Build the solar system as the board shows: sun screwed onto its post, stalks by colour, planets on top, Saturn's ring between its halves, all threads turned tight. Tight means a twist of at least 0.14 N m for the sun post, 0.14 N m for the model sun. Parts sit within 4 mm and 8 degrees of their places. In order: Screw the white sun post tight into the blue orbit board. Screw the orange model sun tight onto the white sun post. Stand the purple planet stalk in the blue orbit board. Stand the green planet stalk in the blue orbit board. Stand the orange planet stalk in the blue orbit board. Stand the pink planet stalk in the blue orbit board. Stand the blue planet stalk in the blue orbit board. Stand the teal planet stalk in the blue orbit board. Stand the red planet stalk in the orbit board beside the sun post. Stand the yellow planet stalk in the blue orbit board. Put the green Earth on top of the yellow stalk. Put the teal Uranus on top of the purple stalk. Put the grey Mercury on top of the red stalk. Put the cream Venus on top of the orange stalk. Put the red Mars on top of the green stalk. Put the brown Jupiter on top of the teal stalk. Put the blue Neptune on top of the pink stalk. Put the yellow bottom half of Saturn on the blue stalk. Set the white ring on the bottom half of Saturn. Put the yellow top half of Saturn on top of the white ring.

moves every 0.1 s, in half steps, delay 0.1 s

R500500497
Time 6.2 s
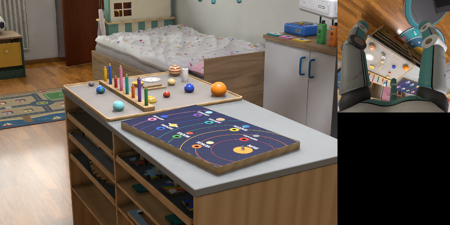C517 R556562844500600500514500401158t500410647i585472647m553573647r447573647l415472647e643447840

B502503501
B506509505
B512518510
B518527515
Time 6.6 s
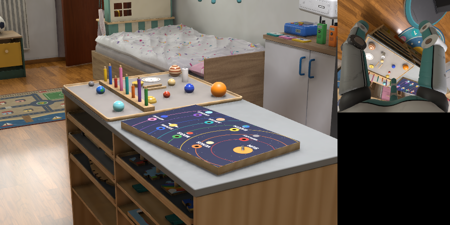C517 R556562842500600499515499401158t500410647i585472647m553573647r447573647l415472647e643447839

B524536519
B528542522
B531547526
B533551529
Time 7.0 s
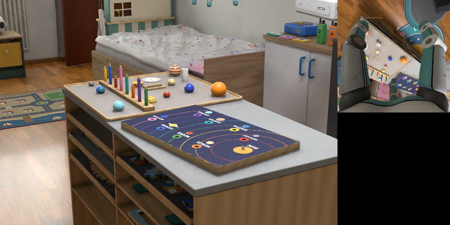C517 R548562815500600500521500402158t500410647i585472647m553573647r447573647l415472647e635447820

B535554531
B537556531
B537557532
B537557532
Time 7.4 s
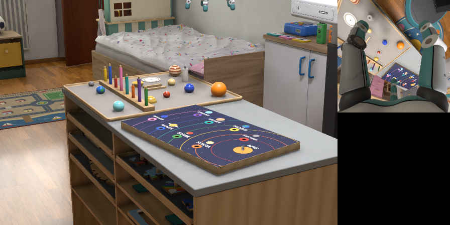C517 R539562777500600500530500405158t500410647i585472647m553573647r447573647l415472647e626447791

B536555531
B534552529
B531547526
B527541523
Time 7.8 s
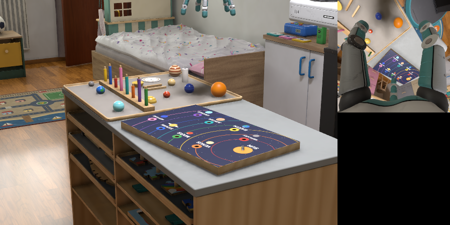C517 R534562739500600500538500408158t500410647i585472647m553573647r447573647l415472647e620447760

B522534519
B517527516
B513520512
B507509505
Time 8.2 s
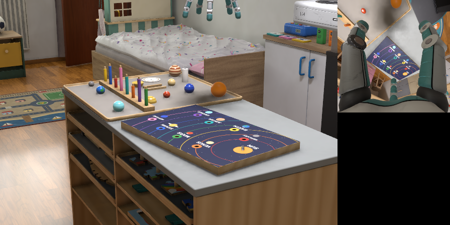C517 R535561716500600500543500410158t500410647i585472647m553573647r447573647l415472647e616447740

hold
hold
hold
hold
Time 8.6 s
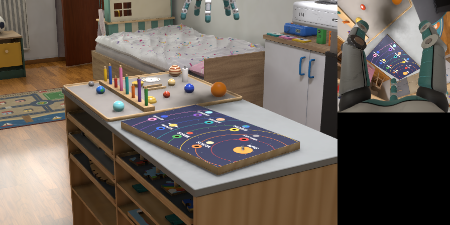C517 R534561715500600500544500410158t500410647i585472647m553573647r447573647l415472647e615448736

hold
hold
hold
R494500517t500502500i498501500m499498500r501498500l502501500
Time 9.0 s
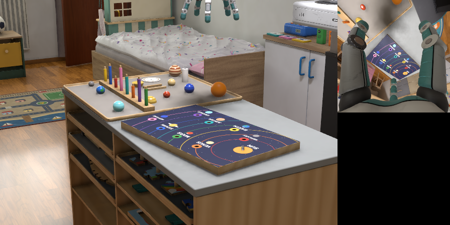C517 R533562714500600500544500410158t500410647i585472647m553573647r447573647l415472647e615448736

R490494538500502500500t500505500i495502500m497496500r503496500l505502500
R486488565500506500500t500509500i492503500m495493500r505493500l508503500
R483486585500508500500t500510500i490503500m494492500r506492500l510503500
R480484599500510500500t500510500i490503500m494491500r506491500l510503500
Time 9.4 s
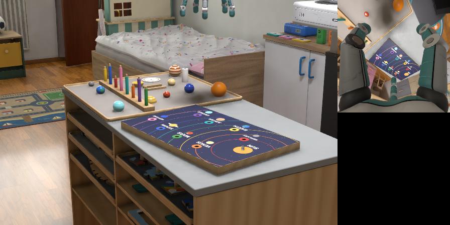C517 R532559724500600500541500409150t500417647i579475647m549567647r451567647l421475647e615447739

R478486603501512499500t500507500i490503500m494491500r506491500l510503500
R478490606501514499500t500506500i490503500m494491500r506491500l510503500
R478494606501514501500t500505500i490503500m493491500r507491500l510503500
R478494606501516501500t500506500i490503500m493491500r507491500l510503500
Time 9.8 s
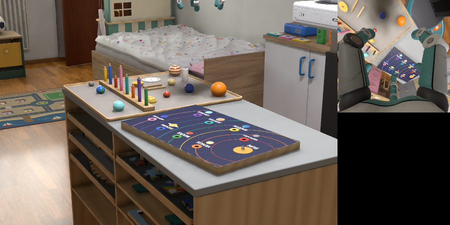C517 R528556747500600499533499405126t500427647i567478647m541556647r459556647l433478647e615447744

R480498605501516499500t500507500i490503500m493491500r507491500l510503500
R480506605501516499500t500508500i489504500m493491500r507491500l511504500
R480516605503516500500t500508500i489504500m493491500r507491500l511504500
R480528602503516500500t500509500i489504500m493491500r507491500l511504500
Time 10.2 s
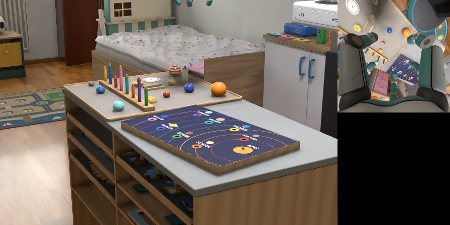C517 R524556770500600499521499402103t500435647i555482647m533546647r467546647l445482647e611449750

R478540597501516501500t500509500i489503500m493490500r507490500l511503500
R481556589501516501500t500508500i489503500m493490500r507490500l511503500
R484568581500516500500t500509500i489504500m493490500r507490500l511504500
R485580571501514499500t500510500i488504500m493490500r507490500l512504500
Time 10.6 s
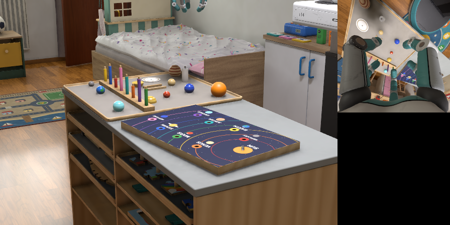C517 R520565790500600499510499400078t500446647i543486647m525535647r475535647l457486647e603454758

R486588565503514500500t500511500i488504500m493490500r507490500l512504500
R487592558501512501500t500511499i494502499m496495499r504495499l506502499
R488590557501512501500t500511499i494502499m497495499r503495499l506502499
R490582549501510501500t500512500
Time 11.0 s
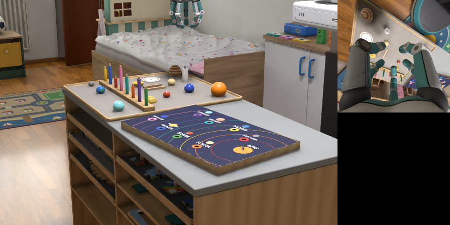C517 R518584804500600499500499400054t500459647i531490647m519526647r481526647l469490647e592463767

R490570541501506501500t500504500i498500500m499499500r501499500l502500500
R493552530501504501500t500506498i488504496m493490496r507490496l512504496
R494536520t500501500i499500500m499500500r501500500l501500500
R497518508t500504501
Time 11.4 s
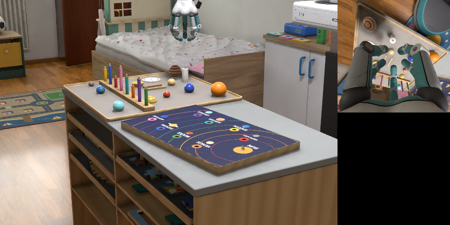C517 R516597812500600500495500400040t500467646i525492645m515521645r485521645l475492645e585471774

R499508501t500502501m503504502r497504502
Rt500505498i494502498m497495498r503495498l506502498
Rt500501500i501500501m501501501r499501501l499500501
hold
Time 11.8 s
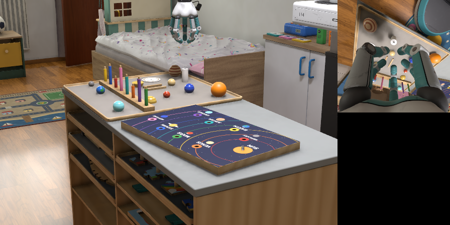C517 R516598813500600500495500400038t500471646i525492645m515521645r485521645l475492645e584473775

Rt500499501
R497504497
R496504496
hold
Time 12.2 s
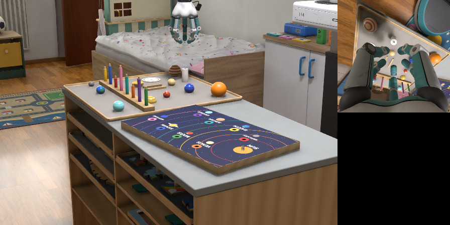C517 R516598813500600500495500400042t500470647i527491647m517523647r483523647l473491647e584473775

hold
hold
R497508500
R497520500e508510503
R499536499e510526501
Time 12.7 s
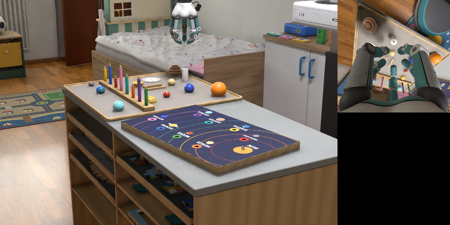C517 R516599813500600500495500400043t500471647i527491647m517523647r483523647l473491647e584473775

R499548499e510536501
R499554499e506540503
R499552499e507538504
R499548499e508536503
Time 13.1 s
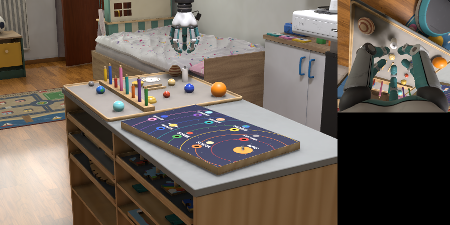C517 R516609813500600500495500400043t500471647i527491647m517523647r483523647l473491647e584482775

R499544499e510534501
R499540499e510532501
R499528499e513524499
hold
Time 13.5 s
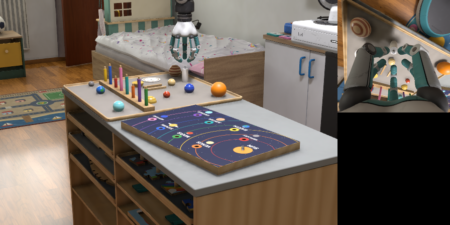C517 R516618813500600500495500400043t500471647i527491647m517523647r483523647l473491647e584491776

hold
hold
hold
hold
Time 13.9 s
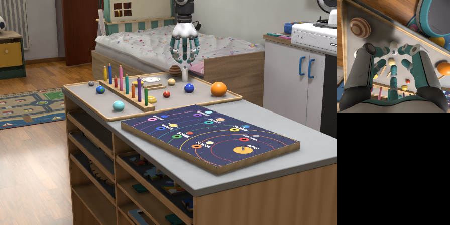C517 R516618813500600500495500400043t500471647i527491647m517523647r483523647l473491647e584493775

R499520499
R499538499
R499552499500500497500
R499554499
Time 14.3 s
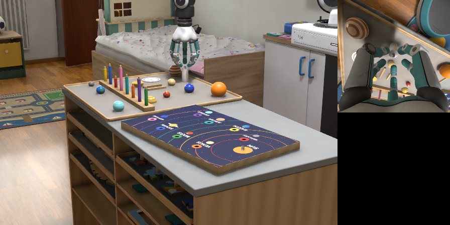C517 R516623813500600500495500400043t500471647i527491647m517523647r483523647l473491647e583495776

R497548500500500500500
R499536499
R499520499
hold
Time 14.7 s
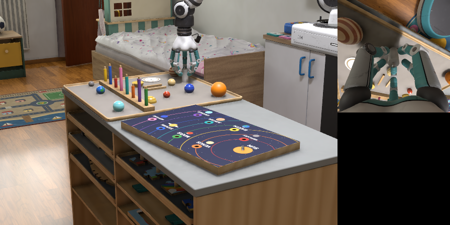C517 R516632813500600500495500400043t500471647i527491647m517523647r483523647l473491647e579500778

hold
Rt500502500i498501500m499498500r501498500l502501500
Rt500505500i495502500m496495500r504495500l505502500
Rt500508500i491503500m494493500r506493500l509503500
Rt500510500i489503500m493491500r507491500l511503500
Rt500510500i494502499m496495499r504495499l506502499
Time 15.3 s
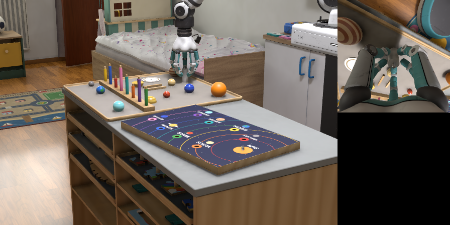C517 R516632813500600500495500400034t500475647i524493647m514520647r486520647l476493647e579500778

Rt500505500i494502499m496495499r504495499l506502499
Rt500502498i495502497m497495497r503495497l505502497
R499504499t500506496i488503494m493490494r507490494l512503494
Rt500511493i483505490m490485490r510485490l517505490
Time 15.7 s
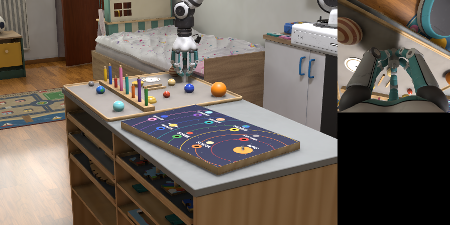C517 R516632813500600500495500400023t500480647i519494647m511516647r489516647l481494647e579500778

Ri482506490m489485490r511485490l518506490
hold
Rt500511494
hold
Ri483505490
hold
R499500499
R500488492
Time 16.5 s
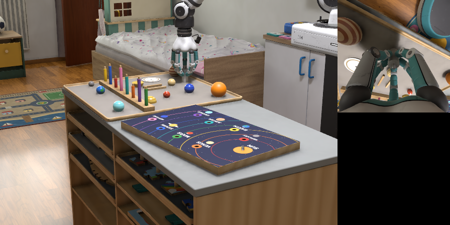C517 R516632813500600500495500400021t500481646i518494647m511515647r489515647l482494647e579500778

R502474479500498500500
R504462451500494500500
R506456424500490500500
R509454407500486500500
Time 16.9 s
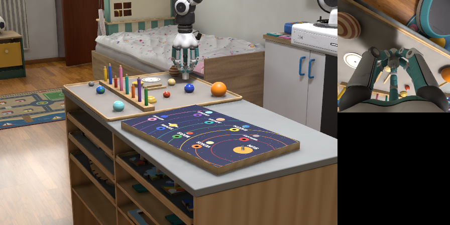C517 R517627808500600500497500400021t500481646i518494647m511515647r489515647l482494647e581496775

R512458398500484500500
R513466394499482499500
R513472394499482499500
R512480393499482499500
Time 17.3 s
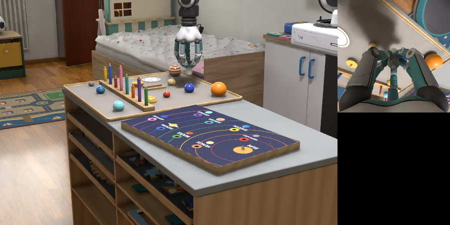C517 R519617787500600500509500400021t500481646i518494647m511515647r489515647l482494647e587486763

R513488391500480500500
R513496388500478500500
R513500388499476499500
R513502388499476499500
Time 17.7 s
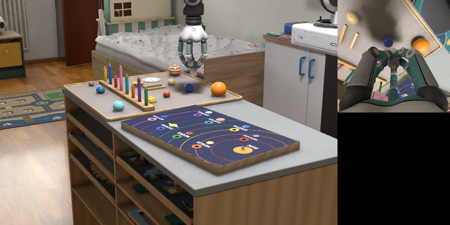C517 R523614764500600501523501403021t500481646i518494647m511515647r489515647l482494647e591480752

R512502390499476499500
R512502390499476499500
R513504391499474499500
R515504390500474500500
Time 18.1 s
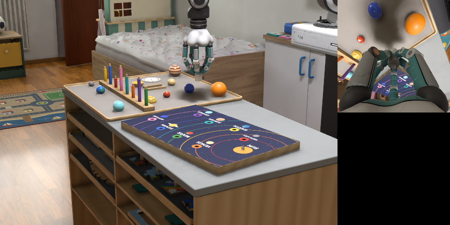C517 R526614740500600500540500408021t500481646i518494647m511515647r489515647l482494647e593478742

R512502390499474501500
R512502390497474500500
R512504390499474499500
R513504388499474499500
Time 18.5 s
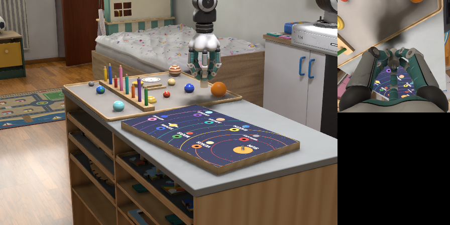C517 R529614717500600500557500418021t500481646i518494647m511515647r489515647l482494647e595478732

R512502390499474499500
R512502390499474499500
R513504391499472499500
R512504390499474501500
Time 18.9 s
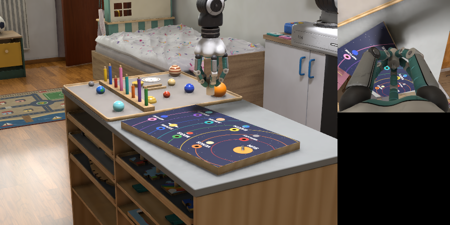C517 R532614693501600501572500431021t500481646i518494647m511515647r489515647l482494647e595481722

R512504390499474501500
R513502388499476499500
R512502390499476499500
R512502390499476499500
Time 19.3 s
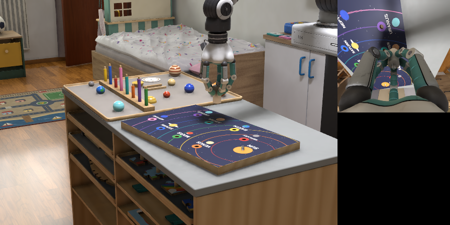C517 R536614670500600501584500446021t500481646i518494647m511515647r489515647l482494647e595485711

R513504391499478499500
R513506391497478500500
R512506390499480501500
R512510390500480500500
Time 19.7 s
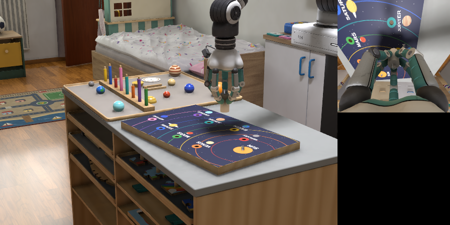C517 R539614646501600500592500461021t500481646i518494647m511515647r489515647l482494647e596491700

R512514390499482499500
R513518391497484500500
R512518393499484501500
R510520405500486500500
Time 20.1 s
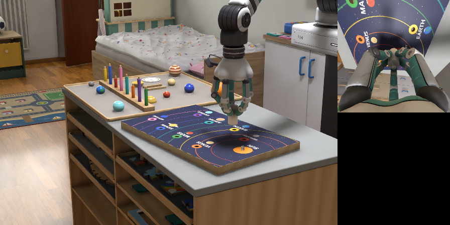C517 R542616622501600500596500474021t500481646i518494647m511515647r489515647l482494647e596502688

R507520419499490499500
R505516439
R502510459497498500500
R500506480
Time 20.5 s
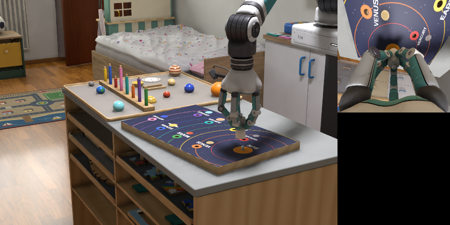C517 R545620605501600501598499481021t500481646i518494647m511515647r489515647l482494647e596515679

hold
R496502499500500500500
hold
Rm490486490l517505490
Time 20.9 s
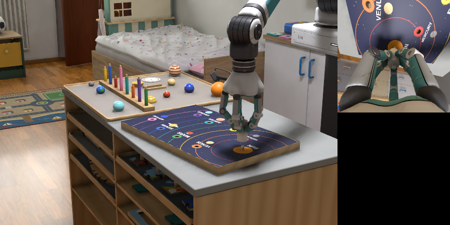C517 R545620602500600500598500482021t500481646i518494647m511515647r489515647l482494647e596517678

hold
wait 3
R496502501
hold
hold
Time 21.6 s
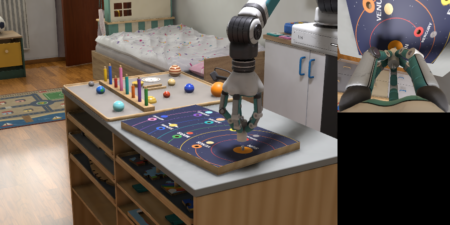C517 R545620603500600500598500482021t500481646i518494647m510515646r489515647l482494647e596517678

R496504499
hold
R497504500
R500512503
R503522506
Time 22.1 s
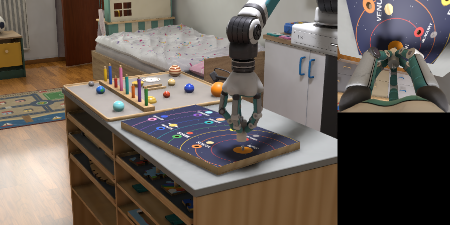C517 R545620603500600500598500482021t500481646i518494647m510515646r489515647l482494647e596517678

R501524504
R499520501
R499516501
R497514500
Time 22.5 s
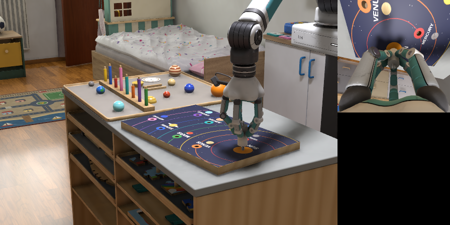C517 R546624603500600500598500482021t500481646i518494647m510515646r489515647l482494647e596518677

R497514500
R497514500
R497510500
hold
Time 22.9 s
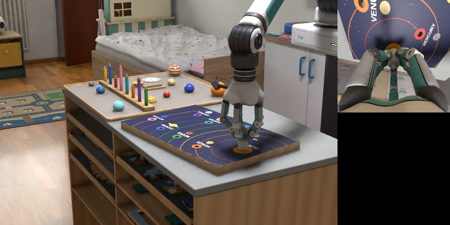C517 R546626604500600500598500482021t500481646i518494647m511515646r489515647l482494647e596519677

hold
R496508499500544500500
R494508500500586500500
R494506500500604500500
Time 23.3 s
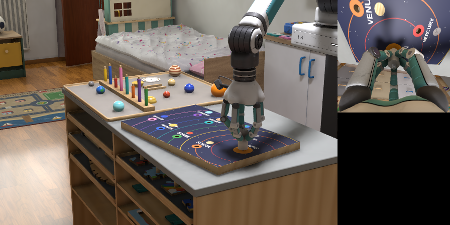C517 R546626604500600500592500462021t500481646i518494647m511515646r490515647l482495646e596519677

R496506501500608500500
R496506501500608500500
R496506501501608499500
R496506501501608499500
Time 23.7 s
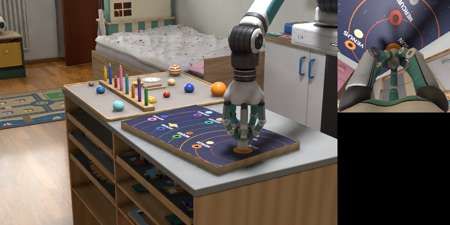C517 R546626604500600500540500408021t500481646i518494647m511515646r490515647l482495646e596519677

R496506501500608500500
R496506501500608500500
R497506503500608500500
R497506503500608500500
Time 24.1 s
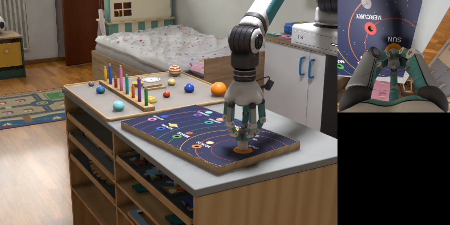C517 R546626604500600500463500407021t500481646i518494647m511515646r490515647l482495646e596519677

R497506503500608500500
R497506503501608499500t500511494i483505491m489486491l517503491
R499506501501608499500
R499506501500608500500
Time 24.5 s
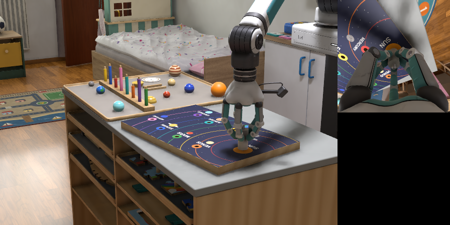C517 R546626604500600500408500460021t500481646i518494647m511515647r490515647l483494646e596519677

R499506501500608500500
R499506501500608500500
R499506501500606500500
R499506501499606499500
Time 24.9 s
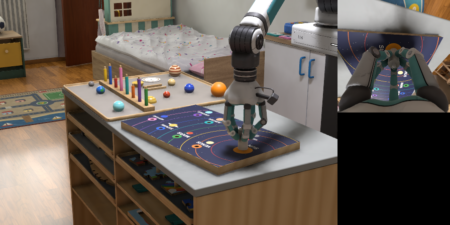C517 R546626604499600500407499537021t500481646i518494647m511515647r490515647l483494646e596518677

R497506500500608497500
R497506500501608499500
R499506499500606500500
R499506499500606500500
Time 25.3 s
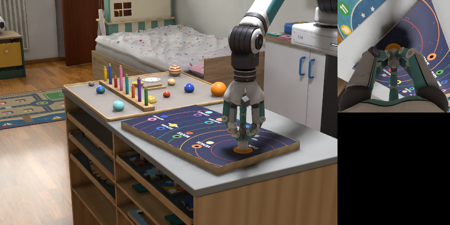C517 R546626604500600500460500591021t500481646i518494647m511515647r490515647l482494646e596519677

R499506499500608500500
R499506499500604500500
R497506500500572500500
hold
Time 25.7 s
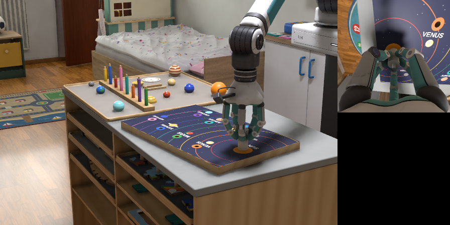C517 R546626604500600500532500595021t500481646i518494647m511515647r490515647l483494646e596519677

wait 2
Rt500507497i490504495m493492495r506491495l510503495
Rt500501499i498501499m499499499r501498499l502500499
Rt500499500i501500500m500501500r500501500l499500500
Rr500501500
Rt500499500i501500500m500501500r500501500l499500500
Rm501501500r499501500
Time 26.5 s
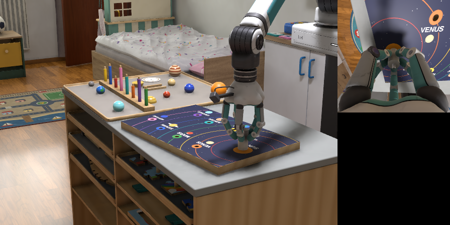C517 R546627604500600500538500592025t500479646i520494647m512516647r489516647l481494647e596519677

R496504499499502499500t500496499i504499499m503503499r497503499l496499499
Rt500495499i504498499m503503499l496498499
R497502500500500500500t500497500l497499500
Rm501502500r498502500l498499500
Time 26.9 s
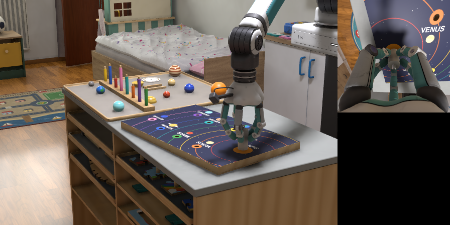C517 R546627604500600500539500592032t500475646i523492646m514519646r487519646l478493646e596519677

R499502499500482500500
R496502499500442500500l499500500
R496502499501408499500
R497502500501396499500i500501500
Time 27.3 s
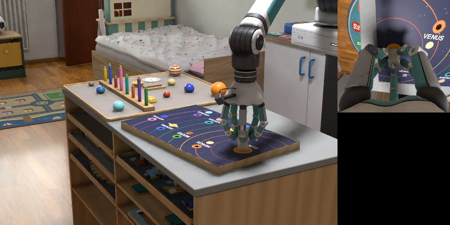C517 R546627604500600500512500599034t500475646i524492646m514520646r485520646l477492646e596519677

R497502500499394499500
R496502499499392499500
R496502499500392500500
R497502500500392500500
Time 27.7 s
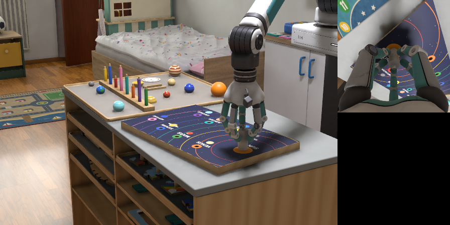C517 R546627604500600500438500579034t500475646i524492646m514520646r485520646l476492646e596519677

R497502500500392500500
R496502501500392500500
R497502500501392499500
R496502499500392497500
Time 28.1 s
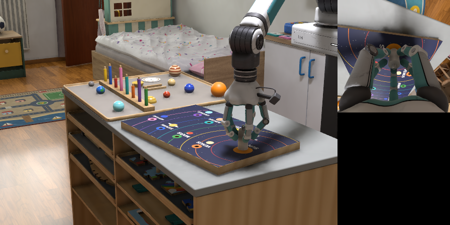C517 R546626604499600500401499511034t500475646i524492646m514520646r485520646l476492646e596519677

R496504499499392499500
R497502500500392500500
R497502500500392500500
R497502500500392500500
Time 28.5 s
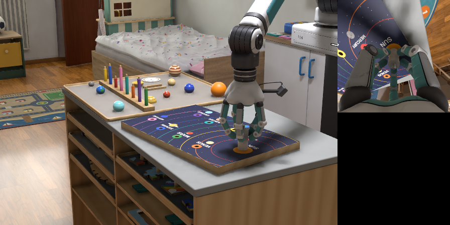C517 R546626604500600500423500436034t500475646i524492646m514520646r485520646l476492646e596519677

R494502500500392500500
R496502499500392500500
R497502500501392499500
R497502500501392499500
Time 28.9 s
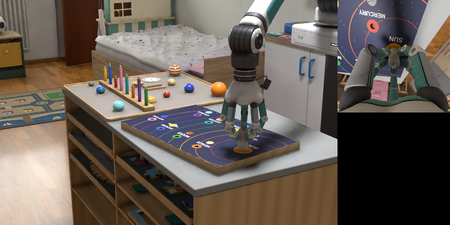C517 R546626604500600500491500400034t500475646i524492646m514520646r485520646l476492646e596519677

R497502500500392500500
R497504500499392499500
R497502500499392499500
R496502499500392500500
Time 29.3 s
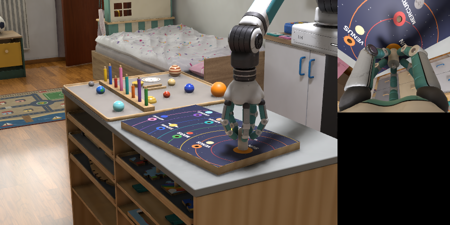C517 R546626604501600500565500424034t500475646i524492646m514520646r485520646l476492646e596519677

R496502499500392500500
R499502499500392500500
R497502500500392500500
R497502500500392500500
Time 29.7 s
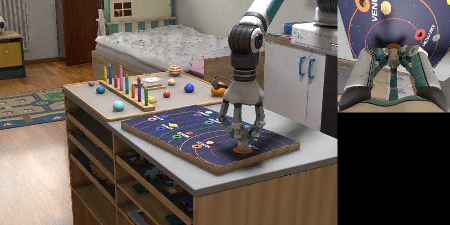C517 R546626604500600500600500493034t500475646i524492646m514520646r485520646l476492646e596519677

R496502499499392499500
R497502500499398499500
R497502500500432500500
R497502500500472500500
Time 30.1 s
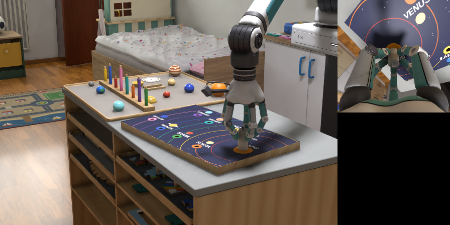C517 R546626604500600500578500563034t500475646i524492646m514520646r485520646l476492646e596519677

hold
hold
Ri499500500l501500500
Rt500504500i496501500m498497500r502497500l504501500
Rt500508500i493502500m496494500r504494500l507502500
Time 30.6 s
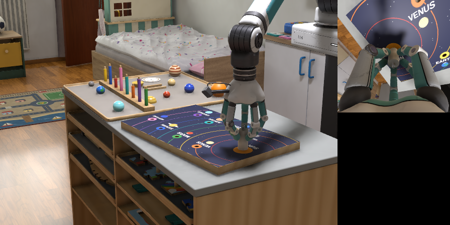C517 R546626604500600500574500567034t500475646i524492646m514520646r485520646l476492646e596519677

Ri496501500r506492500l504501500
Ri495501500r503496500l504502500
R497504500t500501499i499500499m499499499r501499499l501501499
Rt500505497i493502496m496494496r504495496l507502496
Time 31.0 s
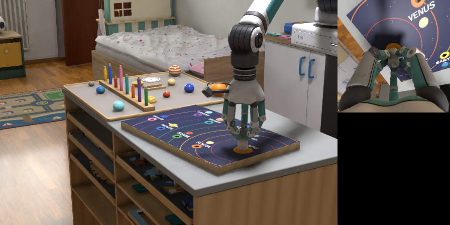C517 R546625604500600500574500567024t500480647i520494647m512516647r488516648l480494647e596518677

Rt500510495i487504493m492489493r508489493l513504493
R497504500500504500500t500513493i484505491m490486491r510486490l517505491
R497502500500540500500
R497502500500580500500t500512494m491488492r509487491
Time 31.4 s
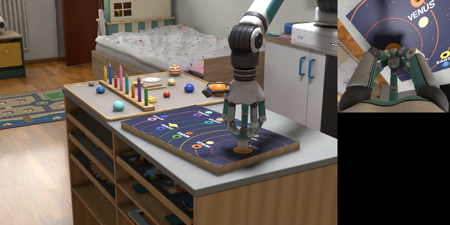C517 R546626604500600500577500564022t500481646i518494646m511515646r489515646l482494646e596519677

R496502499500600500500l515504492
R496502499500604500500
R497502500500606500500
R497502500500606500500
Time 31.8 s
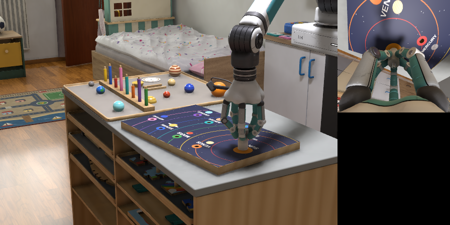C517 R546626604500600500600500497022t500481646i518494646m511515646r489515646l482494646e596519677

R497502500500606500500
R497502500500606500500
R497502500501606499500
R496502501500606497500
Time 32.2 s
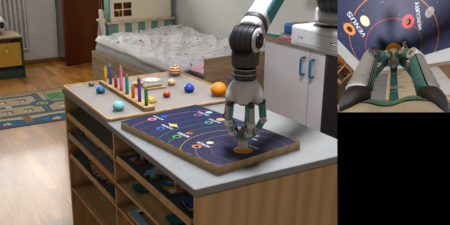C517 R546626604500600500569500427022t500481646i518494646m511515646r489515646l482494646e596518677

R496502501500606500500
R497502500500606500500
R497502500500606500500m490488491r508486491l516503492
R497502500500606500500
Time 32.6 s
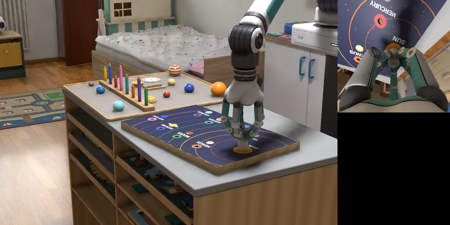C517 R546626604500600500498500400022t500481646i518494646m511515646r489515646l482495646e596519677

R497502500500606500500
R497502500500606500500
R497502500500606500500
R497502500500606500500
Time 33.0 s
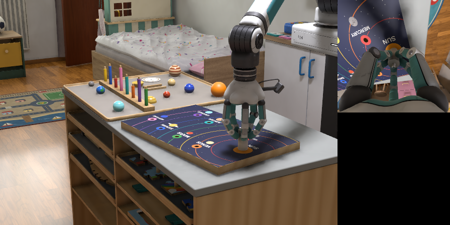C517 R546626604500600500428500430022t500481646i518494646m511515646r489515646l482494646e596519677

R497502500499606499500
R497502500499606499500
R497502500500606500500
R497504500500606500500
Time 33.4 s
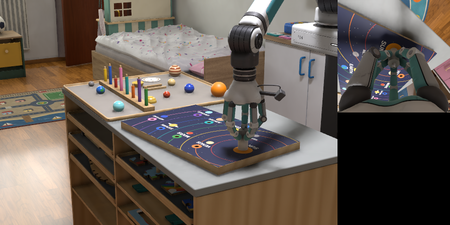C517 R546626604500600500400500501022t500481646i518494646m511515646r489515646l482494646e596519677

R497504500500606500500
R497502500500606500500
R497502500500606500500
R497504500500606500500
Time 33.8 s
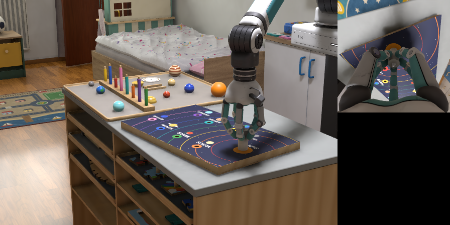C517 R546626604500600500429500571022t500481646i518494646m511515646r489515646l482494646e596519677

R497504500500606500500
R497502500500606500500
R497502500500606500500
R497504500500602500500
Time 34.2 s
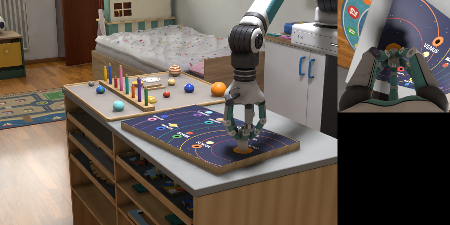C517 R546626604500600500500500600022t500481646i518494646m511515646r489515646l482494646e596519677

R497502500500568500500
hold
hold
Ri486505492m491488492l516503491
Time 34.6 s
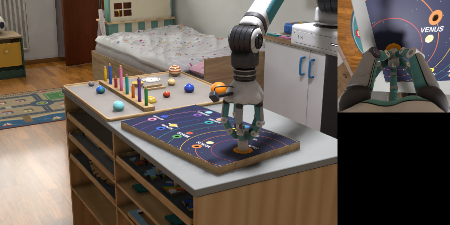C517 R546626604500600500538500592022t500481646i518494646m511515646r489515646l482494646e596518677

Rt500510495i489504494m493490494r507489493l513502493
Rt500504498i496501498m497496498r503496498l505501498
Rt500499500i500499500m500501500r500501500l499500500
hold
R496504499t500499500i501500500m500501500r499501500l499500500
Rm500501500
Rt500498500i502499500m502502500r498502500l498499500
Rt500496499i503499499m503503499r498503499l496499499
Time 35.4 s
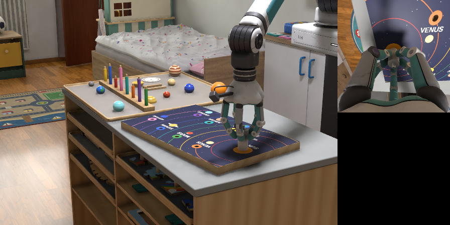C517 R546626604500600500538500592026t500479647i520494646m512517646r488517646l480494647e596519677

Rm502502499
Rt500498500i502499500m501501500r499502500l497499500
R497502500500496500500m501501501r499501501
R497502500500462500500i501500501
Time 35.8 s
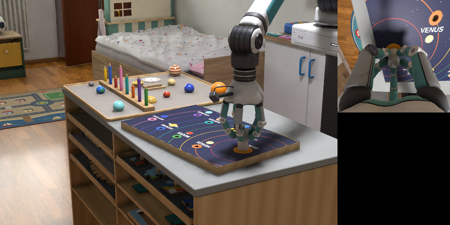C517 R546626604500600500538500592032t500475646i522493645m514519645r486520646l477493646e596519677

R497502500500420500500i501500501
R497504500500396500500t500499500
R497504500500392500500
R497502500501392499500
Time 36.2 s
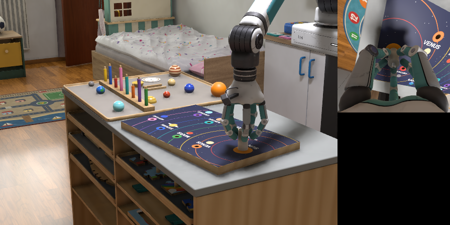C517 R546626604500600500490500600034t500475647i524492646m515520646r485520647l476492646e596518677

R496502499501392499500
R496504499499392499500
R497504500499392499500
R497502500500392500500
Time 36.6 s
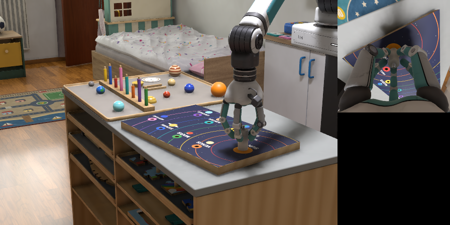C517 R546626604500600500422500563034t500474647i524492647m515520646r485520647l476492646e596519677

R497502500500392500500
R496502499500392500500
R496502499500394500500
R497502500500392500500
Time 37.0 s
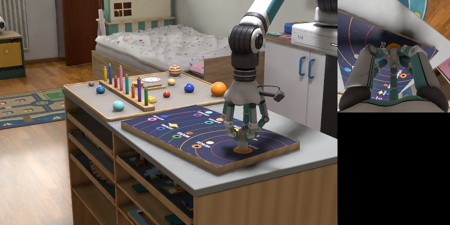C517 R546626604500600500401500488034t500474647i524492647m515520646r485520647l476492646e596519677

R497504500500392500500m500501500
R497504500500392500500
R497504500501392499500
R497502500501392499500
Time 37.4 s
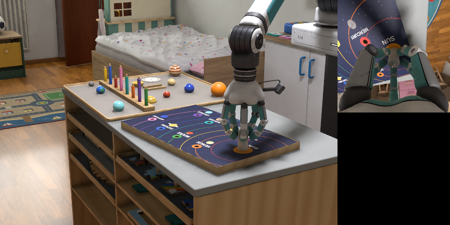C517 R546626604500600500438500421035t500474646i524492647m515520646r485520647l476492646e596518677

R496502499500392500500
R496502499500392500500
R497502500500392500500
R497504500500392500500
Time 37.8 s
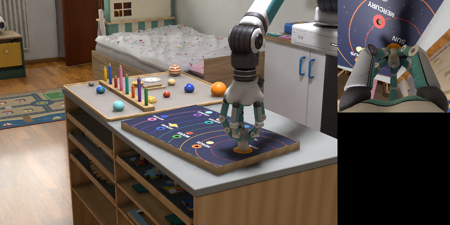C517 R546626604500600500513500401035t500474646i524492647m515521646r485520647l476492646e596519677

R497504500500392500500
R497502500500394500500
R497502500500394500500
R496502499500392500500
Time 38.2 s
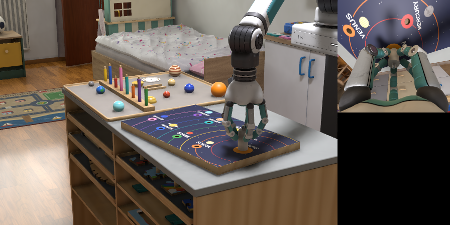C517 R546626604500600500580500440035t500474646i524492647m515521646r485520647l476492646e596519677

R496504499500392500500
R497504500500392500500
R497502500500392500500
R497502500500392500500
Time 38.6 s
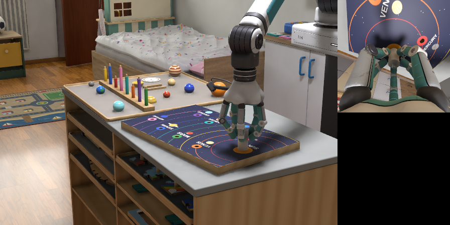C517 R546626604500600500599500515035t500474646i524492647m515521646r485520647l476492646e596519677

R497502500501416499500
R497504500501458499500
hold
hold
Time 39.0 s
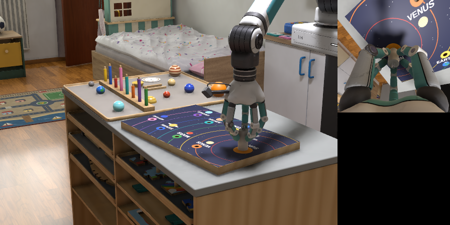C517 R546626604500600501575500567035t500474646i524492647m515521646r485520647l476492646e596519677

hold
Rt500503500i497501500m498497500r502497500l502501500
Rt500507500i495501500m496495500r503496500l506502500
Rt500510500m494492500r503496500l509503500
Rt500505500i495502500m497496500r503496500l504501500
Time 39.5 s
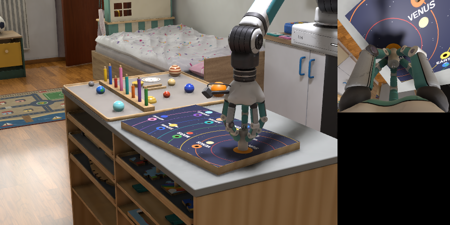C517 R546626604500600500575500567030t500477647i522493647m513519647r487518647l478493646e596519677

Rt500499500i495502500m497496500r503496500l500499500
Rt500503499i499501499m499497499r501499499l502501499
Rt500508497i494502496m495492496r504494496l509503496
Rt500513494i488504492m492488492r508490492l515505492
R497502500500522500500t500511495i489504494m492489493r507490494l514504494
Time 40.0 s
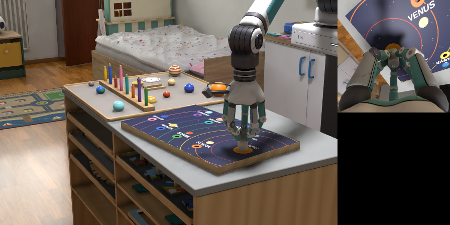C517 R546626604500600500575500567023t500481647i518494646m511515647r488516647l481494647e596519677

R497502500500564500500m492489493l513504494
R497502500500594500500
R497502500500604500500t500512494i488504494m491488492r507489493l514504492
R497502500500606500500t500513493i486504492m489487490r508487492l516504491
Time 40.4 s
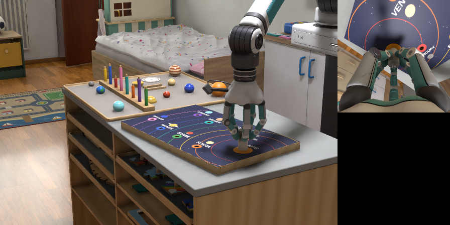C517 R546626604500600500597500523022t500481647i518494646m511515647r489516646l482494647e596519677

R497502500500606500500t500514493i485505492m489486490r509486491l517505490
R497502500500606500500
R497502500500606500500
R496502499500606500500t500513493i486504492
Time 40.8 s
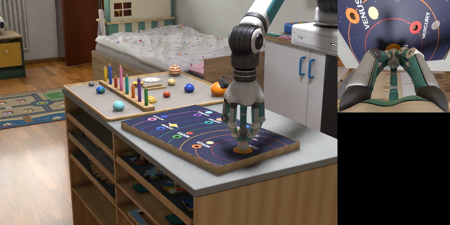C517 R546626604500600500586500448021t500482647i517494646m511515647r489515646l482495647e596519677

R496502499500606500500
R497502500499606499500
R497502500499606499500
R496502499500606500500
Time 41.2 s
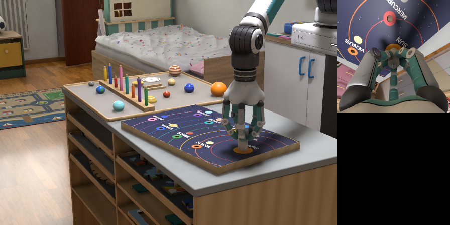C517 R546626604500600500525500403021t500482647i517494646m511515647r489516646l482495646e596519677

R496502499500606500500
R497502500500606500500
R497502500500606500500
R496502499500606500500
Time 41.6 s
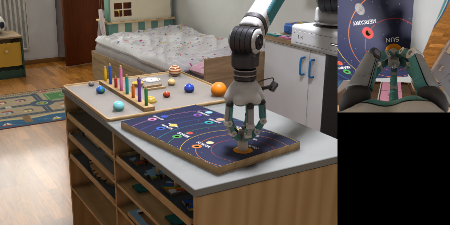C517 R546626604500600500449500414021t500482647i517494646m511515647r489516646l482495646e596519677

R497502500499606499500m488486490l517503491
R496502501499606499500
R496502501500606500500
R497502500500606500500
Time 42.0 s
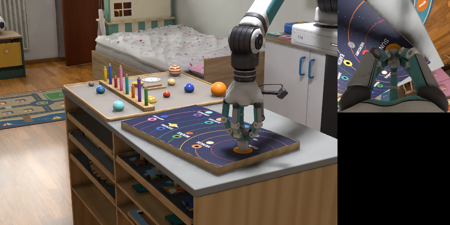C517 R546626604500600500403500474021t500482647i518494646m511515647r489515646l482494646e596519677

R497502500500606500500
R497502500500606500500
R497502500500606500500
R497502500500606500500
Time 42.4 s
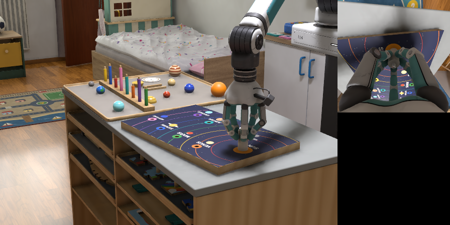C517 R546627604500600500413500550021t500482647i518494646m511515647r489515646l482494646e596519677

R497502500500606500500
R497502500500606500500
R497502500500606500500
R497502500500606500500
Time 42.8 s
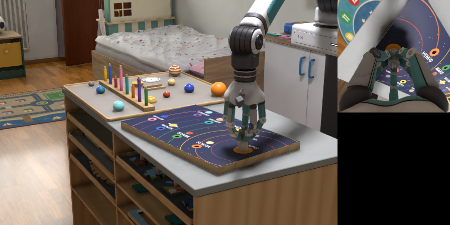C517 R546627604500600500473500596021t500482647i518494646m511515647r489515646l482494646e596519677

R497502500500606500500
R497502500500582500500
R497502500500542500500
hold
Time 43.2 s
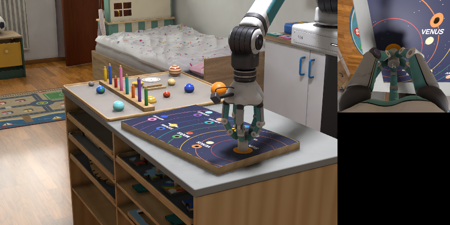C517 R546627604500600500537500593021t500482647i518494646m511515647r489515646l482494646e596519677

hold
Rt500510495i489503495m491489493r506489494l513503494
Rt500504498i496501498m497496498r502496498l505501498
Rt500499500i501500500m500501500r500501500l499500500
hold
Rt500499500m500501500r500501500
Ri501500499m500501499r499501499l499500499
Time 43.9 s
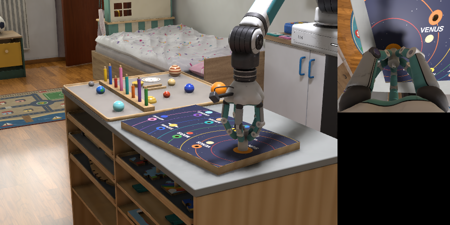C517 R546626604500600500539500592026t500479648i519494647m512517647r488517647l480494647e596519677

Rt500497499i503499499m502502499r498502499l497499499
Rt500494499i506498500m504505499r497504500l494498500
Rm503504500l495498500
Rt500497500i503499501r499502501l498499501
R497502500499492499500
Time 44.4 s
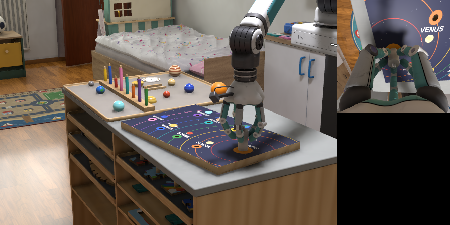C517 R546627604500600500539500592035t500474647i524492646m515521646r485520646l476492646e596519677

R497502500499456499500t500501500i499500500
R494502500500416500500
R496504499500396500500m500499500
R497504500500392500500
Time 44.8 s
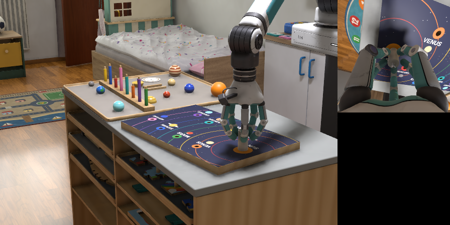C517 R546626604500600500498500600035t500475647i524492647m515521647r486521647l476492647e596519677

R497504500500392500500
R497502500500392500500
R497502500500392500500
R496502499500392500500
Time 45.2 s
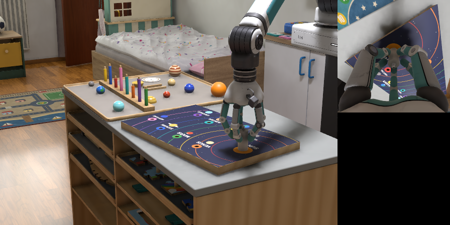C517 R546627604500600500427500569034t500475647i524492646m515520647r486520647l476492647e596519677

R496504499500392500500
R497504500501392499500
R497502500501392499500
R497502500500392500500
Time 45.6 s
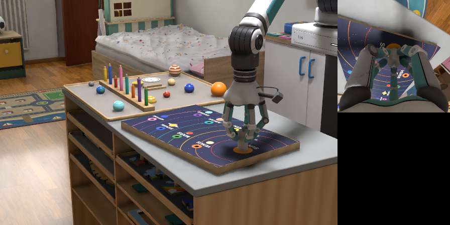C517 R546627604500600500400500496034t500475647i524492646m515520647r486520647l476492647e596519677

R497502500500392500500
R497502500500392500500
R496504499500392500500
R496504499500392500500
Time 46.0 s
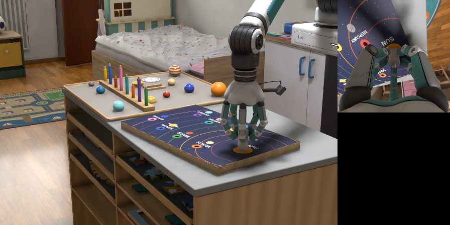C517 R546626604500600500433500426034t500475647i524492646m515520647r486520647l476492647e596519677

R497502500500392500500
R497502500501392499500
R497502500501392499500
R497504500500392500500
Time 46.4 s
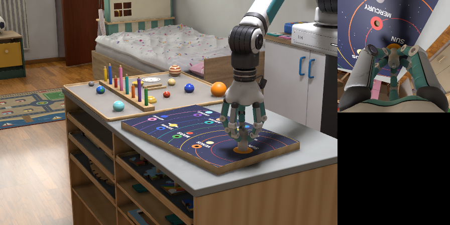C517 R546626604500600500506500400034t500475647i524492646m515520647r486520647l476492647e596519677

R496502499500392500500
R496502499500392500500
R497504500500392500500
R497504500500392500500
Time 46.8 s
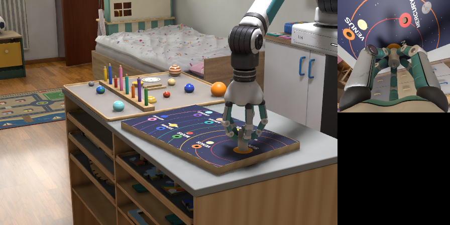C517 R546626604500600500575500434034t500475647i524492646m515520647r486520647l476492647e596519677

R497502500500392500500
R497502500500392500500
R497502500500392500500
R497504500500392500500
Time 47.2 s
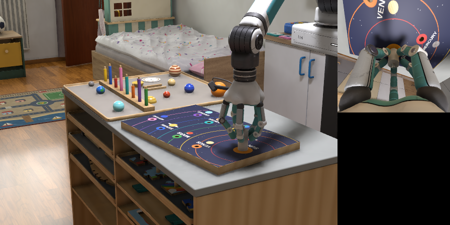C517 R546626604500600500600500508034t500475647i524492646m515520647r486520647l476492647e596519677

R496504499500392500500
R496502499500420500500
R497502500500462500500
hold
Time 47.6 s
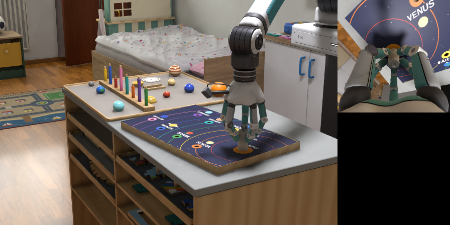C517 R546626604500600500575500567034t500475647i524492646m515520647r486520647l476492647e596519677

hold
Rr500499500l501500500
Rt500504500i497501500m497497500r502496500l505502500
Rt500507500i493502500m497496500r503495500l506502500
Rt500505500i491503500m497496500r503495500l506502499
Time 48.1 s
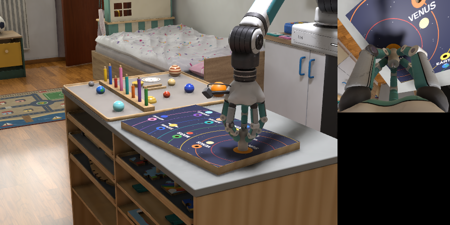C517 R546626604500600500574500568031t500476647i523492647m514519647r486519647l478493647e596518677

Rt500505500i495502500m497496500r504495500l506502499
Rt500500499m497496500r501499500l502500499
Rt500503498i495502497m498497498r503496497l505502497
Rt500508496i489504494m494492494r507490493l512504494
Rt500512494i483506490m491488491r510486490l518506490
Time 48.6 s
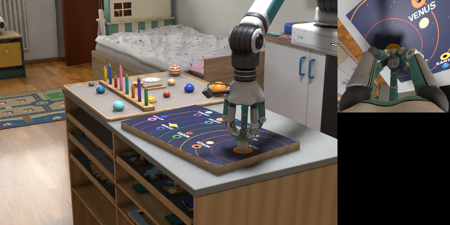C517 R546626604500600500574500567024t500479647i518494647m511516647r488516648l480494647e596518677

R496502499499528499500t500512494i483506490m491487491r511485490l518506490
R497502500499570499500
R497502500501596499500l517505490
R497502500501604499500
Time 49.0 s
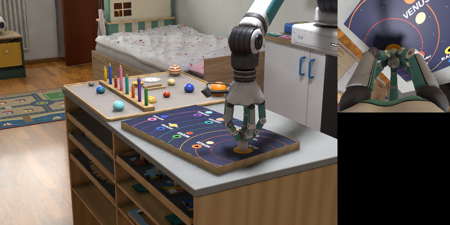C517 R546627604500600499588500548022t500481646i517494646m511515646r489516646l482495647e596518677

R497502500500606500500
R497502500500606500500
R496502499500606500500
R496502499500606500500
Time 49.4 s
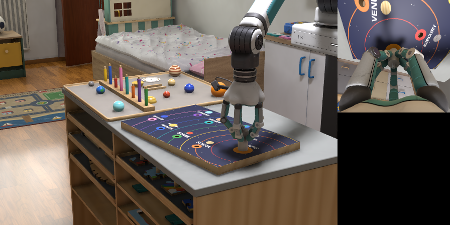C517 R546627604500600500597500474022t500481646i517494646m511515646r489515646l482495647e596519677

R497502500500606500500
R497502500499606499500
R496502499499606499500
R496502499500606500500m490488491r509485490l517504490
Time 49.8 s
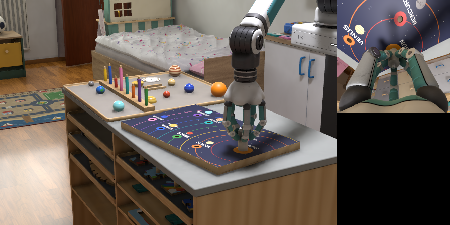C517 R546627604500600500550500414022t500481646i517494646m511515646r489516646l482495647e596519677

R497502500500606500500
R497502500499606499500
R494502500499606499500
R496502501500606500500
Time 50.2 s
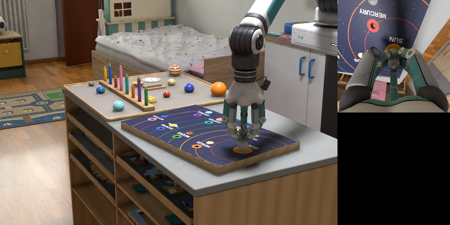C517 R546627604500600500475500403022t500481646i517494646m511515646r489515646l482494647e596519677

R497502500500606500500
R497502500500606500500
R496502501500606500500
R496502501500606500500
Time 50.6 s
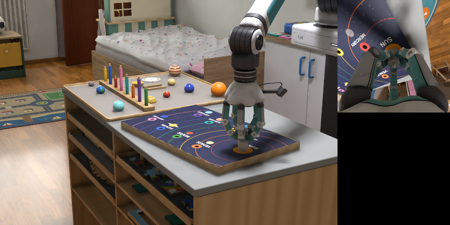C517 R546627604500600500414500449022t500481646i517494646m511515646r489515646l482494646e596519677

R497502500499606499500
R497502500499606499500
R497502500500606500500
R497502500500606500500
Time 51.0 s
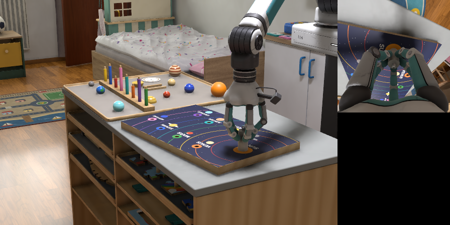C517 R546627604500600500403500524022t500481646i517494646m511515646r489515646l482494646e596519677

R497502500500606500500
R497502500500606500500
R497502500500606500500
R497502500500606500500i483505490m491488492r509485491
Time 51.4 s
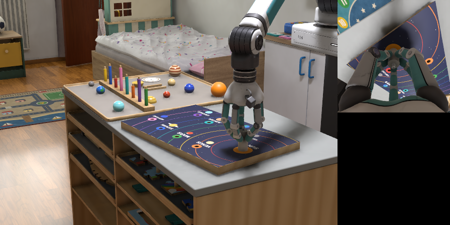C517 R546627604500600500448500585022t500481646i517494646m511515646r489515646l482494646e596519677

R497502500500606500500
R497502500499606499500
R497502500499578499500
R497502500501536499500
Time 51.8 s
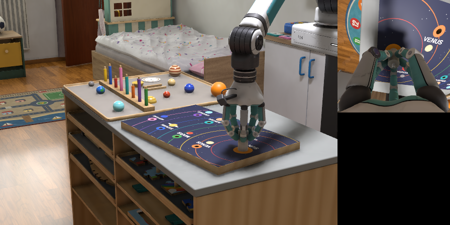C517 R546627604500600500522500597022t500481646i517494646m511515646r489515646l482494646e596519677

hold
hold
R497502500500500500500t500508497i488503494m493491495r507490494l512503494
Rt500502499i496501498m498497498r502497498l504501498
Rt500499500i501500500m500501500r500501500l499500500
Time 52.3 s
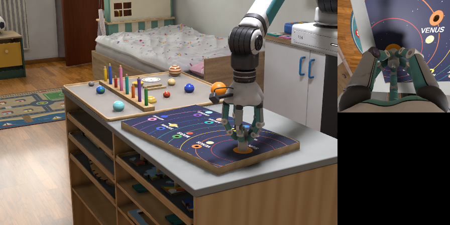C517 R546627604500600500538500593022t500481647i518494647m511515646r489515647l481494647e596519677

Rm500501500
Rt500499500m500501500r499500500
Ri501500500m501501500r499500500l499500500
Rt500497499i503499499m502503499r498502499l497499499
Rt500496499i504499499r498503499l496499499
hold
Rt500498500i503499500m501502500r498503500l498499500
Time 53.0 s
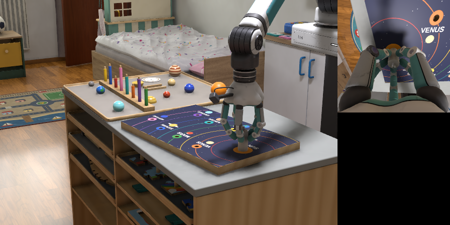C517 R546627604500600500538500593029t500477646i521493646m513518646r487518646l478493646e596519677

R496502499500490500500m501501501
R496502499500452500500t500500501i501500501m501501501
R497504500500412500500
R497504500500394500500
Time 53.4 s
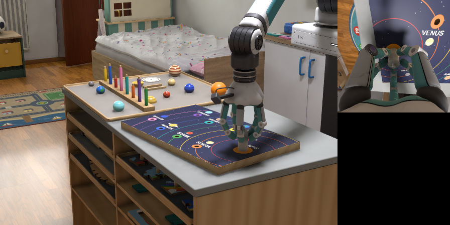C517 R546627604500600500524500597034t500475646i524492646m514520646r485520646l476492646e596519677

R497502500499392499500
R497502500499392499500
R497502500500392500500
R496502499500392500500
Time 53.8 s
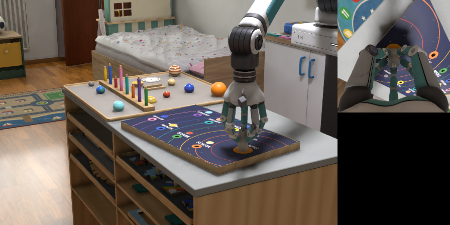C517 R546627604500600500448500586035t500475647i524492647m515520646r485521646l476492646e596519677

R496502499500392500500
R497504500500392500500
R497504500500390500500
R497502500500390500500
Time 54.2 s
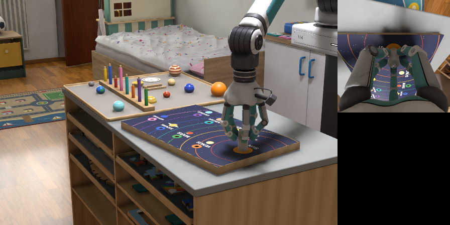C517 R546627604500600500403500523035t500475647i524492647m515520646r485521646l476492646e596519677

R497502500500392500500
R497502500500392500500
R496504499500392500500
R496504499500392500500
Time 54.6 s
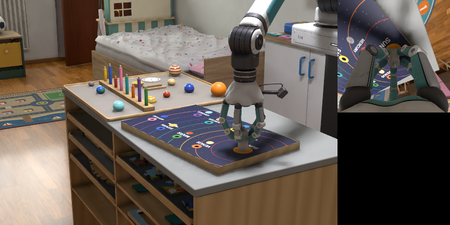C517 R546627604500600500416500446035t500475647i524492647m515520646r485521646l476492646e596519677

R497504500500390500500
R497502500500390500500
R497502500500392500500
R497502500500406500500
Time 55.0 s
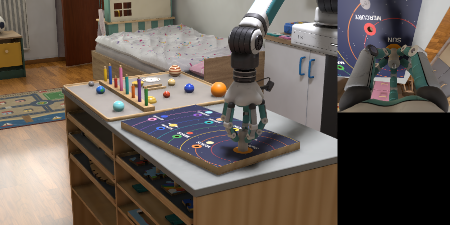C517 R546627604500600499481499402035t500475647i524492647m515520646r485521646l476492646e596519677

R497504500500444500500
hold
hold
hold
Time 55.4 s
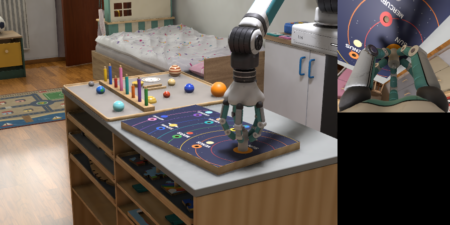C517 R546627604500600499525499403035t500475647i524492647m515520646r485521646l476492646e596519677

Rt500503500i497501500m499498500r501499501l501501501
Rt500505500i495502500m497496500r503496501l504502501
Rt500505500i495502500r505493500l508503500
Rt500505500i494502500m497496500r504495500l506502500
Rt500505500i494502500m497496500r504495500l506502500
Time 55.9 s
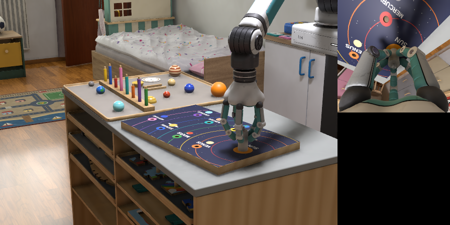C517 R546627604500600499524499403027t500479647i520494647m513517647r487518647l479494647e596519677

Rt500501499i498500499m499499499r502498499l503501499
Rt500505497i492502495m495494496r506492495l509503495
Rt500509494i487504491m492489492r509488491l514504491
R497502500501512499500i487504493m493490494
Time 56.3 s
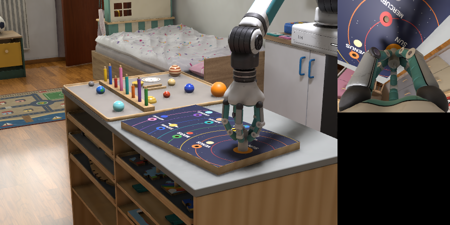C517 R546627604500600499524499403024t500480647i519494647m512516647r488516648l482494648e596519677

R497502500501550499500t500508496i488504494r507489493l512504493
R497502500500584500500i488504494m493491494l513504493
R497500500500600500500
R497500500500604500500t500509495i486505492m491490493r508488492l514504492
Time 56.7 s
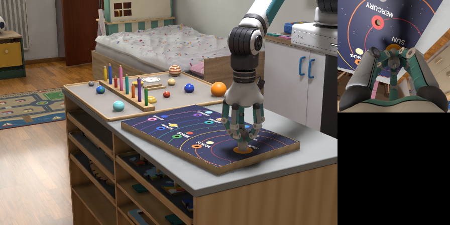C517 R546627604500600500492500400022t500481646i518494647m512515646r489516647l482495647e596519677

R496502499500604500500t500510495i485505491m490488492r509486491l516505491
R496502499500602500500t500511494i484506490m490487491r510485490l517505490
R497500500500602500500i484506491
R497500500500604500500
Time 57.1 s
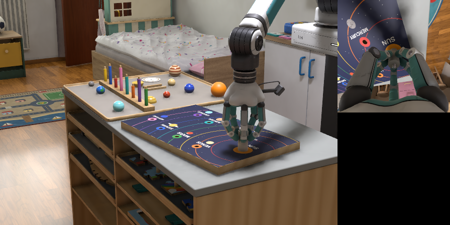C517 R546627604500600500426500433022t500482646i518494646m511515646r489515646l482494646e596519677

R496500499499604499500
R496500499499604499500
R497500500500602500500
R497500500500602500500
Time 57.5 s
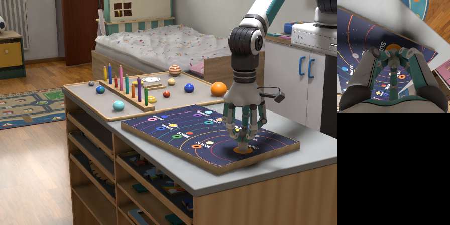C517 R546627604500600500400500503022t500482646i518494646m511515646r489515646l482494646e596519677

R496502499500604500500
R496502499500604500500
R497500500500602500500t500509495i486506492m491490493r508487492l515504492
R494500500500604500500t500511495i485508491m488489492r508484491l517503491
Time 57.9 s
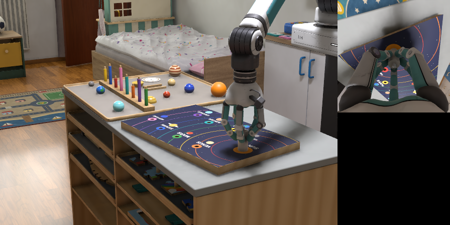C517 R546627604500600500429500571022t500482646i518493646m513514646r490516646l482496646e596519677

R496502501500604500500i485511491m486491492r505482491l518500491
R496502501500604500500i487513491m485492492r503481491l519497491
R497502500500604500500t500511494i488514492m484494493r502481491l520494491
R497502500500592500500i490517492m484496493r499480491l521490491
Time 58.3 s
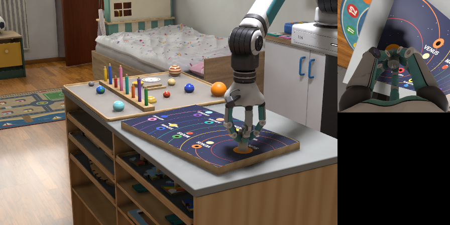C517 R546627604500600500497500600021t500481647i515489646m514511645r494518646l481501646e596519677

R499500499500556500500m486497494r496480492l522486490
R499500496
Rt500515492i488503493m493495496r497484493
Ri488496495m496494496r501487494
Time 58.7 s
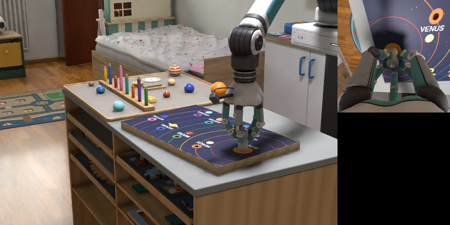C517 R546627605500600501539499592020t500478648i517504645m506514644r491513645l482500646e596519677

Rt500510495i493499497m499496498r502492496l514495494
Rt500502499i498500499m500499499r500498499l503498499
Rt500499500i500501500m500501500r500501500l499500500
R494502494i501500500
Rt500499500i501499500m501500500r499500500l500499500
Rt500498500i501498500l500498500
Rt500496500i503497500m503502500r497501499l497497500
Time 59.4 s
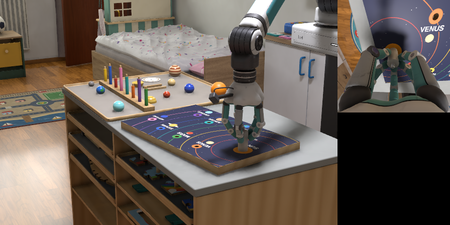C517 R546627604500600500539500592024t500477648i519505645m506517645r490516646l479501647e596519677

Rt500495499i508493500m507504500r495505499l494494499
Rt500498499i508490501m509505501r494506499l493493499
Ri505491501m508504501r495506500l496494500
Ri501494502m504501502r498503501l499496501
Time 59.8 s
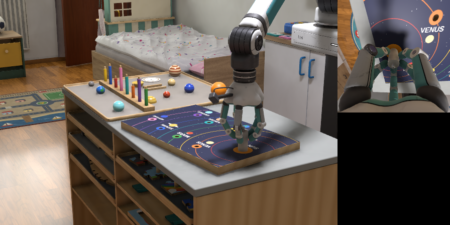C517 R546627604500600500539500592034t500472647i524499645m512520645r486519645l475496646e596519677

Ri499497501r500500501
hold
Ri500499500
Ri500499500l501500500
R497498500
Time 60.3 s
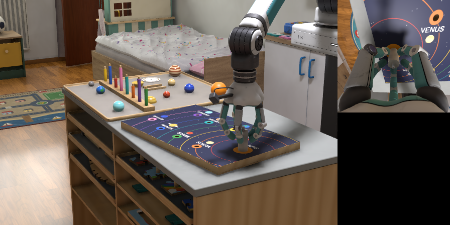C517 R546627604500600500539500592038t500473647i525492646m516522647r484521646l474492647e596519677

R497482500
R497462503t500498500i503499500m502502500r499502500l498499500
R496446510499498499500t500494500i506498500m504505500r497505500l494498500
R496442527499494499500t500491500i509497500m506508500r495508500l491497500
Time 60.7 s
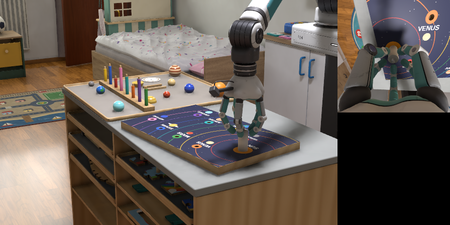C517 R546621604500600500539500592039t500472647i526491646m516522647r484522646l474492647e597516678

R497458562500486500500t500489500i511497500m507509500r493510500l489496500
R498474592500476500500t500489500i511496500m507510500r493510500l489496500
R495482606501470499500t500491500i509497500m506508500r494508500l491497500
R497486605501468499500l494498500
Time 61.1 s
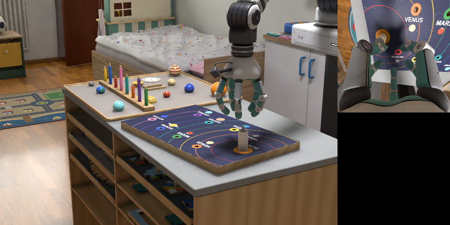C517 R546612619500600499526501596064t500459647i538488646m524532647r477532646l462488647e598502686

R497492602501466499500
R497494596500464500500
R497496590500464500500
R498498586503464500500
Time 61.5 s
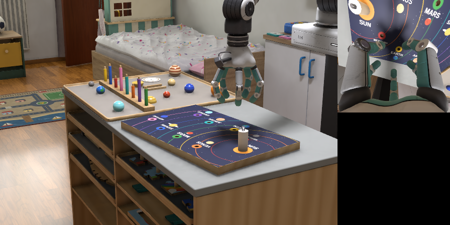C517 R546610640500600499501501600073t500455647i542486646m526536647r474536646l458486647e600490698

R498500583503464500500
R497502582501464499500
R497502579500464500500
R497504576500464500500
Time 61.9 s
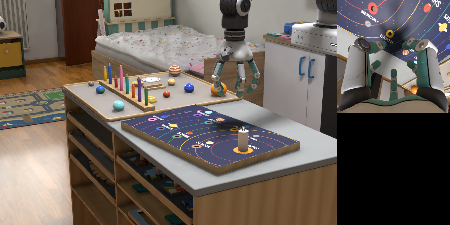C517 R546609658500600499474501597073t500455647i542486646m526536647r474536646l458486647e602483707

R495502575501464499500
R495502575501464499500
R497504574500464500500
R498504575501464501500
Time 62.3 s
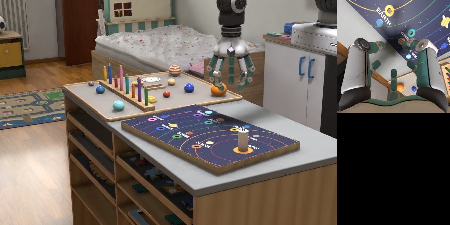C517 R546609674500600499449501586073t500455647i542486646m526536647r474536646l458486647e603478715

R498504575503464500500
R497502574501464499500
R497502574500464500500
R498504575500464500500
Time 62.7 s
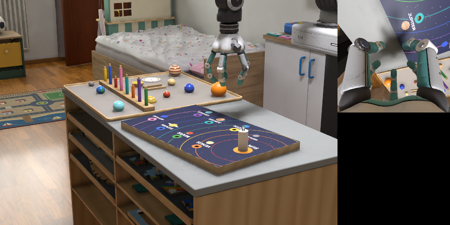C517 R546609690500600499428501570073t500455647i542486646m526536647r474536646l458486647e605475722

R497504576500464500500
R497504579501464499500
R497504579503464500500
R498506581501464501500
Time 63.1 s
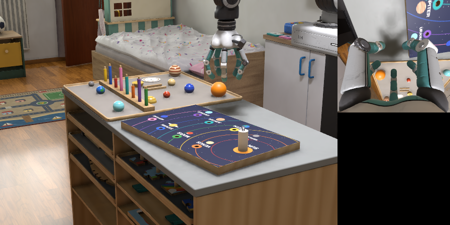C517 R546610707500600499412501548073t500455647i542486646m526536647r474536646l458486647e606472729

R498510583500464500500
R497512588501464499500
R497518590503464500500
R498524595501464501500
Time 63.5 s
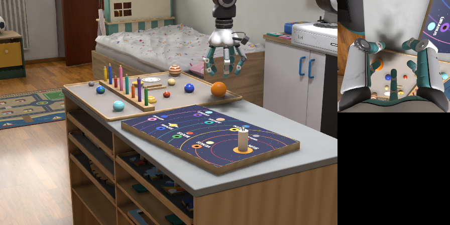C517 R546611725500600499403500523073t500455647i542486646m526536647r474536646l458486647e607471736

R498530600500464500500
R498534598501468499500
R497534588503474500500
R497532571503480500500
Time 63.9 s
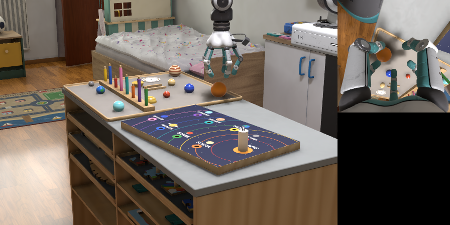C517 R546617746501600499400500499073t500455647i542486646m526536647r474536646l458486647e603472744

R497524551
R498516533500496500500
R497508514
hold
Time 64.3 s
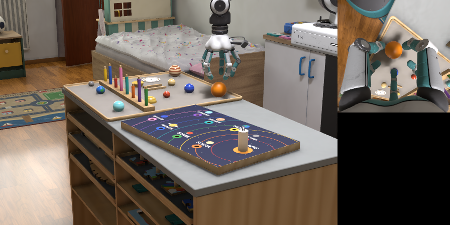C517 R546621756500600499400500492073t500455647i542486646m526536647r474536646l458486647e599475749

R499504499
hold
hold
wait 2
R494520497
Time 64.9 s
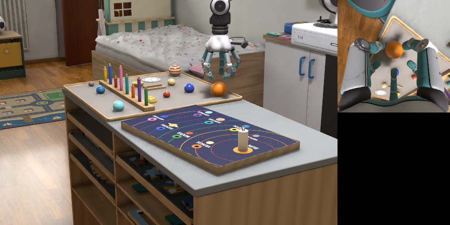C517 R546621756500600499400500492073t500455647i542486646m526536647r474536646l458486647e599475749

R493538499
R493552499
R496554499501500501500t500502500i499500500m498498500r501499500l502501500
R499548499t500506500i495502500m496495500r503496500l505502500
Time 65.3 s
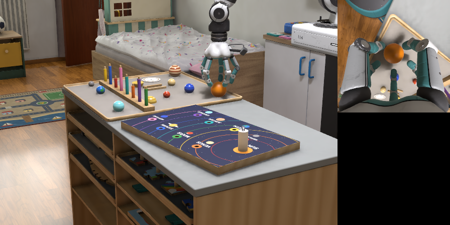C517 R545629756500600499400500492073t500455647i542486646m526536647r474536646l458486647e593478750

R499536499t500509500i492503500m494493500r505493500l509503500
R497522500t500505500i490503500m497495500r506492500l505502500
Rt500505500i495501500m497495500r502496500l505502500
Rt500504500i496501500m498496500r502496500l504501500
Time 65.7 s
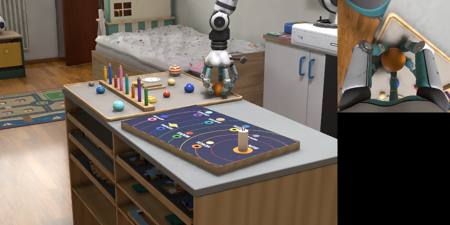C517 R545635756500600500400500492058t500463647i534489647m522530647r479529646l465489647e588483750

Rt500504499i497501499m497496499r502498499l505501499
Rt500506497i492503496m494493496r505494497l509503496
Rt500508497i488504496m492490495r507491496l513504495
Rt500508497i489503496
R499502499
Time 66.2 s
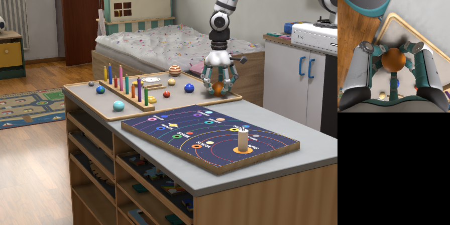C517 R545635756500600500400500492052t500466646i532490646m520528646r480528646l467490646e588483750

R500502497m494490496l511503496
hold
hold
hold
R499486493500498500500
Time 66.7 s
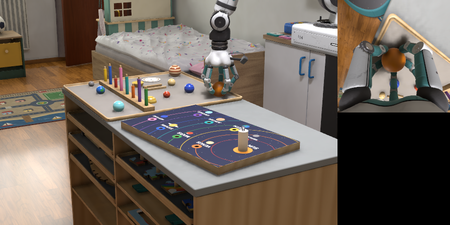C517 R545635756500600500400500492052t500466646i532489646m520527646r480528646l467490646e588482750

R499468484500494500500
R499448462500488500500
R497436441501480499500
R499428425500472497500
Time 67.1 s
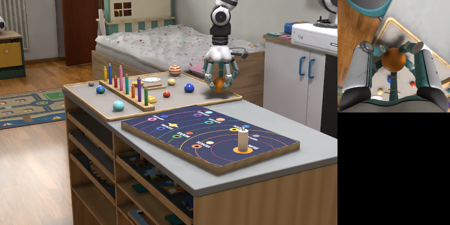C517 R545629752499600500401499487052t500466646i532489646m520527646r480527646l467490646e593478748

R499428419499468499500
R498436415499466499500
R498446412500464500500
R498458412500464500500
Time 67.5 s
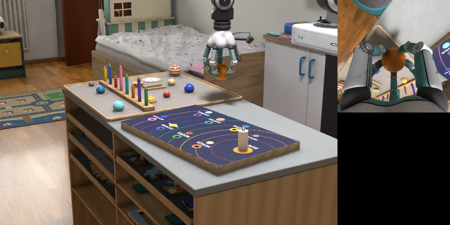C517 R546613735500600500406500465052t500466646i532489646m520527646r480527646l467490646e605471741

R498468412499464499500
R496478414499462499500
R496486414499462499500i490504496r505491496
R498494415499464499500
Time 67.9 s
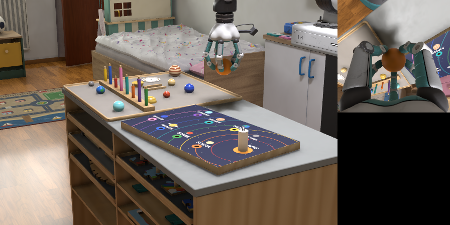C517 R545605717500600501419500441052t500466646i532489646m520527646r480527646l467490646e610470735

R499500417499464499500
R498502418497464500500
R498502418497464500500
R498504421500464500500
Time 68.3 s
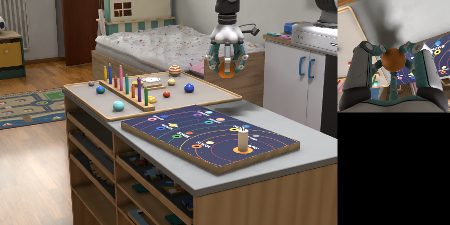C517 R546604699500600500438500422052t500466646i532489646m520527646r480527646l467490646e609471728

R498504421500462500500
R498504421499462499500
R498502421497464500500
R498502421499464501500
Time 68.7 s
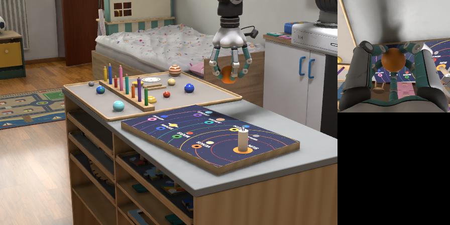C517 R546604682500600500462501407052t500466646i532489646m520527646r480527646l467490646e606474721

R498502418500464500500
R496502417499464499500
R498504418499464499500
R498502415499464501500
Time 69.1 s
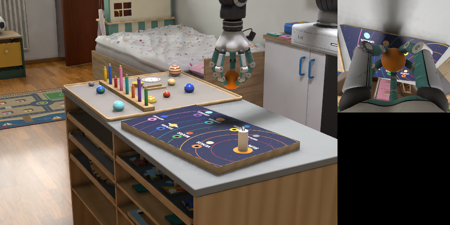C517 R546604664500600500488500401052t500466646i532489646m520527646r480527646l467490646e604478713

R498502412500462500500
R498504409499462499500
R498508407499464499500
R498510401499464501500
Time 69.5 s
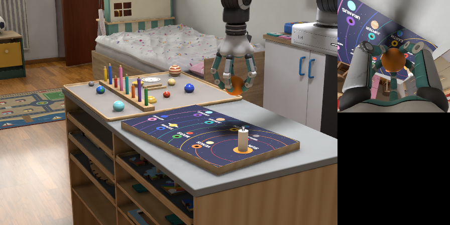C517 R546604646501600500516500401052t500466646i532489646m520527646r480527646l467490646e602485703

R498512395499464501500
R498516393499466499500
R496520394499468499500
R498520404499474501500
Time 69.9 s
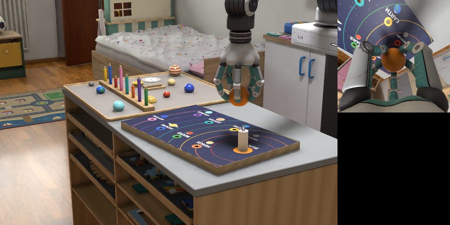C517 R546606624501600500541500409052t500466646i532489646m520527646r480527646l467490646e600495691

R498518418499480501500
R499514439497488500500
R496512459
R496506479
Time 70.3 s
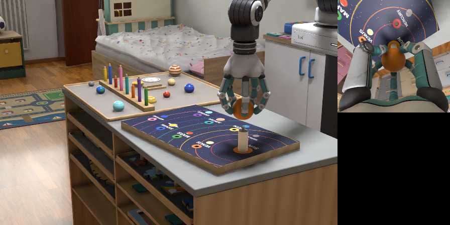C517 R546610606500600500555500416052t500466646i532489646m520527646r480527646l467490646e598508681

R496504493500500500500
hold
hold
hold
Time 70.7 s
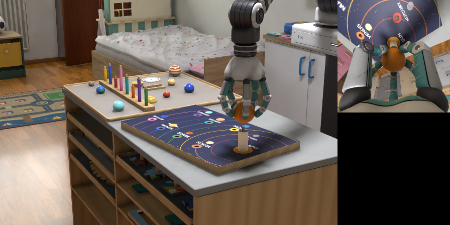C517 R546610603500600500555500416052t500466646i532489646m520527646r480527646l467490646e598511680

hold
hold
Rr505492497l512503496
hold
R496504501
hold
R494502500
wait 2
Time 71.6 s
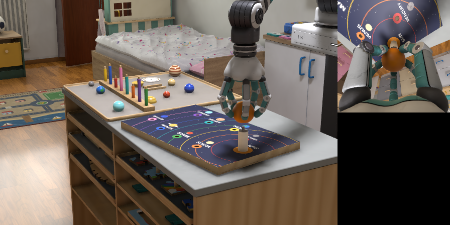C517 R546610604500600500555500416052t500466646i532489646m520527646r480527646l467490646e598511680

R497512500
R500522500
R499524499
R496518499
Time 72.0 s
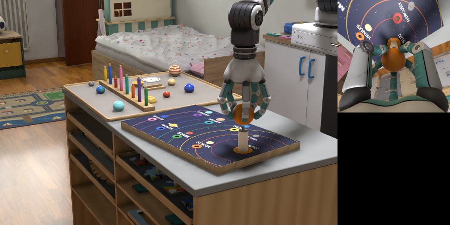C517 R546612604500600500555500416052t500466646i532489646m520527646r480527646l467490646e598512680

R496514499
R497514500
R497512500
hold
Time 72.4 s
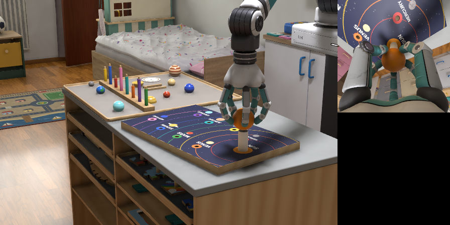C517 R546615604500600500555500416052t500466646i532489646m520527646r480527646l467490646e597513679

hold
R497504500500542500500
R497504500500586500500t500507498i491503497m495490496r505493497l511503496
R497504500500606500500
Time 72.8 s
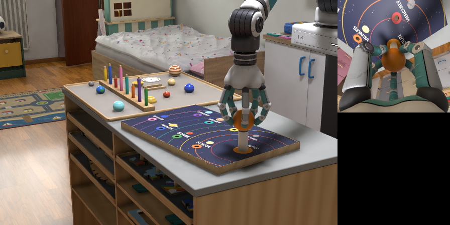C517 R546616604500600500545500411052t500466646i532489646m520527646r480527646l467490646e597513679

R497504500500606500500
R497504500500606500500
R497504500499608499500
R497504500499608499500
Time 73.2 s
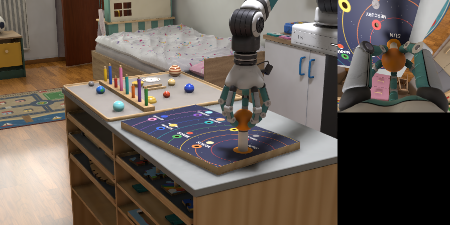C517 R546616604499600500470500405052t500466646i532489646m520527646r480528646l467490646e598513679

R497504500500606500500
R497504500500606500500
R497504500500606500500
R497504500500606500500
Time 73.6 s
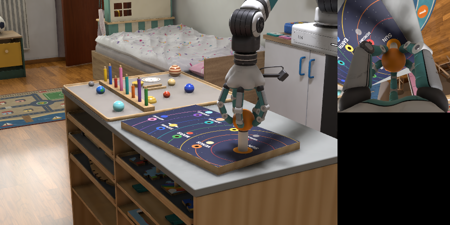C517 R546616604499600500411499454052t500466646i532489646m521527646r480528646l467490646e598513679

R497504500500606500500
R497504500500608500500
R497502500500608500500
R497502500500606500500
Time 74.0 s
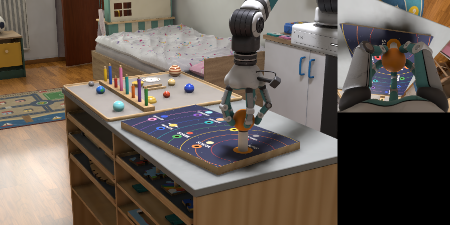C517 R546616604500600500405499530052t500466646i532489646m521527646r481528646l467490646e598513679

R497504500500606500500
R497502500500606500500
R497502500500606500500i491505496m494492496r504492497l511501496
R496502499500608500500
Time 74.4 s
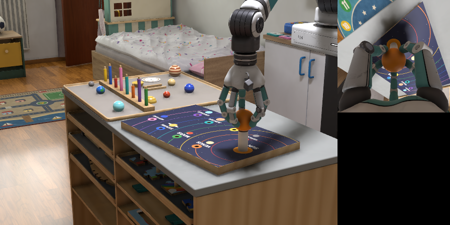C517 R546616604500600501454499589052t500466646i533489646m521527646r481528646l467490646e597514679

R496502499500608500500
R497502500500600500500
R497502500500562500500
R497502500500522500500
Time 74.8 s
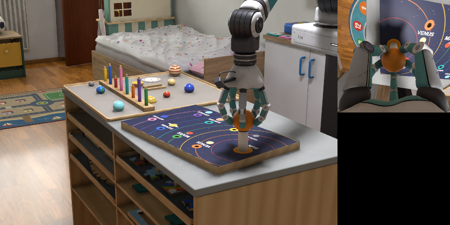C517 R546616604500600500529499596052t500466646i533490646m520528646r480527646l467489646e597514679

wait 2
R496502499500500500500t500503499i495502499m497495499r502496499l505501499
Rt500501500i499500500m500499500r501500500l501500500
Rt500499500i501500500m501500500r500501500l499500500
Rt500499500m500501500
R497504500t500499500i501500500m501501500r499500500l499499500
Rt500499500i501500500r499501500
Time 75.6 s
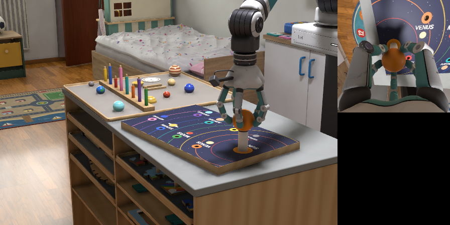C517 R546616604500600500538500592056t500464647i534489646m521529647r479529646l465489646e597514679

Rt500495500i505498500m503503500r497504500l496498500
Ri505498500m503503500r497504500
Rt500496500m502503500l496499500
Rt500498500m501502500
R497502500500476500500
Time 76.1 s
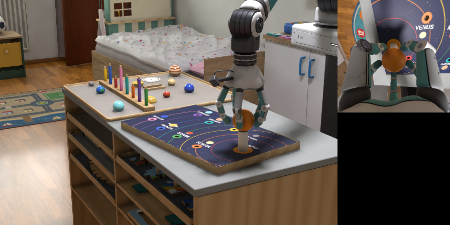C517 R546616604500600500538500592064t500459647i539488646m524532647r476532646l462487647e597514679

R497502500500434500500r499501500
R497502497500404500500
R496504499500394500500
R497504500501392499500
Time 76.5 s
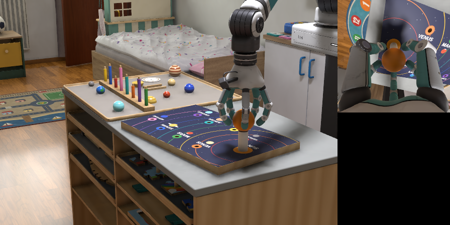C517 R546616604500600500498500600067t500459647i539487646m524533647r476533646l461487647e597513679

R497502500501392499500
R497502500499394499500
R496502499499394499500
R494502500500392500500
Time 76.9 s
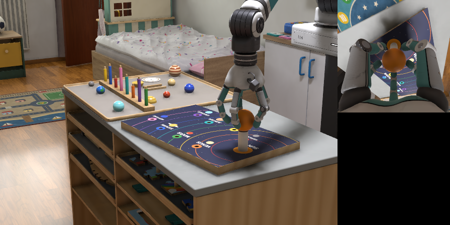C517 R546616604500600500428500569067t500459647i539487646m524533647r475534646l461487647e597514679

R497502500500392500500
R497502500500392500500
R497502500501392499500
R497504500501392499500
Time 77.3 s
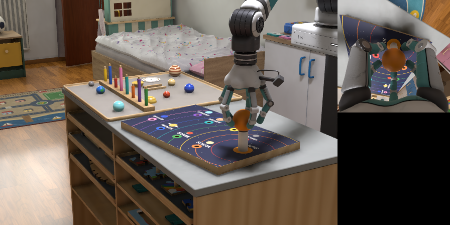C517 R546616604500600500400500497067t500459647i539487646m524533647r475534646l461487647e598513679

R497504500499392499500
R496502499499392499500
R496502499500392500500
R497504500500392500500
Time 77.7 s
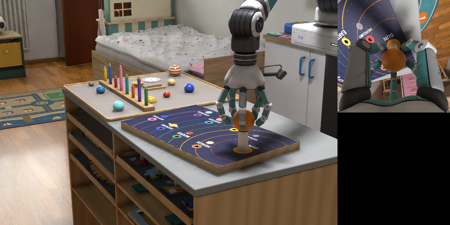C517 R546616604500600500433500426067t500459647i539487646m524533647r475534646l461487647e597513679

R497502500500394500500
R497502500500394500500
R497502500500392500500
R497502500500392500500
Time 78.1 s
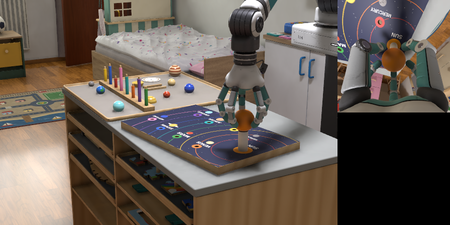C517 R546616604500600500505500400067t500459647i539487646m524533647r475534646l461487647e597513679

R496502499500392500500
R496502499500392500500
R497504500500392500500
R497502500500392500500
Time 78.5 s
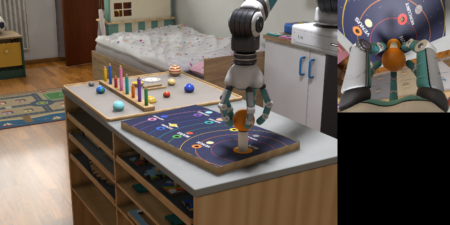C517 R546616603500600500575500434067t500459647i539487646m524533647r475534646l461487647e597513679

R497502500500392500500
R497502500500392500500
R497504500500394500500
R496502499500394500500
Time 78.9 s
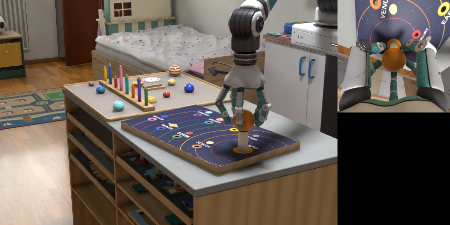C517 R546616604500600500600500507067t500459647i539487646m524533647r475534646l461487647e597513679

R496502499500402500500
R497502500500440500500
hold
R497502500500498500500
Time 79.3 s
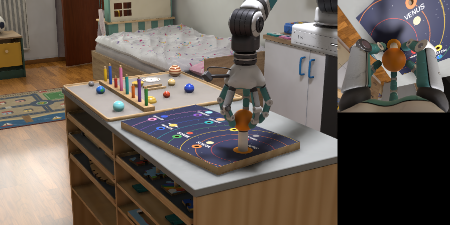C517 R546616604500600500575500566067t500459647i539487646m524533647r475534646l461487647e597513679

hold
Rt500502500i499500500m499498500r501499500l502501500
Rt500505500i496501500m497496500r503496500l505501500
Ri492503500r505494500
Rt500505500i495502500m497496500r503495500l505501500
Rt500505500i496501500m497496500r502497500l505502500
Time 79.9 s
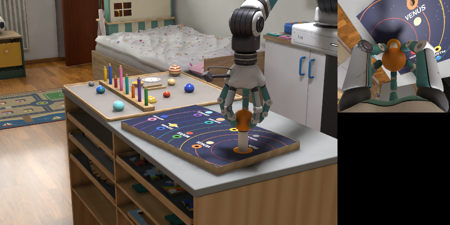C517 R546616604500600500575500566060t500462647i536488646m522530647r478531646l464488647e598513679

Rt500505500i501500500m497496500r502497500l505502500
Rt500502499i496501499m498497499r502498499l503501499
Rt500505498i491503498m495493497r505494498l507502497
Rt500508497i487504496m492489495r507491496l511503496
Rt500508497i489504496m493490495
R496502499500508500500l510503496
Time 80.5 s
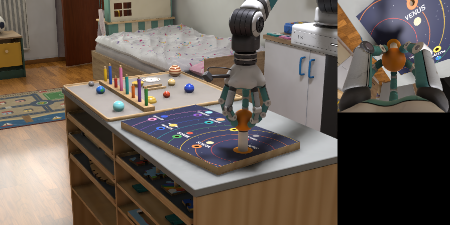C517 R546616604500600500575500566053t500465647i533489646m520528647r480527646l467489646e598513679

R496502499500546500500
R497502500499586499500
R497502500499604499500
R497502500500606500500
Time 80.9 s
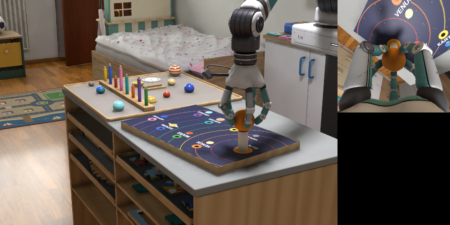C517 R546616604500600500595500530053t500466646i532489646m521528646r480527646l467490646e597513679

R497502500500606500500
R497502500500606500500
R496502499500606500500
R496502499500604500500
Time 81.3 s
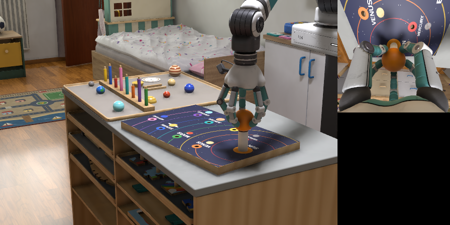C517 R546616604500600500589500454053t500465646i532489646m520528646r480527646l467489646e598513679

R497502500499606499500
R497502500499606499500
R497502500500606500500
R497502500500606500500
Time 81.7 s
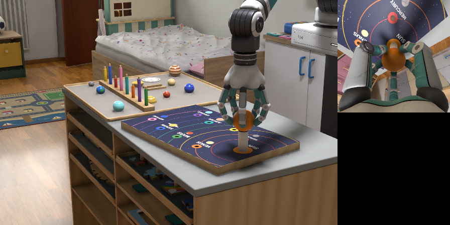C517 R546616604500600500532500405053t500466646i532489646m520528646r480527646l467489646e597513679

R497502500500606500500
R497502500499606499500
R497502500499606499500
R497502500500606500500
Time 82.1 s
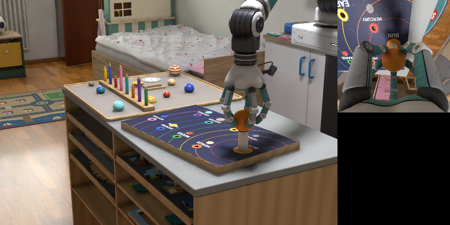C517 R546616604500600500456500410053t500466646i532489646m520528646r480527646l467490646e598513679

R497502500501606499500
R497502500500606500500i491504496l511501496
R497502500500606500500
R497502500500604500500
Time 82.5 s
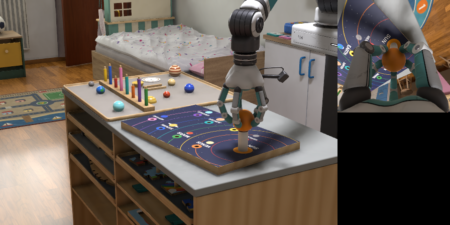C517 R546616604500600500405500467053t500466646i532490646m520528646r480528646l467489646e597513679

R497502500500606500500
R497502500500606500500
R497502500500606500500
R497502500500606500500
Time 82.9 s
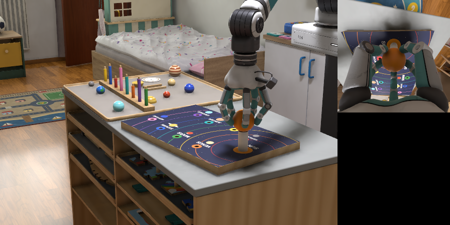C517 R546616604500600500410500543053t500466646i533490646m521528646r480527646l468489646e597513679

R496502499500606500500
R496502499500606500500
R497502500500606500500
R497502500500606500500
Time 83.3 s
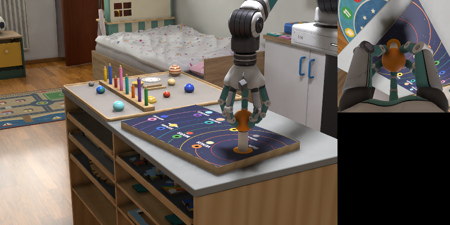C517 R546616604500600500466500594053t500466646i533490646m520528646r480527646l468489646e597514679

R497502500500606500500
R497502500500596500500
R497502500500558500500
hold
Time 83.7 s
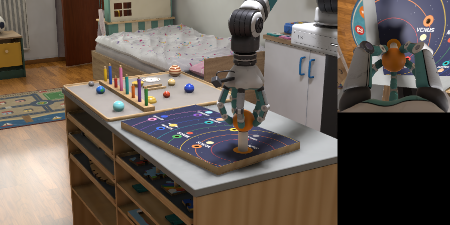C517 R546616604500600500536500593053t500465646i533490646m520528646r480527646l468489646e597514679

R496502499500502500500
hold
Rt500505498i493503498m495493498r504494498l507502498
Rt500501499i498501499m499498499r501498499l502500499
Rt500499500i501500500m501500500r500501500l499500500
hold
Rt500499500i501500500m500501500r500501500
Rt500499500m500501500r500501500l499499500
Rt500496500i503499500m502503500r498502500l497498500
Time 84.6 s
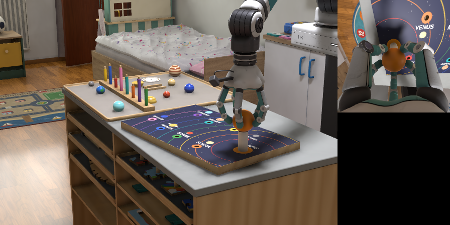C517 R546616604500600500539500592057t500464646i534489646m521530647r479529646l466489646e597514679

Rt500495500i505498500m503504500r496504500l495498500
Rm503503500r497504500
hold
R497504500500490500500i501499501
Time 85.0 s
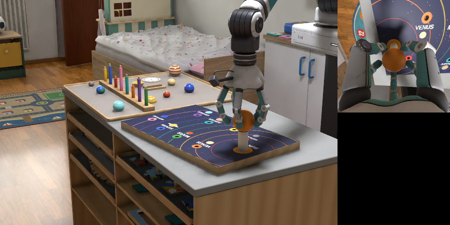C517 R546616603500600500539500592066t500459646i539488646m524533647r476533646l461487646e597514679

R497504500500452500500
R497502500500414500500
R497502500500396500500
R497502500500392500500
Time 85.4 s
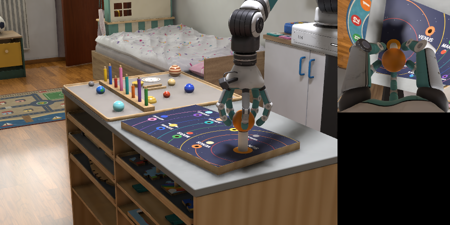C517 R546616604500600500497500600067t500459646i539487647m525533647r476534646l461487646e597514679

R497504500500392500500
R497502500500392500500
R497502500501392499500
R496502499501392499500
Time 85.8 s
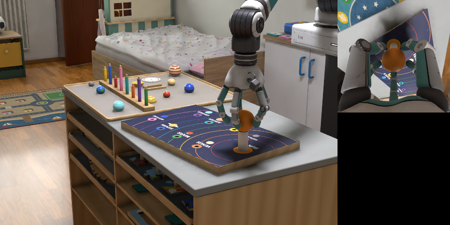C517 R546616604500600500426500568067t500459646i539487647m525533647r476534646l461487646e598513679

R496504499499392499500
R497504500499392499500
R497502500500392500500
R497502500500392500500
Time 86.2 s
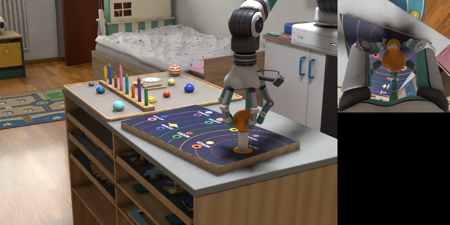C517 R546616604500600500400500495067t500459646i539487647m525533647r476534646l461487646e597513679

R497502500500392500500
R497504500500392500500
R496504499500392500500
R496504499500392500500
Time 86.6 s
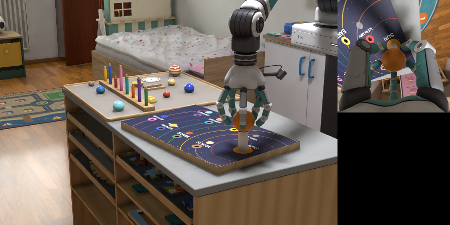C517 R546616604500600500434500425067t500459646i539487647m525533647r476534646l461487646e597513679

R497502500500392500500
R497502500500392500500
R497502500500394500500
R497504500500394500500
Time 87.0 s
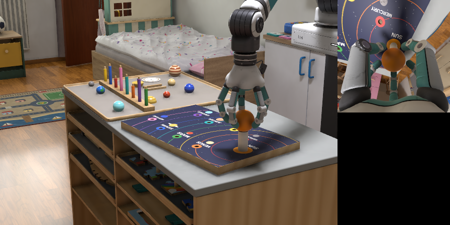C517 R546616604500600500507500400067t500459646i539487647m525533647r476534646l461487646e597513679

R497502500500392500500
R496502499500392500500
R496502499500392500500
R497504500500392500500
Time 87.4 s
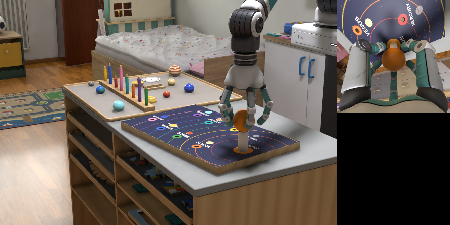C517 R546616603500600500576500435067t500459646i539487647m525533647r476534646l461487646e597513679

R497502500500392500500
R497502500500392500500
R497502500500392500500
R497504500500392500500
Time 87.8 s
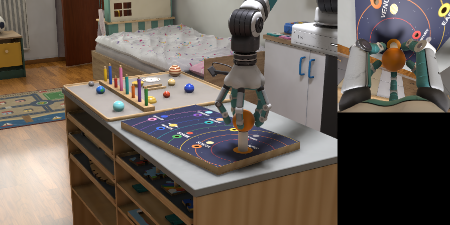C517 R546616604500600500600500509067t500459646i539487647m525533647r476534646l461487646e597513679

R496504499500394500500
R496502499500424500500
R497502500500466500500
R497502500
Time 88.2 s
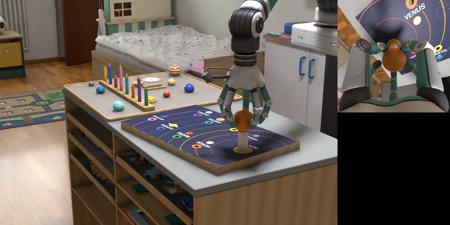C517 R546616604500600500575500566067t500459646i539487647m525533647r476534646l461487646e597514679

hold
Ri499501500m499499500
Rt500504500i496502500m497497500r502497500l504502500
Rt500507500i495502500m497496500r504494500l507503500
Rt500504500i495502500m497496500r506492500l504502500
Rt500504500i495502500m497496500r503496500l504501500
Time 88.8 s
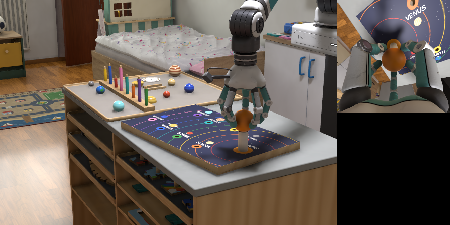C517 R546616604500600500574500567061t500462646i536488647m523531647r477532646l463488646e597514679

Rt500499500i495502500m497496500r503496500l504501500
Rt500502499i497501499m499498499r501498499l502500499
Rt500505498i493502497m496495497r505494497l506502498
Rt500509497i489503495m494491495r507490495l510503496
R496502499500530500500i489504495m493491496
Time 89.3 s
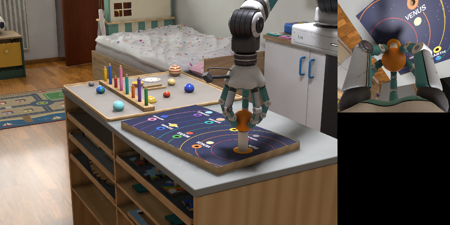C517 R546616604500600500574500567055t500464646i533489647m521529646r480528647l467489646e597514679

R497502500500572500500r507491496
R497502500500598500500
R497502500500606500500
R497502500500606500500l510503497
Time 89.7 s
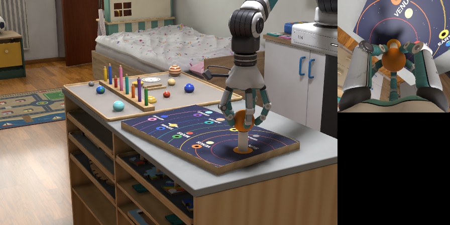C517 R546616604500600500596500529053t500465646i532489646m520528646r480527646l468490646e597514679

R497502500500606500500
R497502500500606500500
R497502500500606500500
R497502500500606500500
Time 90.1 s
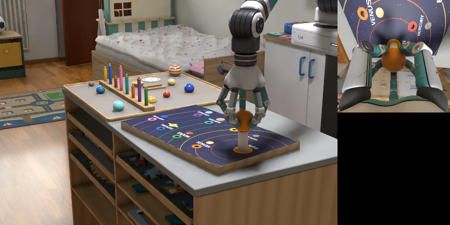C517 R546616604500600500588500453053t500465646i532489646m520528646r480527646l468490646e597513679

R497502500500606500500
R497502500499606499500
R497502500499606499500
R497502500501606499500
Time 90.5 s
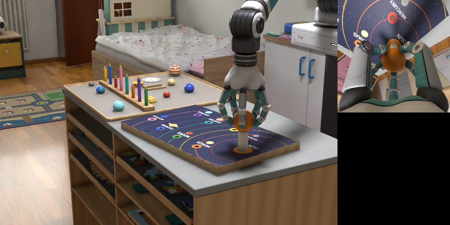C517 R546616604500600500530500405053t500465646i532489646m520528646r480527646l468490646e598513679

R497502500501606499500
R497502500500606500500
R497502500500606500500
R497502500499606499500
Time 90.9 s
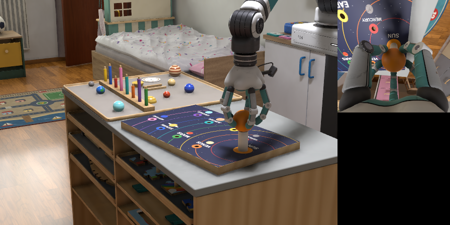C517 R546616604500600500454500411053t500465646i532490646m520528646r480527646l468490646e597514679

R497502500499606499500
R497502500500606500500
R497502500500606500500
R497502500500606500500
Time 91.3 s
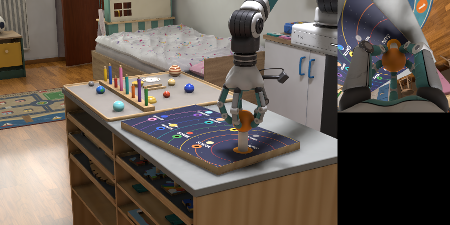C517 R546616604500600500405500469053t500465646i532490646m520528646r480527646l468490646e597514679

R497502500499606499500
R497502500500606500500
R496502499500606500500
R497502497500604500500
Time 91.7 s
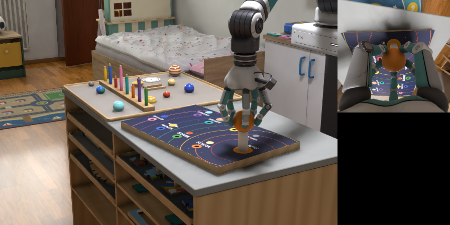C517 R546616604500600500411500545053t500465646i532490646m520528646r480527646l468490646e597514679

R497502500500604500500
R497502500500606500500
R496502499499606501500
R496502499499606501500i490503497m493493497r507490496l510502496
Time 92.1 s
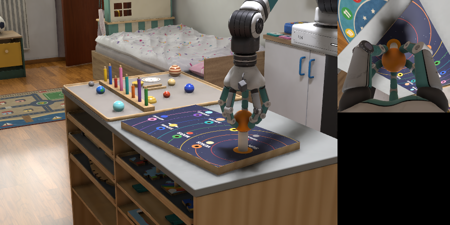C517 R546616604500600500467500594053t500465646i532490646m520528646r480527646l468490646e597514679

R497502500500604500500
R497502500500576500500
R496502499500534500500
hold
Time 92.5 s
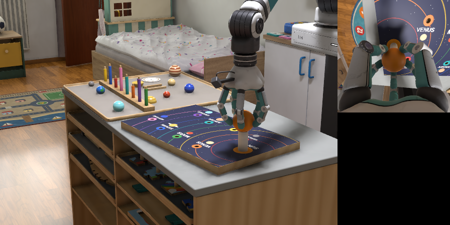C517 R546617604500600500535500593053t500465646i533489646m520528646r480527646l468490646e597514679

hold
Rt500505499i493502498m495495498r505494498l507501498
Rt500501500i498500500m499499500r501498500l502500500
Rt500499500i501500500m501500500r500501500l499500500
R497502500m501500500
Rt500499500i501500500m501501500r500501500
Rt500499500i501499500r500501500l499500500
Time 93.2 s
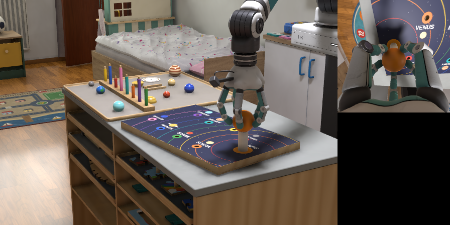C517 R546616604500600500538500592057t500463646i534489647m522530647r479529647l466489646e597514679

Rt500496500i504498500m502503500r498503500l497499500
Rr497503500l496498500
Ri504499500r497503500l496498500
Rm501502500r498503500l497499500
R497504500500488500500t500499500
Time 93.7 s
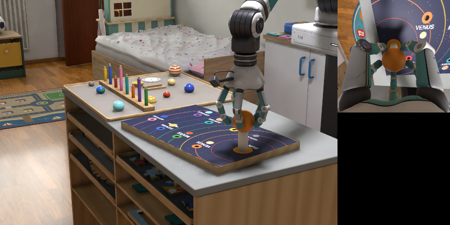C517 R546616604500600500538500592064t500460646i538488647m523532647r476532647l462488646e597514679

R497504500500448500500m501501500
R496502499500410500500m501501500l499500500
R496502499500394500500
R497502500500392500500
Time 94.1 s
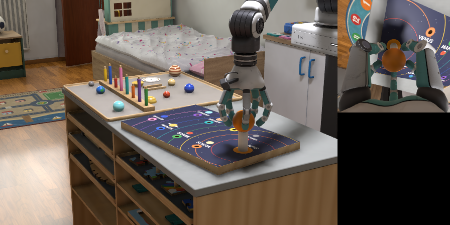C517 R546616603500600500494500600067t500459646i539488647m524533647r476534647l461488646e597514679

R497502500501392499500
R497502500501392499500
R497504500500392500500
R496502499499392499500
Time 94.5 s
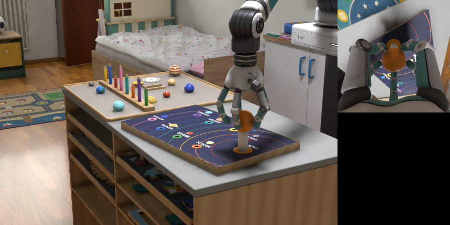C517 R546616604500600500425500566067t500459646i539488647m525534647r476534647l461488646e597514679

R496502499499392499500
R497504500500392500500
R497502500500392500500
R497502500500392500500
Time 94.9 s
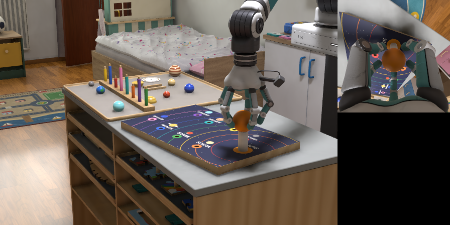C517 R546616604500600500400500492067t500459646i539488647m525534647r476534647l461488646e597513679

R496502501500394500500
R497502500500394500500
R496502499500392500500
R496504499500392500500
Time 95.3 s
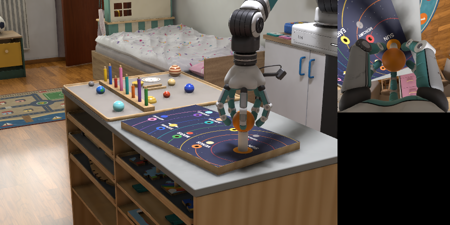C517 R546616604500600500435500424067t500459646i539488647m525534647r476534647l461488646e597513679

R497504500500392500500
R497502500500392500500
R497502500500392500500
R496502499501392501500
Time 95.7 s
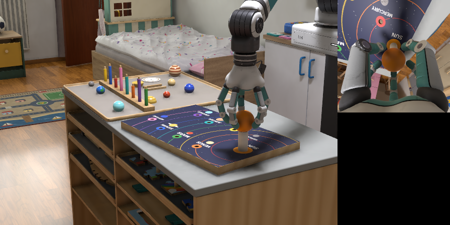C517 R546616604500600499509499400067t500459646i539488647m525534647r476534647l461488646e597513679

R497502500501392501500
R497502500500392500500
R497502500501392499500
R496504499500392500500
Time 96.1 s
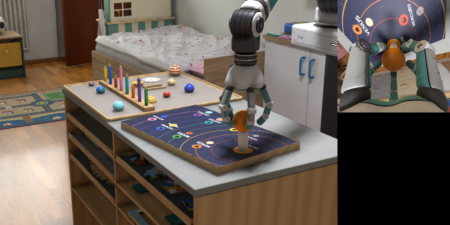C517 R546616604500600500578500437067t500459646i539488647m525534647r476534647l461488646e597513679

R496504499500392500500
R497502500500392500500
R497502500500392500500
R497502500500394500500
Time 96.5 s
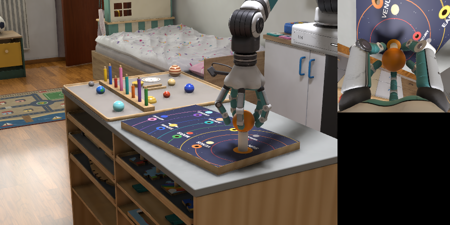C517 R546616604500600500599500512067t500459646i539488647m525534647r476534647l461488646e597514679

R497502500500396500500
R497502500500428500500
R497502500500470500500
hold
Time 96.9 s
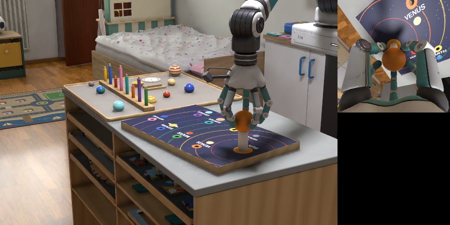C517 R546616604499600500575500567067t500459646i539488647m525534647r476534647l461488646e598513679

hold
Rt500502500i497501500m498498500r502497500l502500500
Rt500506500i495501500m497496500r503496500l506502500
Rt500509500i495501500r503496500l504501500
Rt500504500i495502500m497496500r503496500l504501500
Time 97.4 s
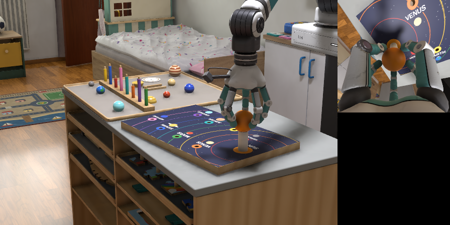C517 R546616604499600500574500567061t500462646i536488647m523531647r478531647l464488646e598513679

Rt500499500i495502500m497496500r503496500l504501500
R497504500m497496500r503496500l504501500
Rt500501500i498501499m500499500r501499499l501500500
Rt500506499i493502497m497496498r504495498l505502498
Rt500509498i489504496m494492496r507491496l509503497
Rt500509497i487504495m492490495r508489495l511504496
R497502500500516497500
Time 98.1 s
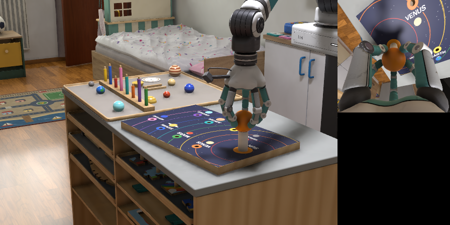C517 R546616604499600500574500567054t500465647i533489647m520528646r479528647l467489646e598513679

R497502500500556497500m493491496
R496502499500590500500
R497502500500602500500
R497502500500604500500
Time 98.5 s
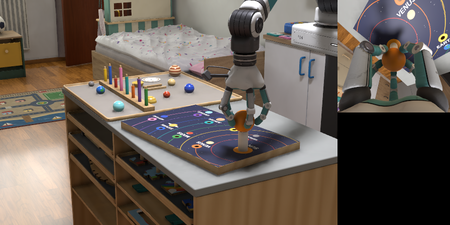C517 R546616604500600500593500536053t500465646i532490647m520528646r480528646l468489646e597513679

R497502500500606500500
R497502500500606500500
R497502500500606500500
R497502500501606499500
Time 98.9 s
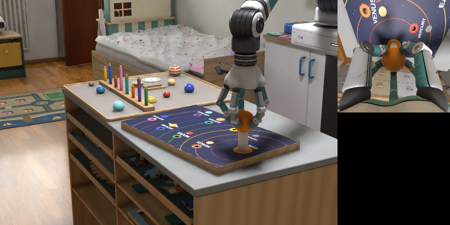C517 R546616604500600500592500461053t500465646i532490647m520527646r480528646l468489646e598513679

R497502500500606497500
R497502500499606499500
R497502500500606500500
R497502500500606500500
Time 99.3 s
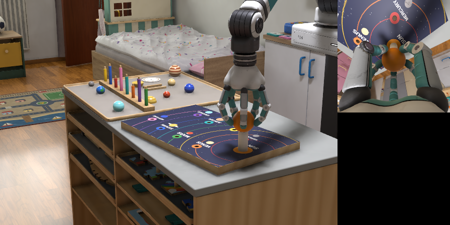C517 R546616604500600500538500407053t500465646i532490647m520528646r480528646l468489646e597513679

R497502500500606500500i488504496r508491496
R497502500500606500500
R497502500500606500500
R497502500499606499500
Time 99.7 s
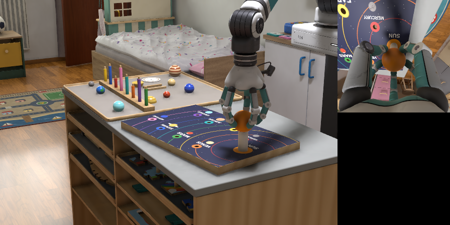C517 R546616604500600500462500408053t500465646i532490647m520528646r480528647l468490646e597514679

R497502500499606499500
R496502499500606500500
R496502499500606500500
R497502500500606500500
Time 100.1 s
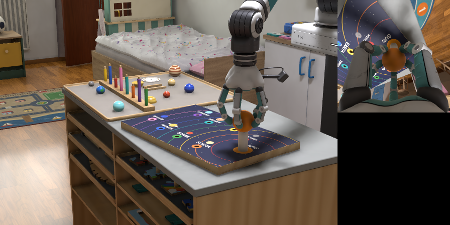C517 R546616604500600500408500461053t500465646i533490647m520528646r480528647l468490646e597514679

R497502500500606500500
R497502500500606500500
R497502500500606500500
R497502500500606500500
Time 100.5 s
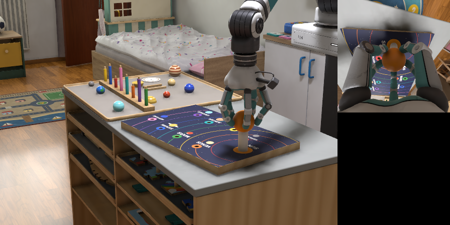C517 R546616604500600500407500537053t500465646i533490647m520528646r480528647l468490646e597514679

R497502500500604500500
R497502500500604500500
R497502500500606500500
R497502500500606500500
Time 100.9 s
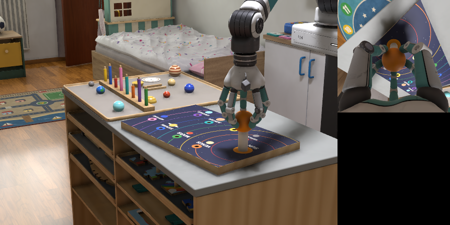C517 R546616604500600500460500591053t500465646i533490647m520528646r480528647l468490646e597514679

R497502500500606500500
R497502500500590500500t500508497i489505495m492492496
R497502500500550500500
hold
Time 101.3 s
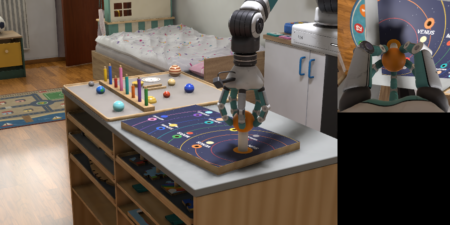C517 R546616604500600500532500595053t500465646i533490647m520528646r480528647l468490646e597513679

hold
Rt500507498i490504497m494493497r507492496l508503497
Rt500503499i496502499m497497499r503497499l504501499
Rt500499500i501500500m501500500r500501500l499500500
hold
Rt500499500m500501500r500501500l499500500
Rt500499500i501500500m500501500r500501500l499500500
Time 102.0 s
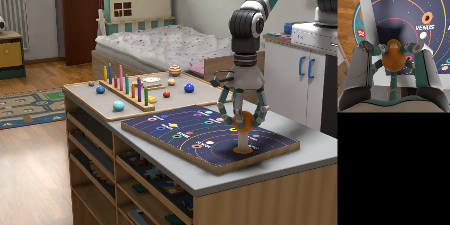C517 R546616604500600500538500593057t500463647i535490647m521529647r479530647l466489646e597513679

Rt500498500i502499500m501502500r499502500l498499500
Rt500495500i505498500m503504500r497504500l495499500
hold
Rl496499500
R496504499500498500500
R496504499500466500500
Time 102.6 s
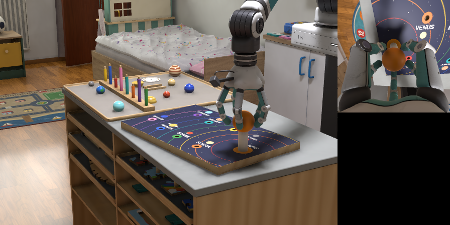C517 R546616604500600500538500593066t500459647i539488647m524533647r476533647l462488647e597513679

R497502500500424500500
R497502500500398500500
R497502500501392499500
R496504499501392499500
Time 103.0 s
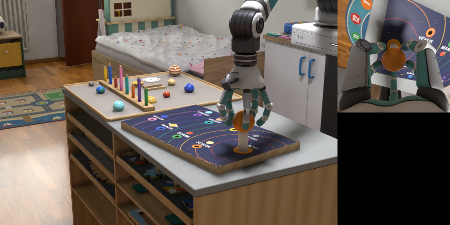C517 R546616604500600500492500600067t500458647i540488647m524533647r476534647l461487647e597513679

R496504499500392500500
R497502500499392499500
R497500500499392499500
R497502500500392500500
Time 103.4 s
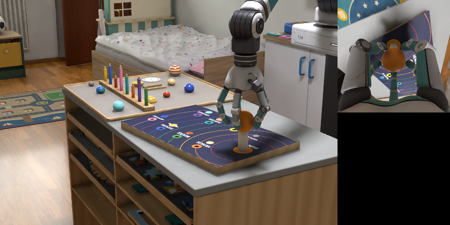C517 R546616604500600500423500564067t500458647i540488647m524533647r476534647l461487647e597514679

R496504499500392500500
R496504499500392500500
R497502500500392500500
R497502500500392500500
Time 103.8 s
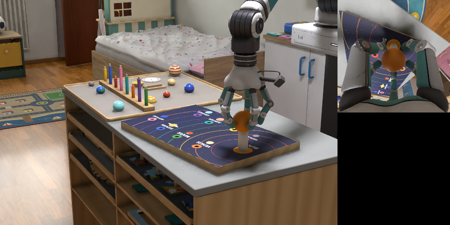C517 R546617603500600500400500490067t500458647i540488647m524533647r476534647l461487647e597514679

R497502500500392500500
R497504500501392499500
R497502500500392500500
R496504499500392500500
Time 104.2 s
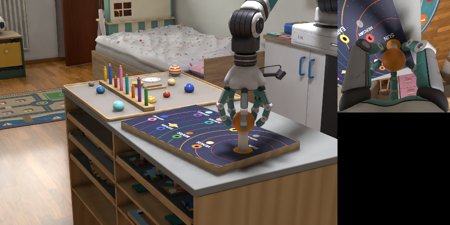C517 R546616604500600500437500422067t500458647i540488647m524533647r476534647l461487647e597514679

R496502499500392500500
R497504500500394500500
R497502500500394500500
R497502500500392500500
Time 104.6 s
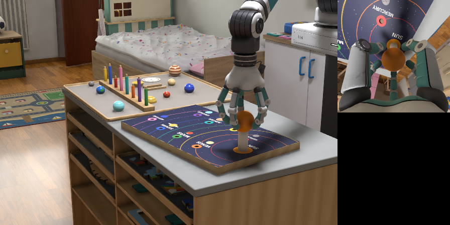C517 R546616603500600500512500401067t500458647i540488647m524533647r476534647l461487647e597514679

R497502500500392500500
R497502500500394500500
R496502499500424500500
R496504499500466500500
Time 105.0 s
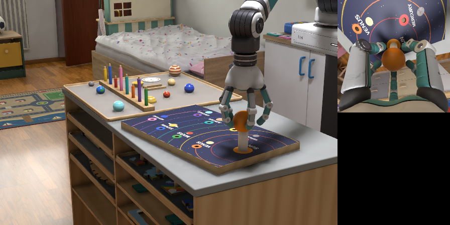C517 R546616604500600500579500438067t500458647i540488647m524533647r476534647l461487647e597513679

hold
hold
R497502500t500501500i499500500m499499500r501499500l501500500
Rt500504500i495501500m497496500r503496500l504501500
Rt500508500r503495500l505501500
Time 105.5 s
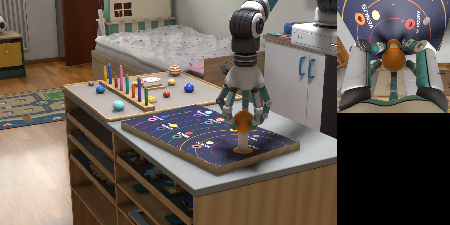C517 R546616603500600500587500451067t500458647i540488647m524533647r476533647l461487647e597514679

Rt500505500i495501500m497496500r503495500
Rt500505500i495502500m497496500r503495500l505501500
Rt500499500i495502500m497496500r503496500l505502500
Rm500500499r501499500
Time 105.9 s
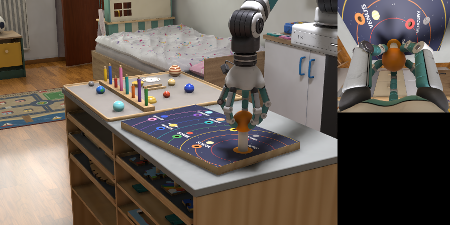C517 R546616604500600500587500451056t500464647i534489647m521529647r479529647l465489647e597514679

Rt500504499i495501498m497496498r504496498l504501499
Rt500509497i491503496m494492496r506492496l508503496
Rt500510497i488504495m492489496r508489495l511504495
hold
R497502500500530500500
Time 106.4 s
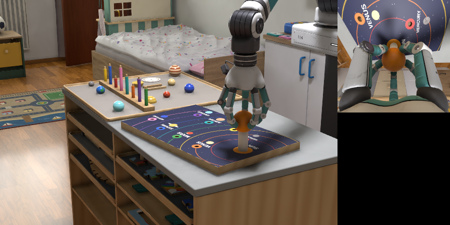C517 R546617604500600500587500451053t500465646i532489647m520528646r480527647l467489646e597514679

R497502500500570500500
R497502500500596500500
R497502500500604500500
R497502500501604499500
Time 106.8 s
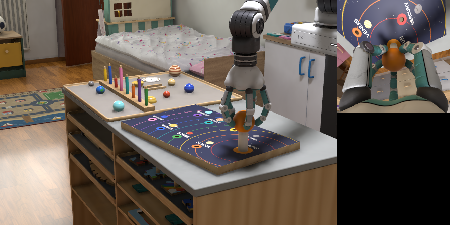C517 R546617604500600500559500419053t500465646i532489646m520528646r480527647l467489646e597514679

R497502500499604499500
R497502500500604500500
R497502500500604500500
R497502500500604500500
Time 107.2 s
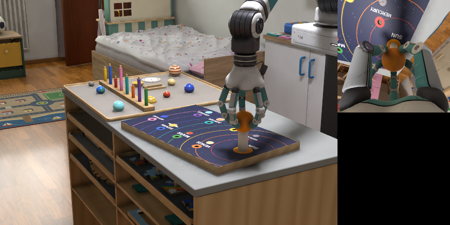C517 R546617604500600500486500401053t500465646i532489646m520528646r480527647l467490646e597514679

R497502500500604500500
R497502500500604500500
R497502500499604499500
R497502500499604499500
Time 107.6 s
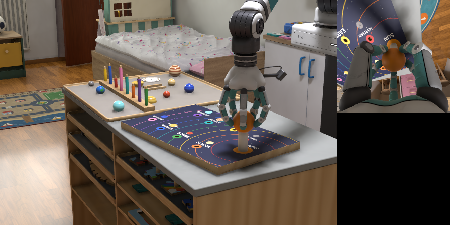C517 R546617604500600500421500438053t500465646i532489646m520528646r480527647l467490646e597514679

R497502500500604500500i490505496m492491495l510502496
R497502500501604499500
R497502500500604500500
R497502500500604500500
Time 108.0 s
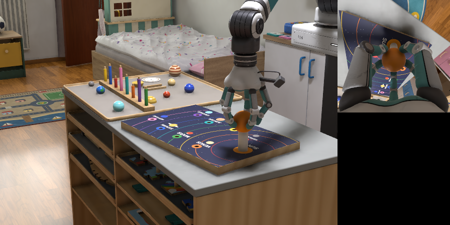C517 R546617604500600500400500510053t500465646i532490646m520528646r480527647l467489646e597514679

R497502500500604500500
R497502500500604500500
R497502500500604500500
R497502500500604500500
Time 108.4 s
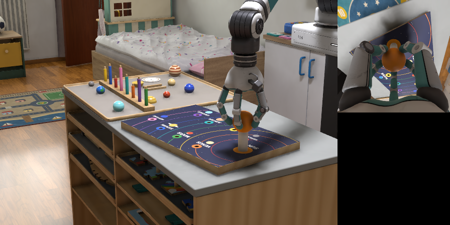C517 R546617604500600500435500576053t500465646i532489646m521527646r481528647l467490646e597514679

R496502499500606500500i491508496m490492496r504488495l511498497
R496500499500606500500i492513496r501486495l511497497
R499498499500606500500i492509496m489495496r497484495l511497497
R497498497500576500500
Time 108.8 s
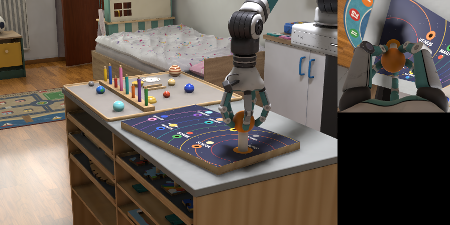C517 R546617604500600501505499600051t500466647i532488646m521526646r484529646l466492646e597514679

R497498497500536500500
Rt500509497i490505497r504488496l511500497
hold
Rt500507497i492505497m492494497r505490496l510500497
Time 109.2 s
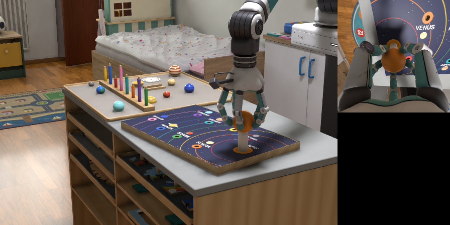C517 R546617604500600501538499593052t500465647i532490647m522526646r479527646l467490646e597514678

Rt500503499i496502499m495498499r502495499l505500499
Rt500499500i500500499m499500500r500500499l500500499
Ri501500500m500501500r499500500l499500500
Rt500499500r499500500l499499500
Rt500499500i501500500r499500500l499499500
Rt500498500i501500500m500501500r499501500l498499500
Rt500494500i505498499m502505499r497505499l495498500
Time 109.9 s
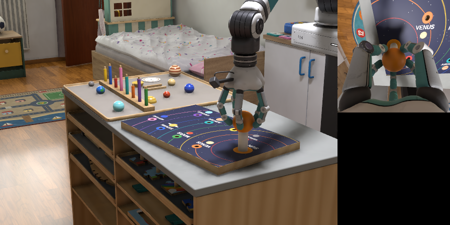C517 R546617603500600501538499592057t500464647i535490647m524528646r478528647l465489646e597514678

Rt500494500i507497500m503508500r497506500l494498500
Rt500495500i506497500
Rm501504500
Rm500501500r499502500
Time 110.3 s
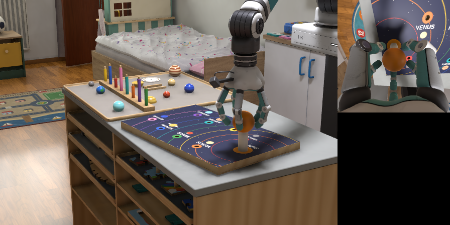C517 R546617603500600501538499592069t500457647i540487647m526535646r475533647l460487646e597514678

Rm499500500
Rr500501500
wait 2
R497484500
R497464500t500502500i498501500m499499500r501499500l501500500
R497442500t500506500i495502500m497496500r503496500l505501500
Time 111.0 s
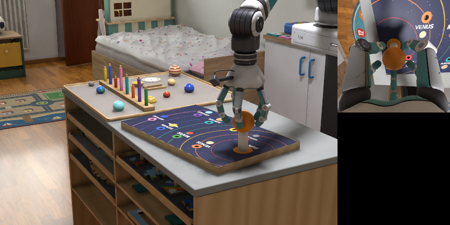C517 R546614603500600501538499592070t500457647i541487647m525535646r475535647l459487646e597514679

R493434504t500509500i492503500m495494500r505493500l508502500
R479440530t500511500i490503500m494492500r506491500l510503500
R462456558499498499500t500511500i489503500m493491500r507490500l511504500
R450476580t500511500i488504500m494491500r507490500l511504500
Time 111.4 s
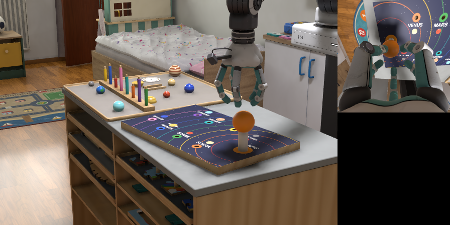C517 R544601608500600500538500592052t500467647i533490647m520529646r480528647l467489647e599507682

R444492592500498500500t500506500i490503500m494491500r505494500l510503500
R442500594t500505500i495502500m497496500r503496500l505502500
R440502596500496500500i497501500m497496500r502497500l504501500
R440502596t500504498i496501498m498497498r503496498l504501498
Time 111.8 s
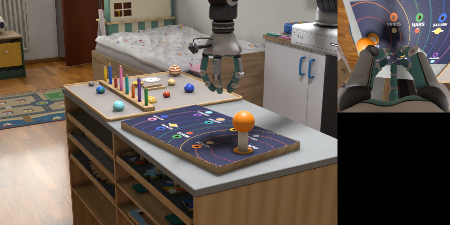C517 R533599627500600499537500593034t500476647i523493647m515520647r485520647l477493647e595498693

R443504596503496500500t500501500i499500500m500499500r501499500l501500500
R442502594503496500500m500499500r501499500
R442504594500496500500m500500501
R442502594500496500500
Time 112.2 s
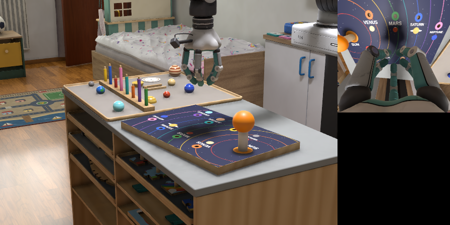C517 R521599647500600500534500594030t500477647i522493647m514519646r487518647l478493646e591494702

R442502594
R442504594501496499500
R443504596500496500500
R443504596501496501500
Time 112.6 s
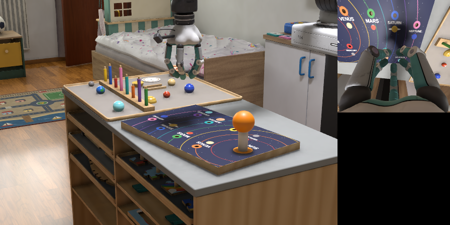C517 R509599668501600500531500595029t500477647i522493647m513518647r487518647l478493647e586493711

R442504594501496501500
R442504594500496500500
R442504594500496500500
R442502594
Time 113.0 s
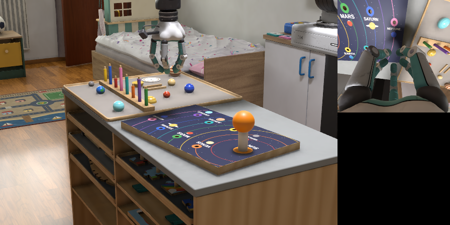C517 R497599688500600499528501596029t500477647i522493647m513518647r487518647l478493647e581494719

R442504594501498499500
R442504594501496499500
R442504594
R442508594501498501500
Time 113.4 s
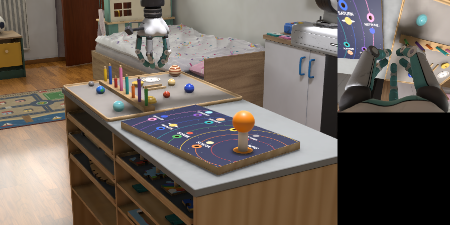C517 R485599709501600500526500597029t500477647i522493647m513518647r487518647l478493647e575498728

R443516590501498501500
R450528578
R462538561500498500500
R476540535
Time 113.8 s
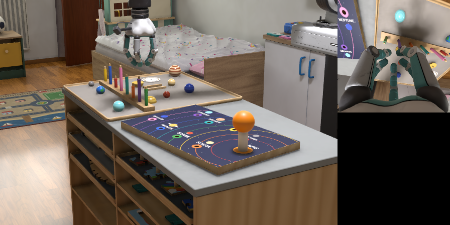C517 R475603727501600500525500597029t500477647i522493647m513518647r487518647l478493647e568506736

R489536514
R494522503
R497510500
hold
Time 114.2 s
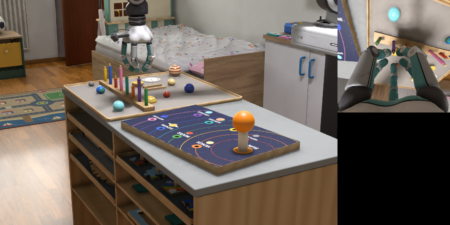C517 R473608730500600500524500597029t500477647i522493647m513518647r487518647l478493647e565511738

hold
hold
R494520497
R493538496500498500500
R494546494500490500500
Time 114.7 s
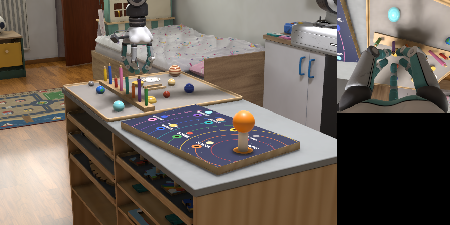C517 R473610730500600500524500597029t500477647i522493647m513518647r487518647l478493647e565511738

R496540496500482500500t500503500i498501500m499499500r501499500l502501500
R497542500500480500500t500506500i495502500m497496500r503496500l505502500
R497544500500484500500i495502500
R497540500500490500500t500506500i494502500m497496500r503496500l505502500
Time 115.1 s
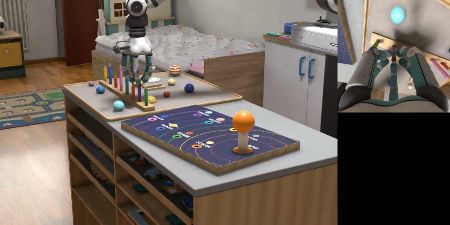C517 R472619730500600500512500599024t500481647i520494647m512517647r488516647l481494647e563516737

R496534499t500506500i494502500m497496500r503496500l505502500
R496522499t500506500i494502500m497496500r503496500l505502500
Rt500506500i494502500m497496500r503496500l506502500
Rt500506499i494502499m497495499r503495499l506502499
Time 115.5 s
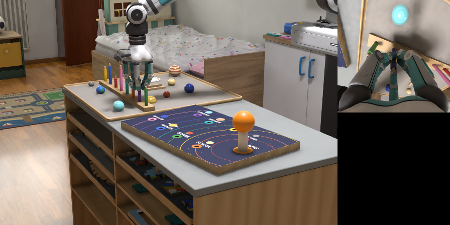C517 R472624730500600500509500600012t500488647i513496647m509512647r491512647l486496647e561519737

Rt500501499i493502499m496495499r501499499l506502499
Ri498500499m499499499l507502499
Rt500505497i494502496m497495497r504495497l506501497
R497502500t500509495i490504493m494492494r507490494l510503493
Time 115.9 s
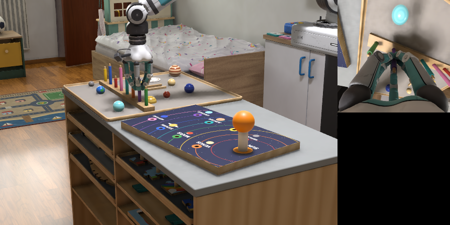C517 R472624730500600500509500600011t500488647i511496648m508511648r492512647l489497648e561519737

R497488500t500510495i487504492m493490493l511503492
R497470500t500509496i488504493r507490494
R496452499
R499438496500498500500t500508496
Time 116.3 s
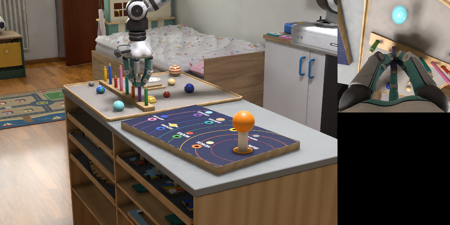C517 R472620730500600500509500600008t500490647i511497647m508511647r493510647l490497647e562517737

R514424483500496500500l510504494
R530416468500496500500
R550430448500494500500
R564456434501494499500
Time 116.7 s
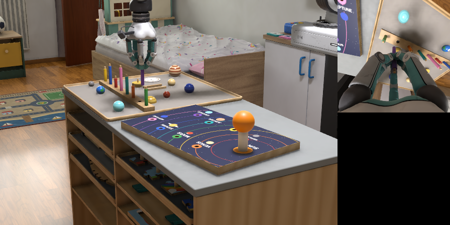C517 R477603725499600500507500600008t500491647i511497647m508511647r493511647l489497647e568506736

R574480424501492499500
R577494421499492499500
R580500421499492499500
R578502423500494497500
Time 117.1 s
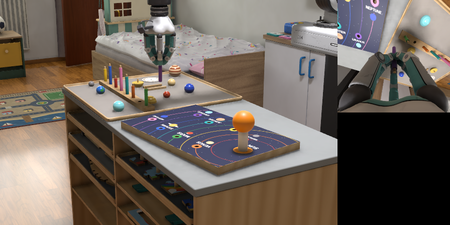C517 R494598710500600500501500600008t500491647i511497647m508511647r493511647l489497647e579493730

R578506423500494497500
R578512423500492500500
R575528425500492500500
R567546434499494499500
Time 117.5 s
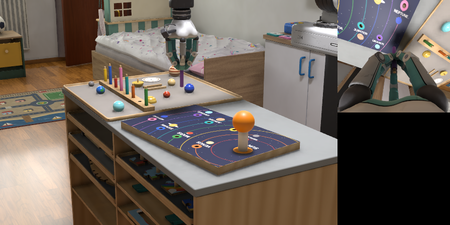C517 R511599693499600500496500600008t500491647i511497647m508511647r493511647l489497647e588485724

R545566452499496499500
R527572470499496499500
R511562486
R501544496
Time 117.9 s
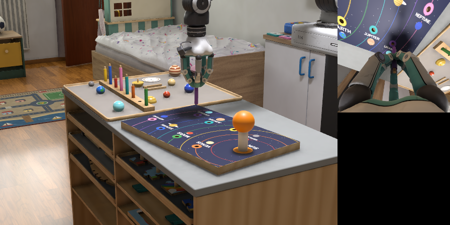C517 R520612684500600500492500600008t500491647i511497647m508511647r493511647l489497647e589486718

R497524500
R497510500
hold
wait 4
R499512499503500500500
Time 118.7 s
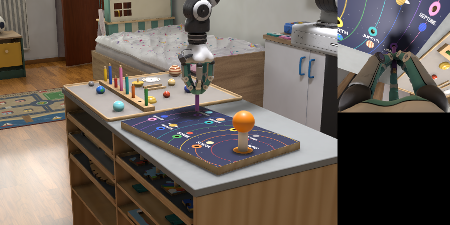C517 R521616684500600500492500600008t500491647i511497647m508511647r493511647l489497647e587488717

R499520499504500499500
R497522497
R496516499
R497514500
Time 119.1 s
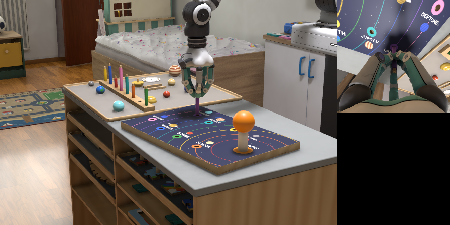C517 R521619683501600501492499600008t500491647i511497647m508511647r493511647l489497647e586490716

R497514500
hold
hold
hold
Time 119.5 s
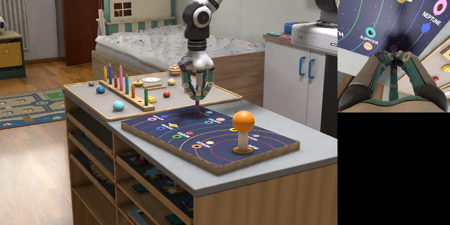C517 R521621684501600501492499600008t500491647i511497647m508511647r493511647l489497647e585491715

R499510499
R499516499
R497520500
R497516500t500505497i492503495m494493495r506492495l508503495
R497512500t500502499i497501498m498497498r502497498l503501498
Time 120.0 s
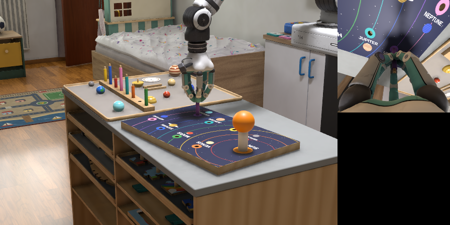C517 R521623683501600501492499600008t500491647i511497647m508511647r493511647l489497647e584492715

Rt500499500i501500500m501500500r500501500l499500500
Rm500501500
Rt500499500i501500500m500501500r499501500l499500500
Rt500499500m500501500
Rt500497500i503499500m502502500r498502500l497499500
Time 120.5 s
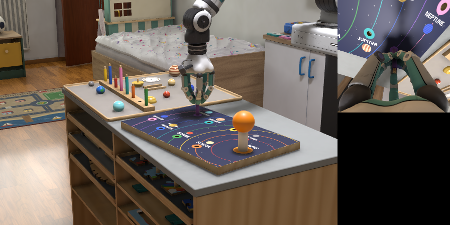C517 R521624683501600501492499600012t500489647i512497648m509512647r491512647l488497647e584493715

Rt500492499i506498499m504505499r496505499l494498499
Rt500491499i507497499m505506499r496506499l493497499
Rm503504500r497504500
Rt500497500m501501500r499501500
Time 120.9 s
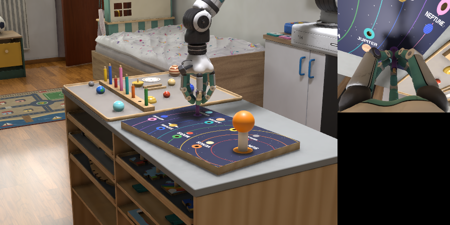C517 R521624683501600501492499600024t500481646i517495646m512516646r488516646l483495646e584493715

hold
hold
hold
R497486500
R497464500
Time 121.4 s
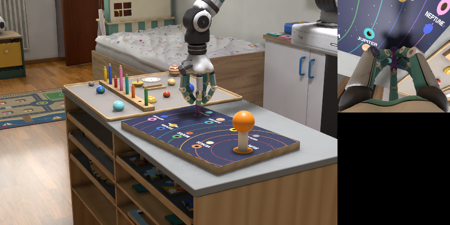C517 R521624684501600501492499600026t500479647i520494646m512517646r488517647l480494646e584493715

R497444500
R493436504t500498500i502499500m501501500r499501500l498499500
R469442522500498500500
R443454542500496500500
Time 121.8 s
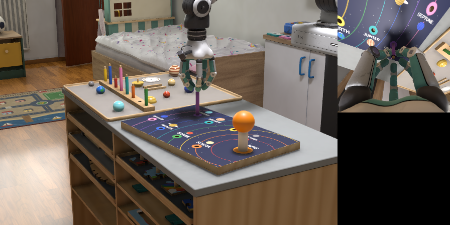C517 R520611684500600501492499600027t500478647i520493646m513517646r488517646l480493646e588488717

R425468558500492500500
R416478563500490500500r500501500
R413490566500490500500
R413502566500490500500
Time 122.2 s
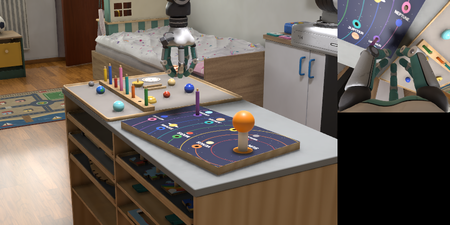C517 R504604697500600501486499599029t500477647i522493647m513518646r487518647l478493646e584489723

R415518567500488500500
R418530565500488500500
R426538556499492501500
R439538546499494501500
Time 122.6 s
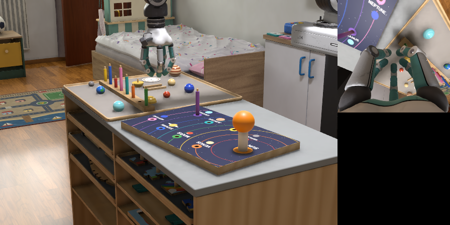C517 R487608711501600500478500598029t500477647i522493647m513518646r487518647l478493646e574499728

R456530532
R469522520
R484514510
hold
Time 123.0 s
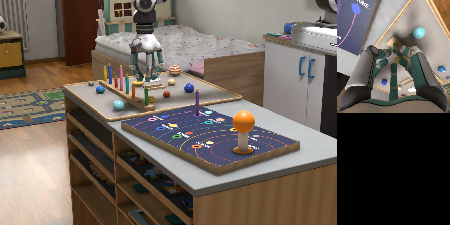C517 R479613717500600500476500597029t500477647i522493647m513518646r487518647l478493646e567508732

hold
hold
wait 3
R497504497
hold
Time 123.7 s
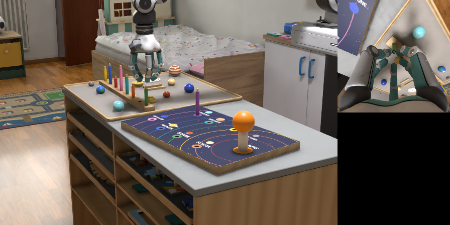C517 R479613717500600500476500597029t500477647i522493647m513518646r487518647l478493646e567508732

hold
hold
R496522499
R494538497500498500500
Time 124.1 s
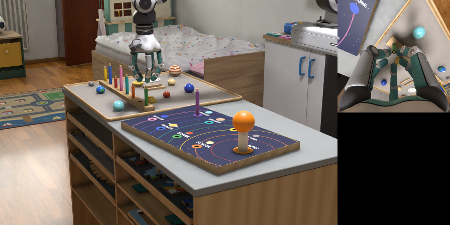C517 R479614717500600500476500597029t500477647i522493647m513518646r487518647l478493646e567508732

R496544496500490500500
R494540497500482500500t500502500i499501500m499499500r501499500l501500500
R497542500500480500500t500505500i495502500m497496500r503496500l504501500
R497544500500482500500
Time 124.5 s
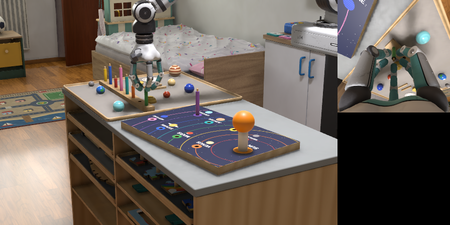C517 R479622717500600500468500595028t500478647i521493647m513517647r487518647l479493646e565512731

R499542499t500505500i495501500m497496500r503496500l504502500
R496536499t500505500i495502500m497496500r503495500l504502500
R496522499t500505500i495502500m497496500l504502500
Rt500505500i495502500m497496500r503495500l505501500
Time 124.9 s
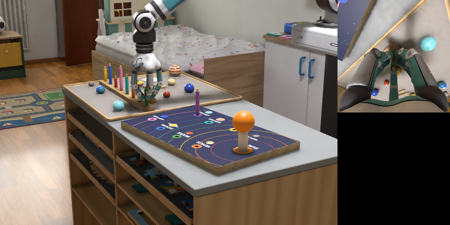C517 R478630717500600500462500593016t500485647i516495647m510513647r491513647l483495647e563517731

Rt500505500i494502500m497496500r503495500l505501500
Rt500505500i494502500m497496500r503495500l505501500
Rt500500499i494502499m499499499r501499499l505502500
Rt500502498i497501498m498498498r502497498l502501499
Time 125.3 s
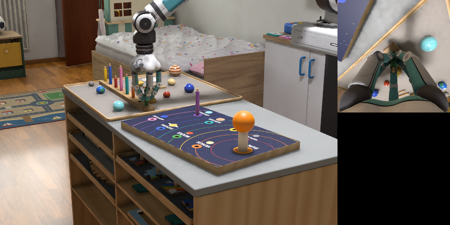C517 R478630717500600500462500593009t500488648i512497648m508510648r492510648l487496647e563517731

R497502500t500506497i493502495m495494496r505493495l506502496
R497488500t500509496i489503493m493490494r508489493l510503494
R499474496t500509496i488504493m493489493r509488492l511503493
R503468480500498500500
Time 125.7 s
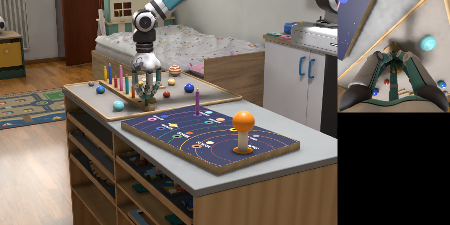C517 R478628717500600500462500593008t500489647i511497647m507509647r493510648l488496647e563516731

R509468458m493491494r508489493l510504494
R516470431501498499500
R523476410501496499500
R526480398500494500500
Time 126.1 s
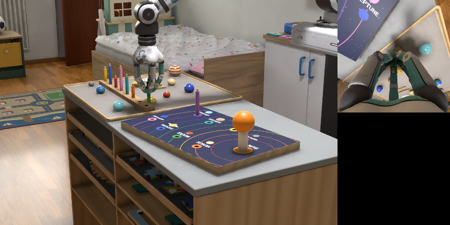C517 R482620706500600500461500592007t500489647i510497647m507509647r493510648l488496647e566512727

R527482394500494500500
R527486394500494500500
R527492394500494500500
R527498394499494499500
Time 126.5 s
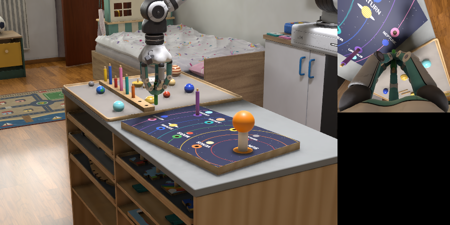C517 R488616684500600501457499590007t500489647i510497647m507509647r493510648l488496647e570509717

R526504393499494499500
R526510393500494500500
R527516394500494500500
R526518395499494499500
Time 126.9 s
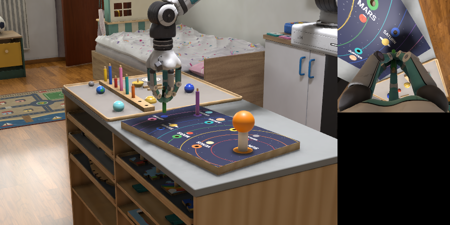C517 R495617661500600501453499588007t500489647i510497647m507509647r493510648l488496647e573513706

R526522398499494499500
R523522407
R520520421500496500500
R512516441
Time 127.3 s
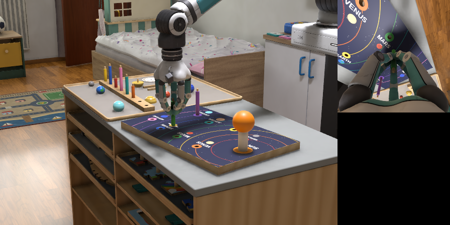C517 R501620641500600501450499587007t500489647i510497647m507509647r493510648l488496647e575522696

R506514460
R500508480
hold
R496502499
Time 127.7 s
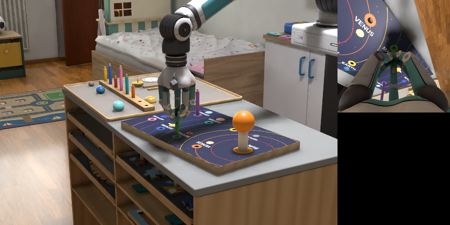C517 R503622634500600501449499586007t500489647i510497647m507509647r493510648l488496647e576528692

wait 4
Ri490503494
R496504499
R494512497
R494518497
R494520497
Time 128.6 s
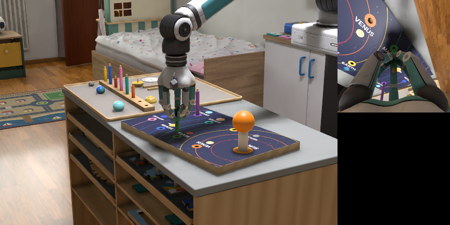C517 R503623633500600501449500586007t500489647i510497647m507509647r493510648l488496647e576528692

R494516497
R496516499
R496514499
R496510499
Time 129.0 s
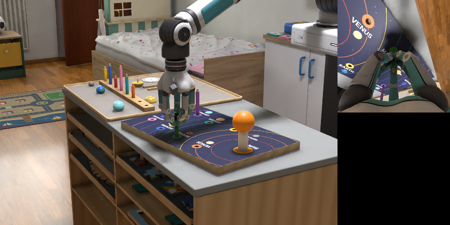C517 R502626633500600501449500586007t500489647i510497647m507509647r493510648l488496647e576530691

hold
hold
R496510499
R496516499
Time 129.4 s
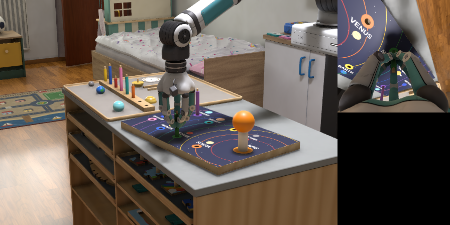C517 R502627633500600501449500586007t500489647i510497647m507509647r493510648l488496647e576531691

R496520499
R496518499t500506497i492502496m495493496r505491495l508503496
R496514499t500502499i497501499m498498499r502497498l503501499
Rt500499500i501500500m500501500r500501500l499500500
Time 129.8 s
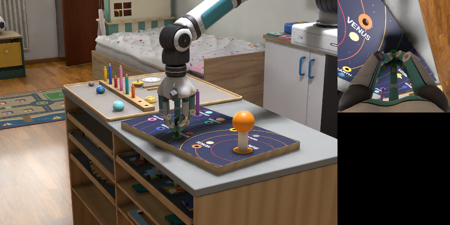C517 R503630633500600501449500586008t500489647i511497647m507509647r493510648l488496647e575533691

hold
Ri501500499m501501499r500501499l499500499
Rt500499499r499501499
Rt500497500i503499500m502502500r498502500l497499500
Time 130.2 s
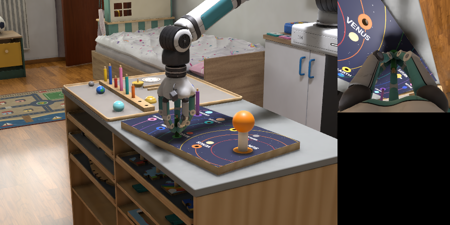C517 R502630633500600501449500586011t500487647i512497647m508511647r492511648l487496647e575533691

Rt500493500i507497500m504505500r496506500l494498500
Rt500492500i507497500m504506500r496505500l493498500
Rt500495500m503504500r497504499l495498500
Rl498499501
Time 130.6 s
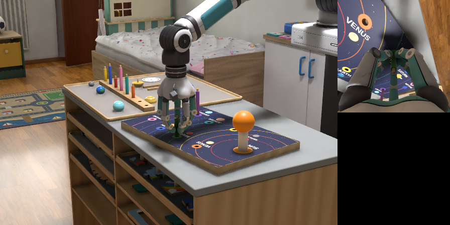C517 R503630633500600501449500586023t500480647i518494647m511515647r489516647l482494646e575533691

Rl500500501
hold
hold
R496484499l500500499
R494464500
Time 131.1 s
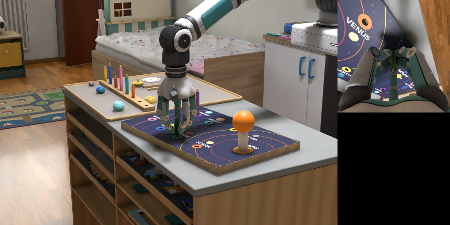C517 R503630633500600501449500586025t500479647i520494647m512516647r488517647l481494647e575533691

R494444500r500499500
R494438508t500499500i501500500m501501500r500501500l499500500
R484446535t500498499i502499499m501502499r499501500l498499500
R473462569
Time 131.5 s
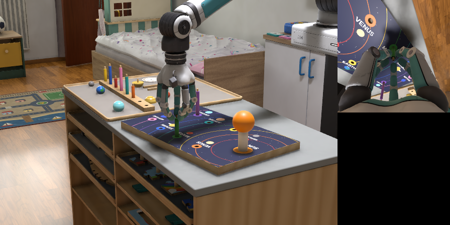C517 R502619634500600501449500586026t500479647i520494647m512516647r488517647l481494646e576526692

R464476592i501500500m501501500
R463482599
R463488602
R464490603500500500500
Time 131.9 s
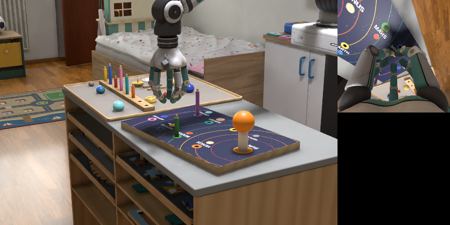C517 R496612652500600500449500586029t500477646i521493646m513518646r487518647l479493646e575515701

R461492603
R461496603
R463502604
R461502603
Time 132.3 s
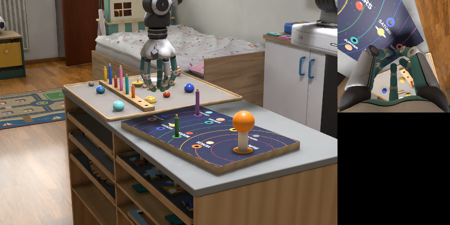C517 R489610674500600500449500586029t500477646i521493647m513518647r487518647l479493646e572510712

R461502603
R463504604
R463506604
R461510603
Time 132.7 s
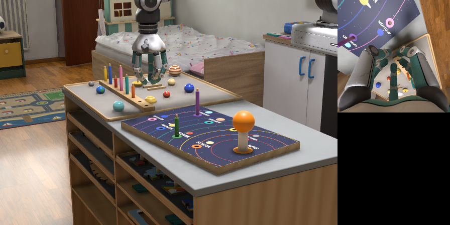C517 R482609696500600500449500586029t500477646i521493647m513518647r487518647l479493646e569508722

R461514603
R463518602
R463520602
R464524600
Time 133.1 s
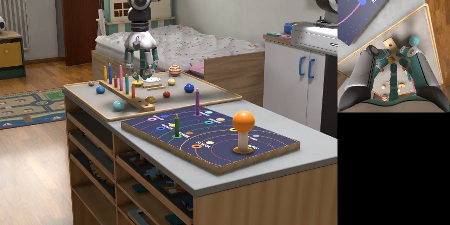C517 R474611719500600500449500586029t500477646i521493647m513518647r487518647l479493646e565512732

R467524589
R471524573
R477520554
R484514538
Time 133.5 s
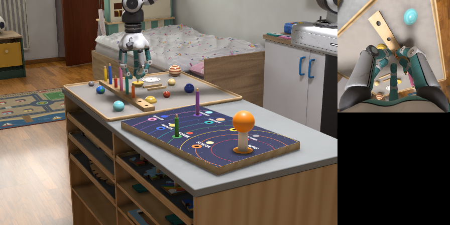C517 R468616738500600500449500586029t500477646i521493647m513518647r487518647l479493646e561519741

R490508518
hold
hold
hold
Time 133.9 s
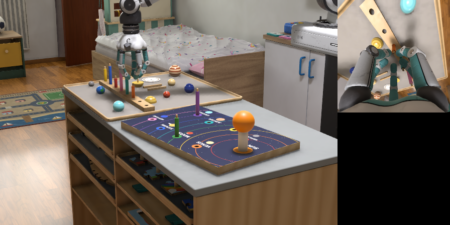C517 R466617743500600500449500586029t500477646i521493647m513518647r487518647l479493646e560522743

hold
R496516496
R496528496
R497540497
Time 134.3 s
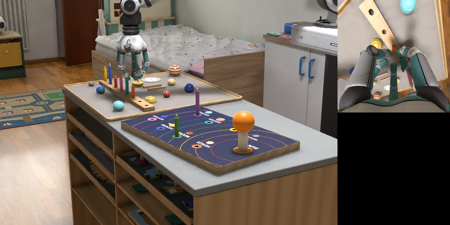C517 R466619743500600500449500586029t500477646i521493647m513518647r487518647l479493646e560522743

R496544499t500501500i498500500m499499500r501499500l501501500
R496548499t500504500i495501500m497496500r503496500l504502500
R496544499
R497536500t500504500i495502500m497496500r503496500l505501500
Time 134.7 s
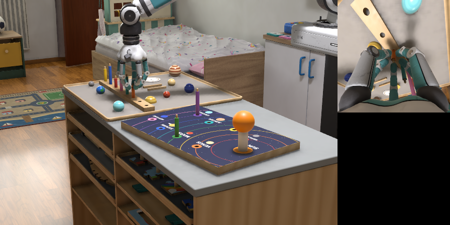C517 R466628742500600500449500586025t500479646i519494647m512516647r488516647l480494647e558527743

R496526501t500504500i495502500m497495500r503496500l505501500
R494516500t500504500i495502500m497496500r503496500l505501500
R496508499t500504501i494502500m497495500r503496500l505502500
Rt500504501i494502500m496495500r504495500l505502500
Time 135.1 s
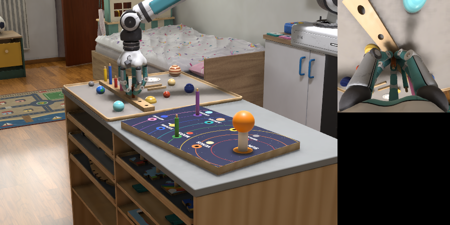C517 R466632743500600500449500586014t500484646i513496647m509512647r491512647l486495647e557530743

Rt500505500i494502499m496495499r504495499l505502499
Rt500506499i499501499m497496499r501499499l501500499
Rt500502499i495502498m497497498r503497498l503501498
R497502500t500505497i491503495m494493495r506493495l508503496
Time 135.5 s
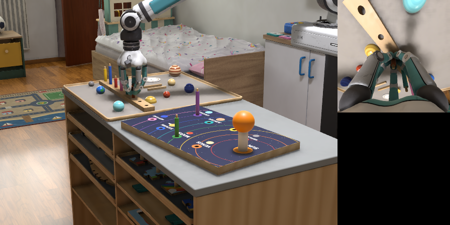C517 R466632743500600500449500586009t500488648i512496648m507510648r492510648l487496647e557530743

R496488499t500508495i486504492m492489492r509488492l513504493
R496470499
R497454497r508490493
R499444493i488504493r507490493l511504494
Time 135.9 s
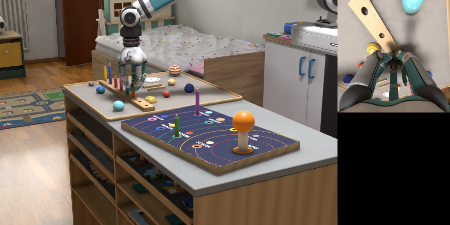C517 R466627743500600500449500586007t500488647i510496648m506509647r493509647l488496647e558528743

R506432475
R514426452499498499500
R524440425
R532464407500498500500
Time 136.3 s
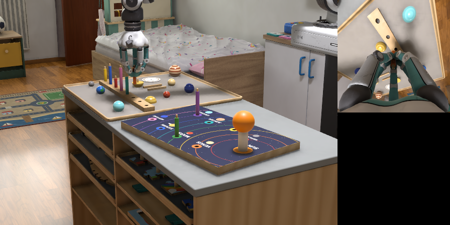C517 R469612736500600500448500586007t500488647i510496648m506509647r493509647l488496647e562518741

R534486398500498500500
R536496397500496500500
R536502397
R534502396499496499500
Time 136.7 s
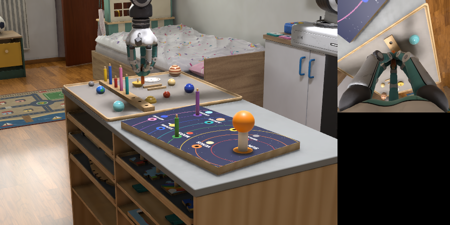C517 R477608714499600500446500584007t500488647i510496648m506509647r493509647l488496647e567509732

R536504397
R536504397499496499500
R536504397
R537504396500498500500
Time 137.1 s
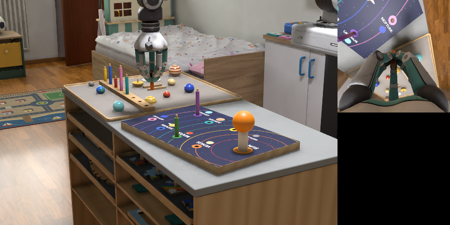C517 R485608692500600499444500583007t500488647i510496648m506509647r493509647l488496647e571506722

R536504394500496500500
R534502396
R534504398499496499500
R536504397
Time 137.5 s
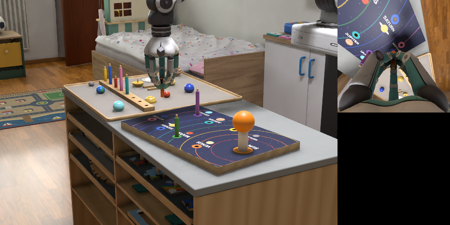C517 R494608670500600500443500582007t500488647i510496648m506509647r493509647l488496647e575506712

R536504397499498499500
R536502397500496500500
R536504397
R534504396499496499500
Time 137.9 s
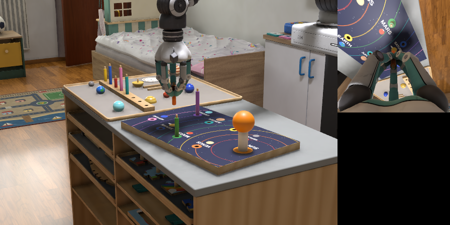C517 R502608648500600500440500580007t500488647i510496648m506509647r493509647l488496647e578509702

R534504396
R536508397
R536522400499498501500
R530536405
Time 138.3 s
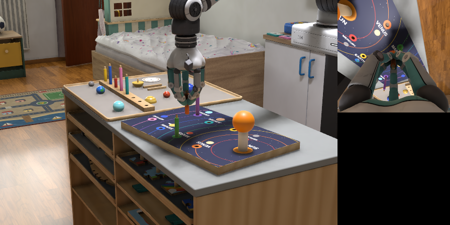C517 R511609626500600499439501580007t500488647i510496648m506509647r493509647l488496647e581517691

R522552428500498500500
R512562452
R503558477
R499542490
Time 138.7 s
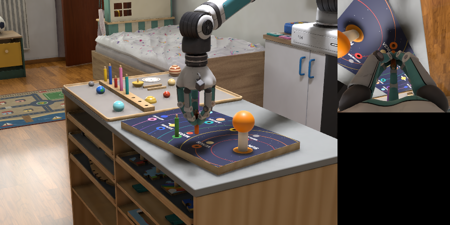C517 R516620613500600500439500579007t500488647i510496648m506509647r493509647l488496647e583532683

R494522497
R494510497
hold
hold
hold
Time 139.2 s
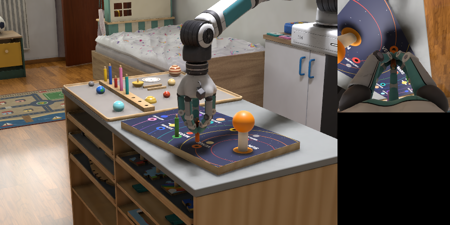C517 R516624612500600499438500579007t500488647i510496648m506509647r493509647l488496647e582535682

hold
hold
hold
hold
hold
R493504499
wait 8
R494510497
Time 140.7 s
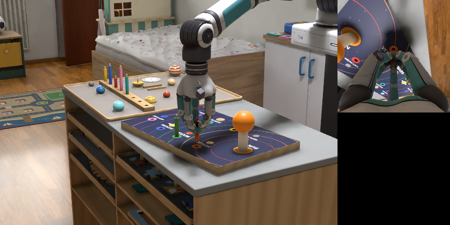C517 R515624613500600499438500579007t500488647i510496648m506509647r493509647l488496647e582536682

R494518497
R494522497
R494518497
R496516499
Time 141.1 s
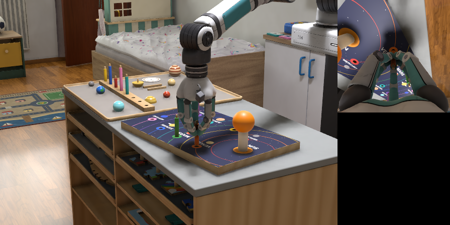C517 R515626612500600499438500579007t500488647i510496648m506509647r493509647l488496647e582537682

R496514499
hold
hold
hold
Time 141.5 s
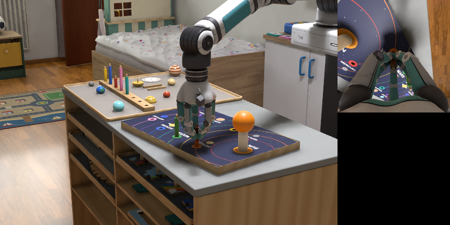C517 R515628612500600499438500579007t500488647i510496648m506509647r493509647l488496647e582539682

R494510497
R494516497
R494520497i488505493r507490494l512504493
R494518497t500506497i491504495m494493495r505493495l509503495
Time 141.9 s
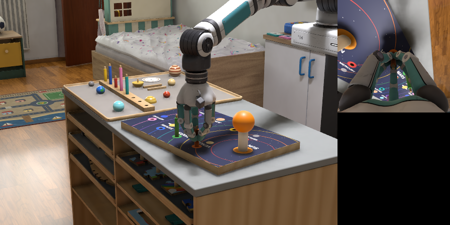C517 R515630612500600499438500579007t500488647i510496648m506509647r493509647l488496647e582540682

Rt500502499i497501499m498498499r502497499l503501499
Rt500499500i500499500m501500500r500500499l499500500
Ri500499500r500501500
Rt500499499i501500499m500500499r500501499
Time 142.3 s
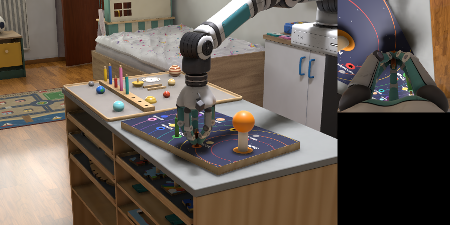C517 R515631612500600499438500579010t500487647i511496648m507510648r492510648l487496648e582541682

Ri501500499m500501499r499501499l499500499
Rt500497499i503499499m502503499r498502499l497499499
Rt500494500i508498499m505507499r496505499l493498499
Rt500493500m505507499r496506500l493498500
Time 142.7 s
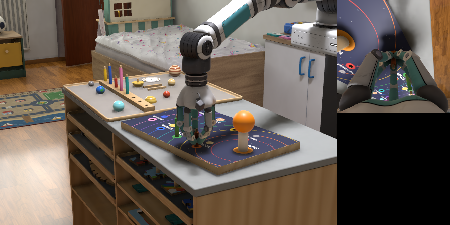C517 R515631612500600499438500579013t500485646i513495647m508511647r491512647l485495646e582541682

Rt500496500m504505500r497504500l496498500
hold
Ri501500500
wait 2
R496488499m499500500
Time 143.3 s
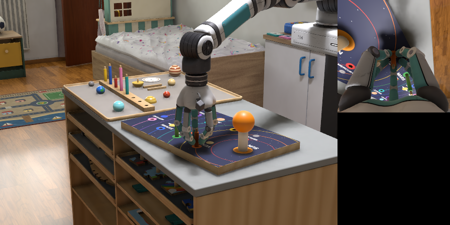C517 R515631612500600499438500579025t500479646i520494647m512517646r488516646l481493646e582541682

R496470499
R494454497
R496448499t500498500i502499500m501501500r499502500l498500500
R494438497500498500500
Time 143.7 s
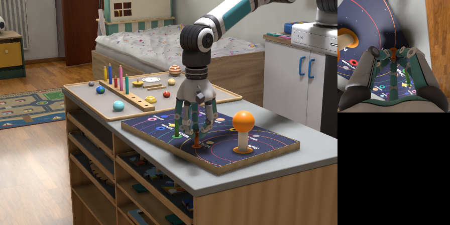C517 R515625612500600499438500579025t500479646i520494647m512517646r488516646l481493646e582537682

R494430500
R491420511
R484416530500498497500
R473442564500496497500
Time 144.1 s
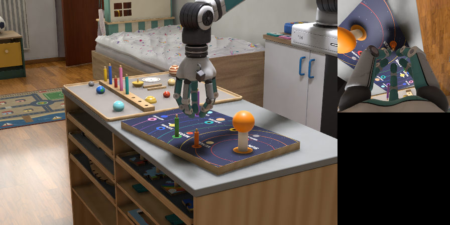C517 R515610613499600499438500578029t500478646i522493647m513518647r487518646l479493646e583527684

R461478592500496500500
R458498606500496500500
R458500606500496500500
R458502606501496499500
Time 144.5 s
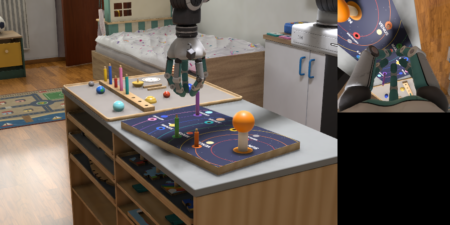C517 R509602631500600499435501576029t500477646i522493647m513518647r487518646l479493646e582513693

R458500606501496499500
R458500606
R460500604501496501500
R463502596
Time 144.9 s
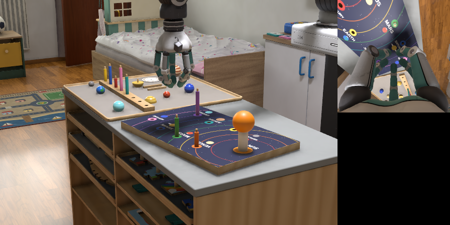C517 R501601653500600499433501575029t500477646i522493647m513518647r487518646l479493646e579505704

R467500580500498500500
R474502559
R483502540
R490502518
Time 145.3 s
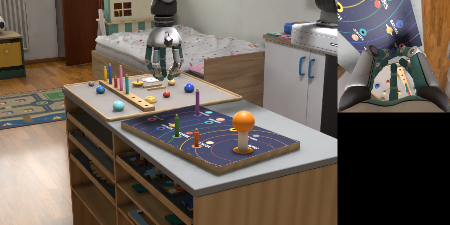C517 R494601671500600498432501573029t500477646i522493647m513518647r487518646l479493646e577502712

R494502506
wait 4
R499504499
hold
hold
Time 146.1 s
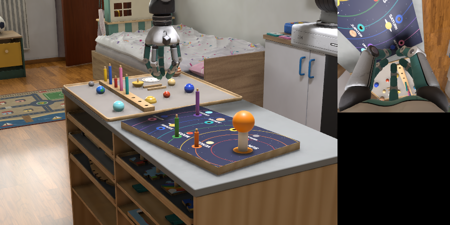C517 R494601674500600499432501573029t500477646i522493647m513518647r487518646l479493646e577501713

hold
B500496500
B501485500
R496504501 B502469501
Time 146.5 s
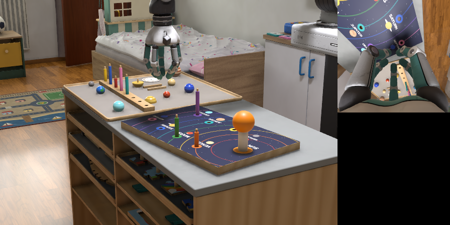C517 R494600674500600499432501573029t500477646i522493647m513518647r487518646l479493646e577501714

B503455501
B503446501
B504443501
B504446501
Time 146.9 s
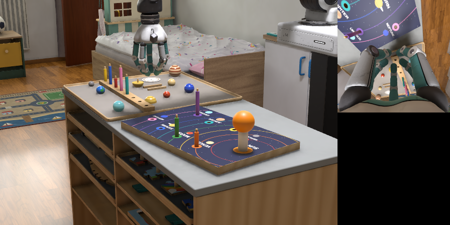C517 R482602693501600498432502573029t500478646i522493647m513518647r487518646l479493646e569501729

B503456501
B501469501
B501484500
hold
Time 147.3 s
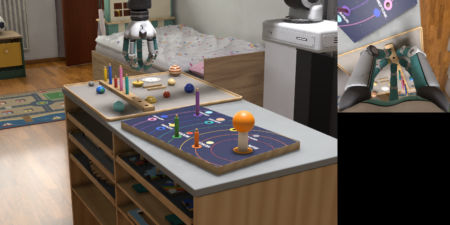C517 R475601706500600499432501573029t500478646i522493647m513518647r487518646l479493646e561500745

hold
hold
hold
hold
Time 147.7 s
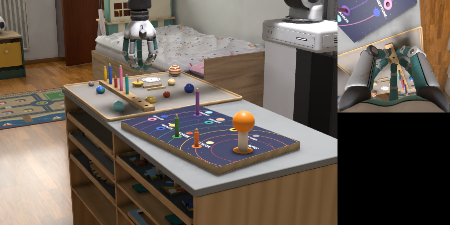C517 R475600706500600499432501573029t500477646i522493647m513518647r487518646l479493646e560500746

hold
hold
R494498511
R487492530
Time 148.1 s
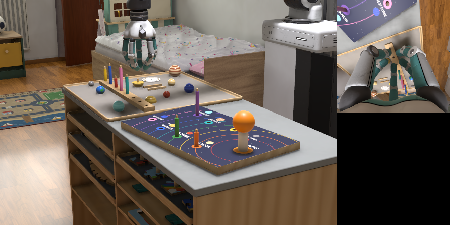C517 R475601707500600499432501573029t500477646i522493647m513518647r487518646l479493646e560500746

R479486555500498500500
R474482573500496500500
R470482586501494499500
R468484590503492500500
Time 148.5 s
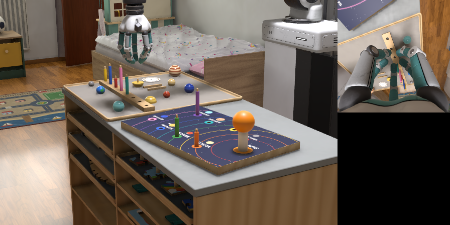C517 R470597720500600498430501572029t500477646i522493647m513518647r487518646l479493646e559498751

R466490593503492500500
R467498595501492501500
R467510595500494500500
R467520592501494499500
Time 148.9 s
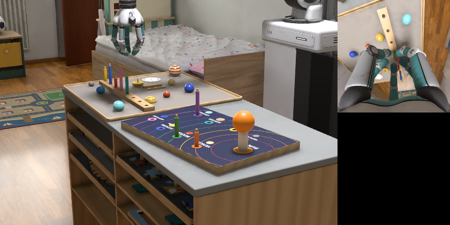C517 R464595740500600499426500568029t500477646i522493647m513518647r487518646l479493646e557497760

R467530589503494500500
R470536583503494500500
R474538573501494501500
R477536559
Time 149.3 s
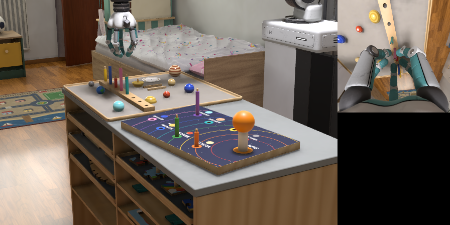C517 R457601760500600500423500564029t500477646i522493647m513518647r487518646l479493646e552501768

R484526541
R490520527
R494510511
hold
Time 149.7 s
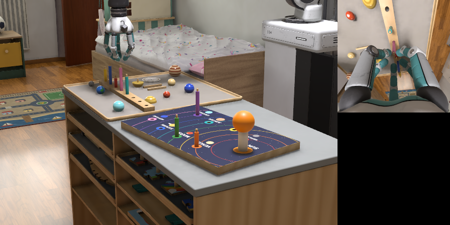C517 R454606768500600500423500564029t500477646i522493647m513518647r487518646l479493646e549505772

R500502497
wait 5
R501502496
hold
R500502494
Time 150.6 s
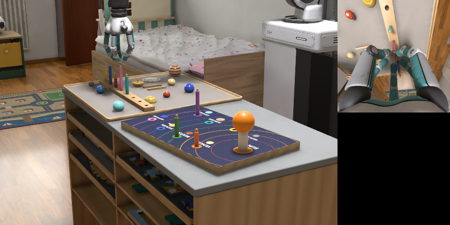C517 R454606768500600500423500564029t500477646i522493647m513518647r487518646l479493646e549506772

hold
hold
R499516499
R497528497501498499500
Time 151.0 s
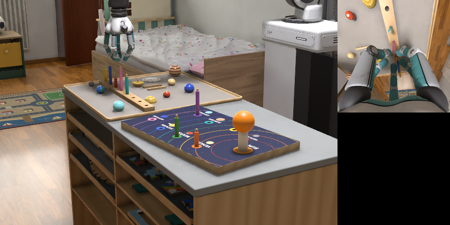C517 R454606768500600500423500564029t500477646i522493647m513518647r487518646l479493646e549505772

R497538497501496499500
R497538497500492500500
R500534497500484500500
R500530497500476500500t500501500i498500500m499499500r501499500l501500500
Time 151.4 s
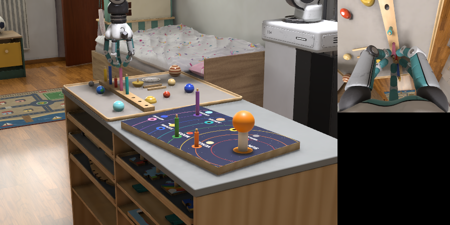C517 R454612768500600500421500561029t500477646i522493647m513518647r487518646l479493646e547509772

R500532497500482500500t500505500i495501500m497496500r503496500l504501500
R500538497500492500500
R500536497t500505500i495502500m497496500r503496500l504501500
R500528497t500505500i495502500m497496500r503496500l505502500
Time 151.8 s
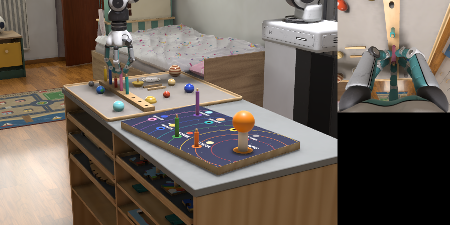C517 R454619768500600500414500551022t500481646i519494647m511516647r489516647l481494647e545512772

R499516499t500504500i495502500m497496500r503496500
Rt500505500i495502500m497496500r503496500l505502500
Rt500505500i494502500m497495500r503496500l505502500
Rt500505500i494502500m497495500r503495500l505501500
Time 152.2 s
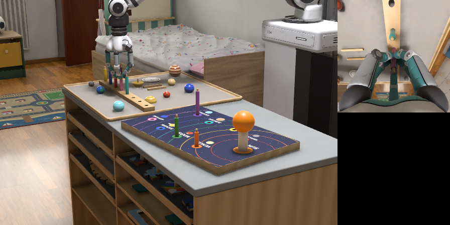C517 R454623768500600500414500551012t500486646i513496647m508511647r492512647l486496647e544514772

Rt500500499i494502499m499499499r501499499l505502499
Rt500503498i495502497m497496497r503496497l504501497
R500502497t500506496i491503494m494492494r506492494l509503495
R500486497t500508496i489504492m493489493r507490493l510503493
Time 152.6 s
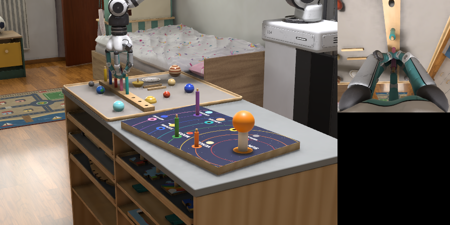C517 R454622768500600500414500551010t500487647i511497648m507510648r492511647l488496648e545514772

R500468497i489503493m493490493
R499450496
R500438494m494491494
R504422482500498500500
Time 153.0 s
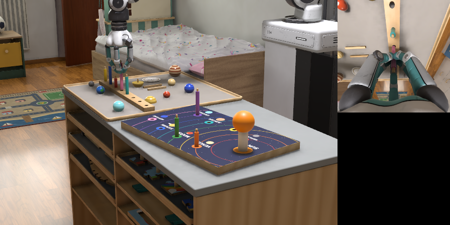C517 R454616768500600500414500551007t500489646i510496647m506509647r493510647l488496646e546510772

R510410465
R517418438501496499500
R526440418501496499500
R532468401
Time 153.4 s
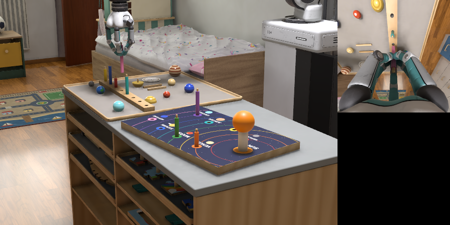C517 R456598761500600500413500550007t500489646i510496647m506509647r493510647l488496646e552502769

R533486394500496500500
R533498391
R533500391500496500500
R535504390499496499500
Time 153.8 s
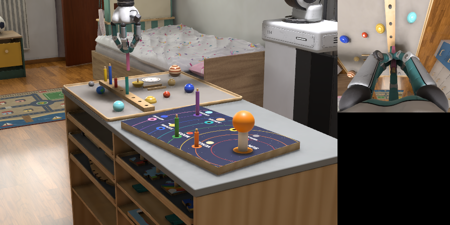C517 R463593740500600501412499547007t500489646i510496647m506509647r493510647l488496646e557497760

R535504390499496499500
R533504391500496500500
R533504391500496500500
R535504390500496500500
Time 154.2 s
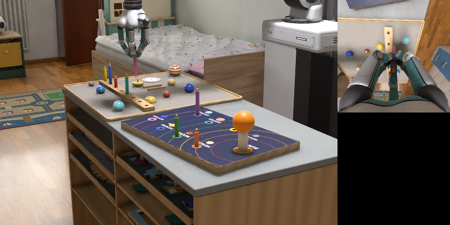C517 R471593717500600501411500545007t500489646i510496647m506509647r493510647l488496646e560497751

R535504390500496500500
R534508393500496500500
R533520394499496499500
R530540403499496499500
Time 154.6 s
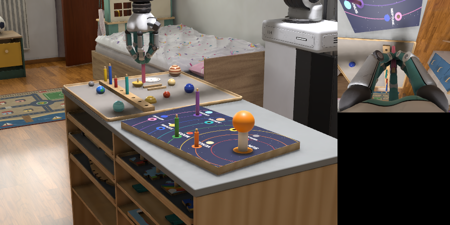C517 R479594694500600501409499542007t500489646i510496647m506509647r493510647l488496646e562501740

R524562417
R516576442500498500500l509504494
R509578466
R503564486
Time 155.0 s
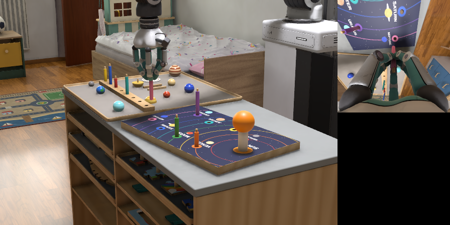C517 R484605677500600501408500540007t500489646i510496647m506509647r493510647l488496646e562510731

R500544494
R499524496
hold
hold
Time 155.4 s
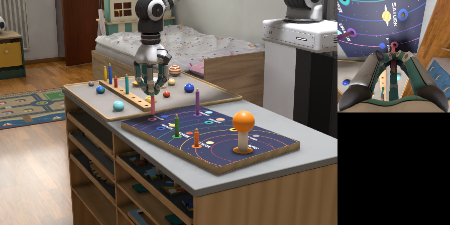C517 R485615676500600501408500540007t500489646i510496647m506509647r493510647l488496646e560514729

R499502499
hold
hold
hold
R497512497497500500500
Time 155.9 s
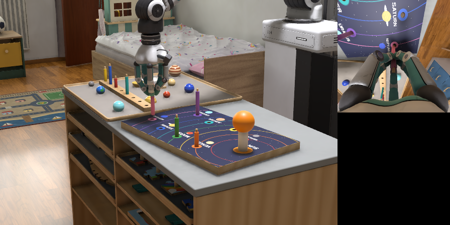C517 R485615676500600501408500540007t500489646i510496647m506509647r493510647l488496646e560514729

R496520496496500501500
R496520496
R497518497
R497516497
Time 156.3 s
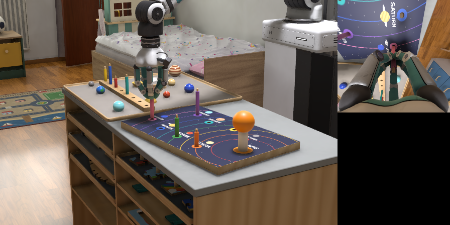C517 R484617675499600499408500540007t500489646i510496647m506509647r493510647l488496646e560515730

R497514497
R500510497
R500506497
hold
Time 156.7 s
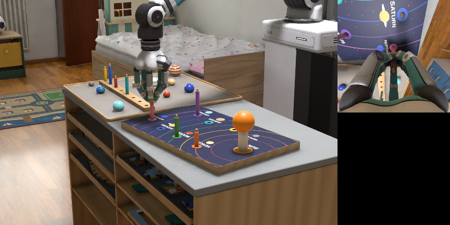C517 R484619675499600499408500540007t500489646i510496647m506509647r493510647l488496646e559516729

hold
R497510497
R497516497
R500520497
R500518497t500505497i492503495m496493496r505494496l507503497
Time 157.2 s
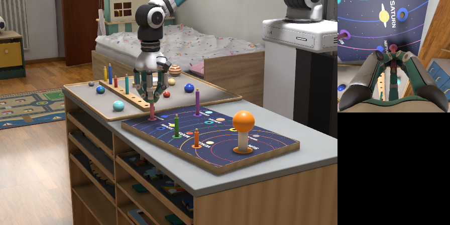C517 R484621675500600499408500540007t500489646i510496647m506509647r493510647l488496646e559517729

Rt500502499i497501499m499498499r502498499l502501499
Rt500499500i501500500m500501500r500501500l499500500
hold
Rt500499500m500500499r499501500
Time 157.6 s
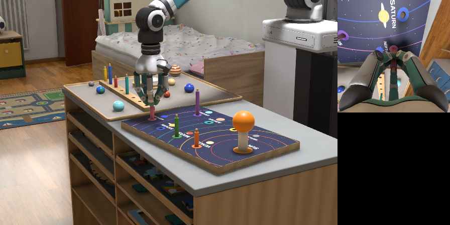C517 R484622675499600499408500540010t500487647i512496648m507511647r492511647l487496647e559517729

Ri501500499m501501499l499500499
Rt500497500i503499500m502502500r498502500l497499500
Rt500492499i508497499m505506499r496505499l493497499
Rt500493500m504506500l493498501
Rm503504500l496499501
hold
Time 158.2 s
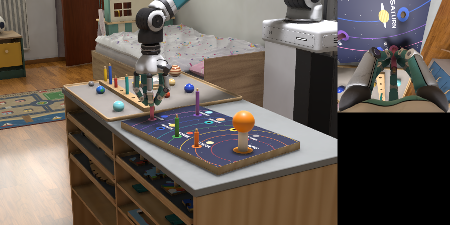C517 R484622675499600499408500540021t500481646i517494646m511515646r489514646l482494646e559517729

hold
R497502497
R497486497
R499466499
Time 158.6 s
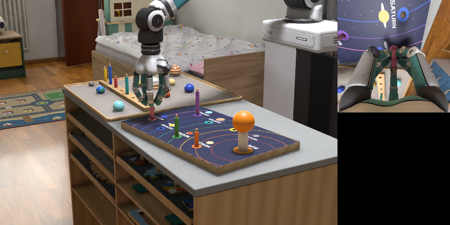C517 R484622675499600499408500540025t500479647i520493646m512516646r488516646l480494647e559517729

R499446499
R496438504t500498500i501500500m501502500r499502500l498499499
R486446531500498500500
R474462565m501502500l498499500
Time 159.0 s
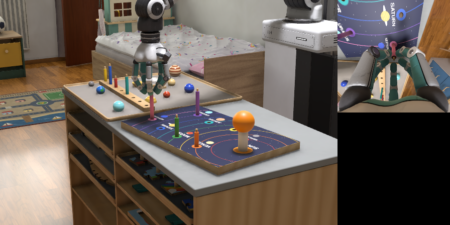C517 R484612676499600498408500540026t500479647i520493646m512517646r488517646l480494647e561512731

R466474588501498499500m501501500
R463482596501496499500
R461488597501494499500
R463490599
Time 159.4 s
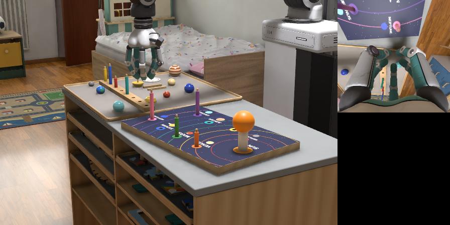C517 R478605693500600498407500538029t500477647i521493646m513518646r487518646l478493647e559505739

R463492599500496500500
R461496600501494501500
R461498600503494500500
R461502600503494500500
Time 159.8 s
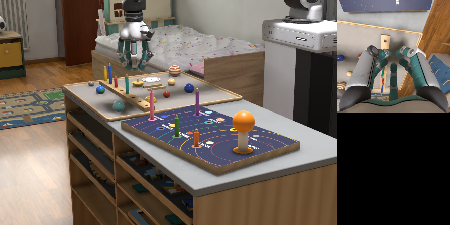C517 R470602715500600498406500534029t500477647i521493646m513518646r487518646l478493647e557501750

R461504600501494499500
R461504600501494499500
R463502599503494500500
R463502599501494501500
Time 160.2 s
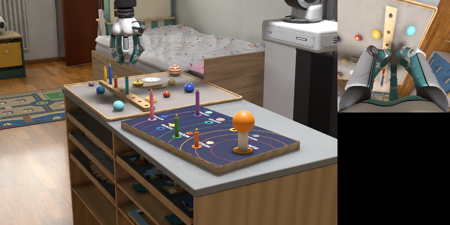C517 R462602737500600499405501530029t500477647i521493646m513518646r487518646l478493647e553502759

R463504599501494501500
R461508600500494500500
R463512599501494499500
R463516599503494500500
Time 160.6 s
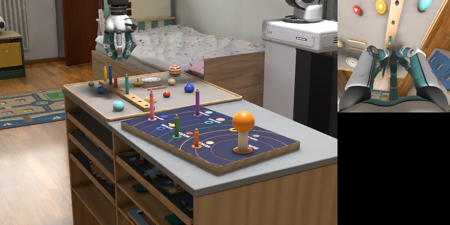C517 R454603759500600499403500525029t500477647i521493646m513518646r487518646l478493647e549506769

R461520597
R463522596501496501500
R467524586
R474522571
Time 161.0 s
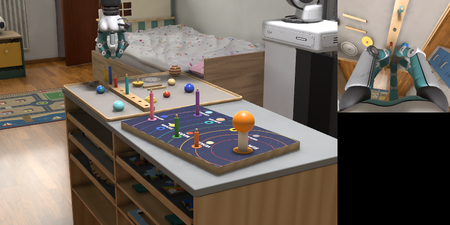C517 R446606781500600500402500522029t500477647i521493646m513518646r487518646l478493647e544515778

R480518551500498500500
R486514534
R493508516
R500504503503500500500
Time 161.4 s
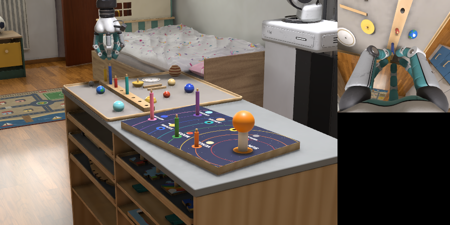C517 R441610793500600499402500521029t500477647i521493646m513518646r487518646l478493647e540525784

hold
hold
hold
R501520496
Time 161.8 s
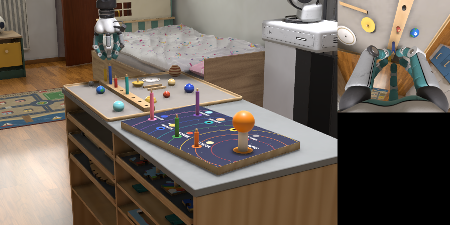C517 R441610794500600500402500521029t500477647i521493646m513518646r487518646l478493647e540525784

R504536496500498500500
R504544496500490500500
R501540499500482500500t500502500i499500500m499499500r501499500l502501500
R501542499500480500500t500505500i496501500m497496500r503497500l505502500
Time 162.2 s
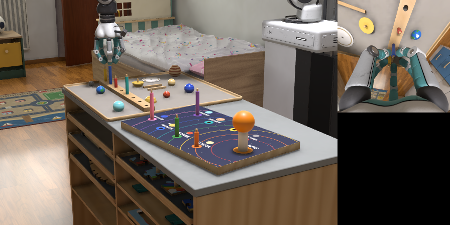C517 R441615794500600500402500518029t500477647i521493646m513518646r487518646l478493647e540527784

R500542497500484500500t500505500
R500542497500490500500t500505500i496502500m497496500r503496500l505502500
R500536497t500505500i496502500m497496500r502496500l506502500
R500520497t500505500i496502500m497496500r502496500l506502500
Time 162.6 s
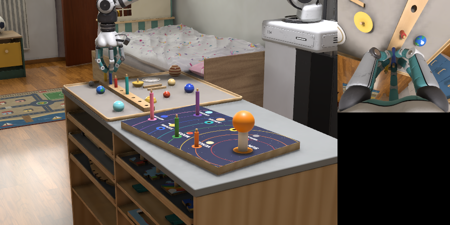C517 R441624794500600500400500506021t500482647i517494646m511515647r489516646l483495647e538532784

Rt500505500i495501500m497496500r503496500l506502500
R500500497t500505500i495501500m497495500r503496500l506502499
Rt500505500i495501500m497495500r503496500l506502499
Rt500501499i495502500m500499499r503496500l502500499
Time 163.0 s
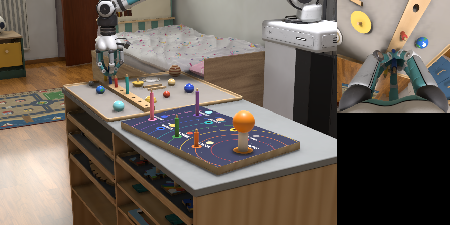C517 R441626794500600500400500506011t500488647i513496647m508511647r492511647l488497648e538533784

Rt500503498i496501498m497496497r502497498l505501497
R501502499t500507496i492503495m494492494r505493495l510503494
R500488497t500509495i490503493m492489493r506491493l513504493
R500470497
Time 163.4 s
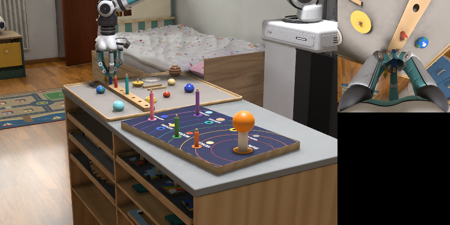C517 R441626794500600500400500506009t500488647i512496647m508510647r493510647l489497647e538533784

R501454496m493491494l512503493
R503442497r506492494
R501422493
R503408486500498500500
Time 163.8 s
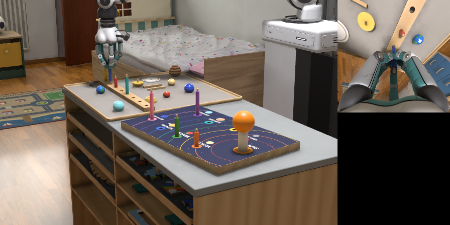C517 R441617794500600500400500506008t500489647i511496647m507510647r493510647l489497647e540527784

R510406468
R519414448500498500500
R527434425501498499500
R532458410501496499500
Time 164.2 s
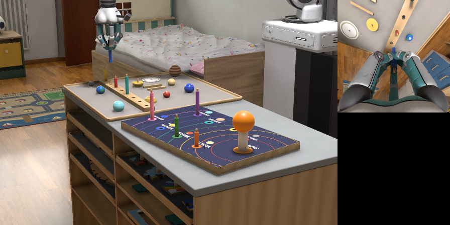C517 R443597788500600500400500505008t500489647i511496647m507510647r493510646l489497647e544515781

R533482400
R533494397499498499500
R534500396499496499500
R536502397
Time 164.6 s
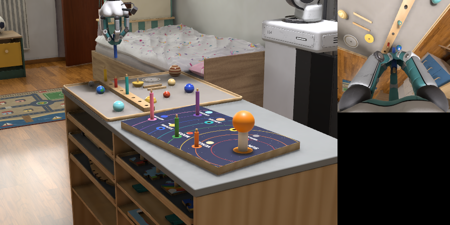C517 R451591768500600500400500503008t500489647i511496647m508510647r493510646l489497647e549505772

R537504396500496500500
R534504396
R534502396500496500500
R534502396
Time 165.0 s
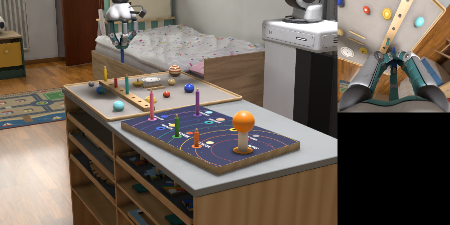C517 R458591746500600500400500500008t500489647i511496647m508510647r493510646l489497647e554500763

R534504396499496499500
R534504396499496499500
R533502397
R534502396500496500500t500507496i491504494m492492494l512502493
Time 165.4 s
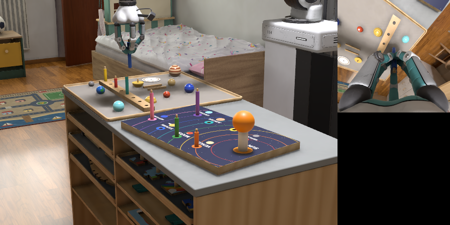C517 R466591724500600500400500497008t500489647i511496647m507510647r493510646l489497647e558498754

R534502396
R534504396499496499500
R534504396499496499500
R534504396
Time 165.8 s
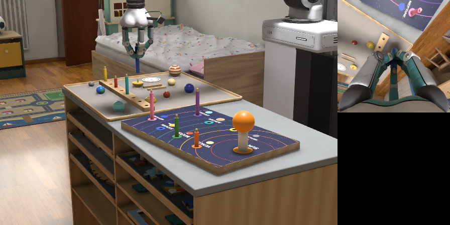C517 R474591703500600500400500495008t500489647i511496646m507510647r493510646l489497647e560500745

R534502396500498500500
R533504397500496500500
R533506397
R533512397499498499500
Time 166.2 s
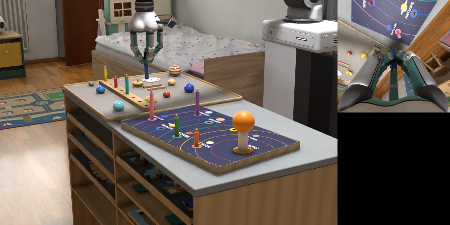C517 R481591681500600500400500492008t500489647i511496646m507510647r493510646l489497647e563505735

R533526400499496499500
R529544407
R522570425
R516586445500498500500
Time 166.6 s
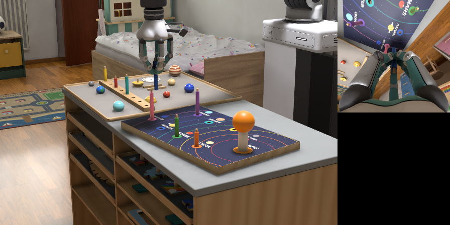C517 R489596660501600500401501490008t500489647i511496646m507510647r493510646l489497647e564516724

R507590468
R501580484
R499562493
R499542496
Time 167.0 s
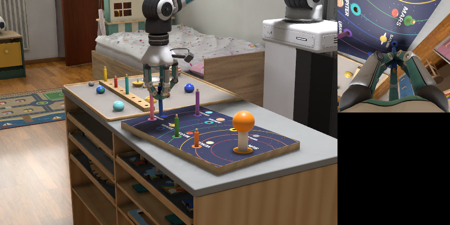C517 R491613653501600500401501489008t500489647i511496646m507510647r493510646l489497647e563528719

R499522496
R497510497
hold
R497504497
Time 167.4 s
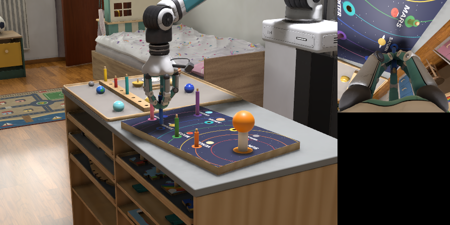C517 R491618653501600500401501489008t500489647i511496646m507510647r493510646l489497647e562530718

hold
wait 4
R497504494
hold
hold
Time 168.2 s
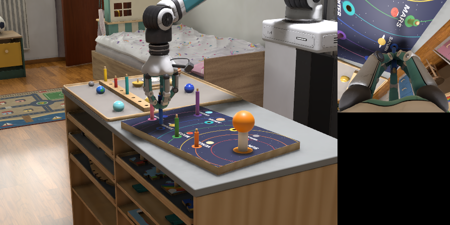C517 R491618653501600500401501489008t500489647i511496646m507510647r493510646l489497647e562530718

R497504497
hold
R497506497
R499512496500498503500
R499518496501498504500
R499520496501500504500
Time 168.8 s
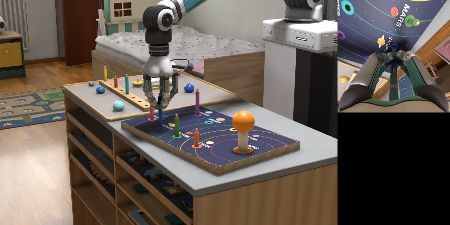C517 R491619653500600500401500489008t500489647i511496646m507510647r493510646l489497647e562530718

R497520497
R497516497
R497512494
R499510496
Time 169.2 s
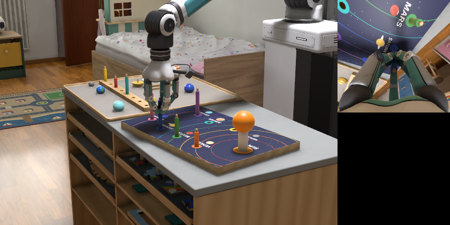C517 R491622653498600500401498489008t500489647i511496646m507510647r493510646l489497647e562531718

hold
hold
hold
R497510497
R497516497
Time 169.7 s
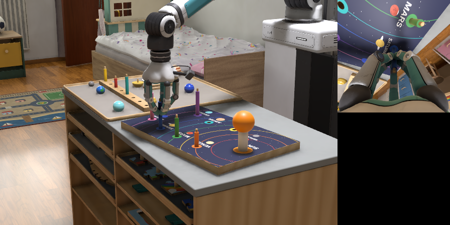C517 R491623653498600500401498489008t500489647i511496646m507510647r493510646l489497647e562531718

R499520496
R499518496t500505497i493502496m494493495r504493496l509501495
R499514496t500502500i498501499m498498499r502498499l503500499
Rt500499500i501500500m500501500r500501500l499500500
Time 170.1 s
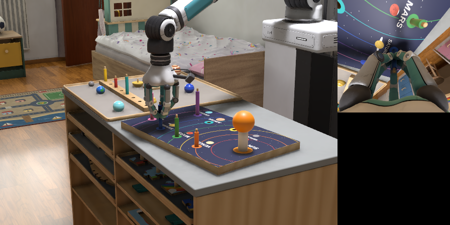C517 R491626653498600500401498489008t500489647i511496646m507510647r493510646l489497647e562533717

Rr500501500
Rt500499499m501501499r500501499
Ri501500499r499501499l499500499
Rt500497500i503499500m502502500r498502500l497499500
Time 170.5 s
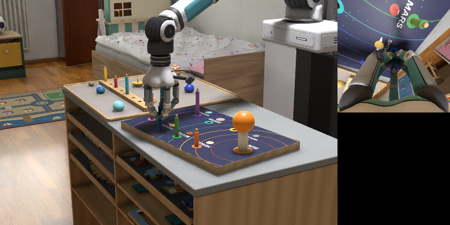C517 R491626653498600500401498489011t500487647i513496647m508511647r492511647l488497648e562533717

Rt500493500i507497500m504505500r496506500l492497499
Rt500493500i507497500r496505500
Ri505498500
Rl498499500
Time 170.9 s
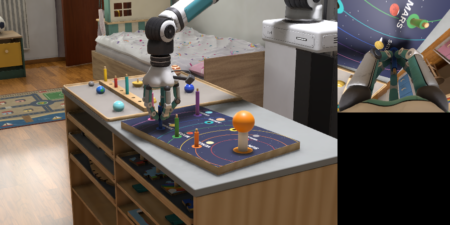C517 R491626653498600500401498489021t500482647i517494646m511515647r489515646l483495646e562533717

hold
hold
hold
R497484497
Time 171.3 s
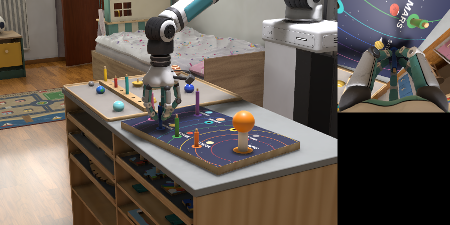C517 R491626653498600500401498489025t500480647i520493646m512517647r488517646l480494646e562533717

R497464497
R497444497
R499436499t500498500i501500500m501501500r499501500l498499500
R493432513m501502500
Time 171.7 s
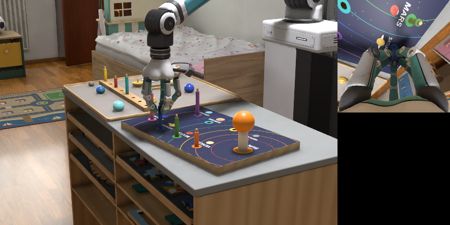C517 R491619653498600500401498489025t500480647i520493646m512517647r488517646l481494646e563529718

R487440535501498499500t500498500
R477460565i501500500
R470482589501496499500
R467496600500496500500
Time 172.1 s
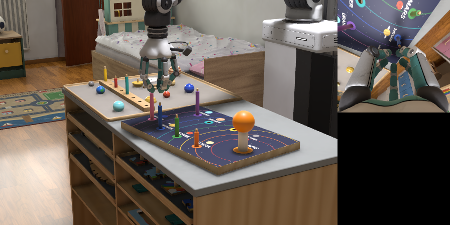C517 R489606661498600500401498488029t500478647i521493646m513518647r487518646l479493646e563518723

R466502602500496500500
R467504600501496499500
R467504600501496499500
R468502602501494499500
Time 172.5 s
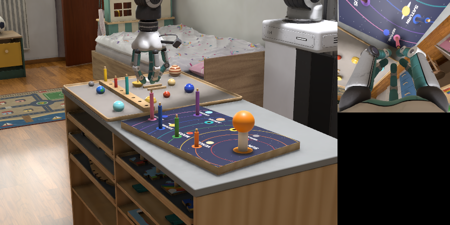C517 R482605683499600500401499485029t500478647i521493646m513518647r487518646l479493646e561507734

R468502602501494499500
R467502600500496500500
R466504602500496500500
R466502602503494500500
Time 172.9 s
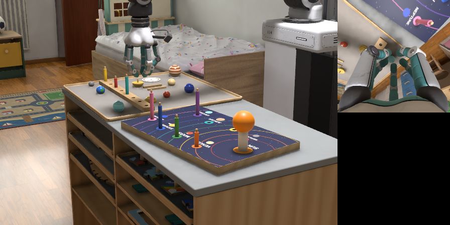C517 R475605705499600499402499481029t500478647i521493646m513518647r487518646l479493646e559502745

R468504602503494500500
R468502602501496499500
R468502602500496500500
R467506600500496500500
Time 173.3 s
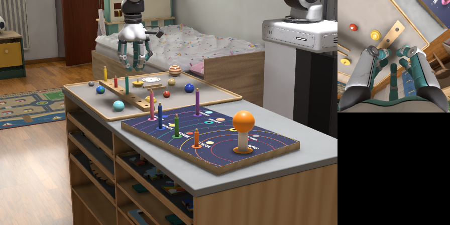C517 R468605728500600500403500477029t500478647i521493646m513518647r487518646l479493646e556500755

R468510599501496499500
R471516588
R477522571
R486528542
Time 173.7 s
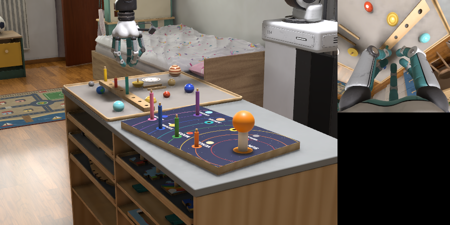C517 R462607749500600500403500474029t500478647i521493646m513518647r487518646l479493646e552502764

R491528520501498501500
R496520504
hold
hold
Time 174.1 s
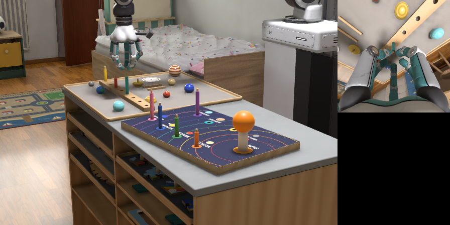C517 R460612755500600500404500474029t500478647i521493646m513518647r487518646l479493646e550504766

hold
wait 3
R501500499
hold
hold
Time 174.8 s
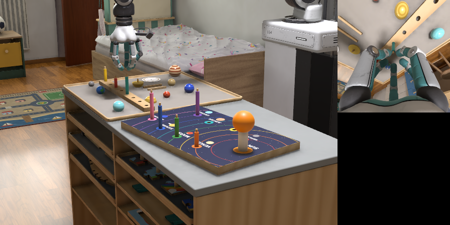C517 R460611755500600500404500474029t500478647i521493646m513518647r487518646l479493646e550504766

hold
R499518499
R500530500
R501538499500498500500
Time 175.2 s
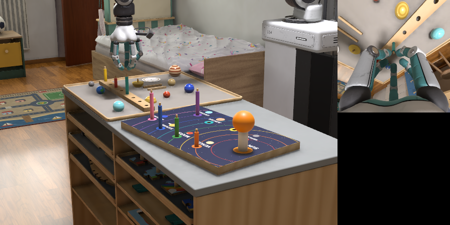C517 R460612756500600500404500474029t500478647i521493646m513518647r487518646l479493646e550505766

R500538497500492500500
R500534497500482500500
R500530497500476500500t500502500i499500500m499498500r501499500l501501500
R500532497500482500500t500505500i496501500m497495500r503497500l504502500
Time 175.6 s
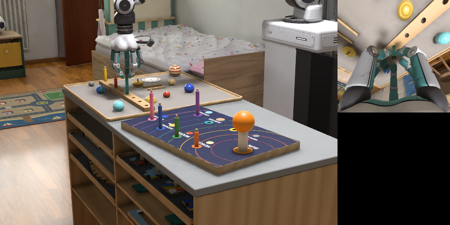C517 R460620756500600500405500467029t500478647i521493646m513518647r487518646l479493646e548508766

R500540497
R500536497t500505500i496501500m497495500r503496500l505501500
R500526497t500505500i496502500m496495499r502496500l505501500
R500516497t500505500i496502500m496495499r502496500l505501500
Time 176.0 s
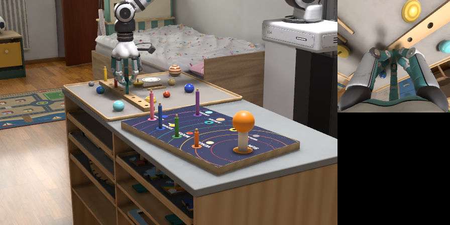C517 R460627756500600500408500460020t500483647i518494646m511514647r489515646l482495647e546511766

Rt500505500i495502500m496495500r503496500l505502500
Rt500505500i495501500m497496500r503496500l505502500
Rt500505500i495501500m498498500r503496500l505502500
Rt500500499i495501499m500500499r500500499l501500499
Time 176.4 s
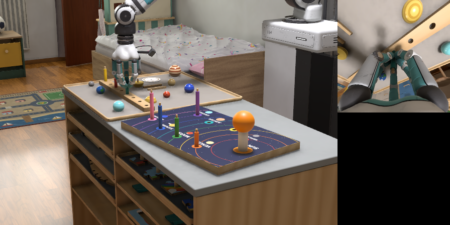C517 R460628756500600500408500460010t500488647i513496647m507510648r492511647l487496647e546512766

Ri494502500r500500499l500500499
R499500499i494502500
R499486499t500505499i497501498m497496498r503496498l506502498
R499468499t500508497i492503493m494491495r506491495l511503495
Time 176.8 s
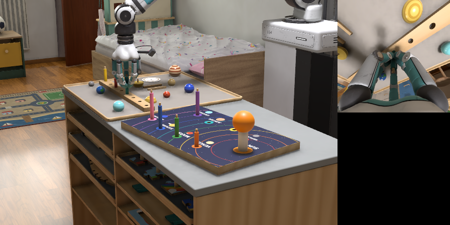C517 R460628756500600500408500460011t500487647i510496648m508511647r491512647l486496647e546512766

R500452497i493502493m494492495r506492495l510503495
R501440493
R513424479501498499500i493502496l509503495
R527418462
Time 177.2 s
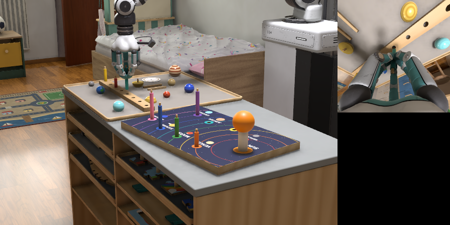C517 R460618756500600500408500460008t500489647i510497646m507509647r492511647l488496647e549507766

R541430439i494502497m494492495r505492495
R556454422500498500500t500507496i493503496r506491495l510503494
R563478413
R564494408l511503494
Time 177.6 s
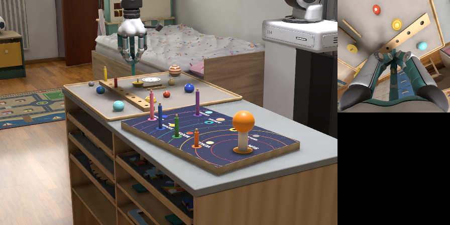C517 R469603744500600500409500459008t500489647i510497646m507509647r493511647l488496647e558495762

R564502408m493491494r506491494
R566502407500498500500
R567502408
R566502407500498500500t500508496r506490494l511504494
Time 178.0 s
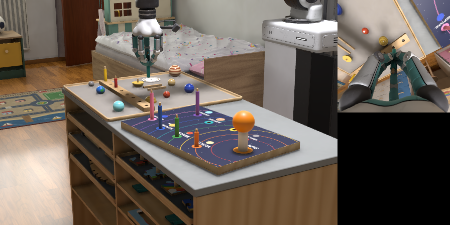C517 R483602725499600500409499458007t500489647i510497646m507509647r493511647l488496647e566489755

R566504407500498497500
R566504407499498499500m492491493l512504493
R566504410500498500500t500509495r507490493
R566502410500498500500
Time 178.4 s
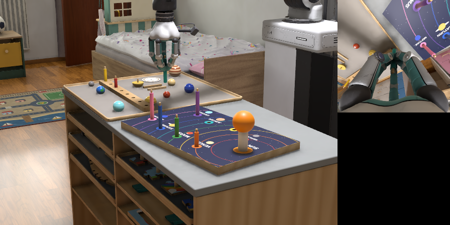C517 R497602706499600500410500457007t500489647i510497646m507509647r493511647l488496647e572487747

R566502407
R566504407499498499500
R566506407
R564512408500498500500
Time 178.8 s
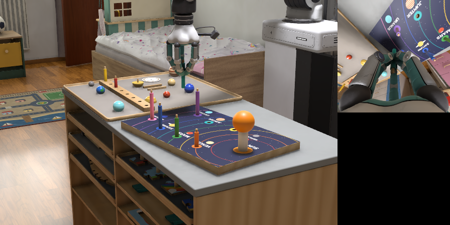C517 R512602687499600500410499456007t500490647i510497646m507509647r493511647l488496647e579486739

R561530414500498500500
R556548422
R538564442
R523572463
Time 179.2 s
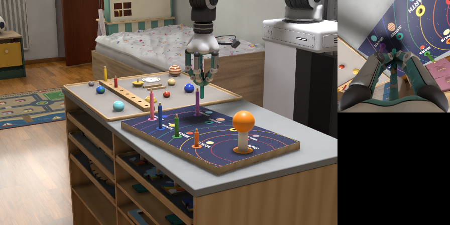C517 R525607669499600501411499455007t500490647i510497646m507509647r493511647l488496647e582490730

R511562483
R501544493
R499524499500498500500
hold
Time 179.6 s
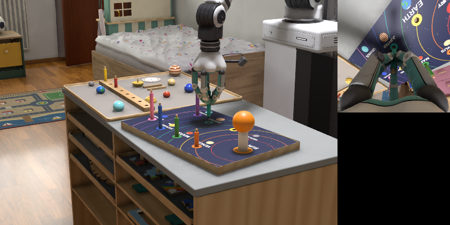C517 R529619664499600501411500455007t500490647i510497646m507509647r493511647l488496647e580496724

hold
hold
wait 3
R500512494504500499500
R499520493507500499500
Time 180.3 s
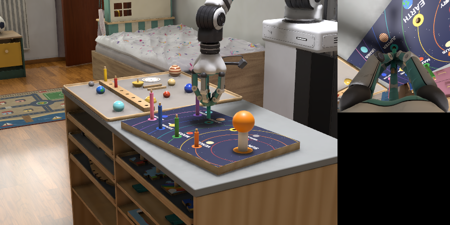C517 R528620665499600500411499454007t500490647i510497646m507509647r493511647l488496647e580496724

R499522493
R500516497
R500514497
R500514497
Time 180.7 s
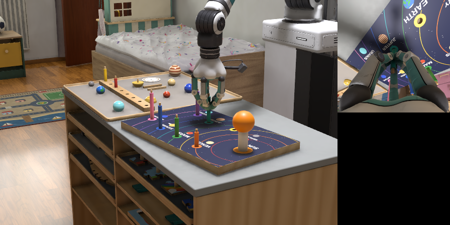C517 R528623664500600503411501454007t500490647i510497646m507509647r493511647l488496647e579499722

R499510496
hold
hold
hold
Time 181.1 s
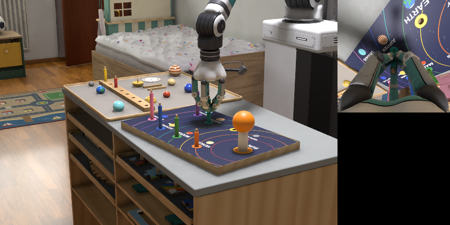C517 R529625664500600504411501454007t500490647i510497646m507509647r493511647l488496647e579500721

hold
R500510497
R500516497
R499520499t501509495m492490493r506489493
R497518497t501507496i495502497m494492495r505492495l509503495
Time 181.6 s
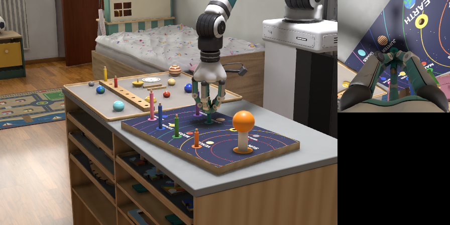C517 R529626664500600504411501454007t500490647i510497646m507509647r493511647l488496647e579501721

Rt500502499i498501499m498497498r502497498l503501498
Rt500499500i501500500m500501500r500501500l499500500
R500504497m500501500
Rt500499500i501500500m500501500r500501500
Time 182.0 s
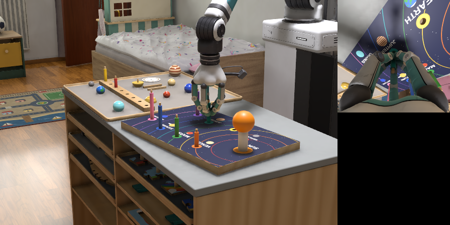C517 R528628664500600503411501454010t500488647i511497647m507510647r492512647l487496647e578502721

Ri501500500m501501500r499501500l499500500
Rt500497499i503499499m502502499r498502499l497499499
Rt500493499i506498499m504505499r496505499l493498499
Rt500492500i507497500m504506500r496505500
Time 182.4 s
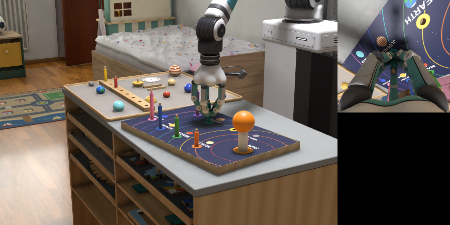C517 R529628664500600503411501454013t500486647i513496646m508512647r491513647l486495647e578502721

Rt500494500i506498501m503505500r497503500l496498500
Rm502502500
hold
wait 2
R499486499
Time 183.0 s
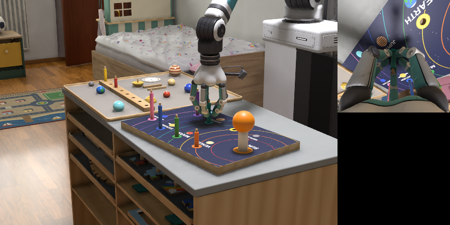C517 R529628664500600503411501454025t500479646i519494647m512516646r488517646l481493646e578502721

R499464499
R499444496
R496432499t500498500i502499500m501502500r499502500l498500500
R487432515
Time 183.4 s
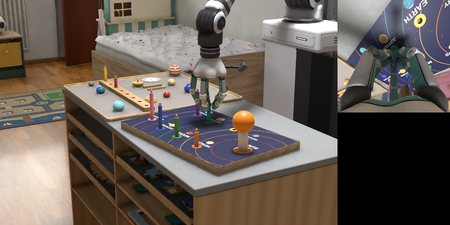C517 R529621664499600503411501454025t500479646i519494647m512516646r488517646l481493646e580498723

R473442535
R456466558
R442486577
R436498589
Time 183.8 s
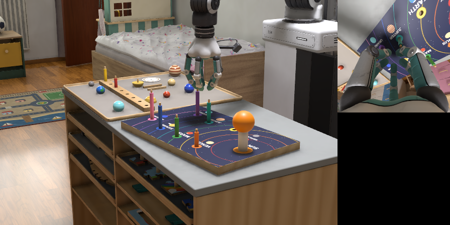C517 R523608672499600503411501454029t500477646i521493647m513518646r487518646l479493646e581491730

R436502589
R437504587500500500500
R436504589
R436502589
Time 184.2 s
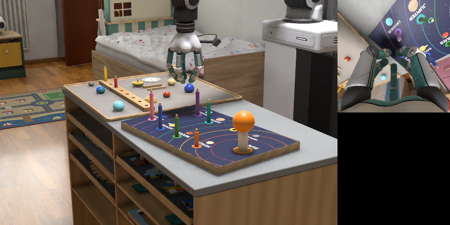C517 R510608691500600503411501454029t500477646i521493647m513518646r487518646l479493646e576488739

R437502587
R437502587500500500500
R436504589
R436504589
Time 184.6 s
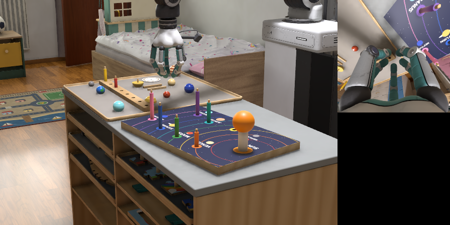C517 R497608711500600502411501454029t500477646i521493647m513518646r487518646l479493646e570488747

R436504589500500500500
R436502589
R436502589
R437502587
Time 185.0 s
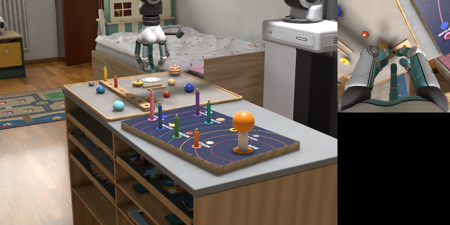C517 R483608730501600501411501454029t500477646i521493647m513518646r487518646l479493646e564491756

R437502587499500501500
R436504589
R436502589
R437502587
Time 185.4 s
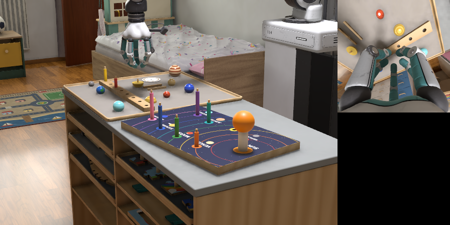C517 R469608750500600500411500454029t500477646i521493647m513518646r487518646l479493646e557496764

R437504587
R437512587
R440522585
R450536569500500500500
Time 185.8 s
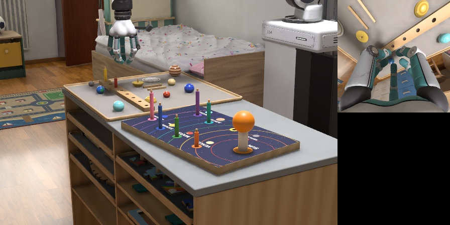C517 R456608769500600500411500454029t500477646i521493647m513518646r487518646l479493646e549505773

R462546549
R479546527
R491538508
R499522499
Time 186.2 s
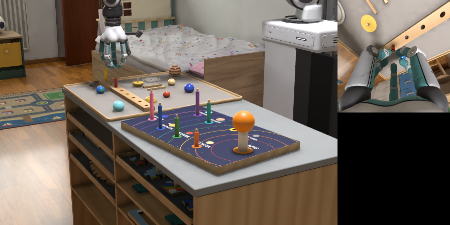C517 R448617781501600500411501454029t500477646i521493647m513518646r487518646l479493646e543518778

hold
hold
hold
hold
R500518497
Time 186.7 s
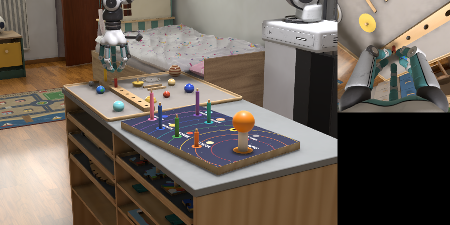C517 R448619781500600500411500454029t500477646i521493647m513518646r487518646l479493646e542519778

R500534497
R500548497
R499550499
R500544497
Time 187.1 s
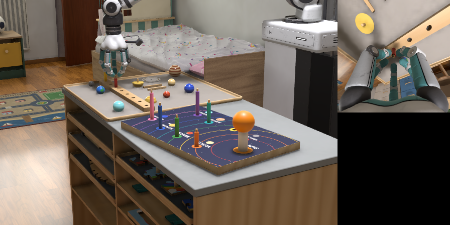C517 R448625781500600500411500454029t500477646i521493647m513518646r487518646l479493646e541522778

R500532497
R500518497
hold
hold
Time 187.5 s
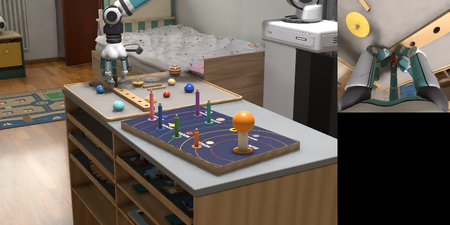C517 R448632781500600500411500454029t500477646i521493647m513518646r487518646l479493646e540526778

Rt500501500i498501500m499499500r501499500l501500500
Rt500505500i495502500m497497500r503496500l504501500
hold
Rt500505500i495502500m497496500r503496500l505501500
Rt500505500i495502500m497496500r503496500l505502500
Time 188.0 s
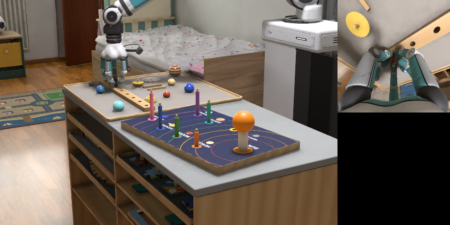C517 R448632781500600500411500454022t500482646i517495647m511516646r489515647l482494647e540526778

Rt500505500i495502500m497496500r503496500l505502500
Rt500505500i495502500m497496500r503496500l505502500
Rt500505500i494502500m497496500r503496500l505502500
Rt500505500i494501500m497496500r503496500l505502500
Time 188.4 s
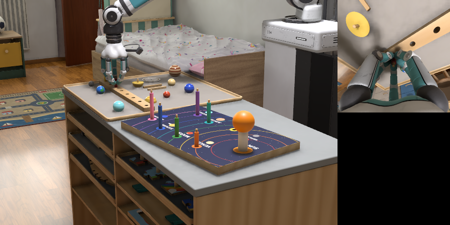C517 R448632781500600500411500454012t500487647i512496647m508512647r492512647l487496647e540526778

Rt500500499i499500499m497495500r500499500l501500500
Rt500503498i494501496m497496497r503495497l505501497
Rt500506496i490503493m495492494r506492494l510503494
Rt500509496i488504493m494492493r507491493l512504493
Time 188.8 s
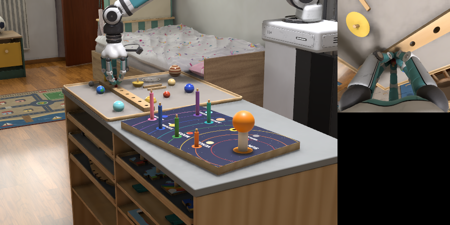C517 R448632781500600500411500454009t500488647i511496647m507510647r492510647l488496647e540526778

Rt500508496
hold
hold
R500486497
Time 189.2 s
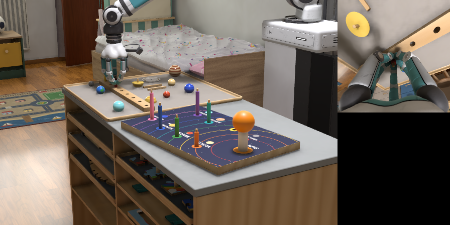C517 R448632781500600500411500454008t500489647i510497647m507510647r493510647l489496647e540526778

R501470496
R509458483500502500500
R519454468
R531446446500502500500
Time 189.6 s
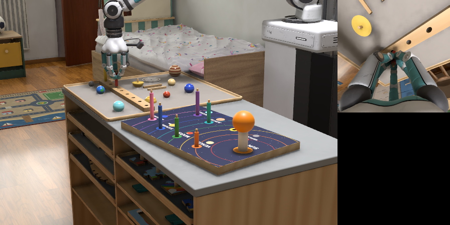C517 R449625779500600500411500455008t500489647i510497647m507510647r493510647l489496647e541521778

R543444430500502500500
R551446418500504500500
R554450415501506499500
R556460411
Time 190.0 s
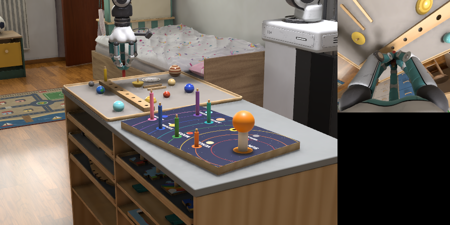C517 R459613765499600500410499457008t500489647i510497647m507510647r493510647l489496647e548506772

R556470408499504499500
R557480407499506499500
R558486406499508499500
R560494404501506499500
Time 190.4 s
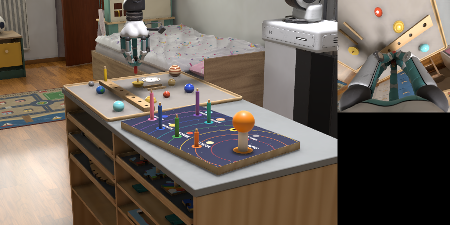C517 R471606746500600500408500460008t500489647i510497647m507510647r493510647l489497647e557496764

R560500404501506499500
R558504406499506499500
R558502406499508499500
R560502404500508500500
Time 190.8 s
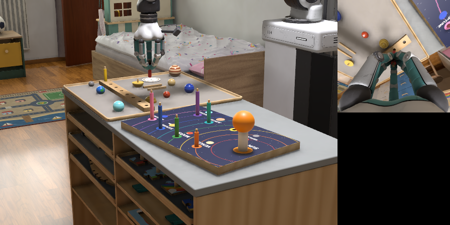C517 R484605726500600500406500465008t500489647i510497647m507510647r493510647l489497647e564490755

R558504403500506500500
R560504404499506499500
R558504406499508499500
R558502406500508500500i490504494r505491495l512503493
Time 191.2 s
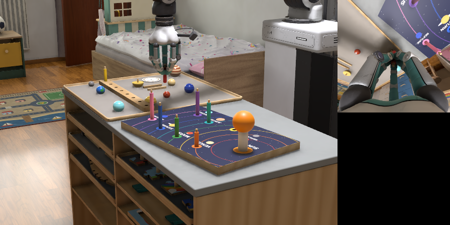C517 R497606706500600500405500470008t500489647i510497647m507510647r493510647l489497647e570488747

R560502404500506500500
R560504404499506499500
R560504404499508499500
R557504404499508499500
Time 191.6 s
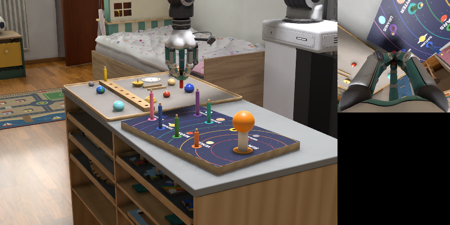C517 R510606686500600500403500475008t500489647i511497647m507510647r493510647l489496647e576488739

R558502403500506500500
R560504404500506500500
R560506404499506499500
R558512406499506499500
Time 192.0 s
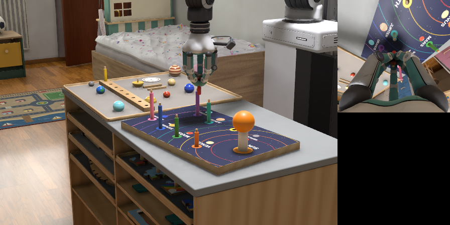C517 R523606666500600500402500480008t500489647i511497647m507510647r493510647l489496647e581491730

R557518404500506500500
R557528407500506500500
R556538408499504499500
R554546413499504499500
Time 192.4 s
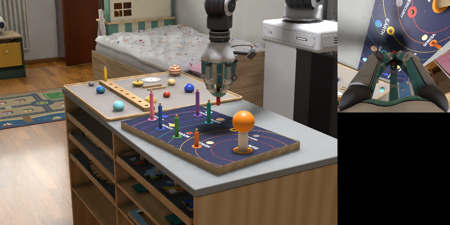C517 R536610646500600500401500485008t500489647i511497647m507510647r493510647l489496647e585498719

R551552415500504500500
R546552424500504500500
R539548437
R526538455
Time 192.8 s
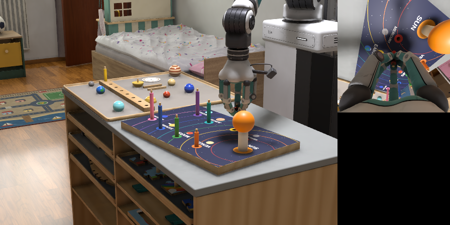C517 R546620630500600501401500487008t500489647i511497647m507510647r493510647l489496647e588510708

R516526468
R507514482
Ri490503495r506491494
R500504497499502499500
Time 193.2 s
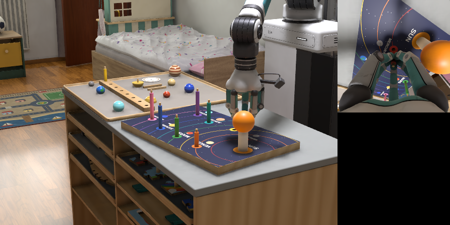C517 R550624624500600500401500487008t500489647i511497647m507510647r493510647l489496647e589517704

hold
R497504497500500500500
hold
hold
hold
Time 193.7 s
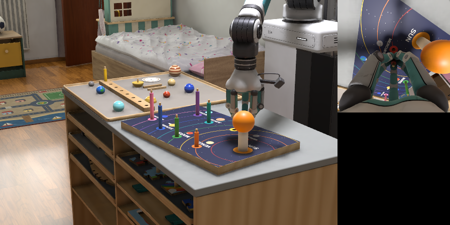C517 R550624625500600500401500488008t500489647i511497647m507510647r493510647l489496647e589516704

hold
hold
R499506496
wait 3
R500512494501500499500
R500520494503500497500
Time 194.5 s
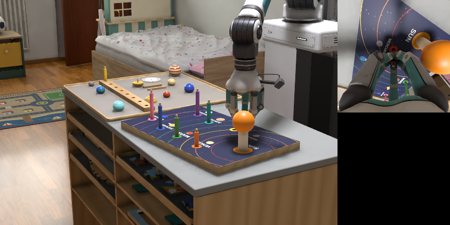C517 R550624625500600500401500488008t500489647i511497647m507510647r493510647l489496647e589517704

R501522496503500497500
R499516496
R499516496
R497514497
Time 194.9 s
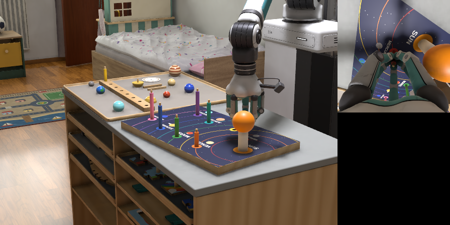C517 R550627624502600501401502488008t500489647i511497647m507510647r493510647l489496647e588520703

hold
R499506496
hold
hold
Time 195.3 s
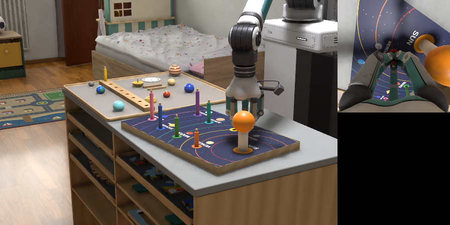C517 R550628624502600501401502488008t500489647i511497647m507510647r493510647l489496647e588521703

R500510497
R499516499
R497520497
R499518496t500505497i492502496m496494496r504494496l509503495
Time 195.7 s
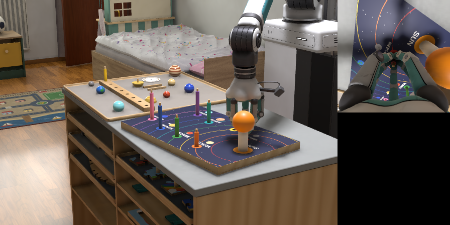C517 R550630624502600501401502488008t500489647i511497647m507510647r493510647l489496647e588521703

R499514496t500502499i497501499m499498499r501498499l503501498
Rt500499500i501500500m500501500r500501500l499500500
hold
Rt500499500m500501500r500501500l499500500
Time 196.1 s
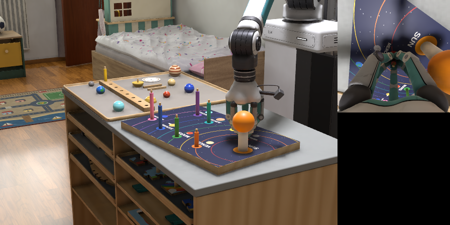C517 R550632624502600501401502488009t500488647i511497648m507511647r492511647l488496647e588522702

Rt500499500i501500500m501501500r499501500
Rt500497500i503499500m502502500r498502500l497499500
Rt500493499i508497499m504505499r496505499l494498499
Rt500493500
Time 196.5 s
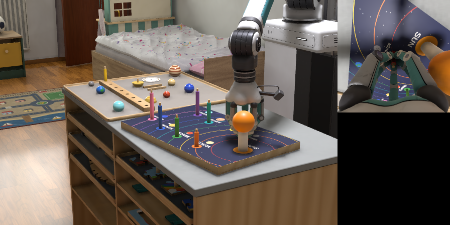C517 R550632624502600501401502488013t500486647i513496648m508512647r491512647l486496647e588523702

Rm503504500
Ri502499500
hold
hold
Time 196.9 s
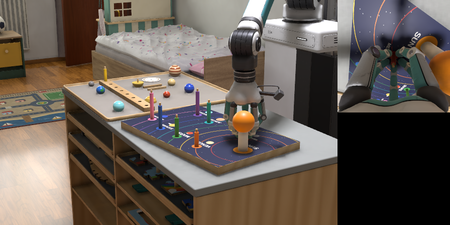C517 R550632624502600501401502488025t500479647i520494647m512517646r488517646l481494646e588522702

hold
R499486496
R499470496
R500456497
R500452497t500498500i502499500m501501500r499501500l498499500
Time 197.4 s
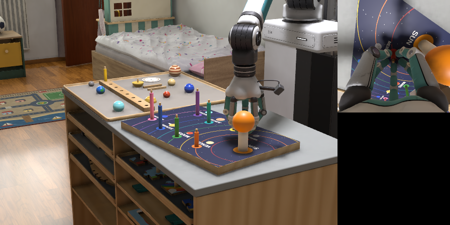C517 R550627624502600501401502488025t500479647i519494647m512517647r488517646l481494646e588520703

R499438496m502502500
R497426497
R491414508501498499500m501501500
R480416523
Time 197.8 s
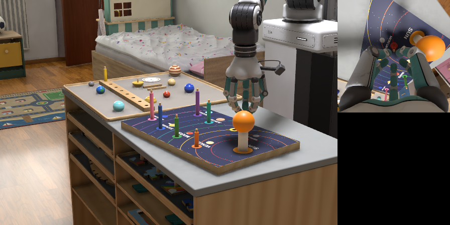C517 R550612625502600501401502488029t500478647i521493647m513518646r487518646l479493646e590513706

R462444549
R446480573501498501500
R437498585501496501500
R436502586
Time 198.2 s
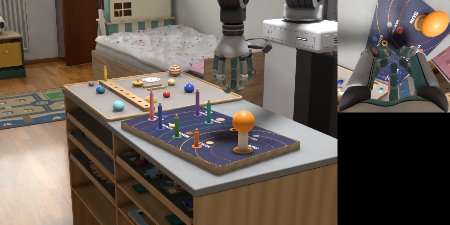C517 R541602637502600501401502486029t500478647i521493647m513518647r487518646l479493646e588502714

R437500587501498499500
R439500586501498499500
R437500585500496500500
R436502586
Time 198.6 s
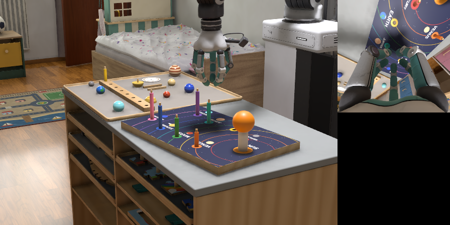C517 R528601656502600501401502484029t500478647i521493647m513518647r487518646l479493646e583494723

R437502587503498500500
R439502586503498500500
R437500585
R439500586500498500500
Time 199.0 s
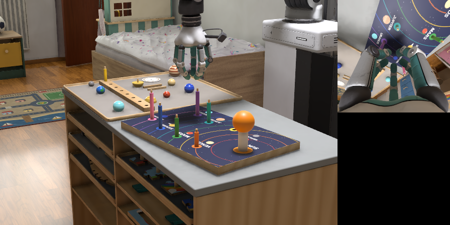C517 R515601675502600501402502482029t500478647i521493647m513518647r487518646l479493646e579490732

R446500576
R453502563501498501500
R464502544
R476502530
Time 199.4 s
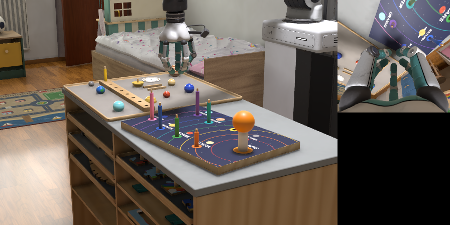C517 R504600691502600501402502481029t500478647i521493647m513518647r487518646l479493646e574489740

R487502513
hold
hold
R500504497
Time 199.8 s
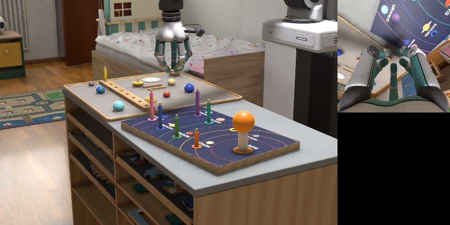C517 R502600694502600501402502481029t500478647i521493647m513518647r487518646l479493646e573488742

hold
B500492500
B499479500
B498463500
B497451500
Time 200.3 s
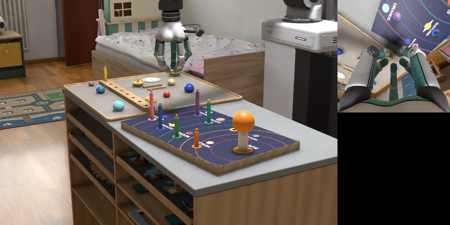C517 R501600697501600502402502481029t500478647i521493647m513518647r487518646l479493646e572488745

B497444500
B497441500
B497443500
B497449500
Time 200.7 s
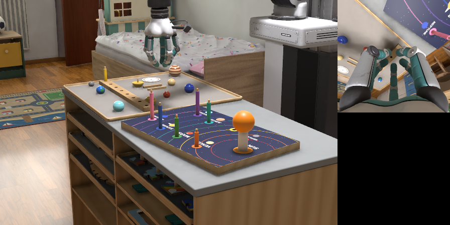C517 R491600719502600501402502481029t500478647i521493647m513518647r487518646l479493646e563489766

B497459500
B498471500
B499486500
hold
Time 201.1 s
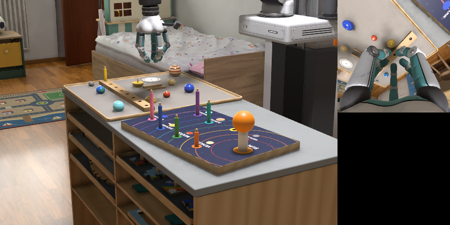C517 R484600736502600501402502481029t500478647i521493647m513518647r487518646l479493646e556488783

hold
hold
hold
hold
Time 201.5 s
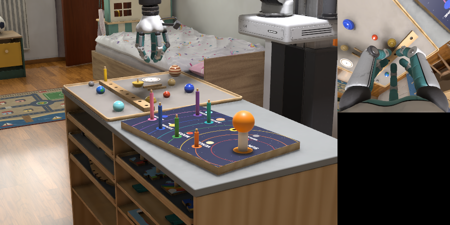C517 R484600736501600502402502481029t500478647i521493647m513518647r487518646l479493646e556488783

hold
hold
R490498510
R479494527
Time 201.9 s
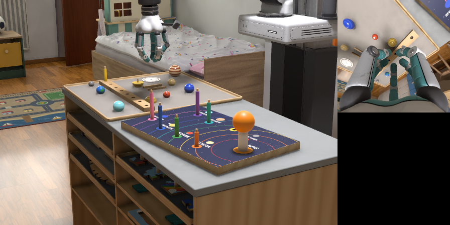C517 R484600736502600501402502481029t500478647i521493647m513518647r487518646l479493646e556488784

R463488551500498500500
R452486565500496500500
R443484576500496500500
R442484580500496500500
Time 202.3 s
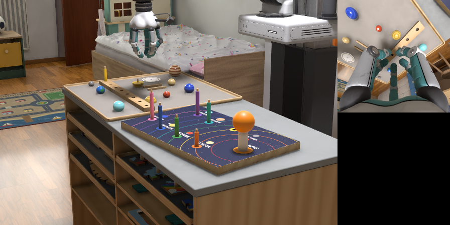C517 R477598746502600501402502479029t500478647i521493647m513518647r487518646l479493646e554488788

R442488583500494500500
R442492583501494501500
R440498582501494501500
R440504582501494501500
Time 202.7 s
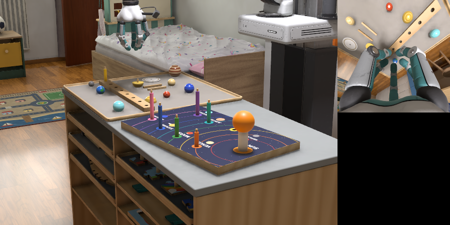C517 R465594764501600501403502475029t500478647i521493647m513518647r487518646l479493646e549488796

R440514582500494500500
R442522580499494501500
R443536579500494503500
R446546576501494501500
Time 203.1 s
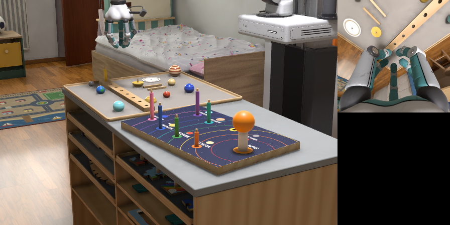C517 R452596782501600500404501471029t500478647i521493647m513518647r487518646l479493646e542493803

R449554570501496501500
R452558565501496501500
R460556556
R467550547500498500500
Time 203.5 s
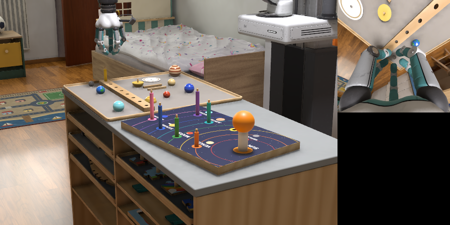C517 R441607798500600500405500467029t500478647i521493647m513518647r487518646l479493646e533503809

R476538532
R483526520
R491514508
hold
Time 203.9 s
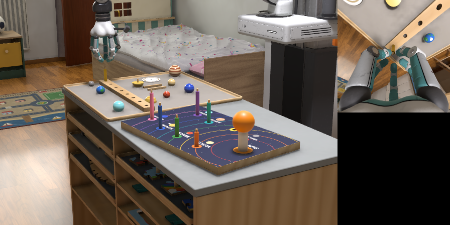C517 R436615806501600500406501467029t500478647i521493647m513518647r487518646l479493646e528511812

hold
hold
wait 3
R499500499
hold
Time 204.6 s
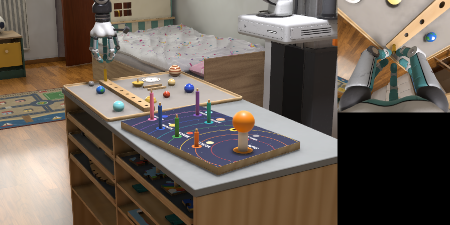C517 R435615807500600500406500467029t500478647i521493647m513518647r487518646l479493646e528512813

hold
hold
R499514496500488500500
R499528496500480500500
R497542497500484500500
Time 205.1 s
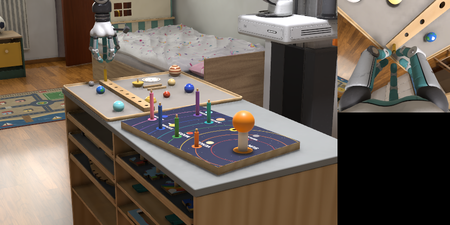C517 R435616807500600500407500464029t500478647i521493647m513518647r487518646l479493646e528512813

R497548497t500502500i498501500m499499500r501499500l501500500
R500554497t500506500i495502500m497496500r502497500l504501500
R500552497
R499542499t500506500i495502500m497496500r503497500l504501500
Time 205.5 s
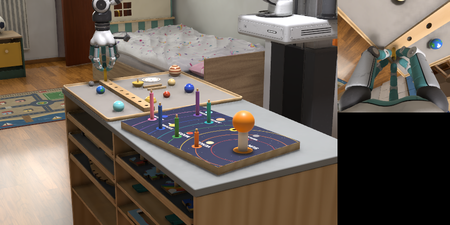C517 R435625807500600500410500457026t500479647i520494647m512518647r488517646l480493646e526517812

R499530499t500506500i495502500m497496500r503496500l505502500
R500516497t500506500i495502500m497496500
R500506497t500506500i494502500m497496500r503496500l505502500
Rt500506500i494502500m497495500r503496500l505502500
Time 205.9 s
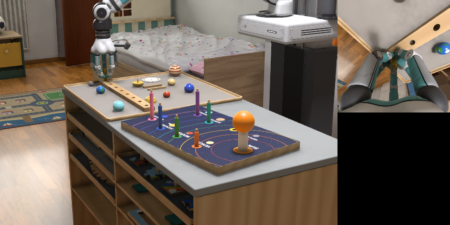C517 R435632807500600500410500457014t500487647i514496647m509513647r491513647l485495647e524521812

Rt500501499i494502499m500499499r503496500l505501500
Ri498500499r500499500l506501500
Rr500500499l506502499
R500502497t500505498i494502497m497496498r503496497l504501497
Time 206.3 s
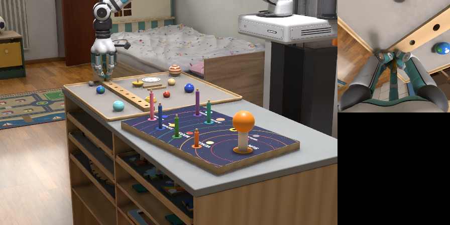C517 R435631807500600500410500457011t500489647i511497648m508512647r492511648l488496648e524520812

R500488497t500508497i489503494m494492496r506492495l508503494
R501470496
R507456484i490503495
R519450470
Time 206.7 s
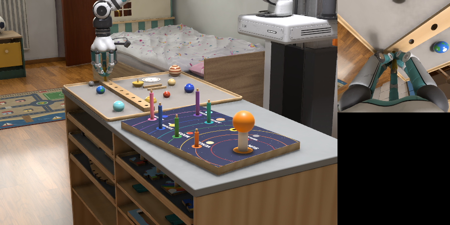C517 R435628807500600500410500457009t500490647i511497647m508511647r492511647l489497647e525518812

R531438452
R541430437l508502496
R547430428
R550438422
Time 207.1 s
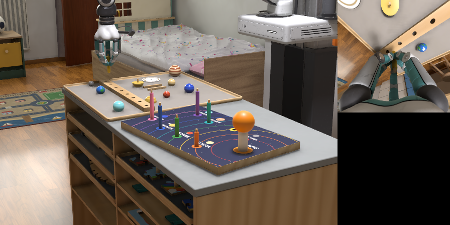C517 R441615798500600500410500457009t500490647i511497648m508511647r492511647l489497647e531506809

R554448418t500507496i490503494m494492495r506491495l509502495
R557456413t500508496i489504494m494491495
R558468411t500508495i488504493m494491494r507490494
R561480408t500509495l510503494
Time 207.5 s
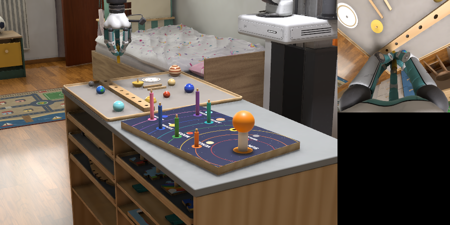C517 R453603781500600500410500457008t500490647i510497648m507511647r492511647l489497647e541495802

R561492406m494491494
R563498404
R563502404
R561502406
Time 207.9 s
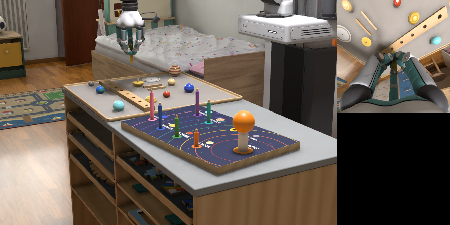C517 R466600762500600500410500457008t500490647i510497648m507511647r492510647l489497647e549489794

R561504406l509502495
R563504404
R563504404
R563502404
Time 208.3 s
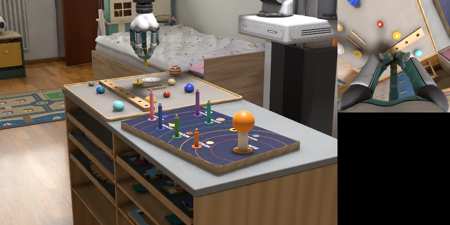C517 R480600742500600500410500457008t500490647i510497648m507511647r492510647l489497647e555488787

R561502406
R561504406
R563504404
R563504404
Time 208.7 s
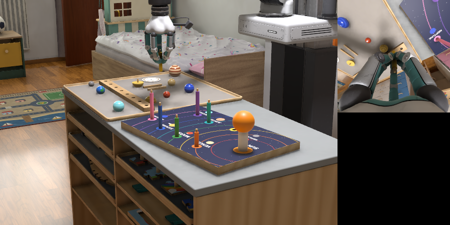C517 R494599722500600500410500457008t500490647i510497648m507511647r492510647l489496647e560488778

R563504404
R563504404t499509495m493490494r507490493l508503496
R563504404t499509495i488504493m493490493r507489493l508503495
R561504406t499509495
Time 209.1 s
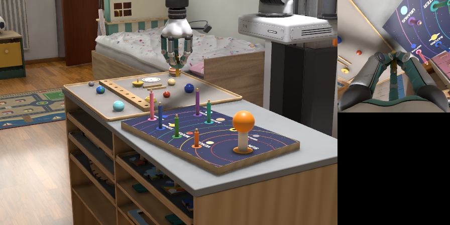C517 R507600702500600500410500457008t500490647i510497648m507511647r492510647l489497647e565491769

R561506406t499509495
R563508404t499510495i487503493
R561518406
R560528407
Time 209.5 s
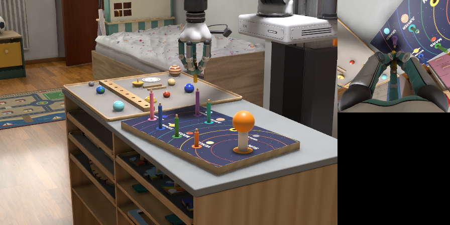C517 R521600682500600500410500457008t500490647i510497648m507510647r492510647l489496647e570498759

R558540411
R557548413t499510494i487503492r508490493
R553560417
R548568421
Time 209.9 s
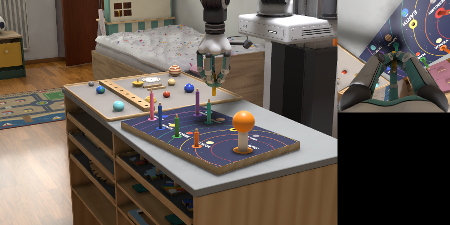C517 R534607664500600501410500457008t500490647i510497648m507510647r492510647l489496647e574511748

R543568432t499510494
R536560442t499510495i487502493
R524546456t499510495
R516532468t499510495
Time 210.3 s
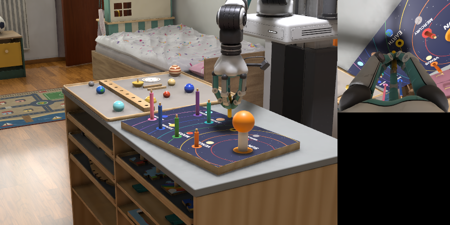C517 R544620650500600501410500457008t500490647i510497648m507510647r492510647l489496647e577529739

R506516480t499510494m494490493l509503495
R501508490t499510494
Rt499510494
Rt499510494
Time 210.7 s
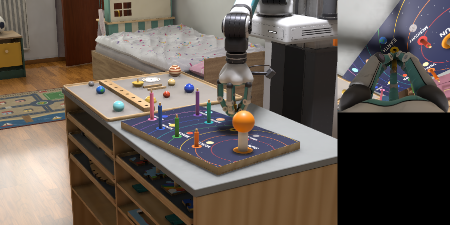C517 R546624647500600500410500457008t500490647i510497648m507510647r492510647l489496647e578536737

Rt499510494
Rt499510495
Rt499510495
Rt499510495
Rt499510494
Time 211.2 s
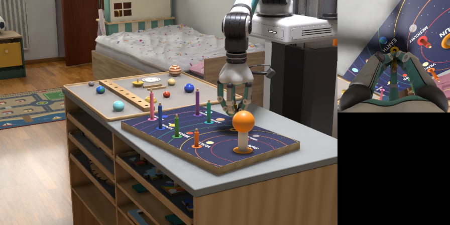C517 R546624647500600500410500457008t500490647i510497648m507510646r492510647l489496647e578535737

Rt499510494
R497506494t499510494
R497512494497500500500
R496518493
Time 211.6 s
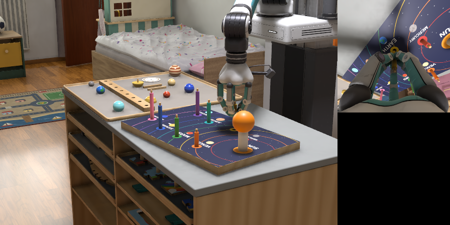C517 R546624646500600500410500457008t500490647i510497648m507510646r492510647l489496647e578536737

R499518493
R499518493499500501500
R499514493
R497512494
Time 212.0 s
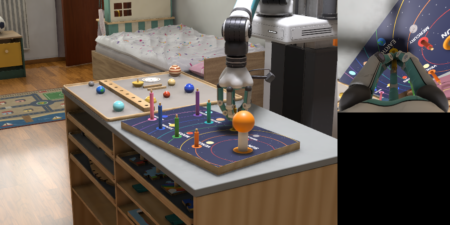C517 R546627646499600498410499457008t500490647i510497648m507510646r492510647l489496647e578536737

R499512496
hold
hold
hold
R497510494
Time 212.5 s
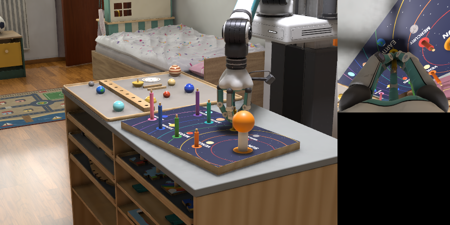C517 R546628646499600498410499457008t500490647i510497648m507510646r492510647l489496647e578536737

R497516494
R497520494
R497518494t499508496i490501495m495493496r506492495l507502497
R499514496t500503499i496500499m498498499r502497499l502501499
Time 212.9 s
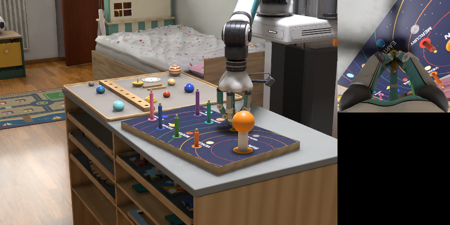C517 R546630646499600498410499457008t500490647i510497648m507510646r492510647l489496647e578537737

Rt500499500i501500500m500501500r500501500l499500500
hold
Rt500499499i501500499m501500499r499501499
Ri501500499m501500499l499500499
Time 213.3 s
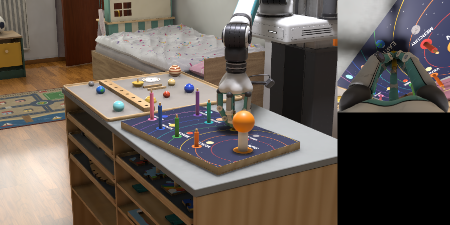C517 R546631646499600498410498457011t500489648i512496648m508512647r492512648l488496647e578538737

Rt500497500i503499500m502502500r498502500l497499500
Rt500492500i507498500m504506500r496505500l494498500
Rt500490499i507497499m505507500r496506500l493497500
Rt500493500m503505500r497504500l495498500
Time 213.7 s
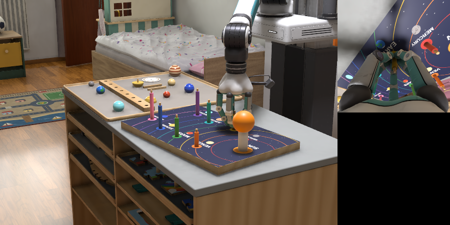C517 R546632646499600498410499457016t500485647i515496648m510513647r490513647l485496647e578538737

Rt500498500m501502500r499501500
Rm500499500
Rm499499500
hold
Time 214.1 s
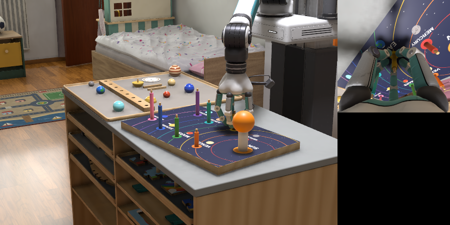C517 R546631646499600498410499457026t500479647i520493647m513518646r487517647l480494647e578538737

hold
hold
hold
R497506492
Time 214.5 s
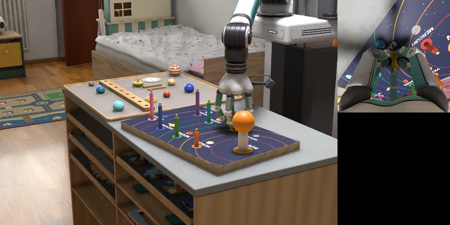C517 R546631646499600498410499457025t500480647i520493647m512517646r488517647l480494647e578538737

hold
hold
hold
hold
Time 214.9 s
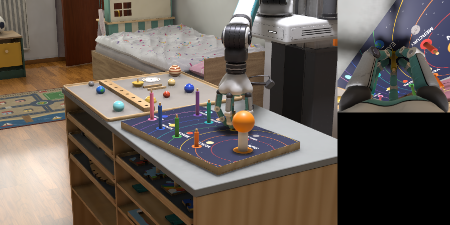C517 R546632646499600498410499457025t500480647i520493647m512517646r488517647l480494647e578539737

R499486496
R499466496
R497444494
R497434497501502499500t500498500i501500500m501501500r500501500l499500500
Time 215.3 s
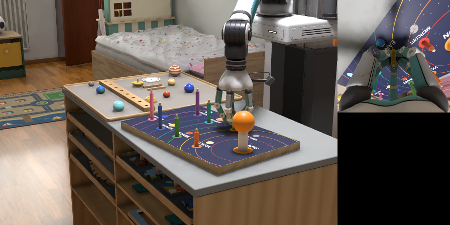C517 R546628646499600498410498457025t500480647i520493647m512517646r488517647l480494647e578536737

R487426507t500495500i504499500m503504500r497504500l496499500
R474430522501502499500t500492500i507498500m505506500r495507500l492497500
R453452546500504500500t500492500i508497500m505507501r495507500l491497500
R435476568501506501500
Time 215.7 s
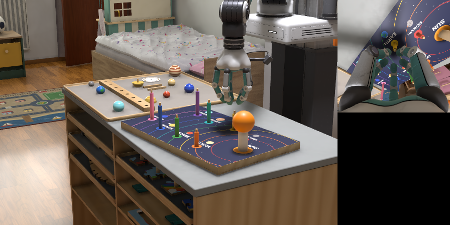C517 R544612649500600498409499458033t500475647i523493647m514520646r486519647l477493647e578525740

R426492579503506500500m502503500
R426500579501506499500
R426504579501508499500i501500500
R426502579500508500500
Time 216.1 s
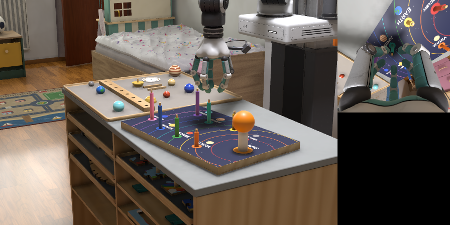C517 R529609665500600498407499462044t500470647i528490647m517524647r482524647l471491647e572511749

R426502579501508501500
R426502579503508500500
R426504579503508500500
R426504579501510499500
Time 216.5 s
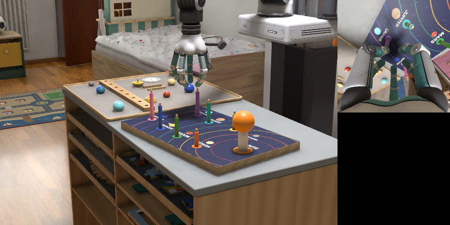C517 R514608683500600498405499468044t500470647i529491647m518525646r482524647l471490647e565504758

R426504579500510500500
R427504580501510501500
R427502580503510500500
R426502579503510500500
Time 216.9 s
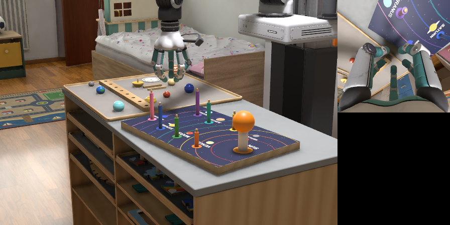C517 R498609700500600498403499475044t500470647i529491647m518525646r482524647l471490647e559500766

R425504580501510501500
R426504579500508500500
R426504579500508500500
R426504579503510500500
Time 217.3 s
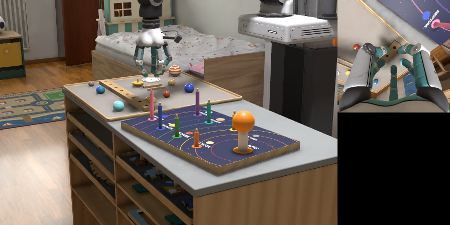C517 R482608718500600499402500482044t500470647i529491647m518525646r482524647l471490647e552499774

R427502580503510500500
R427502580501510501500
R425502580500508500500
R425504580500508500500
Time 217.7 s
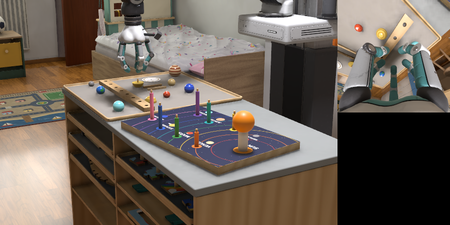C517 R467608736500600499401500489044t500470647i529491647m518525646r482524647l471490647e545501781

R426504579501508501500
R427504580501508501500
R427506580503508500500
R429514579503508500500
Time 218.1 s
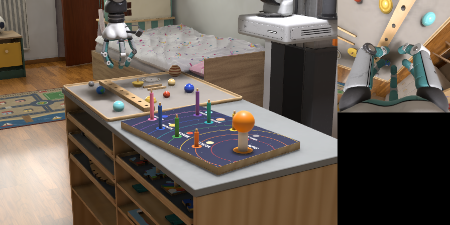C517 R451608753500600499400500494044t500470647i529491647m518525646r482524647l471490647e537506789

R432532573500506500500
R437550565500506500500
R456566546
R474572525501502501500
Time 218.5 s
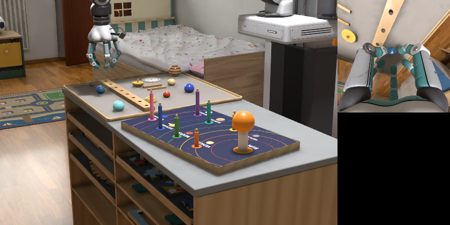C517 R437614770501600500400501500044t500470647i529491647m518525646r482524647l471490647e528518796

R489560508501502501500
R496542501
R499522499
R500510497
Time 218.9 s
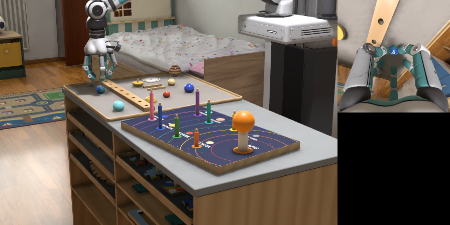C517 R433626774501600500400501501044t500470647i529491647m518525646r482524647l471490647e525527797

hold
hold
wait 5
R500502500
hold
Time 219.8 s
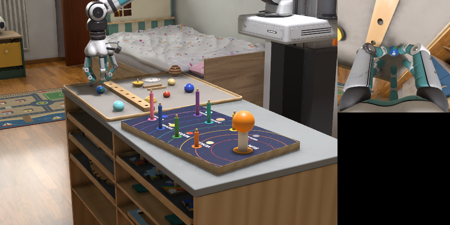C517 R433627774500600500400500501044t500470647i529491647m518525646r482524647l471490647e525527797

hold
hold
R499516499500506500500t500498500i501500500m501501500r499502500l499500500
R499532499500510500500
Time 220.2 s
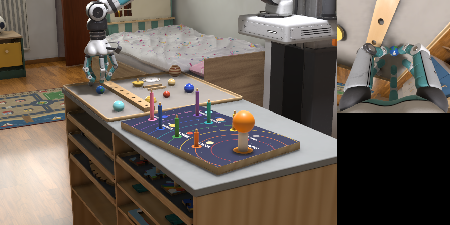C517 R433627774500600500400500501044t500470647i529491647m518525646r482524647l471490647e525527797

R499544499500508500500
R497546497t500503500i498501500m499499500r501498500l503501500
R497540497t500507500i494502500m497496500r504495500l506502500
R500528497t500510500i491503500m495493500r506492500
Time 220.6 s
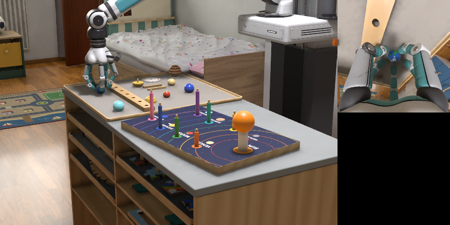C517 R433635774500600500400500506046t500470647i529491647m518525646r482525647l471491647e524532797

R500516497t500506500i495501500r503495500l506502500
R500508497t500505500i494502500r503495500l506502500
Rt500502499i498500499m500499499r501498499l502501499
Rt500503498i496501498m499498498r503497498l503501498
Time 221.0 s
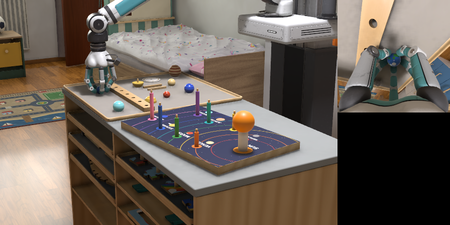C517 R433638774500600500400500506032t500477647i522493647m514520647r486519647l478493647e523534797

Rt500503498
Rm498497499
R500500497m498498499
R503486494
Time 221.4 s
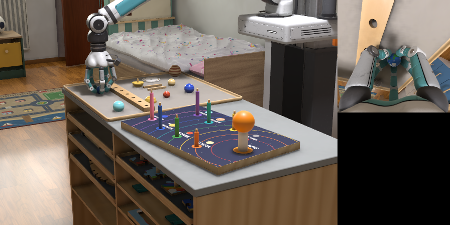C517 R433638774500600500400500506031t500478646i522493646m514520646r486519647l478493646e523534797

R509468486
R524448468
R540436452
R547428442500498500500
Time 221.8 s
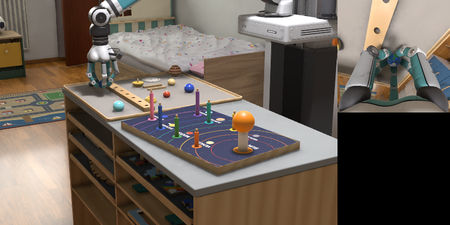C517 R437630770500600500400500506031t500478646i522493646m514520646r486519647l478493646e525527795

R551428438
R557434432501498499500
R560442427501498499500
R564454423501496499500
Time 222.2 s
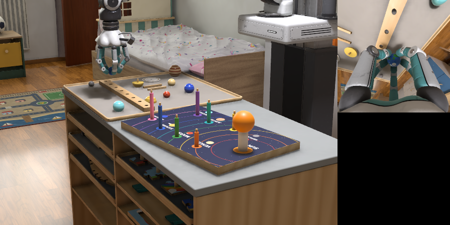C517 R449614757500600500400500505031t500478646i522493646m514520646r486519647l478493646e534511790

R567466420
R570480417499496499500
R570490414
R573498414
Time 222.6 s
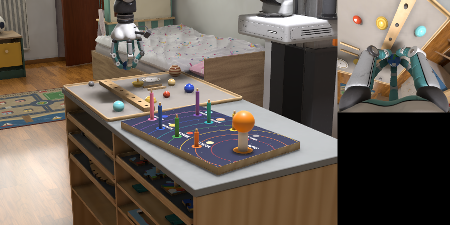C517 R464607740500600500400500502031t500478646i522493646m514520646r486519647l478493646e542502784

R573502414501498499500
R571502413500496500500
R571504413500496500500
R571504413499496499500
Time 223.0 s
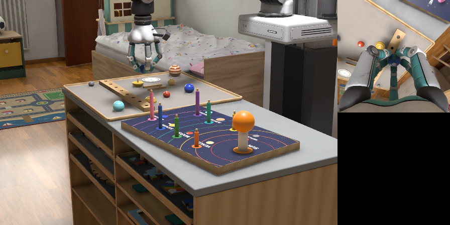C517 R479607722499600500400499500031t500478646i522493646m514520646r486519647l478493646e550499776

R573504414
R573504414500496500500
R571504413
R571504413501496499500i498502499r502496498l501499499
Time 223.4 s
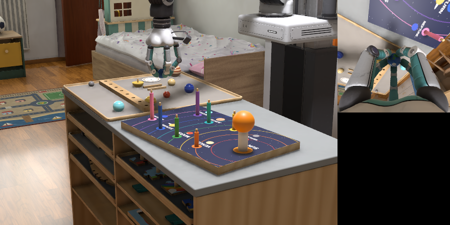C517 R495607704499600500400499497031t500478646i522493646m514520646r486519647l478493646e557499768

R571504413
R571502413499498499500
R573504414499496499500
R571506413
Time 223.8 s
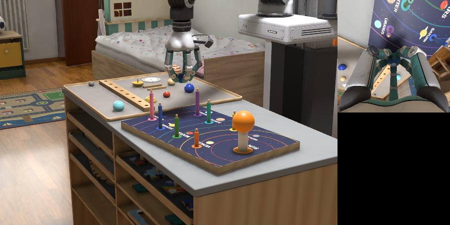C517 R511607686500600500400500495031t500478646i522493646m514520646r486518646l478492646e563502760

R571508413
R571510413500498500500i497500499l501501500
R573514414500496500500
R571518413
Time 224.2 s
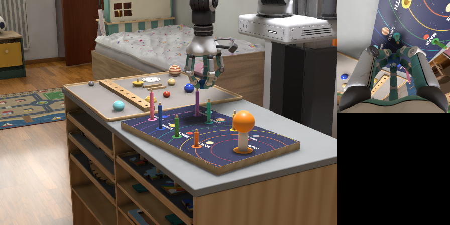C517 R526608668500600501400500493031t500478646i522493646m514520646r486518646l478492646e570509751

R568520415499498499500
R561522423
R553522434
R537518449
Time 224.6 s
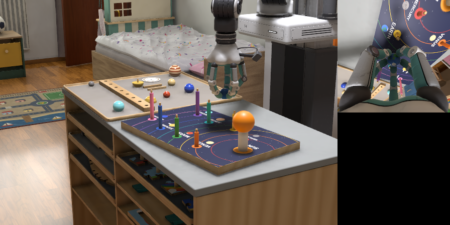C517 R541612652500600500400500492031t500478646i521493646m514520646r486518646l478493646e576522742

R524512465
R510508479500498500500
hold
hold
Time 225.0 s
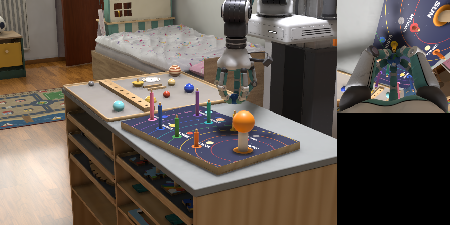C517 R546613646500600500400500491031t500478646i521493646m514520646r486518646l478493646e578531738

hold
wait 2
Rm499498499r503497498
hold
hold
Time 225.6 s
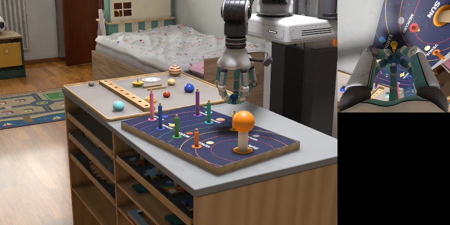C517 R546613646500600500400500491031t500478646i521493646m514520646r486519646l478493646e578531738

R499516493
R500530492
R500532492
R499524493
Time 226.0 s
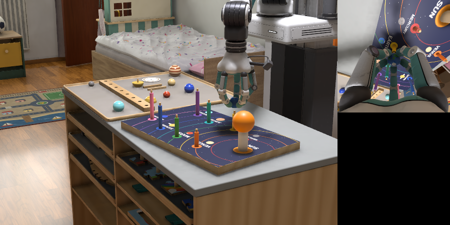C517 R546617646500600500400500491031t500478646i521493646m514520646r486519646l478493646e578533738

R497518494
R499516496
R497512494
hold
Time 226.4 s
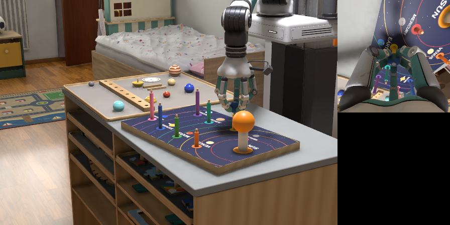C517 R546620646500600500400500491031t500478646i521493646m514520646r486519646l478493646e578535737

hold
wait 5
R499504493
R497504492
hold
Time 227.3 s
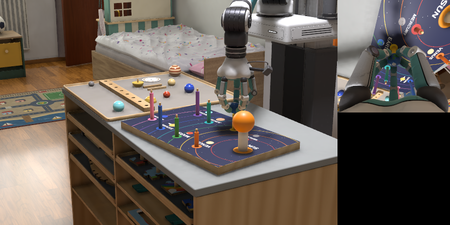C517 R546620646500600500400500491031t500478646i521493646m514520646r486519646l478493646e578535737

R499504493
R499504493
hold
R497506494
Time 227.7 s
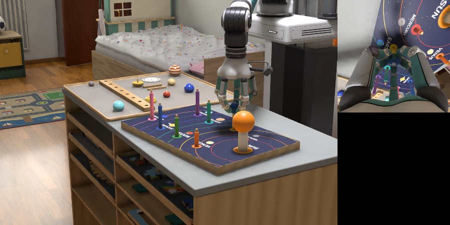C517 R546620646500600500400500491031t500478646i521493646m514519646r486519646l478493646e578536737

R497510494
R499512493t500502499r502498499
R499510493t500501500i499500500m500499500r501499500l501500500
Rt500499500i501500500m500501500r500501500l499500500
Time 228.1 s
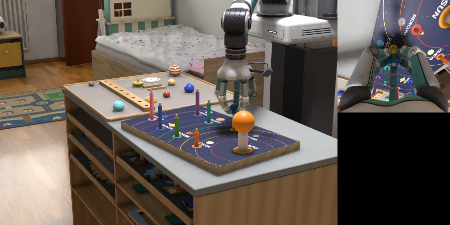C517 R546621645500600500400500491031t500478646i521493646m514520646r486519646l478493646e578537737

hold
Rt500499500i501500500m501501500r499501500l498500500
Rt500499500i501499500m501501500r499501500l498499500
Rt500497500i503499500m502503500r498503500l497499500
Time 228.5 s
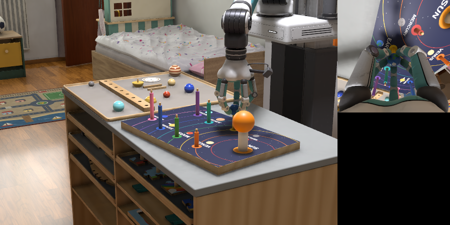C517 R546621645500600500400500491033t500476647i523493646m515521646r486520647l477493646e578537737

Rt500494500i505498500m503504500r497504500l496498500
hold
Ri504499500m501502500l497499500
hold
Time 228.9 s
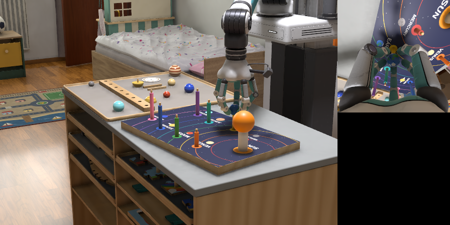C517 R546621645500600500400500491042t500471647i526491646m517524646r483523647l473491646e578537737

hold
hold
R497488494
R494470497t500498500i502500500m501501500r499502500l498499500
R482456507t500495500i505499500m503504500r497504500l495498500
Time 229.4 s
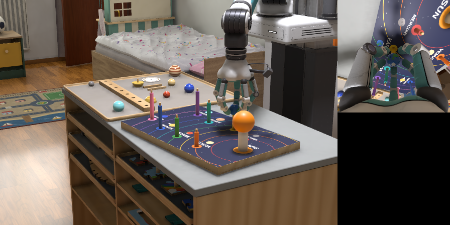C517 R546620645500600500400500491044t500470647i528491646m517524646r482524647l472491646e578536737

R463458522t500495500
R440466539500498500500
R422478552
R415484559500496500500
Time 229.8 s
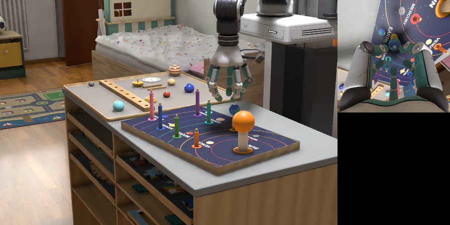C517 R539611651500600500400500491053t500465647i533490646m520528646r480528647l467489646e575526741

R413488560
R416492560500496500500
R416494560503496500500
R413496560503496500500
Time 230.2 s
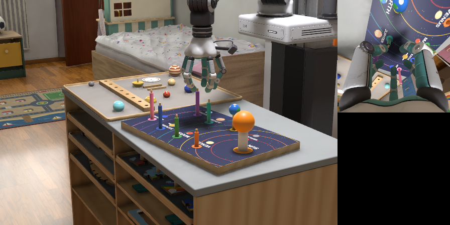C517 R521608665500600499401500488054t500465647i533490647m520528646r480528647l467489646e568517748

R413502560500496500500
R413502560500494500500
R415502562
R415506562501496501500
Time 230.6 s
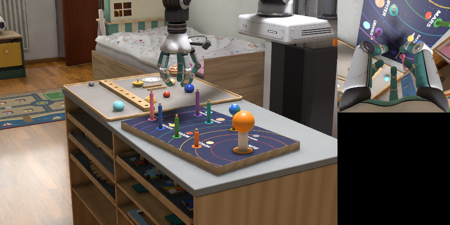C517 R503607678500600499401500485054t500465647i533490647m520528646r480528647l467489646e560514755

R415510562501496501500
R415516559500494500500
R415522559
R418530559501496501500
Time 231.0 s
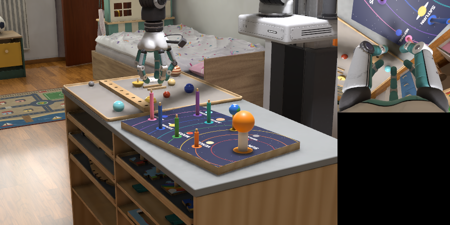C517 R485608692500600500402500481054t500465647i533490647m520528646r480528647l467489646e551515761

R421540559501496501500
R422548555500496500500
R426554551500496500500
R436552544
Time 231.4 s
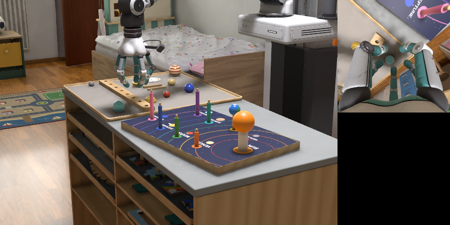C517 R468615705500600500402500478054t500465647i533490647m520528646r480528647l467489646e542524766

R446546536
R460536525
R473526515
R486514506
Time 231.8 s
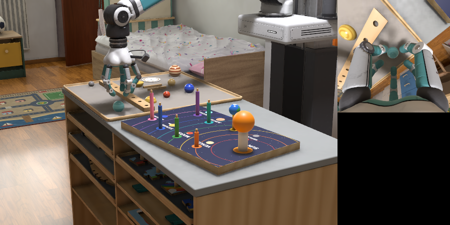C517 R456624714501600500403500477054t500465647i533490647m520528646r480528647l467489646e536535769

hold
R499504496
hold
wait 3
R499504499
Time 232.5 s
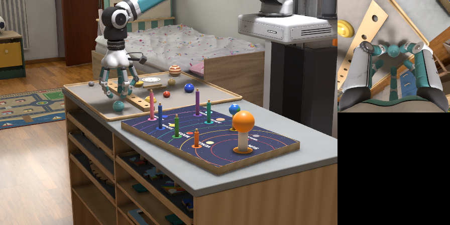C517 R455626715500600500403500477054t500465647i533490647m520528646r480528647l467489646e535537769

hold
R497502497
hold
hold
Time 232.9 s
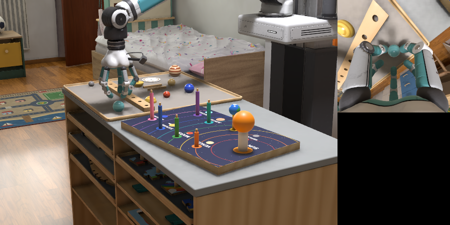C517 R455626715500600500403500477054t500465647i533490647m520528646r480528647l467489646e535536769

R497510497500488500500
R496518496500478500500
R496526496500478500500
R497532497501484501500
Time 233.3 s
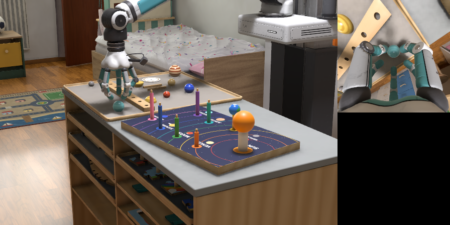C517 R455628715500600500405500468054t500465647i533490647m520528646r480528647l467489646e535538769

R497538497
R497542497501498499500t500502500i498500500m500499500r501498500l501501500
R497538497t500506500i495501500m498496500r503496500l504502500
R497528497500500500500t500509500i492502500m496494500r505493500l507503500
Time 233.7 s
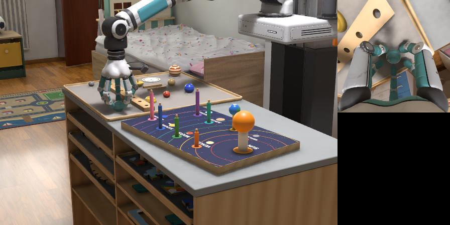C517 R454635715500600500407500463052t500466647i533490646m520528646r480527647l467489646e535543769

Rt500505500i490503500m494492500r503496500l510503500
R499508496t500505500i495502500m497497500r503496500l504501500
Rt500504500i495502500m497497500r503496500l504501500
Rt500502499i498501499m499499499r502497499l502500499
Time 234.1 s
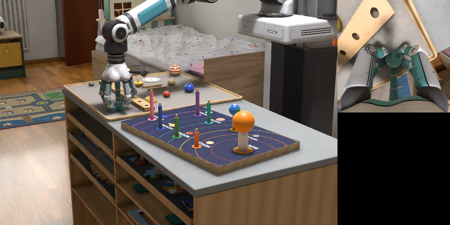C517 R454637715500600500407500463038t500473647i525492647m516522646r484522647l474492646e534545769

Rt500502498i496501497m498497498r503496497l504501498
Rt500502498
R499502499i496501498r503497498
R501488496l502501499
R506468492
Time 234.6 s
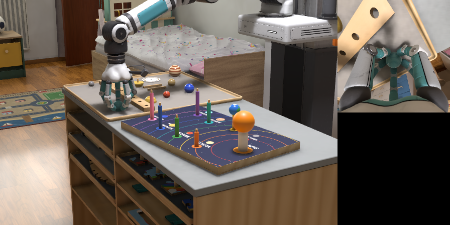C517 R455637715500600500407500463036t500474646i524492646m515521645r484521646l476492646e534545769

R520444483500498500500
R535430479
R544418476500498500500
R548414475
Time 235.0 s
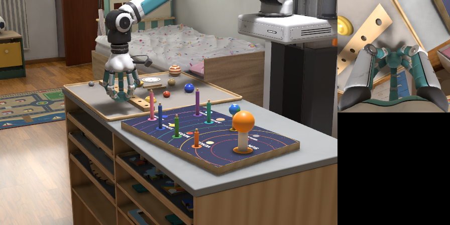C517 R459626713500600500408500462036t500474646i524492646m515521645r484521646l475492646e537532768

R552414471501498499500
R557420469501496499500
R567432465
R575444462501496499500
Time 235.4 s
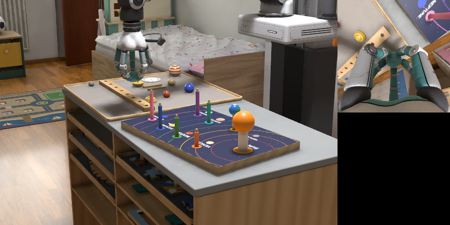C517 R470608708499600500408499460036t500474646i524492646m515521645r484521646l475492646e545515768

R584462457
R591482452500498500500
R592500451500498500500
R592510451501496499500
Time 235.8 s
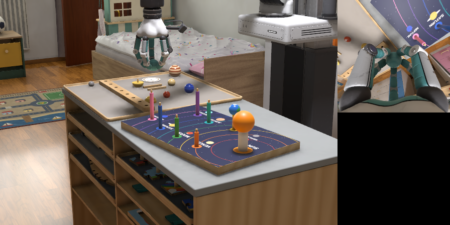C517 R488598699499600500409499458036t500474646i524492646m515521645r484521646l475492646e555503766

R592518451
R591522452499498499500
R581522459499498499500
R567522465
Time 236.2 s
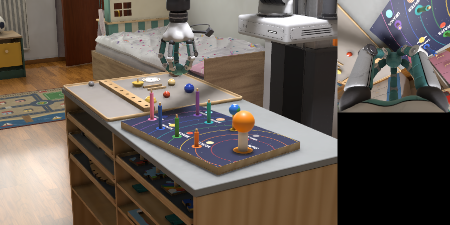C517 R508601690499600500410499456036t500474646i524492646m515521645r484521646l475492646e564499762

R548518472
R531514480
R516508490
hold
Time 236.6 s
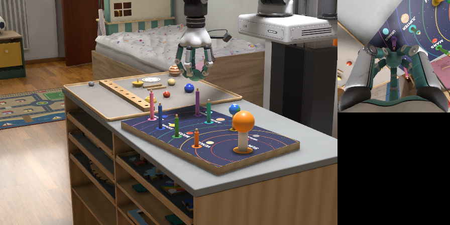C517 R520604684500600500410500456036t500474646i524492646m515521645r484521646l475492646e569498759

R499502496
hold
R499504496
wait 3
R500518497
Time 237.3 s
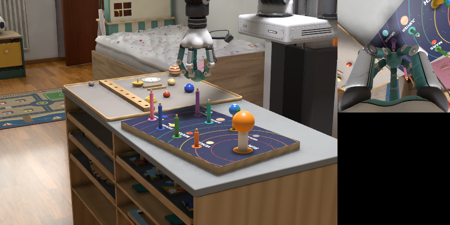C517 R521604684500600500410500456036t500474646i524492646m515521645r484521646l475492646e569498759

R501532496
R501534496
R500526497
R499520499
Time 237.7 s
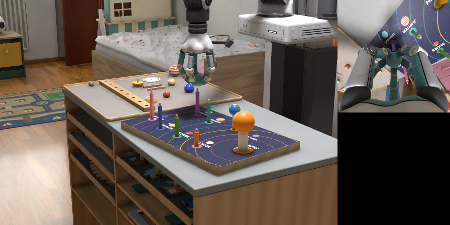C517 R521609684500600500410500456036t500474646i524492646m515521645r484521646l475492646e569500758

R497518497i497501499r502496498l503500499
R499512496
hold
hold
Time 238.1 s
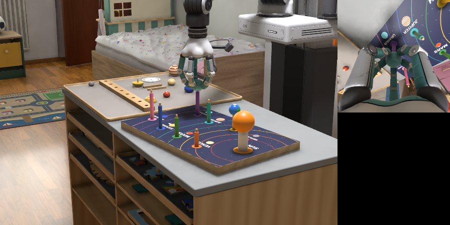C517 R521612684500600500410500456036t500474646i524492646m515521645r484521646l475492646e568501757

hold
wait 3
R497508497
R499514499i497501499m499499499r502498499l502501499
R500512497t500501500i499500500m500499500r501499500l501500500
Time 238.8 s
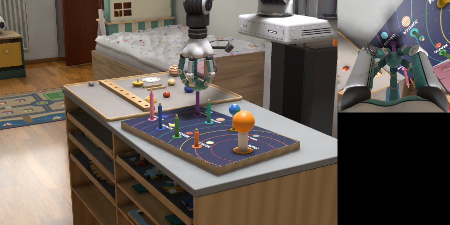C517 R521612684500600500410500456036t500474646i524492646m515521645r484521646l476492646e568501757

Rt500499500i501500500m500501500r500501500l499500500
Rm500501500
Rt500499500i501500500m501501500r499501500l499499500
Rt500499500i501499500m501501500l499499500
Rt500497500i503499500m502503500r498502500l497499500
Rt500496500i504499500r498503500l496499500
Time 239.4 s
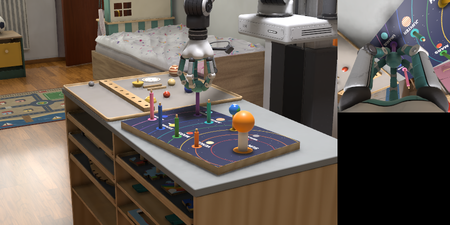C517 R521613684500600500410500456040t500472646i526492646m516522646r483522646l474491646e568502757

Rt500496500i505499500m502503500r498503500l496499500
Rt500497500i504499500r498503500
Rm502502501l498500500
hold
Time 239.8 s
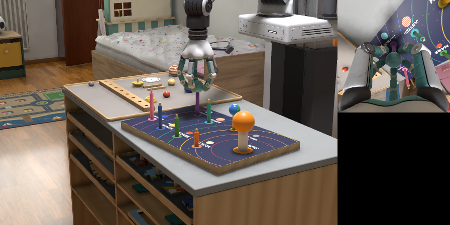C517 R521613684500600500410500456048t500468646i531490646m518526646r481526646l470490646e568502757

Rm501501501l499500501
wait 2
R497488497
R497472497
R499454496
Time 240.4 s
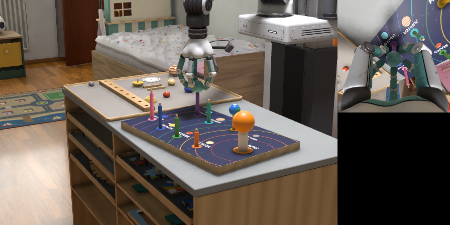C517 R521611684500600500410500456050t500468646i531490646m519527647r480526646l469490647e568501757

R499446496
R500454497
R500470497
R499488496
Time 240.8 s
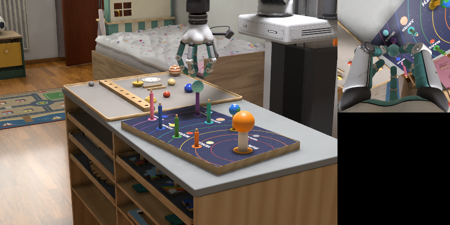C517 R521600684500600500410500456050t500468646i531490646m519527647r480526646l469490647e570497760

R499498496
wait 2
Rt500499500i501500501l499500500
Rt500491503i513496504m505507503r495507503l488496503
Rt500473506i538487504m516522505r485522505l466489505
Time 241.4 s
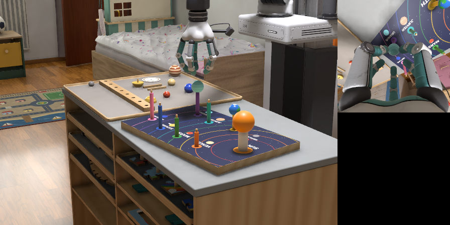C517 R521599684500600500410500456050t500467646i532490647m519527647r480526646l468490647e570496761

Rt500455503i564479493m525535503r474537503l442481497
Rt500455498i566478482m526536498r472539498l438480486
Rt500468495i547485480m521528495r480528495
Rt500484496m512516495r489515495l477492487
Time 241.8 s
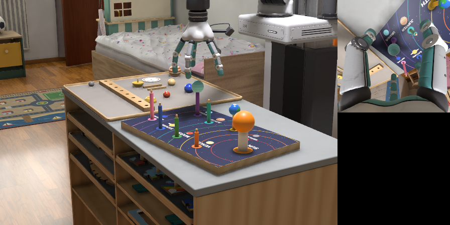C517 R521599684500600500410500456140t500421650i596469642m545561650r454563650l410471645e570496761

Rt500493498i511497491l487496491
Ri505498495l489497492
Rl491497493
R494502500t500507500m498498500r501498500
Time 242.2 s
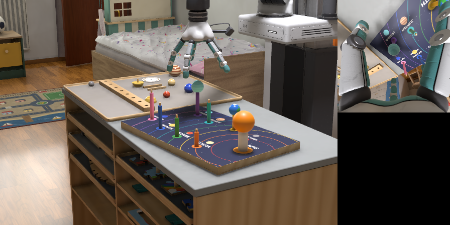C517 R521599684500600500410500456158t500410647i612464630m553572647r447573647l390464632e570496761

R484498513500498500500t500511500m496495500r504495500
R469492531500496500500t500512500m495493500r506492500
R452486553500494500500t500509500m494492500r506491500
R439486569501492501500t500507500m494492500r506491500
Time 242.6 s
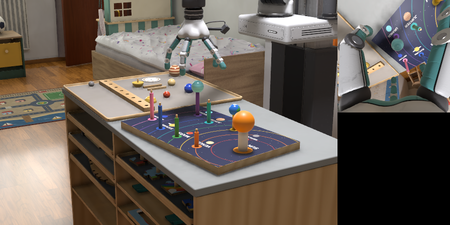C517 R517597689500600500411500454146t500421647i613463629m548566647r452566647l387463629e569495763

R430486577501492501500t500505500m493491500r506491500
R427488580501490499500t500504500m493491500r507491500
R429490582501488499500t500505500m493491500r507491500
R429494582501488501500t500506500m494491500r507491500
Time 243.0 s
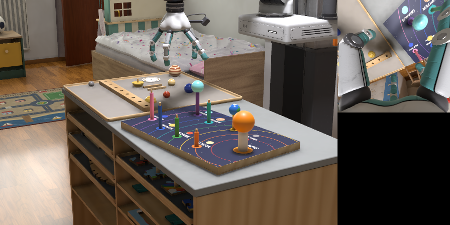C517 R502594706500600500415500448124t500428647i613463629m540556647r460555647l387463629e565490771

R429496582501488501500t500507500m494491500r507491500
R427498583501488501500t500507500m493491500r507491500
R426502582501486501500t500508500m493491500r507490500
R427502580500486500500t500508500m493491500r507490500
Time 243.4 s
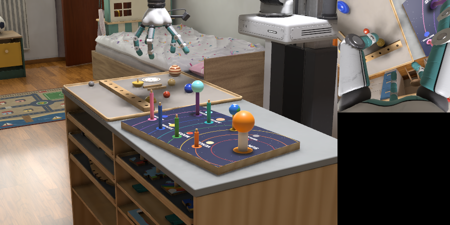C517 R487593725499600500420499440101t500436647i613463629m533546647r468545647l387463629e560488779

R429502582501486499500t500508500m493490500r507490500
R427502583501486501500t500508500m493490500r507490500
R427504583501486501500t500509500m493490500r507490500
R429504582501486501500t500510500m493490500r507490500
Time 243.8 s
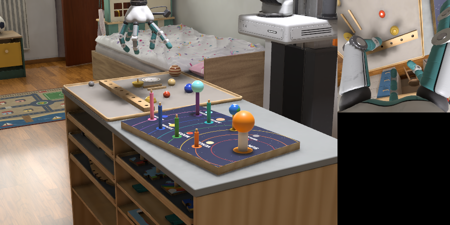C517 R472593743499600500427499432076t500446647i613463629m525535647r476534647l387463629e553489787

R427502580501484501500t500511500m493490500r507490500
R429502582501484501500t500512500m496494500r503495500
R427504583501486501500t500512499m496495499r503495499
R427508583500486500500t500512499m497496499
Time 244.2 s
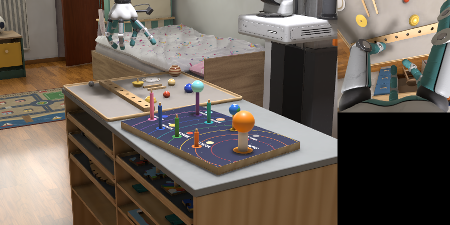C517 R457593761499600500435499424052t500460647i613463629m518525647r482524647l387463629e546493793

R429516582501486499500t500511500r502498500
R430528577501486501500t500502499i499501501r502498499l501500501
R433542575501486501500t500500501i501500500m500500501r500501500l500501500
R437554570501488501500t500502500r501500500l500501500
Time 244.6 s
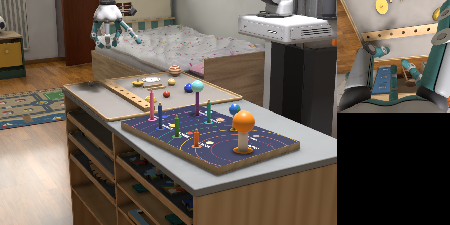C517 R442596779499600500444499417041t500469646i612463629m516522646r484522646l387463629e537501800

R443568565501490501500t500503500i500500501m499499500r501499500
R449578559501490501500t500501500i499500501m500499500r499500501l499499498
R452586553501490501500t500501500m500500499r500500501l496498496
R456586549501490501500t500502500l496498496
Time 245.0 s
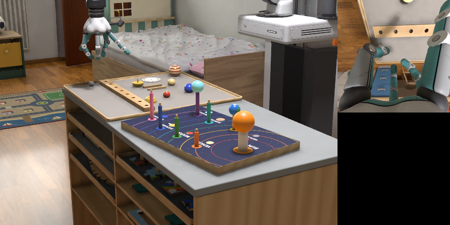C517 R430611793499600500451500413039t500471647i612464630m516522647r484522647l390465632e527515806

R463580542500492500500i501500499
R469566534500494500500r500500499l499500499
R477550523
R486532514i502499498
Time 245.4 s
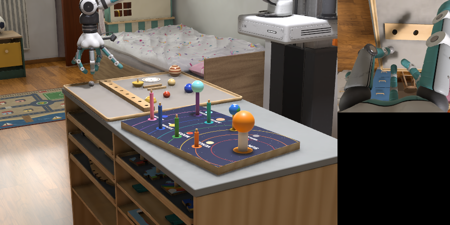C517 R422626802500600500456500410039t500473647i611464631m516522646r484522647l387464630e520535810

R494516506500500503500l499499498
hold
Rl497499497
Rl498499498
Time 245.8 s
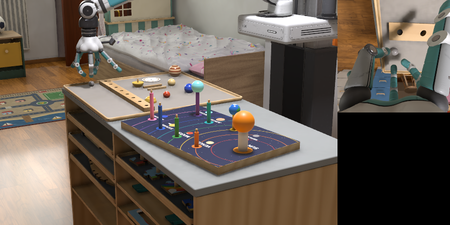C517 R421629804499600500456499410039t500473647i613463629m516522646r484522646l390464632e520539811

hold
Rl497499497
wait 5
R501500499
hold
hold
hold
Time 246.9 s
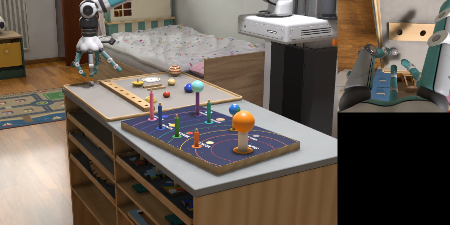C517 R421628804499600500456499410039t500473647i613463629m516522646r484522646l389464631e520538811

hold
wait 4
R499516496501494499500
R499528493501490499500
R501540493
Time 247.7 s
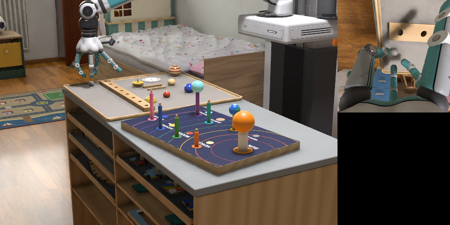C517 R421630803499600500458500409039t500473647i613463629m516522646r484522646l389464631e519540811

R500542494t500502500r500499500l498500498
R500538497500498500500t500505500m498497500r502496500
R500528497t500508500m496494500r505494500
R501516499t500505500m494491500r506492500
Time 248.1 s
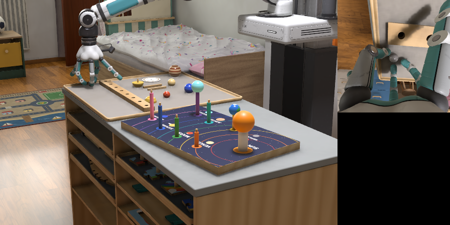C517 R421638803499600500460500408035t500476647i613463629m515521646r485521646l390464632e519547810

Rt500505500m497497500r503496500l497499497
Rt500504500m497496500r503496500
Rt500502499m499499499r501499499l497499497
Ri499501501l499499499
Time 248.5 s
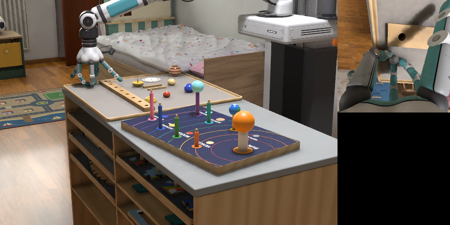C517 R421639803499600500460500408022t500482647i613463629m511516647r489515647l390464632e519548810

Ri498501502
R500500497
R500484497i499500501
R500464497500502500500l501501500
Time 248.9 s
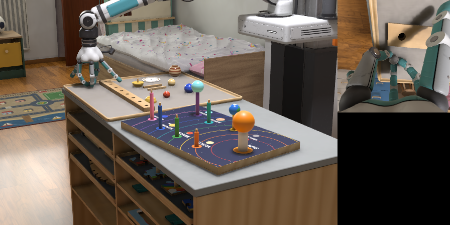C517 R421639803499600500460500408022t500481646i610464632m511515646r489515646l389464631e519548810

R501436499500506500500r500499500
R501416499500508500500
R500400497500510500500l502500501
R501398496500514500500l501500501
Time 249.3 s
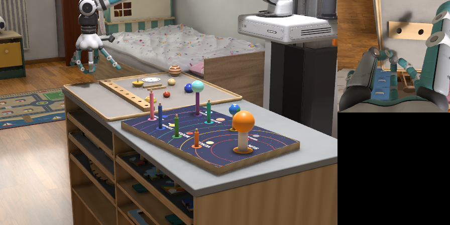C517 R421623803499600500457499410022t500481646i610464632m511515646r489515646l391465632e520538811

R507398490500516500500l500500501
R517408480501516499500l500500501
R537440455501516499500l501501501
R558474431500518500500
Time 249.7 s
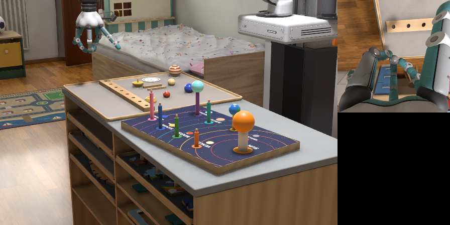C517 R423602800499600500446499416022t500481646i610464632m511515646r489515646l391464633e523524810

R570494420500518500500l501500500
R571498418499518499500
R571500418500518497500
R571500418501518499500
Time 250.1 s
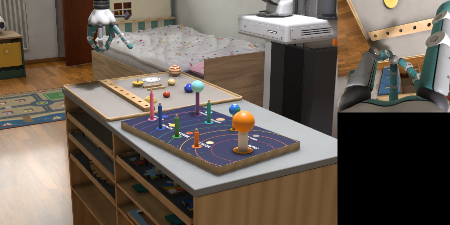C517 R438600784499600500435499424022t500481646i610464632m511515646r489515646l393465633e532507804

R571500418500516500500l500500501
R571500418499516499500
R570500417499514499500
R567502420500512500500m500500501l500500499
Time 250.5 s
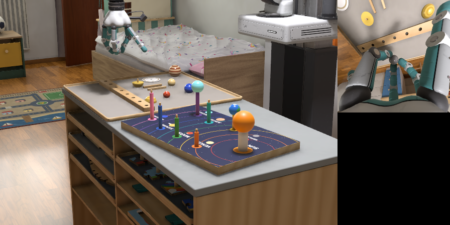C517 R454600767499600500426499432022t500481646i610464632m511515646r489515646l392465633e541497797

R561502428500510500500r501499499l498500499
R553502439499508499500
R537502455500506497500m499499499
R523500469
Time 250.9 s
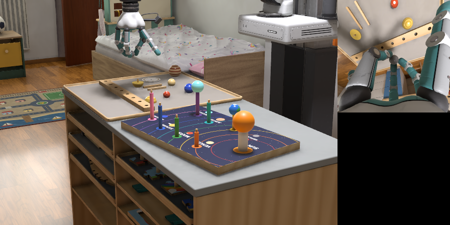C517 R466599753499600500422499438022t500481646i610464632m511516647r489515646l391465633e548491791

R511502483500502500500l501500501
hold
hold
Rl499500499
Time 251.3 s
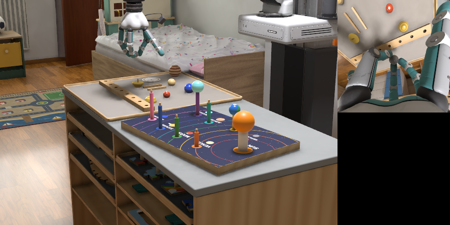C517 R469599750499600500421499439022t500481646i610464632m511515646r489515646l392465633e550491790

hold
hold
R499504496
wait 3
Rm500499500 B500503500
B500511500
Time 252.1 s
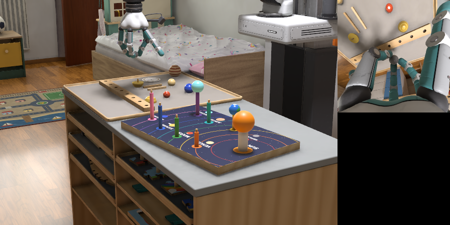C517 R469599750499600500421499439022t500481646i610464632m511515646r489515646l393465634e550491789

R499502496 B500522500
B501533500
B501544500
B501553499
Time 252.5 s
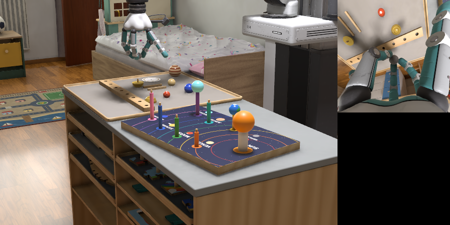C517 R473599741499600500421499439022t500481646i610464632m511515647r489515646l393465634e553491782

B501559499
B501563500
B501566500
B501568499
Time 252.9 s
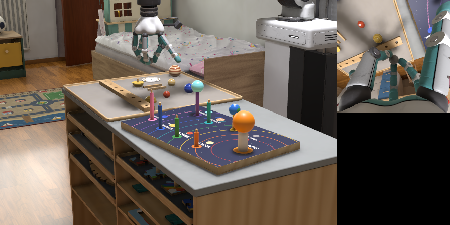C517 R484599718499600500421499439022t500481646i610464632m511515647r489515646l393465634e563491760

B501566499
B501562500
B501557500
B501550500
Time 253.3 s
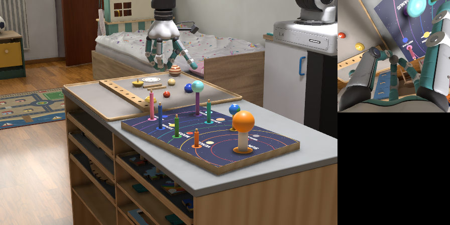C517 R495599693499600500421499439022t500481646i610464632m512515647r489515646l393465634e575491735

B501541500
B501532502
B501520501
B501508499
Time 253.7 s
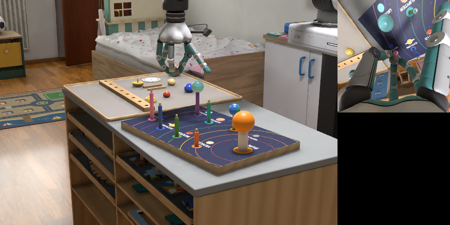C517 R503599677498600501421499439022t500481646i610464632m512515647r489515646l393465634e582492718

hold
hold
hold
hold
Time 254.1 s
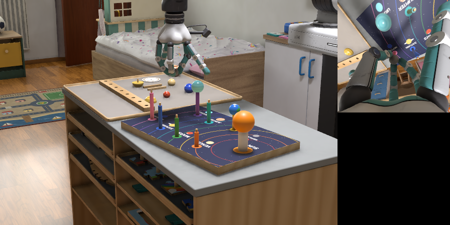C517 R502599677499600500421499439022t500481646i610464632m512515647r489515646l393465634e582492716

hold
R507500487500502500500m499499499
R521494473500504500500
R538486454500508500500
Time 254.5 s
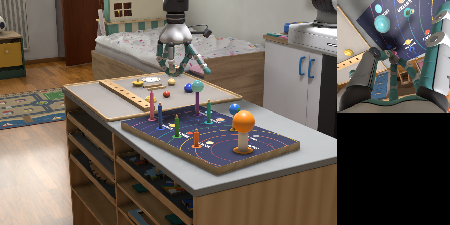C517 R504599675498600500420499440022t500481646i610464632m511515646r489515646l393465634e583492716

R551482438500514500500
R561482428499518499500
R565486424500520497500
R567490423500522497500
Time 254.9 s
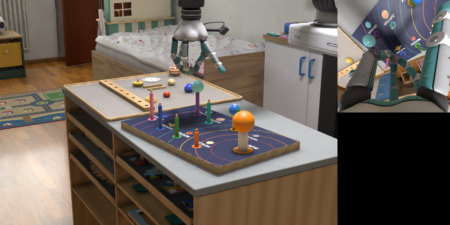C517 R516595662499600500414499449021t500481646i610464632m511515646r489515646l393465634e589488712

R565496421500524500500
R565510424500524500500
R564526425499524499500
R560544430499524499500
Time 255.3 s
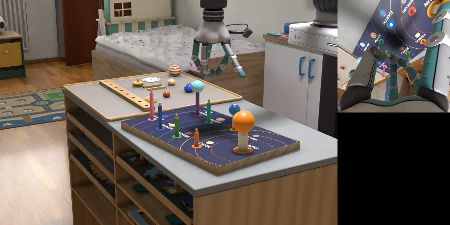C517 R531595646499600501406499465021t500481646i610464632m511515646r489515646l393465634e596487706

R554558435499524499500
R548568441499522499500
R546572446499520499500
R538570454499514499500
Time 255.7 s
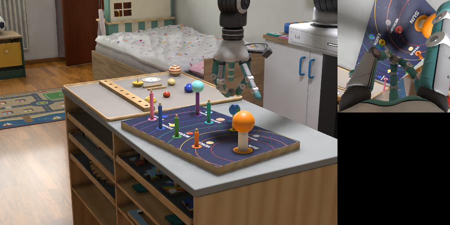C517 R543607632499600501402500481021t500481646i610464632m511515646r489515646l393465634e598491697

R531560463500510500500
R520546475500506500500
R513530482
R506518492
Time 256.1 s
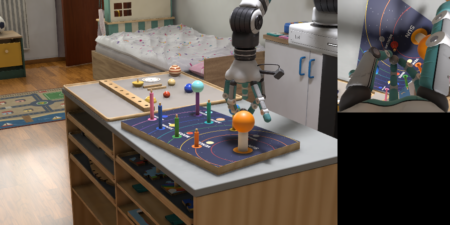C517 R549618625499600501401500488021t500481646i610464632m511515646r489515646l393465634e598498690

hold
hold
hold
Rr500500501
hold
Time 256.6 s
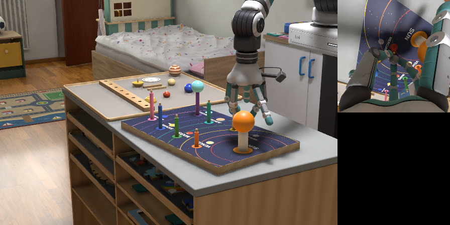C517 R550619624499600501401500488021t500481646i610464632m511515646r489515646l393465634e598499689

Rr500499500
hold
hold
Rr501500500
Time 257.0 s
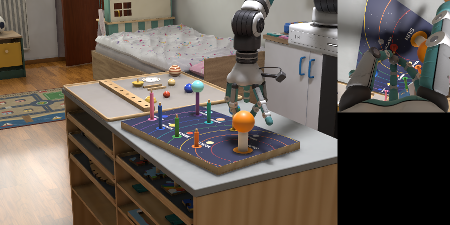C517 R550619624499600501401500488022t500481646i610464632m511515646r489515646l393465634e598499689

hold
R494502503
Rr500499499
hold
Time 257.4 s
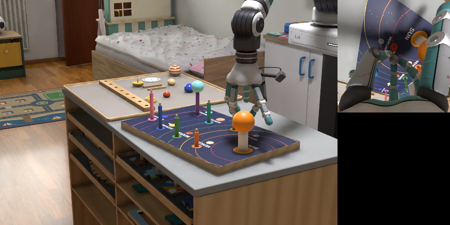C517 R550619625499600501401500488022t500481646i610464632m511515646r489515647l393465634e598499689

hold
hold
hold
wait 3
R497514500
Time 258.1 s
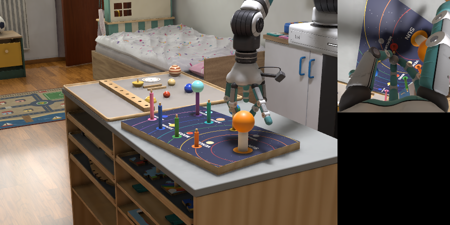C517 R550619625499600501401500488022t500481646i610464632m511515646r489515646l393465634e598499689

R497524497
R497526497
R499520499
R499516501
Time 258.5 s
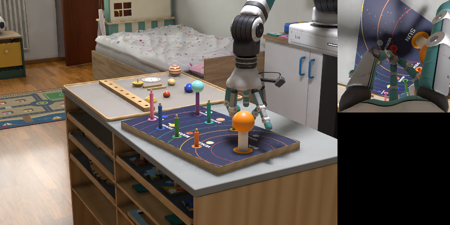C517 R550623624500600501401500488022t500481646i610464632m511515646r489515646l393465634e597501688

R499514501m501500500
R497510500
hold
Rm500499500
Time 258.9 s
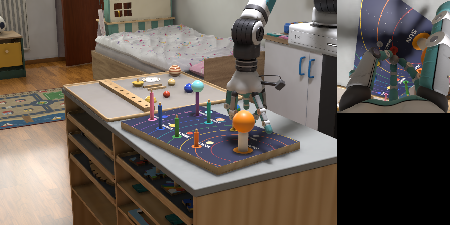C517 R550625624499600501401500488022t500481646i610464632m512516646r489515646l393465634e597502688

Rm499499500
hold
hold
hold
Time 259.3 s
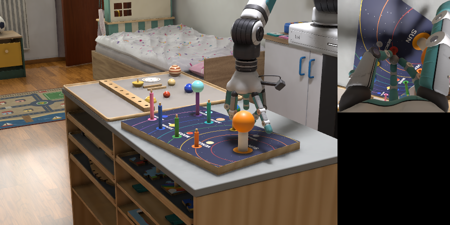C517 R550625624499600501401500488022t500481646i610464632m512515646r489515646l393465634e597502687

R497508500
R497512500l498499498
R497512500l499500499
Rt500499500m500501500r500501500l499500500
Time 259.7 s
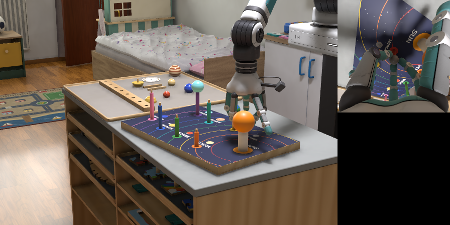C517 R550626624500600501401500488022t500481646i610464632m512515647r489515646l393465634e597502687

Rm501501500r499501500
Rt500498500
Rt500498500m501502500r499502500
Rt500495500i502500499m503504500r497504500l497499497
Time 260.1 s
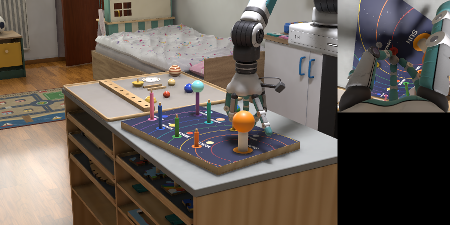C517 R550626624499600501401500488024t500480646i610464632m512516646r488516646l393466634e597502687

Ri502499498l496498497
Rl496498496
Ri502499498
Rl498499498
Ri502500498
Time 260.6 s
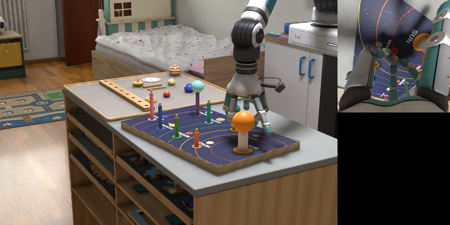C517 R550626624499600501401500488033t500475646i611464631m515520647r486519646l389464630e597502687

hold
hold
R496482501i503499497
R494462506t500497501m501502500r499503501
R490448527t500494500m503505500r497505500
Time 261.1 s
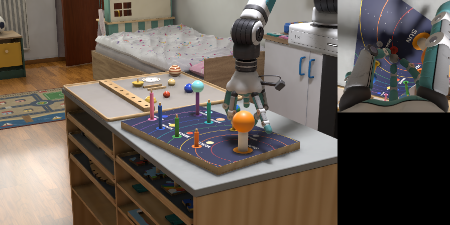C517 R550623625499600501401499488033t500475646i610464632m515520647r485519646l387463629e597502688

R484448555500502500500
R476448580t500496500r497504500
R471452593501502499500
R470460600501502499500
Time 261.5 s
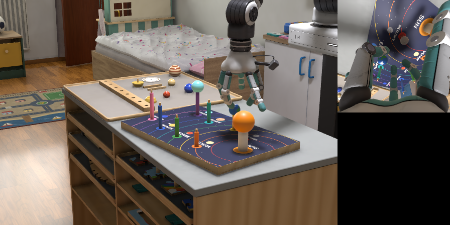C517 R546612637499600500401499489045t500470646i611464631m518525647r482524646l387463629e599492696

R468468604
R467476606501502499500
R467482606501504499500
R468492607
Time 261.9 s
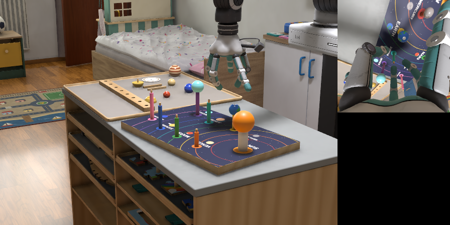C517 R540605660500600500400500490046t500469647i611464631m518525647r482525646l387463629e599482709

R468498610500502500500
R468502610500504500500
R467502609
R467504609
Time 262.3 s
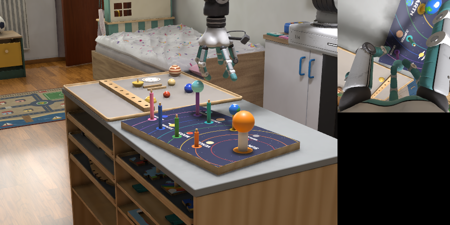C517 R534604683500600500400500493046t500469647i611464631m518525647r482525646l387463629e599477720

R467502609503504500500
R468504607
R468504607500504500500
R467502609500504500500
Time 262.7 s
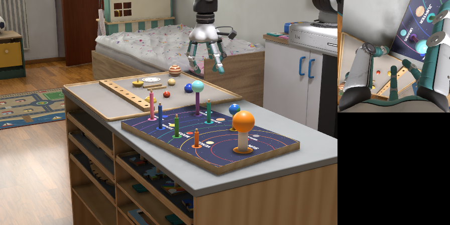C517 R528604706500600500400500495046t500469647i611464631m518525647r482525646l387463629e598476730

R467502609
R467504609503502500500
R468504607501504499500
R468502607500504500500
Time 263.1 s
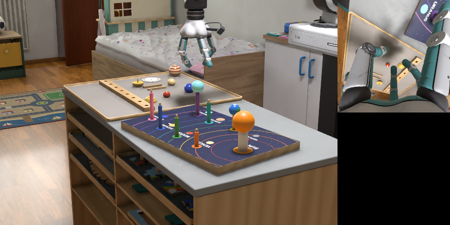C517 R521604730500600500400500497046t500469647i611464631m518525647r482525646l387463629e595476739

R467504609
R468506610503504500500
R468508607
R467516606
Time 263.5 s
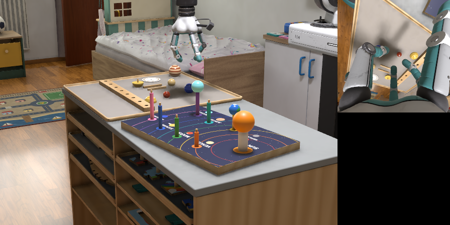C517 R515604754500600500400500500046t500469647i611464631m518525647r482525646l387463629e592478748

R468526604500502500500
R470538603500504500500
R471548599
R474558593501502501500
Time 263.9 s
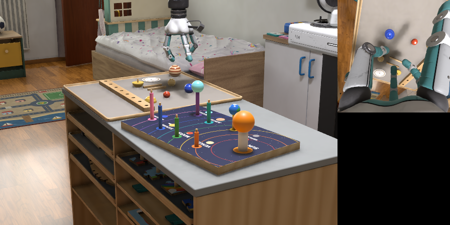C517 R508610776501600499400501501046t500469647i611464631m518525647r482525646l387463629e585484757

R476564586501502501500
R477564576
R480560562503502500500
R486546545
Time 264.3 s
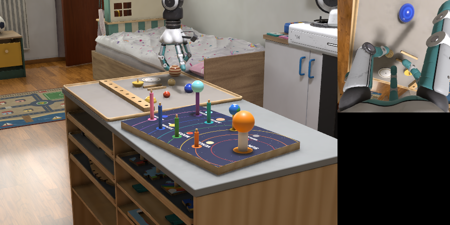C517 R504622794500600499400500502046t500469647i611464631m518525647r482525646l387463629e576495767

R490530530
R494516514
hold
R499502499500500500500
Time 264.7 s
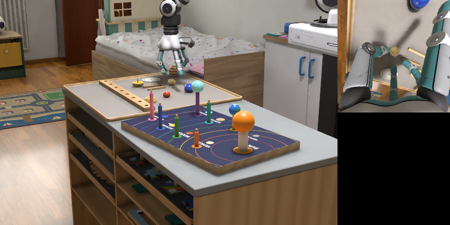C517 R502628800500600500400500503046t500469647i611464631m518525647r482525646l387463629e573501771

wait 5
R497504497
hold
hold
R499502499
hold
R499504499
R497516497
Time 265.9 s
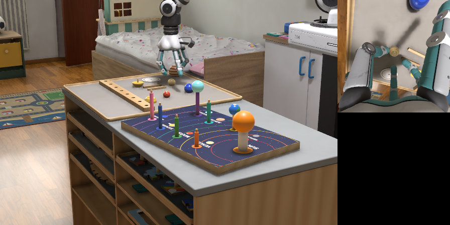C517 R502628799500600500400500503046t500469647i611464631m518525647r482525646l387463629e573501771

R497528497
R497540497
R497544497t500502500i501499498m499499500r501499500
R497538497t500505500m497496500r503496500
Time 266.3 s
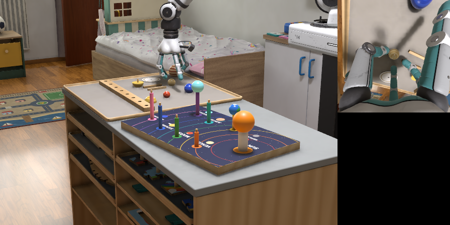C517 R502632799500600500400500503046t500469647i611464631m518525647r482525646l387463629e571503772

R499528499t500509500m495493500r505493500
R497516500t500505500m494492500r506491500
Rt500505500m497496500r503496500
Rt500504500i504499496m497496500r503496500
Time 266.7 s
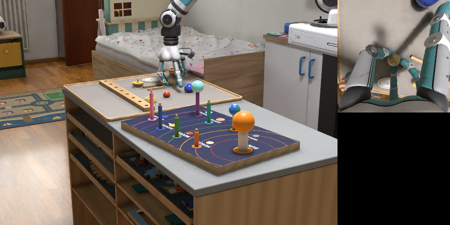C517 R502638799500600500400500503032t500476647i609464633m514520647r486520647l387463629e569507773

Rt500503499i503499497m499499499r500500499l502501502
Ri502500498r501499499l504501504
Ri501500499l505502505
R499500499
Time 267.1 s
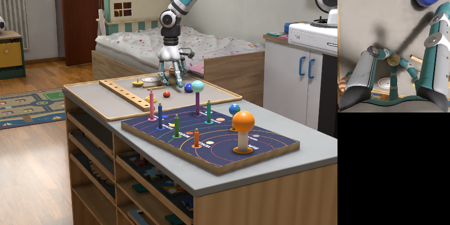C517 R502638799500600500400500503029t500478647i608464633m513518647r487519647l389464630e569507773

R499486493l501500501
R500468486
R502448465
R502434445
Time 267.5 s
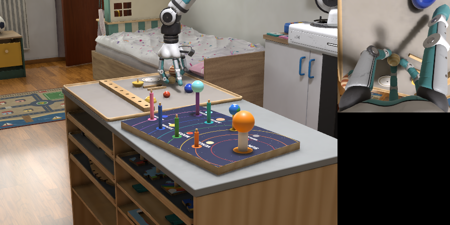C517 R502635798500600500400500503029t500478647i606465635m513518647r487519647l392465633e570504771

R502424431500498500500t500501499i502499498
R503422426
R503426421
R503434415499498499500
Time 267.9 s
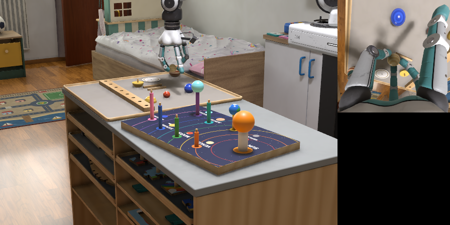C517 R503619785500600500400500502029t500477646i606465635m513518647r487519647l391464633e577493763

R503446407
R503456401499496499500
R506470395
R506482393
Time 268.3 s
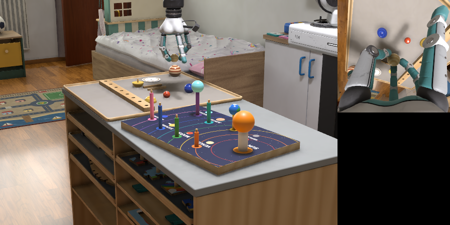C517 R504606765500600500400500501030t500477646i605465636m513518647r487518647l391464633e583484754

R505494391500498500500
R505500391500496500500
R506502390
R506502390499498499500
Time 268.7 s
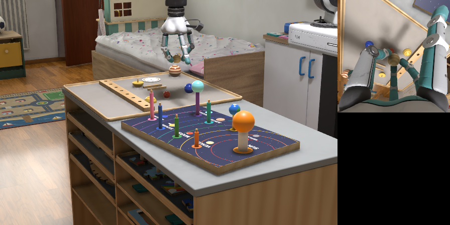C517 R506603742500600500400500499030t500477646i605465636m513518647r487518647l391464633e586482744

R505502391499496499500
R503504390
R503504390
R506504390500498500500
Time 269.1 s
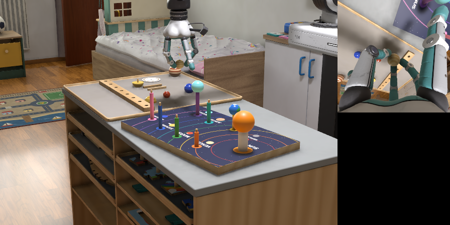C517 R508603719500600500400500497029t500477646i605465636m513518647r487518647l391464633e586483735

R506504390499496499500
R505502391
R505502391497496500500
R506502390
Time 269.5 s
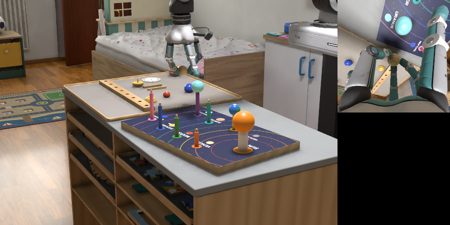C517 R509603695501600500400501495029t500477646i605465636m513518647r487518647l391464633e586486725

R503504390500498500500
R503504390500498500500
R505504391
R505504391497496500500
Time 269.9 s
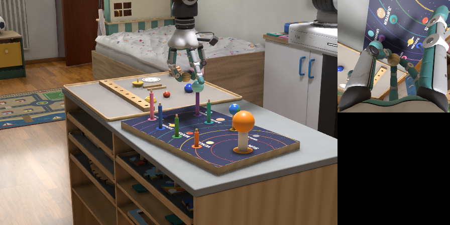C517 R511603672501600500400501493029t500477646i605465636m513518647r487518647l391464633e585491714

R505508391
R505512391500498500500
R505518391500498500500
R505524391
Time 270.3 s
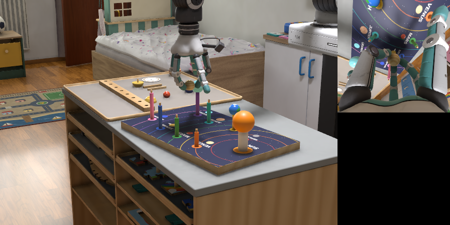C517 R513604648501600500400501491029t500477646i605465636m513518647r487518647l391464633e584499703

R505532394
R503536398499498501500
R502536408
R502534422499498499500
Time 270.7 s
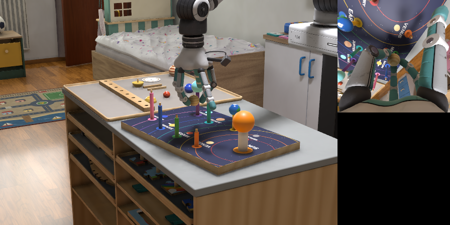C517 R515610626500600500401501490029t500477646i605465636m513518647r487518647l391464633e582515691

R500528443
R496520462
R496510479499500501500
hold
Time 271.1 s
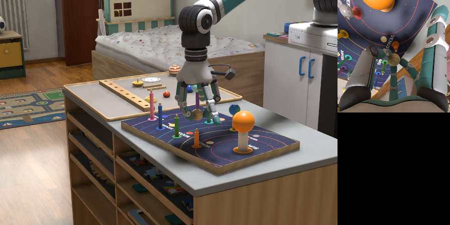C517 R516615613501600500401501489029t500477646i605465636m513518647r487518647l391464633e582530684

hold
R493502499
hold
hold
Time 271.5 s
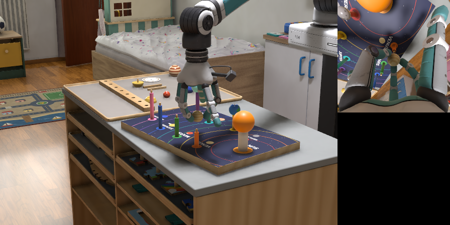C517 R516615612501600500401500489029t500477646i605465636m513518647r487518647l391464633e582531684

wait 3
R493504499
hold
hold
Rt500501500m498499499r502499499
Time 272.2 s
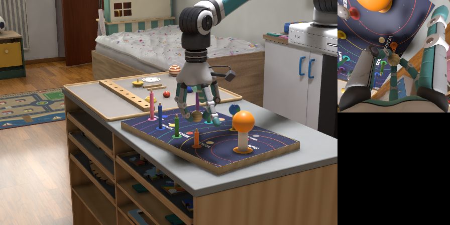C517 R515615613501600500401501489029t500477646i605465636m513518647r487518647l391464633e582531684

hold
R494504497
R494516497m499499499
R496528496
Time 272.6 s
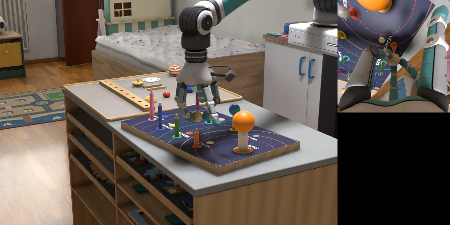C517 R515615613501600500401500489029t500477647i605465636m512518646r487518646l391464633e581531684

R496530496
R494522497
R494518497
R496516499
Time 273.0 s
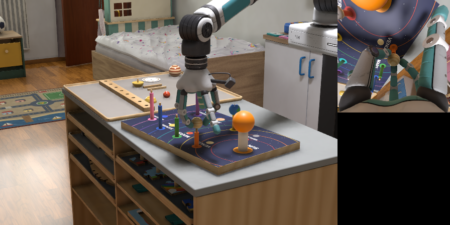C517 R515620612501600500401501489029t500477647i605465636m513518646r487518646l391464633e581534683

R496512499
hold
hold
hold
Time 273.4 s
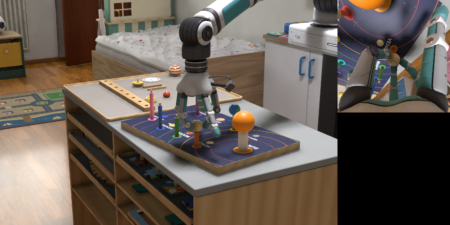C517 R516622612501600500401501489029t500477647i605465636m513518646r487518646l391464633e581535683

hold
hold
Rt500502499m500499500r500499499
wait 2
R494508497
R494512497i503499498
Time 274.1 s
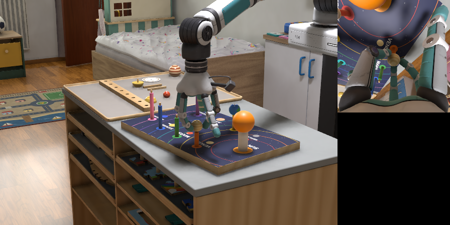C517 R516622612501600500401501489030t500477646i605465636m513518646r487519646l391464633e581535683

R496512499t500501500i501500499m499500500
Rt500499500i501500500m500501500r500501500
Ri499500501m501501500
Rt500498500i498500501r499501500
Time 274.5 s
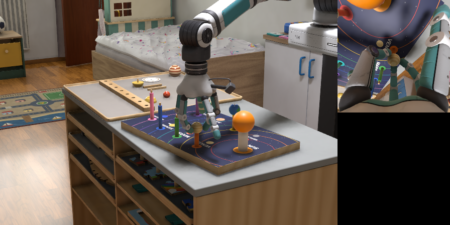C517 R516623612501600500401501489030t500477647i606465635m513519647r487519646l391464633e581536683

Ri499500501m501501500r499501500
Rt500496500i501500499m503503500r497503500
Rt500496500i505499496m503504500r497504500l498499498
Ri506499495l497499497
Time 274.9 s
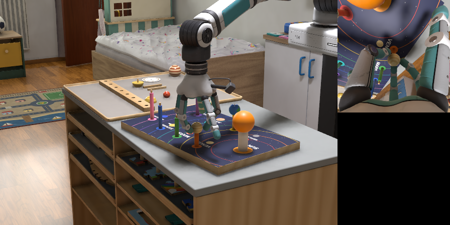C517 R516623612501600500401501489034t500475647i605465636m514520647r486520646l391464633e581536683

Rt500498500i506498495l497499497
Rr499501501l497499497
Rl496499496
Ri501500499
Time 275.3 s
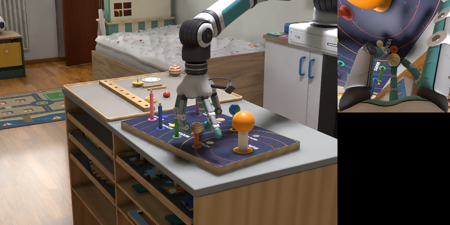C517 R516623612501600500401501489042t500471647i612464630m517523647r483524647l390464632e581536683

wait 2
R494486497i502499498
R494468497
R494442497
R496428499i501500499
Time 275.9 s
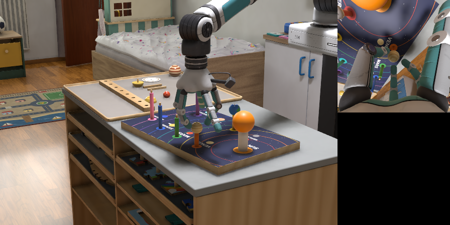C517 R516618612501600500401501489042t500471647i612463630m517523647r483524647l390464632e581534683

R496422499
R496432499
R494450497
R494468497
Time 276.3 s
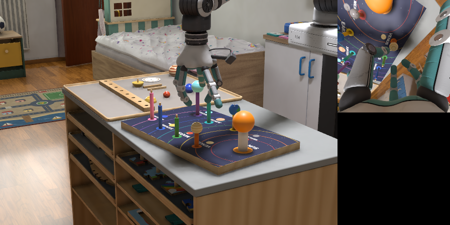C517 R516602612500600500401500489042t500471647i613463629m517523647r483524647l390464632e582526684

R496486499
hold
hold
hold
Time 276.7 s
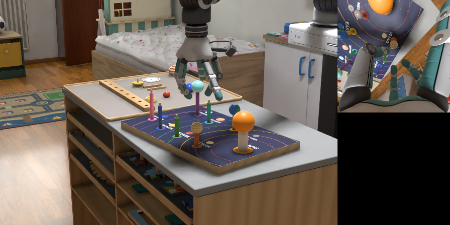C517 R516599612501600500401500489042t500471647i613463629m517523647r483524647l390464632e583525685

Rt500497501i499500501m502503501r498502501l498499498
Rt500482505i492502506m511514504r490514504l504502503
Rt500462506i483506513m523532505r477531505l514505510
Rt500450500i476508515m531543500r470541500l521507513
R493502499t500457496i479507512m527537496r473537496l517506510
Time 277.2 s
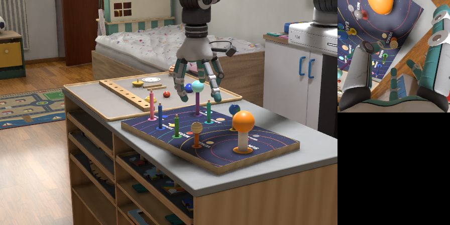C517 R516599612501600500401501489090t500446653i603467637m531542652r469542652l400468640e583525685

Rt500473494l510503504
Rt500487496i494502503l503501500
Rl499499498
Rl497499497
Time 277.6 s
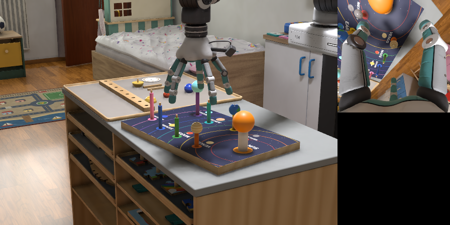C517 R515599612501600500401501489158t500410647i586472646m552572647r448572647l418474650e583525685

hold
R494502503t500508500i497501500m499498499r501498499l499500496
R493498521t500512501i494502500m497495500r503495500l503501498
R488492545t500513501i491503500m495493500r505493500l507502499
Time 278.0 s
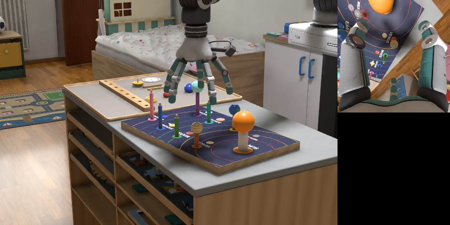C517 R515599613501600500401500489158t500413647i584473647m552571647r448571647l417473648e583525685

R485486573500498500500t500510500i490503500m494492500r506492500l509503500
R483484593i490503500m493492500r507492500l510503500
R481484606500498500500t500505499i490503499m493491499r506492499l510503499
R482488607t500504500i490503500m493491500r506492500l509503500
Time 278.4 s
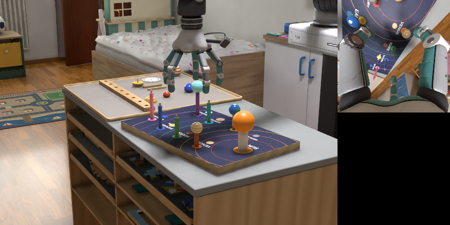C517 R513596630500600500401500488134t500426647i572477647m544561647r456561647l428477647e584510693

R484490609501496499500t500505500i490503500m494491500r506491500l510503500
R482494610501496499500t500506500i489504500m494491500r506491500l510503500
R481498609t500507500i489504500m493491500r507491500l510504500
R481500609501496499500t500507500i489504500m493490500r507491500l510504500
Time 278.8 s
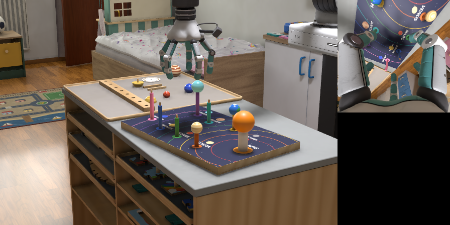C517 R510593653500600499401500486113t500432647i560481647m537551647r463551647l440480647e585496706

R482502610t500508500i489503500m493490500r507491500l510504500
R482504610500496500500t500508500i489503500m493490500r507491500l511503500
R482504610t500508500i489504500m493490500r507490500l511503500
R481502609503496500500t500509500i489504500m493490500r507490500l512503500
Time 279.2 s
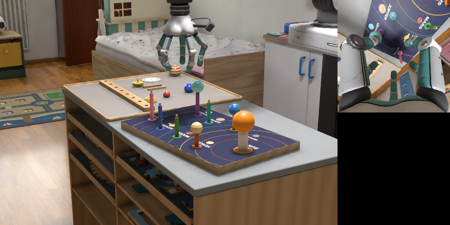C517 R507593677500600499401500483089t500442647i547484647m529540647r471541647l451484647e586489717

R481502609503496500500t500510500i488504500m493490500r507490500l512504500
R482504607500496500500t500511500i488504500m493490500r507490500l512504500
R484504609500496500500t500511500i488504500m493491500r507490500l512504500
R484508609t500511500i495502500m497496500r503495500l506502500
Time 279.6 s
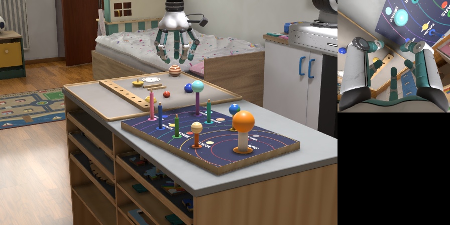C517 R503593701500600499402500480063t500453647i534489647m521528647r479530647l465488647e586484727

R481516609503496500500t500511500i495502500m497496500r504495500l506502500
R482528605t500511500
R484542600500496500500t500501499i497501499m498498499r502497499l504501499
R484556595t500502499i495501498m497496498r503496498l505502498
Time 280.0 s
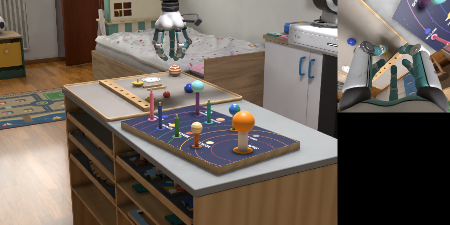C517 R500597724500600500403500478046t500467647i528491647m517524647r483524647l471491647e585484736

R485570588501498499500t500503500i499500500m500499500r500499500l501500500
R487580578503498500500t500504500
R488586571501498501500t500504501m501501501
R491584565500498500500t500501499i497501499m498498499r502498499l503501499
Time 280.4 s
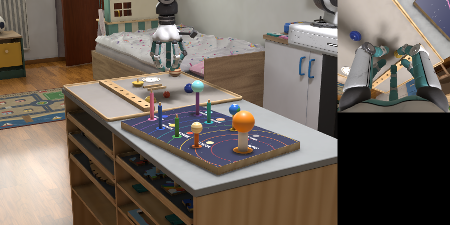C517 R498611742500600500403500476042t500469646i527491647m517522646r483523647l473491647e578489743

R491578557500498500500t500502500i501500500m500501500r500501500l499500500
R491564545i501500500r500501500l499500500
R493546532
R496530521
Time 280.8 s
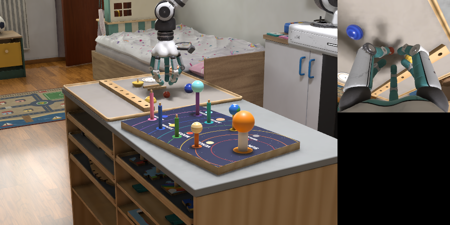C517 R496626753501600499403500475041t500471646i527492646m516523646r484523647l473491647e571497749

R496516510
hold
hold
hold
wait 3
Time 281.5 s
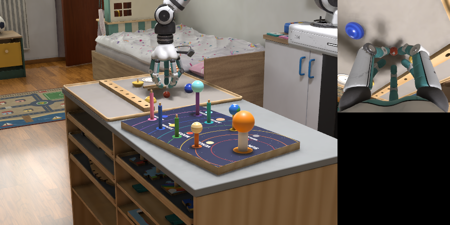C517 R496629755500600500403500475041t500471646i527491646m517523646r483523647l473491647e569499750

R500502497
hold
R499504499
hold
hold
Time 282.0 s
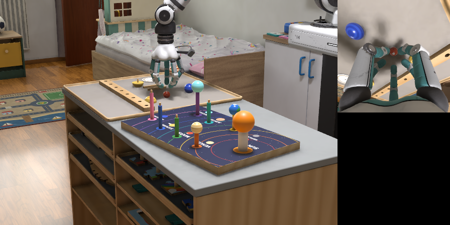C517 R496629755500600500403500475041t500471646i527491646m517523646r483523647l473491647e570499750

R499512499500486500500
R500522500500474500500
R500534500500478500500
R497542500500488500500t500501500i498500500m499499500r501498500l502501500
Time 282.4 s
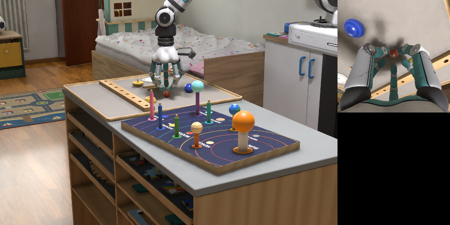C517 R497631755500600500407500464041t500471646i527491646m517523646r483523647l473491647e569500750

R496540499500494500500t500505500i495501500m497496500r503496500l505502500
R497532500t500508500i492502500m495493500r503495500l509503500
R499520499t500505500i495502500m497496500r503496500l505502500
R499510499t500505500i495502500m497496500r503495500l506502500
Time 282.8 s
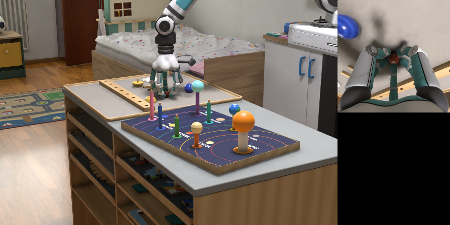C517 R497638755500600499408500460031t500477647i522493647m514519647r486520647l478493647e566504751

Rt500504500i496502500m497496500r503496500
Rt500502500i497501499m498498499r502498499l503501499
Rt500501499m498498498r501499498l503501498
Rm499498498
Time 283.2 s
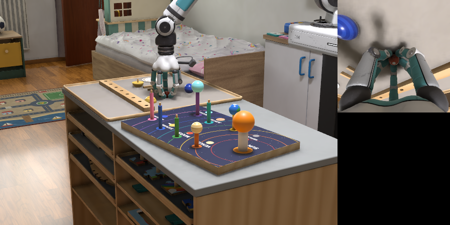C517 R497639755500600499408500460025t500480647i519494647m512517647r488517647l481494647e566505750

R499500499
R499486493
R499470484
R499450462
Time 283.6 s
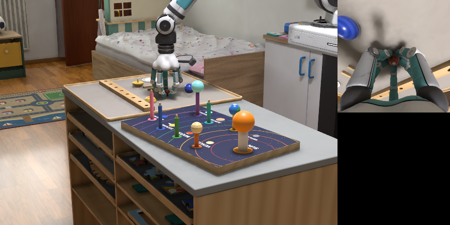C517 R497636754500600499408500460025t500480646i519494646m512516646r488517646l481494646e566504750

R500436441r500499500
R502426428
R502426422
R502432414
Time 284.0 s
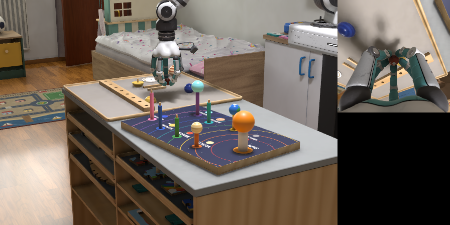C517 R497622742500600500408500460025t500480646i519494646m512516646r488517646l481494646e572496745

R502442408
R502452402i498501499
R502464397500498500500
R502478391
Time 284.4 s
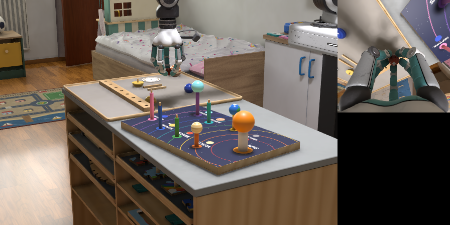C517 R498609722500600500408500460025t500480646i519494646m512516646r488516646l481494646e578490736

R502488388
R502496388
R503502390r501500500
R503504390499498499500
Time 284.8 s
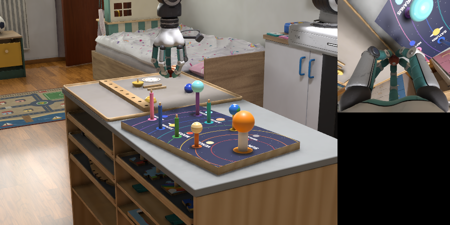C517 R499606698500600500409500460025t500480646i519494646m512516646r488516646l481494646e579491726

R502504388
R502506388
R502508388
R502510388
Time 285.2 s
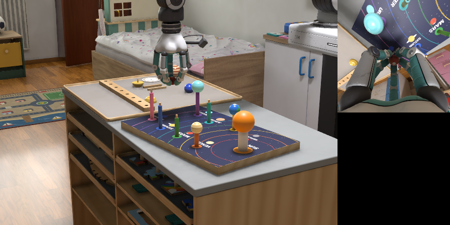C517 R501607675500600500409500459025t500480646i519494646m512517646r488517646l481494646e578497716

R502514388m499499500r500499500
R502518388
R502520391
R502520402l501500500
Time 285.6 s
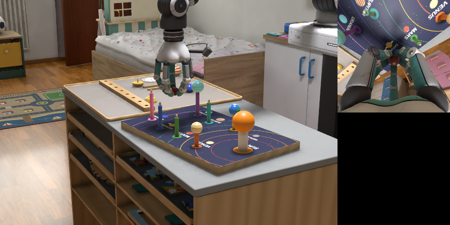C517 R502609651500600500409500459025t500480646i519494646m512517647r488517646l481494646e577507704

R502520417
R499518439m499498499
R499514459l502501499
R497508480
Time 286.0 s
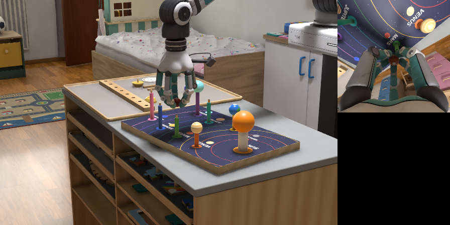C517 R503612635500600500409500459025t500480646i519494646m512517647r488517646l481494647e576519695

Ri498500499
R494502500
hold
hold
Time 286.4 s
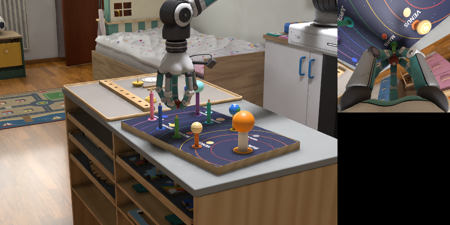C517 R503613634500600500409500459025t500480646i519494646m512517646r488517646l481494647e576521694

R496504499
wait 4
R493504499
Rr501499499
Ri498501499
hold
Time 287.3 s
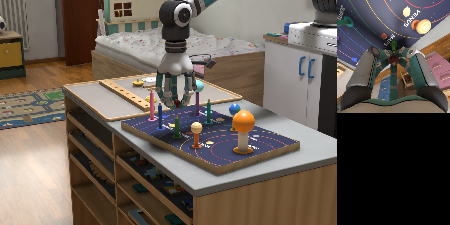C517 R503613633500600500409500459025t500480646i519494646m512517646r488517646l481494647e576521694

hold
R497514500m498498499
R497526500
R497528500
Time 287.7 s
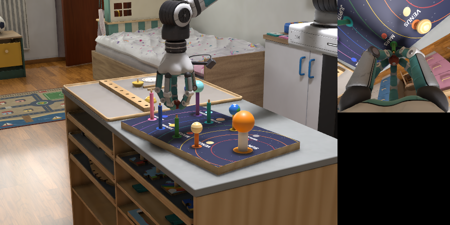C517 R503613634500600500409500459025t500480646i519494646m512517646r488517646l481494647e576522694

R496522499m499498499
R496518499
R496516499
hold
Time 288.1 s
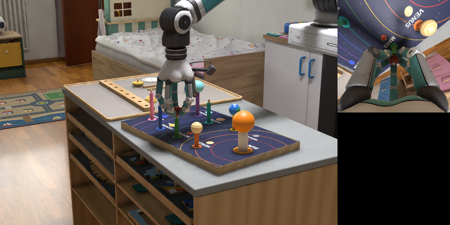C517 R503618634500600500409500459025t500480646i519494646m512516646r488517646l481494647e576524693

R496506499
hold
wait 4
R496508499
R496512499i499501499m499499499
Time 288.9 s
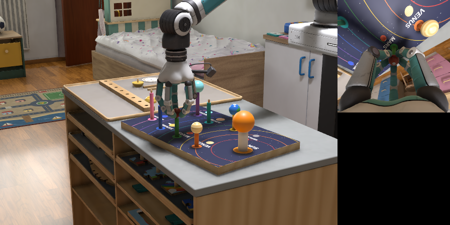C517 R503619634500600500409500459025t500480646i519494646m512516646r488517646l481494647e575524693

Ri499500500l501500500
R496506499t500499500i501500500m500501500r500501500l499500500
Rm501501500r499501500
Rt500499500i501500500l499500500
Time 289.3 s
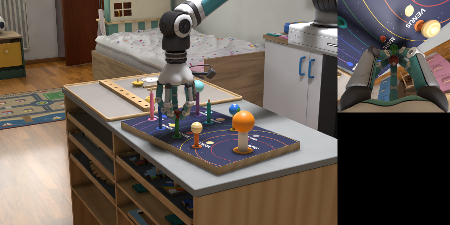C517 R503620634500600500409500459025t500480646i519494646m512517646r488517646l481494647e575525693

Rt500498500i502499500m501501500r499501500l498499500
Rt500496500i503499500m502503500r498503500l497499500
Rt500496500i504498500m503504500r498503500l495498500
Rt500496500i504499500
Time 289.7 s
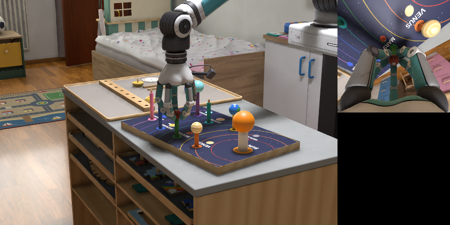C517 R503620634500600500409500459029t500478646i521493646m513518646r487518646l479493647e575525693

Rr499502501
Rt500499501
hold
hold
R496484499
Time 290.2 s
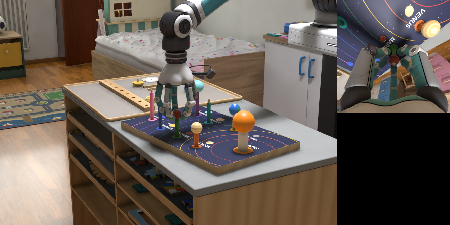C517 R503620634500600500409500459037t500474647i525492646m515522646r485521647l475492647e575525693

R496466504t500498500i501499501m501501501r499501500l499499500
R496456527500498500500t500495500i505498501m503504501r497504500l495498500
R497462557500496500500t500492500i508497500m505506500r495507500l492497500
R498468583500494500500t500490500i510497500m506508500r493509500l490497500
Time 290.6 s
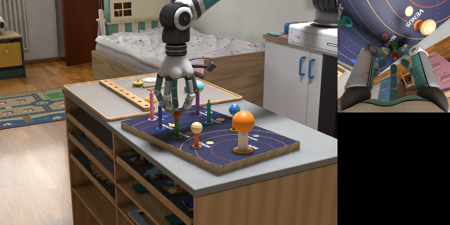C517 R503614636500600500409500458039t500472647i526492647m516523647r484522647l474491647e576520695

R498478600500494500500t500490500i510497500m506508500r494509500l490497500
R498484609501494499500
R498490612501492499500
R498492609501492499500
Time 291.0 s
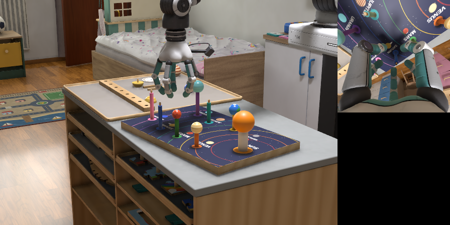C517 R503608656500600499411499454062t500461647i537488647m522531647r477532647l463488647e578504705

R498496609500492500500
R499498610500490500500
R498502612501490499500
R497502610501490499500
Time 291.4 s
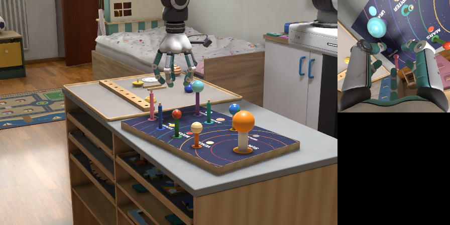C517 R503606680499600499414499448065t500460647i538488647m523532647r477533647l462487647e581493717

R498504609501488499500
R499502610501488499500
R499504610503488500500
R499504610501488501500
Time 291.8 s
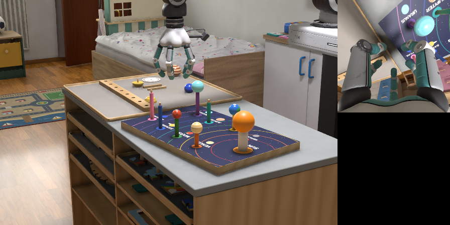C517 R504606703500600499419500441065t500460647i538488647m523532647r477533647l462487647e582488728

R499504610500488500500
R499504610501488499500
R498502609501488499500
R498502609501488499500
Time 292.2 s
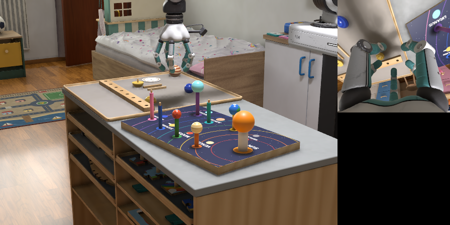C517 R504606727500600499425499434065t500460647i538488647m523532647r477533647l462487647e583485738

R499504610501488499500
R499504610503488500500
R499504610501488501500
R499502610500488500500
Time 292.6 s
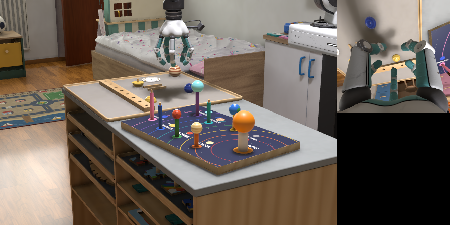C517 R504606751500600499431500427065t500460647i538488647m523532647r477533647l462487647e583484748

R499502610501488499500
R498504609503488500500
R498504609501490501500
R499504610500490500500
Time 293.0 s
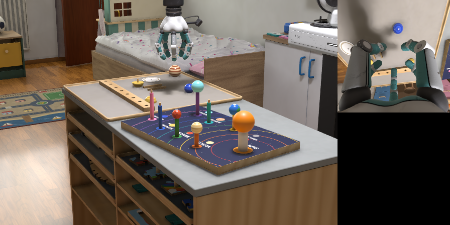C517 R505606775500600499438500421065t500460647i538488647m523532647r477533647l462487647e583486758

R499504610501490499500
R499510607501490499500
R499516607501490501500
R499524607501490501500
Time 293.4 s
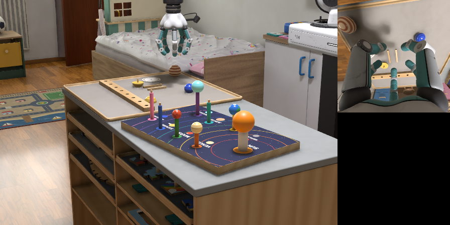C517 R505607799501600499444500417065t500460647i538488647m523532647r477533647l462487647e582489768

R499532605503492500500
R499540602501492499500
R498546598500494500500
R500546588501494501500
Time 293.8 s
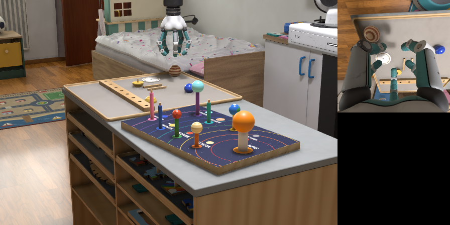C517 R505613821501600499450500413065t500460647i538488647m523532647r477533647l462487647e579498780

R500542571
R500534551
R497524534
R497512517
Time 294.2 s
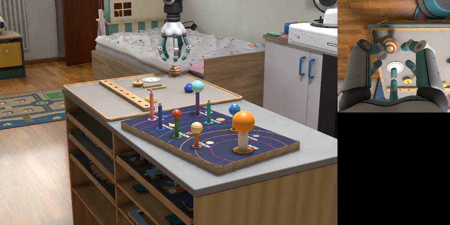C517 R505621837500600499452499412065t500460647i538488647m523532647r477533647l462487647e576508789

R499506504500498500500
hold
hold
hold
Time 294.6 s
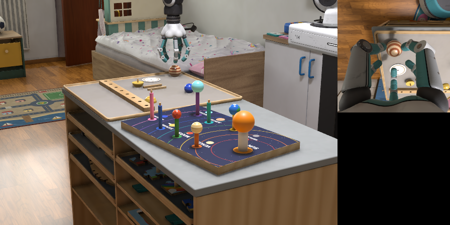C517 R505623840500600499453499412065t500460647i538488647m523532647r477533647l462487647e576510790

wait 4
R500500497
hold
hold
hold
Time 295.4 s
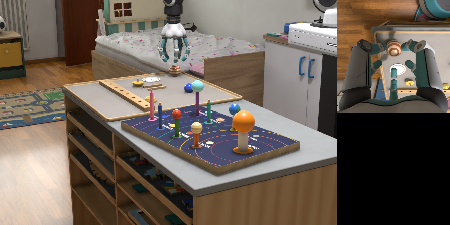C517 R506623840500600499453499412065t500460647i538488647m523532647r477533647l462487647e576510790

R501518499
R503536497
R503550497
R501554499
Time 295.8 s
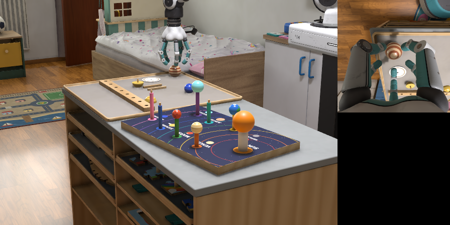C517 R506627839500600499453499412065t500460647i538488647m523532647r477533647l462487647e576511790

R499546499
R499534499
R499518499
hold
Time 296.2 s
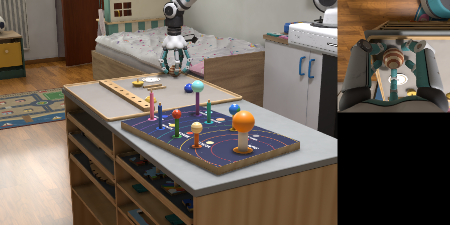C517 R506636839500600499453499412065t500460647i538488647m523532647r477533647l462487647e574516792

hold
Rt500503500i497501500m498498500r501498500l502501500
Rt500506500i494502500m497495500r503495500l505502500
Rm497495500
Rt500506500i494502500m497495500r503495500l505502500
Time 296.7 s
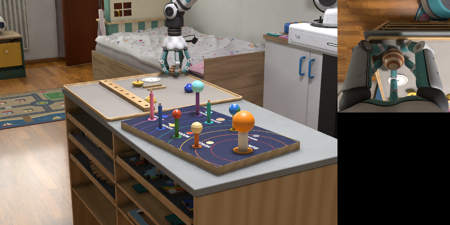C517 R507636839500600499453499412058t500463647i535489647m522530647r478530647l464488647e574516792

Rt500505500i495502500m497496500r503495500l505502500
Rt500502499i497501499m498498499r502498499l502501499
Rt500505498i493502497m495494497r504494497l507502497
Rt500506497i492502496m494493496r505493496l508502496
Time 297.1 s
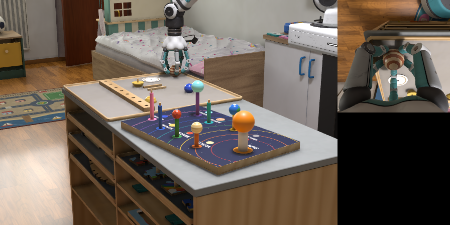C517 R507636839500600499453499412051t500467647i531490647m520527647r480527647l467490647e574516792

Ri493502497m495493497r504494497l508502497
Rr504495498l507502498
hold
hold
R499486499
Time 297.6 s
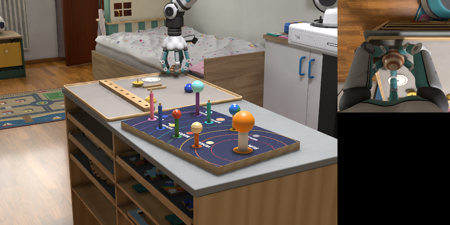C517 R507636839500600499453499412049t500468646i530490646m519526646r481526646l468490646e574516792

R499464499
R497436500
R497414497
R499400493501500499500
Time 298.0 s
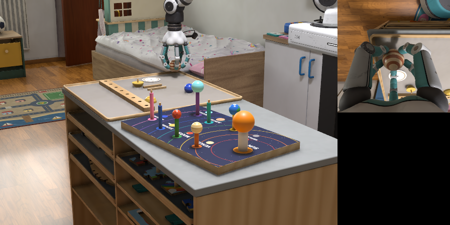C517 R506628840500600500453499412049t500468646i530490646m519526646r481526646l468490646e575512791

R499398484
R502404465
R506416443
R509438421
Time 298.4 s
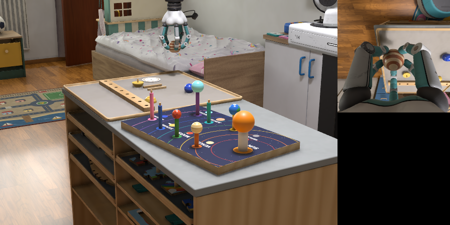C517 R507607836500600500453500412049t500468646i530490646m519526646r481526646l468490646e581500785

R510460405499498499500
R510482397
R509494393
R512502390
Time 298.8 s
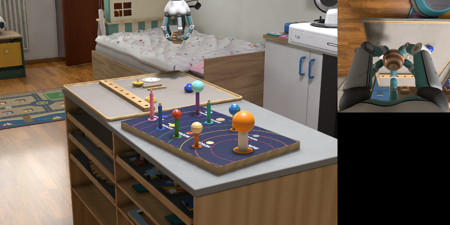C517 R509597817500600500454500411049t500468646i530490646m519526646r481526646l468490646e586488775

R512502390
R512502393500498500500
R512502393
R512502393
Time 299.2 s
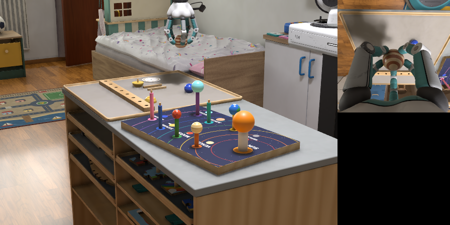C517 R512597794500600500454500411049t500468646i530490646m519526646r481526646l468490646e591481764

R510502391
R510502391
R512504393497498500500
R510502394
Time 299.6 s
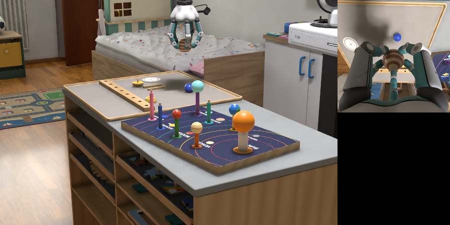C517 R515597771500600501454501411049t500468646i530490646m519526646r481526646l468490646e594477755

R510502394
R510502391
R510504391
R512504393
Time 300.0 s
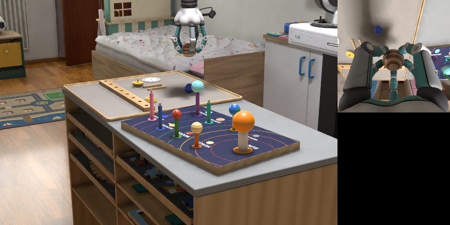C517 R518597748500600500455500411049t500468646i530490646m519526646r481526646l468490646e597474746

R512502393499498499500
R510502391
R510502391
R512502393
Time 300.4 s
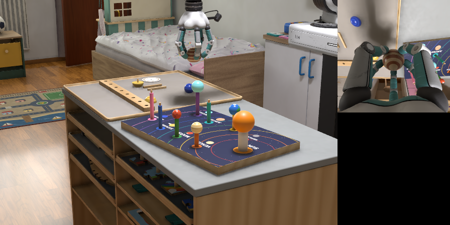C517 R521597725500600500456500410049t500468646i530490646m519526646r481526646l468490646e598474738

R510502394
R510504394
R512504393i495502499l508501498
R510502391499498501500
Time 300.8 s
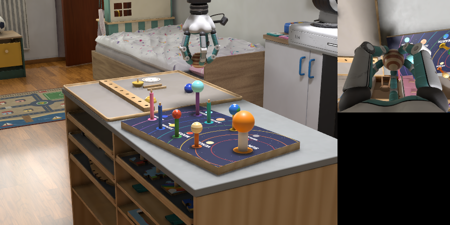C517 R524597702500600500456500410049t500468646i530490646m519526646r481526646l468490646e598475730

R509504393
R510510394
R510516397499500499500
R509526412
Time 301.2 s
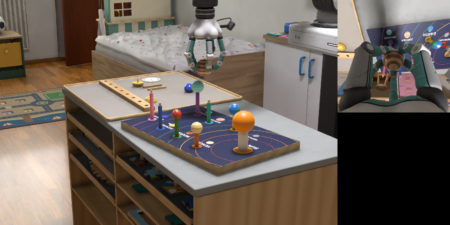C517 R527597679500600500457500410049t500468646i530491647m519526646r481526646l468490646e597479721

R506536432
R500538460
R497534483
R497522497
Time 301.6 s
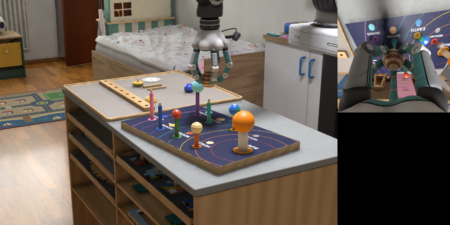C517 R529603664500600500457500410049t500468646i530491647m519526646r481526646l468490646e594484712

hold
hold
hold
Ri494501498l508502497
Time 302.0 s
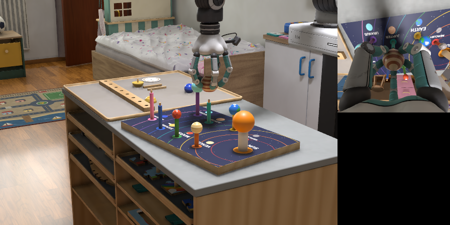C517 R529606664500600499457500410049t500468646i530491647m519526646r481526646l468490646e593485712

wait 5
R499504501
hold
hold
hold
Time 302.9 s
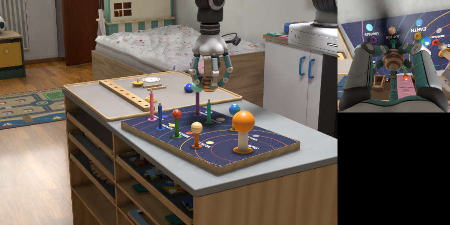C517 R529606664500600499457499410049t500468646i530490647m519526646r481526646l469490646e593485712

R496514499
R494526500
R497532500
R497528500
R497522500
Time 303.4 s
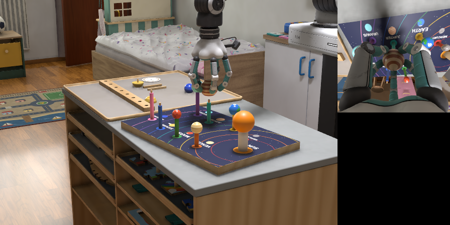C517 R528610664500600499457500410049t500468646i530490647m519526646r481526646l469490646e592487711

R497516500
R497514500
R497514500
hold
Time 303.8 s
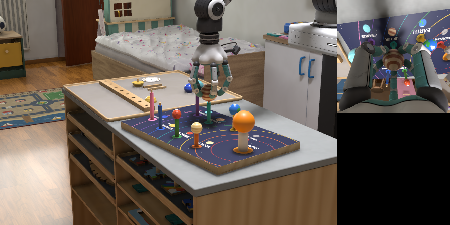C517 R529613664500600499457500410049t500468646i530490647m519526646r481526646l469490646e591488710

hold
hold
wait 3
Ri494502497
hold
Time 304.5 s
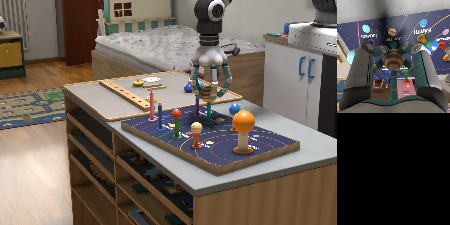C517 R528614664500600499457500410049t500468646i530490647m519526646r481526646l469490646e590488710

hold
R497508500
R497512500t500504499i496502499m497495498r503496499l506502498
R497512500t500501500i498501500m499498500r501499500l502501500
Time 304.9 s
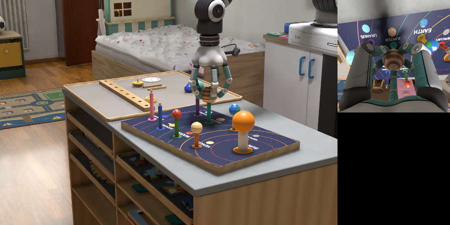C517 R528615664500600499457500410049t500468646i530490646m519526646r481526646l469490646e590489710

Rt500499500i501500500m500501500r500501500l499500500
Rm500501500
Rt500499500m500501500r499501500l499499500
Rt500499500i501499500m501501500
Rt500497500i503499500m502502500r498502500l497499500
Rt500495500i506498500m503505500r497504500l495498500
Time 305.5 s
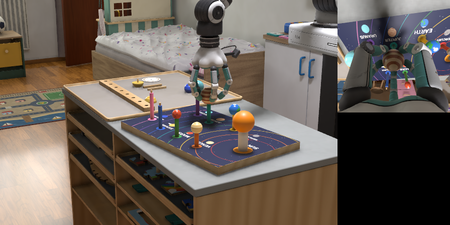C517 R528616664500600499457500410052t500466646i531490646m520527647r480528646l467490647e590489709

Rt500495500m503504500
Rr498503500
Ri502499500
hold
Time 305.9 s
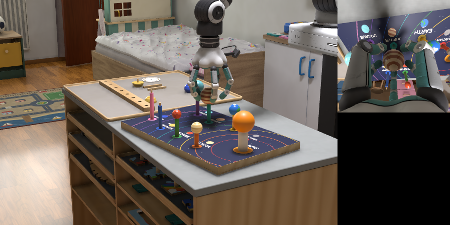C517 R528616664500600499457500410063t500461647i537488646m523532647r477532647l462488647e590489709

Rm500501500
Ri501500500
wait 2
R499484499
R499466501t500501500i499500500m499498500r501499500l502501500
R496450510t500505500i496501500m497495500r503496500l505502500
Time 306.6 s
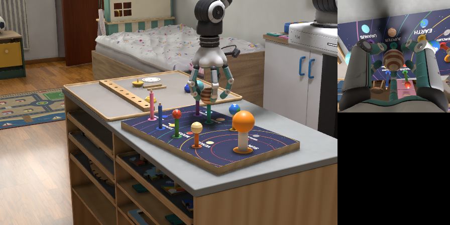C517 R529614664500600499457500410064t500461646i538488646m523532647r477532647l462488647e590488710

R494446525
R491456557i496501500m498497500
R490474586500502500500t500502499i497501499m497496499r502497499l504501499
R488484602t500505498i493502498m495493497r505493497l508502497
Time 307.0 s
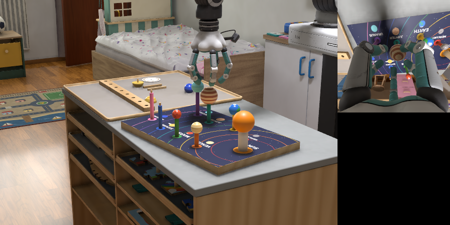C517 R528603670500600499457499410054t500465646i535489646m521528647r479529647l466489647e595482715

R488486605501504499500t500500501i499500500m500500499r501500500l501500500
R485488605501504499500t500499501m501502501r499501501l498499501
R485492605501504499500
R487496606501504499500i501500501
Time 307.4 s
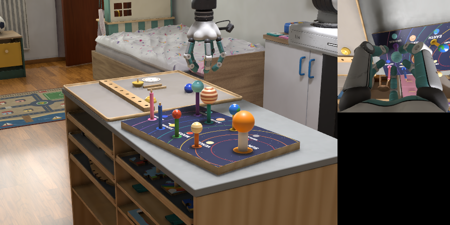C517 R526599693500600499454499411049t500466647i532490646m519526646r481526646l469490646e597477726

R487500606503506500500
R487500606501506501500
R487504606
R488508605501504499500
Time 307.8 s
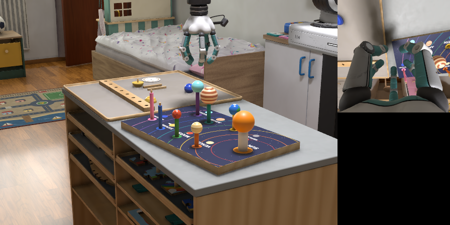C517 R523598715500600499451499413052t500466647i533489647m520528647r480527647l467489647e599474735

R487514603501506499500
R487526603503506500500
R487536600501506501500
R490548595
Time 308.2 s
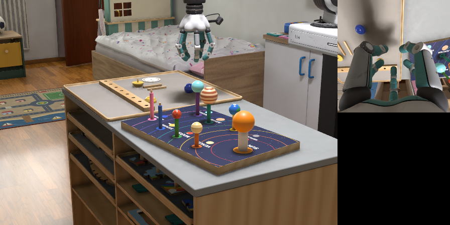C517 R521601738500600499448500414052t500466647i533489647m520528647r480527647l467489647e597475743

R490558589501504499500
R490566583503504500500
R488570576501504501500
R493568566
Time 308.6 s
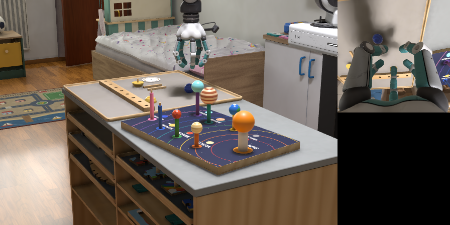C517 R519612758500600499446500416052t500466647i533489647m520528647r480527647l467489647e589480751

R493558555
R494544540503502500500
R496530527
R496516513
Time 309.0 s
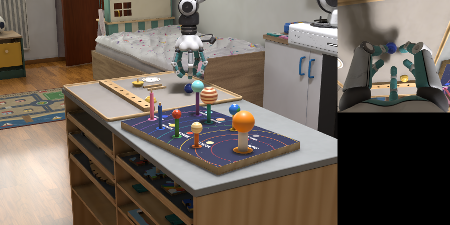C517 R518624770500600500444500417052t500466647i533489647m520528647r480527647l467489647e582486757

hold
hold
hold
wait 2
R499510499500510500500
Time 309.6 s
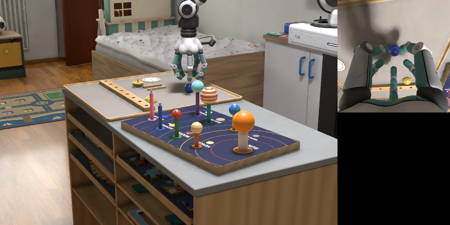C517 R518626772500600500444500417052t500466647i533489647m520528647r480527647l467489647e581487758

R499518496500520500500
R499526496500522500500
R497530497500516500500
R499538499500508500500
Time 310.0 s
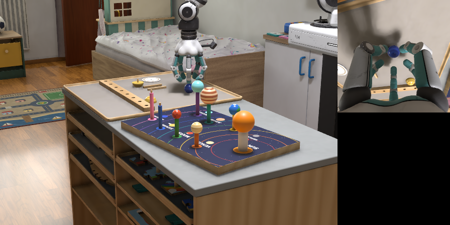C517 R518629771500600500435500424052t500466647i533489647m520528647r480527647l467489647e580489758

R499540499t500502500i498501500m499498500r501499500l502501500
R499536499t500505500i495502500m497495500r503496500l505502500
R499526499t500509500i492503500m495492500r505493500l508503500
R500516500t500505500i495501500m497495500r504494500l505502500
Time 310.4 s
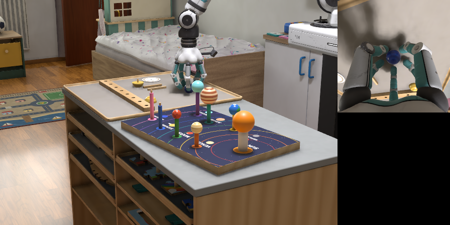C517 R518636771500600500433500426049t500467647i531490647m519526647r481526647l469490647e576493759

Rt500505500i495501500m496495500r503496500l505502500
R499502499t500501499i499500499m498498499r501499499l501500499
Rt500504499i495502498m496495498r503497498l505501498
Rr503497498
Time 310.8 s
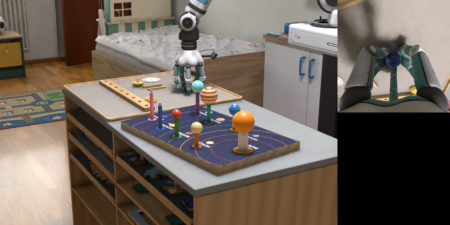C517 R518637771500600500433500426036t500474647i525492647m515521647r484521647l474492647e575494759

hold
R499500499m498497498r502497499
R496486496l504502499
R493468487500502500500
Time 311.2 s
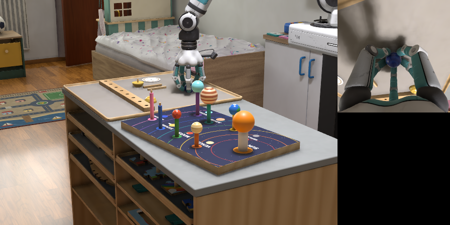C517 R518637771500600500433500426034t500475647i524492646m514520647r485520646l475492646e575494759

R487448470
R483430452500502500500
R478418443
R476416439499504499500
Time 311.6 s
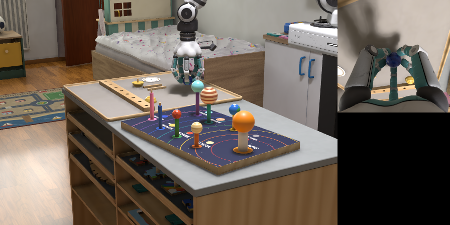C517 R516626765499600500432500427034t500475647i524492646m515520646r485520646l475492646e580488755

R475418435499504499500
R473422431499504499500
R469430423500504500500
R468442416500506500500
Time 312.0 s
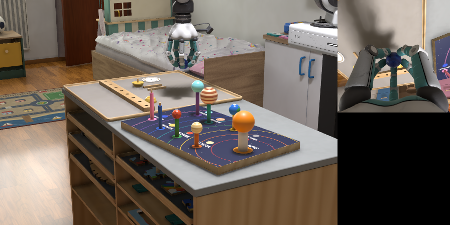C517 R511608752500600500430500429034t500475647i524492646m515520646r485520646l475492646e587481748

R465456408500506500500
R462470402499504499500
R461486398499504499500
R462496397500506500500
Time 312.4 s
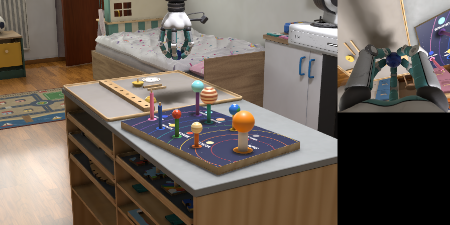C517 R505597733500600500427500432034t500475647i524492646m515520646r485520646l475492646e587481740

R461502395500506500500
R461506395
R461512398499504501500
R461516398499504501500
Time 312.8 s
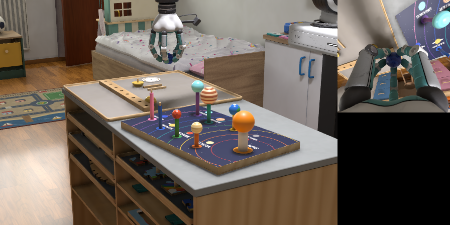C517 R497596710500600501425501434034t500475647i524492646m515520646r485520646l475492646e582487731

R461518398500504500500
R461520398499504499500
R465520408
R471520422499502501500
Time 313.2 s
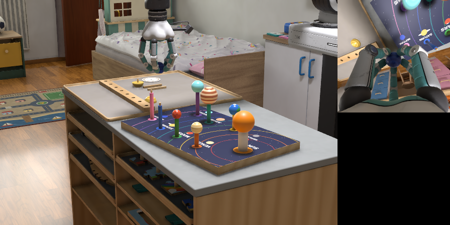C517 R489599689501600501423501437034t500475647i524492646m515520646r485520646l475492646e574499721

R478516443
R483512463
R490506482
hold
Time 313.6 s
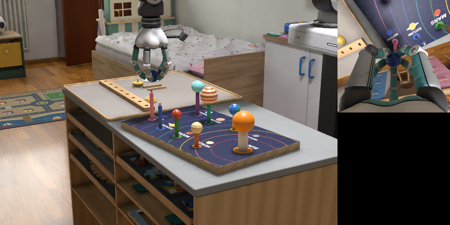C517 R485602676500600500422500437034t500475647i524492646m515520646r485520646l475492646e571508714

R496504499
hold
hold
hold
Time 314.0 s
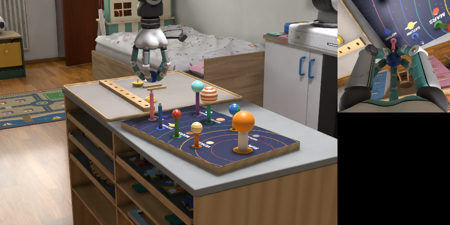C517 R485602675500600500422500437034t500475647i524492646m515520646r485520646l475492646e570509714

hold
R496518501
R493534501
R494536500
R496526499
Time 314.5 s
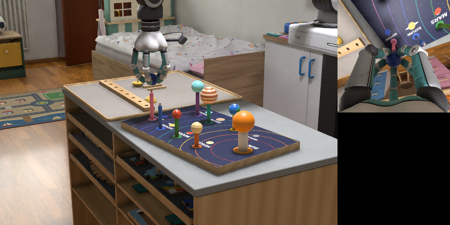C517 R484606675500600500422500437034t500475647i524492646m515520646r485520646l475492646e570510714

R497520500
R497518500
R496512499
hold
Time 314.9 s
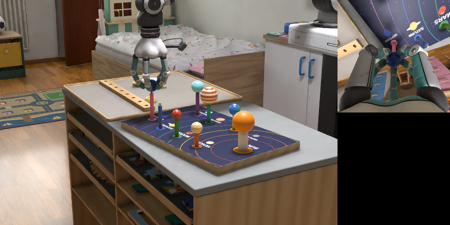C517 R484610675500600500422500437034t500475647i524492646m515520646r485520646l475492646e569512713

hold
hold
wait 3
R496508499
R496514499i497500499m499498499r501497499l503501499
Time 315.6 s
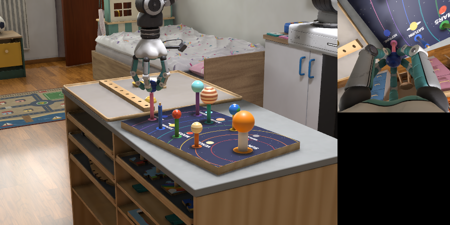C517 R484610675500600500422500437034t500475647i524492646m515520646r485520646l475492646e569512713

Rt500501500i499500500m500499500r500499500l501500500
Rt500499500i501500500m500501500r500501500l499500500
Rm500501500
Rt500499500i501500500m501501500r499501500l499500500
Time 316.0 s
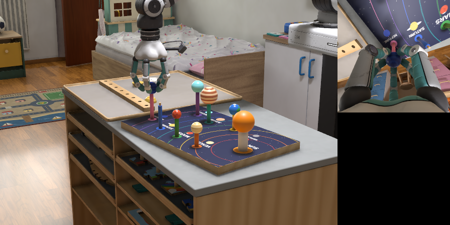C517 R484611675500600500422500437036t500474647i525492646m515521647r485521646l475492647e568513713

Rt500499500i501500500m501501500r499501500l499500500
Rt500497500i503499500m502502500r498503500l497499500
Rt500494500i505498500m503504500r497504500l495498500
Rm503504500
Rr498503500
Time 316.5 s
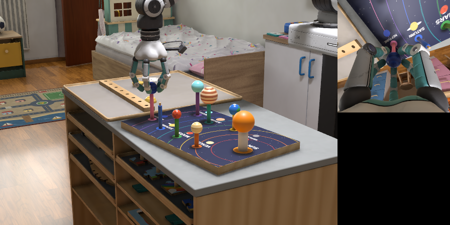C517 R484611675500600500422500437044t500470647i528491646m517524647r483524646l471491647e568513713

hold
hold
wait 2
R497486500
R497466503t500499500i502500500m501502500r499501500l499499500
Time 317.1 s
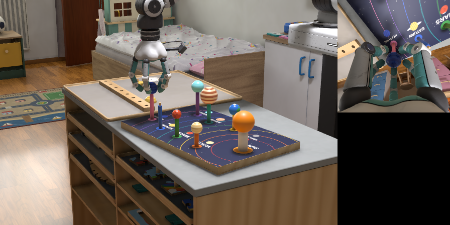C517 R484611675500600500422500437049t500468647i530490646m519526647r481526646l469490647e568513713

R494454520500502500500t500495500i505499500m503505500r497504500l495498500
R491456542t500494500i506498500m504505500r496505500l494498500
R485464571500506500500m503504500
R483476593500508500500
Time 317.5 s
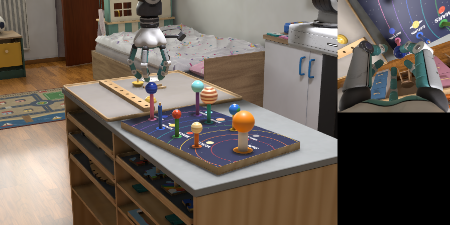C517 R483601681500600500421500438058t500463647i535489646m522530647r479530646l465488647e570507716

R482484605501510499500l499500500
R484488606501512499500
R484492606500514500500
R482494607500514500500
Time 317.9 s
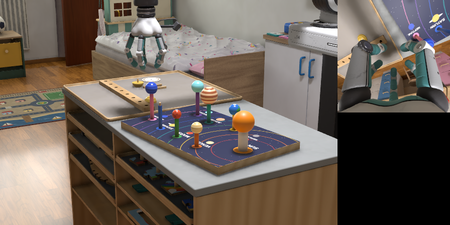C517 R480597704500600500417500445061t500461647i536488646m523531647r477531646l463488647e571501726

R482498607501514499500
R482500607501516499500
R482502607500516500500
R482502607500516500500
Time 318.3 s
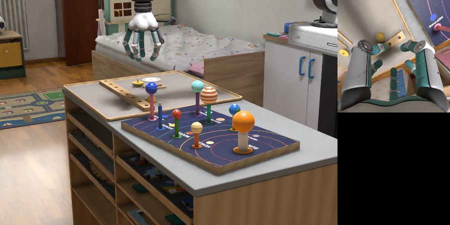C517 R477596727500600500411500455061t500461647i536488646m523531647r477531646l463488647e570499736

R482504607500516500500
R484506606501516499500
R484510606501516499500
R482516605501516501500
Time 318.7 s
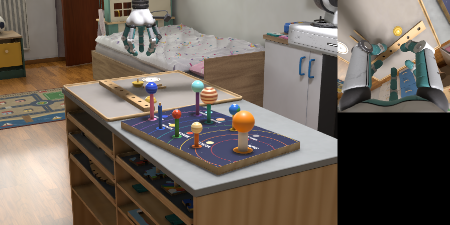C517 R475596750500600500406500466061t500461647i536488646m523531647r477531646l463488647e568501746

R483530602501516501500
R483540599500514500500
R484554595501514499500
R485562588500514500500
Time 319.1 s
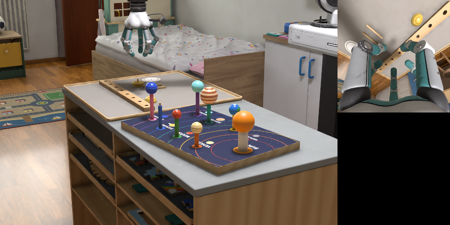C517 R471603772500600499403500476061t500461647i536488646m523531647r477531646l463488647e565507756

R488574579500512500500
R488578573501510501500
R487574564501508501500
R488562554501506501500
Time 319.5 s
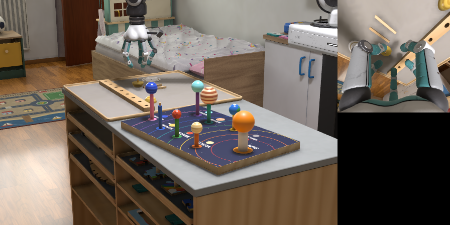C517 R469618789500600499401500485061t500461647i536488646m523531647r477531646l463488647e561520765

R491548540500504500500
R494532525
R494518511
R494508503503500500500
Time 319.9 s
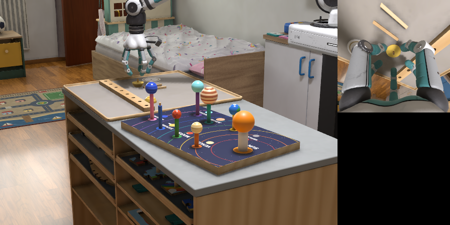C517 R469626797500600499401500487061t500461647i536488646m523531647r477531646l463488647e558530770

hold
hold
hold
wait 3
R497516497
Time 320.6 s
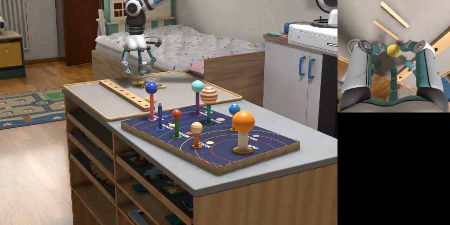C517 R468627797500600500401500487061t500461647i536488646m523531647r477531646l463488647e558531770

R496530499
R496542499
R496546499
R496540499
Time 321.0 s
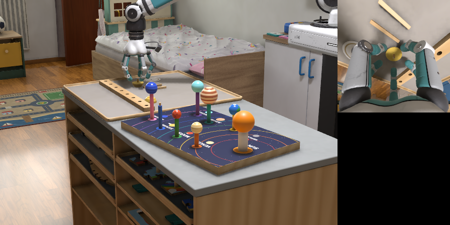C517 R468633797500600500401500487061t500461647i536488646m523531647r477531646l463488647e558534770

R496532499
R496516499
R497508500
hold
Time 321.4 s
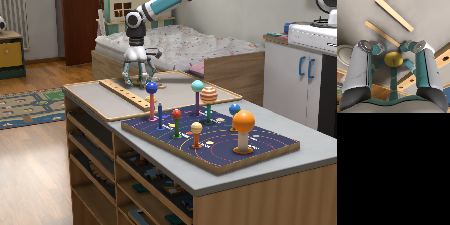C517 R468638797500600500401500487061t500461647i536488646m523531647r477531646l463488647e557538770

Rt500502500i499500500m499498500r501499500l502501500
Rt500506500i496502500m497496500r503496500l506502500
Rt500509500i492503500m495493500r505494500l509503500
Rt500511500i490503500m494491500r506492500l511503500
Rt500506500i489503500m494491500r507491500l506502500
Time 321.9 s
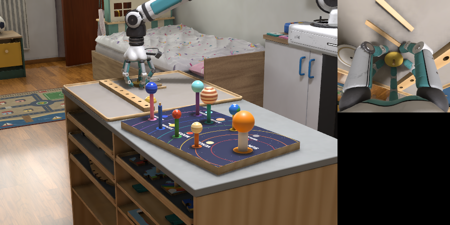C517 R468637797500600500401500487050t500468647i532490646m520527647r480527646l469490647e557538770

Rt500506500i496501500m497496500r503496500l506502500
Rt500502499i499500500r500499500l502501499
Rt500506497i495502497m496495496r503496497l507502496
Rt500506497i493503497m494493496r505494497l508503496
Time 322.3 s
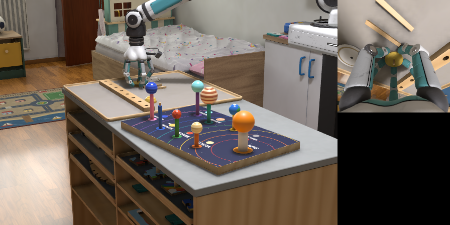C517 R468637797500600500401500487043t500472647i528491647m517524648r482524647l473491647e557538770

Rr505494497
hold
Rm495493497
hold
R496500499
R496486499
R496466499
R497438500
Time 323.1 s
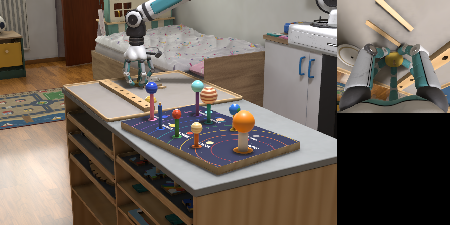C517 R468636797500600500401500487041t500473647i527491646m517523647r483524647l474492646e557537770

R497414497
R499400493
R500400483500498500500
R502406462
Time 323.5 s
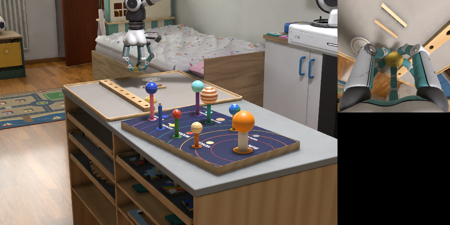C517 R468619796500600500401500487041t500473647i527491646m517523647r483524647l474492646e559526769

R506420438499498499500
R510444417499498499500
R512466401
R513484394501496499500
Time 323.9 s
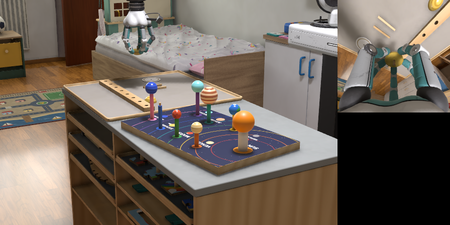C517 R470602785500600500401500485041t500473647i527491646m517523647r483524647l474492646e564512763

R513496391i493501497l506502498
R513504391499496499500
R515504393
R515502393500498500500
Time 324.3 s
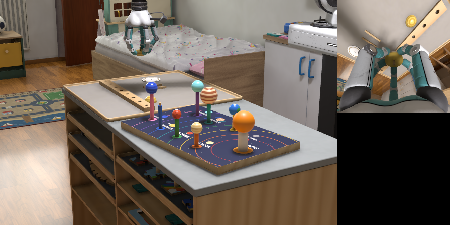C517 R474599762500600500401500483041t500473647i527491646m517523647r483524647l474492647e567504752

R513502391500498500500
R513504391500496500500
R513504391
R513502391499498499500
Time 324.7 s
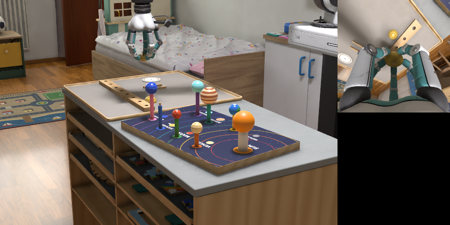C517 R477599739500600501402500481041t500473647i527491646m517523647r483524647l474492647e569500742

R515502393499498499500
R515504393499496499500
R513504391
R513504391500498500500
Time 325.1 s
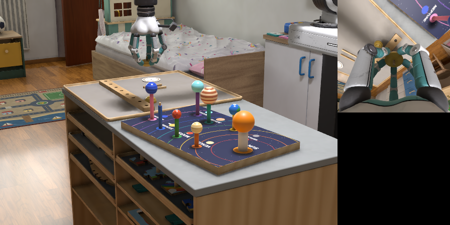C517 R481599716500600500402500479041t500473647i527491646m517523647r483524647l474492647e571499732

R513502391500498500500
R513502391500496500500
R512504393
R513504391
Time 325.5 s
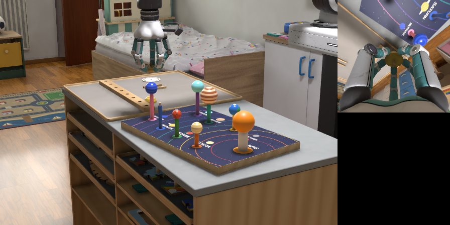C517 R484599693500600501403500477041t500473647i527491646m517523647r483524647l474492647e572501722

R513504391499498499500
R513506391i494502498m494494497r505494497l507501498
R512510395499498501500
R512516407499498501500
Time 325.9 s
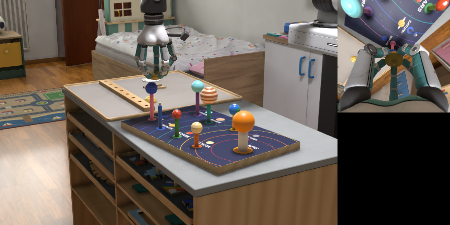C517 R488599670501600501403501476041t500473647i527491646m517523647r483524647l474492647e572508712

R509522424
R502528451
R497530475
R497520492
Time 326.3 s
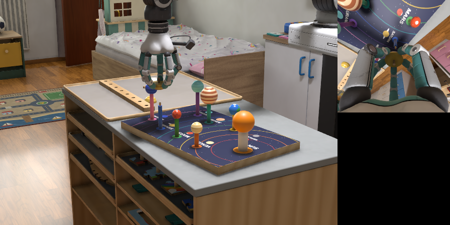C517 R491603653500600501403500475041t500473647i527491646m517523647r483524646l474491647e572515704

hold
hold
hold
hold
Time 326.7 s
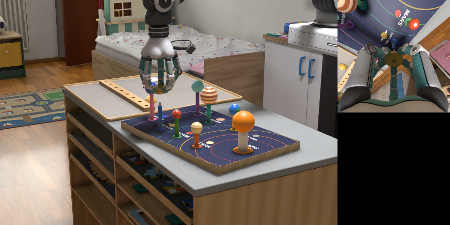C517 R491605652500600500403500475041t500473647i527491646m517523647r483524646l474491647e572516703

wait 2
R496516499l506503497
R497528500
R497532500
R496528499
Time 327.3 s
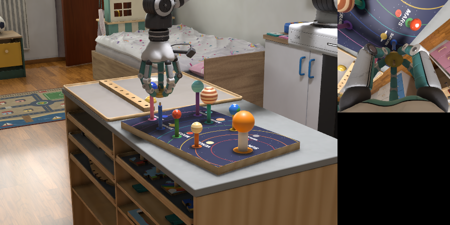C517 R491609653500600500403500475041t500473647i527491646m517523647r483524646l474492647e572517703

R496522499
R496518499
R496516499
R496514499
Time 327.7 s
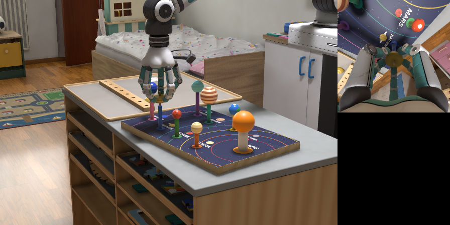C517 R491613653500600500403500475041t500473647i527491646m517523647r483524646l474492647e571519702

R496508499
Ri493501497m495493497r506495497l506502498
R497504500
hold
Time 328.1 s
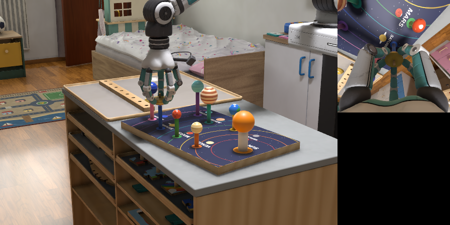C517 R491614652500600500403500475041t500473647i527491646m517523647r483524646l474492647e571520702

hold
R496508499
R496512499t500504498i495502498m496495497r504496497l505501498
Rt500501499i498501499m499498499r501498499l502500499
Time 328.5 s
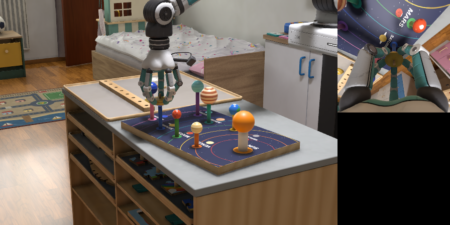C517 R491614653500600500403500475041t500473647i527491646m517523647r483524646l474492647e571520702

R496506499t500499500i501500500m500501500r500501500l499500500
Rm500501500r500501500
Rt500499500m500501500r500501500l499500500
Rt500499500i501499500m501501500r499501500l499500500
Rt500497500i503499500m502502500r498503500l497499500
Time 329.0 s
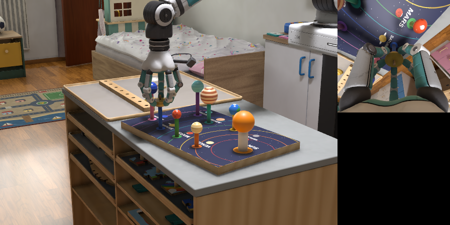C517 R491615653500600500403500475045t500471647i528491646m518525647r482525646l472491647e571520702

Rt500493500i507498500m503505500r496505500l493498500
Rt500493500m503505500r496505500l493497500
Rr497503500
Rr499501500
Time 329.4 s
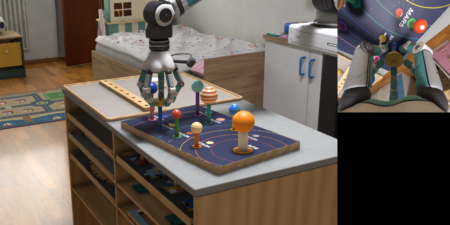C517 R491615653500600500403500475056t500464647i534489646m521529647r479530646l466489647e571520702

hold
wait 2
R496484499
R496462501t500499500i501500500m501501500r499501500l499500500
R496442507500498500500t500495500i505499500m503504500r497504500l495499500
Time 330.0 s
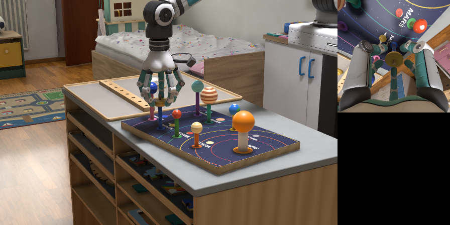C517 R491614653500600500403500475058t500463647i535489646m522530647r478530646l465488647e571520702

R496436521t500493500i506498500m504506500r496505500l493498500
R493452555
R491476590
R490494609500498497500
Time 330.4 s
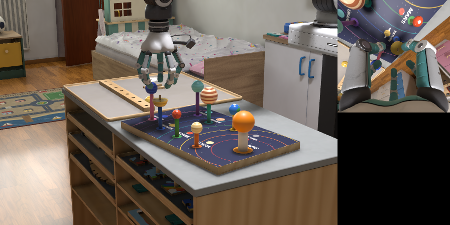C517 R491601658499600500403499474070t500457647i540487647m525535647r475534647l459487647e573511706

R490498612
R490504612500498500500
R490504612
R491504613501498499500
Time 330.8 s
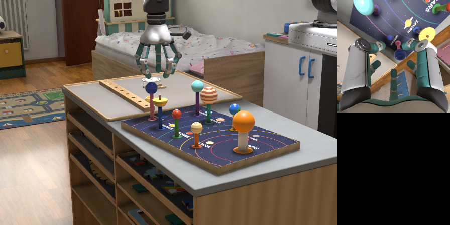C517 R489600682500600499404500473072t500456647i541487647m526536647r474535647l458486647e574501718

R490502612501496499500
R490502612
R490504612
R490504612501498501500
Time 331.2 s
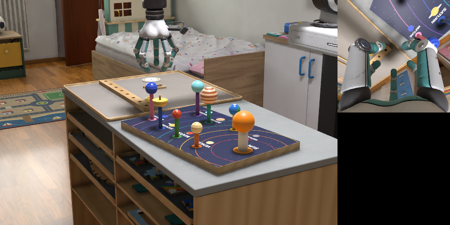C517 R488600706500600499404500471072t500456647i541487647m526536647r474535647l458486647e574496729

R491504610503496500500
R491504610501496499500
R490502612
R491502613500498500500
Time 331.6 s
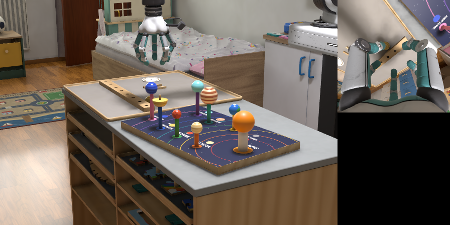C517 R486600730500600500405500469072t500456647i541487647m526536647r474535647l458486647e574493739

R491504610500496500500
R491504610
R490504612503498500500
R490502612503496500500
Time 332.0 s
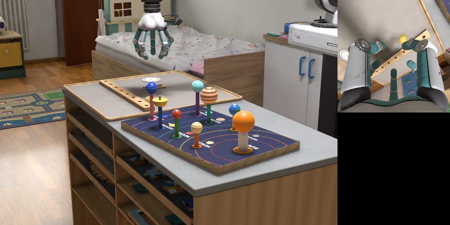C517 R485600754500600499406500467072t500456647i541487647m526536647r474535647l458486647e574494749

R491504610
R491504610500498500500
R490504612500498500500
R491504610500496500500
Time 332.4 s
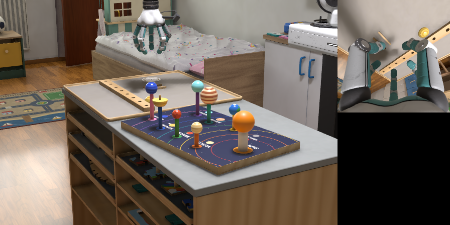C517 R483600778500600500406500465072t500456647i541487647m526536647r474535647l458486647e572497760

R491504610
R491508610503498500500
R490520609503498500500
R491542599
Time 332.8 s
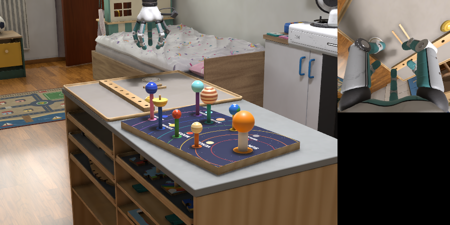C517 R482601802500600499407500463072t500456647i541487647m526536647r474535647l458486647e570505771

R494566585500498500500
R495588558
R494602534501498501500
R496600513
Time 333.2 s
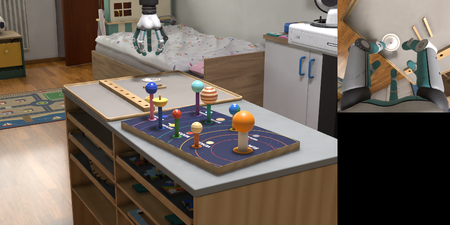C517 R481613821501600499408500461072t500456647i541487647m526536647r474535647l458486647e566519780

R497588503
R497566500
R496546499
R496522499
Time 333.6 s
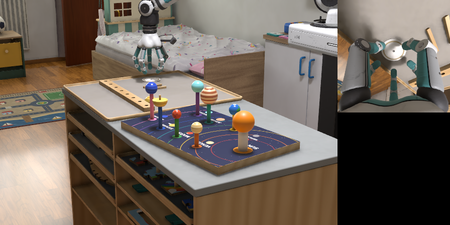C517 R481631823500600500408500461072t500456647i541487647m526536647r474535647l458486647e563529782

hold
R499502499
hold
hold
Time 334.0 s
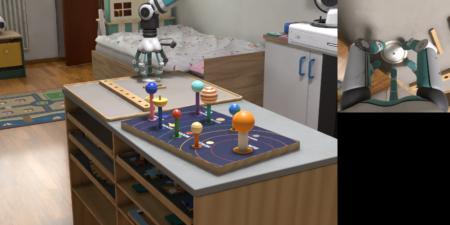C517 R481634822500600500408500461072t500456647i541487647m526536647r474535647l458486647e563531782

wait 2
R497514497500494500500
R499526499500490500500
R499530499500492500500
R499524499
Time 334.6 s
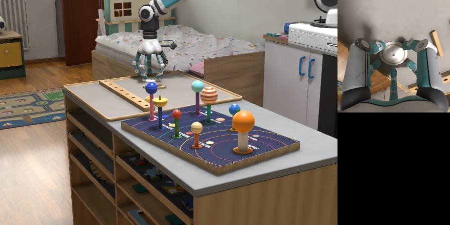C517 R481636822500600500409500458072t500456647i541487647m526536647r474535647l458486647e563532783

R499516499
hold
hold
Rt500502500i498500500m498498500r501499500l502501500
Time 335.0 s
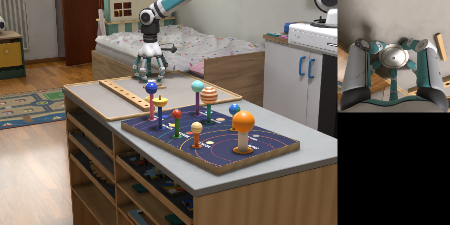C517 R481639822500600500410499456072t500456647i541487647m526536647r474535647l458486647e562534783

Rt500506500i495502500m496495500r503496500l506502500
Rt500509500i492503500m494492500r505493500l509503500
Rt500501500i495502500m496495500r502498500l505502500
Rt500502500i499500500m499498500r500499500l501500500
Rt500507498i493502498m495493497r504494498l507502498
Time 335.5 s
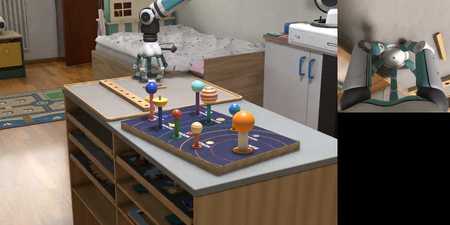C517 R481638822499600500410499456063t500461647i536488647m522531647r477532647l464488647e563533783

Rt500510497i490503497m493490496r506491497l511503496
R499508499t500510497i489504496m493490496r507490496l512504496
Ri488505496m493489496r508489496l512504496
Rt500510497i487506495m493487495r509488495l513504495
Ri485507495m492486495r509487495l514505495
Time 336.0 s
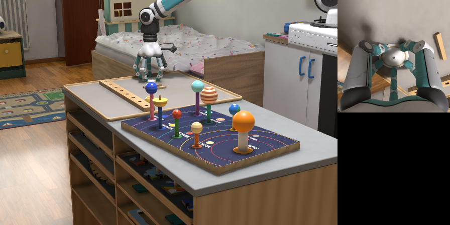C517 R481638822500600500410499456059t500464646i535487646m520531647r477532646l465489646e562534783

hold
R499502499t500509497i487506495m493487495r508488495l513504495
R499496499i488506496m494488496r507489496l512504496
R497488500t500508497i489506496m495488496r507490496l511504496
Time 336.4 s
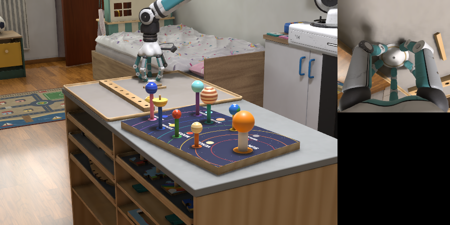C517 R481638822500600500410500456059t500464646i535486647m520532647r478532646l466489646e562534783

R497484500m495489496
R499486499t500507498i490506497r506490497l510503497
R497490497r506491497
R496494499i490505497l509503497
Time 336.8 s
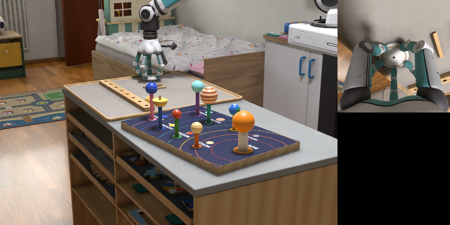C517 R481635822500600500410500456059t500464646i535486647m520532647r478532647l466489646e563531783

hold
Rm496490497
hold
hold
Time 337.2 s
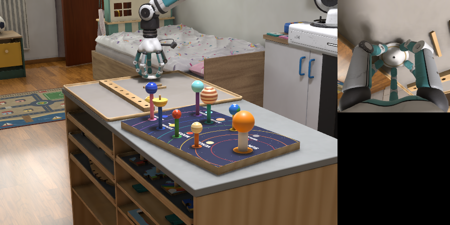C517 R481634822500600500410500456059t500464647i536486647m520532647r478532647l466489646e563531782

R497486489i490505497
R499468479
R499444462
R502428451
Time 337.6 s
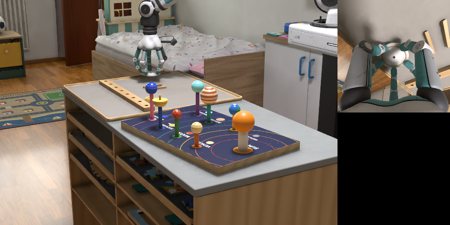C517 R481629819500600500410500456059t500464647i536486647m521531647r478532647l466489646e564527781

R500414443
R500412441
R500412438
R503416432
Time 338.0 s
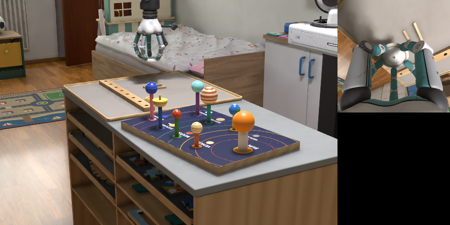C517 R482611808499600500410499456059t500464647i536486647m521531647r478531647l466489646e567512775

R503426424
R502436414500498497500
R502450405
R502464400499500499500
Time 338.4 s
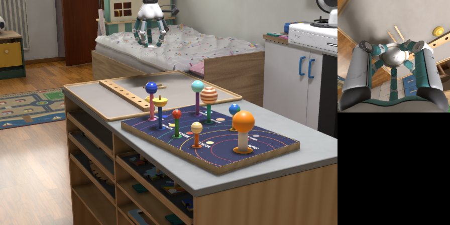C517 R483595791500600500410500456059t500464647i536486647m521531647r478531647l466489646e572500766

R503480395
R503492393
R503500390t500504499i494503498m497494498r504494498l505502499
R503502390t500503500i496502499m497496499l504501500
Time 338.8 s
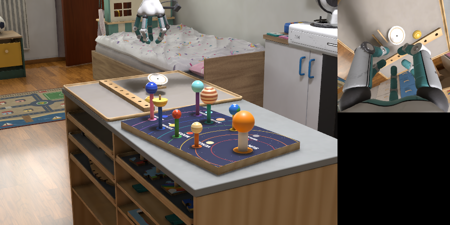C517 R484591768500600500410500456042t500470645i527491644m516523644r483524644l474491644e575493756

R505504397t500496502i506499503m503505503r497504503l494498503
R502504436m504506503
Rt500496502
Rl497499501
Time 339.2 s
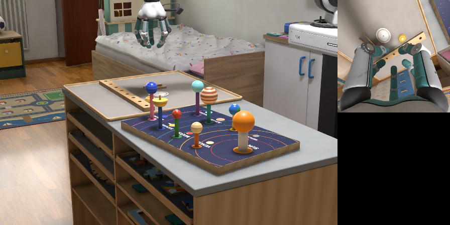C517 R485591751500600500410500456048t500468646i530491646m518525646r482526646l470490646e577491748

R497502500500500500500t500499500i502499500m501502500r499501500l498499500
R503498511t500495500i504498500m503504500r497503500l496499500
R507496530t500492500i507497500m505506500r495506500l492498500
R510520544t500490500i509497500m506508500r494508500l490497500
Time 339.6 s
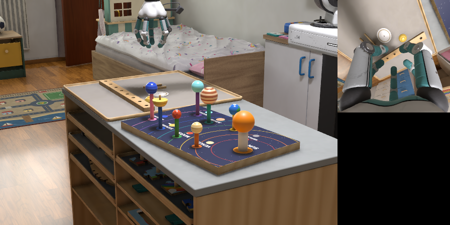C517 R486590753500600500410500456054t500465647i533489647m520528646r480528646l467489646e577490748

R510552547
R507586535l496498500
R504604524
R501614513
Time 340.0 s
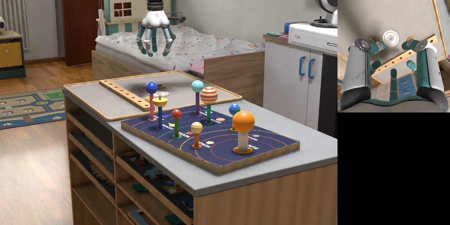C517 R488602762500600500410500456071t500456647i541487647m526535646r474535647l458487646e576492752

R501614510
R503606508
R501592507
R500570506
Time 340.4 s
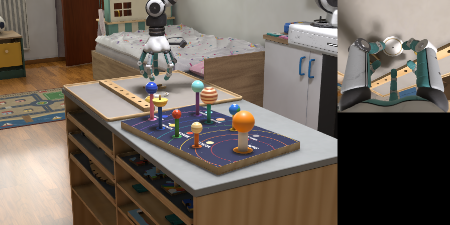C517 R489625764501600500410500456072t500456647i541487647m526535646r474535647l459486646e568502754

R497548503
R499526501
hold
hold
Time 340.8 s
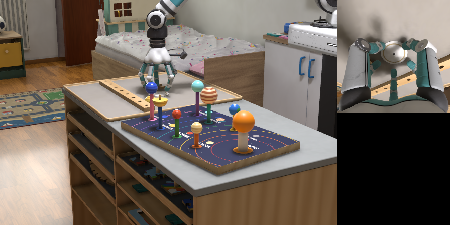C517 R489634765500600500410500456072t500456647i541487647m526535646r474535647l459486646e565507755

hold
hold
R496516499
R494530497
R496532496
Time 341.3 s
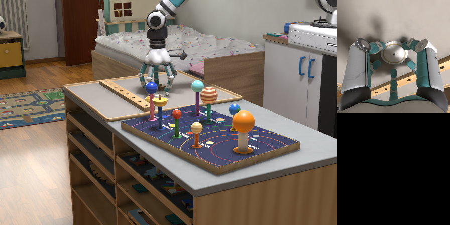C517 R489635765500600500410500456072t500456647i541487647m526535646r474535647l459486646e564508755

R497526497
hold
hold
hold
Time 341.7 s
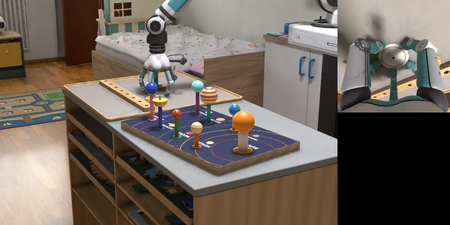C517 R489639765500600500410500456072t500456647i542487647m526535646r474535646l459486646e563511755

Rt500504500i496501500m498497500r502497500l503501500
Rt500507500i493502500m496495500r504495500l506502500
Rt500510500i490503500m494492500r506492500l509503500
Rt500502500i500500499m497496500r503496500l499500500
Rt500502499i496501498m499498499l503501499
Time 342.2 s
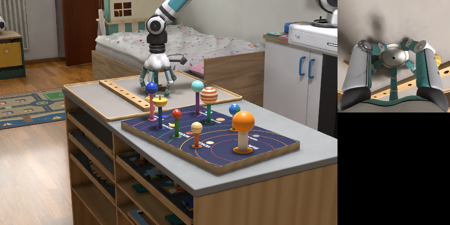C517 R489639765500600500410500456060t500463647i538488647m522531647r478531647l463488647e563511755

R499510499t500506498i489503497m494493497r505493497l510503497
Rt500508498i487504497m494492497r506492497l512504497
Rt500508497i486505496m493491496r507491496l513504496
Rt500509497i484505495m492490496r508490496l515504496
Ri483505495m492489495r509489495l516504495
Rt500510497i482505494m491488495r510488495l517505495
R500506500t500509497i483505495m492489495r509489495l516504495
R500500500t500508497i485504495m492490496r508490496l514504496
R499494499i485504496m493490496r507491496
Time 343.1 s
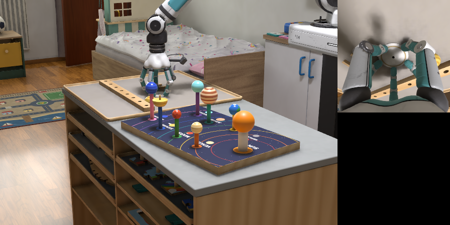C517 R489638765500600500410500456056t500465646i538488647m522530646r478529646l462489647e563511755

R497488500t500507498i486504496m493491497l513503496
R497486500i487504496l512503496
R497486500m494492497r506492497
R497490497t500506498i487503496
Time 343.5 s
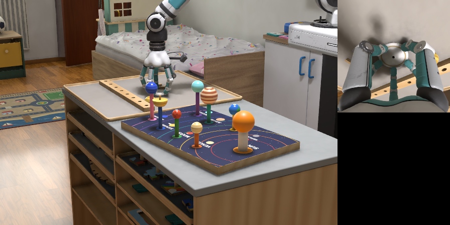C517 R489636765500600500410500456056t500465646i538489647m522529646r478529646l462489647e564509755

hold
Ri488502496m494493497r506493497l511503497
hold
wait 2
R499488490
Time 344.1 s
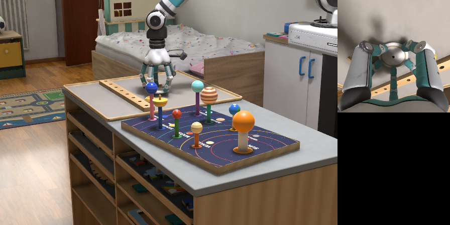C517 R489634765500600500410500456056t500465647i538489647m522529646r478529646l462489647e564508755

R499468479
R499444462
R499428450
R497414443
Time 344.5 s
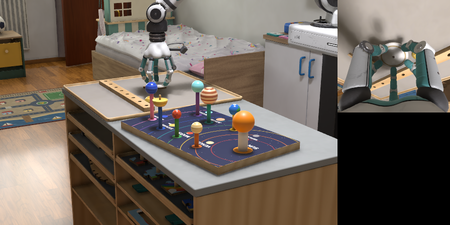C517 R489625759500600500410500456056t500465647i538489647m522529646r478529646l462489647e567504753

R497412441
R499414436
R498418432
R498426424
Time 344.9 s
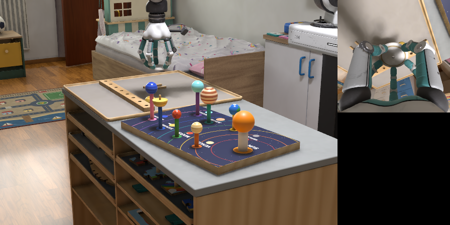C517 R489606746500600500410500456056t500465647i538489647m522529646r478529646l462489647e574494746

R498436415
R499452405
R499466397
R498480393499500499500
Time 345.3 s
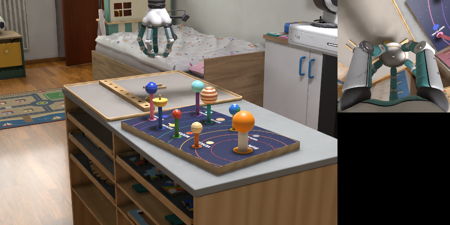C517 R489593728500600500410500456056t500465647i538489647m522529646r478529646l462489647e578489739

R499492391
R498502390
R498504390
R499506391
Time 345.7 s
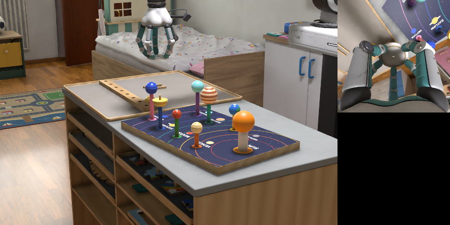C517 R490591704501600500410501456056t500465647i538490647m522529646r478529646l462489647e578491730

R498508390
R498512390
R498514390
R499518391
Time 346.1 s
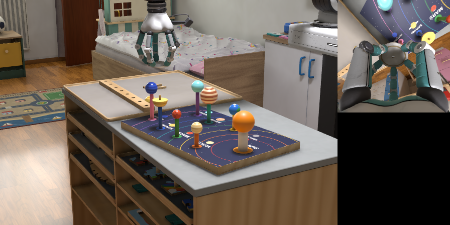C517 R490592681501600500410501456056t500465647i538490647m522529646r478529646l462489647e576497719

R499520394
R498520404
R496520419
R496518442
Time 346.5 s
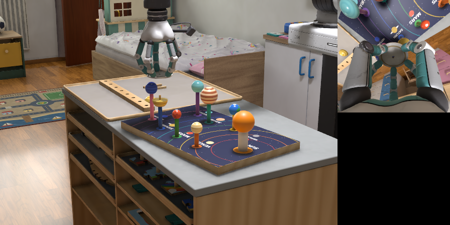C517 R490595659501600500410501456056t500465647i538490647m522529646r478529646l462489647e574508708

R496512459
R496506479
hold
hold
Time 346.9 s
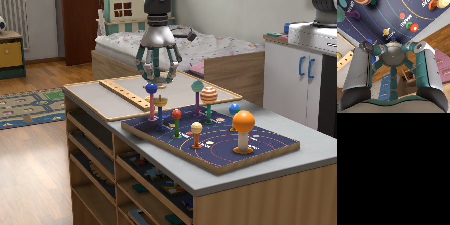C517 R491597652501600500410500456056t500465647i538490647m522529646r478529646l462489647e573514704

hold
hold
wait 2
R496520499
R494536497
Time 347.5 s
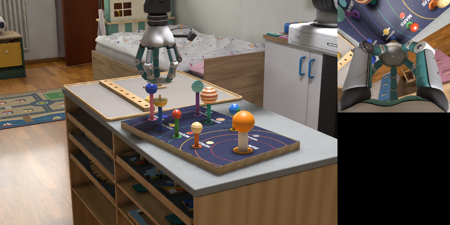C517 R490597652500600500410500456056t500465647i538490647m522529646r478529646l462489647e573514704

R494544497
R496542499
R497536500
R496524499
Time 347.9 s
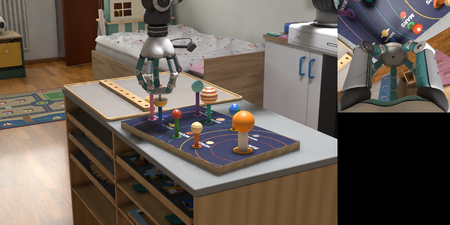C517 R490606652501600500410500456056t500465647i538490647m522529646r478529646l462489647e572517703

R494516500
R496516499
R496512499
hold
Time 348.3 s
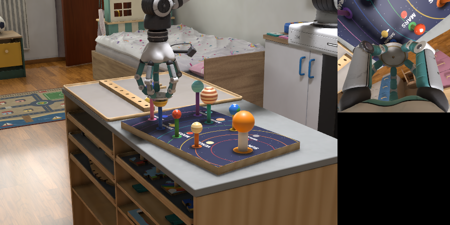C517 R490609652500600500410500456056t500465647i538490647m522529646r478529646l462489647e571519703

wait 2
R496512499
R496518499l511502497
Rt500502499i492501498m497497498r503497498l507501498
Rt500496500i499498499m501503500r499503500l500499499
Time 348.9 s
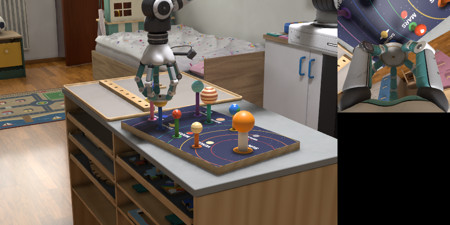C517 R490611652501600500410500456056t500465647i538490647m522529646r478529646l462489647e571520703

R496500501t500491500i504497500m504507500r496507500l495497500
R496500501t500490501i505497500m505508501r495508501l495497500
R496500499t500494500i506498500l495498500
Ri503499500m502503500r498503500
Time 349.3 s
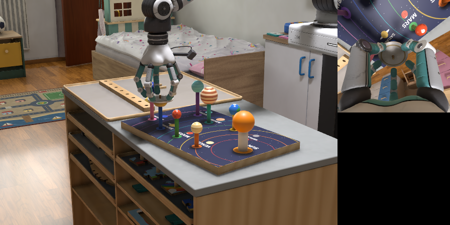C517 R490610652500600500410500456068t500457647i540487647m525534646r476534646l460487647e571519703

Rl499500500
hold
hold
R496486499t500503500i496501500m498497500r502497500l503501500
R496468504t500505500i495501500m497496500r503496500l505501500
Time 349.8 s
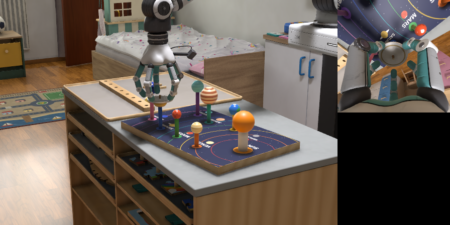C517 R490610652500600500410500456074t500455646i543486647m527537647r474537646l457486647e571519703

R493454530
R490452561t500505500i495502500m497496500r503496500l505502500
R488464585t500501500i498501500m499499500r501499500l501501500
R488482599t500504499i494502498m496495498r504495498l506502498
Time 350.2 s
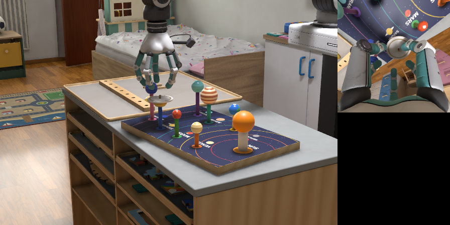C517 R490601659500600500410500456064t500460646i538487647m524533647r476533646l462487647e572512707

R488496605t500501500i499500500m499499500r500499500l501500500
R487500606i498501500m499499500r501499500l502500500
R487502606t500504499i495502499m497496499r503496499l505502499
R487502606t500500501i500500501m500500501r500500501l500500501
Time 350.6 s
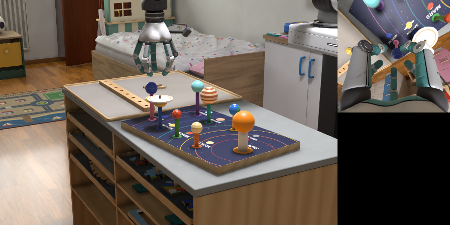C517 R488598680500600499410500456059t500463646i535489646m522530646r478530646l465488646e573502717

R487504606t500503499i496501499m497496499r502496499l504502499
R487504606t500498501i503499501m501502501r499502501l498499501
R488504605
R488504605r499502501
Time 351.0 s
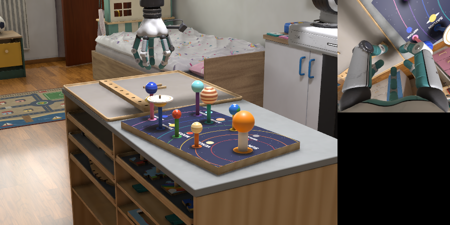C517 R486598703500600499410500456054t500465646i532490646m520528646r479528646l467489646e573497728

R488510605
R488518605m501500500l499500500
R488536596
R490560583
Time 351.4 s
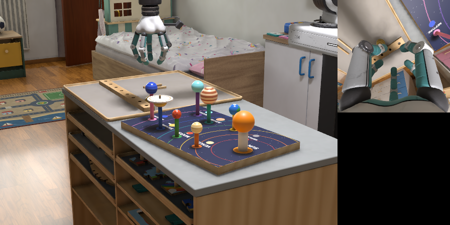C517 R484600726500600499410500456058t500463647i535489647m521530646r479530647l465489647e573496737

R491582559
R494596537
R496594518501500501500
R497582506
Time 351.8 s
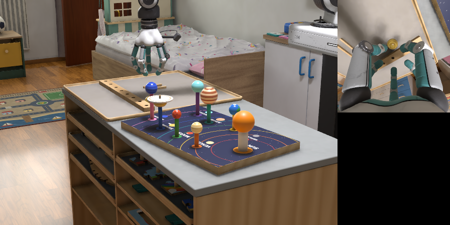C517 R483615740501600499410500456058t500463647i535489647m522530646r479530647l465489647e567502743

R499560499
R497542497
R497522497
hold
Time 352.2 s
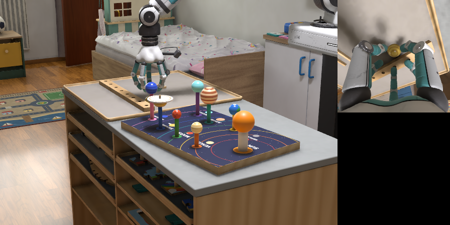C517 R482628741500600500410500456058t500463647i535489647m522530646r479530647l465489647e564509743

hold
R497502500
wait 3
R493512499t500504500i496501500m498498500r502497500l503501500
R490518499t500507500i493502500m496495500r504494500l506502500
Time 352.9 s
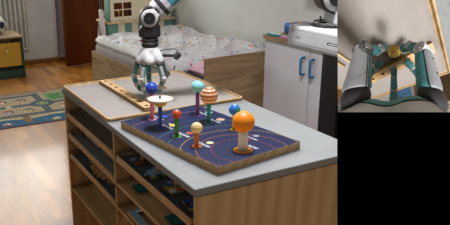C517 R482629741500600500410500456058t500463647i535489647m522530646r479530647l465489647e563509743

R493516499t500510500i490503500m494492500r506492500l510503500
R496506499t500511500i489504500m493491500r507490500l511504500
Rt500512500i489504500m493490500r507490500l512504500
Rt500502499i497501499m498498499r502497499l503501499
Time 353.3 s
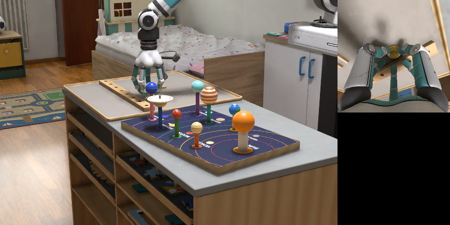C517 R482631741500600500410500456041t500473647i527491647m517523647r484523647l473491647e562511743

Rt500506498i492503497m495493497r505493497l508502497
Rt500503500i497501500m499498500r501498500l502501500
Ri497501501m498497501r502497501l503501501
R496506499i499500501l501501501
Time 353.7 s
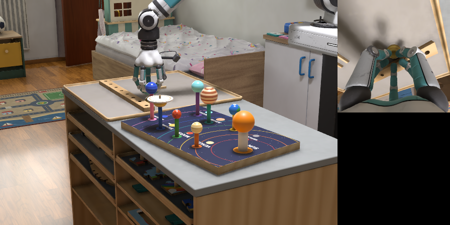C517 R482631741500600500410500456024t500480646i519494645m512517645r489516645l481494645e562511743

R496516499t500503498i496501498m497497498r503496498l504501498
R499526499t500501500i499500500m499499500r500499500l501500500
R499526499
R500518500t500499501
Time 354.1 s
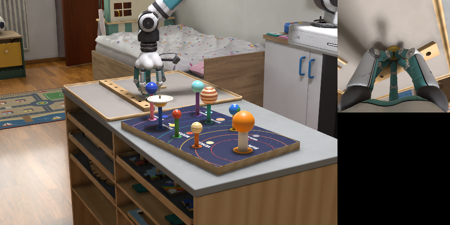C517 R481633741500600500410500456019t500483646i516495646m510515646r490514646l483494645e562512743

R508510500
R517506503
R521504502
R520504503
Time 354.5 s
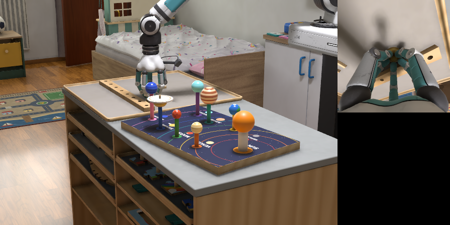C517 R484635741500600500410500456021t500482647i517494647m511516647r489515647l482494647e562512743

R510500501r501500499
R500492500t500498500i502499500m501501500r500502499l499500500
R499482499t500494500i505498500m503504500r497505500l495499500
R499478499t500491500i508497500m505507500r495507500l492498500
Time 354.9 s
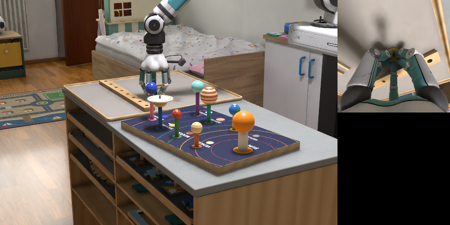C517 R486634741500600500410500456021t500482647i518494647m511516647r489515646l482494647e563509743

R497478500t500489500i511497500m507509500r493509500l490497500
R496482499t500489500i512497500m507510500r493509500l489496500
Rt500490500i511497500m507509500r493509500l489496500
Rt500493500
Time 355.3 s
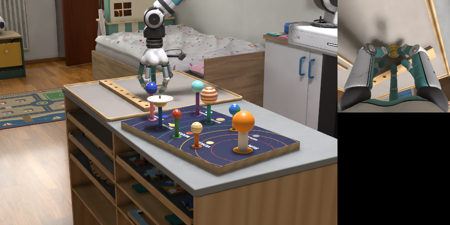C517 R486629741500600500410500456043t500470647i528491647m517524647r483523646l473491646e565506743

hold
Ri502499500
hold
hold
R500520503
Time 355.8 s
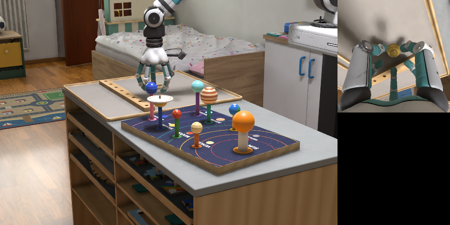C517 R486629741500600500410500456058t500463647i535489647m522530647r478530646l465489646e565506743

R501536504
R503546503
R500542500
R497536500
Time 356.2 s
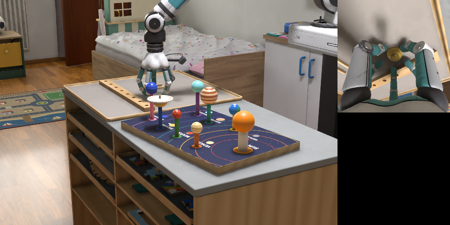C517 R487635742500600500410500456058t500463647i535489647m522530647r478530646l465489646e564509744

R497528500
hold
R499510499
Rt500503500i497501500m498497500r502498500l503501500
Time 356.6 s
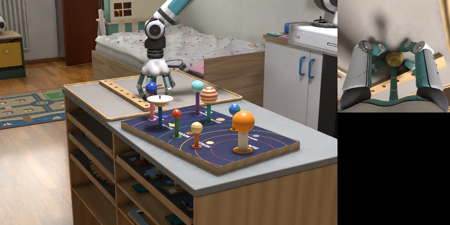C517 R487639742500600500410500456058t500463647i535489646m522530646r478530646l465489646e562512744

Rt500507500i494502500m496495500r504495500l506502500
Rt500510500i490503500m494492500r506492500l509503500
Rt500512500i489504500m493491500r506491500l511504500
Rt500511500i489504500m493491500r506491500l511504500
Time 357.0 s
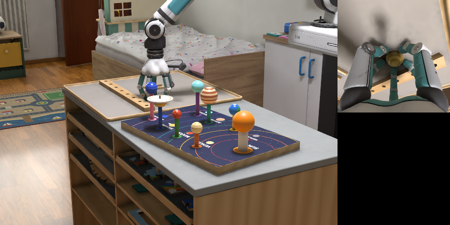C517 R487639742500600500410500456045t500470647i529490647m518525647r482525646l471490646e562512744

Rt500505498i493502497m496494497r504494497l506502497
Rt500504497i494502496m496494496r504494496l505502497
hold
Rr504495497
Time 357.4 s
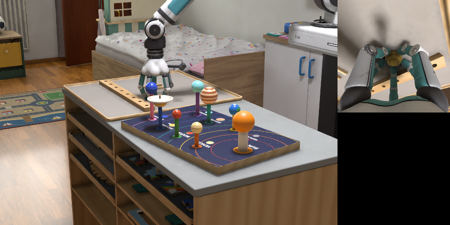C517 R487639742500600500410500456039t500473646i526491646m516522646r484522646l474492646e562512744

Rl504501498
hold
R499506499
R499500499
R499492499
R499486499m497495498
R500486500l504501498
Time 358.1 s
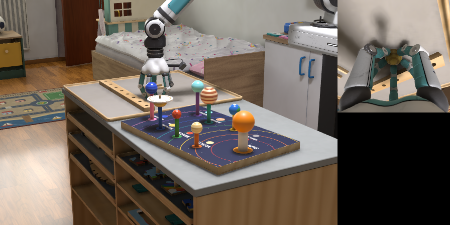C517 R487638742500600500410500456034t500474646i524492645m515520645r485520645l476492645e562511744

R497488500t500503499i497501499m498497499r502497499l504501499
R496490499t500503499i497501499m498497499r502497499l504501499
Rt500503499i496501499m497497499r502497499l504502499
R499502499t500498502i504499503m502503503r498503503l496499503
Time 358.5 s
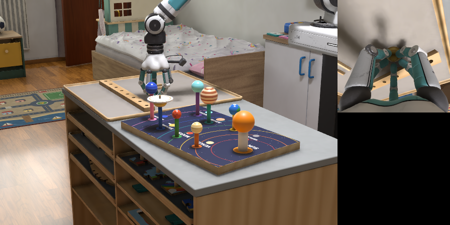C517 R487635742500600500410500456025t500478644i520494643m512516644r488516643l480493644e563509744

Rt500500502i502499503m501501503r499502503l498500503
Rt500500502i502499503l499500503
Rt500502499i497501499m498497499r502497499l503501499
Rt500508496i488504494m492489494r508489494l513504494
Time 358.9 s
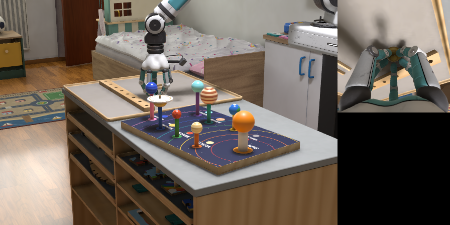C517 R487635742500600500410500456027t500478646i521493646m513517646r487518646l479493646e564509744

Rt500500501i499500501m500500501r500500501l501500501
Rt500502500i498501499m498498499r501498499l504501499
Rt500497501i503499501m502503501r498503501l497499501
Rt500492501i509497501m505508501r494508501l491497501
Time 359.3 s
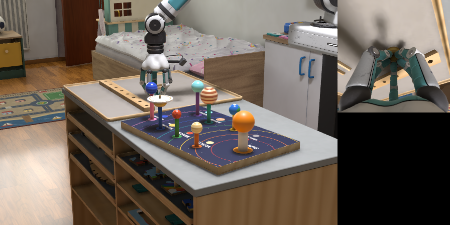C517 R487635742500600500410500456019t500481645i517495644m510513645r490514645l484495645e563509744

Rt500484501i516495502m511515502r489514502l483494502
Rt500484501i517494502m511516502r489515502l482494502
Rm508511501
hold
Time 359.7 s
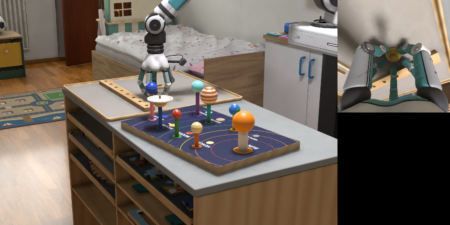C517 R487635742500600500410500456050t500466646i531490646m519526646r481526646l469490646e563509744

hold
hold
hold
R500516500
R501526501
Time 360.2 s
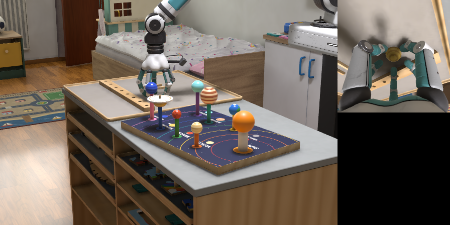C517 R487635742500600500410500456058t500463646i535488646m522530646r478530646l465488647e563509744

R500530503
R497524500
R497516500
Rt500501500i499501500m499499500r501499500l501501500
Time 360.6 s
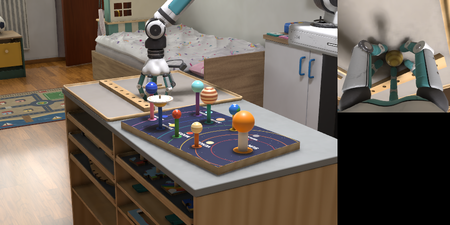C517 R487639742500600500410500456057t500463646i535488646m522529646r478530646l465488646e562511744

Rt500504500i496502500m497496500r503496500l505502500
Rt500508500i493503500m495494500r505494500l508503500
Rt500510500i490504500m493491500r506492500l510504500
Rt500511500i490503500m493491500r507491500l510504500
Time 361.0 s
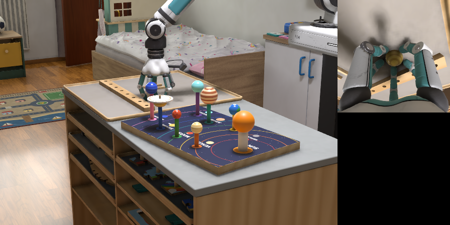C517 R487639742500600500410500456048t500469646i531490646m519526646r481526646l470489646e562511744

Rt500505500i495502500m497496500r503496500l505502500
Rt500504498i494502497m496494497r504495497l506502497
hold
Rl505502497
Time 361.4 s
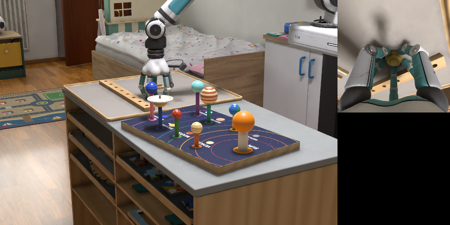C517 R487639742500600500410500456039t500473647i526492646m516522647r484522647l475491646e562511744

Rl504501498
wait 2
R500502500
R499496499
R499490499i496501498
R499488499
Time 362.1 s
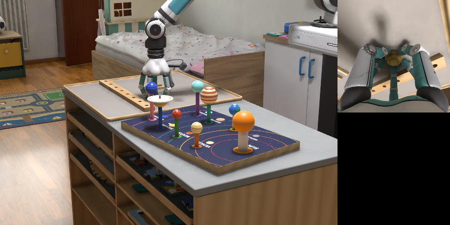C517 R487638742500600500410500456037t500473646i525492645m515521646r485521645l475491645e562511744

R499486499m498498498r501498499
R497488500t500503499i497501499m498498499r502497499l504502499
R497494500t500503499i496501499m498497499r502497499l504502499
Rt500497502i504499503m503504503r497503503l496499503
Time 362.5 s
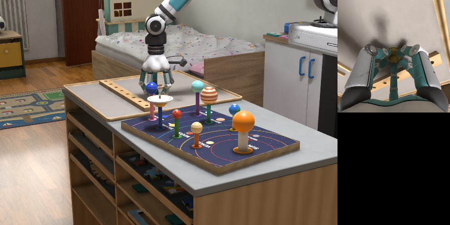C517 R488635742500600500410500456029t500477645i522493644m513518644r487518644l479493644e564509744

Rt500499502i502499503m501502503r499502503l498499503
Rt500500502i501500503m500501503r500501503l500500502
Rt500503501i497501501r502498501
Rt500502500i497501499m499498499r502497499l503501499
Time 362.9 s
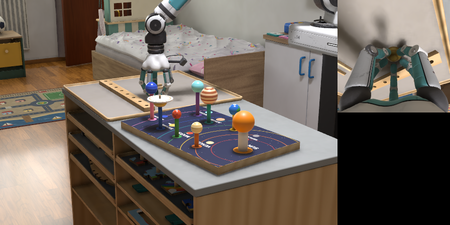C517 R488635742500600500410500456031t500476646i524492646m514519646r486519646l478493647e564508744

Ri499500500m500499500r500499500l500500501
Rt500502499i498501499m499498499r501498499l501501499
Rt500500501i501500500m500501500r500500501l500500501
R499490499t500501500i498501499m499498499r501498499l503501499
R499472499t500505497i492502496m495494496r505493496l508503496
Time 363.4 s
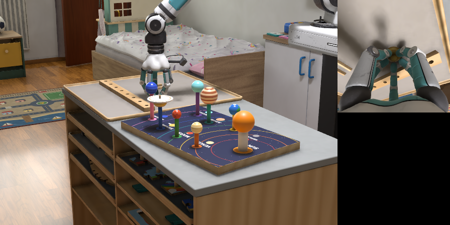C517 R488635742500600500410500456026t500479646i521493646m512517646r488517646l480494646e564508744

R497444500t500501500i499500501m500500501r500501500l499500500
R497420500t500499500r499502501l498499501
R497406500
R497402497t500498501
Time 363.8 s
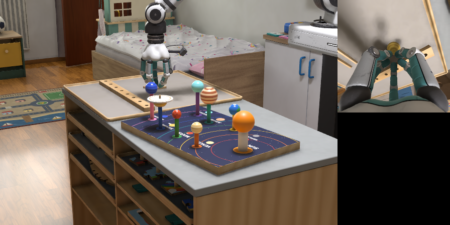C517 R488623742500600500410500456022t500481646i518494646m511516646r489515645l482494645e568502744

R497410497
R496422499
R497442500
R497460500
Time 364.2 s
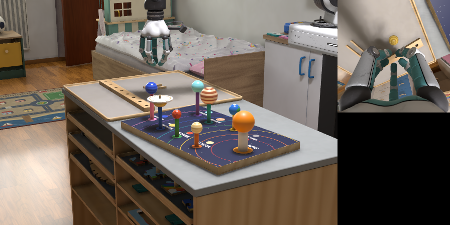C517 R488604742500600500410500456026t500479647i519494647m512517647r488517646l480493646e574493744

R497482500
hold
hold
hold
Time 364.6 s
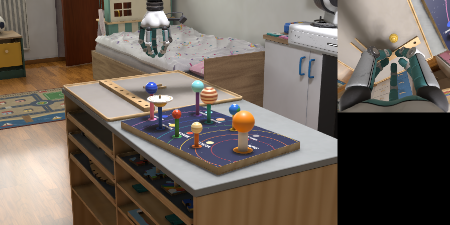C517 R488598742500600500410500456026t500479647i519494647m512517647r488517646l480493646e576491744

hold
Rt500499501i503499501m501502501r498502501l497499501
Rt500485505i519494506m509513505r490513505l486496505
Rt500465507i554482504m521529506r480527507l451484505
Rt500444502i573476493m534547502r471540504l420474490
Rt500448496i570477482m529539498r472538499l422475478
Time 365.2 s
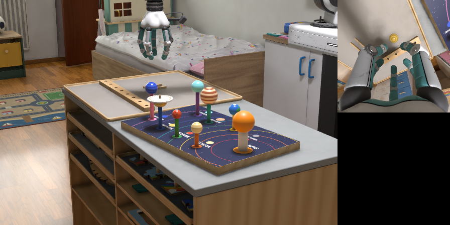C517 R488598742500600500410500456068t500456653i549484654m524534652r476533652l455485653e576491744

Rt500467494m520527495r480528496l448483476
Rt500483495i522493487m512516494r485520494l478493485
Ri509498493l491497492
Rt500496498i505499496
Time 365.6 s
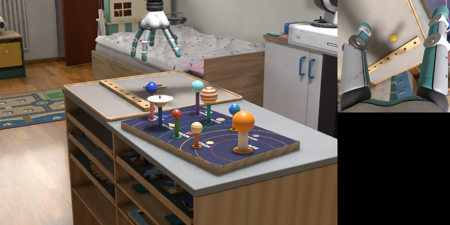C517 R488598742500600500410500456156t500412648i606465635m550569648r450568649l390464631e576491744

Rt500502499i506498494m501501499r499502498
R497512497500510500500t500509499m498497499r502498499
R497522497500524500500t500512500m496494500r504494499
R497530497500532500500t500512500i504499496m494492500r506492500
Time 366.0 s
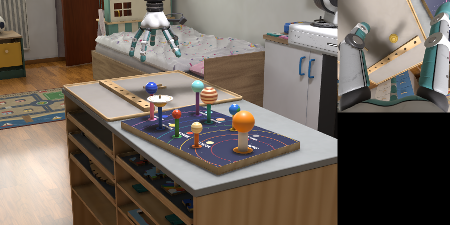C517 R488599742500600500408500461156t500416647i609465633m551570647r449570647l387463629e576491744

R496530499500534500500t500508500m494492500r506492500
R496528499500536500500t500506500m494491500r506492500
R496526499500538500500t500504500m494491500r506491500
R499524499500536500500t500504500m494491500r506491500
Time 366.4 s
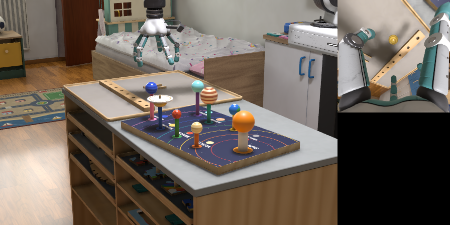C517 R487604742500600500401500486132t500427647i609465633m544560647r456560647l387463629e574493744

R499524499500536500500t500505500m493491500r507491500
R497524500500536500500t500506500m493491500r507491500
R497524500500536500500t500507500m493491500r507491500
R497522500500536500500t500508500m493491500r507491500
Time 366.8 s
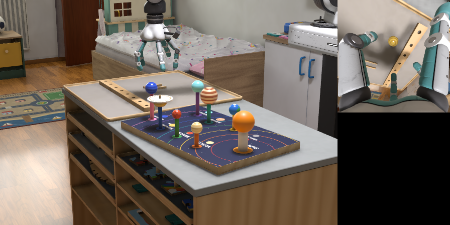C517 R487609742500600500401500513110t500433647i609465633m536549647r464550647l387463629e573495744

R499520499500536500500t500508500m493491500r507491500
R497520497500536500500t500508500m493490500r507490500
R496522499500536500500t500508500m493490497r507490497
R497522500500536500500t500509500m493490492r507490492
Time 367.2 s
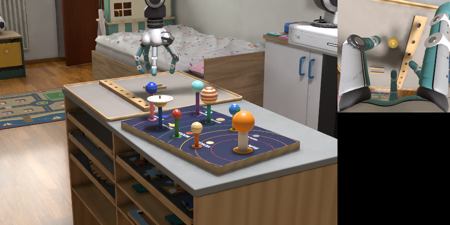C517 R487613742500600500408500539087t500443647i609465633m528539647r472539647l387463629e571497744

R497522500500538500500t500510500m494491490r506491490
R499520499500538500500t500511498m497496494r503496494
R499522499500536500500t500511494m498498496r502498496
R499522499500536500500t500511490
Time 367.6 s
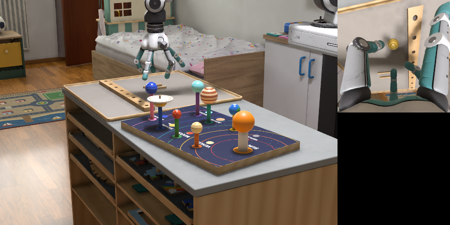C517 R487617742500600500422500563062t500455646i609465633m521529638r479529638l387463629e570499744

R497522500500536500500t500504500i504499497m498498498r502497498l500500501
R496522499500536500500t500499501m500500499r500500499
R496524499500536500500t500502497
R499526499500536500500t500505496i501499499m499498499r501498499l502501502
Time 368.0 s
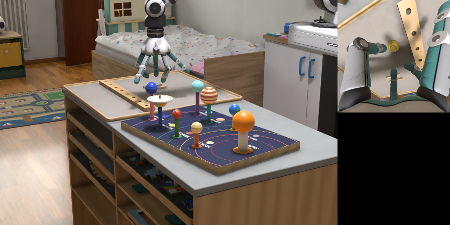C517 R487621742500600500442500582056t500461643i611464631m520528636r480528636l387463629e569501744

R499528499500536500500t500502497i501499499m501500501r499500501l501500500
R499530499500536500500t500501498l500500499
R497532500500536500500m501501501r499501501l499499499
R497534500500528500500
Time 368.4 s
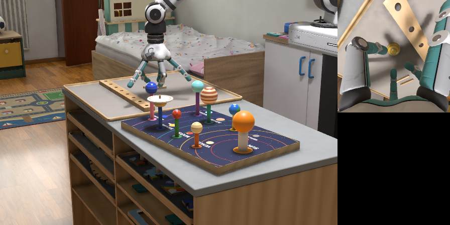C517 R487626742500600500466500594054t500465638i613463629m521528637r479528637l388464630e567503744

R497534500500518500500l499500500
R499522499
R499512499500502500500
hold
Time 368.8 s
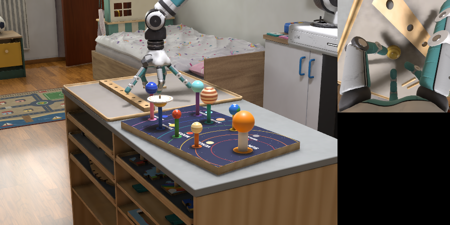C517 R487631742500600500477500597054t500465637i613463629m521528637r479528637l387463629e565506744

hold
hold
R497516500501508499500
R496530499501516499500
R496542499500514500500
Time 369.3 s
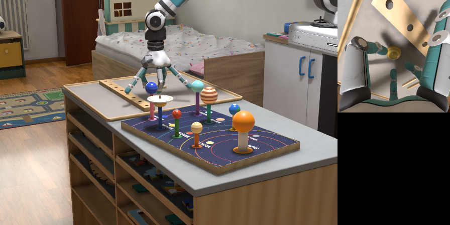C517 R487632742500600500480500598054t500465637i613463629m521528637r479528637l387463629e564507744

R497542500500510500500
R500536500
R499528499
R497524497
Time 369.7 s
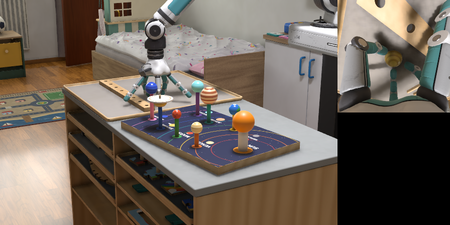C517 R487640742501600500488500599054t500465637i613463629m521528637r479528637l387463629e562512743

R496522499
hold
Rt500502497m499497496r503498496
Rt500506498m497495497r505495497
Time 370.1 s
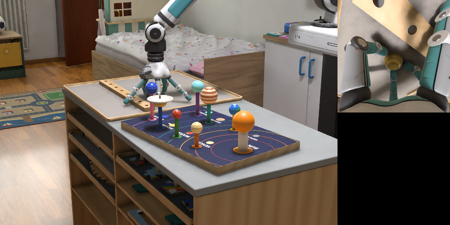C517 R487642742500600500487500599054t500466635i613463629m520528636r479528636l387463629e561514743

Rt500509498m495492497r506493497
R500512500t500502501m499498499r502498499
Rt500506497i497501502m496494496r504494496l503501503
Rt500511492i494502505m493491492r507489492l506502505
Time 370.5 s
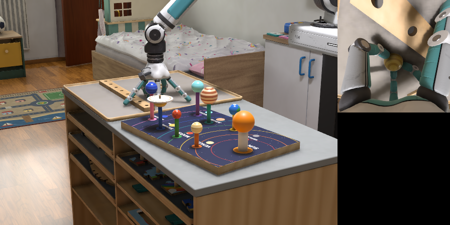C517 R487643742500600500487500599041t500472632i613463629m517523633r483524633l387463629e561514743

Rt500514491i494502505m492489491r508488491l507502506
Ri494502505m491488492r510486491l507502505
Rt500516490i494502505l506502505
Rl506502505
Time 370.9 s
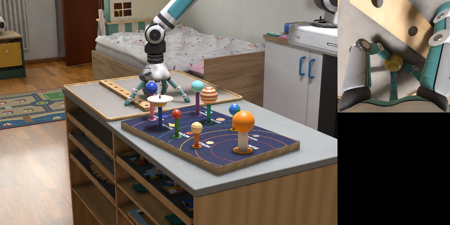C517 R487643742500600500488500599040t500472632i609465633m516522631r483523631l392465633e561514743

Ri494502505m490488492l506502505
R500506500
R500500500
R500494500
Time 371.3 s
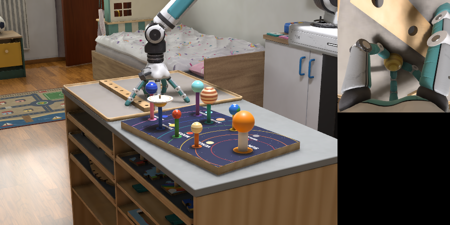C517 R487643742500600500488500599040t500472632i607465634m516522632r483523632l393465634e561514743

R500490500i494502505r510486490l506502505
R497488500i494502504l506502504
R496486499i494502504l506502504
R496486499i496501502l503501502
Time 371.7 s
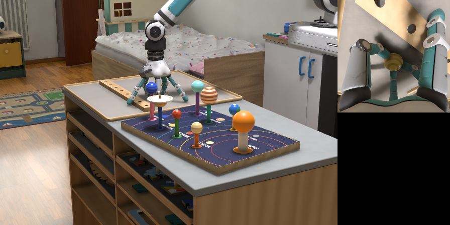C517 R487640742500600500487500599040t500472632i601467639m516522632r483523632l400468640e562512743

R499488499i496502503l504501502
R500492500i495502503
hold
Ri498500501l503501502
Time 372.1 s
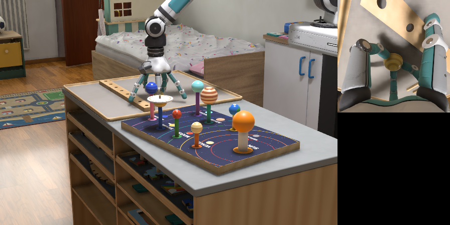C517 R487637742500600500487500599040t500472632i596469643m516522632r483523632l405469642e563510743

Ri498500501l504501502
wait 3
Rt500517488i498501501r510486490l502501500
R499504499
hold
hold
R499486499
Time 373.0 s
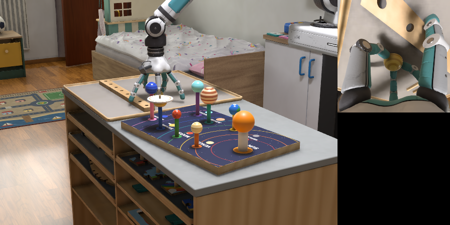C517 R487637742500600500487500599040t500472632i595469642m516522632r483523632l411471645e563510743

R499464499
R496434499500498500500i497501501m492488492
R497414497
R499400490500496500500
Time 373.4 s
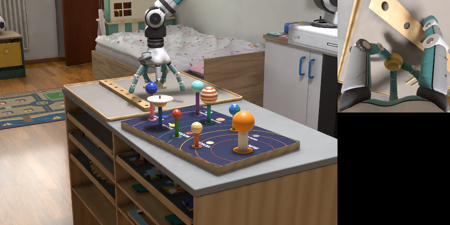C517 R487627742500600500487500599040t500472632i592470644m516522632r483523632l411471645e565505744

R499400479i497501501l500500501
R497410455500496497500
R498426432500496497500
R499450411500496500500
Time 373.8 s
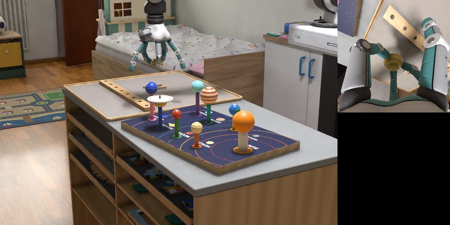C517 R488606735500600500484500599040t500472632i590471645m516522632r483523632l410471645e573495742

R501472398500496500500
R501490393500494500500
R501500390499494499500
R501504390499494499500
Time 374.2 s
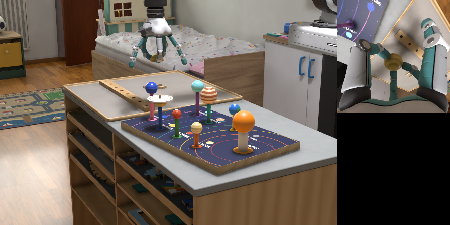C517 R488600714500600501480499598040t500472632i589471645m516522632r483523632l411471645e575493733

R501504390
R501504390500496500500
R501504390500496500500
R502504391500496500500
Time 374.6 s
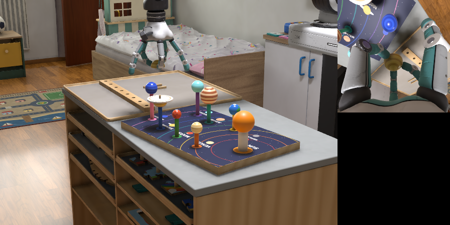C517 R489600690500600501477499597040t500472632i589471645m516522632r483523632l411471645e575498723

R501504390500496500500
R501506390499496499500
R501510393499496499500r509485490
R499516405499496501500
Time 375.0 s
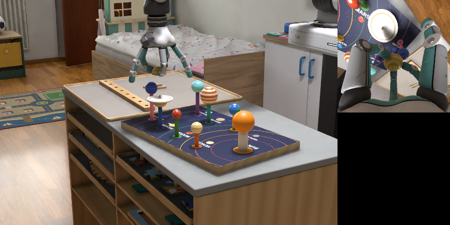C517 R490600667501600501474499597040t500472632i589471645m516522632r483523632l411471645e573506712

R499524422
R497528449
R496528473
R494520491
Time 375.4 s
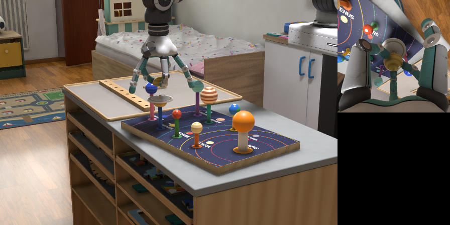C517 R491605653500600501473499596040t500472632i589471645m516522632r483523633l411471645e572516703

R496510499
hold
hold
hold
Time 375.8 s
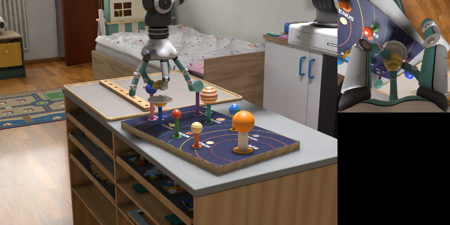C517 R491606652500600500473500596040t500472632i589471645m516522632r483523633l411471645e572517703

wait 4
R494504500
hold
hold
hold
R496516499
R494530500
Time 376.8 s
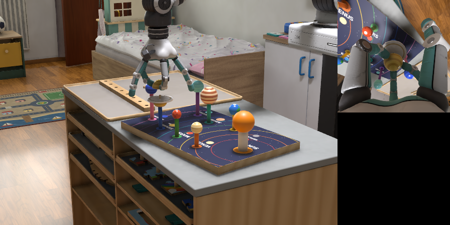C517 R491606652500600500473500596040t500472632i589471645m516522632r483523633l411471645e572517703

R494534500
R494526500
R496520499
R496516499
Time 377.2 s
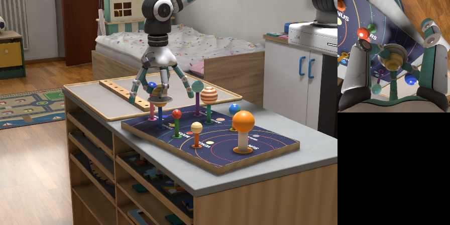C517 R490612653500600500473500596040t500472632i589471645m516522632r483523633l411471645e571520702

hold
R496506499
hold
hold
R496508499
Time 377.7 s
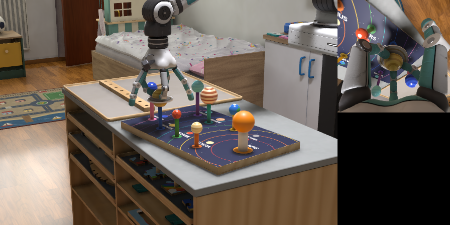C517 R490613652500600500473500596040t500472632i589471645m516522632r483523633l411471645e570521702

R496512499t500513491m494491494r507488492
Rt500505498m498497499r503496498
R496504499t500499500m500501500r500500501
R496500499r500501500
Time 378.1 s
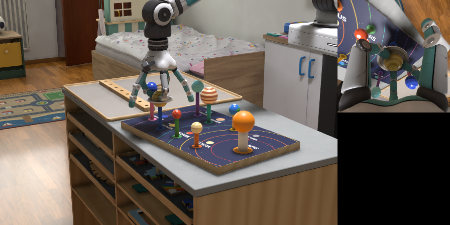C517 R490614652500600500473500596040t500472632i589471645m516522632r483522633l411471645e570521702

R496498499t500499500m501501500r499501500
Rt500498500m501501500r499502500
Rt500497500i507498497m503503500r498503500l493498496
Rt500495502i513496493m504505503r497504503l487496492
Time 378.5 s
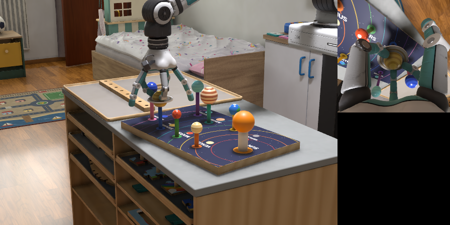C517 R490614652500600500473500596043t500470632i589471645m516523633r482524633l411471645e570521702

Ri513496492l482494488
Rt500498502i513496491l485495490
Ri511496491l488496491
R496500499t500499502m501501501r500501501l493498494
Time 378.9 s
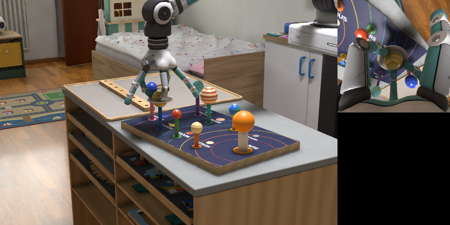C517 R490614652500600500473500596052t500466634i604467636m520527635r480527636l393465634e570521702

R496488499t500496505i506498495m503504505r498504505
R496470499t500493508m505506509r496506508l498499498
R496450499t500492509m503505508r495507509
R497438500t500494507i502499499m503505507
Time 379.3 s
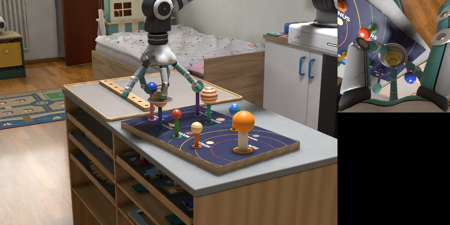C517 R490609652500600500473500596063t500461641i611464630m524532642r477532642l388464630e571519702

R501434504
R511436509
R534450523t500499501
R559466537t500499500
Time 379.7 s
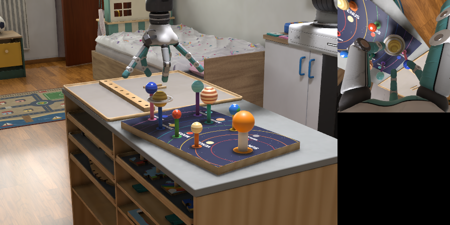C517 R492595654500600500473500596072t500456646i613463629m526536647r474536646l388463629e574511704

R576476548
R582482551
R583486553
R583488553
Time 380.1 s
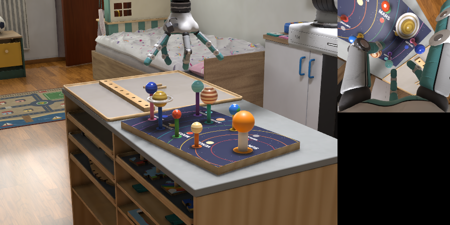C517 R509589664499600500473500596073t500455646i613463629m526536647r474536646l388463629e586491712

R583488553
R583486553
R583486553
R580486553
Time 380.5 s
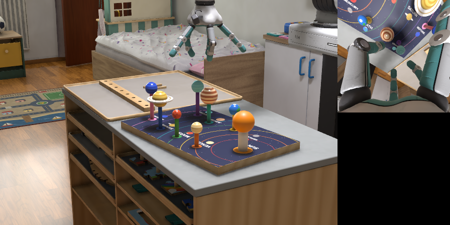C517 R528585675499600500473500596073t500455646i613463629m526536647r474536646l388463629e600477720

R570488546
R558490538
R542494528
R527498519
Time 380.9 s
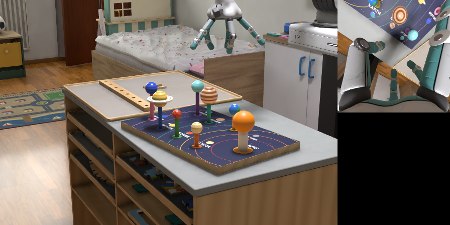C517 R542582685499600500473500596073t500455646i613463629m526536647r474536646l388463629e613469729

R511500509
hold
hold
hold
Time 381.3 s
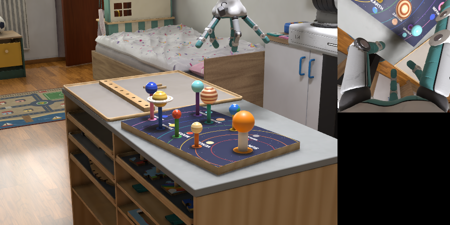C517 R545582687500600500473500596073t500455646i613463629m526536647r474536646l388463629e617467731

hold
hold
hold
hold
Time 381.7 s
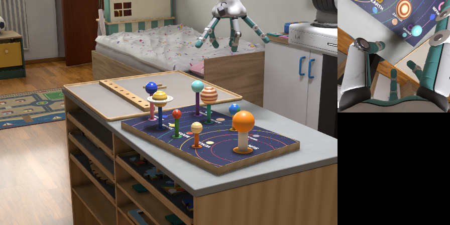C517 R545582687500600500473500596073t500455646i613463629m526536647r474536646l388463629e617467731

hold
hold
hold
hold
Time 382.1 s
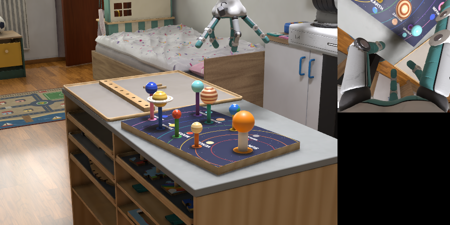C517 R545582687500600500473500596073t500455646i613463629m526536647r474536646l388463629e617467731

done
